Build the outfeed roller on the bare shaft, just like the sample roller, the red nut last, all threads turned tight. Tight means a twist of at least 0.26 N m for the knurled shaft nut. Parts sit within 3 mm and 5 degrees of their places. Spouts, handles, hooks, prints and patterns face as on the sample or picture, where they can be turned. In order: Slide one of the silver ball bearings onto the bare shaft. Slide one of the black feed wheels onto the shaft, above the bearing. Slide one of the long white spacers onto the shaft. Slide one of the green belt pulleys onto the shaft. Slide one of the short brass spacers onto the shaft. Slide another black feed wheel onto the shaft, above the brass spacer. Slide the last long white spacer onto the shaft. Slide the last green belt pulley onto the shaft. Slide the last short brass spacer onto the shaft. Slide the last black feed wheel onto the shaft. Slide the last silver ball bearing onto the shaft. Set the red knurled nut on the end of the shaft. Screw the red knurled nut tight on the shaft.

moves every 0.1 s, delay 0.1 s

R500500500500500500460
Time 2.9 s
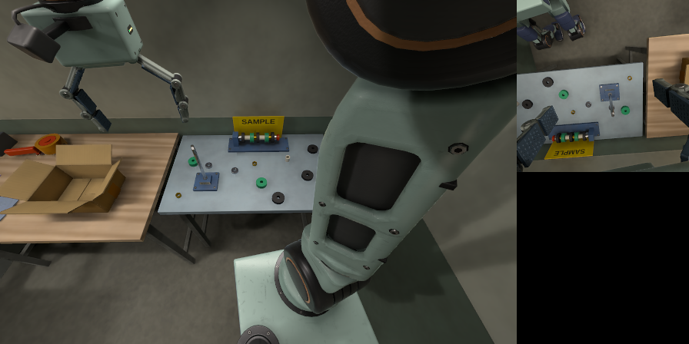C553 R446558328500600500402500482138e519497280

R502506504499502500460
R504515510498505501460
R507525519496509503460
R510535525494513503460
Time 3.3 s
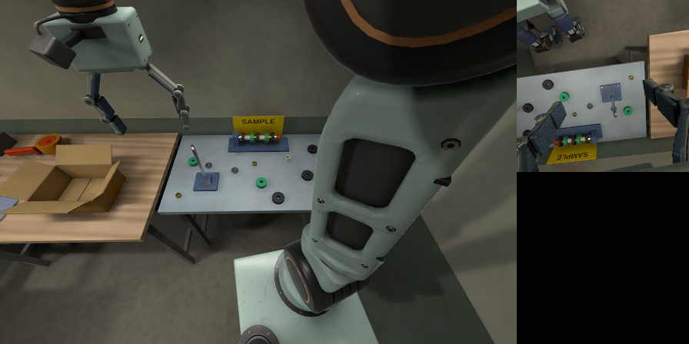C553 R448564333498600497401498489104e519497282

R513541530493515503460
R513543531492516504466
R513544531493517504500
R513544532493516504500
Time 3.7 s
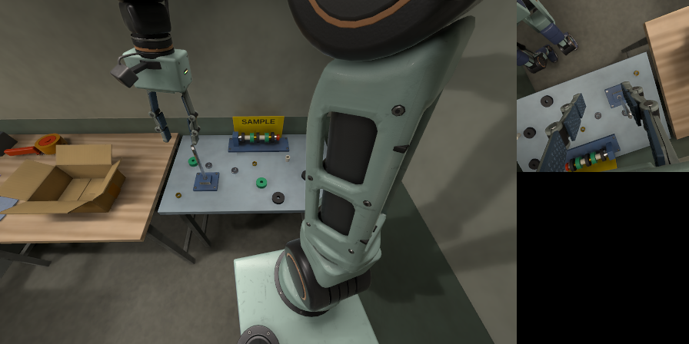C553 R454583346491599487401493514055e519499291

R513544532493516504500
R513543531494516504500
R514543530494516504500
R514543531493516504500
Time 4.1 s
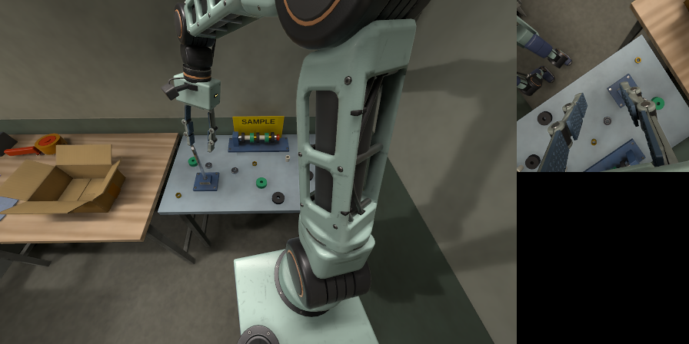C553 R460602359481596479408490539055e519504306

R513544532493516504500
R513543531494516504500
R514543531494516504500
R514543531493516504500
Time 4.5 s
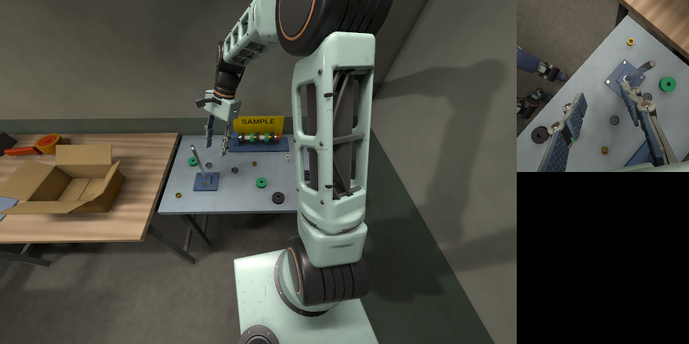C553 R466622373470592475421491561055e521514322

R513541529493516504500
R512538526493517504500
R510536522494516504500
R508537518495514503500e513527524
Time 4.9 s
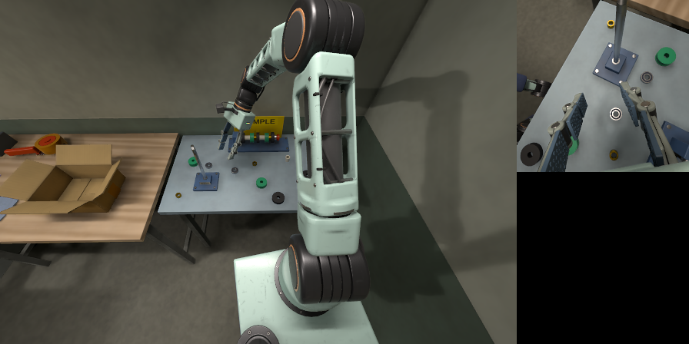C553 R471639384458587473439495579055e525527336

R507542515495513502500
R505545511495512503500
R503540507497510503500
R502530503498508502500
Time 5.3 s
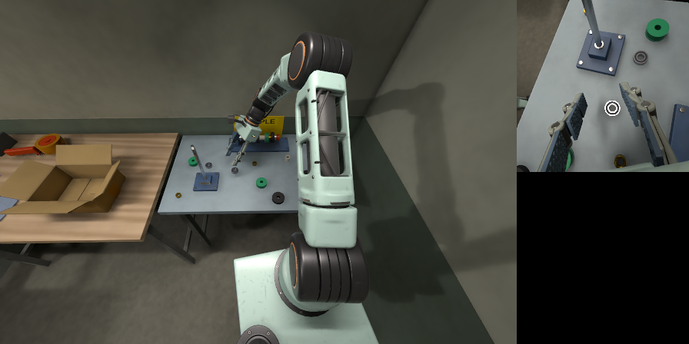C553 R473658389450583475454499589055e529540346

R500517501499505501500
R499507500499502500500
R500500500
hold
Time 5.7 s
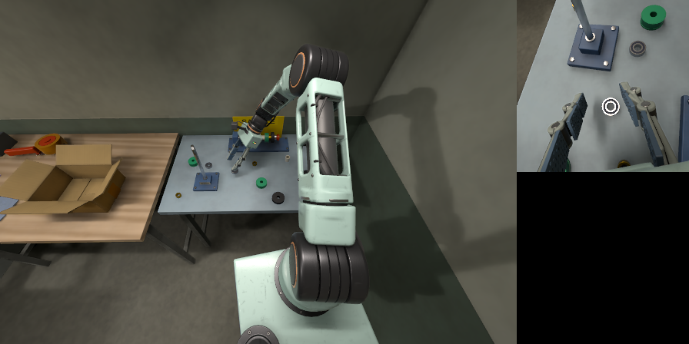C553 R474662390448582475458500591055e530543348

hold
R500505501
R501512502
R502517503
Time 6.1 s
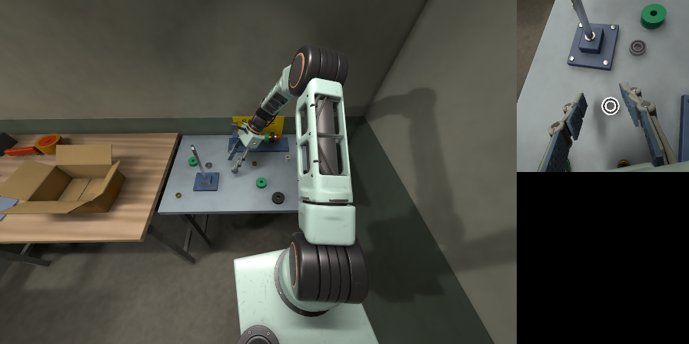C553 R474665390448582475458500591055e530545349

R502518503
R501518502
R501517502
R501516501
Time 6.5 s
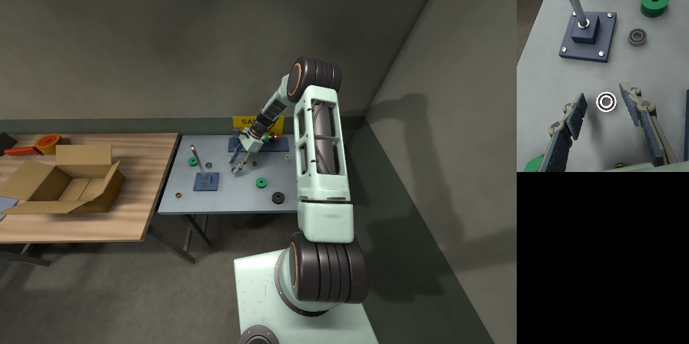C553 R475673391448582475458500591055e530551352

R500513500
R500508500
hold
hold
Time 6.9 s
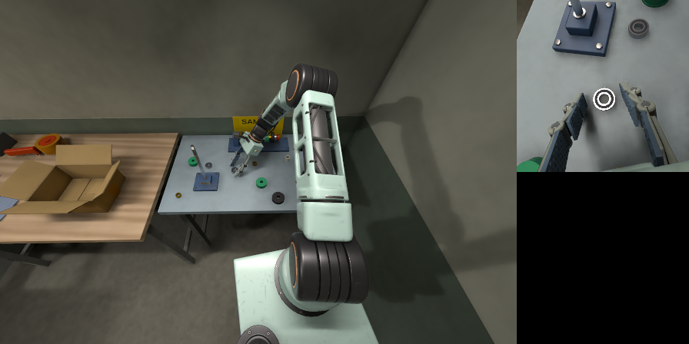C553 R475676391448582475458500591055e530554353

R500500500500501500460
R499500500500500500460
R499500500500500500460
R500500500500500500460
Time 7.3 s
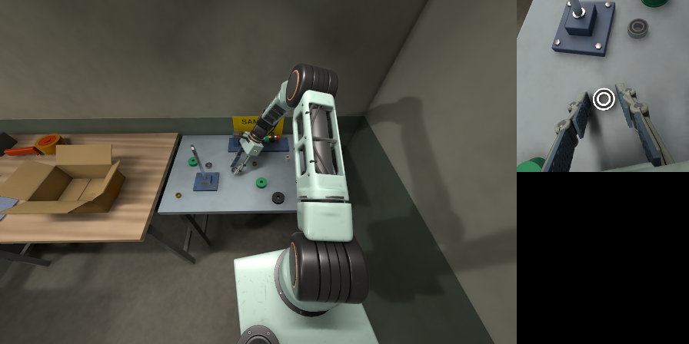C553 R474676391448582476458500591034e530554353

R501500500500500500466
hold
R500500500
hold
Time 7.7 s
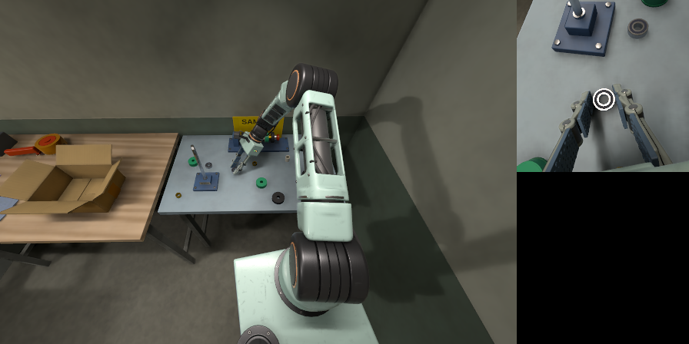C553 R475676391448582476458500591033e530554353

hold
R500490500
R499477500
R498464499
R496456497
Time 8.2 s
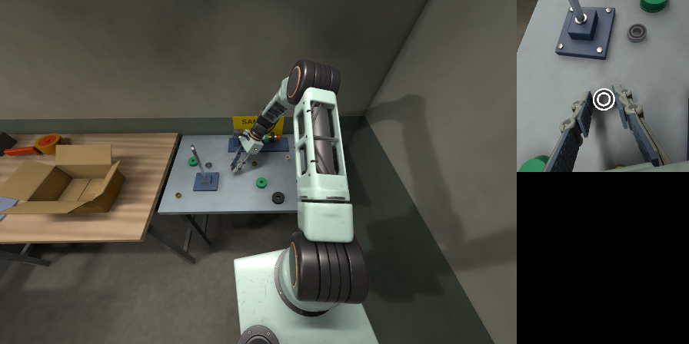C553 R474669391448582476458500591033e530547350

R494450496
R491448495
R490449494
R490448494
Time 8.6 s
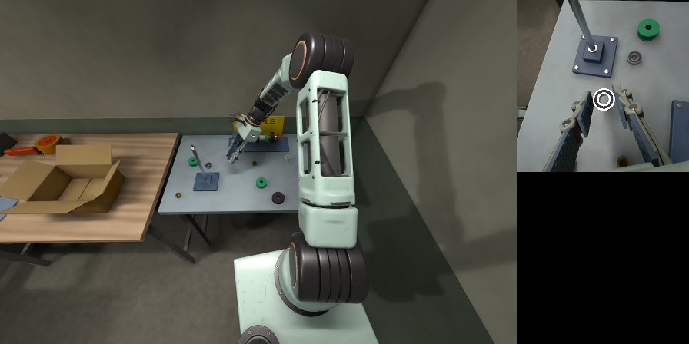C553 R471648390448582476458500591033e528532341

R491449495
R490450495
R488449494
R485451492
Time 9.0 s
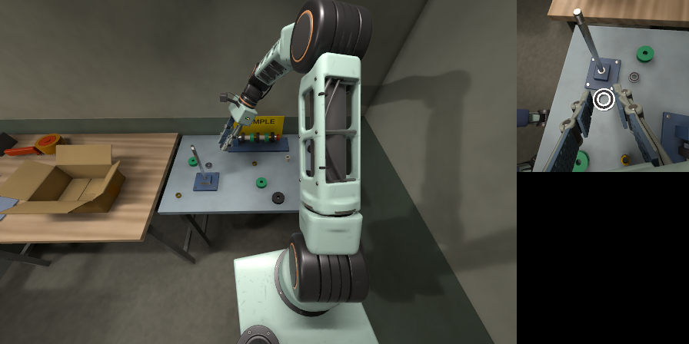C553 R467625387448582476458500591033e526521331

R477464487
R469479484
R471490485
R480497490
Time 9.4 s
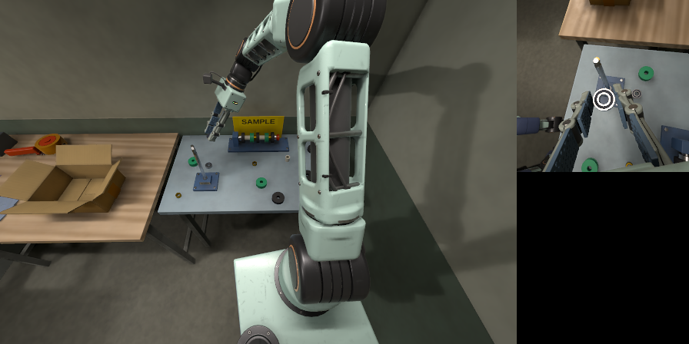C553 R456611382448582476458500591033e522516325

R490500495
hold
hold
hold
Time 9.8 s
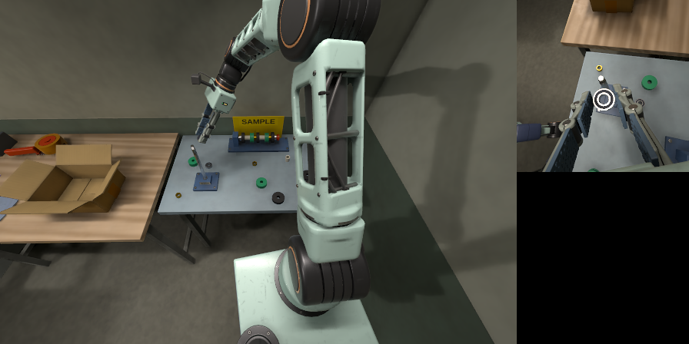C553 R452611379448582476458500591033e521516324

hold
R489500496
R479500492
R477501491
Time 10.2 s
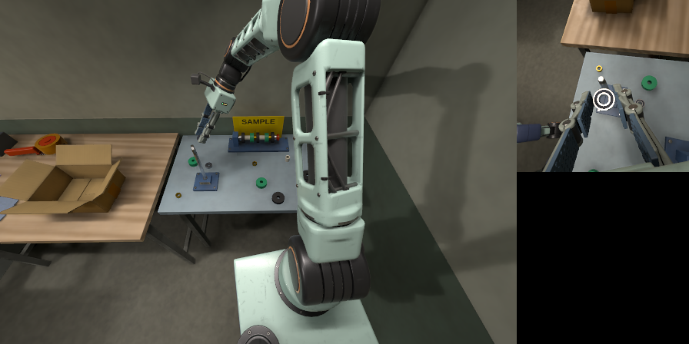C553 R449611378448582476458500591033e519516324

R481500492
R490500495
hold
hold
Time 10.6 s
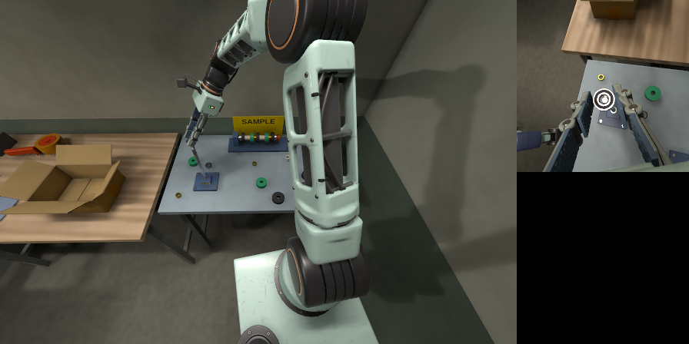C553 R442611376448582476458500591033e517516323

hold
R499503500
R499507499
R499511499
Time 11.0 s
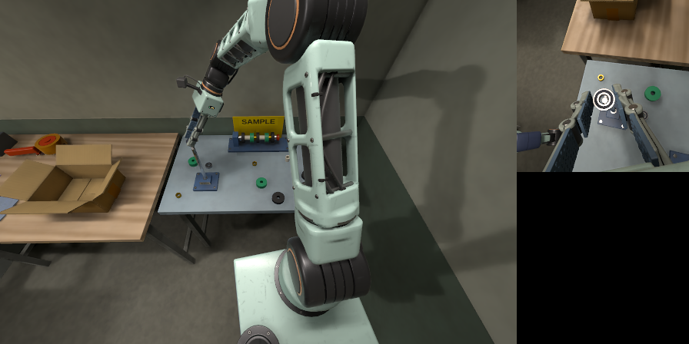C553 R442612376448582476458500591033e517516324

R500514499e502505507
R500517500
R500520500
R500523500
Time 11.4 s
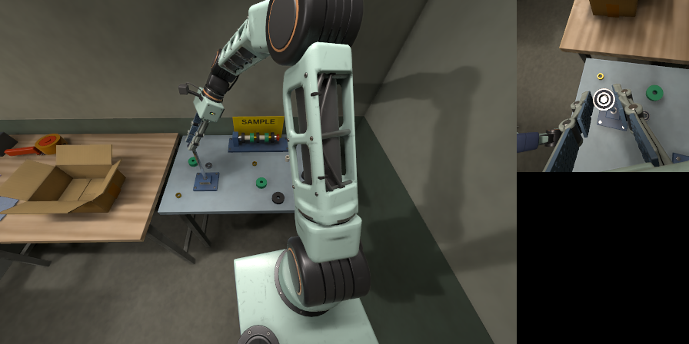C553 R442618375447582476458500591033e517519327

R500523500
R500523500
R500523500
R500524500
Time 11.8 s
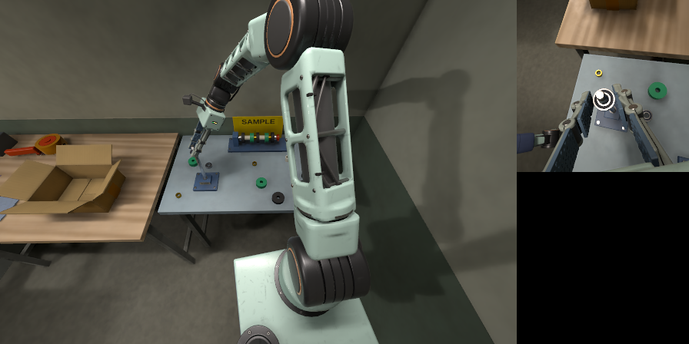C553 R442627375447582476458500591033e517522331

R500524500
R500524500
R500524500
R500524500
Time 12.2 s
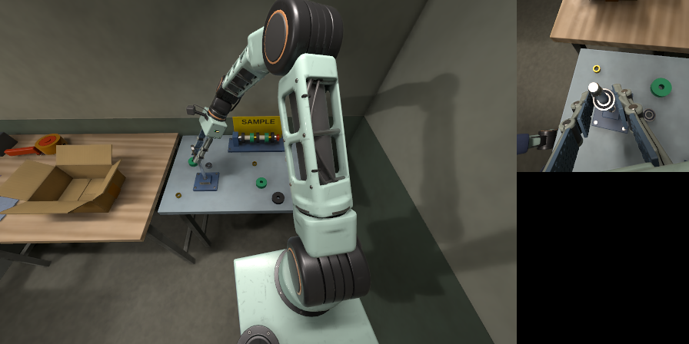C553 R442636375447582476458500591033e516526335

R499524500
R499524500
R500524500
R500524500
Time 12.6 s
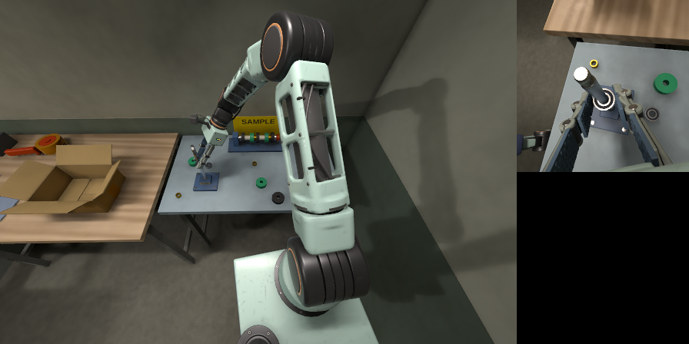C553 R442646375448582476458500591033e515531339

R499524500
R499524500
R499524500
R499523500
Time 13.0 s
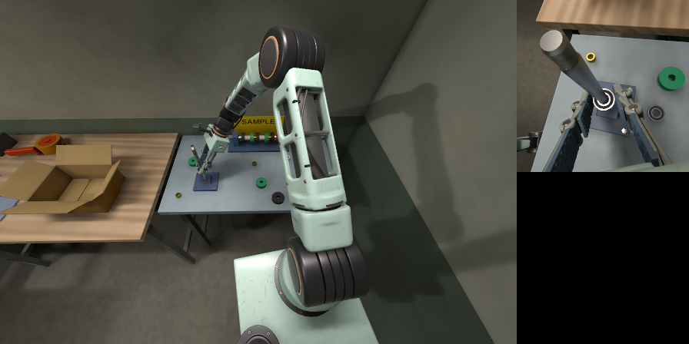C553 R442655375448582476458500591033e515537343

R500523500
R499521500
R499519501
R499517500
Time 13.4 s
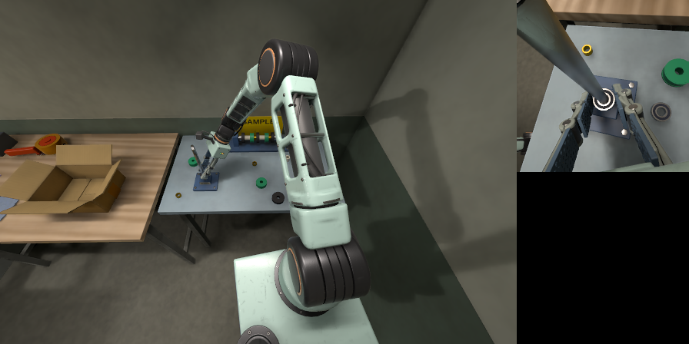C553 R442664375448582475458500591033e514542346

R500514500
R500509500
hold
hold
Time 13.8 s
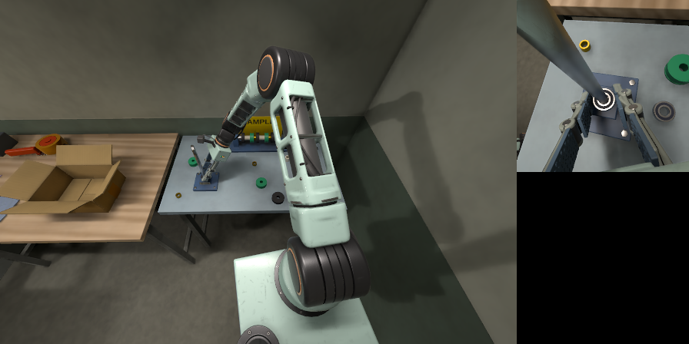C553 R442667376447581476458500591033e514544347

R499509500
R499510501
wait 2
R499506501
R499502500500500499515
R499501500
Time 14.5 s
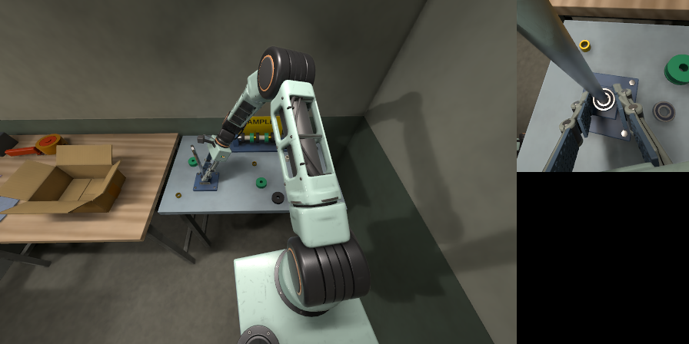C553 R442666375447581476458500591033e514544347

hold
hold
hold
hold
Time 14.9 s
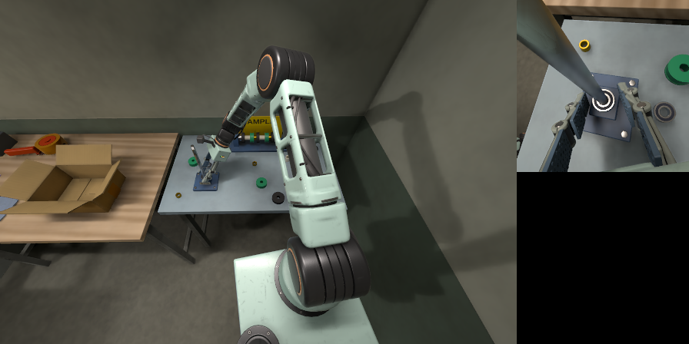C553 R442667375448582476458500591048e514544346

R510498505500501500528
R521496509
R533494511
R542493510e527493499
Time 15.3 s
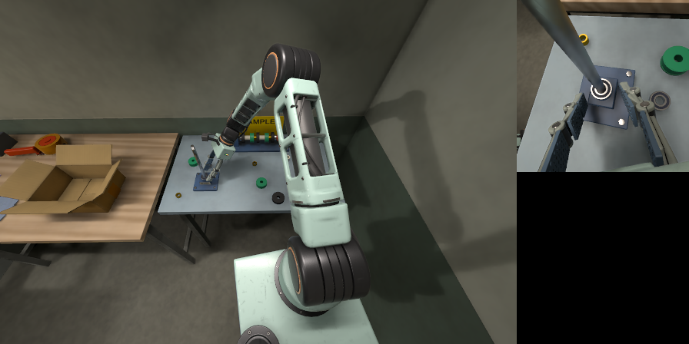C553 R450665378448582476459500591065e519542346

R548495500500501500500e532489496
R550499489e533486493
R549501482500501500500
R548502480500502500500
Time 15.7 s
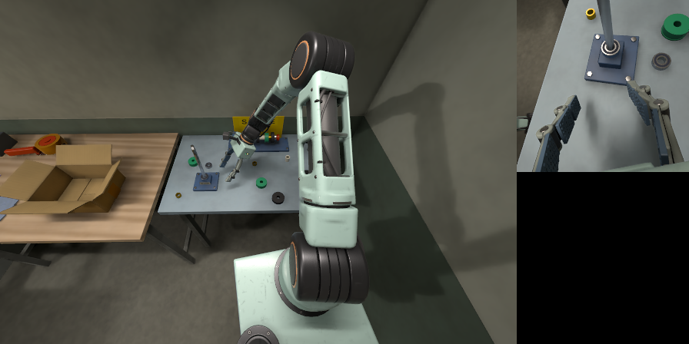C553 R472664375447582477460499592076e533537344

R549502480
R549502479499501499500
R549502479499501499500
R549502480
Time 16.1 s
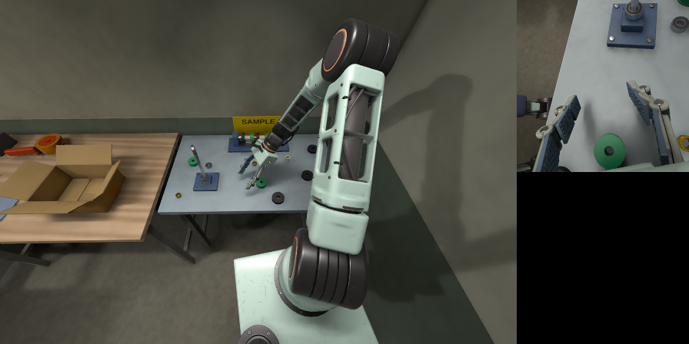C553 R493665365447582479463500593076e546532338

R548501481500501500500
R547501480499502500500
R546501481
R542502482500501499500
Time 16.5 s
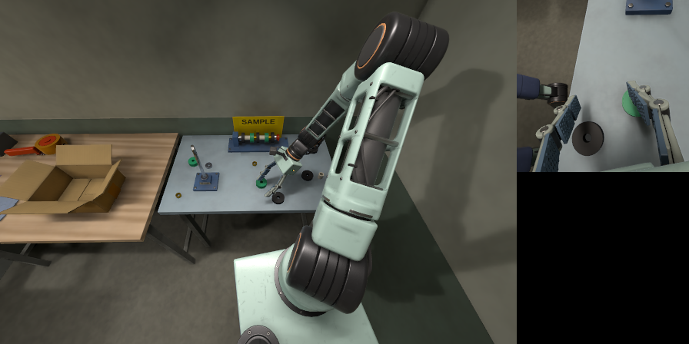C553 R514665357446582480465500594076e558529332

R533502486500501499500
R522501491
R510501496
hold
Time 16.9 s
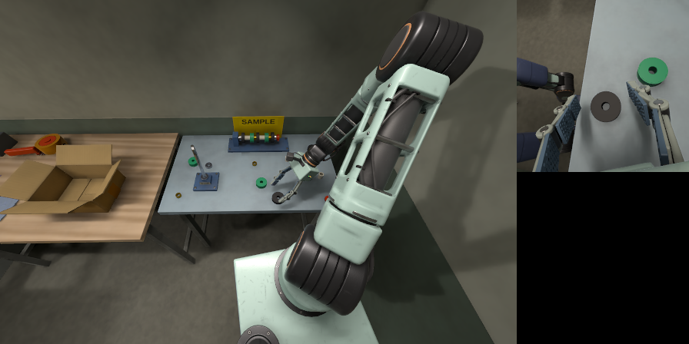C553 R525666352446582481466500594076e563528329

R500500500
hold
R500501501
R501508501
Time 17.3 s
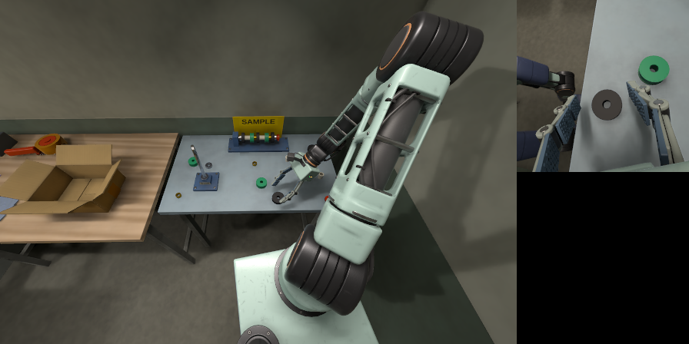C553 R525666352446582480466500594076e563528329

R502515500
R502518500
R502519501
R500515500
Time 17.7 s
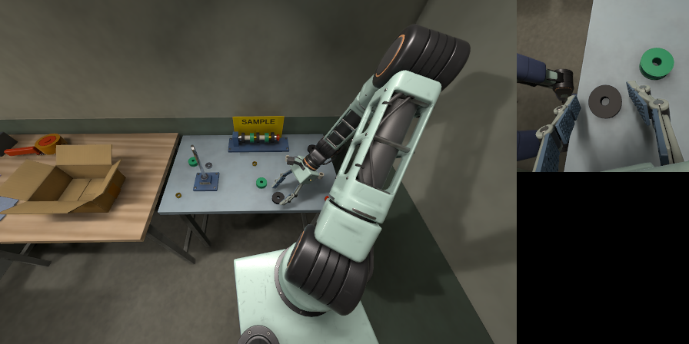C553 R526673352446582480466500594076e565534333

R500511500
R500506500
hold
hold
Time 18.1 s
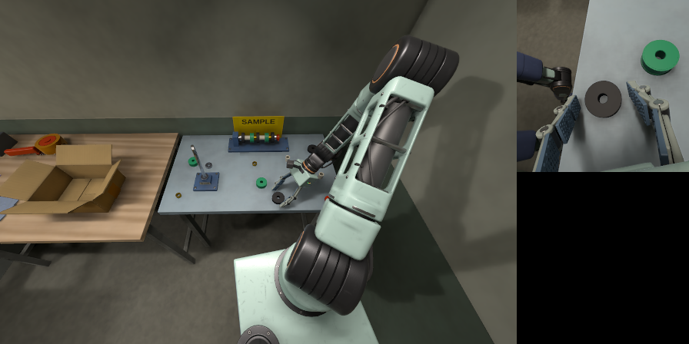C553 R526676352446582480466500594076e566537335

R500500500500500500460
R500500500500500500460
R500500500500500500460
R500500500500500500460
R500500500500500500490
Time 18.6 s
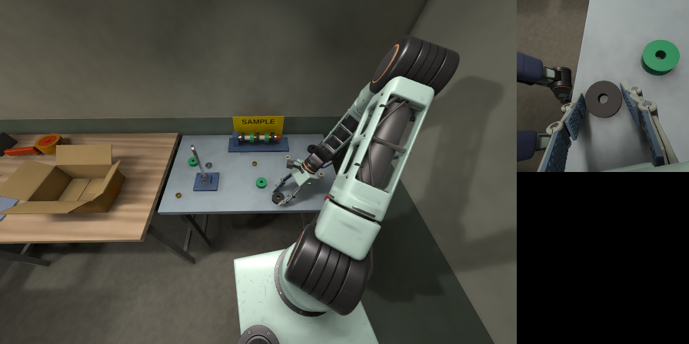C553 R526676352446582480466500594054e566537335

R500500500500500500490
R500500500500500500490
hold
hold
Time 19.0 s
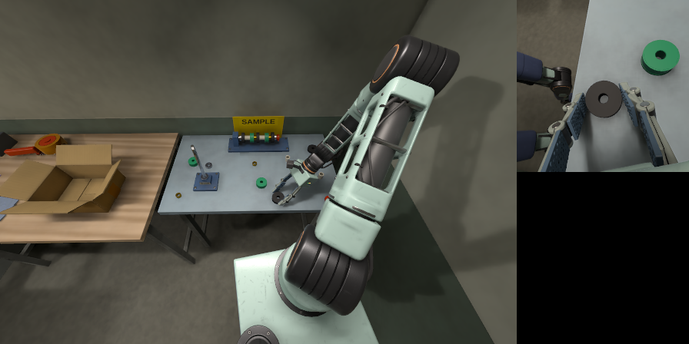C553 R526676352446582480466500594053e566537335

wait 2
R500489500
R498477501
R490465503e488474484
R480460505499499500500
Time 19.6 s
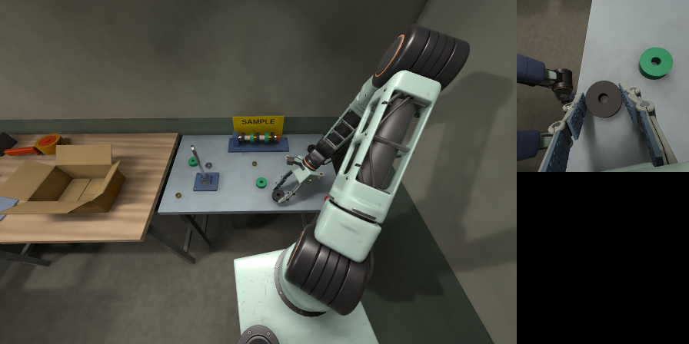C553 R524667353446582481466500594053e563530330

R471460508
R463464510500498501500
R460466511500498501500
R459465512
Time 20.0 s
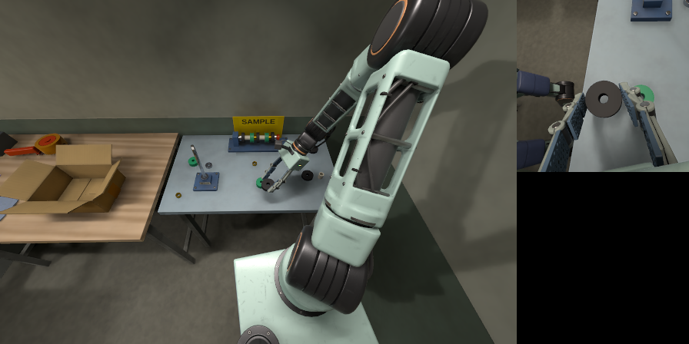C553 R509650357447582479464500593053e551519324

R460466511500499501500
R459465511500498501500
R459466512
R460467512500499500500
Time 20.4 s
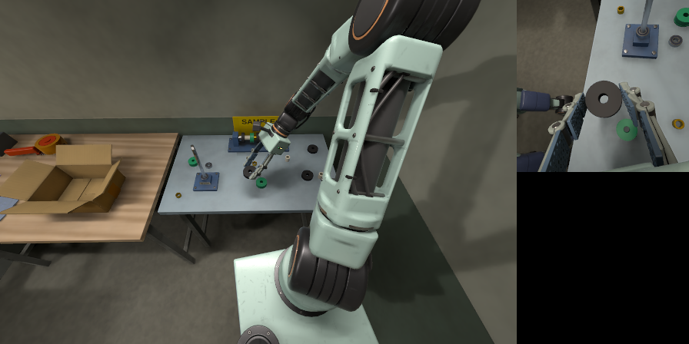C553 R491635362447582478462500593053e541513320

R460466511
R459465511500499501500
R460465512500499501500
R460467512
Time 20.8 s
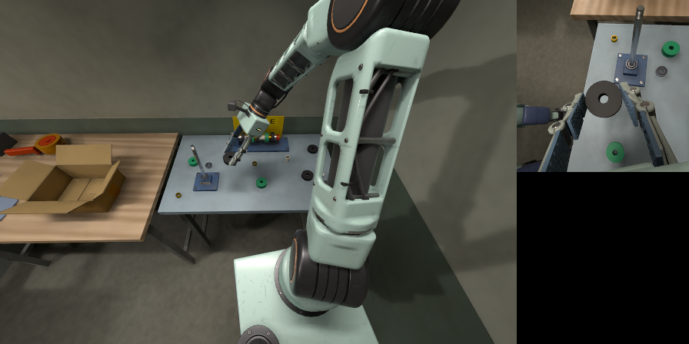C553 R474620368448582477460500592053e533510317

R457471512500499501500
R456477512500498501500
R454487513
R456498512
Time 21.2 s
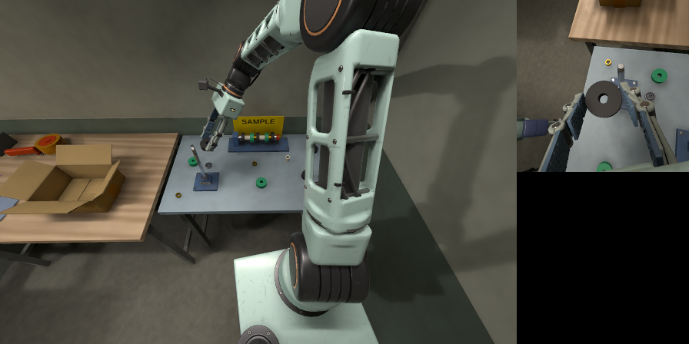C553 R454610373448582476458501591053e525512320

R464502510500500501500
R477503507e493510511
R489501504e499505506
hold
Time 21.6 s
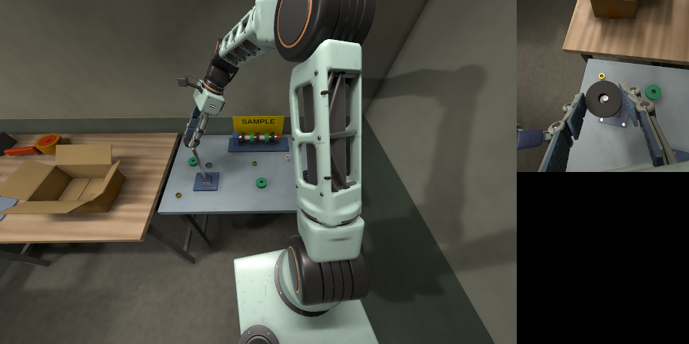C553 R443611376448582476458501591053e520517325

hold
hold
R499504498
R498508496
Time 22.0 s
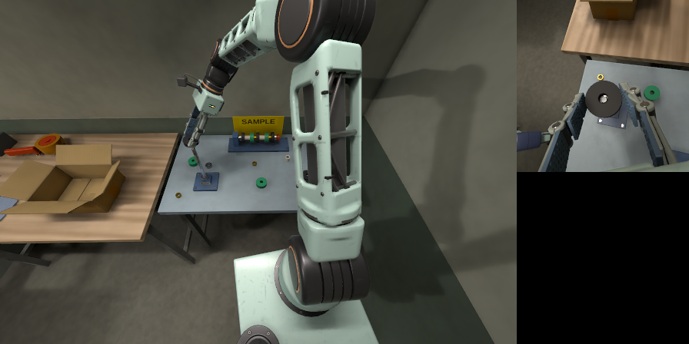C553 R443611376448582476458500591053e521517325

R498513497
R500516499
R501520500
R500520501
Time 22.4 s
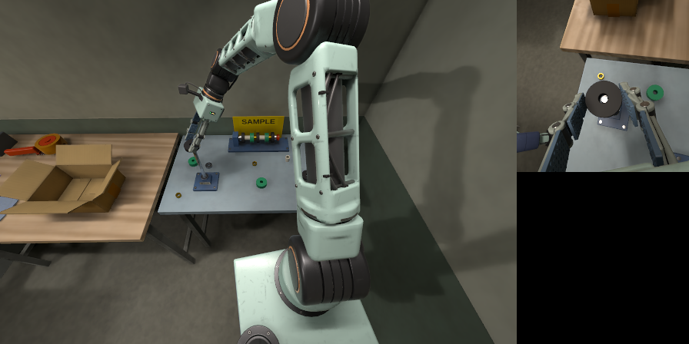C553 R442618375448582476458500591053e520519328

R500521500
R500522500
R500522500
R500523500
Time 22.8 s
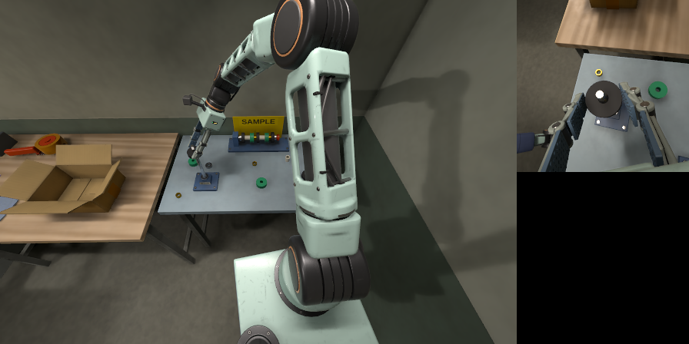C553 R442628375448582476458500591053e519522332

R500522500
R500522500
R500522500
R500523500
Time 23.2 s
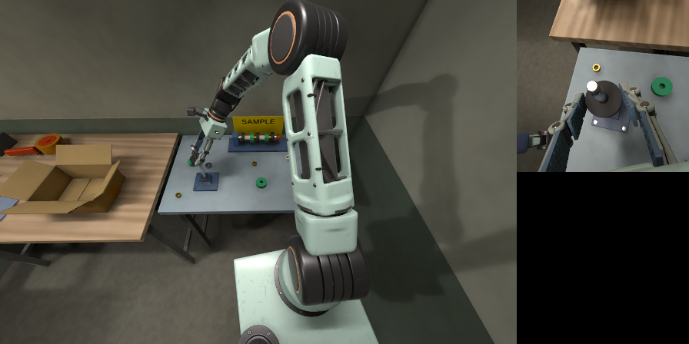C553 R442638375448582476458500591053e519527336

R500522500
R500522500
R500522500
R500522500
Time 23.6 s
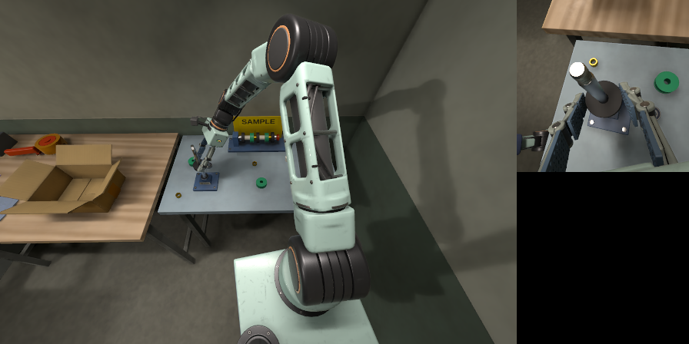C553 R442648375448582475458500591053e518532340

R500523500
R500523500
R500522500
R500521500
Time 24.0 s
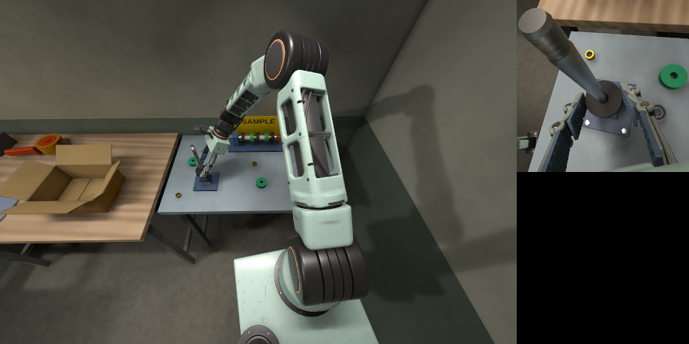C553 R442658375448582475458500591053e517538344

R500518500
R500514500
R500508500
hold
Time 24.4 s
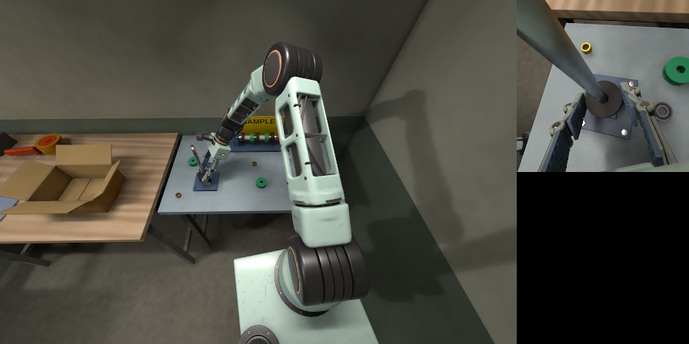C553 R442664375448582476458500591053e517542346

hold
R500502500500500500515
hold
hold
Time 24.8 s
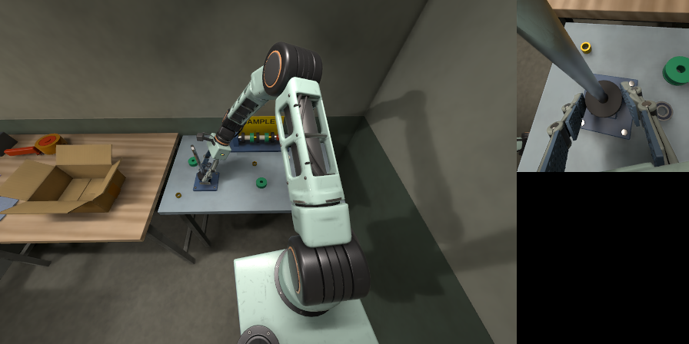C553 R442664375448582476458500591067e517543346

hold
hold
hold
R510498505
R521496510500501500500
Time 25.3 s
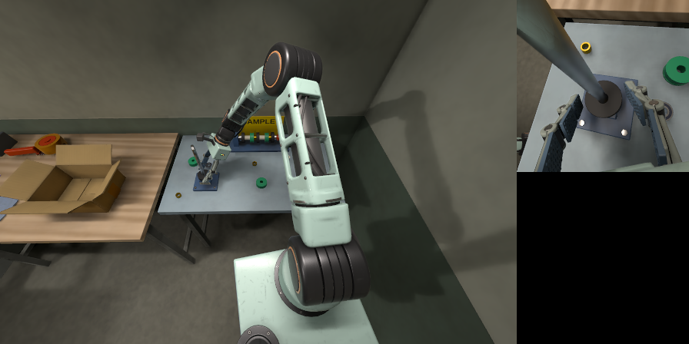C553 R443664375448582476458500591069e518542346

R534494516e522496500
R542494518500501500500e527497500
R549496519500504500500
R551500518500506500500
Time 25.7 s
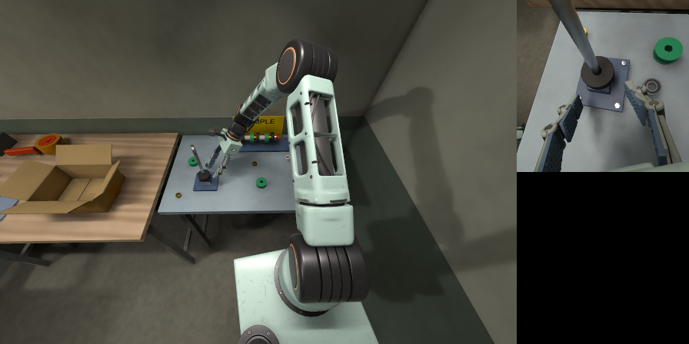C553 R458661382447582477460500592069e529541346

R552502517500506500500
R552503517500506500475
R551503517500506500500
R552503516500505499500
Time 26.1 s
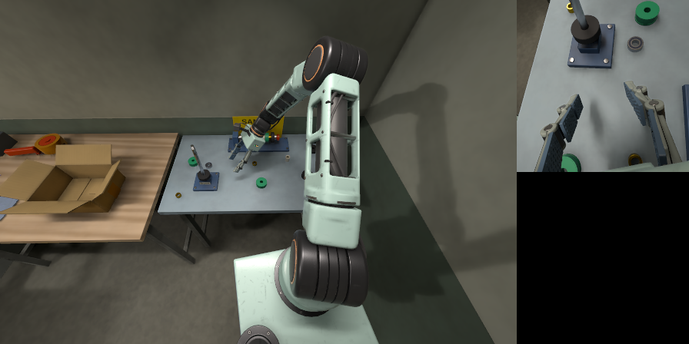C553 R481662390445582482469500595064e541541345

R552503517500505499500
R552503517500506500500
R551503516500506500500
R552503517500506500500
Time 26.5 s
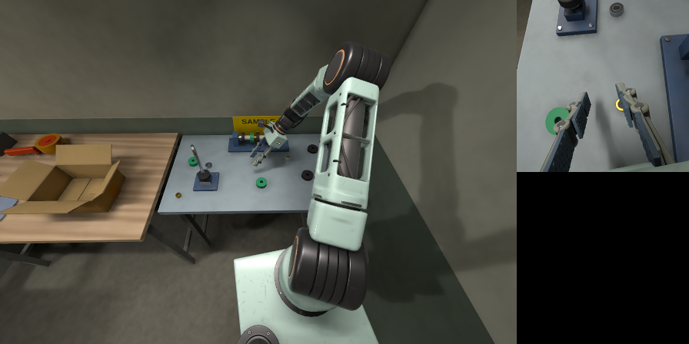C553 R504663397444582487477500597044e552544345

R550503517500506500500
R552503517500506499500e524514499
R548503515500505500500
R544503514500505500500
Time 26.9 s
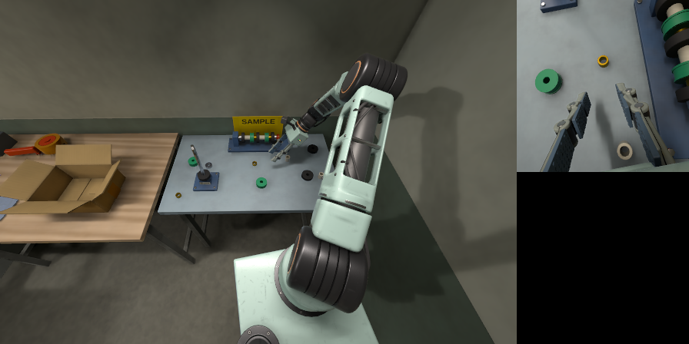C553 R527664404443582492486500599044e562550344

R536503511500504500500
R523501507500503500500
R512500504
hold
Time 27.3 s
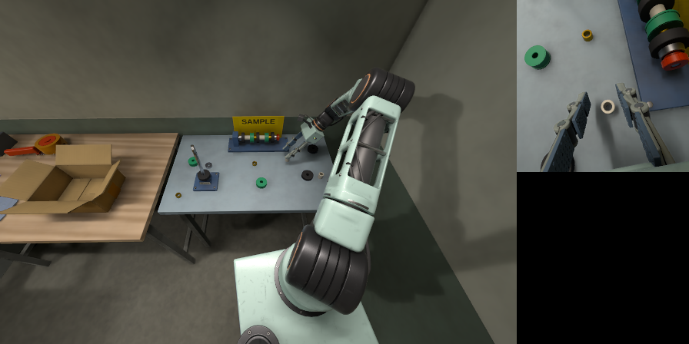C553 R541665408442582495491500600044e566554344

hold
hold
hold
R500508500
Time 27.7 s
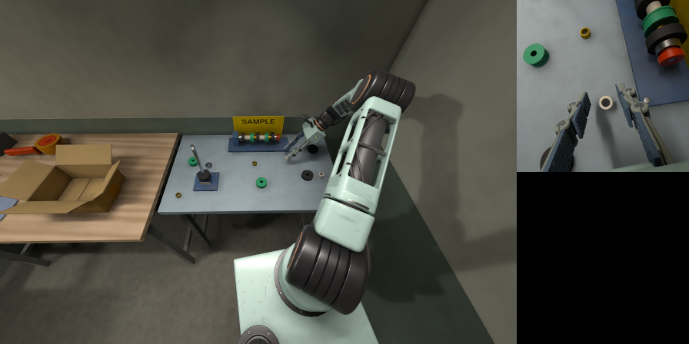C553 R541665408443582495491500600044e566554344

R501515500
R501519500
R500518500
R500516500
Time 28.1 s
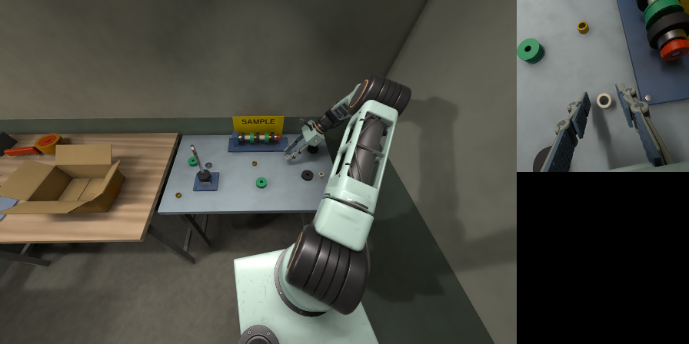C553 R541672408443582495491500600044e567559346

R500513500
R500508500
R500502500
hold
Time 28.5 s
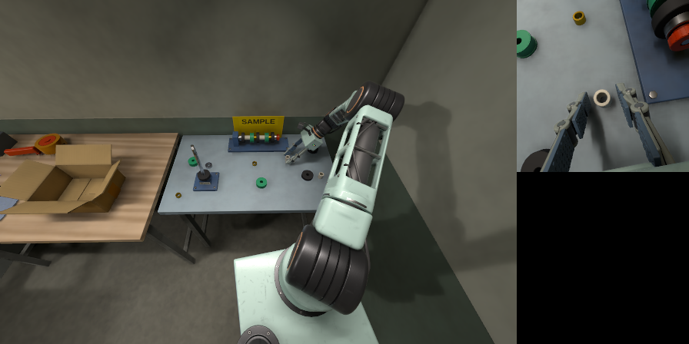C553 R541676408443582495491500600044e567562347

R500500499500500500460
R500500500500500500460
R500500500500500500460
R500500500500500500467
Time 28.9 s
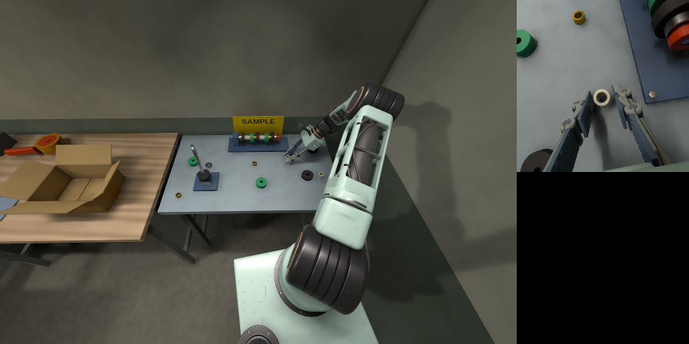C553 R541676408443582495491500600023e567562347

hold
hold
hold
hold
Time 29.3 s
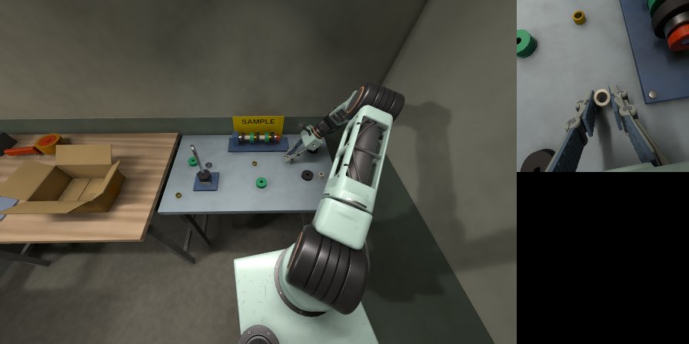C553 R541676408443582495491500600022e567562347

R500489500
R498476499500499500500
R489466496500498499500
R478462493500496500500
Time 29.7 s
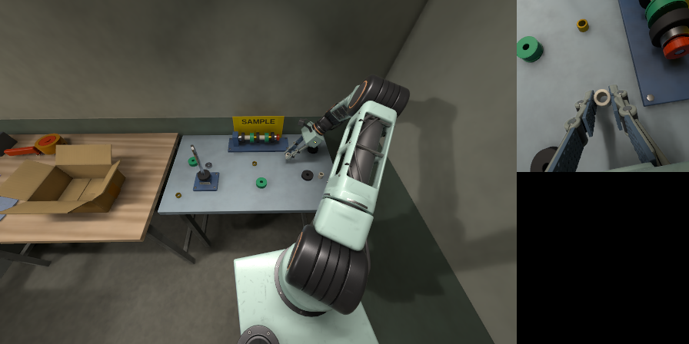C553 R539667407443582495490500600022e565554345

R466462490500495500500
R459467487499495500500
R456470486499496500500
R455470485499496501500
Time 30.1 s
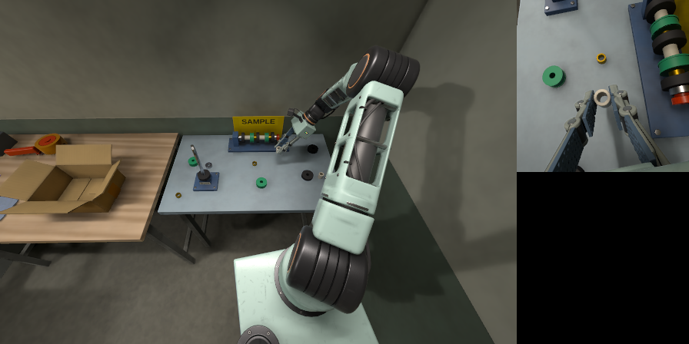C553 R523653402444582491484500599022e557540341

R455470485500495501500
R455470486500495500500
R457471486499495500500
R456470485499495501500
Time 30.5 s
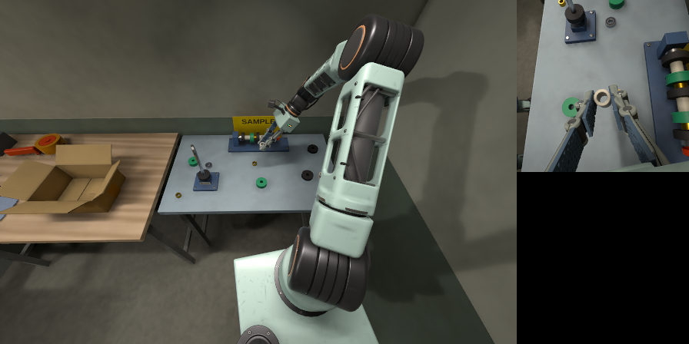C553 R503639396445582487477500597022e547528335

R457471486500496501500e484482488
R456470486500496500500e484483488
R457470486500495500500
R456470485499495500500
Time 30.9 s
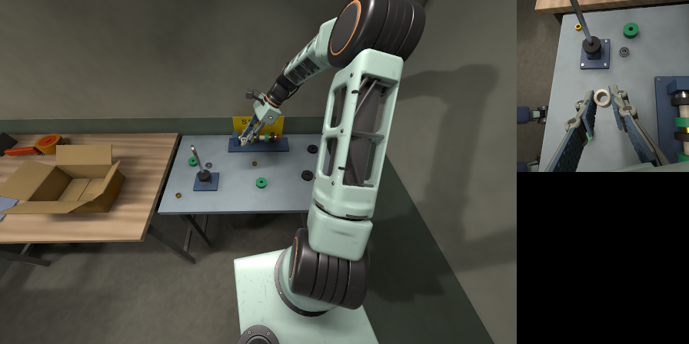C553 R484626390446582483470500596022e539521330

R457471486499496500500
R455470486500495501500
R456473486500495501500
R455475485500495501500
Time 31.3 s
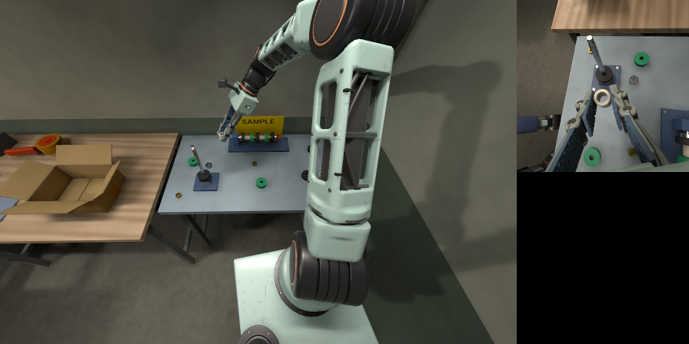C553 R464613384447582479464500593022e530516326

R456482485500496500500
R457489485500497500500
R464496489500497501500
R476500493
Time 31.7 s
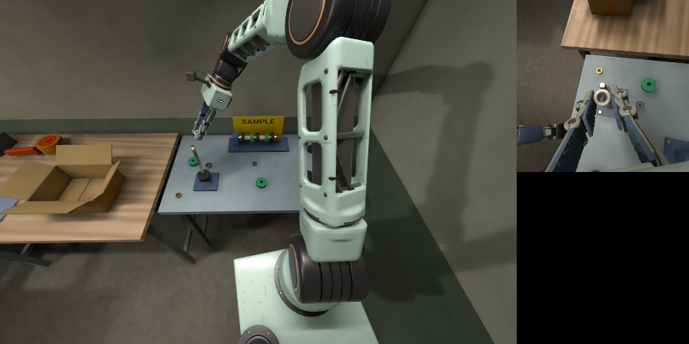C553 R446608378448582476458500591022e522516325

R489501497
R497500498500500500500
hold
hold
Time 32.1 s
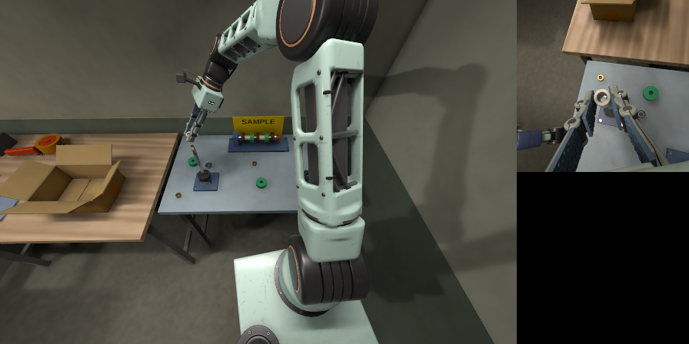C553 R443608377448582476458500591022e521516325

R500504499
R499509498
R498511497
R498511497
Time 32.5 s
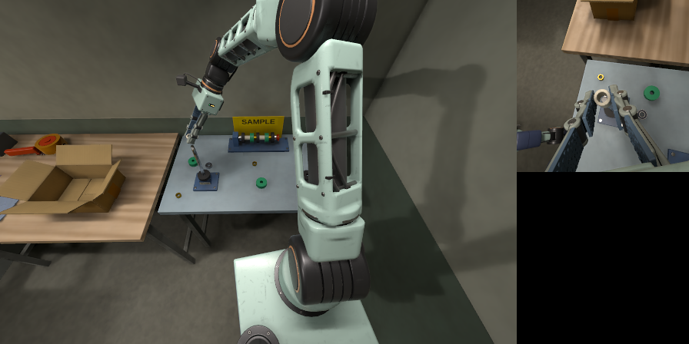C553 R443611376448582476458500591022e521517325

R499513498
R499516499
R500518500
R500518500
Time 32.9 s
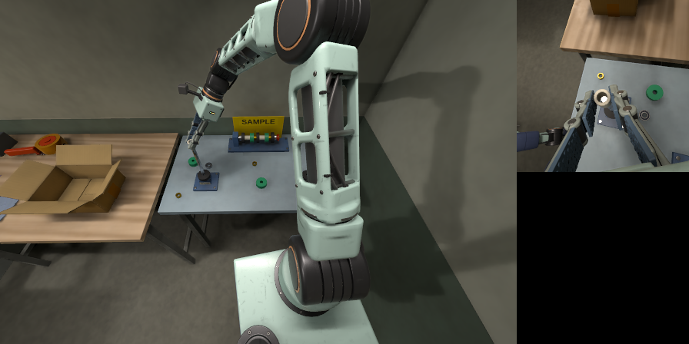C553 R442618375448582476458500591022e520519328

R500519500
R500521501
R500520500
R501521500
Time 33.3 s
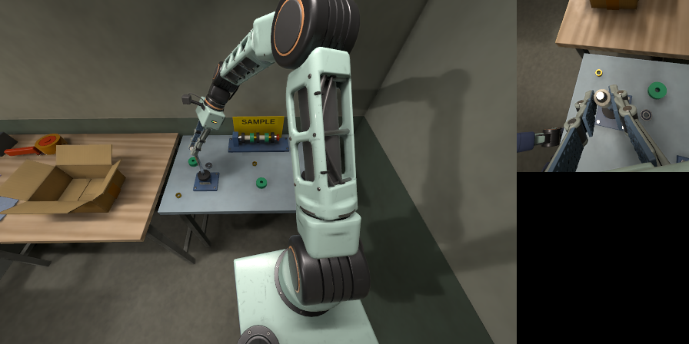C553 R442627375448582476458500591022e520522331

R501521500
R500520500
R500520500e503511510
R500521500e503512510
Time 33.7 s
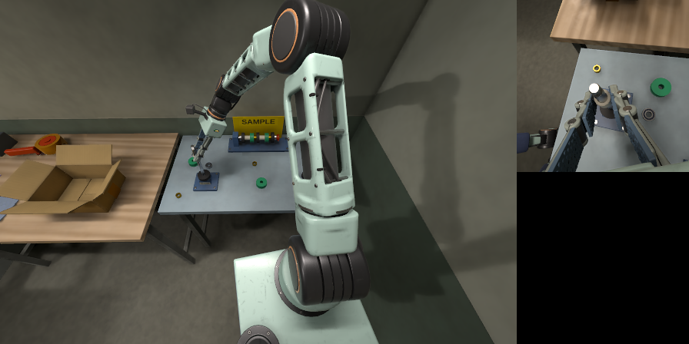C553 R442636375448582476458500591022e520526335

R500520501e500511509
R500521500e498510509
R500521500
R500520500
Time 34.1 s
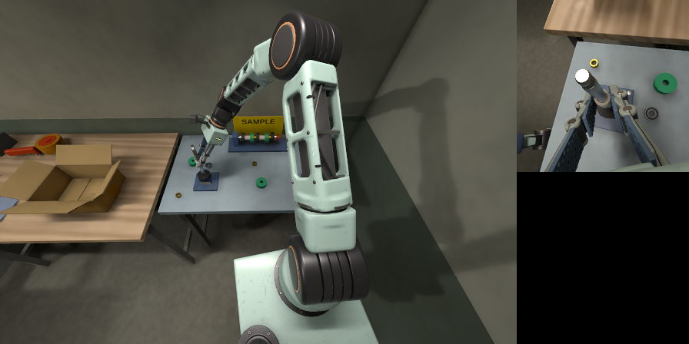C553 R442646375448582476458500591022e520531339

R500520501
R500520501
R501521500
R500520500
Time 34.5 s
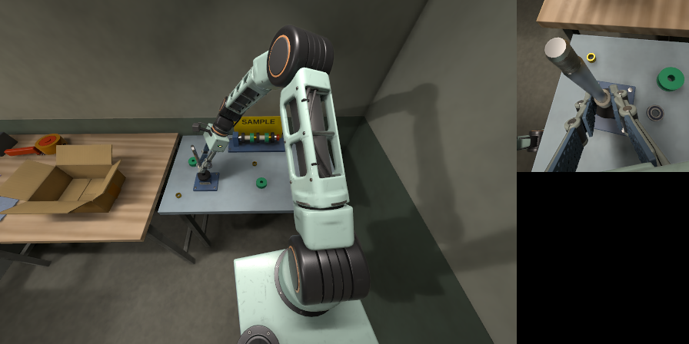C553 R442655375448582476458500591022e519537343

R500517500
R500513500
R500507500
hold
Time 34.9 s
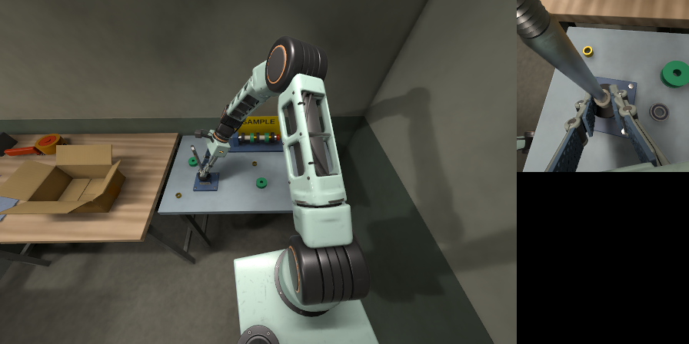C553 R442660375448582476458500591022e518540345

hold
R500501500500500500514
hold
R500501500
hold
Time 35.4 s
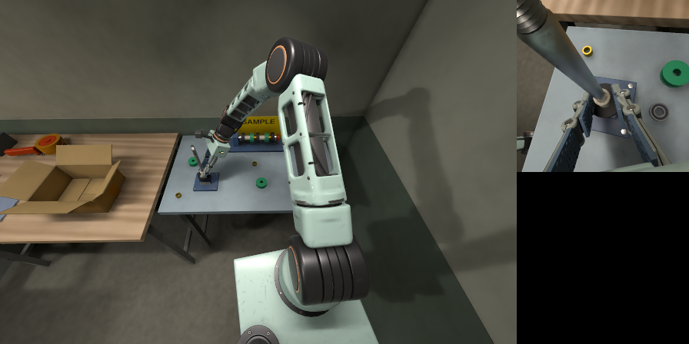C553 R442660375448582476458500591037e519540345

hold
hold
R510500504500500500535
R521500509
R534500513
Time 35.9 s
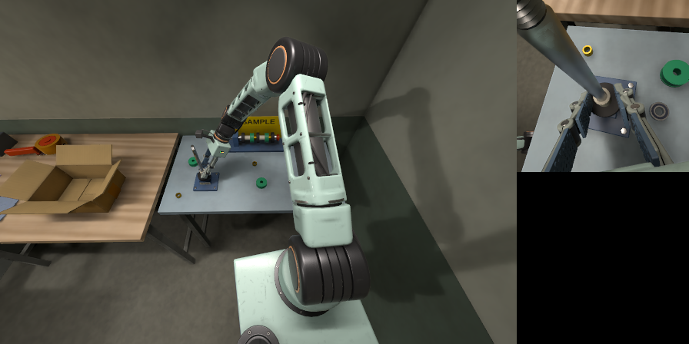C553 R445660377448582476458500591042e521540346

R543501513
R550503505
R552504496
R552505491
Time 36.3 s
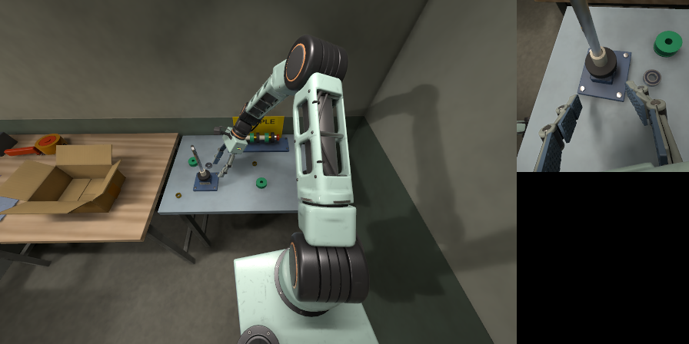C553 R465661380448582476458500591072e533539345

R551505490
R553506490
R552506490e531498492
R549506490
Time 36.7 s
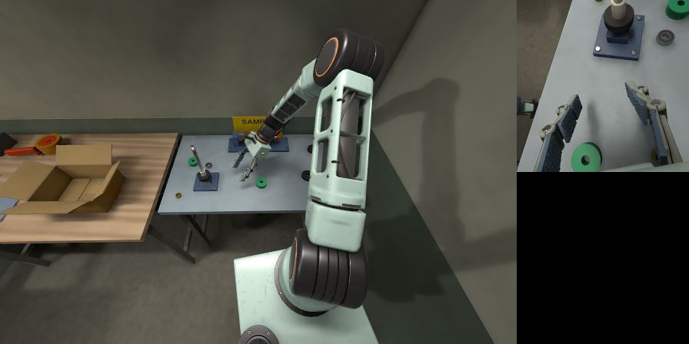C553 R487663375448582476458500591072e547537342

R545505491
R535504493
R524503495
R512502497
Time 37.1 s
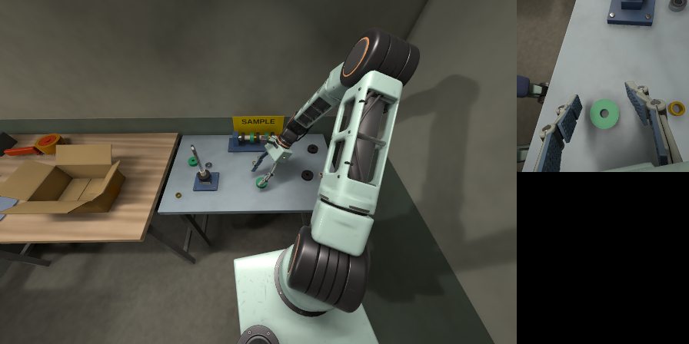C553 R505665371448582476458500591072e555536339

hold
hold
hold
R500507502
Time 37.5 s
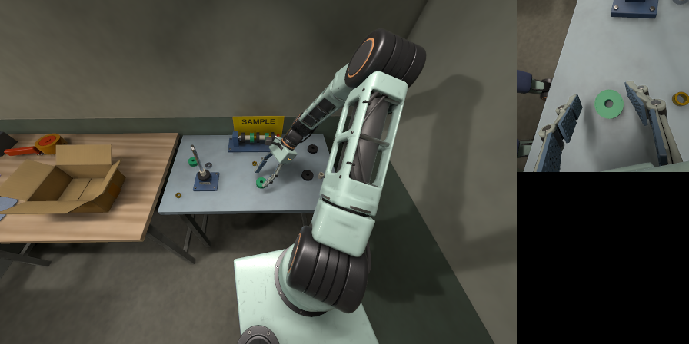C553 R507665371448582476458500591072e555536339

R501515504
R501519504
R500518502
R500516500
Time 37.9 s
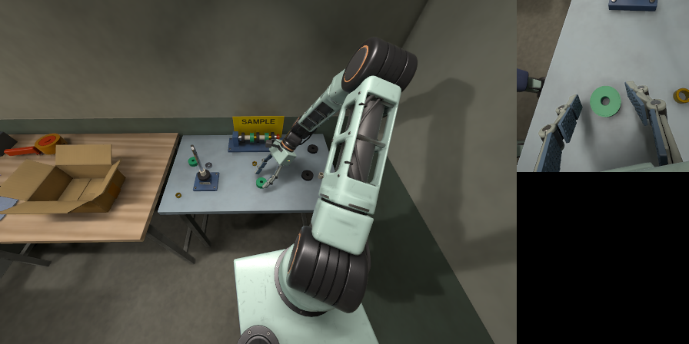C553 R507672372448582475458500591072e556542343

R500512500
R500506500
R500502500
hold
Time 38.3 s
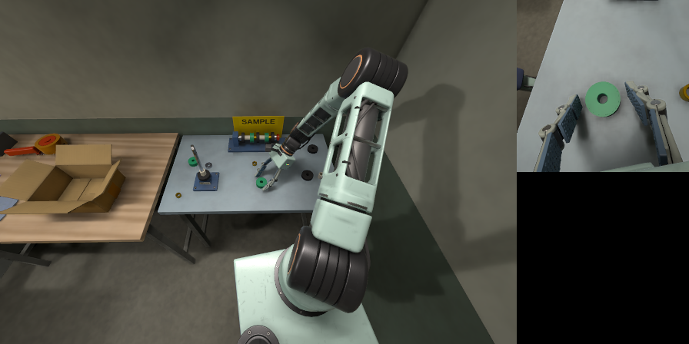C553 R507676372448582476458500591072e556545344

R500500500500500500460
R500500500500500500460
R500500500500500500460
R500500500500500500460
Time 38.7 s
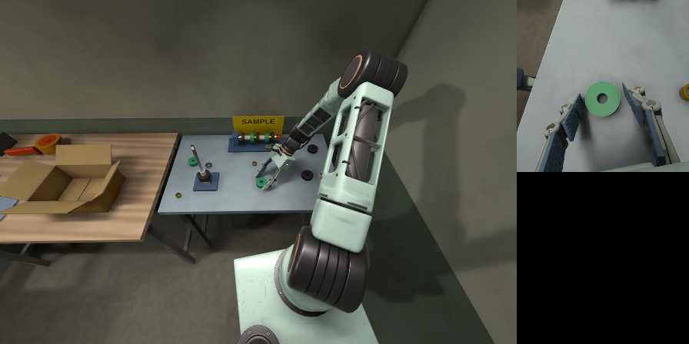C553 R507676372448582476458500591052e556545344

R500500500500500500460
R500500500500500500490
R500500500500500500490
R500500500500500500490
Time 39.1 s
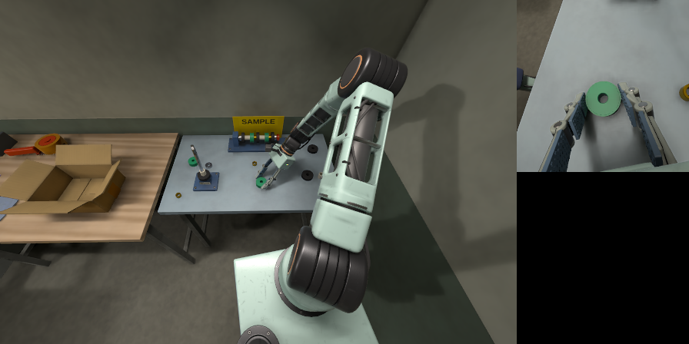C553 R507676372448582476458500591050e556545344

hold
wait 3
R500489500
R499478500
R493467500
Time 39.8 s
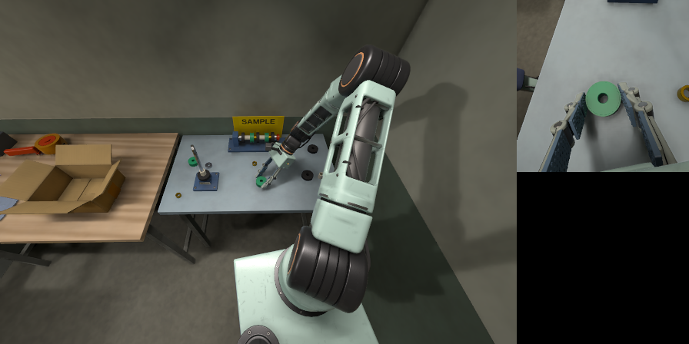C553 R507671372448582476458500591050e555541342

R485460501
R476458501
R469461501
R465461502
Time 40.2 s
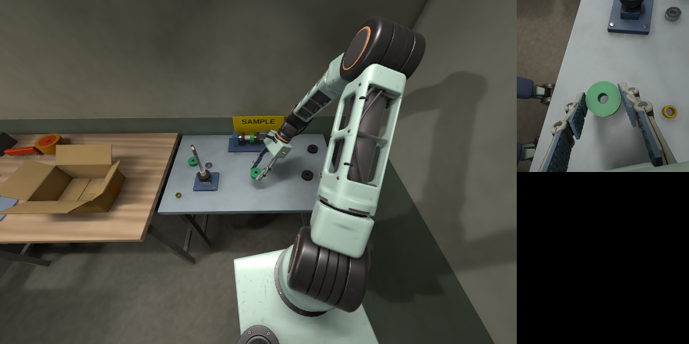C553 R497654373448582476458500591050e548529335

R465462502e484481487
R465462502
R465462502
R464461502
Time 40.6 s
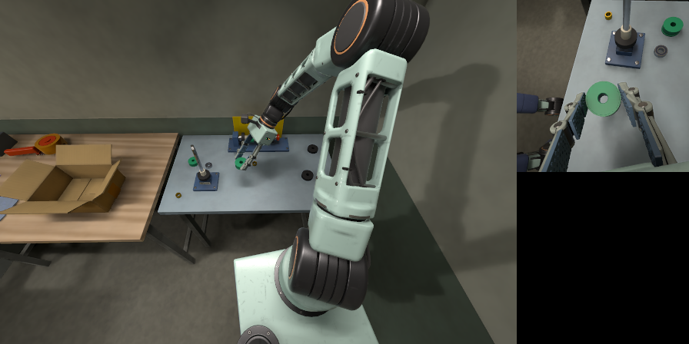C553 R482637374448582476458500591050e540521329

R466462502
R466462502
R464462503
R463465502
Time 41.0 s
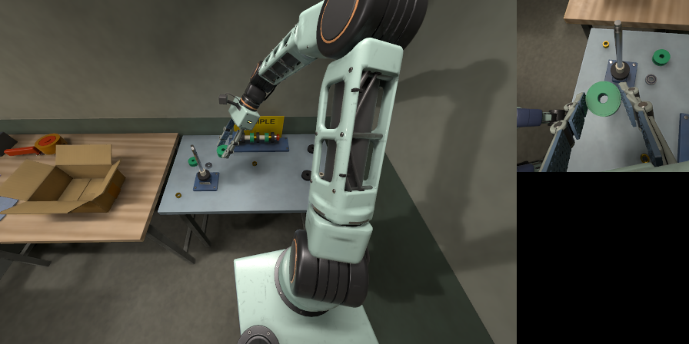C553 R466620375448582476458500591050e533515324

R462468502
R460478502
R459487502
R466495502
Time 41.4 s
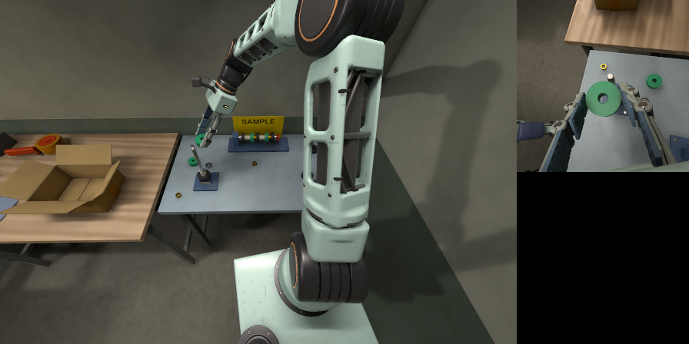C553 R449610376449582476458500591050e525515324

R477499501
R489500501
hold
hold
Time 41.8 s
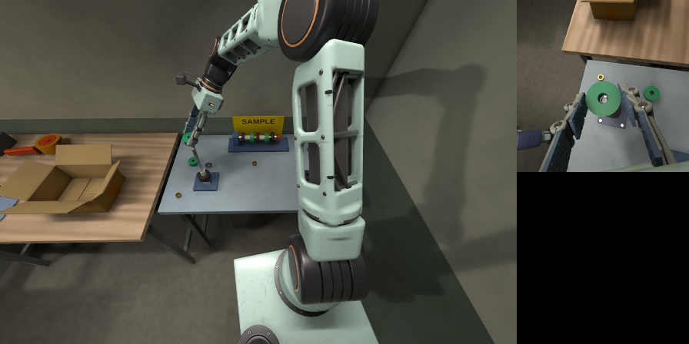C553 R442610376448582476458500591050e522517325

hold
R500506498
R499512496
R498515497
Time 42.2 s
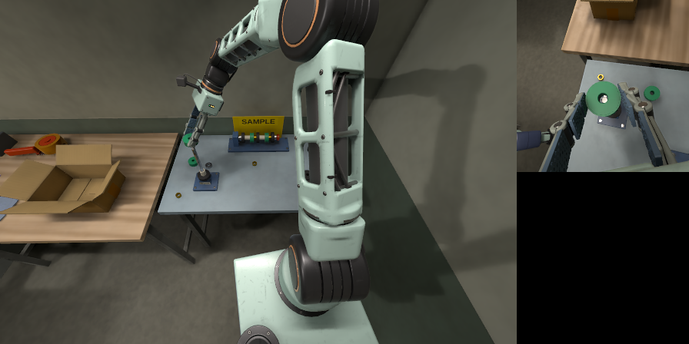C553 R442612375448582476458500591050e522517326

R499516499
R500519500e503507509
R501519500
R501520500
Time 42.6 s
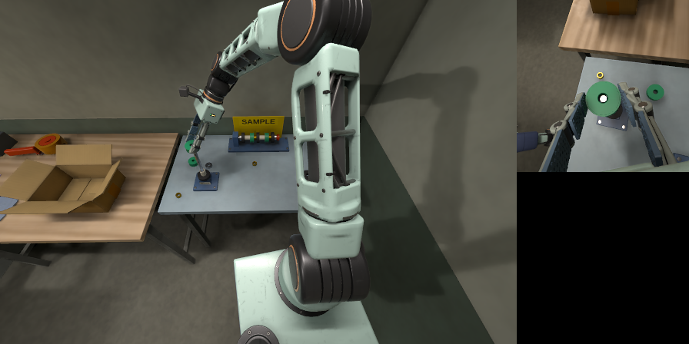C553 R442620375448582476458500591050e522520329

R500521500
R500523500
R500522500
R500522500
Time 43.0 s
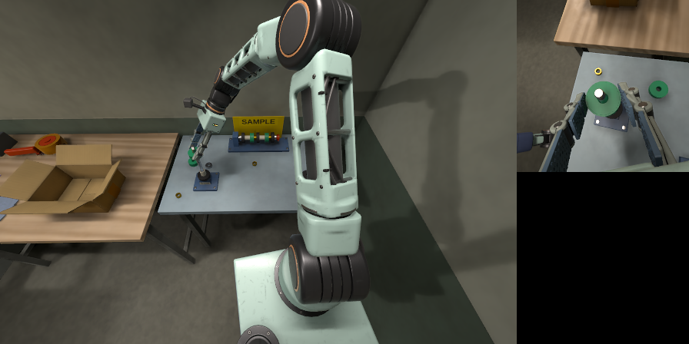C553 R442630375448582476458500591050e522524333

R500521500
R500521500
R500521500
R500522500
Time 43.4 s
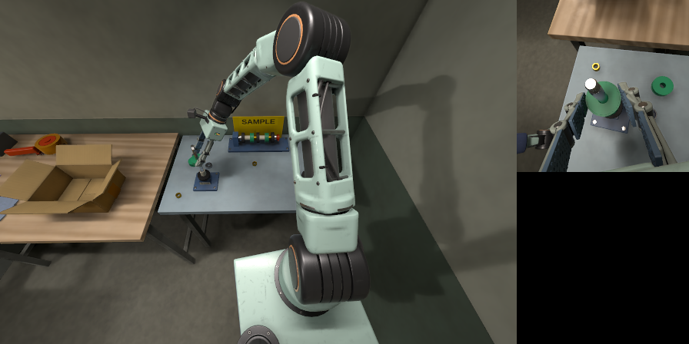C553 R442640375448582476458500591050e521529337

R500521500
R501521500
R501521500
R500518501
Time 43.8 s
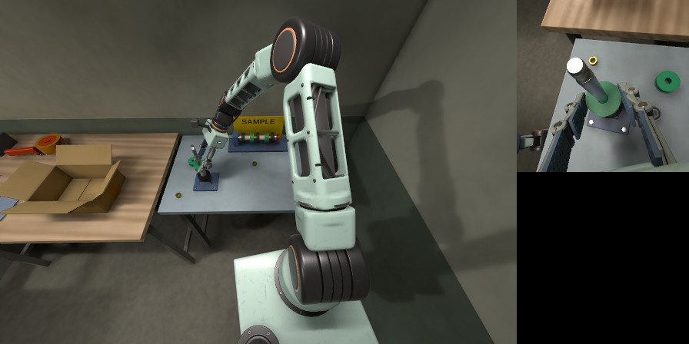C553 R442649375448582476458500591050e521534341

R500514500
R500507500
hold
hold
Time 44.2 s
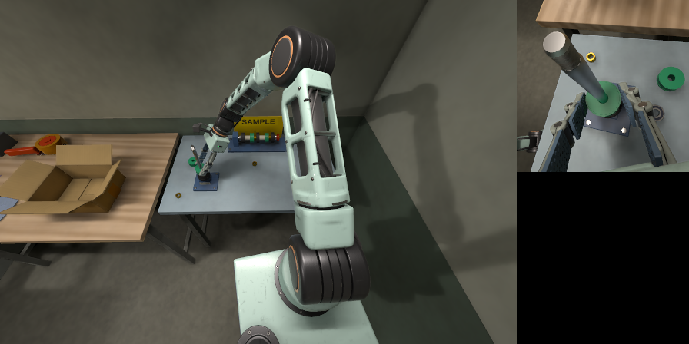C553 R442653375448582476458500591050e520536343

R500502500500500500515
hold
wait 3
R500500500
hold
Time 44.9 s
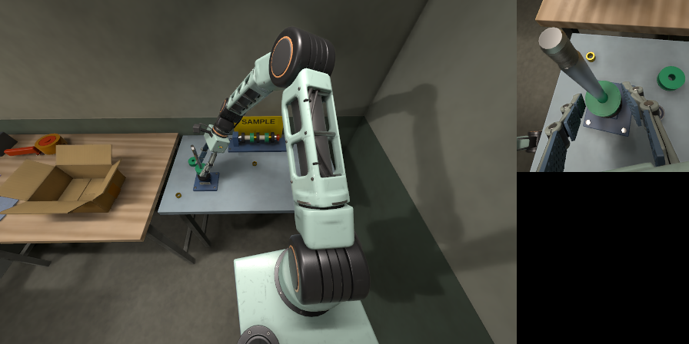C553 R442653375448582476458500591065e520536343

hold
hold
hold
R509500504
R520500509500501500500
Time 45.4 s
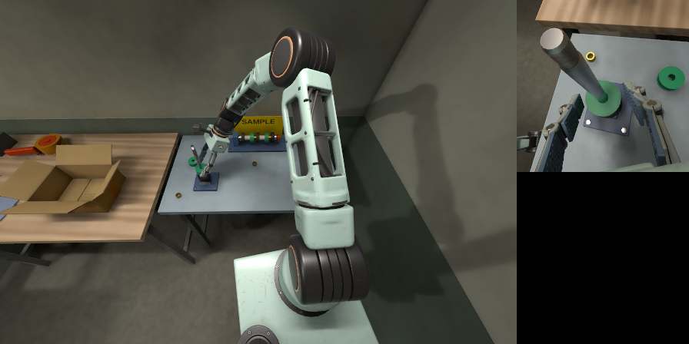C553 R444653376448582476458500591065e521536343

R531501515
R539503519500501500500
R544507522500503500500
R545510522500505500500e527509505
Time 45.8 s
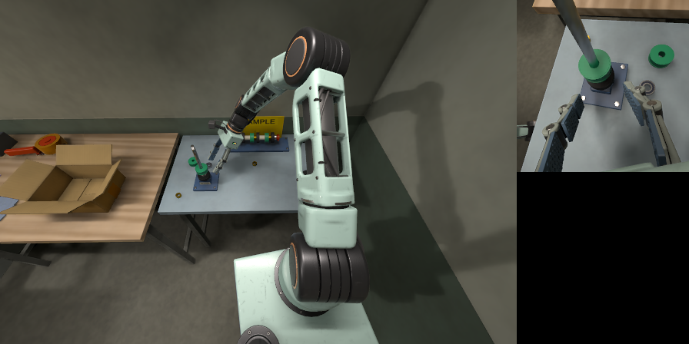C553 R460655384447582478460500592065e530537344

R544512521500505500500
R545513522500505500479
R545513523500505500500
R544513522500505500500
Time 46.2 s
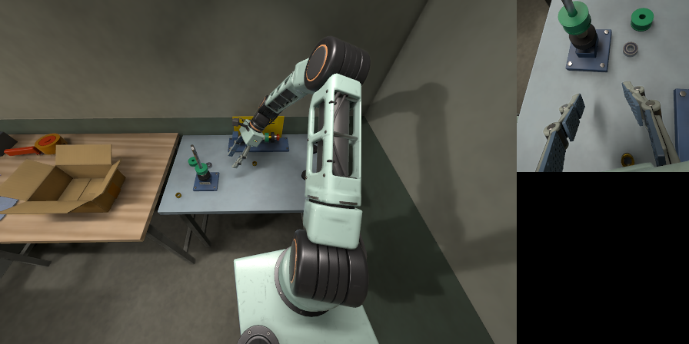C553 R479660393445582481467500595053e540542346

R543513521500505499500
R538512518500504500500
R528509514500503500500
R520506510
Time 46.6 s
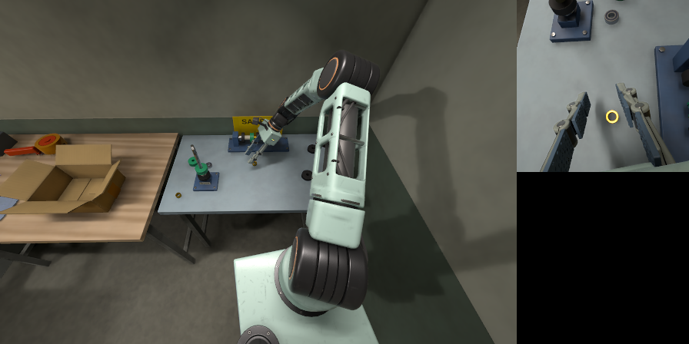C553 R496665401444582484473500596044e548548348

R508502505
hold
R500500501
hold
R500501500500501500500
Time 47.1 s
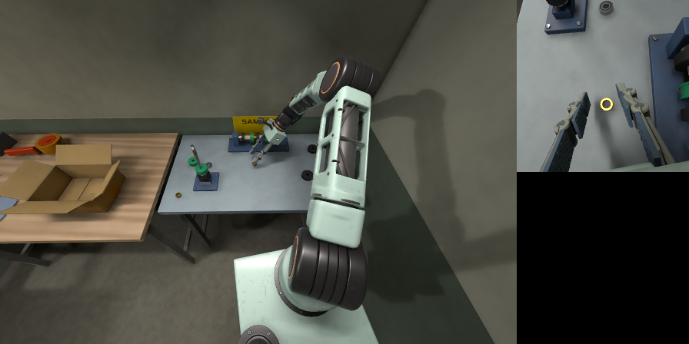C553 R498665402445582485474500596044e548549349

R501508499
R502515499
R502519500
R501519500
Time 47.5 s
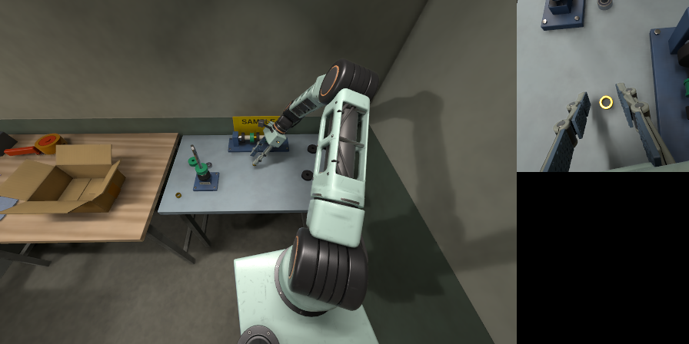C553 R499671402444582485474500597044e549553350

R500516500
R500512500
R500506500
hold
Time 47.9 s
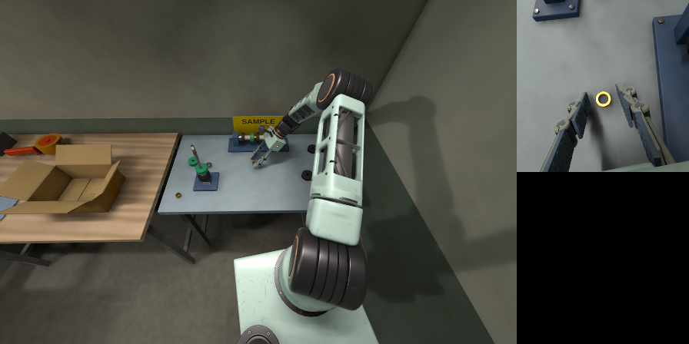C553 R499676402444582485474500597044e549557351

hold
R500500500500500500460
R500500500500500500460
R500500500500500500460
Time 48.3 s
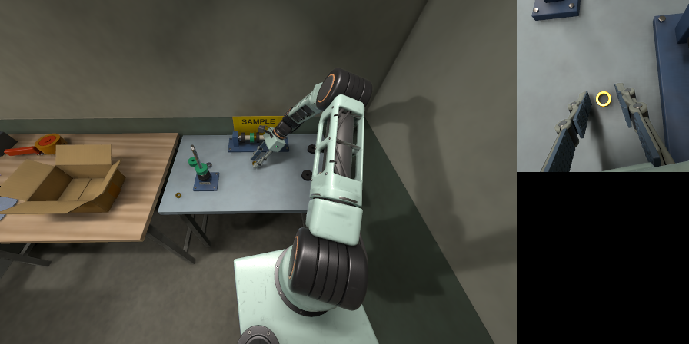C553 R499676402444582485474500597031e549557351

hold
hold
hold
hold
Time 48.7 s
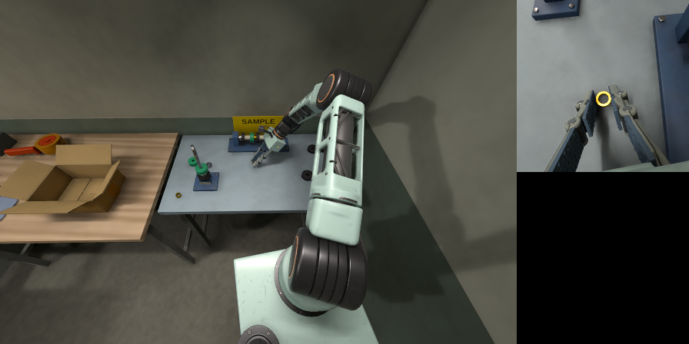C553 R499676402444582485474500597022e549557351

hold
R500488500
R498475499500499500500
R492463496500498500500
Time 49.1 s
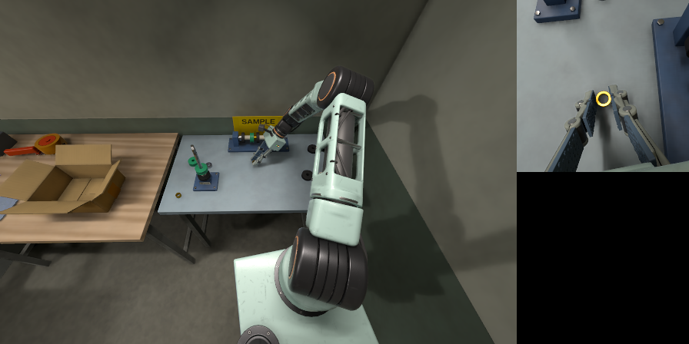C553 R499671402444582485474500597022e549553350

R483457492500497500500e494469487
R475455488500497499500
R469455485500497500500
R466458484499497500500
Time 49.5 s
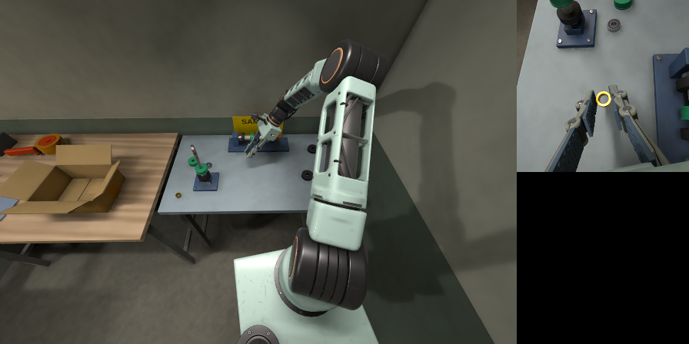C553 R489652397446582484470499596022e544538343

R465458484499497500500
R465458484499496501500
R466458484500496501500
R467458484500497500500
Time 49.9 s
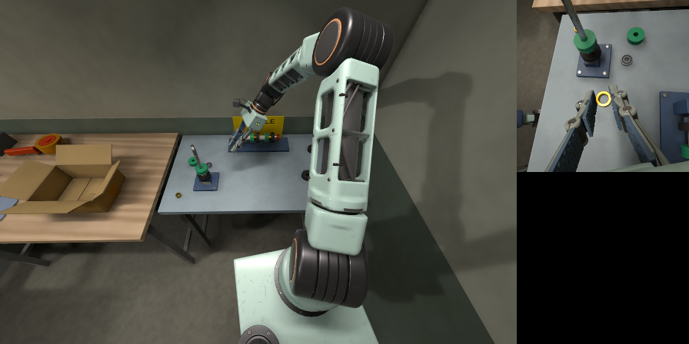C553 R474634390446582481466500594022e536527336

R466458483499497500500
R466460484499496500500
R464463484500496501500
R460472481500496501500
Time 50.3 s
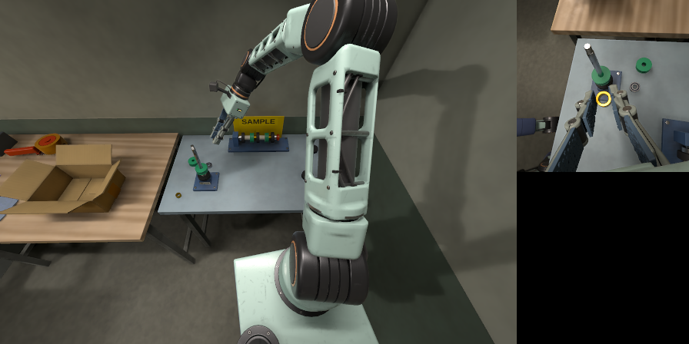C553 R458616383447582478461500592022e529518328

R460483481
R467493486500499500500
R477499490500499500500e494501501
R488500494e499502503
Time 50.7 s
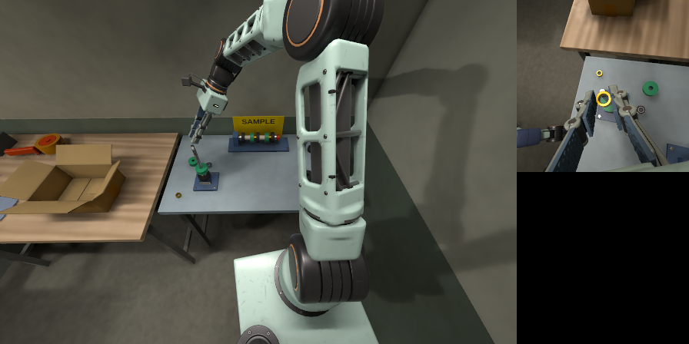C553 R444611376449582476458500591022e523517326

Re501501501
R501500500500500501500
hold
R500500500
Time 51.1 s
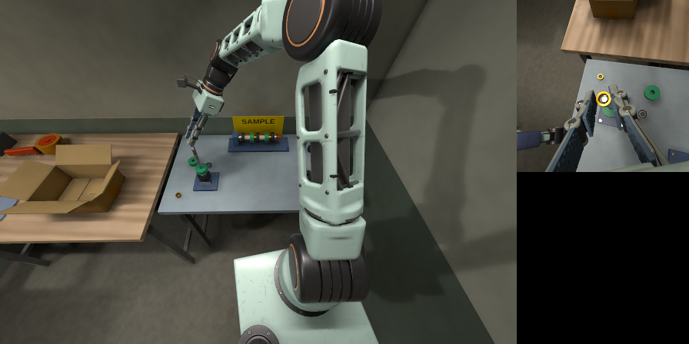C553 R443611376448582476458500591022e523517326

hold
R498503499
R498507498
R498512498
R500515499
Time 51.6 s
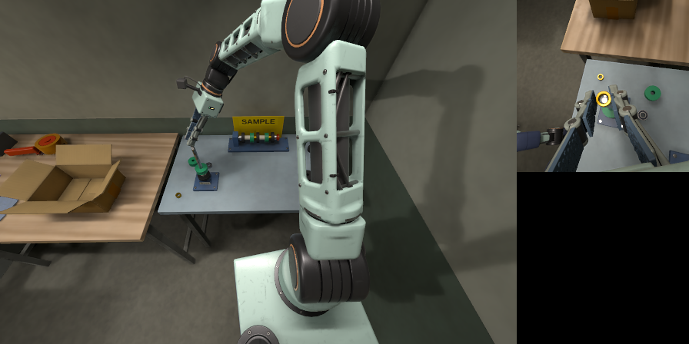C553 R442613375448582476458500591022e523518327

R500519500
R500520500
R500520500
R500521500
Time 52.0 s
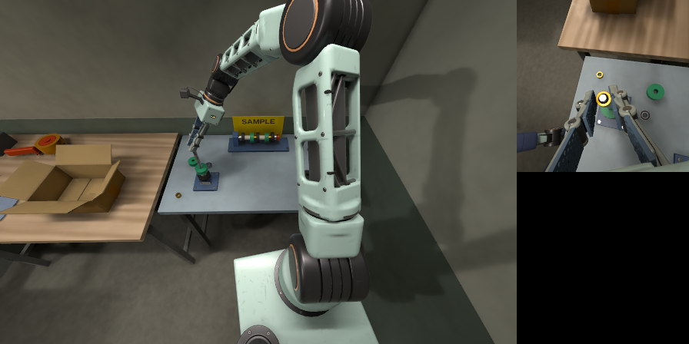C553 R442622375448582476458500591022e523521330

R500522500
R500522500
R500522500
R500522500
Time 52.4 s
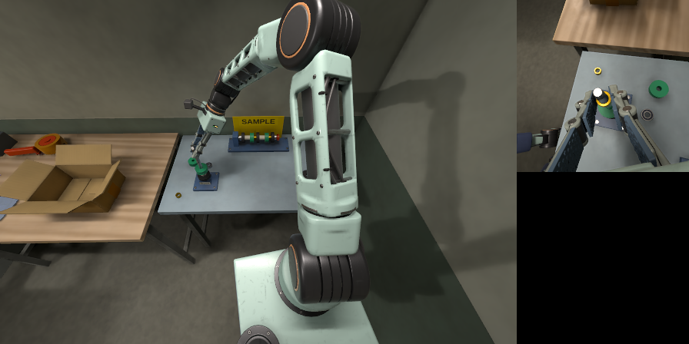C553 R442631375448582476458500591022e522525334

R500522500
R500521500
R500521500
R500521500
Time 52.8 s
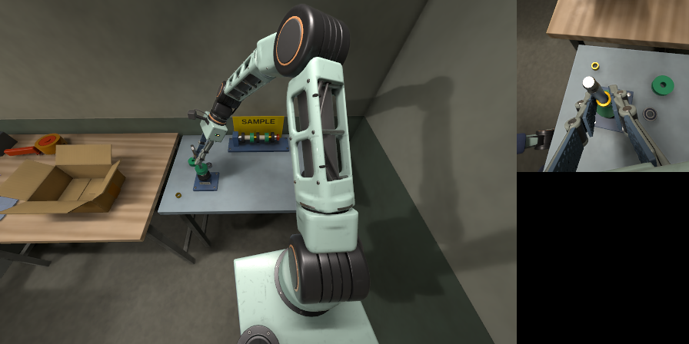C553 R442641375448582476458500591022e521530339

R500517500
R500513500
R500507500
R500502500
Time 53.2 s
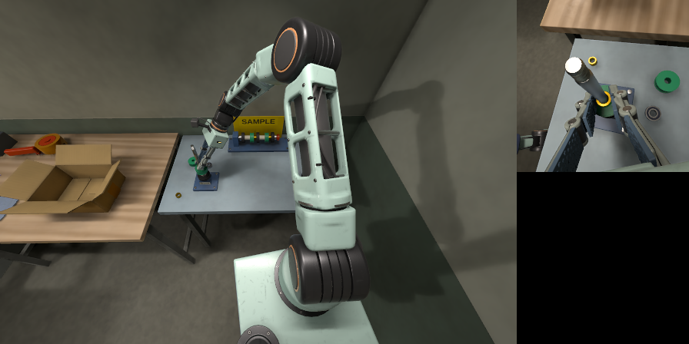C553 R442648375448582476458500591022e521533341

hold
hold
R500502500500500500515
hold
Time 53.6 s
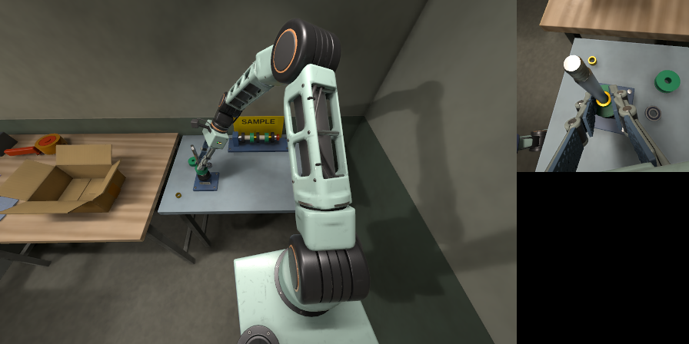C553 R442648375448582476458500591023e521533341

hold
hold
hold
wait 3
R509500505500500500539
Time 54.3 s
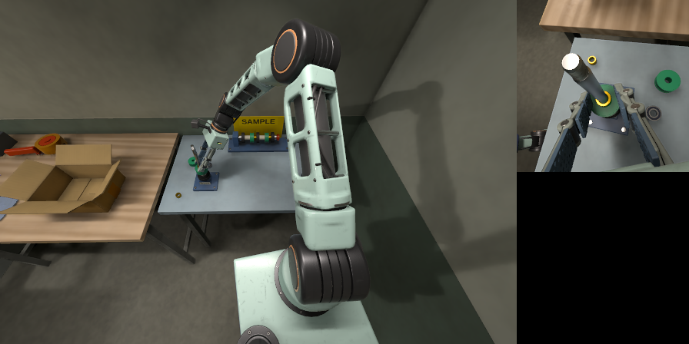C553 R442648375448582476458500591037e521533341

R520500510500501500500
R533501514
R542502514500502500500
R549504511500504500500
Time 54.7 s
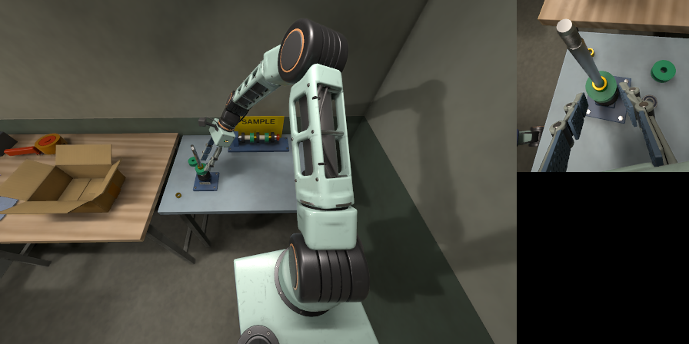C553 R453648380448582477459500591065e528533341

R551506506500505500500
R551508503500506500500e532497496
R552509501499506500500e533498495
R551508501499505500500e530499494
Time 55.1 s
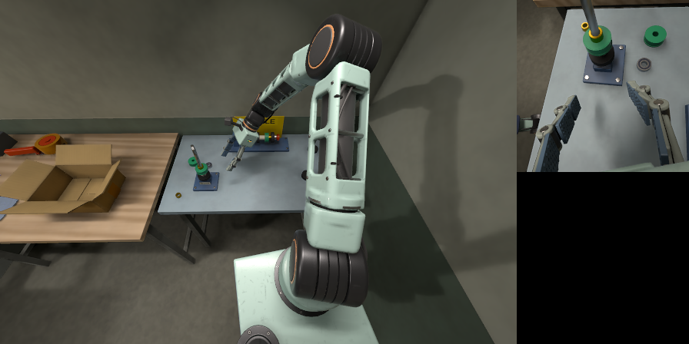C553 R475652382446582481467500594076e542532339

R551508501500505499500
R552509501500506499500
R551509501500506500500
R552509502500506500500
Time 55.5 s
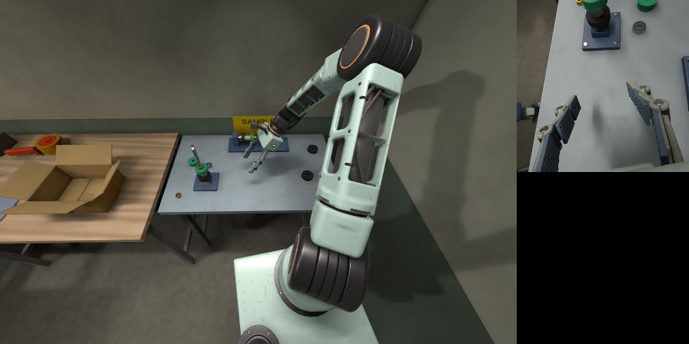C553 R498655382444582486475500597076e554532336

R550508501500505500500
R551508501500505499500
R552508501500506499500
R552509501500506500500
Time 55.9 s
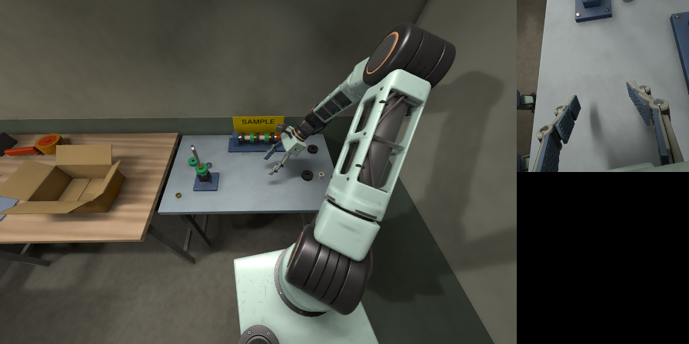C553 R521659382443582491484500599076e565534333

R551509501499506500500e526511493
R551509502500506499500
R551508501500505500500
R548508501500505500500
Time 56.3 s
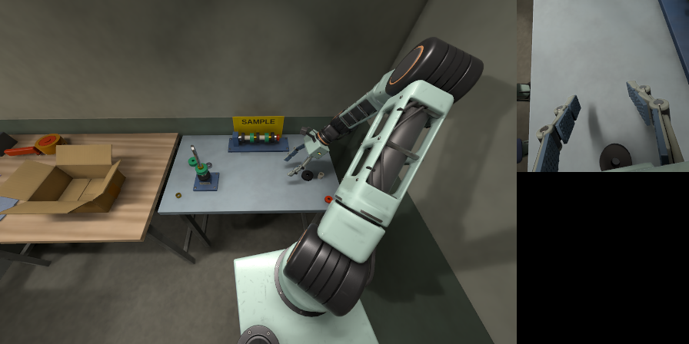C553 R544662383443582496493500600076e576539330

R544507501500505500500
R534505501500504499500
R523504501500503499500
R510502500
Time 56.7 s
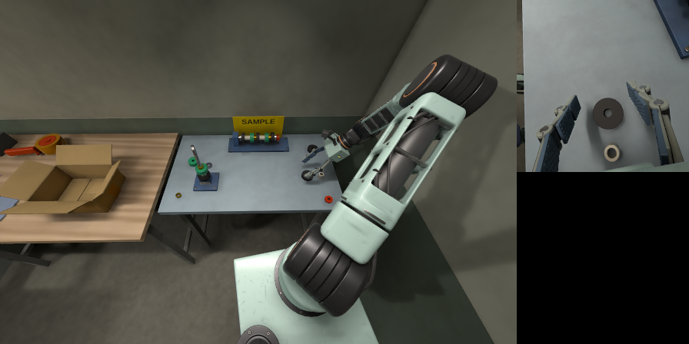C553 R561665383442582500499500600076e581543328

R504501500
hold
hold
R500508499
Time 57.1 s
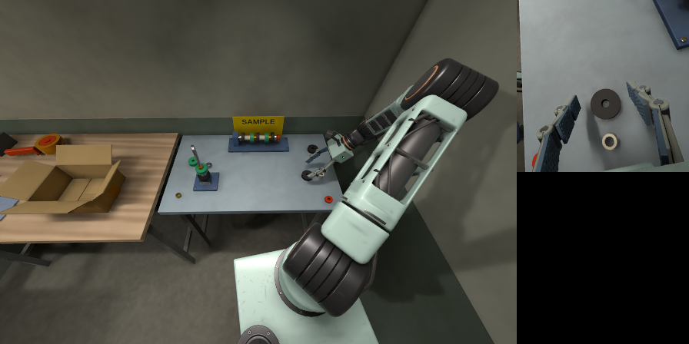C553 R563666383443582500500500600076e582543328

R500516498
R500519499
R500517500
R500515499
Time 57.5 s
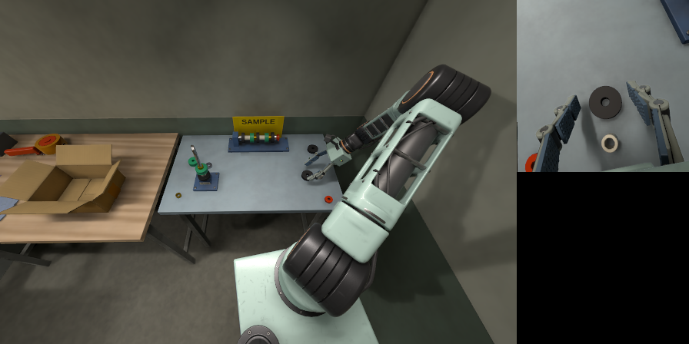C553 R563672382443582500500500600076e583548330

R500512499
R500507500
hold
hold
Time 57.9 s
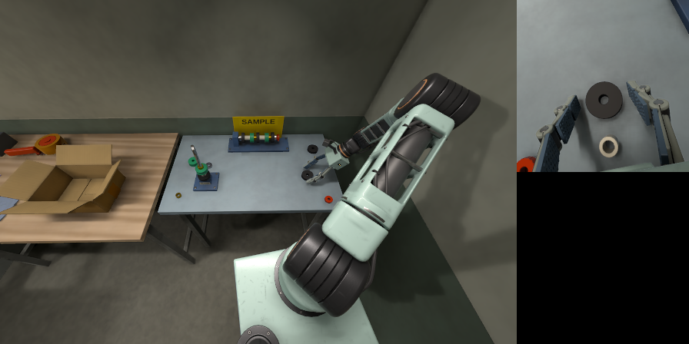C553 R563676382443582500500500600076e584550331

R500499500500500500460
R500500500500500500460
R500500500500500500460
R500500500500500500460
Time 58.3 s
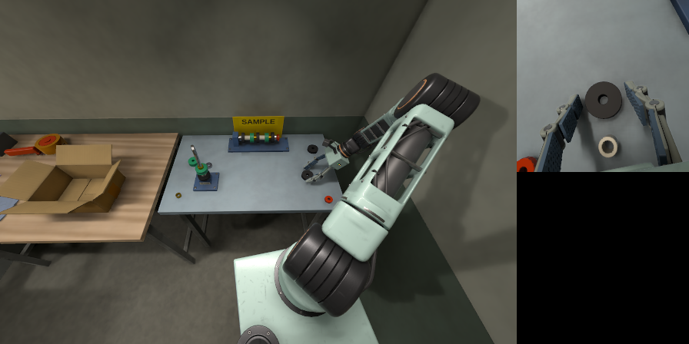C553 R563676382443582500500500600057e584550331

R500500500500500500460
R500500500500500500490
R500500500500500500490
R500500500500500500490
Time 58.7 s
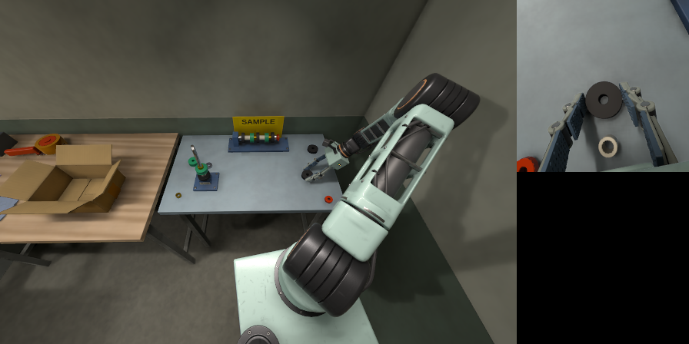C553 R563676382443582500500500600054e584550331

hold
hold
R500488500
R497476500500499500500
R487466499500497500500
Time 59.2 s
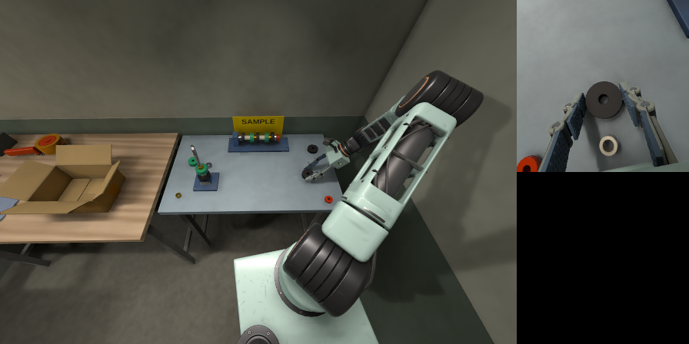C553 R562671382443582500500500600054e583546329

R474462498500496500500
R462465497500495500500e480471493
R453470497499495501500e479475495
R451473497499495501500
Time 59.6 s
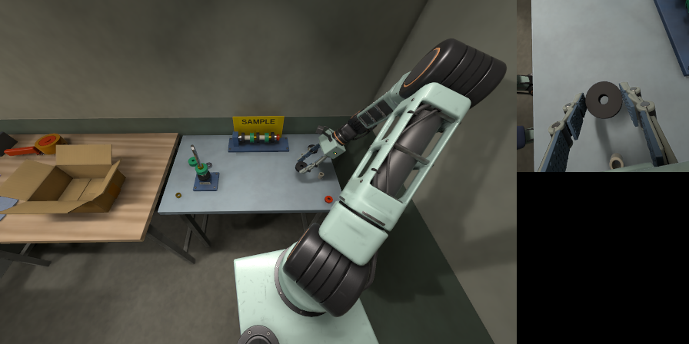C553 R547656381443582496493500600054e574533327

R451474498500495500500
R452474497500495500500
R451473497499495501500
R452473497500495501500
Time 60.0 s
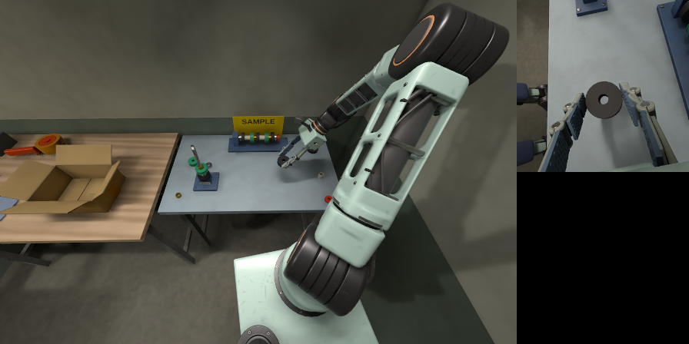C553 R526644380444582492486500599054e562524325

R451473497500494501500
R451473497500494500500
R452474497499495500500
R451473497500495501500e481490495
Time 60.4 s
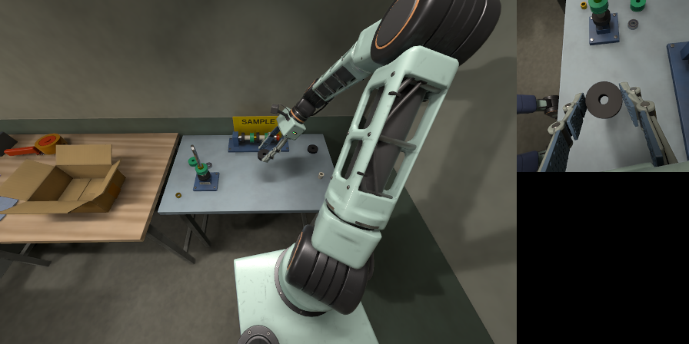C553 R504632379445582487478500597054e551517323

R451473497500495501500e482491495
R451473497500495501500e480492496
R450473497500495501500e479494497
R451473498500496500500e480495498
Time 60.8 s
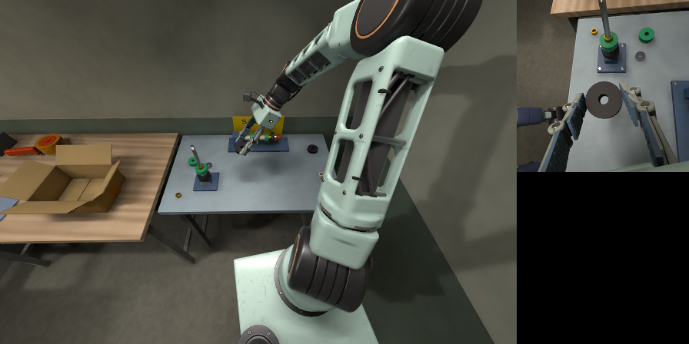C553 R482621378446582483470500595054e542514321

R451474497500495500500
R450477497500495501500
R449482497500495501500
R450491497500495501500
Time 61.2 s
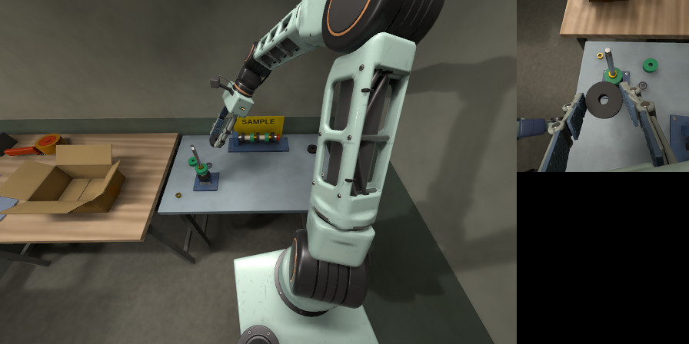C553 R460611377447582479463500593054e532513322

R450498497500496501500
R461502498500497501500
R474502498
R488501499
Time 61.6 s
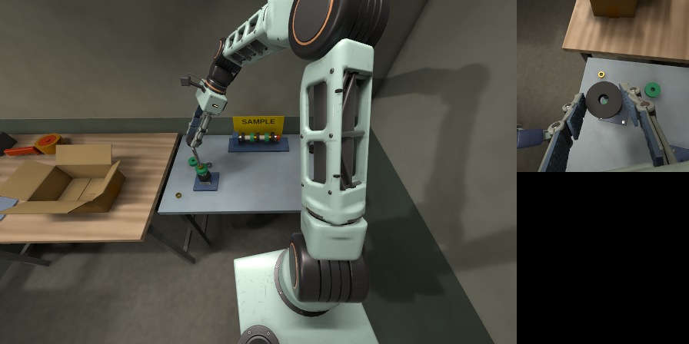C553 R443611376448582476458501591054e524517327

R497500500501500500500
R501500501
hold
hold
hold
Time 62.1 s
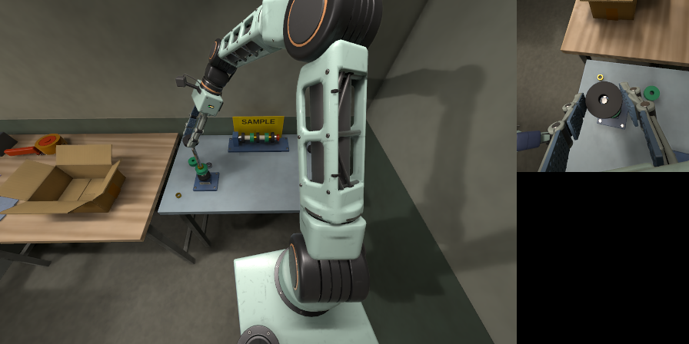C553 R442611376448582476458500591054e524517327

R499503498
R498508497
R499512497
R500515499
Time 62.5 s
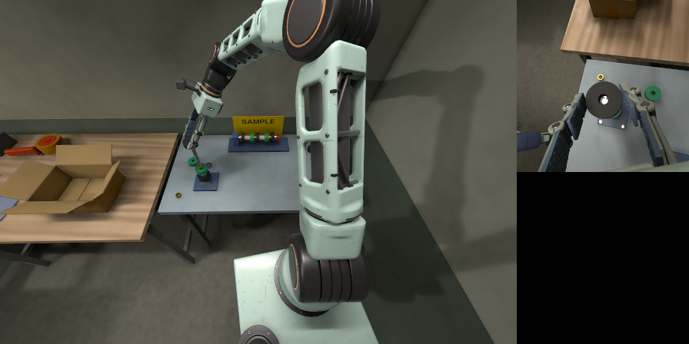C553 R442614375448582476458500591054e524518327

R500516500
R500517500
R500519500
R500520500
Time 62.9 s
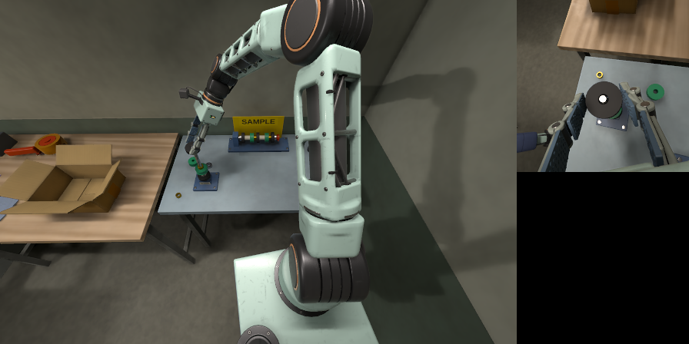C553 R442622375448582476458500591054e523521330

R500520500
R500520500
R500520500
R500520500500500500500e503511510
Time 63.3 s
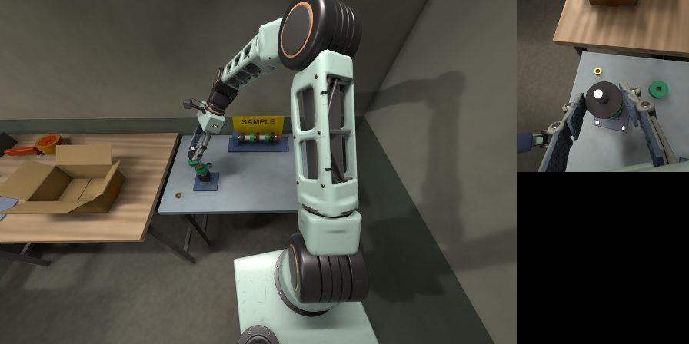C553 R442631375448582476458500591054e523525334

R500520500
R500519500
R500519500
R500519500
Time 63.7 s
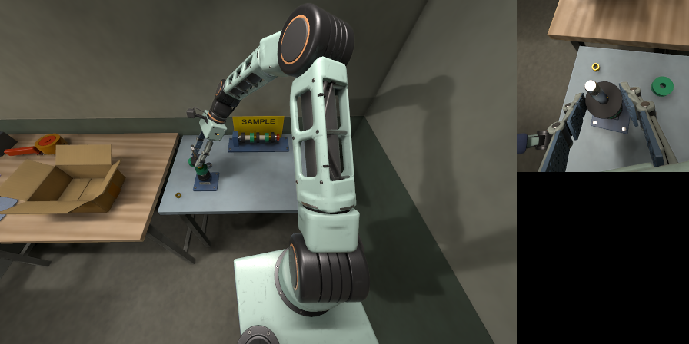C553 R442639375448582476458500591054e523529338

R500516500
R500512500
R500507500
hold
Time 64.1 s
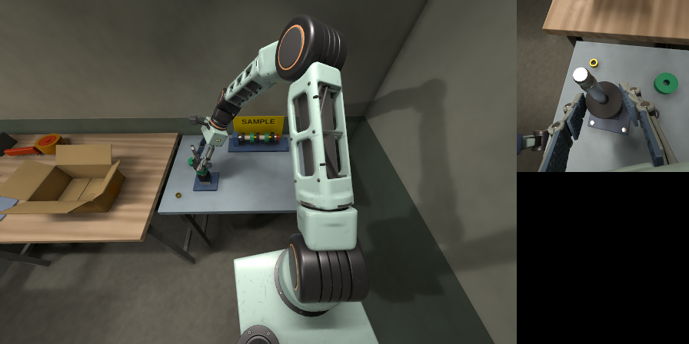C553 R442644375448582476458500591054e523532340

hold
R500502500500500500515
hold
hold
hold
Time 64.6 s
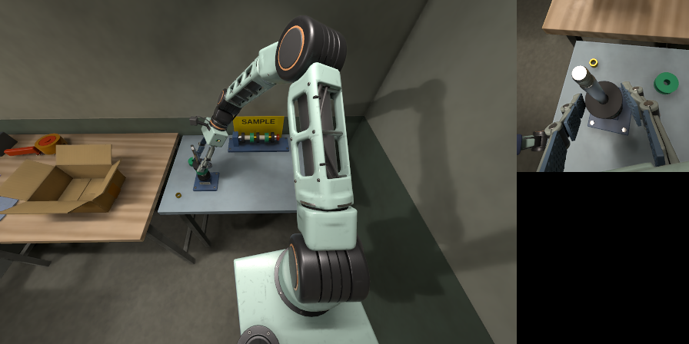C553 R442645375448582476458500591070e523532340

hold
hold
R510500505
R522500510500501500500
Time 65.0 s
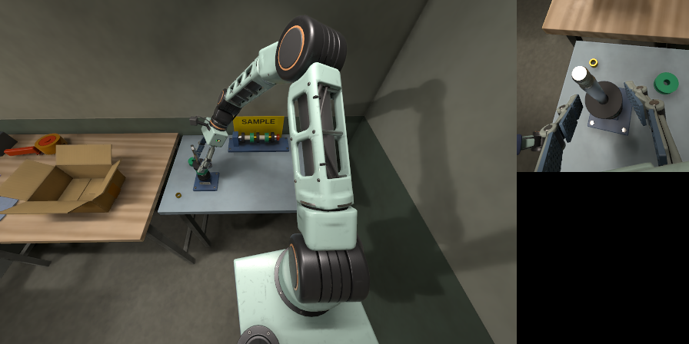C553 R443645376448582476458500591069e524532341

R535501514
R543502514500502500500
R550505510500505500500
R552507505500507500500
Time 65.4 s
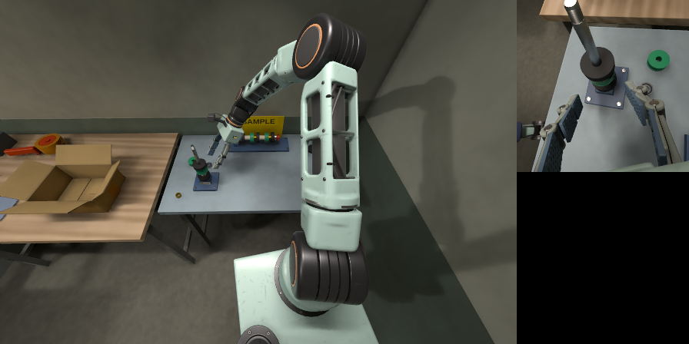C553 R461646381447582478462500592069e534531340

R554508502500508500500
R552509500500508500475
R553510500500507500500e532498492
R553509500499507500500e531500492
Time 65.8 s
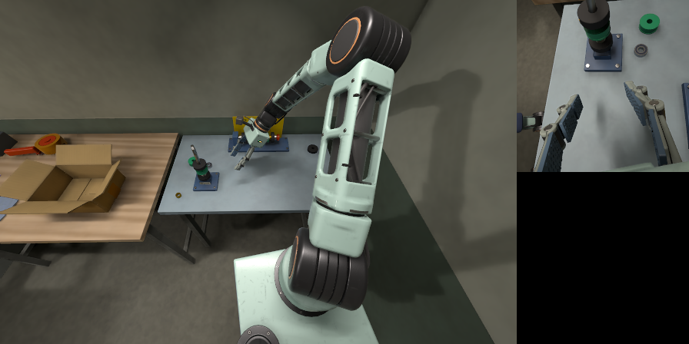C553 R485650381444582485473499596061e548529336

R553509500499507499500e529501491
R554509500500507499500e527501490
R552509500500507500500e525502491
R554510501500507500500e526504491
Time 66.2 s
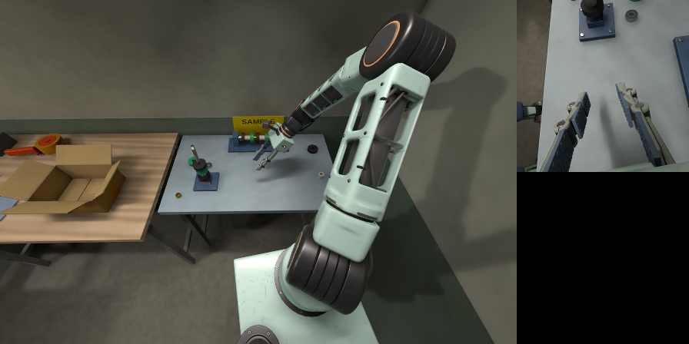C553 R508654381443582491484500599044e560530332

R553509501500507500500e525505491
R553509500500507499500e524506490
R553509500500507499500
R552509500499507500500
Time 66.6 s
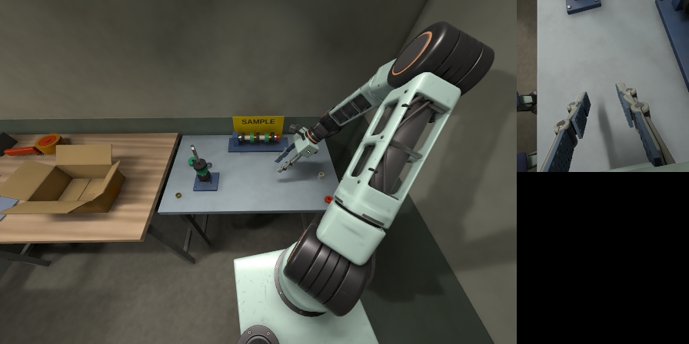C553 R532658381443582498495500600044e571532327

R554509501500508500500
R554510500500508499500
R553509500500507499500
R553509501500507500500
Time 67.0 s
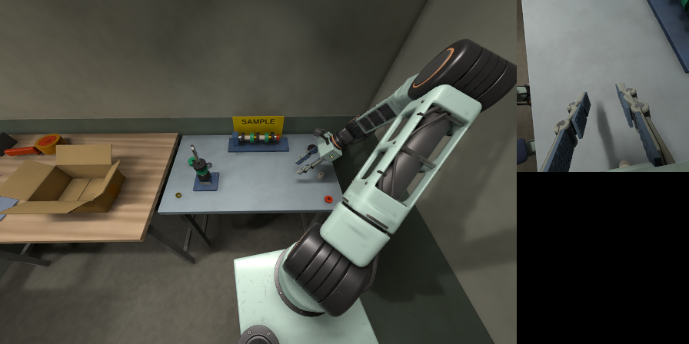C553 R556662381443582504507500600044e581537324

R551509500500507500500
R547508500500507500500
R536506500500505499500
R524504500500503499500e511508495
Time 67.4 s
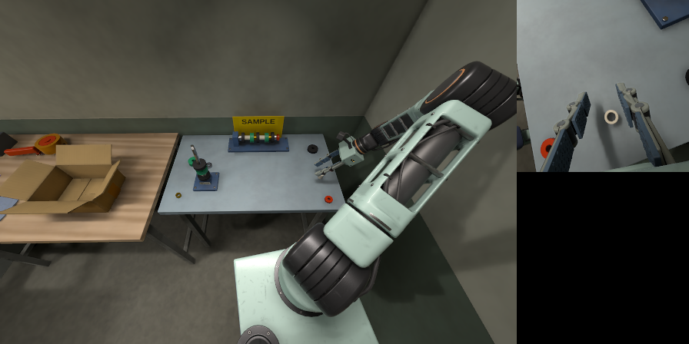C553 R575665381443582509516500599044e588543321

R512502500e507504496
R504501500500501500500e502501499
hold
hold
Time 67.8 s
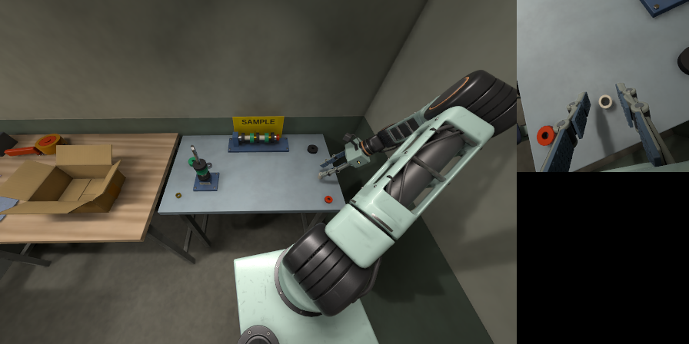C553 R579666381443582510518500598044e590545320

R499507500
R499515499
R500519499
R500518500
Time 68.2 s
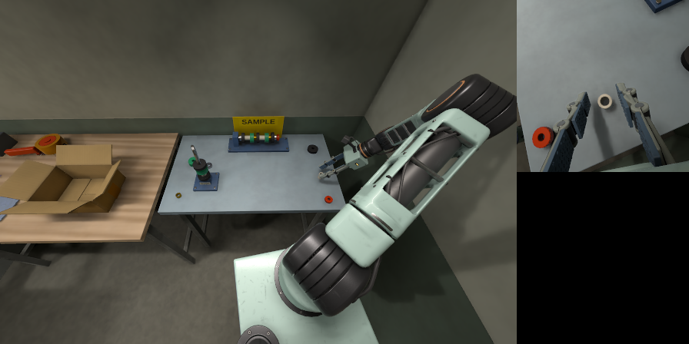C553 R578671380443582510518500598044e591548322

R500516500
R500513500
R500507500
hold
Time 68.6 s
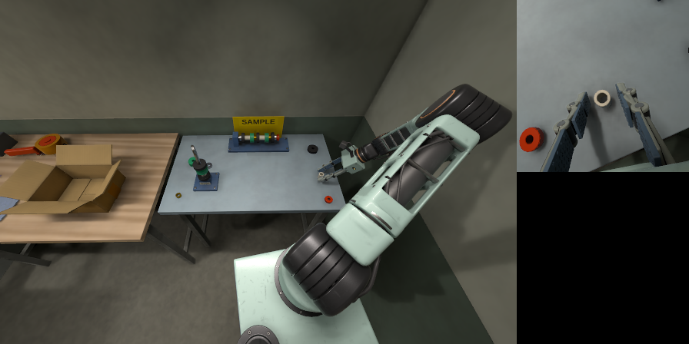C553 R578677380443582510517500598044e592552323

hold
R500500500500500500460
R500500500500500500460
R500500500500500500460
R500500500500500500463
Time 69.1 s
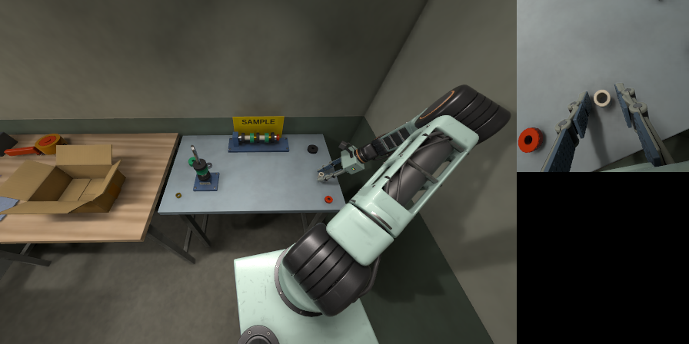C553 R578677380443582510517500598031e592552323

hold
hold
hold
hold
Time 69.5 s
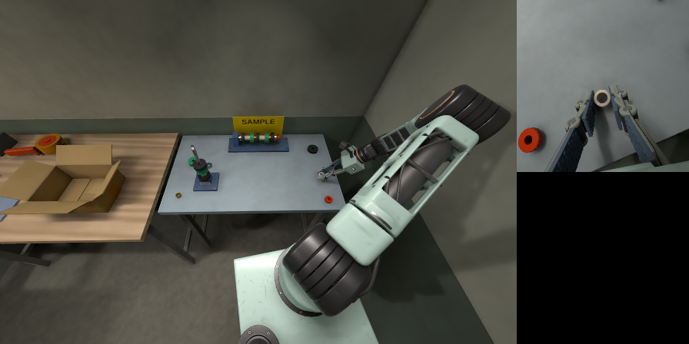C553 R578677380443582510517500598022e592552323

hold
hold
R500488500
R497476500500499500500
R486467499500496500500
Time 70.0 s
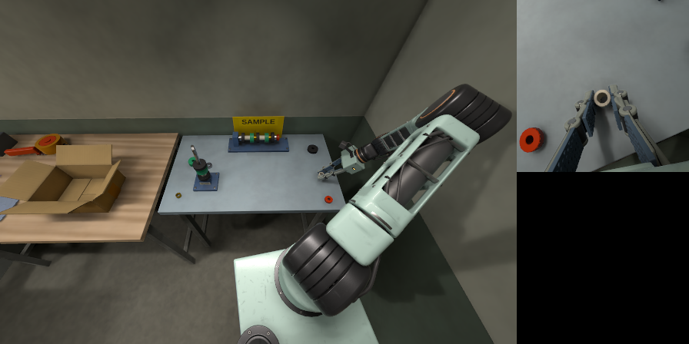C553 R578673380444582510518500598022e591548322

R472464499500494500500
R459467499500494500500
R452473498499494500500
R449476498499493500500e478477499
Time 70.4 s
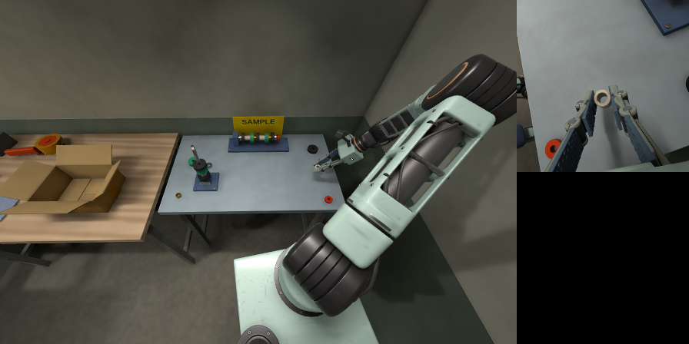C553 R565659380443582506510499600022e581535321

R449476498500493501500e479479498
R450476498500493501500e477481499
R448475498500493501500
R449476498500493500500
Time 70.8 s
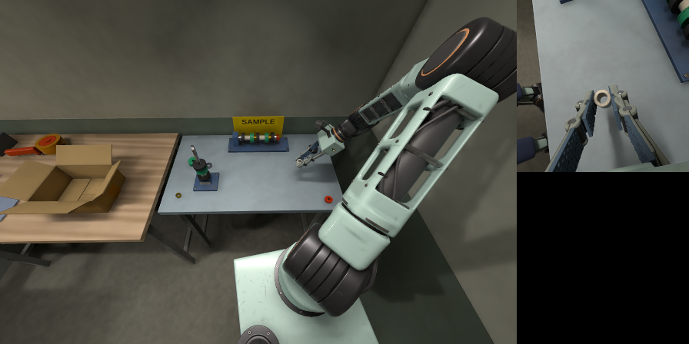C553 R542648379443582500500500600022e571525320

R449476498500494501500
R449476499499494501500
R449476498499493501500
R449476498500493500500
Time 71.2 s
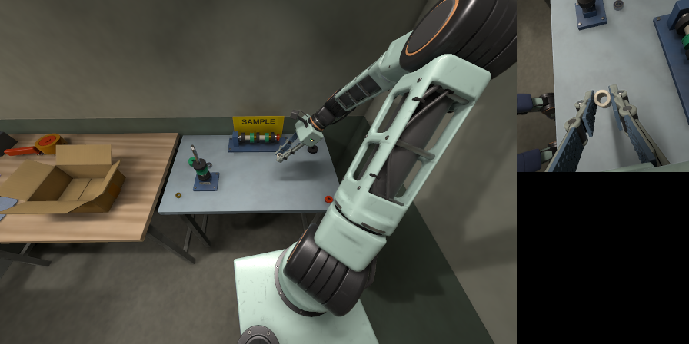C553 R520637379443582494490500599022e559518320

R450476498500494500500
R449475498500494501500
R450476499500494501500e482494500
R450476499500494501500e482496501
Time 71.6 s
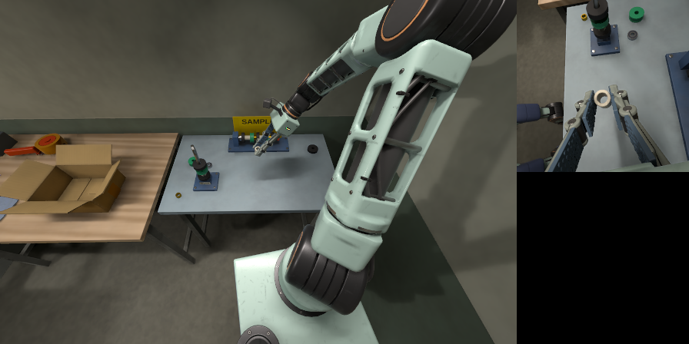C553 R497627378444582488480500598022e549514319

R449476498500493500500e480496502
R449476498500493500500
R450477498500494501500
R449477498500493501500
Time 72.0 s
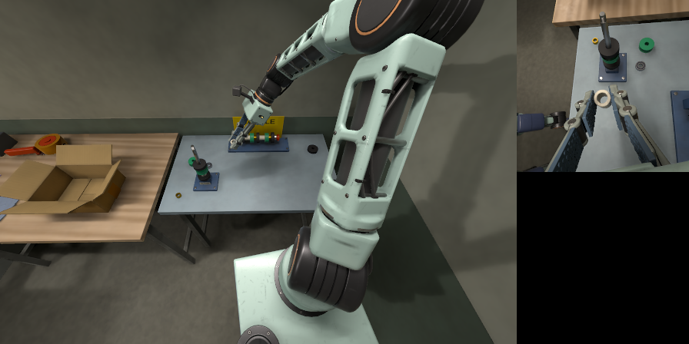C553 R475616378446582483470501595022e539513320

R449479498500493501500
R448485499500494501500
R452492499500495501500
R462497498500497501500
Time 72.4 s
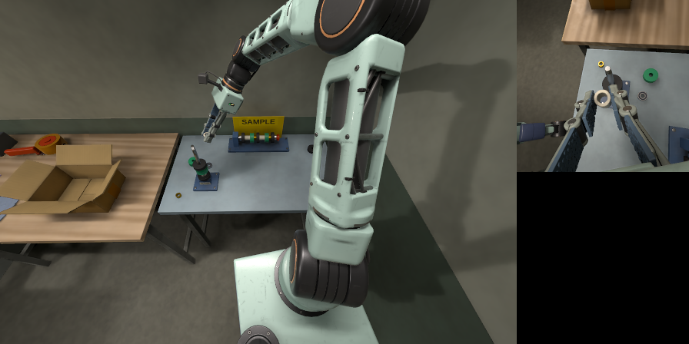C553 R452608377448582477461501592022e529516325

R474499499501498501500
R488500500
R497500500500500500500
hold
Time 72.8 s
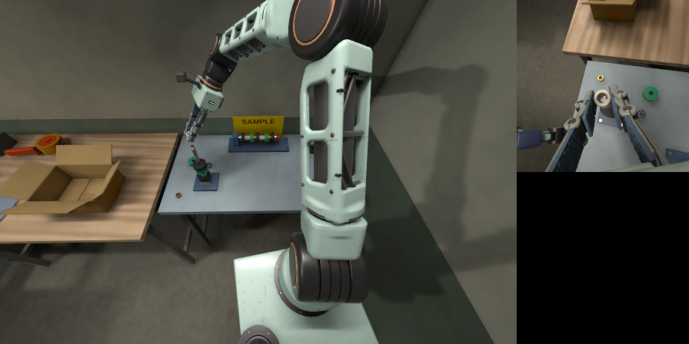C553 R443608377448582476458500591022e526517327

hold
R500505499
R499510497
R498512496
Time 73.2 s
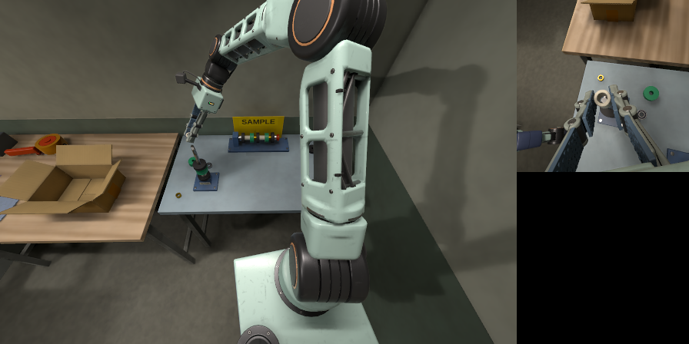C553 R442610376448582476458500591022e525518327

R498511497
R499513499
R500516500e503507507
R500517500
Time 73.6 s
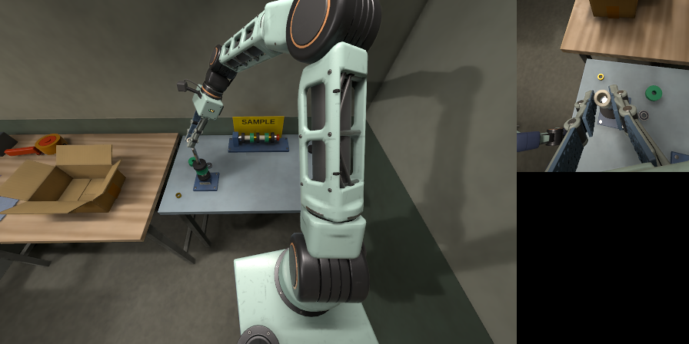C553 R442616375448582476458500591022e526520329

R500517500
R500518499
R500520500
R500520500
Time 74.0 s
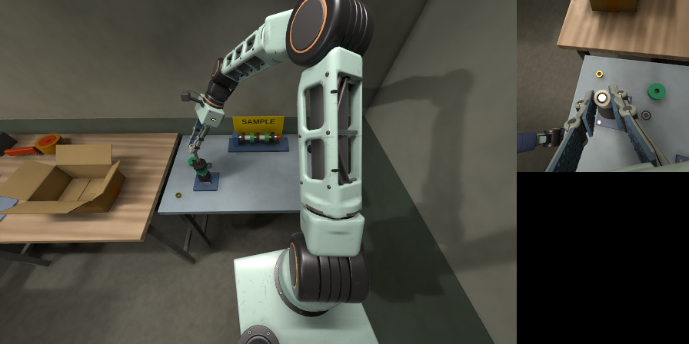C553 R442624375448582476458500591022e526523333

R500521500
R500521500
R500520500
R500519500
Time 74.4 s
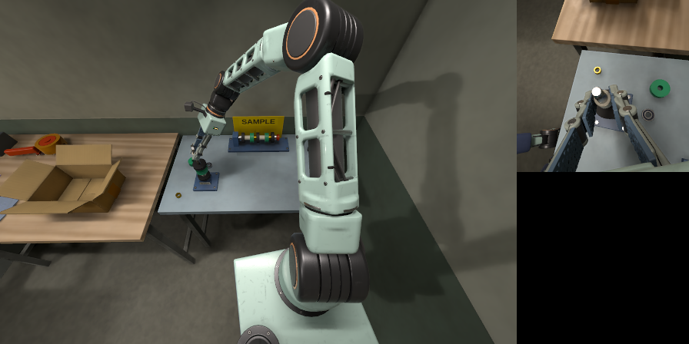C553 R442633375448582476458500591022e525527336

R500519500
R500516500
R500513500
hold
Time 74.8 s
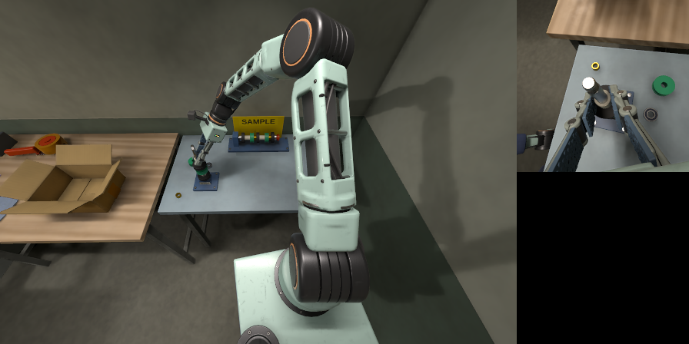C553 R442640375448582476458500591022e525530339

R500502500
hold
hold
R500502500500500500514
hold
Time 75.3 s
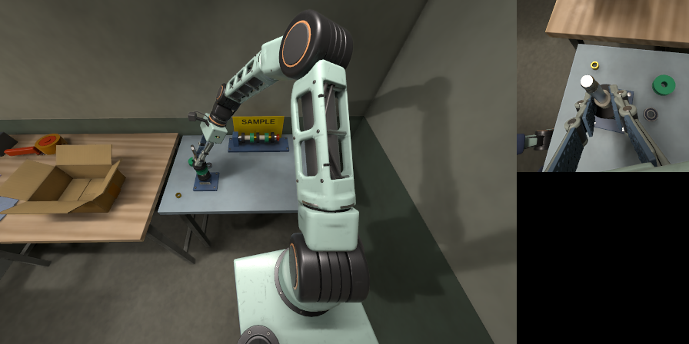C553 R442641375448582476458500591024e524531339

R500501500
hold
hold
hold
R510500505500501500535
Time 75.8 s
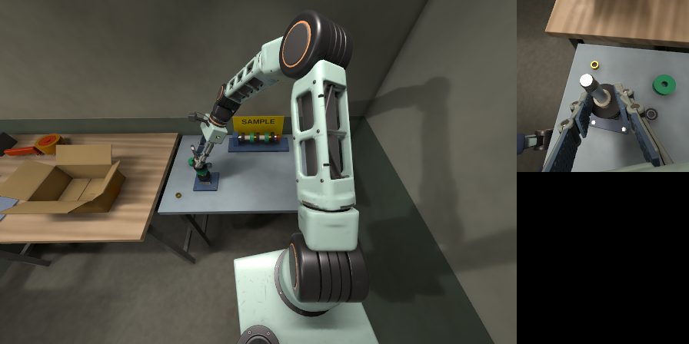C553 R442641375448582476458500591037e525531339

R520500511
R528503520500503500500
R528508530500505500500
R512514539500508500500
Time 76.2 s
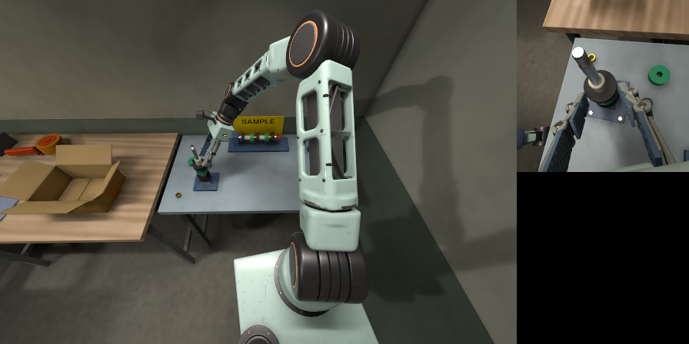C553 R451642382447582478461500592062e530532341

R493520544500511500500e494529519
R477525540500512500500
R469527536500513500500
R462526526501513500500
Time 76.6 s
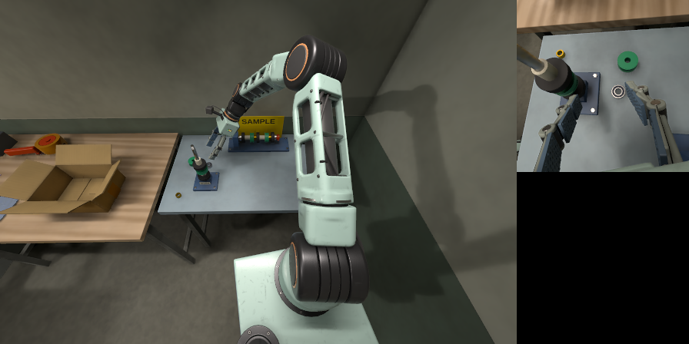C553 R447651399444582486476501597072e523546349

R457525517501513500500
R456523507501512500500
R457520501501510500500
R466515498501508500500
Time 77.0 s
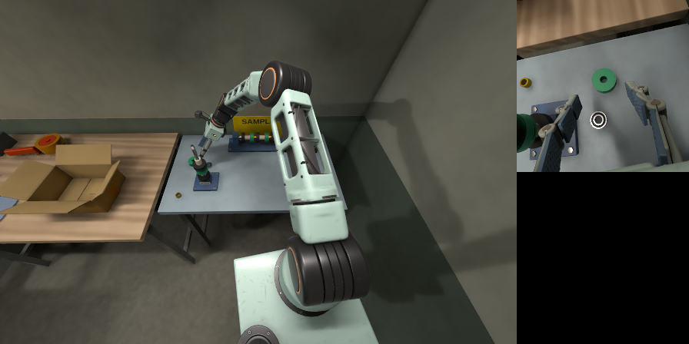C553 R429662405443582496493501600072e510555351

R477510498501506500500
R489504498
R496501499
hold
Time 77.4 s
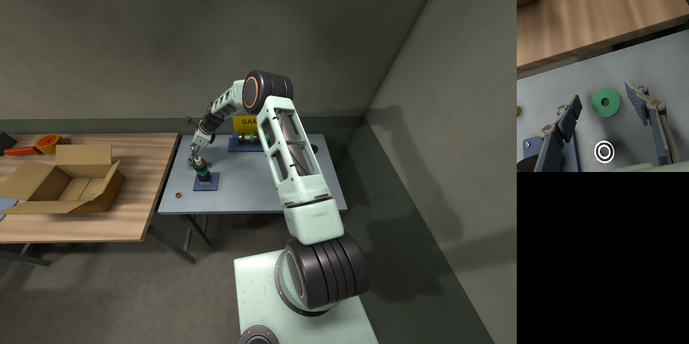C553 R421665405443582500500500600072e506556350

hold
R500508499
R500516499
R500520499
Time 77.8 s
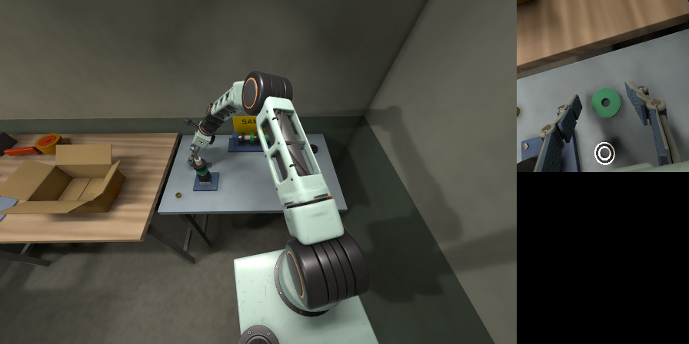C553 R421669405443582500500500600072e505558351

R500518500
R501516500
R500512500
R500506500
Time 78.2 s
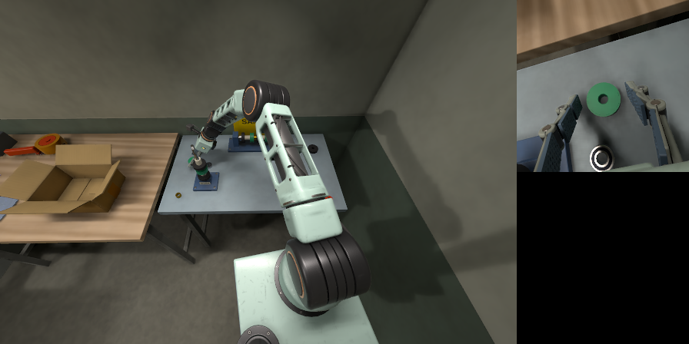C553 R421676405443582500500500600072e505563352

hold
R500500500
R500500500500500500460
R500500500500500500460
R500500500500500500460
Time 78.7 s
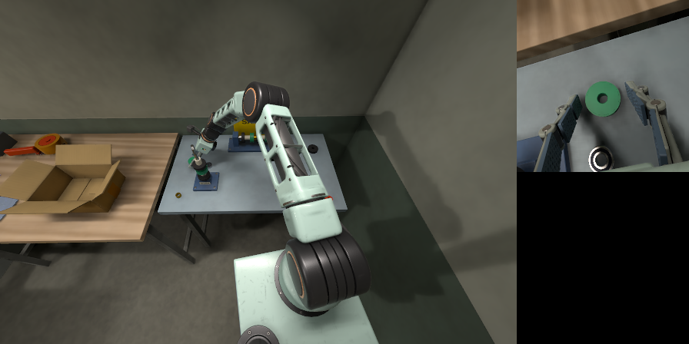C553 R421676405443582500500500600068e505564352

R500500500500500500460
R500500500500500500460
R500500500500500500490
R500500500500500500490
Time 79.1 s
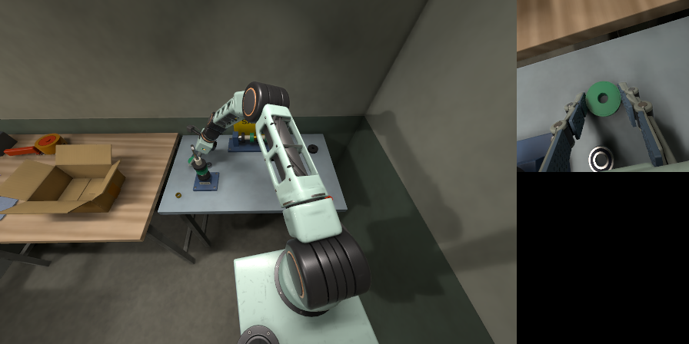C553 R421676405443582500500500600050e505564352

R500500500500500500490
hold
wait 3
R500490500
R500479499500499500500
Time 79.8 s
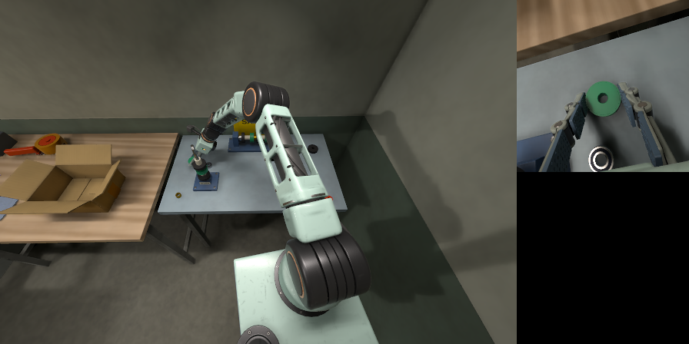C553 R421676404443582500500500600049e505562352

R502465498500497500500
R504457495500495500500
R507452492499494500500
R509452489499492500500e513471491
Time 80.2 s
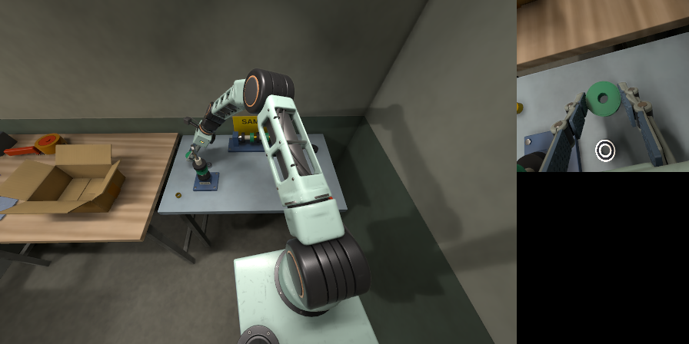C553 R422660403443582498495499600049e508550348

R510452489500491500500
R510450488500491500500
R510451487499492500500
R509452488499492500500
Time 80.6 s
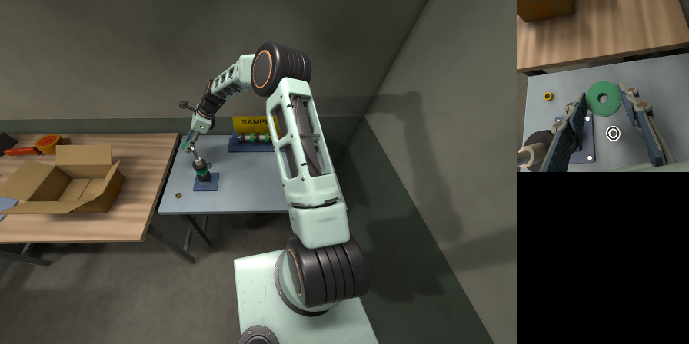C553 R426638398444582491483499599049e513537342

R510451488499492500500
R511452487500492500500
R514455482500491500500
R517462477499490500500
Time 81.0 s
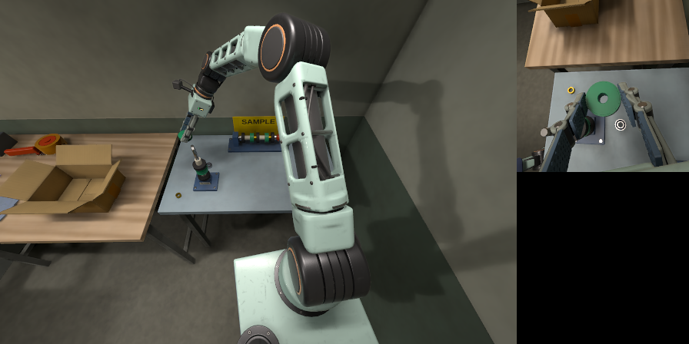C553 R431617392445582484472499596049e517526335

R521478472499491500500
R524494468499492500500
R520501472500494500500e517487488
R514503481500496500500e512492492
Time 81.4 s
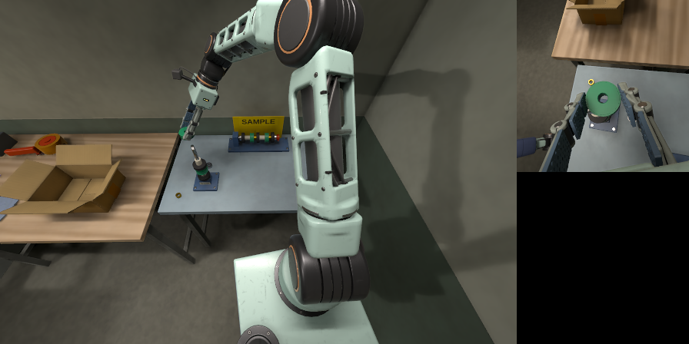C553 R440609380447582477460500592049e524518328

R506502491
hold
hold
hold
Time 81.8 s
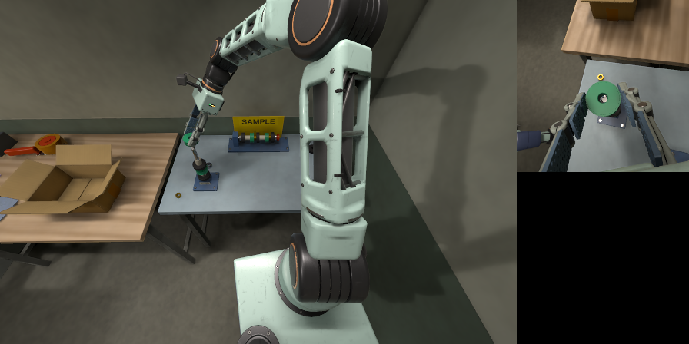C553 R443610376448582476458500591049e525517327

R499506499
R498512497
R498515498
R499516500
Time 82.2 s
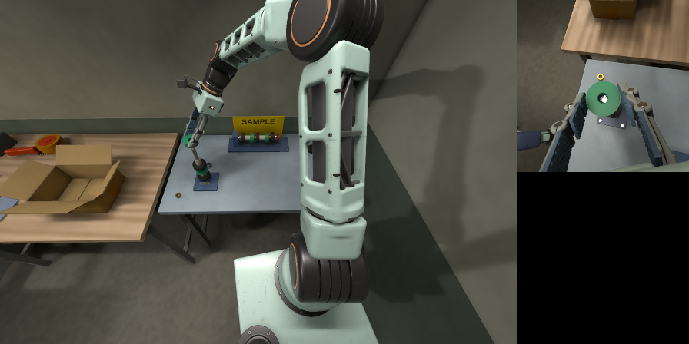C553 R442613375448582476458500591049e525518328

R500519500
R500520500
R500521500
R500522500
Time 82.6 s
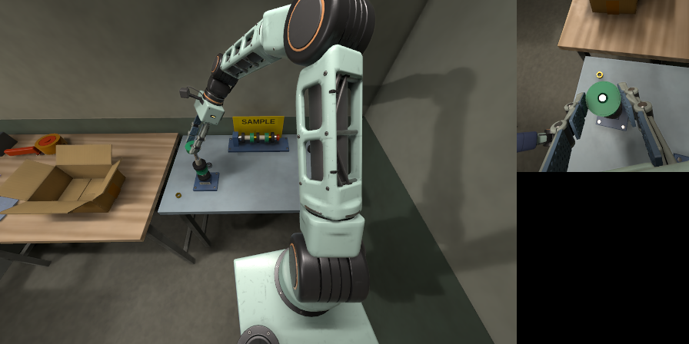C553 R442622375448582476458500591049e524522332

R500522500
R500521500
R500518500
R500513500
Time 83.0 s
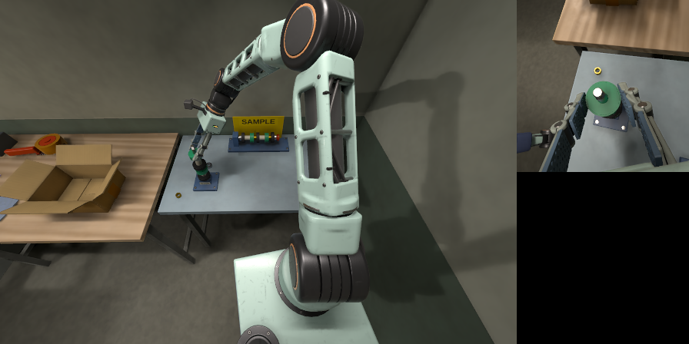C553 R442631375448582476458500591049e524526335

R500507500
hold
hold
R500502500500500500515
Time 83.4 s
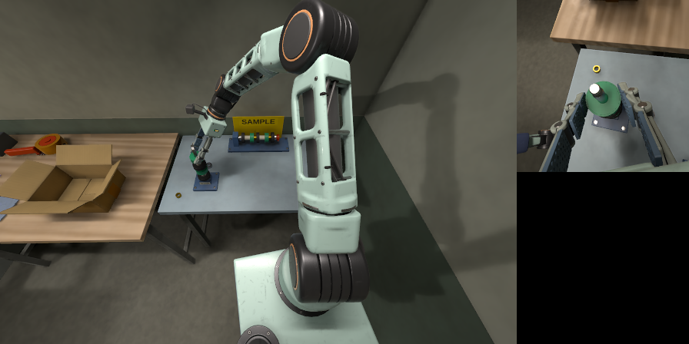C553 R442633375448582476458500591049e524526336

hold
hold
R500500500
hold
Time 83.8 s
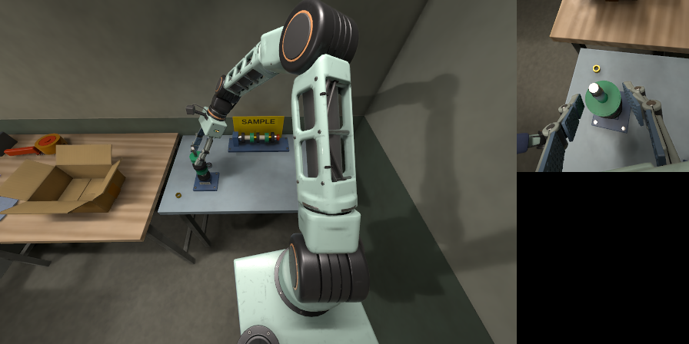C553 R442634375448582476458500591065e524527336

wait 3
R500490500500501499500
R500479500501502497500
R499466499501502496500
R495459497501503495500
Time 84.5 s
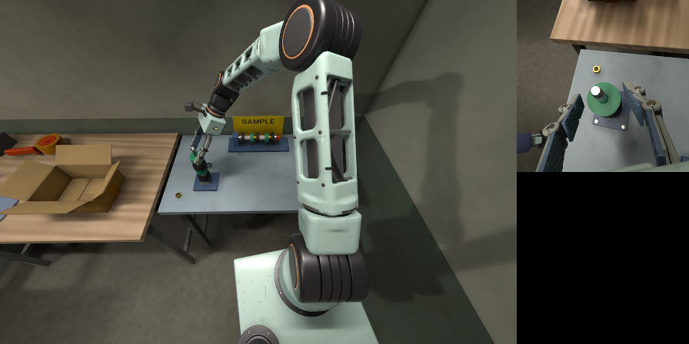C553 R442628375450583478460500591064e522521331

R486461491502504493500
R475469483502504492500
R465485477502504493500e478490482
R460502474502504494479e476497489
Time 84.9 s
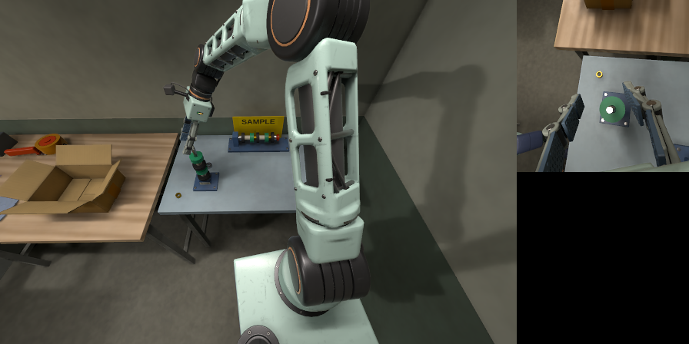C553 R434612371457589483465501594064e515514321

R461517474502504494500
R465526476502504494500
R472535482502504493500
R479543487502504493500
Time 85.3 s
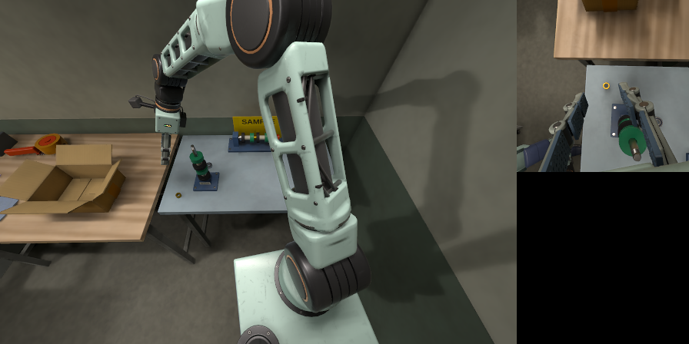C553 R418621360465593488471502596043e501517319

R487548492503504494500
R493550495503504494500
R495550497502504494500
R495550498502504495500
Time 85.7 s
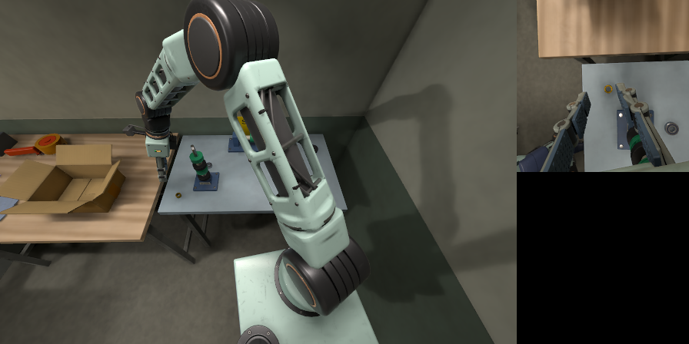C553 R413642356474596493477501597044e488525321

R496547498502504495500
R497543498502503495500e477524504
R498533498502502497500
R499522499502502498500
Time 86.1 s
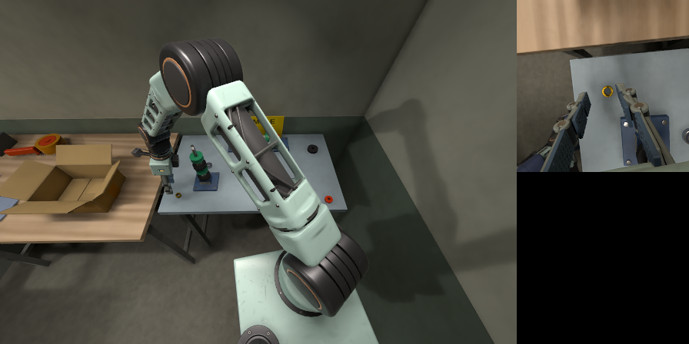C553 R411662356482598496482501598043e478535323

R500510499501501499500
R499503500
hold
hold
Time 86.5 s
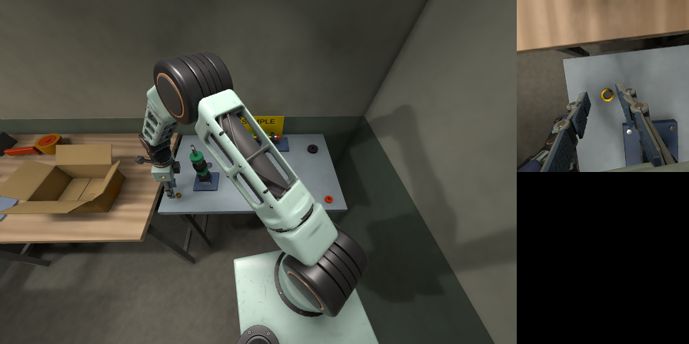C553 R411666355483598497483500599043e476537322

R502508501
R503515503
R503519503
R502518502
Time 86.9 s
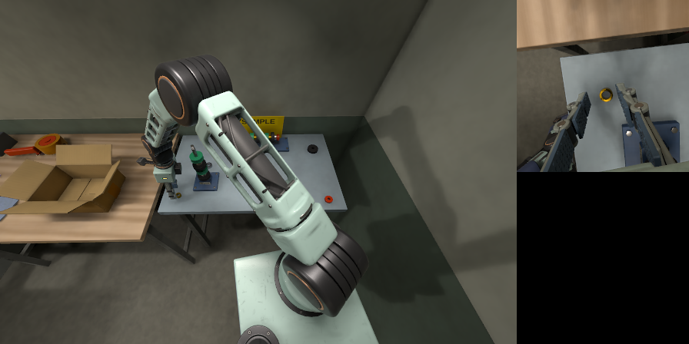C553 R412670356483598497483500599043e475540324

R501515501
R501512501
R500506500
hold
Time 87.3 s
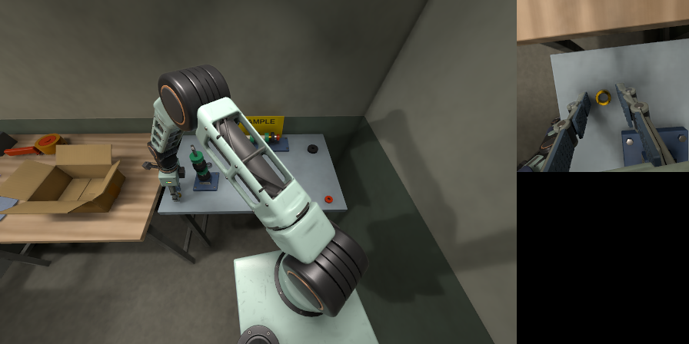C553 R412677357483598497483500599044e474543326

hold
R500500500500500500460
R500500500500500500460
R500500500500500500460
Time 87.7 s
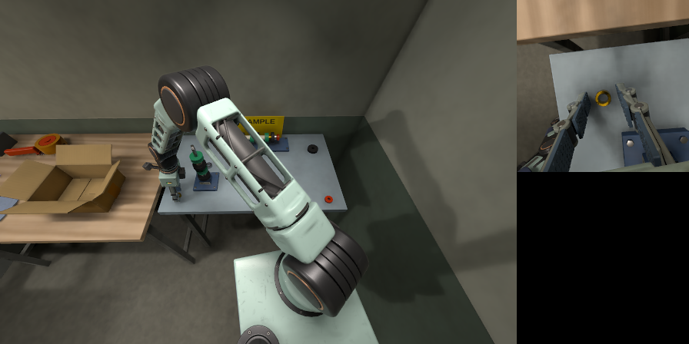C553 R412677357483598497483500599039e474543326

R500500500500500500466
hold
hold
hold
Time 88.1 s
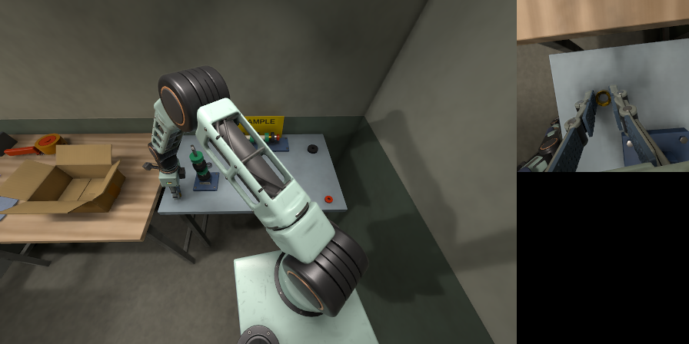C553 R412677357483598497483500599022e474543326

hold
hold
hold
R500491500
R501479500
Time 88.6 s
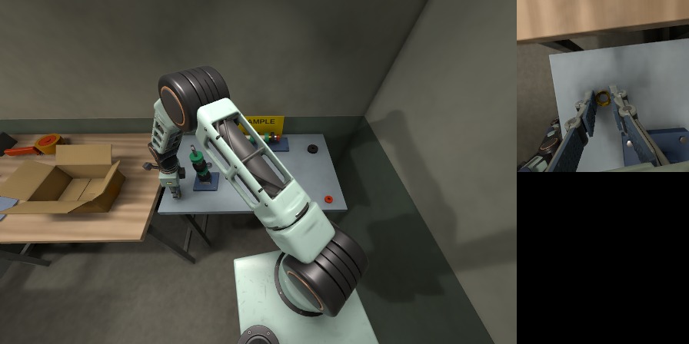C553 R412676356483598497483500599022e475542325

R502466501
R504458503
R507454505e518474493
R509452507e521475493
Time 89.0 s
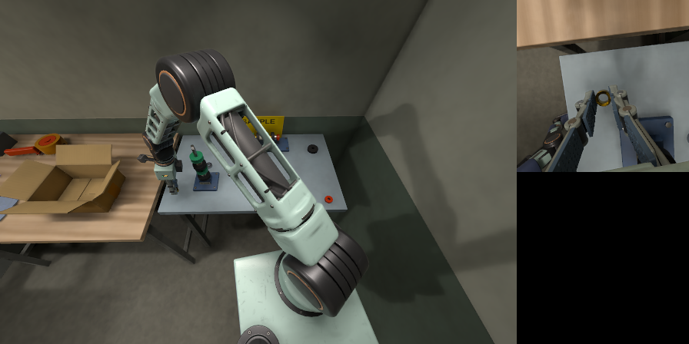C553 R413661357482598498483499599022e481532321

R511451508
R511453507
R510452508
R511452508
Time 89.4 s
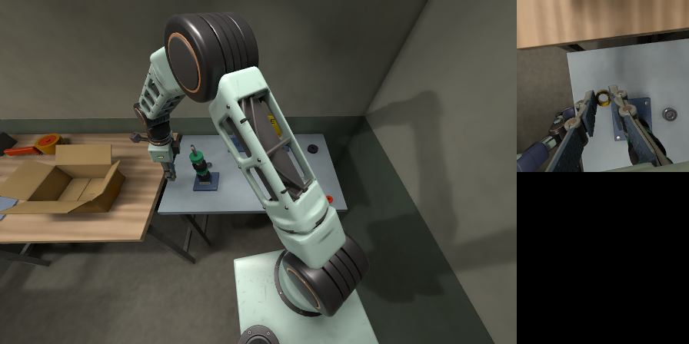C553 R418639361482598497483500599022e489521317

R511452508
R511453509
R517458512
R523464516
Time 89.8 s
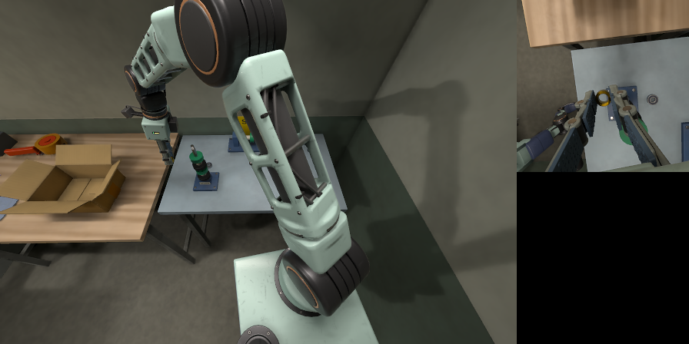C553 R423618364482598497483500599022e497514312

R530479520
R533494522
R526502518
R519503512500500499500
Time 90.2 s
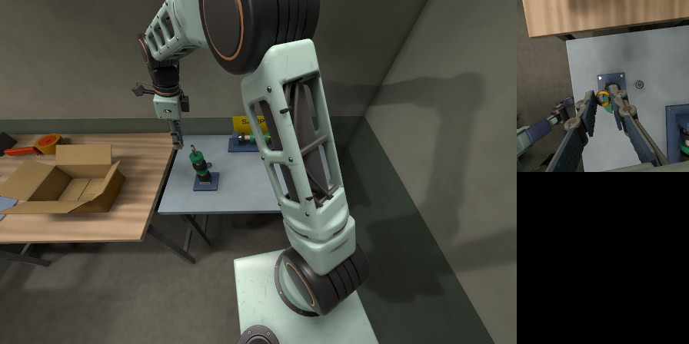C553 R436611373482598497483500599022e503512313

R509503505
hold
hold
hold
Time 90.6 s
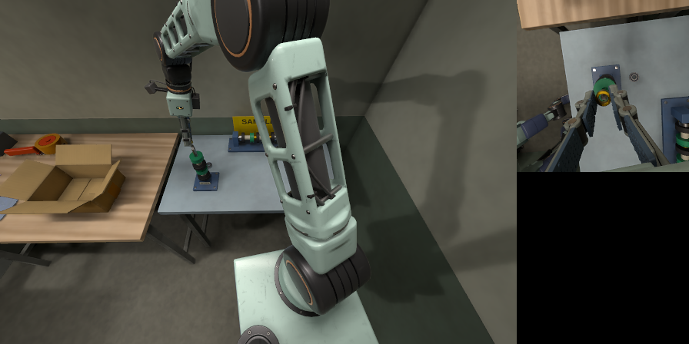C553 R440611375483599497483500599022e504512313

R502503499
R504507499
R503511499
R501515500
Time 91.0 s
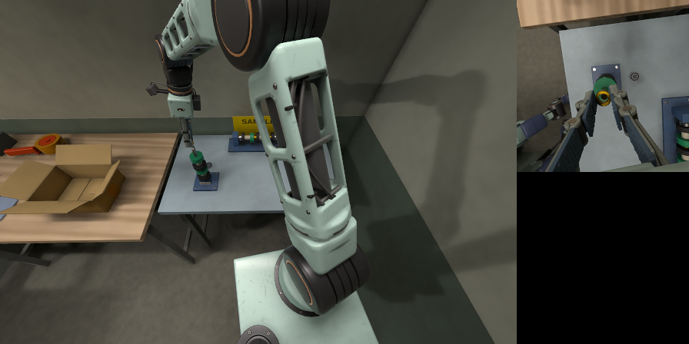C553 R441613375483599497483500599022e504512313

R500519500
R500520500e500505508
R500520500
R500521499
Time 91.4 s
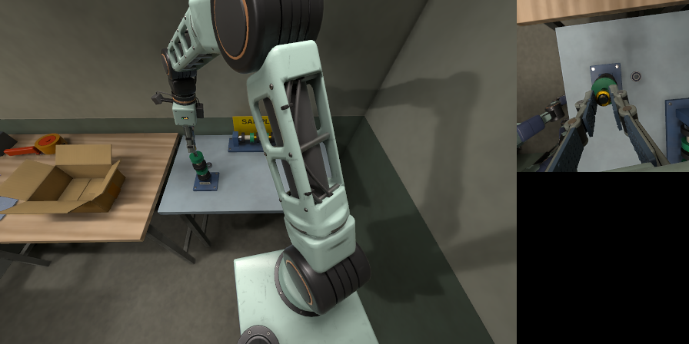C553 R441622375483599497483500599022e503515317

R499517499
R499514499
R500508499
R500503499
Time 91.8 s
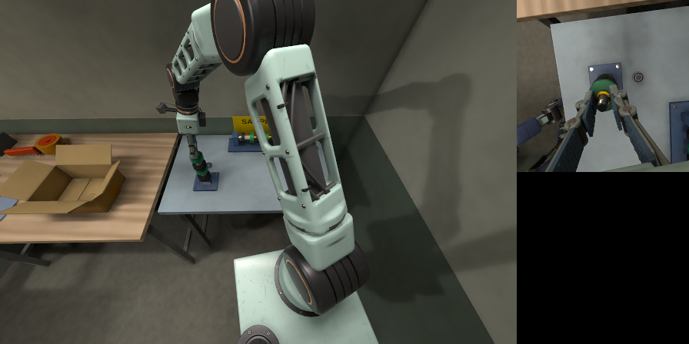C553 R441629375483599497483500599022e502516318

hold
hold
R500502499500500500515
hold
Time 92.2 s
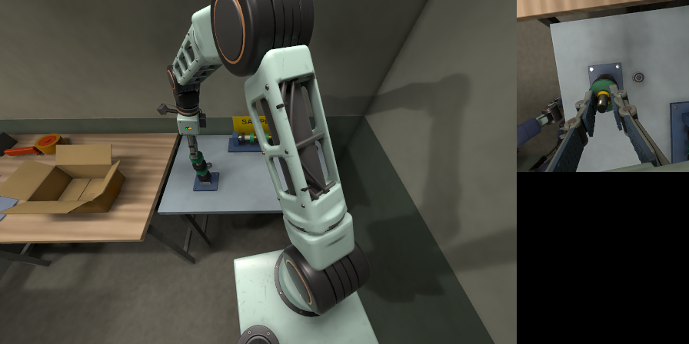C553 R441629375483599497483500599024e502516318

hold
hold
hold
hold
R511501503500500501539
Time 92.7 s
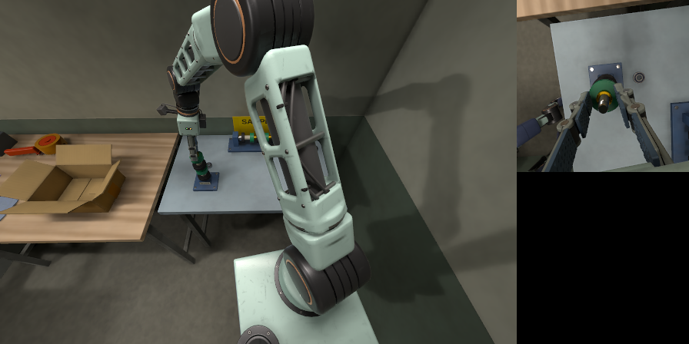C553 R441629374483599497483500599037e502516318

R523501505500501501500
R539502509500503501500
R546503512500504501500
R548506515501507503500
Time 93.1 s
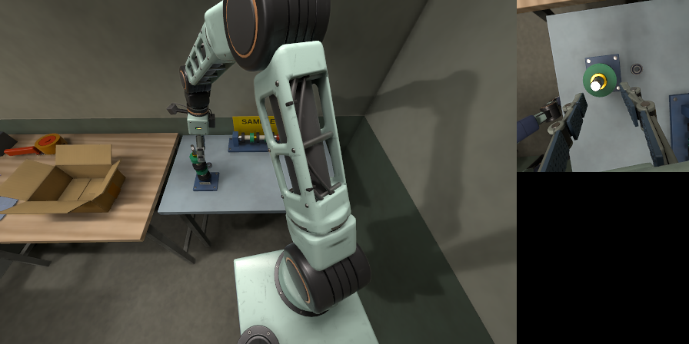C553 R453630377482598498486499599068e509513318

R546509517501510504500
R546510519502511504500
R547512520502512505500
R550513521502512505500
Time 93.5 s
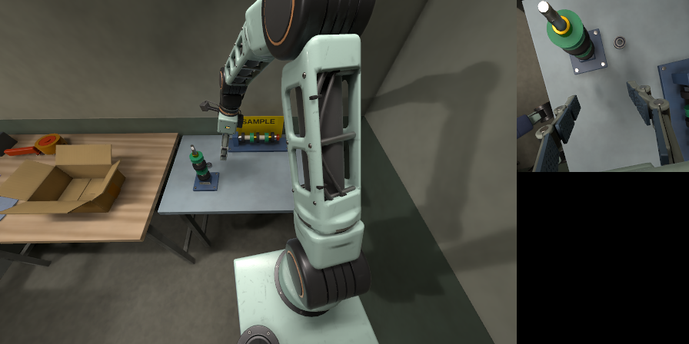C553 R474634385476597504501496600076e520512319

R549513521502511504500e529504510
R548513520502511504500e530506510
R550513520502512505500
R550513521502512505500
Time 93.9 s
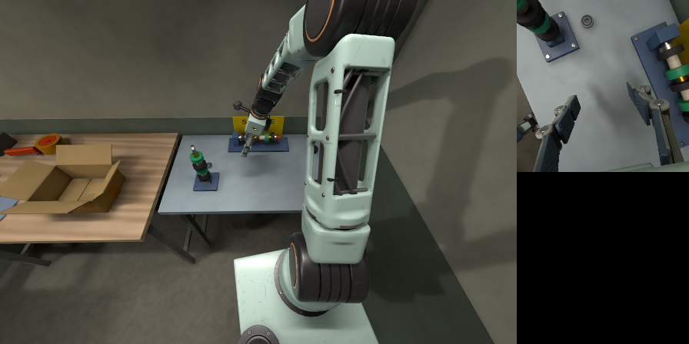C553 R495640393470595511519495598076e533514323

R550513521502512505500
R549513521502512504500
R550513521502512504500
R550513520502512505500
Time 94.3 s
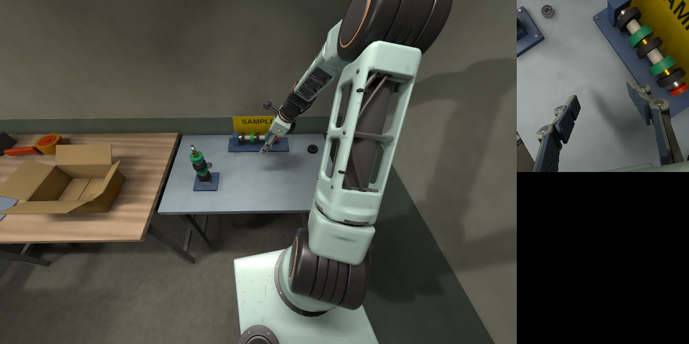C553 R517645402466592519537494593076e547520327

R548512520502511505500
R550513521502512505500
R549513520502512504500
R550513520502512504500e532522504
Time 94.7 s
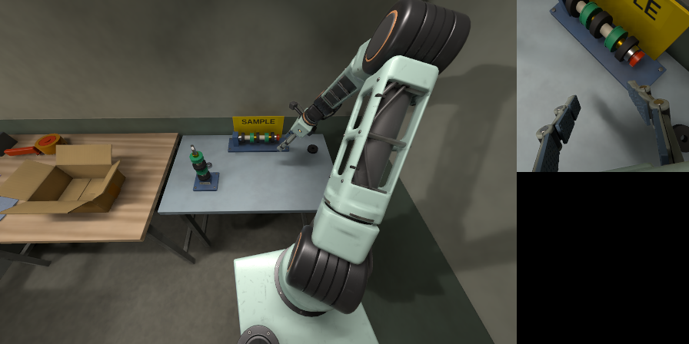C553 R539651411463588528553496585076e560528330

R548513520502512505500
R546513518502513505500
R542512517503513505500
R541515516503511504500
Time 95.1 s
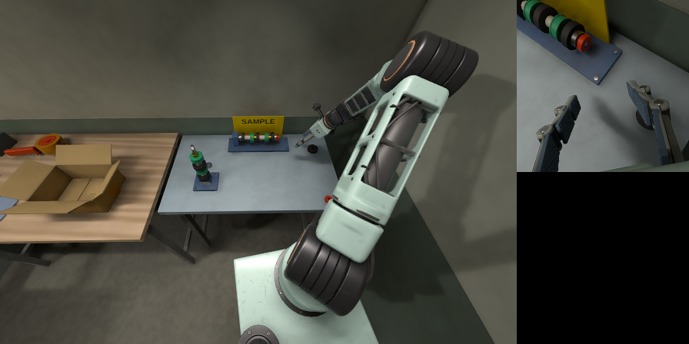C553 R560657419462585537568498574076e572538331

R540519516502508503500
R531518512501506502500
R519513508501505501500
R509507504
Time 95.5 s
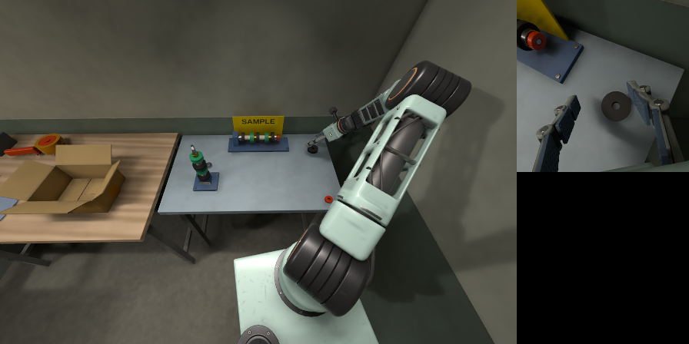C553 R575664425463582543576500566076e579549333

hold
hold
hold
R500507499
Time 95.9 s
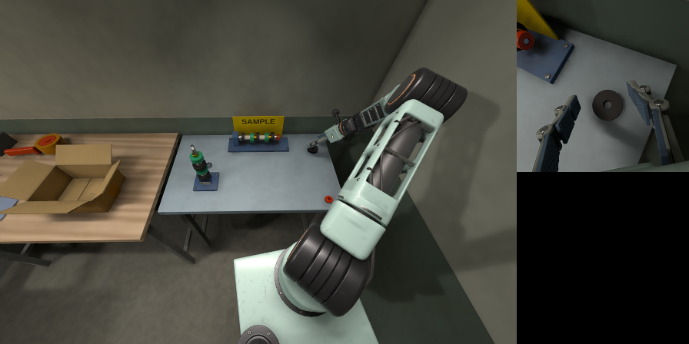C553 R576665426463582544577500564076e580549334

R501516498
R502520498
R501519499
R500515500
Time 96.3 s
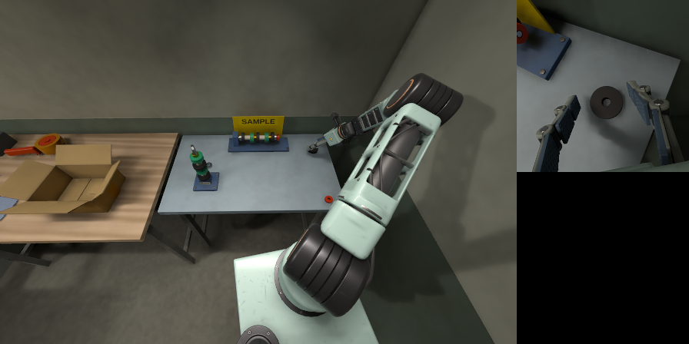C553 R577672425463582544577500564076e581554335

R500512500
R500506500
hold
hold
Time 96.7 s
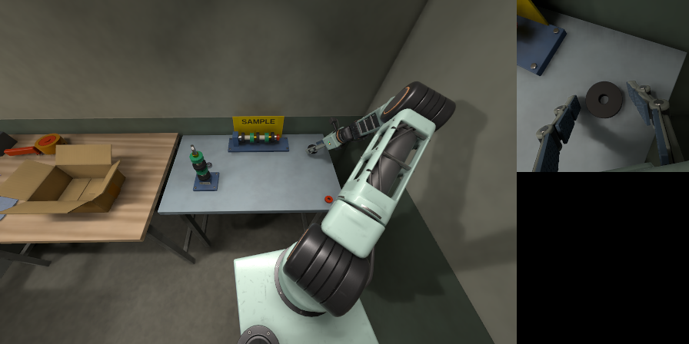C553 R577676425463582544577500564076e582557335

R500500500500500500460
R500500500500500501460
R500500500500500500460
R500500500500500500460
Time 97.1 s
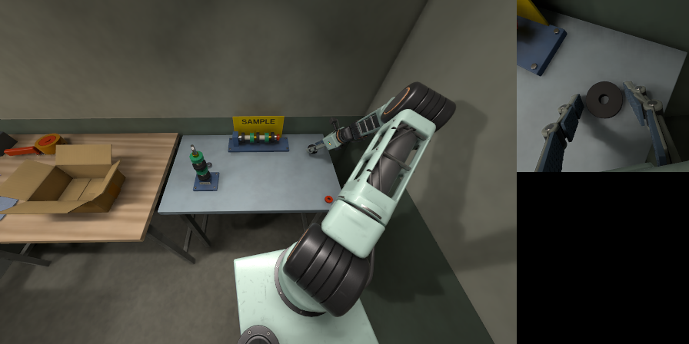C553 R577676425463582544577500564054e582557335

R500500500500500500460
R500500500500500500490
R500500500500500500490
R500500500500500500490
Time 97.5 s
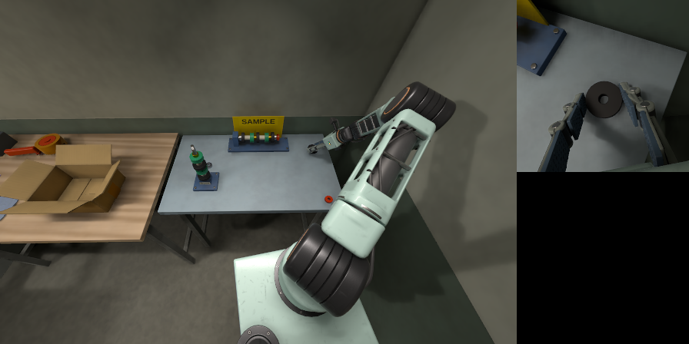C553 R577676425463582544577500564054e582557335

hold
hold
R500489500500499500500
R498477499500497500500
R489469495500495500500
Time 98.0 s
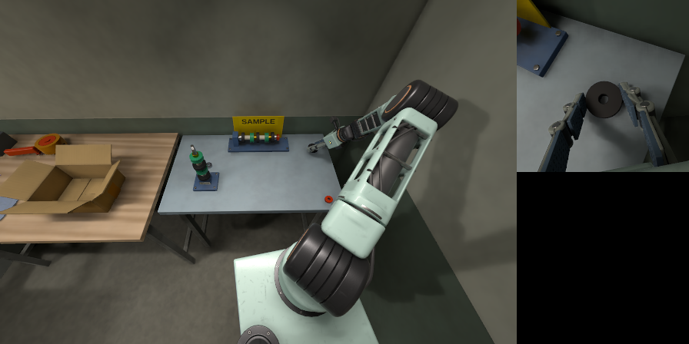C553 R576671425462582544575500566053e581553334

R479466492500492500500
R467470488499489500500
R458474485499487500500e488475493
R453477483500486500500e488477493
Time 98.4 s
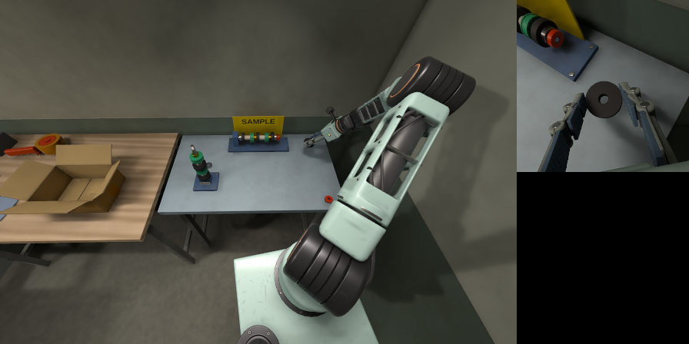C553 R563658420457582537565499576053e576542331

R452476482500486501500
R451477482500486501500
R452477482499487500500
R452477482499487500500
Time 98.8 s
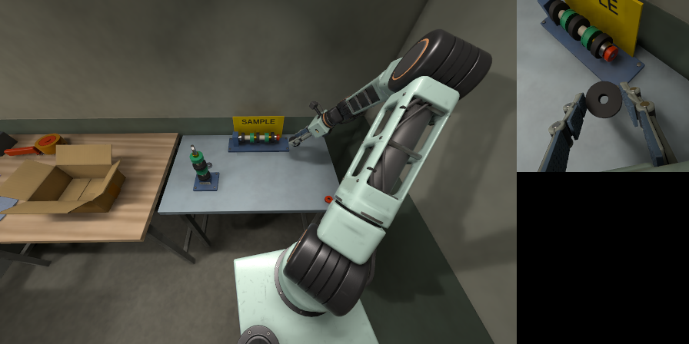C553 R542648412450582528548499588053e568531328

R452477482500486500500
R452477482500486501500
R453477483499487501500
R453477483499487500500
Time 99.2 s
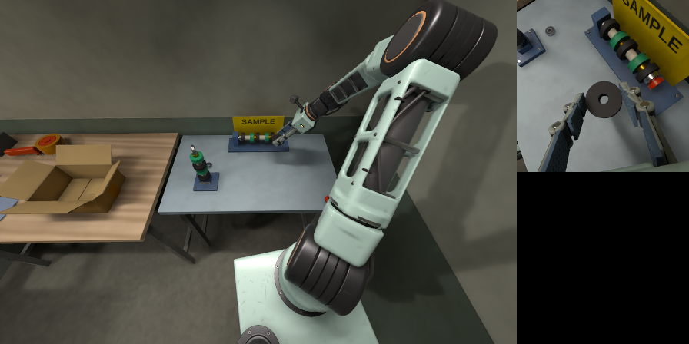C553 R521638405446582517530500595053e559523326

R452477482500486500500e483487494
R453478482500487501500
R453477483500487501500
R452477483500487500500
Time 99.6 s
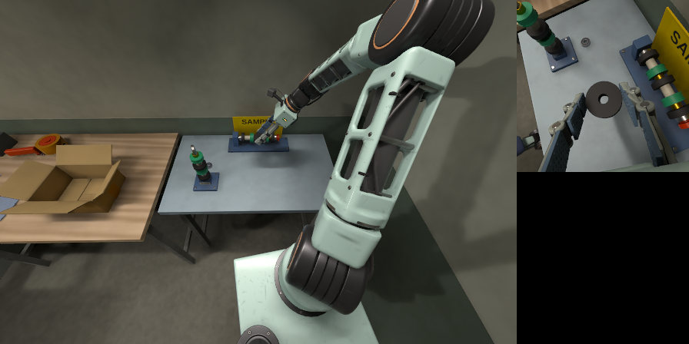C553 R500628397443582506510500600053e551518323

R452477482500487500500
R453477482499487501500
R454477483500487501500
R453477483500487500500
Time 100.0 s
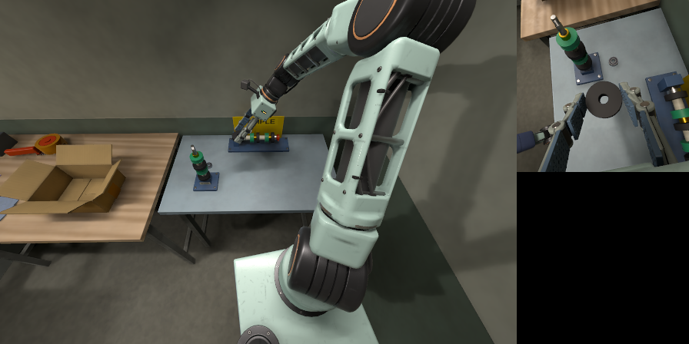C553 R479618389443582494490500599053e542514322

R453478483500487500500
R455482484500487501500e485502505
R456487484500487501500e486505508
R455495483500488500500
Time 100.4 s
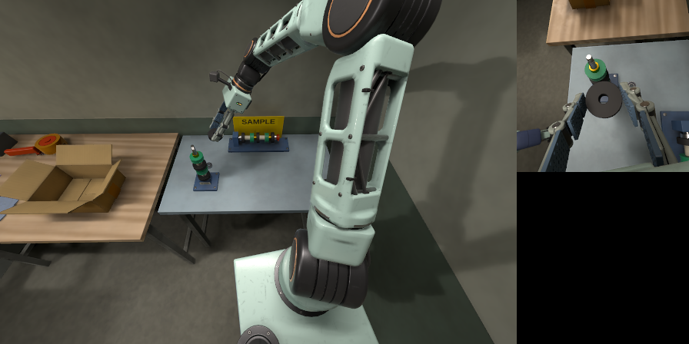C553 R459610382445582483470500596053e534515323

R455500483500490500500
R464503486500492501500
R477503492500495501500
R489502496
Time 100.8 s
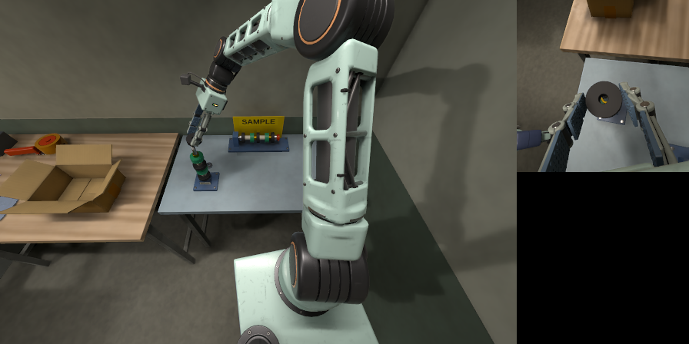C553 R443611376448582476459500591053e526518327

R497500499
hold
hold
R499504499500499500500
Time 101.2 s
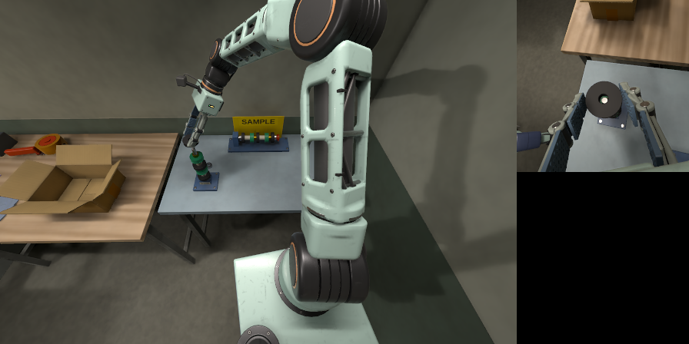C553 R442611376448582476459500591053e526518327

R498508497
R499511498
R500513500
R500515500
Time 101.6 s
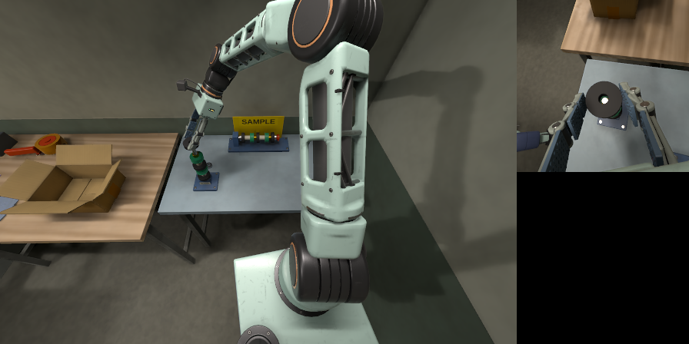C553 R442615375448582476458500591053e526519329

R500516500
R500516500
R500516500
R500515500
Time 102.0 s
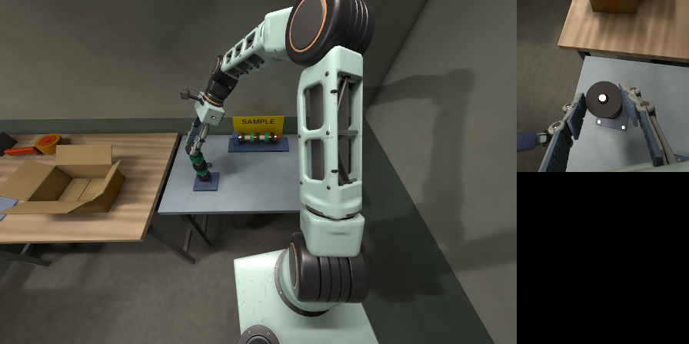C553 R442622375448582476458500591053e525522332

R500511500
R500506500
hold
hold
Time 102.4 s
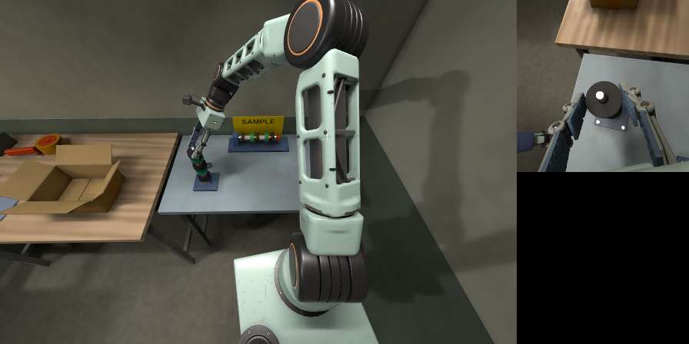C553 R442625375448582476458500591053e525523333

R500501500500500500515
hold
hold
hold
R500499500
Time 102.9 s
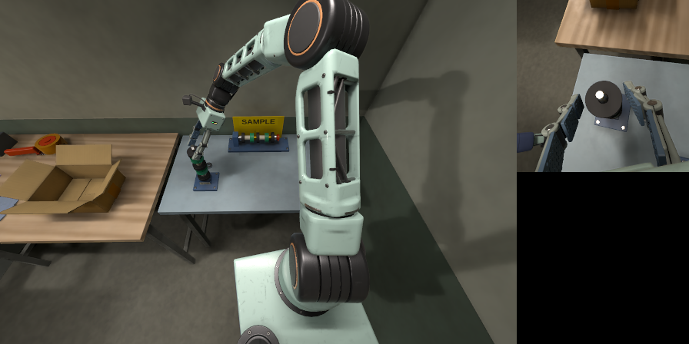C553 R442625375448582476458500591069e525523333

hold
hold
hold
R509500504
R520501510500501500500
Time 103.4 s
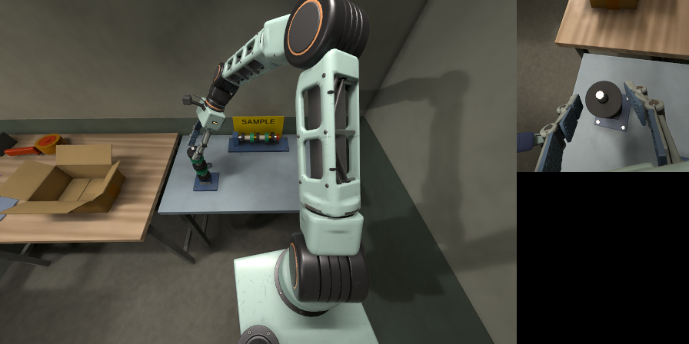C553 R444625376448582476458500591069e526523333

R530504518e517506506
R535510525
R528522532500501500500
R516532535500502500500
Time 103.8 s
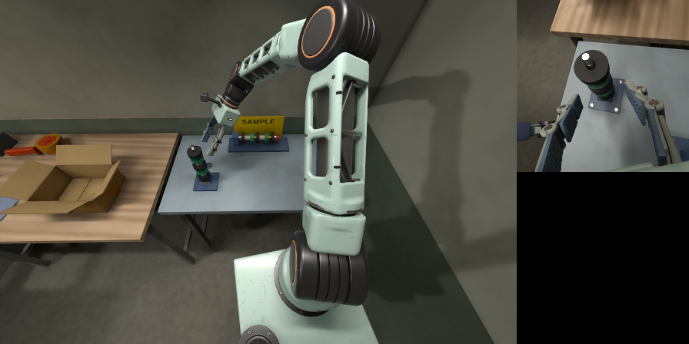C553 R456630386447582477459500591069e532528338

R503540532500503500500
R495544528500503500486
R485546522500503500500
R476544515501503500500
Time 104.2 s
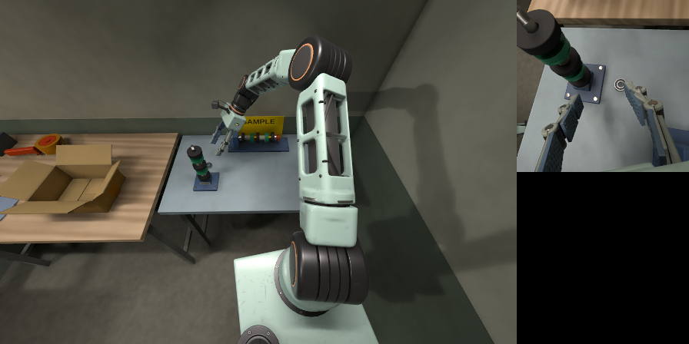C553 R455648398446581477462501593057e528545349

R471540507501503499500
R469534501501503499500
R474526498501502500500
R483516498
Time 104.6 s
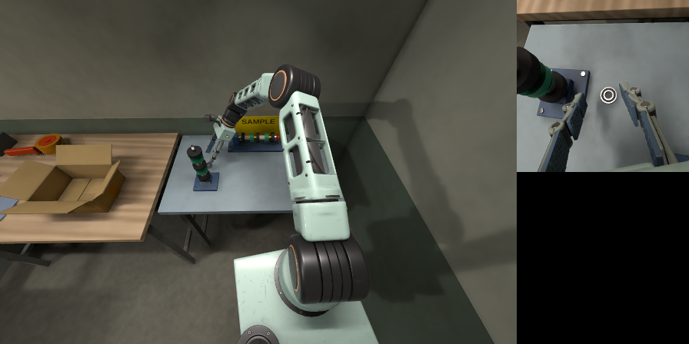C553 R443664400447582479465501594055e520557353

R492507499
hold
R499500500500501500500
hold
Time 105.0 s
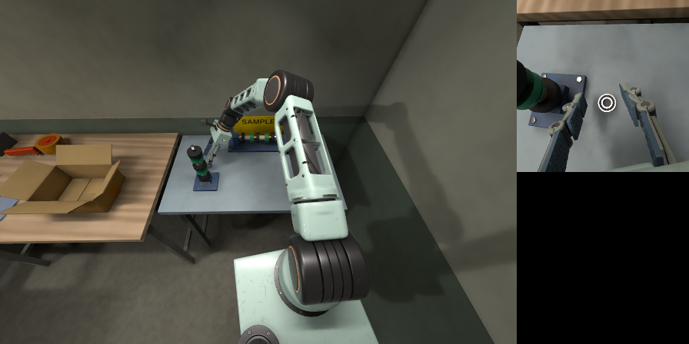C553 R441666400446582480466500594055e518558353

hold
R500508500
R500516499
R500520499
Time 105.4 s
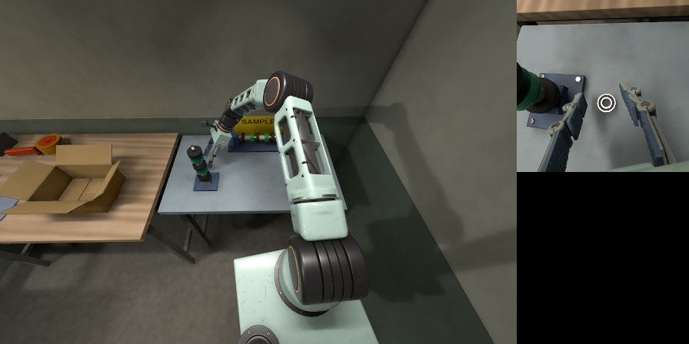C553 R441669399446582480466500594055e518560354

R500518500
R500516500
R500512500
hold
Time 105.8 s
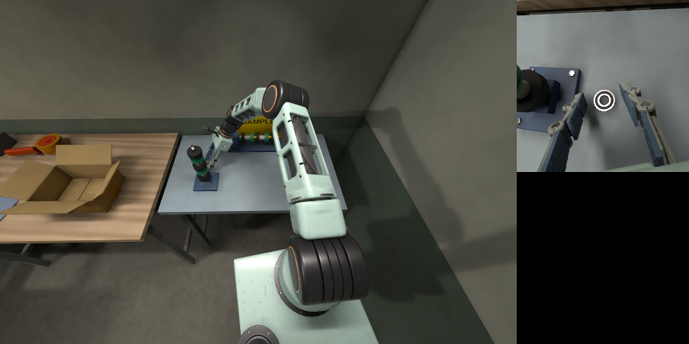C553 R441676399446582480466500594055e517565355

R500502500
hold
R500500500500500500460
R500499500500500500460
R500499500500500500460
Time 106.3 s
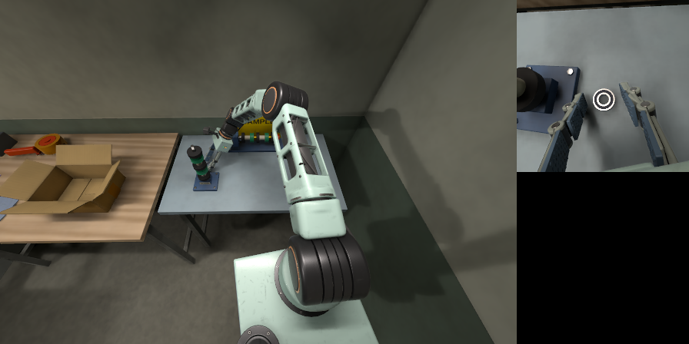C553 R441677399446582480466500594048e517566355

R500500500500500500460
R500500500500500500490
R500500500500500500490
R500500500500500500490
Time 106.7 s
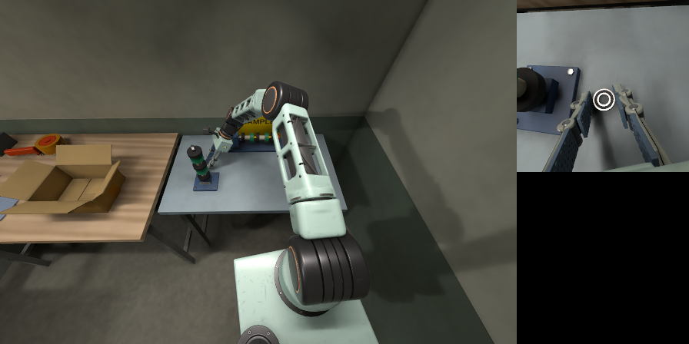C553 R441676399446582480466500594033e517565355

hold
hold
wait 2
R500490500e505494499
R500478500
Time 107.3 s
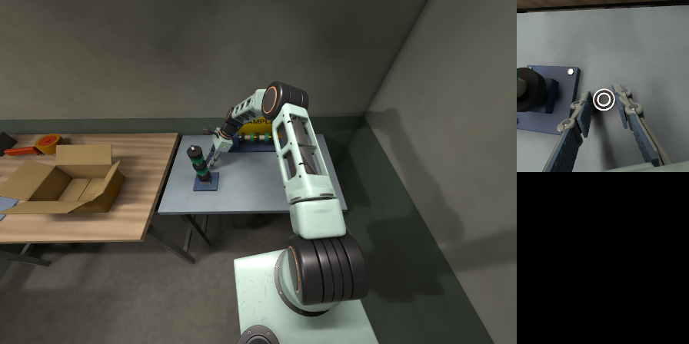C553 R441675399446582480466500594033e518565355

R501465500
R500456499500499500500
R501451500500498500500
R501449499
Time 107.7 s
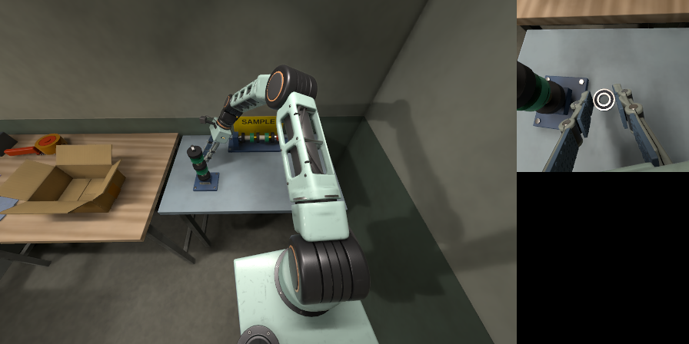C553 R441657399446582481465499594033e519552351

R500449499499498500500
R500449498
R500449499500498500500
R501448499500498500500
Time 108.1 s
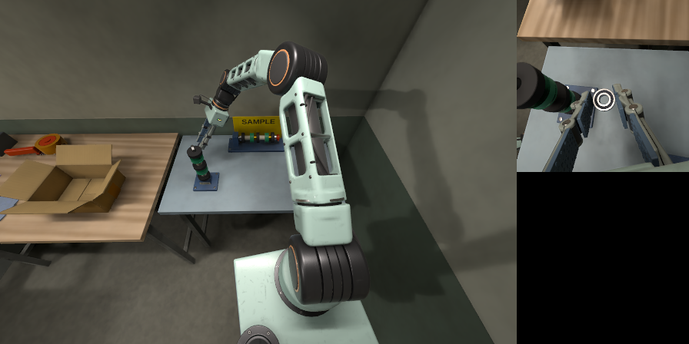C553 R441634399447582479463500593033e520540345

R501449498499498500500
R500450495499498500500e504483488
R501460483500498500500e507478484
R502472469500498501500
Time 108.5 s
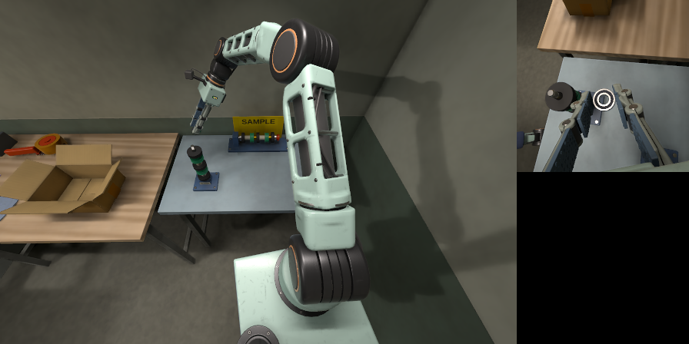C553 R441613395448582478461500592033e521530339

R502487459500498501500
R502500458500498500500
R502506466499498500500
R502504477
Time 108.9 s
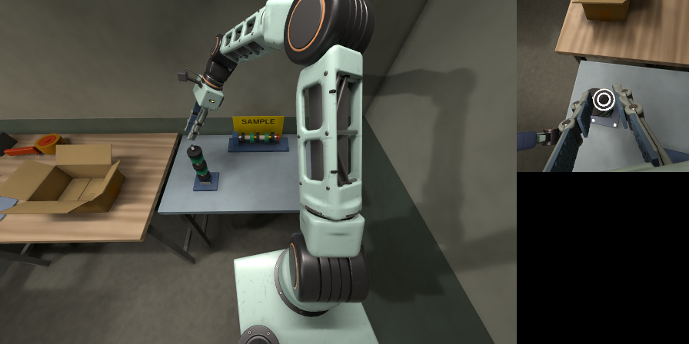C553 R442610379447582477459499591033e525519329

R500502489
hold
R500500500
hold
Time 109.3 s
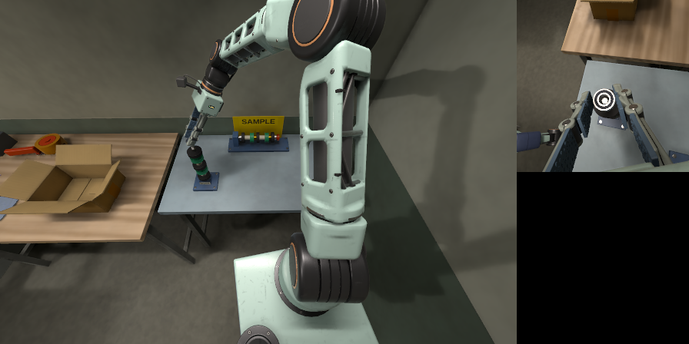C553 R442611376448582476458500591033e526518327

hold
R500503499
R499507498
R499512499
R499515500
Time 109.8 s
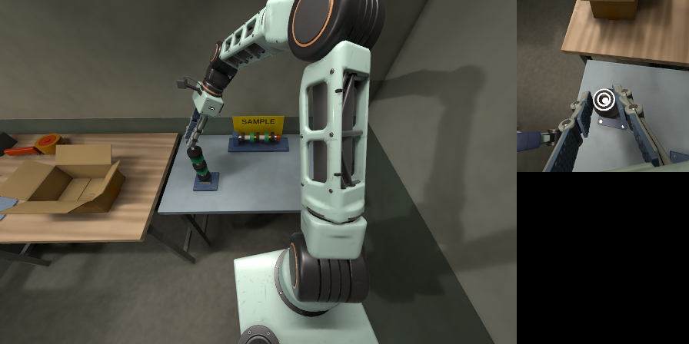C553 R442613375448582476458500591033e525519328

R500516500
R500516500
R500517500
R500516500
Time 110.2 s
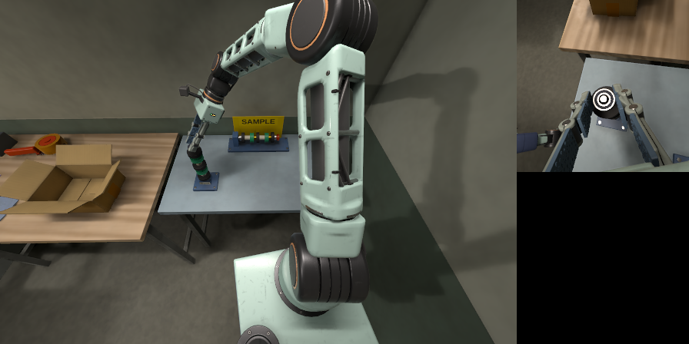C553 R442619375447582476458500591033e525521331

R500511500
hold
hold
R500509500
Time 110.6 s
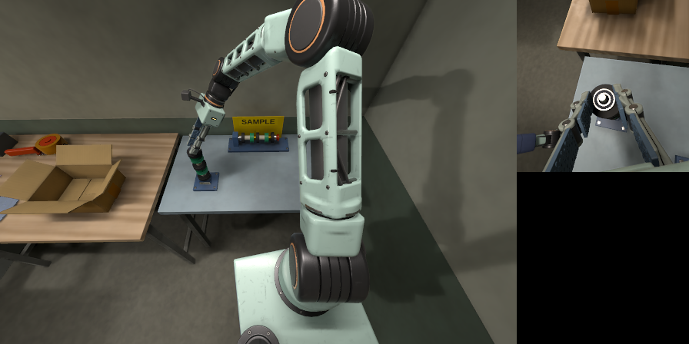C553 R442621376447581476458500591033e525522332

R500510500
hold
hold
R500506500
R500502500500500498514
R500501500
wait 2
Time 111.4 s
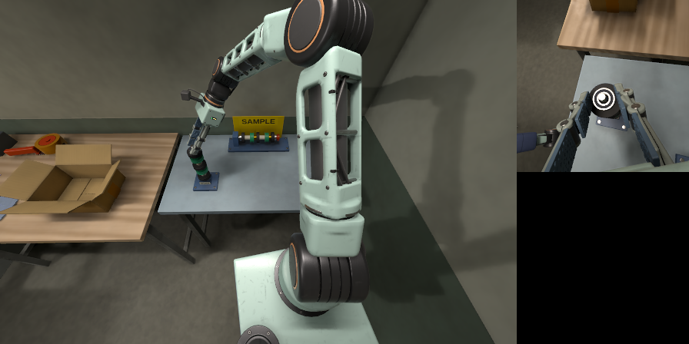C553 R442621375448582476458500591048e525521331

hold
hold
R509500505501499500506
R521500509501497500500
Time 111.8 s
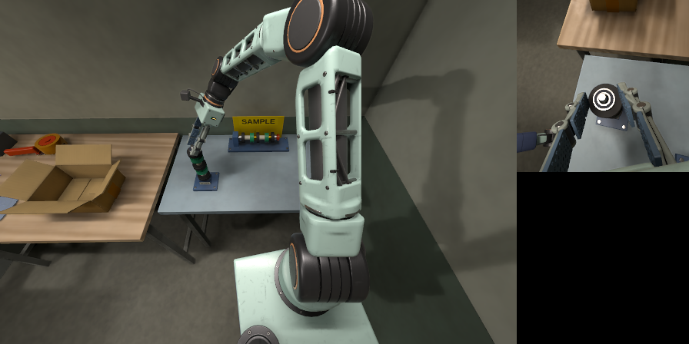C553 R442621375448582476458500591048e525521331

R534502512501496500500
R542504513502495500500e521503504
R538506507503491500500
R532508500505486499500
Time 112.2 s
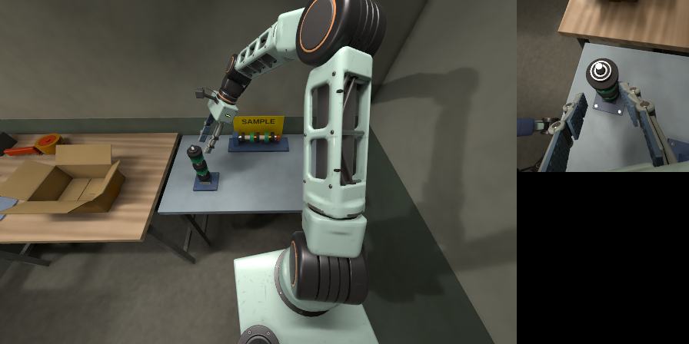C553 R458622380450583475452497587054e533522332

R531511494506484499500
R536513491506483499500
R541515490506483499500
R540515490507483499500
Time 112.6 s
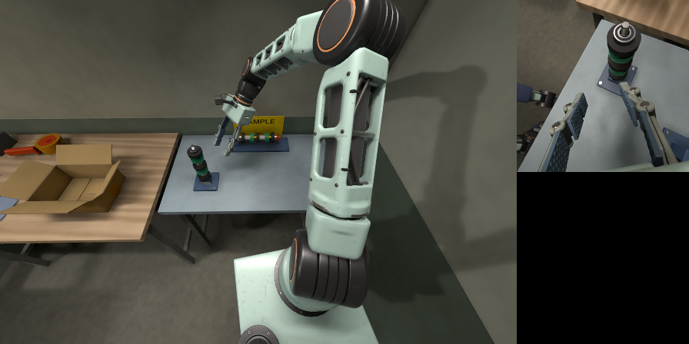C553 R473627377458586471432491572054e538522331

R539514490507483498500
R540514490506482498500
R540515491506482498500e515499496
R540515491506483499500
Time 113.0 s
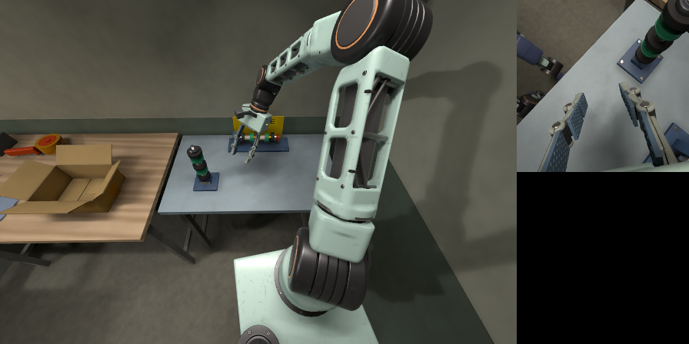C553 R490634373467589470415486551054e545521329

R540514490506483499500
R539514490507483498500
R539514490507483498500
R540515490506483499500
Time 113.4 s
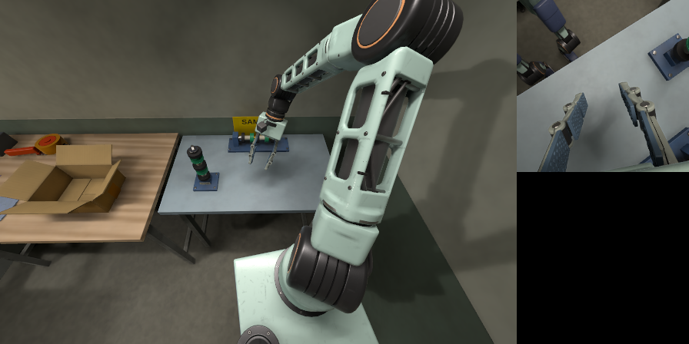C553 R508640368476593471405483525054e551519325

R540514490506483499500
R540514490506483498500
R540514489507483498500
R539515489507483499500e515498489
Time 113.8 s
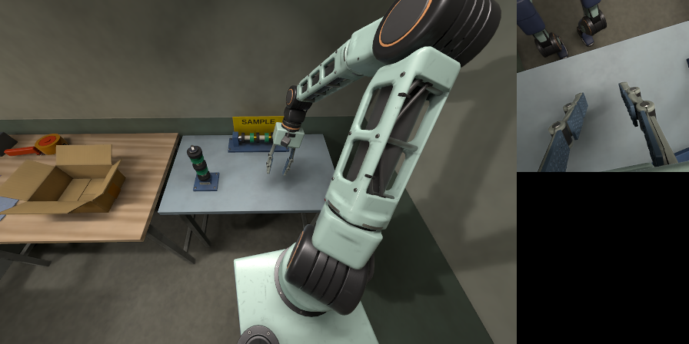C553 R526647364484596475401483498054e556518321

R540514489506483498500e516499489
R540514490506483498500
R540514490506483499500
R540514489506483499500
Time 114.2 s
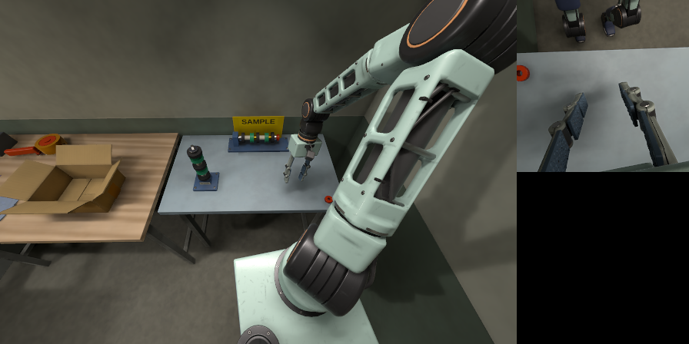C553 R543653359491598481405486471054e564518316

R540515489507483498500
R540515489507483498500
R540514489506483499500
R540514489506483499500
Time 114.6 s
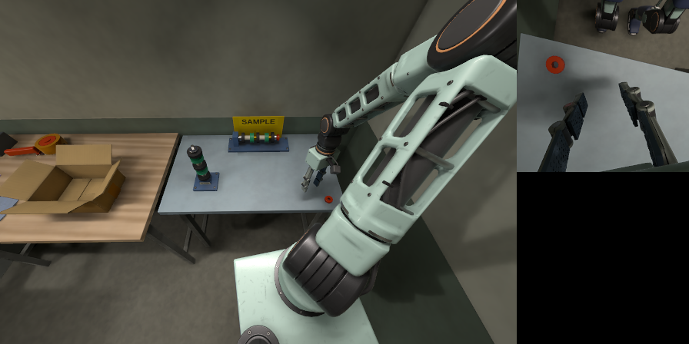C553 R561659354497599490416492446054e571518311

R539513490507484498500
R535512490506486498500
R526510493504489499500
R519507495503492499500
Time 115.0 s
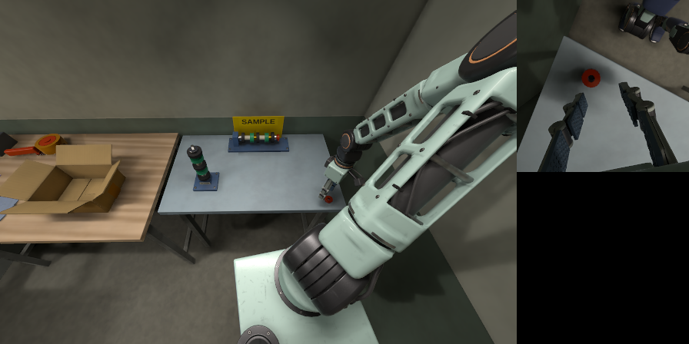C553 R577665349499600498431498428054e578520306

R510503498
hold
hold
hold
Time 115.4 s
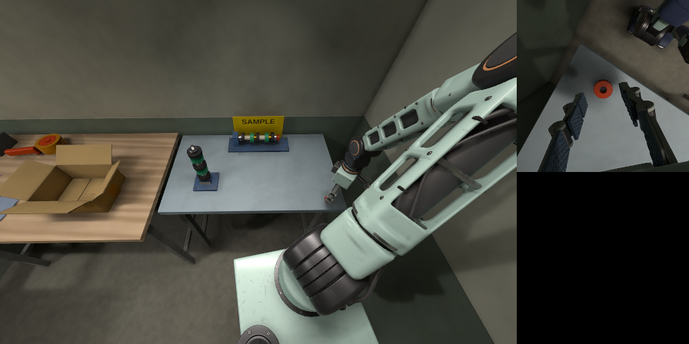C553 R580666349500600500434500424054e579520305

R499507501
R498515502
R498518502e506512512
R499517501e505512511
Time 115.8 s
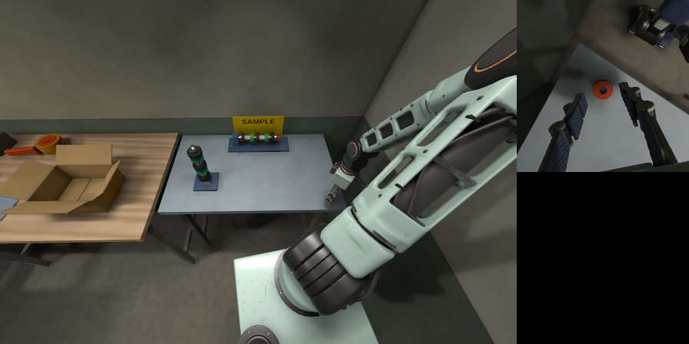C553 R580671349500600500434500425054e581524309

R500514500e502509510
R500510500e501506508
R500505501e500503505
R500502500e499501502
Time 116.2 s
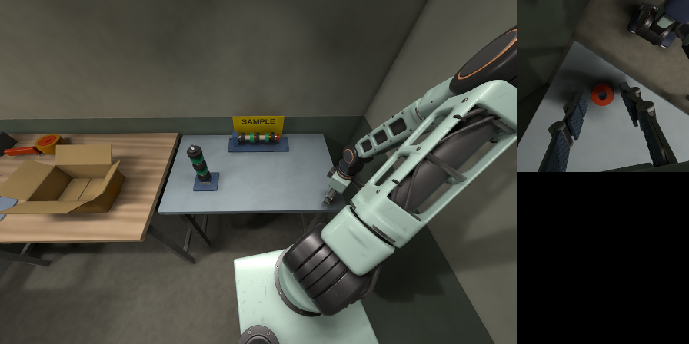C553 R580676349500600500434500425054e581527312

Re499500501
R500500500500499500460
R500500500500500500460
R500500500500500500460
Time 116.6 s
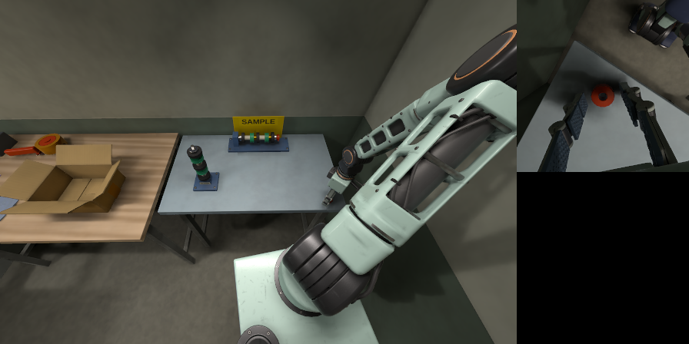C553 R580676349500600500435500424048e581527312

R500500500500500500460
R500500500500500500490
R500500500500500500490
R500500500500500500490
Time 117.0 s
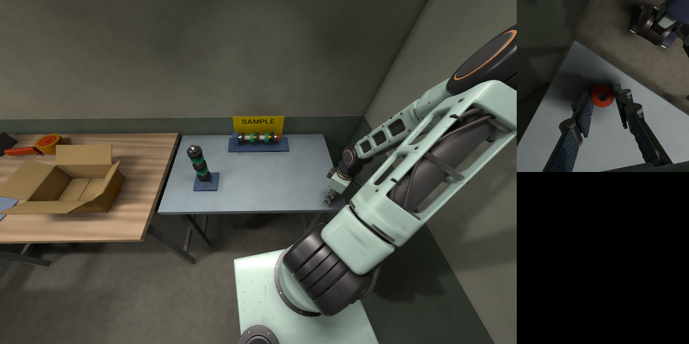C553 R580676349500600500435500424033e581527312

hold
hold
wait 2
R499488500500498500500
R497476500500496500500
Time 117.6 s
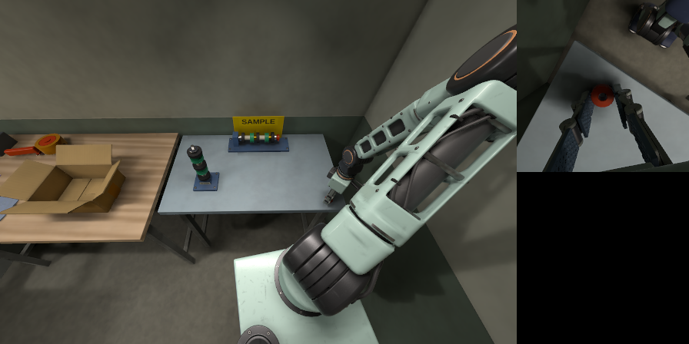C553 R579675349500600500436500424032e581526311

R490469501500494500500
R481469503500491500500
R470473505499487500500
R461478507499484500500
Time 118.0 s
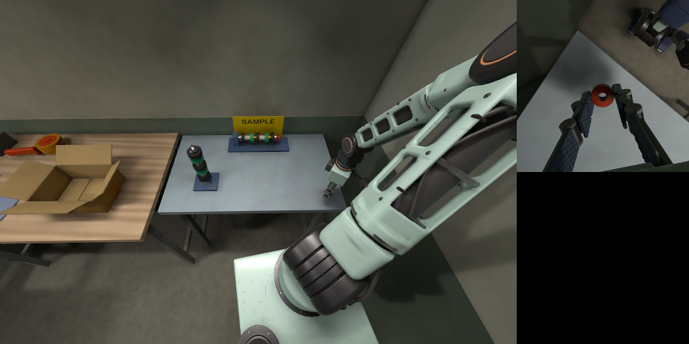C553 R571661351501600500447500415032e575517304

R454479508500482501500
R451479508500482501500
R451478508500482501500
R451478509500482500500
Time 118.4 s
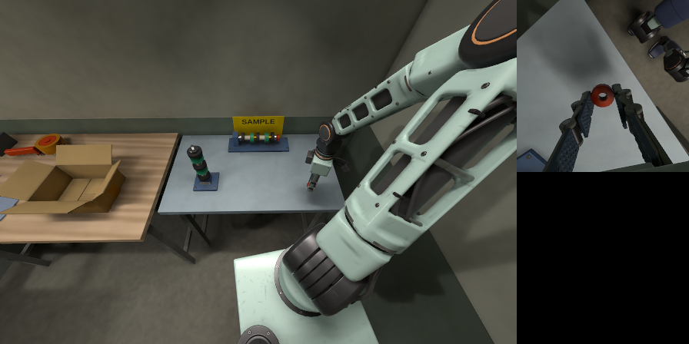C553 R550652355501600500472500404032e566512304

R450479509500483500500e486495502
R450479509500483501500e489497503
R450477509500482501500
R450478509500482501500
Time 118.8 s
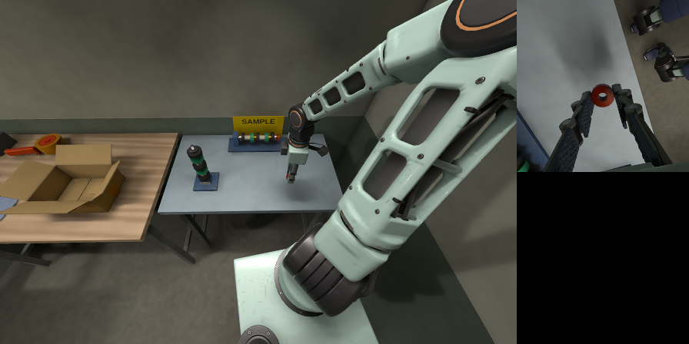C553 R528642359501600500499500400032e559509305

R451479508500482501500
R451478508499482501500
R450478509500483501500
R449478509500483500500
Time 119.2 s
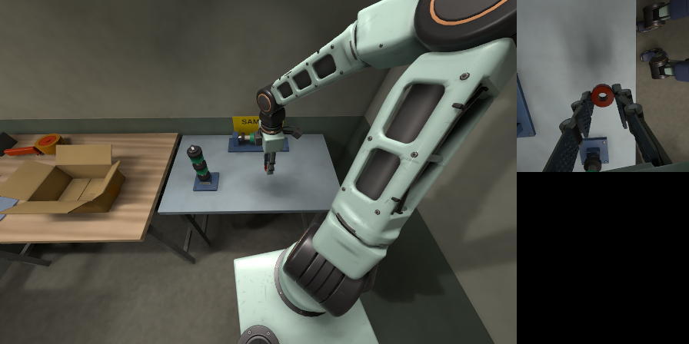C553 R506632362500600500526500403032e553510310

R451478509500482500500e489508519
R450477509500482501500
R451478509500483501500
R449478509500482501500
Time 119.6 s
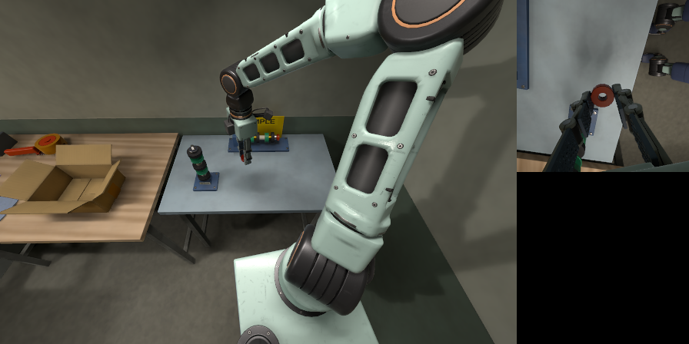C553 R484622367500600500551500414032e546513319

R450478508500482500500
R451478508501482500500
R456482508501483501500
R463487507500484501500
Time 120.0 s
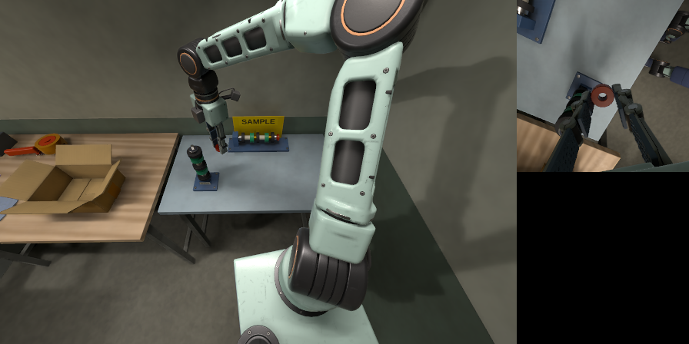C553 R463613370501600500572499431032e536518328

R461491507500486501500e477517520
R456494508501488501500
R462498507501490500500
R475500504500490500500
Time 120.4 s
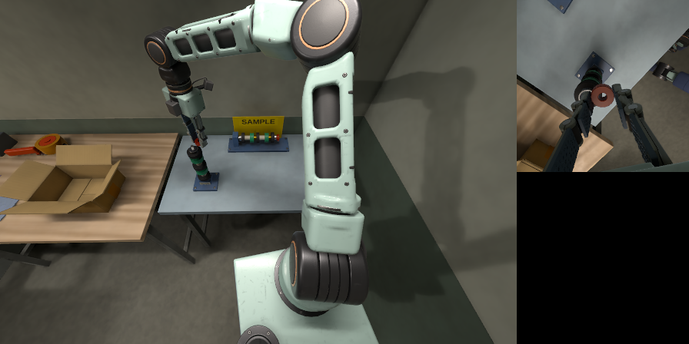C553 R446611373501600500584499446032e524526335

R488500502500477501500
R497500501501463501500
R501500501501457501500
R501499500500455500500e507513510
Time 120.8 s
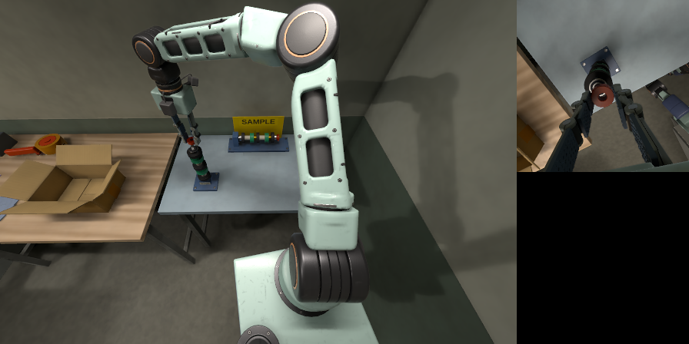C553 R443611374500600500600500491032e523530339

R500500500500456500500
R500500501500455500500
R500500500500455500500
R500500500500455500500e504513509
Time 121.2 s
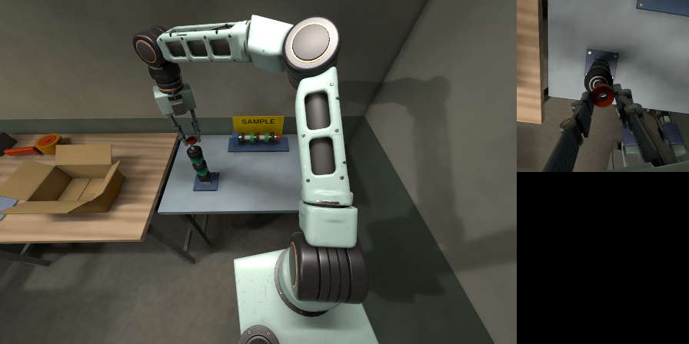C553 R443611374500600500584500555032e524535343

R500500500500455500500
R501500500500459500500
R500499500500475500500
R500500500501491500500
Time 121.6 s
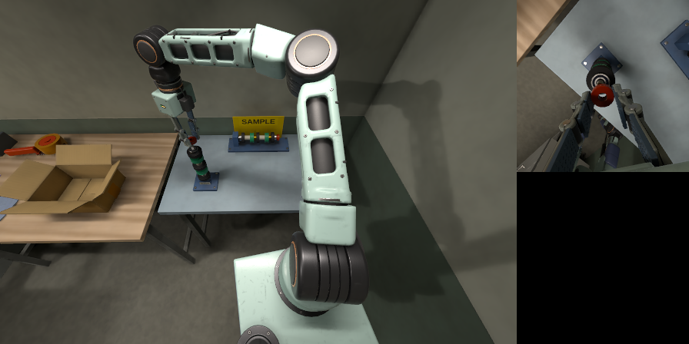C553 R443611374500600500542500591032e526539345

hold
hold
R498501500
R496504501499501500500
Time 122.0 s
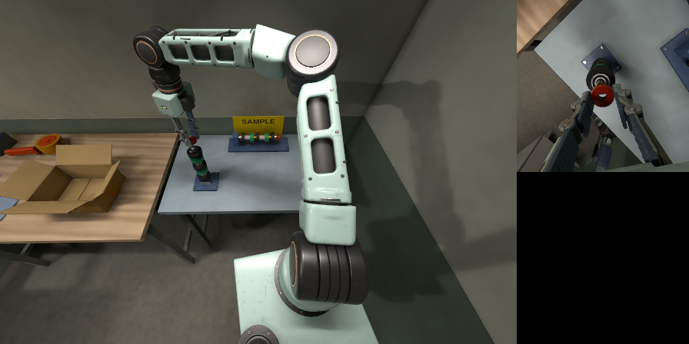C553 R443611374500600501540499592032e525539345

R495505501
R496505501
R497506500
R499508500
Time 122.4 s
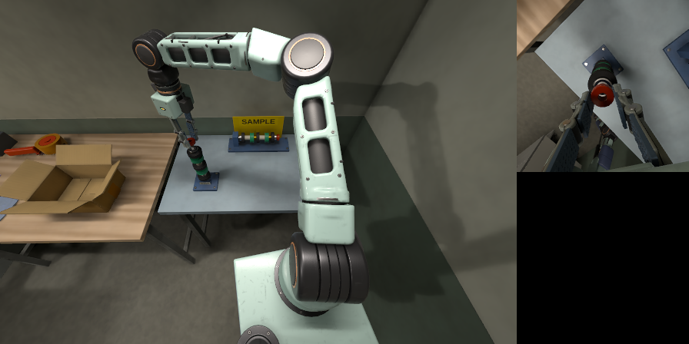C553 R441614374500600500541500591032e524541346

R500509500e502506503
R500508500
R500504500
R499502500501500501500
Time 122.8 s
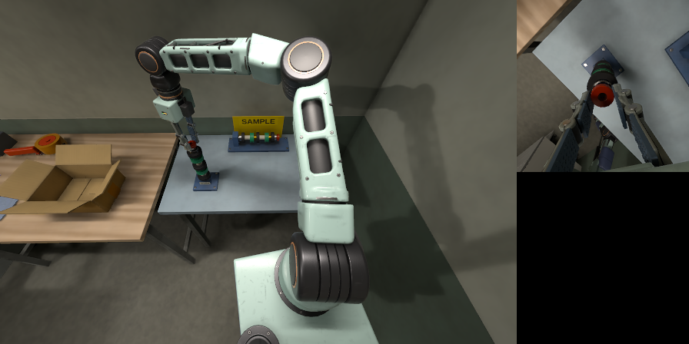C553 R441617374501600500541500591032e524543347

hold
hold
hold
R499502500500504500500
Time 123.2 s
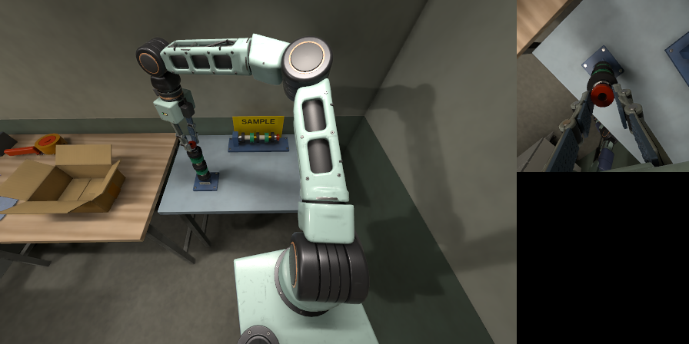C553 R441617374500600500541500591032e524542347

R499502500499522500500
R499502500499542500500
R499502500499551500500e496489494
R499502500499552500500
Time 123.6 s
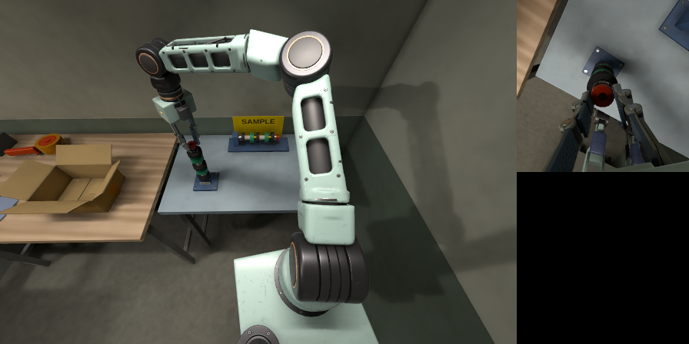C553 R441617374500600500581500559032e523539345

R499502500499552500500
R500502500499554501500e495488492
R500502500500553501500
R500502500500554500500
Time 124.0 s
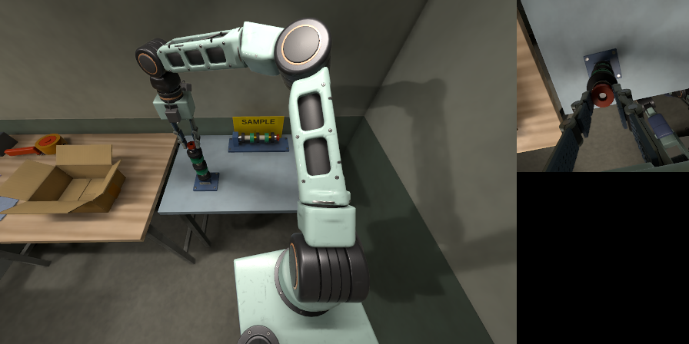C553 R441617374500600500599500484032e520533341

R500502500499552500500e494490491
R500502500499553501500
R500502500499553500500
R501502500500552500500e492490491
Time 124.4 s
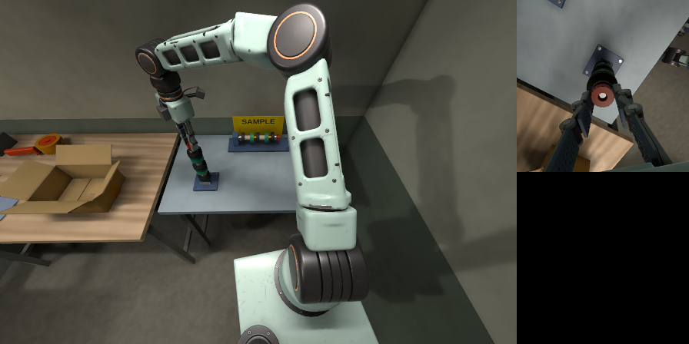C553 R440617375499600500557500418032e517528336

R501502500500552500500
R501502499499553500500
R501502499499553499500
R501502499499552499500
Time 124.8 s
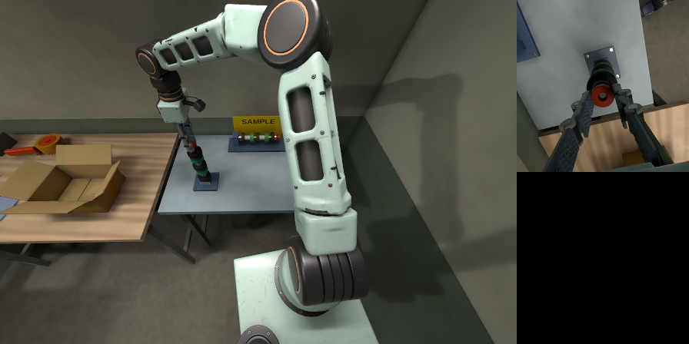C553 R440617375499600501482501402032e514523331

R501502499498553500500e491495492
R501502498498552500500
R501502498498552500500
R500502498498553500500
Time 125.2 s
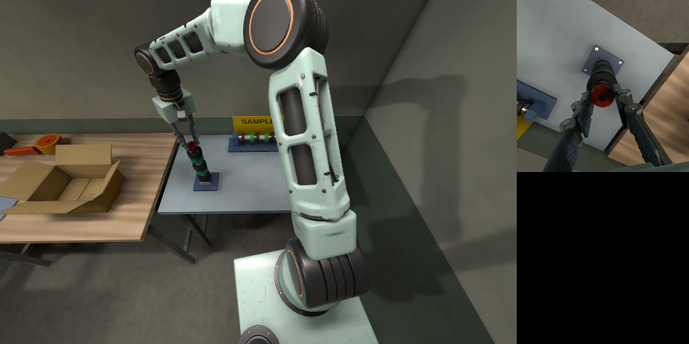C553 R441617375500600501417501444032e510520326

R500502498498553501500e492496494
R500502498499553501500
R500502498499553501500
R500502497499553501500
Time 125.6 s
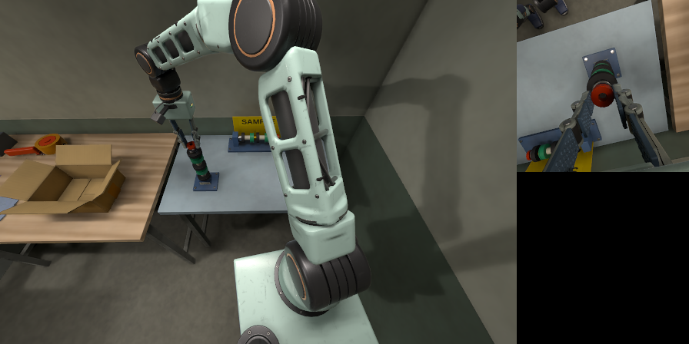C553 R441617375500600501402500521032e505518323

R499502497499551501500
R499502497499553501500e492497493
R499503498499553501500
R499503498499552500500
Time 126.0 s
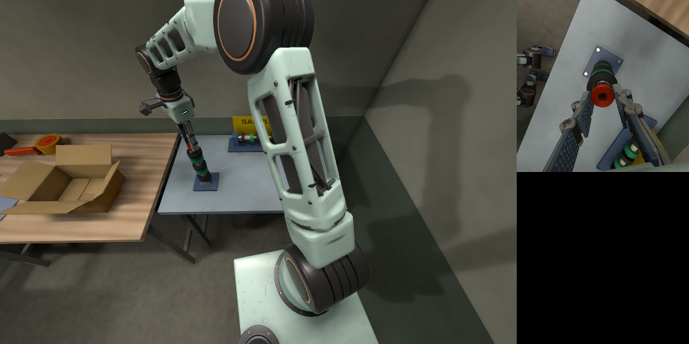C553 R441617375500600500445500584032e502517319

R499503498499553500500
R498503498499553500500
R498503498499551500500e492500494
R498503498499548500500
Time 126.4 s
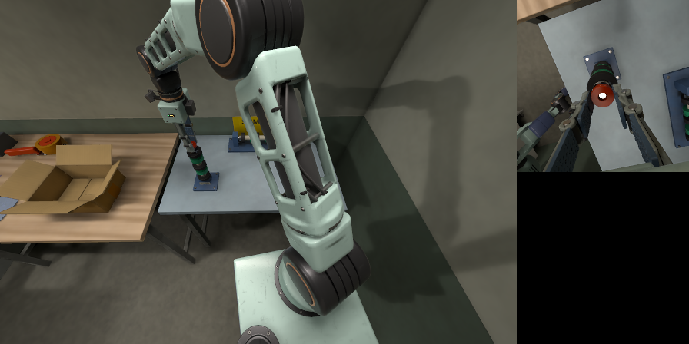C553 R441617375500600501522499598032e498515315

R498502499499530500500
R498502499499511500500
hold
hold
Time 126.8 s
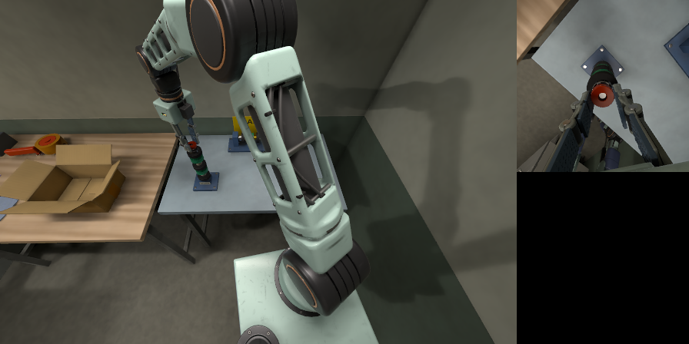C553 R441617375500600501547499588032e496515314

R498503499499500500511
hold
hold
R500500500
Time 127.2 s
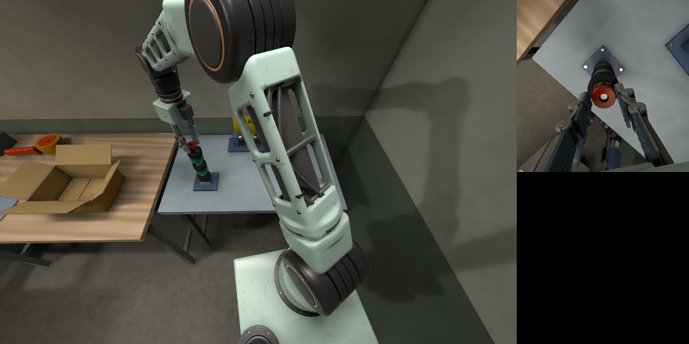C553 R441617374500600500547500588043e496516314

R501499500500487500500
R500500500500465500500
R500500500500450500500
R501499501500445500500
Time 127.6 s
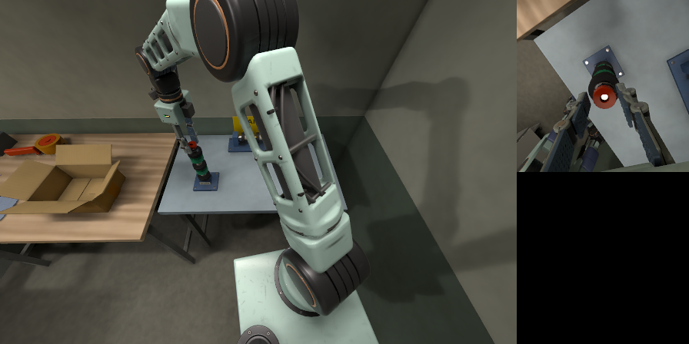C553 R441617374500600500505500600044e498516316

R500499500500445500500e512502510
R500500500500445501500
R500500500500444500500
R500500500500445500500
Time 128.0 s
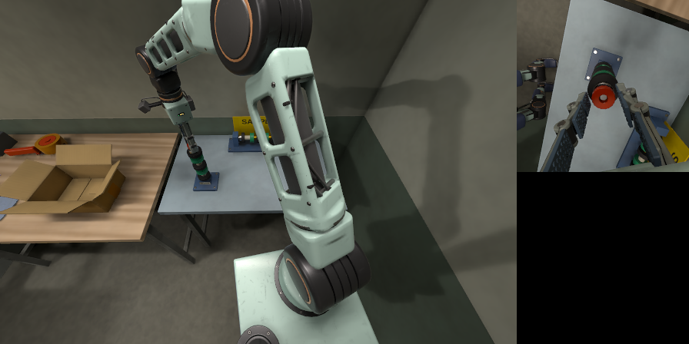C553 R441617374500600500429500570044e503517320

R500500500500446500500
R501500500500444500500
R500499500500445500500e512505511
R499500500500446500500
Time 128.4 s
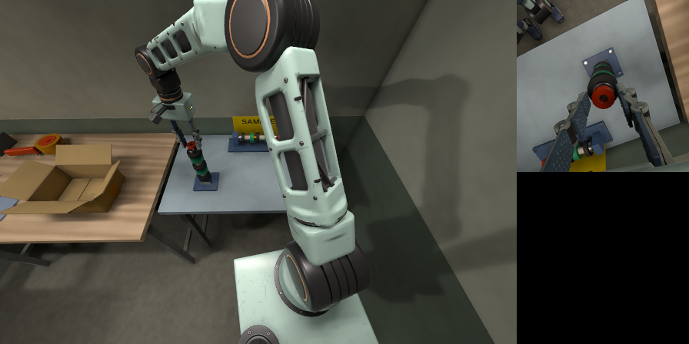C553 R441617374500600500400500493044e507519324

R500500500500446500500
R500500500500446500500
R500500500500445500500
R500500500500445500500e512509513
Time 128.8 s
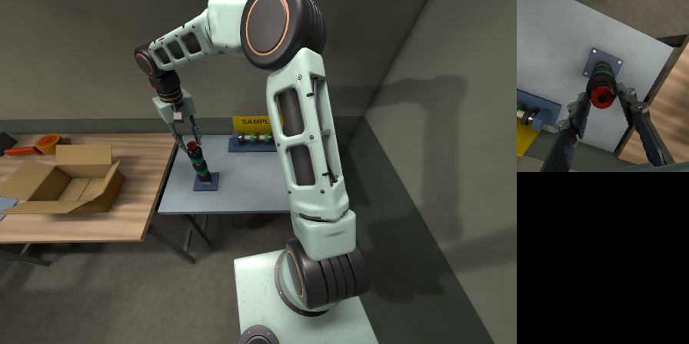C553 R441617374500600500437501422044e511521328

R500499500500445500500
R501500501500446500500
R500500500500445500500
R500500500500445500500
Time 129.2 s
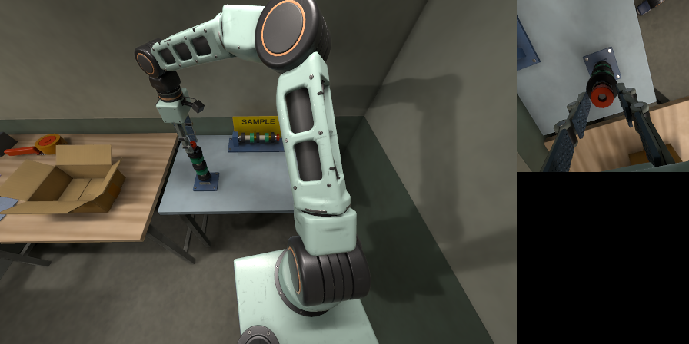C553 R441617374500600500515500401044e515525334

R500500500500445500500e510512512
R500499500500445500500
R500500500500445500500
R500500500500446500500
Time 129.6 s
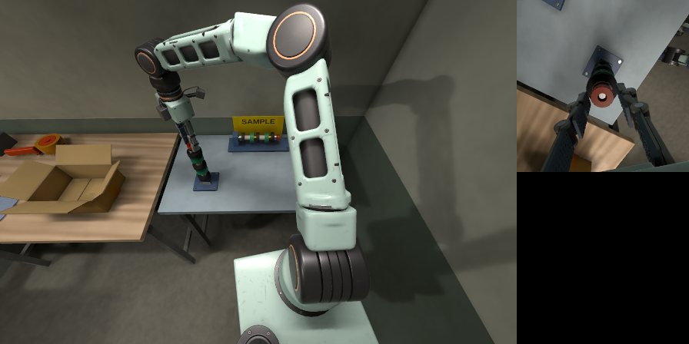C553 R441617374500600500584500446044e519530338

R500500500500446500500e508513511
R500500500500445501500
R500500500500445500500
R500500500501444500500e506515510
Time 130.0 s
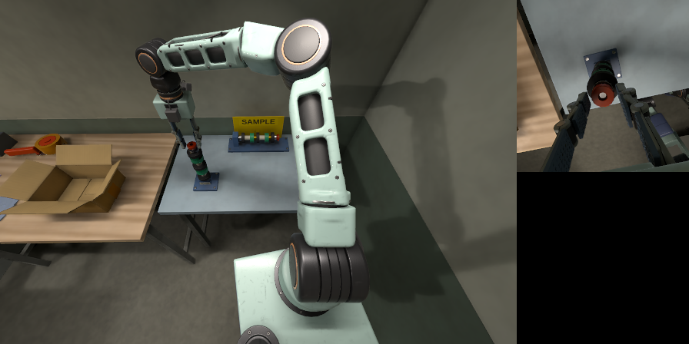C553 R441617374500600500597500525044e522536343

R500500500501444500500
R501500501500446500500
R500499500500456500500
R500500500500472500500
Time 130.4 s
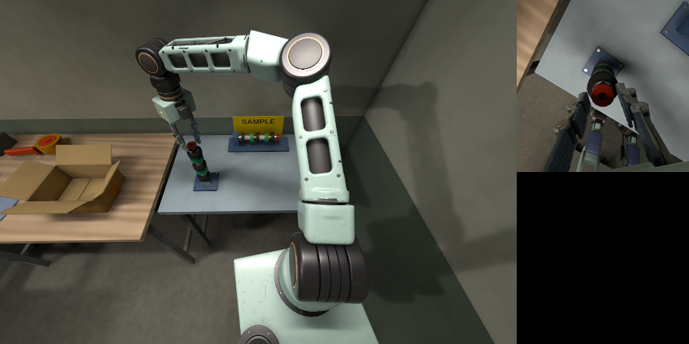C553 R441616374500600500551500586044e524541346

R500500500500487500500e502506503
R500500500
hold
hold
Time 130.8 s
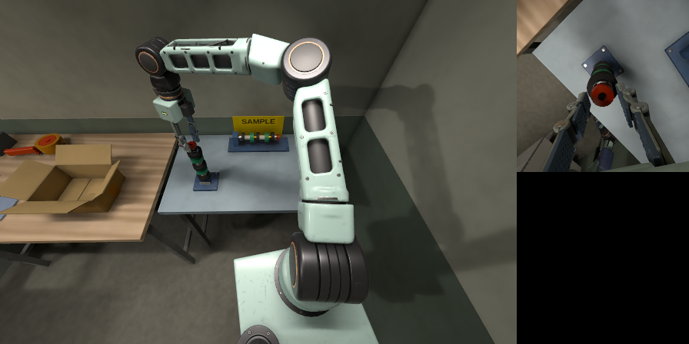C553 R441616374500600500541500591044e524543347

R500500500500500500460
R500500500500500500460
R500500500500500500460
R500500500500500500467
hold
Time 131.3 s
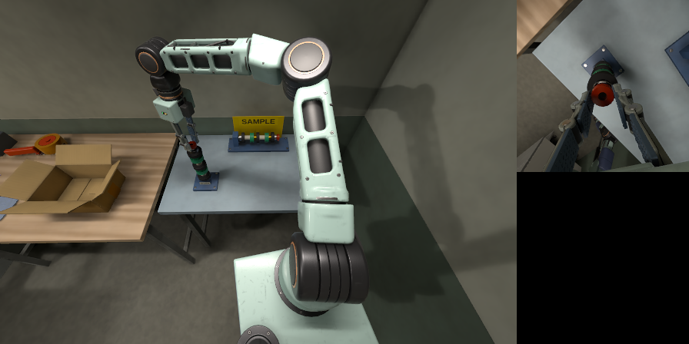C553 R441616374500600500541500591033e524543347

hold
hold
hold
R500500500500522500500
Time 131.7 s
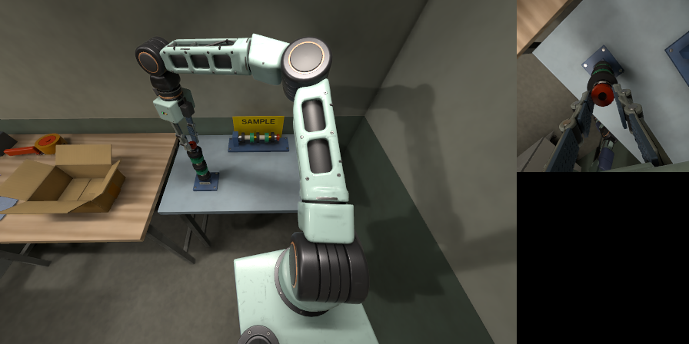C553 R441616374500600500541500591032e524543347

R500501500500544500500
R500501500500552500500e496488493
R500501500499552500500
R500501500499552500500
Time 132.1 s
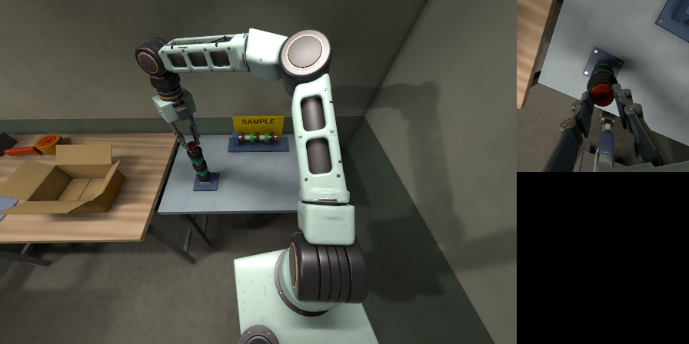C553 R441616374500600500586500551032e522537344

R500501500500553500500
R500501500500552500500e495488492
R500501500500552500500
R500501500500552500500
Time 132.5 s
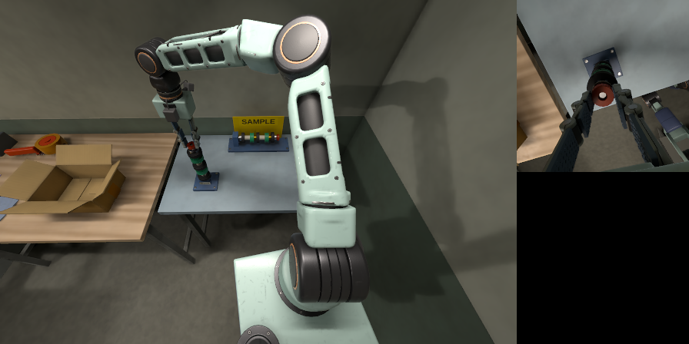C553 R441617374500600500596500474032e520532340

R500501500500552500500
R500501500499552500500e494491491
R500501500499553500500
R500501499500552500500
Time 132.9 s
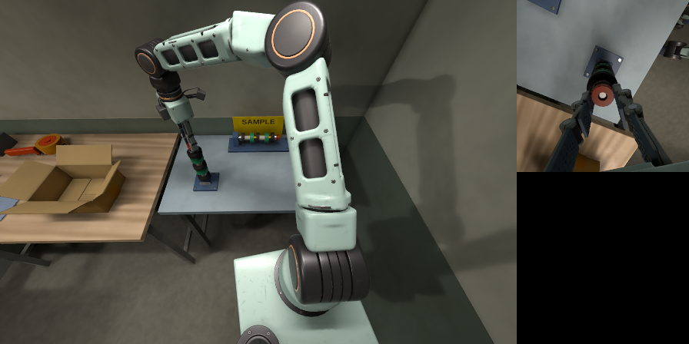C553 R441617375500600500548500412032e517527335

R500501499499551500500
R500501499499552500500e492494492
R500502499499552499500
R500502499499553500500
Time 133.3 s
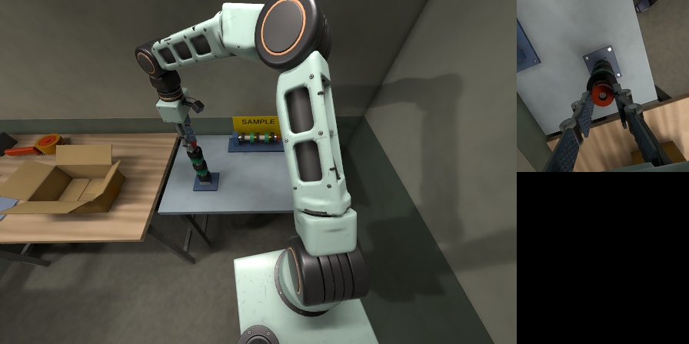C553 R441616375500600501471501404032e513523330

R500502499499552500500
R500502498499552500500
R500502498499551500500e493495493
R500502498499552500500
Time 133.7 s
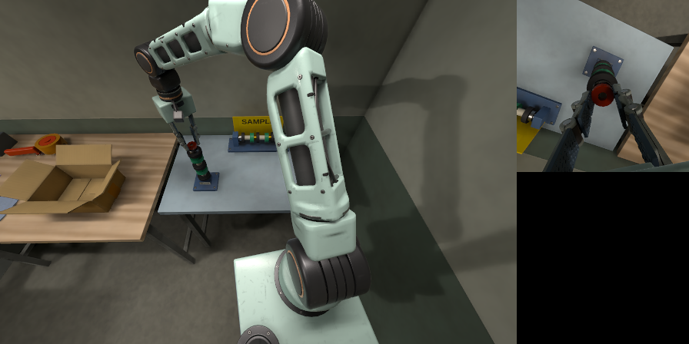C553 R441616375500600501412501453032e509520326

R500502498499553500500
R500502498499553501500
R500502498499551501500
R499502498499551500500
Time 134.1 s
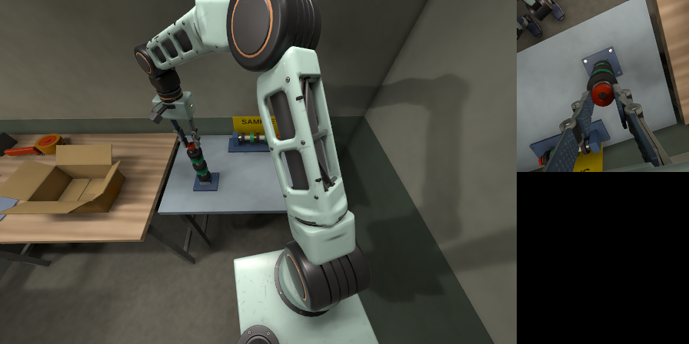C553 R441617375500600501405500530032e505518322

R499502498499552500500
R499502498500553500500e493498493
R499502498500552500500
R499502498499551500500
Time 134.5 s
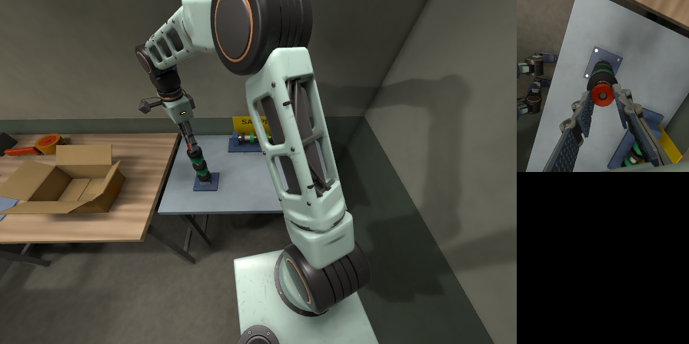C553 R441616375500600500455500589032e501516318

R499503498499552500500
R499503498500552500500
R499503498499548500500
R499503499499530500500
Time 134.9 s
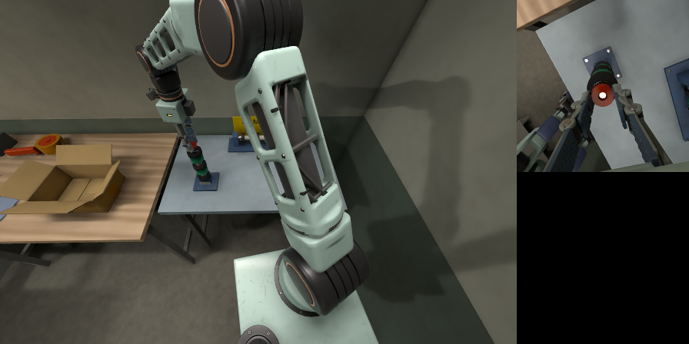C553 R441616375500600501531499595032e497515314

hold
R499502499499501500500
hold
R499502499499499500512
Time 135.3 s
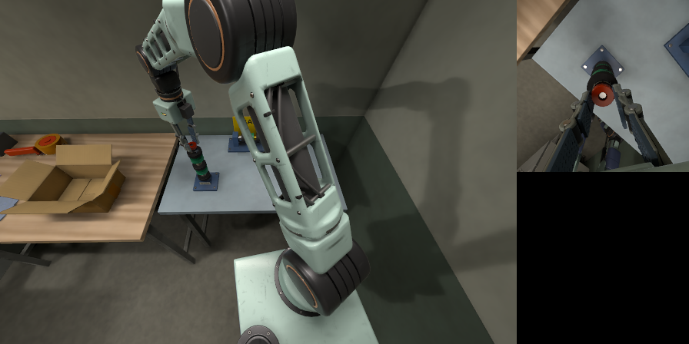C553 R441616375500600501548499588032e496515314

hold
hold
R500501500500500500500
R500500500500496500500
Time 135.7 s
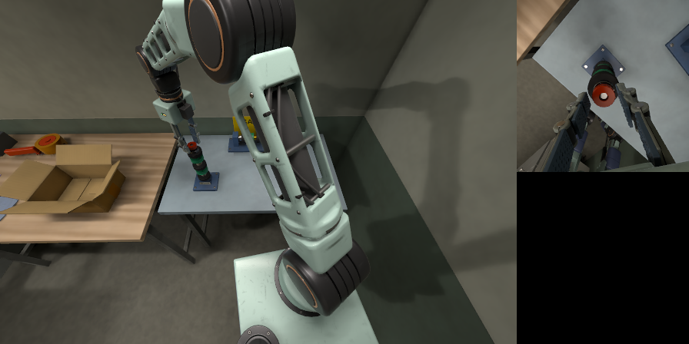C553 R441617374500600500547500588044e496516314

R500500500500477500500
R500500500500456500500e509502509
R500500500500446500500
R500500500500444500500
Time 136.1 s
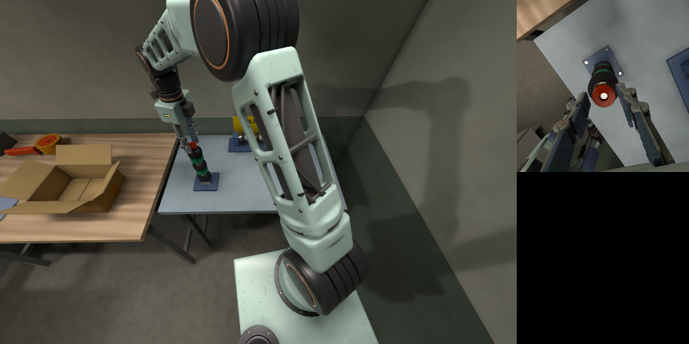C553 R441617374500600500504500600044e499516317

R499500500500446500500
R500500500500446501500
R500500500500446501500
R500500500500445500500e511504511
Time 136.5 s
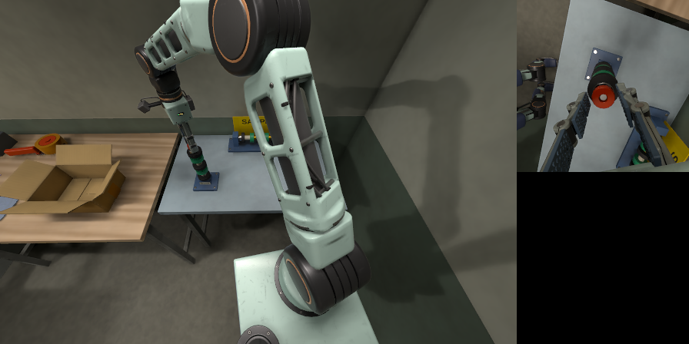C553 R441617375500600500429500570044e503517320

R500500500500446500500
R500500501500444500500
R500500500500444500500
R500500500500446500500e511506511
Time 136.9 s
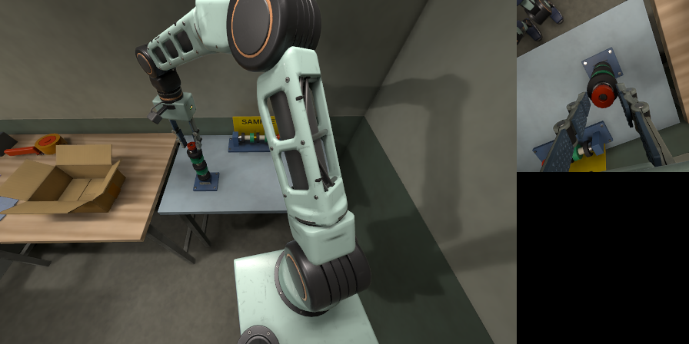C553 R441617375500600500400500494044e507519325

R501500500500446500500
R501500500500446500500
R500500500500446500500
R500500500500445500500e511509512
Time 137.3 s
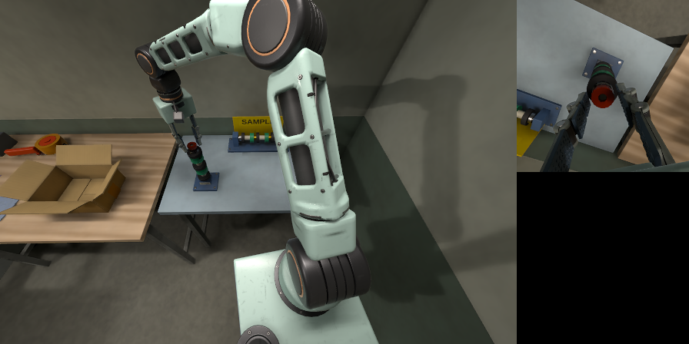C553 R441617374500600500437500422044e511522329

R500500500500445501500
R500500500500445501500
R500500500501446500500
R499500500501446500500e508512512
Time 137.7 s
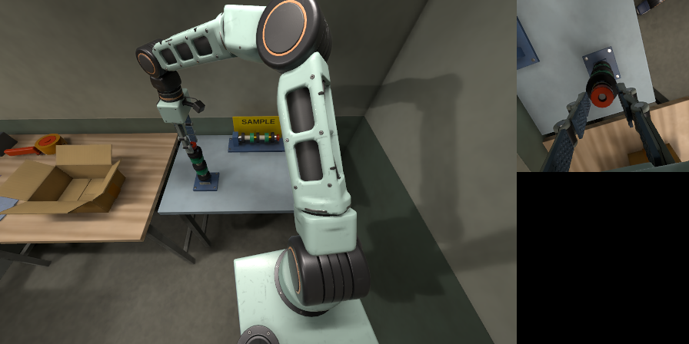C553 R441617374500600500515500401044e516526334

R500500500500445500500
R500500501500445500500
R500500500500446500500
R500500500501445500500e508513512
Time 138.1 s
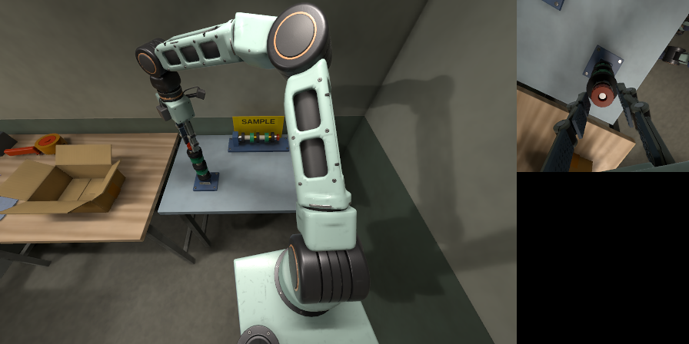C553 R441617374500600500584500446044e519531339

R501500500501446500500
R500500500500445500500
R500500500500445500500
R500500500500446500500e505515510
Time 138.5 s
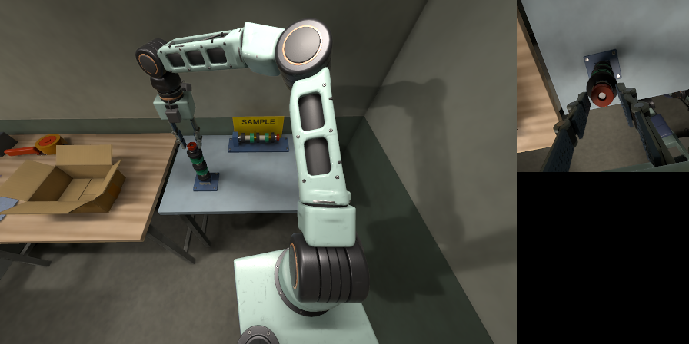C553 R441617374500600500597500526044e522537344

R500500500500446500500
R500501501501449500500
R500501500501463500500
R500500499500480500500
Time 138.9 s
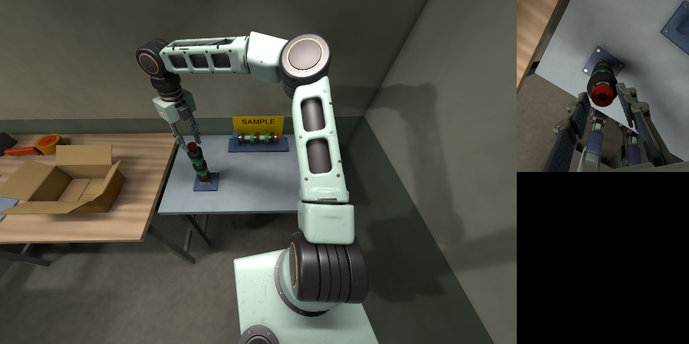C553 R441617374500600500551500586044e524542347

R500500500500492500500e501505502
hold
R500500500
R500499500500501500460
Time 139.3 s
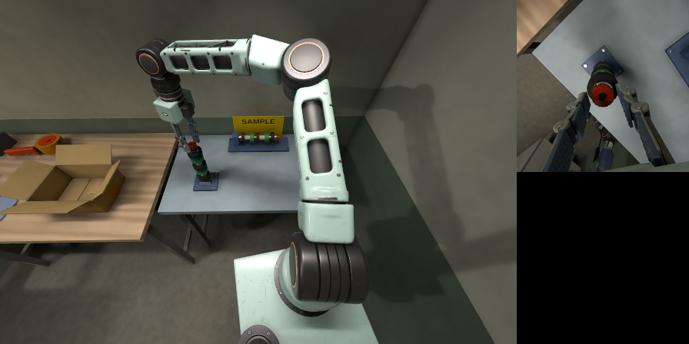C553 R441617374500600500540500591044e524543347

R500500500500501500460
R500501500500500500460
R500500500500500500462
R500500500
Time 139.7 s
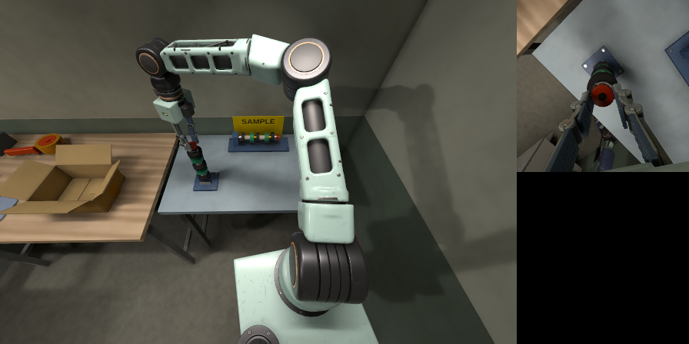C553 R441617374500600500541500591032e524543347

hold
hold
hold
R500500500500522500500
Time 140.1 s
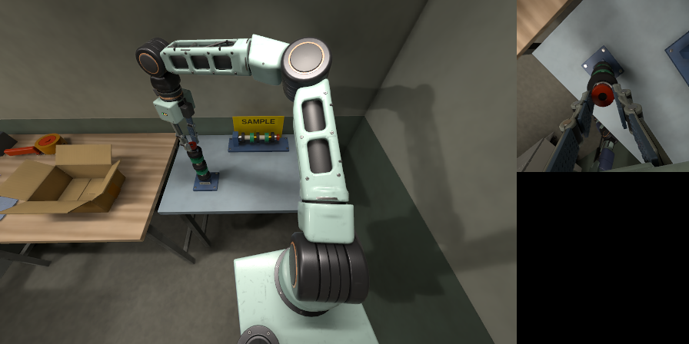C553 R441617374500600500541500591032e524543347

R500500500499544500500
R500501500499551500500e497489493
R500501500499553500500
R500501500499552500500
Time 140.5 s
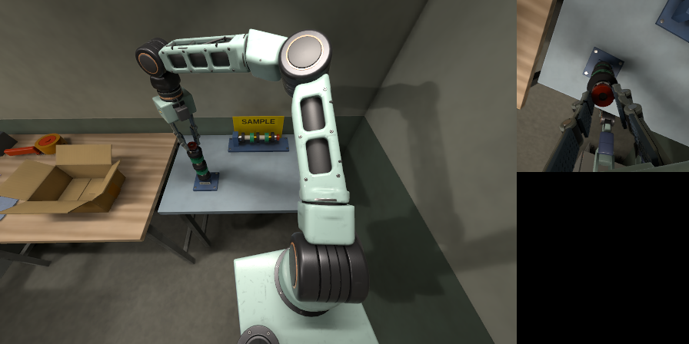C553 R441617375500600500587500550032e522537344

R500501500499551500500e496489492
R500501499500552500500
R500501499500552500500
R500501499499552500500e495490492
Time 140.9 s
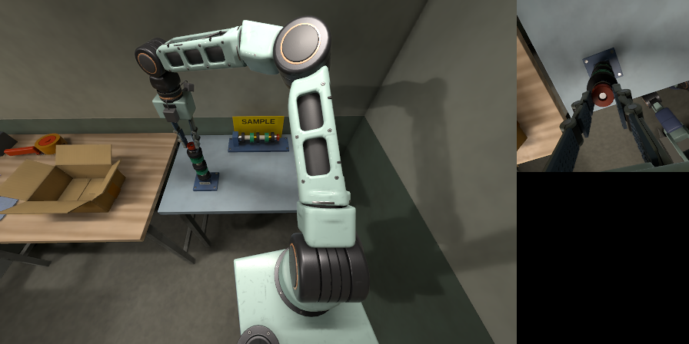C553 R441617374500600500596500473032e520531339

R500501499499552500500
R500501499499552500500
R500501499500552500500
R500501499500552500500e493491491
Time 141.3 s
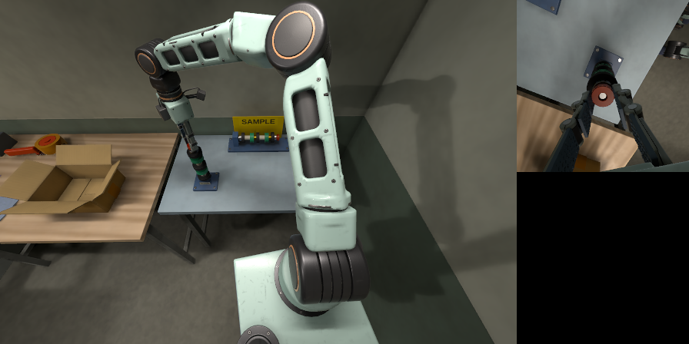C553 R441617375500600500548500412032e516527335

R500501499499551500500
R500501499499552500500
R500501499499552500500
R500502499499552500500
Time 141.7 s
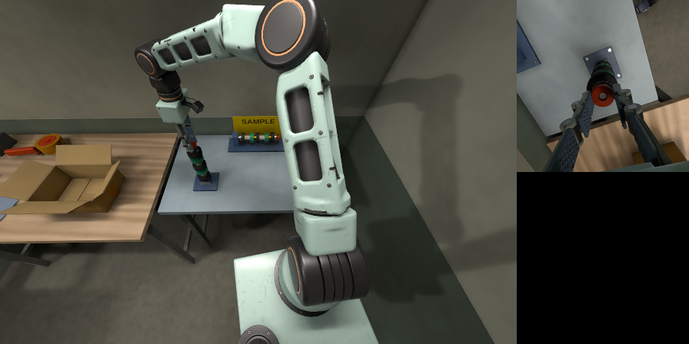C553 R441617375500600501472501404032e513523330

R500502499499552500500
R500502499499552500500e493495492
R500502499499553500500
R500502499499553500500
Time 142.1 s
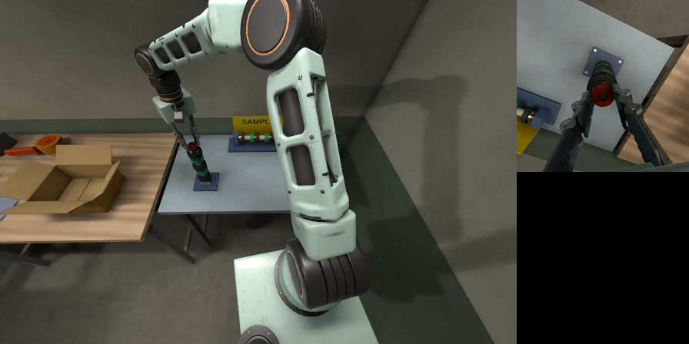C553 R441617375500600501412501452032e509520326

R500502498499553501500
R500502498499553501500
R500502498499552500500e493497493
R500502498499551500500
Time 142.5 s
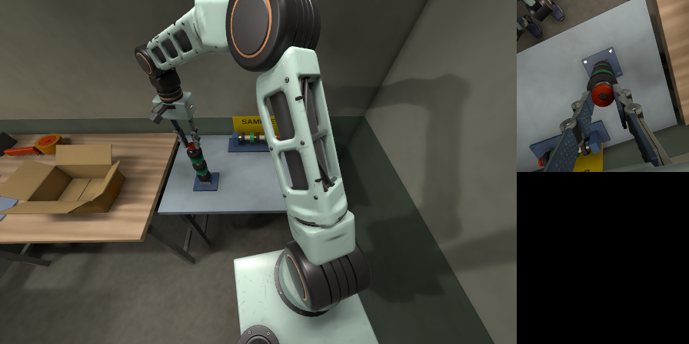C553 R441617375500600500405500530032e505518322

R500502498500553500500
R499502498500551500500
R499502498499552500500
R499502498499552500500
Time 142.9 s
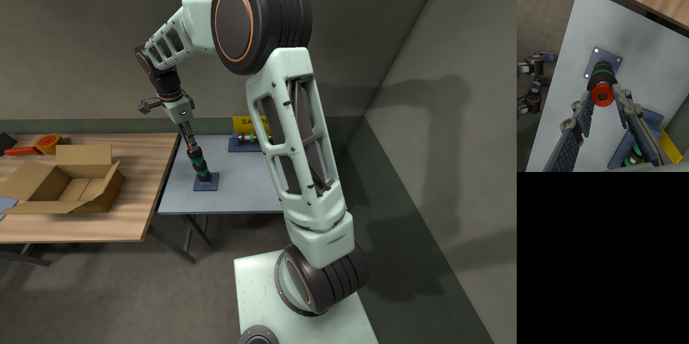C553 R441617375500600500455500589032e500516318

R499502498500552500500e494498494
R499503498500552500500
R499503498499548500500
R499502498499531500500
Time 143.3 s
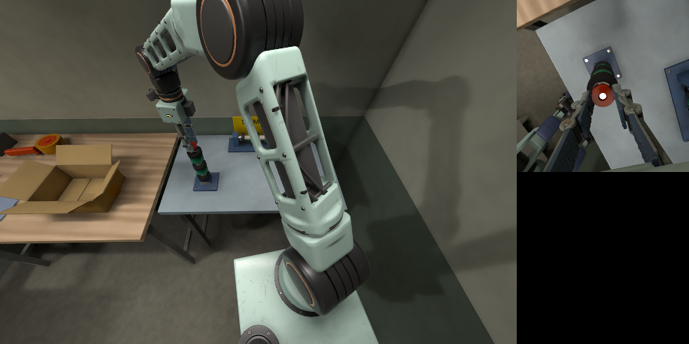C553 R441617375500600501531499595032e497516315

hold
hold
hold
R499502499499499500512
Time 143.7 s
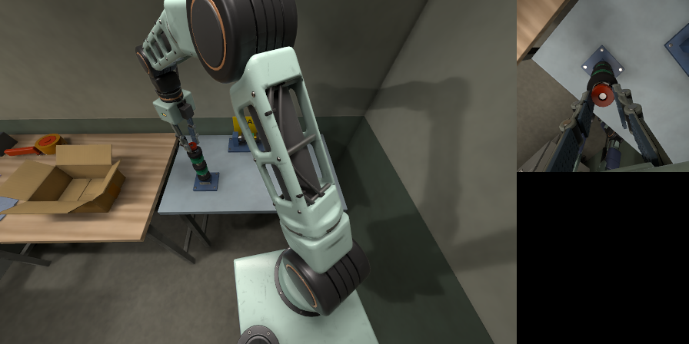C553 R441617375500600501548499588032e497516314

hold
hold
hold
R500500500500487500500
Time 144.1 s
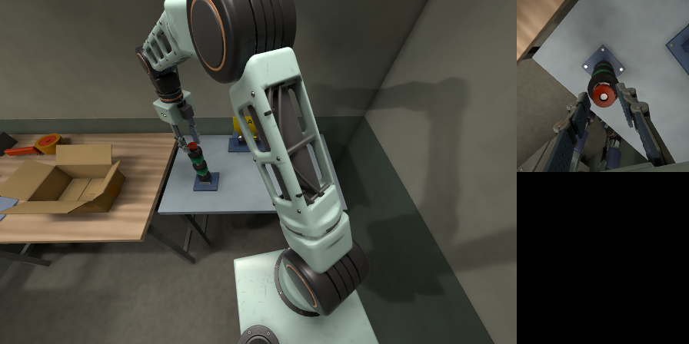C553 R441617375500600500547500588044e497516315

R500500500501465500500
R501500500501451500500
R500500500500446500500
R500500500500445500500
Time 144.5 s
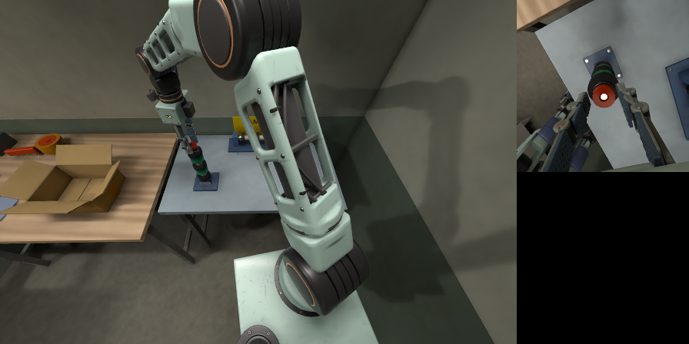C553 R441617374500600501494499600044e499516317

R500500500500445500500e512503511
R500500500500446500500
R500500501500445500500
R500500500500446500500
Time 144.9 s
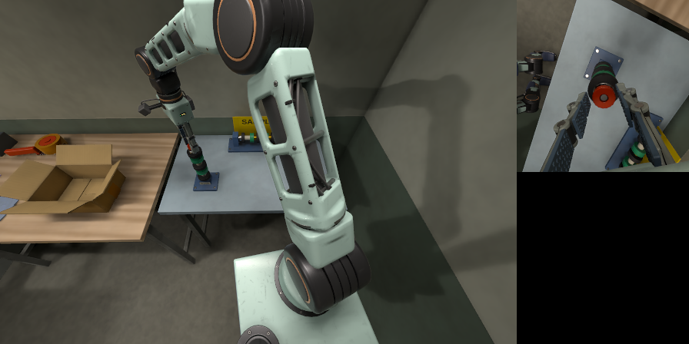C553 R441617374500600501422500562044e504518321

R500500500500446500500
R500500500500444500500
R500500500500445500500e512507512
R500500500500446500500
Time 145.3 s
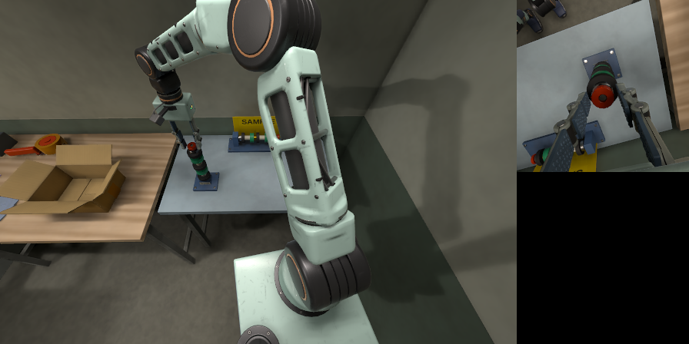C553 R441617374500600501401500483044e508520326

R501500501500446500500
R500500500500445500500
R500500500500445500500
R500500500500444500500
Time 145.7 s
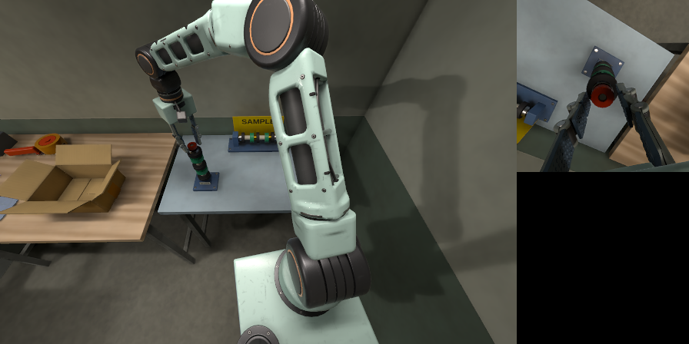C553 R441617374500600500446500416044e512522330

R500500500500446500500e511510513
R500500500500445500500
R501500501500445500500
R500500500500445500500
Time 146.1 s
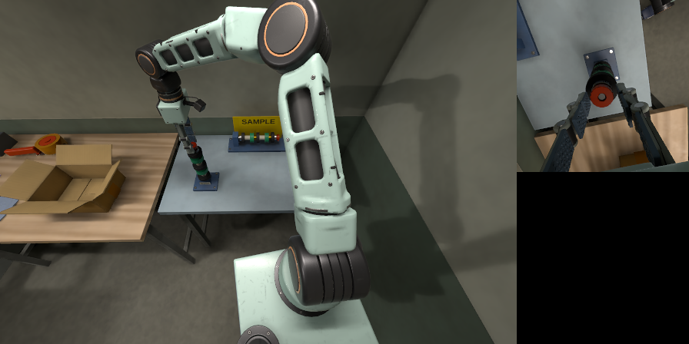C553 R441617374500600500525500403044e516527335

R500500500501445500500e509513512
R500500500501445500500
R500500500500445500500
R500500500500446500500
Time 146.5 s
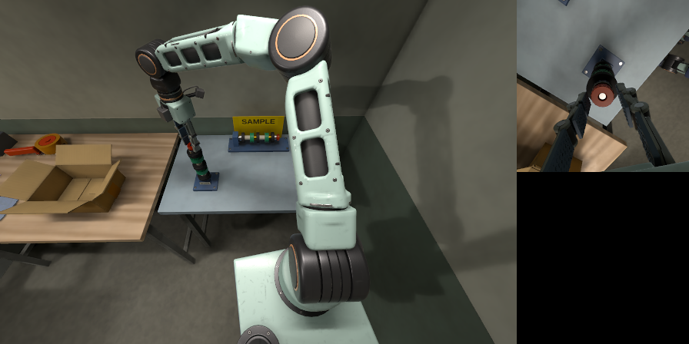C553 R441617374500600500589500454044e520532340

R500500500500445500500
R501500500500445500500e507515511
R500500500500445500500
R500501500500445500500
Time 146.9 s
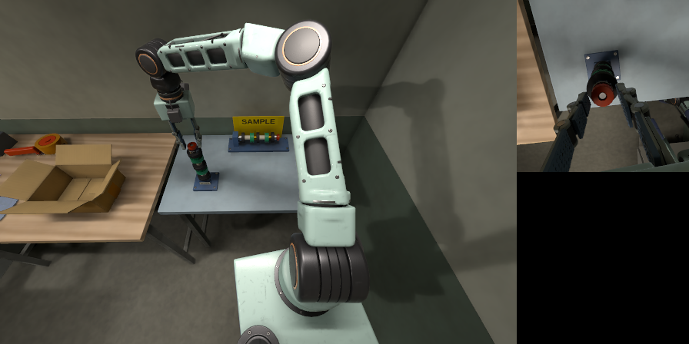C553 R441617374500600500594500535044e523538344

R500500500501445500500e505514509
R500500500501456500500
R500500500500473500500
R500500500500487500500
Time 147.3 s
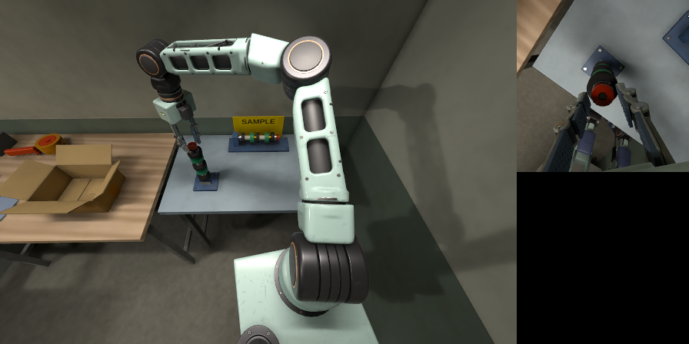C553 R441617374500600501547499588044e524543347

R500500500
hold
R500500500500501500460
R500500500500500500460
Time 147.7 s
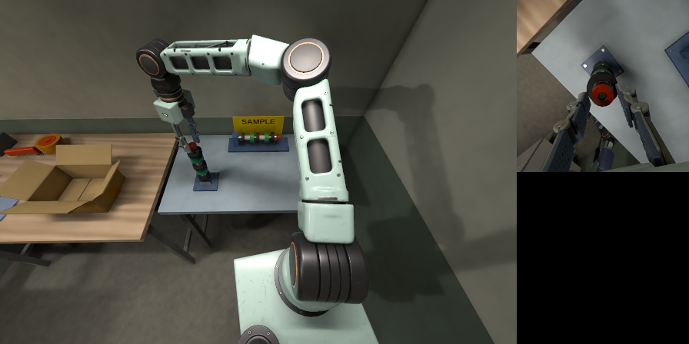C553 R441617374500600500541499591044e524543347

R500500500500500500460
R500500500500500500463
hold
hold
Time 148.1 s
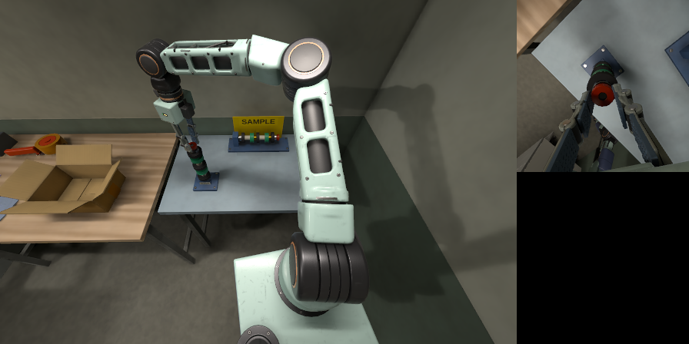C553 R441617374500600501541499591032e524543347

hold
hold
R500501500499522500500
R500501500499544500500e497491495
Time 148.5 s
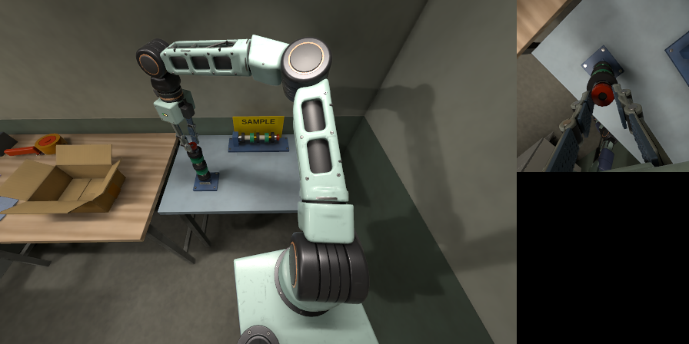C553 R441617374500600500544500590032e524542347

R500501500500552500500
R500501500499552500500
R500501500499552500500e496489492
R500501500500552500500
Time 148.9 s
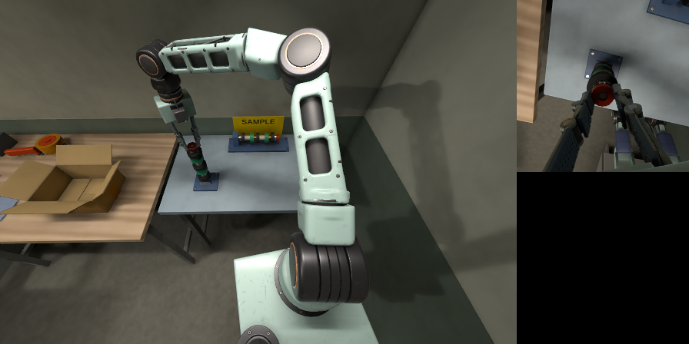C553 R441617374500600500595500532032e522536343

R500501500500552500500
R500501500499552500500e495489492
R500501500499553500500
R500501500500552500500
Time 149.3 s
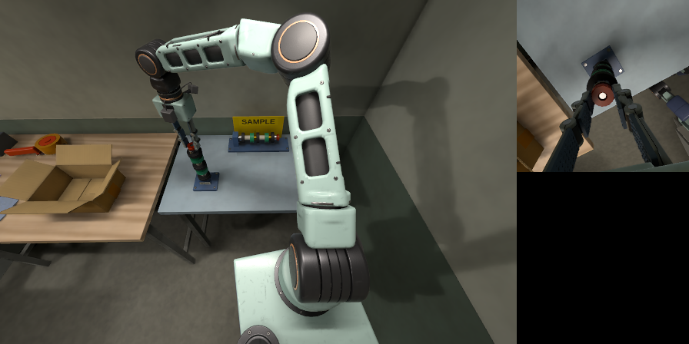C553 R441617374500600500589500455032e519531339

R500501500500552500500e494489490
R500501500500551500500
R500501499500552500500
R500501499500552500500
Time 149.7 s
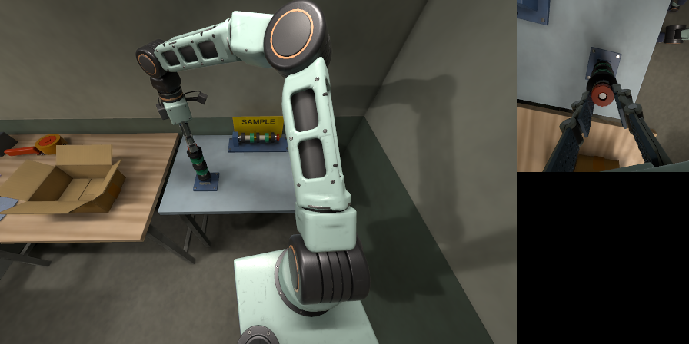C553 R441617375500600500530500405032e516526334

R500501499499552500500e492493491
R500502499499552500500
R500502499499552499500
R500502499499552499500
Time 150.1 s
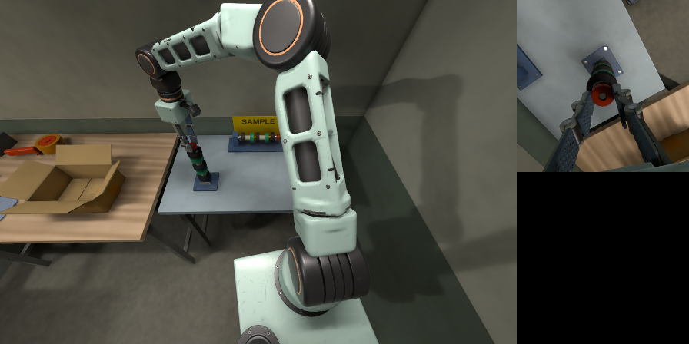C553 R441617375500600501454500411032e512522330

R500502498499553500500e492494491
R500502498499553500500
R500502498499553500500
R500502498499552500500
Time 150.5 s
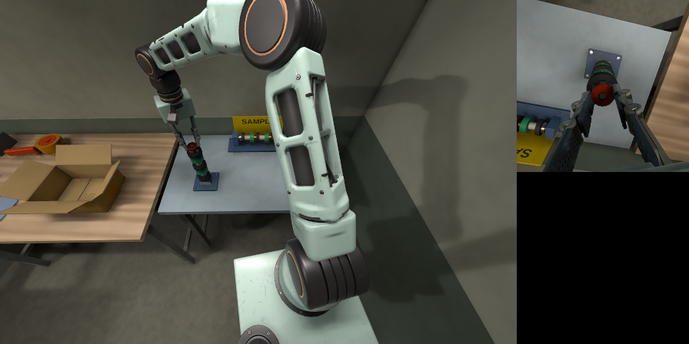C553 R441617375500600501404500472032e508519325

R500502498499552500500
R500502498499551500500e493497493
R499502498499551500500
R499502498499552500500
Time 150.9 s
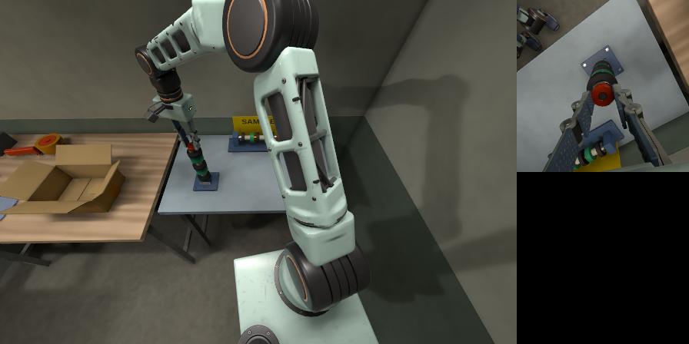C553 R441617375500600501412500548032e504518321

R499502498500552500500
R499502498500552500500
R499502498499551500500
R499503498500551500500e493498494
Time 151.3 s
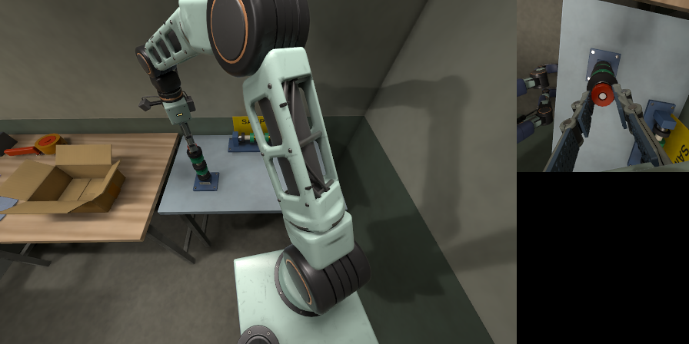C553 R441617375500600500473500596032e499516317

R499503498500553500500
R499503498499549500500
R499503499499530500500
hold
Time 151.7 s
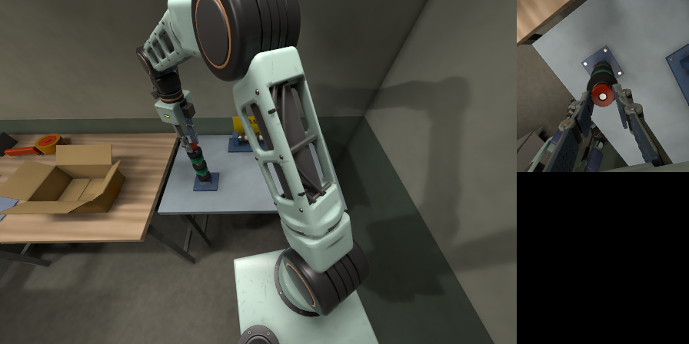C553 R441617375500600500542500591033e497516315

R500502498500504500500
hold
hold
R499502498499501499517
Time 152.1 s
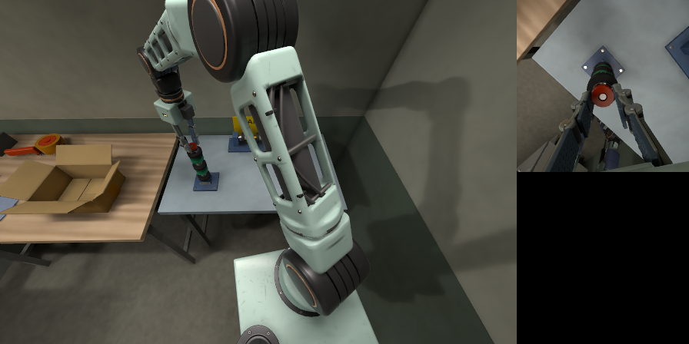C553 R441617375499600501546500589032e497515314

hold
hold
R500501500500501500500
R500500500
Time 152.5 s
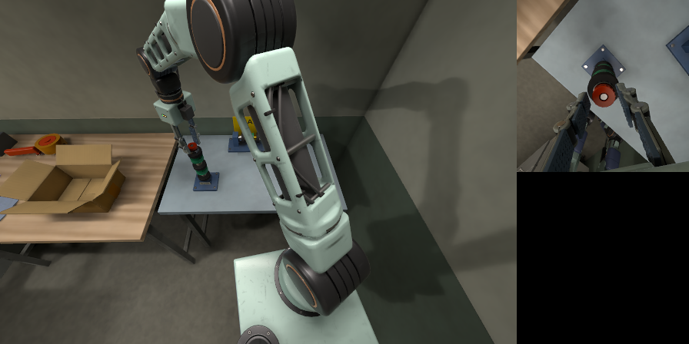C553 R441618374500600500547500588050e497516315

hold
R499498500500499500520
R500492500500498500500
R500484500500497500500
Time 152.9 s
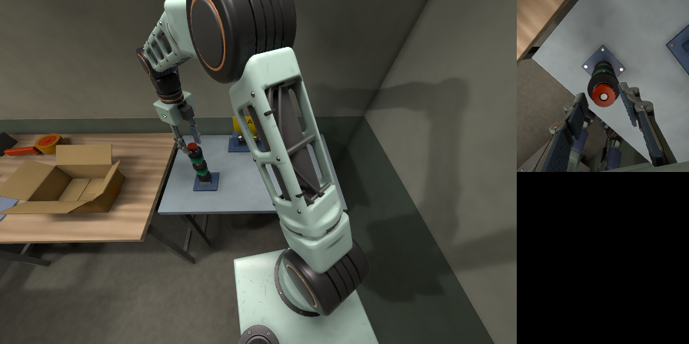C553 R441617374500600500547500588061e497515314

R500475500500495500500
R500468500500494500500
R500465500500494500500
R501467500500494500500
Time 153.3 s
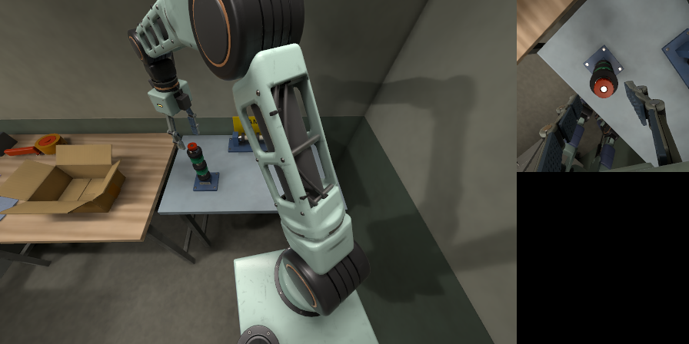C553 R441605374500600500540500592070e499513312

R500474500500495500500
R500483500500496500500
R500493500
hold
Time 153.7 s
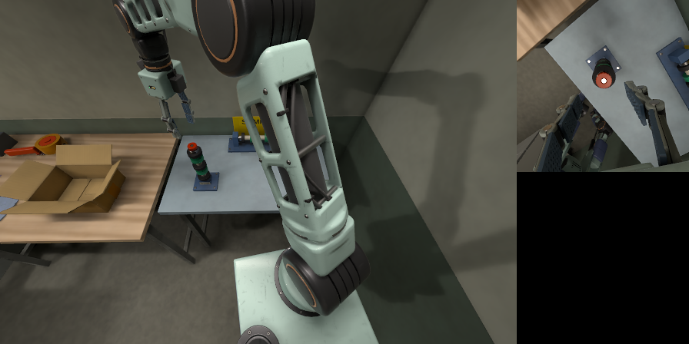C553 R441595374500600500533500594070e500512310

hold
hold
R500500500
hold
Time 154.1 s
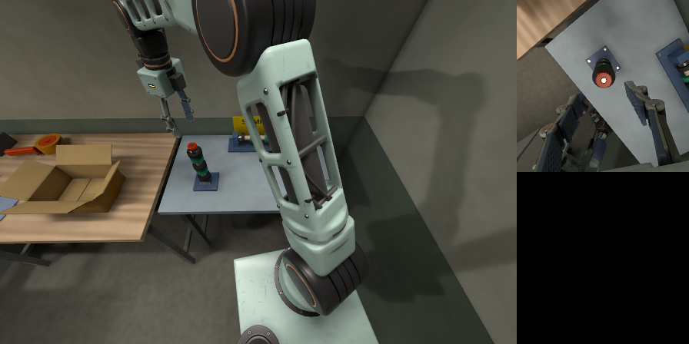C553 R441595374500600500533500594070e500512310

hold
hold
hold
hold
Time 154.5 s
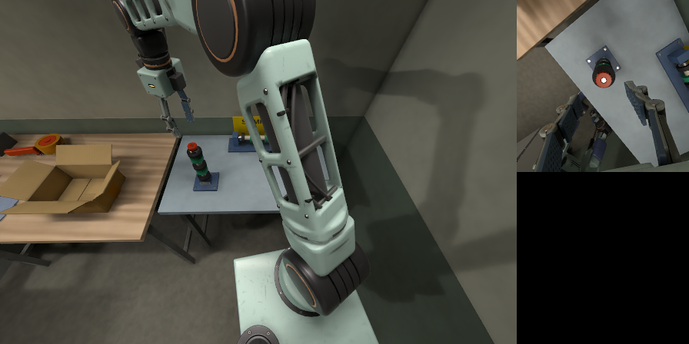C553 R441595374500600500534500594070e500512310

done
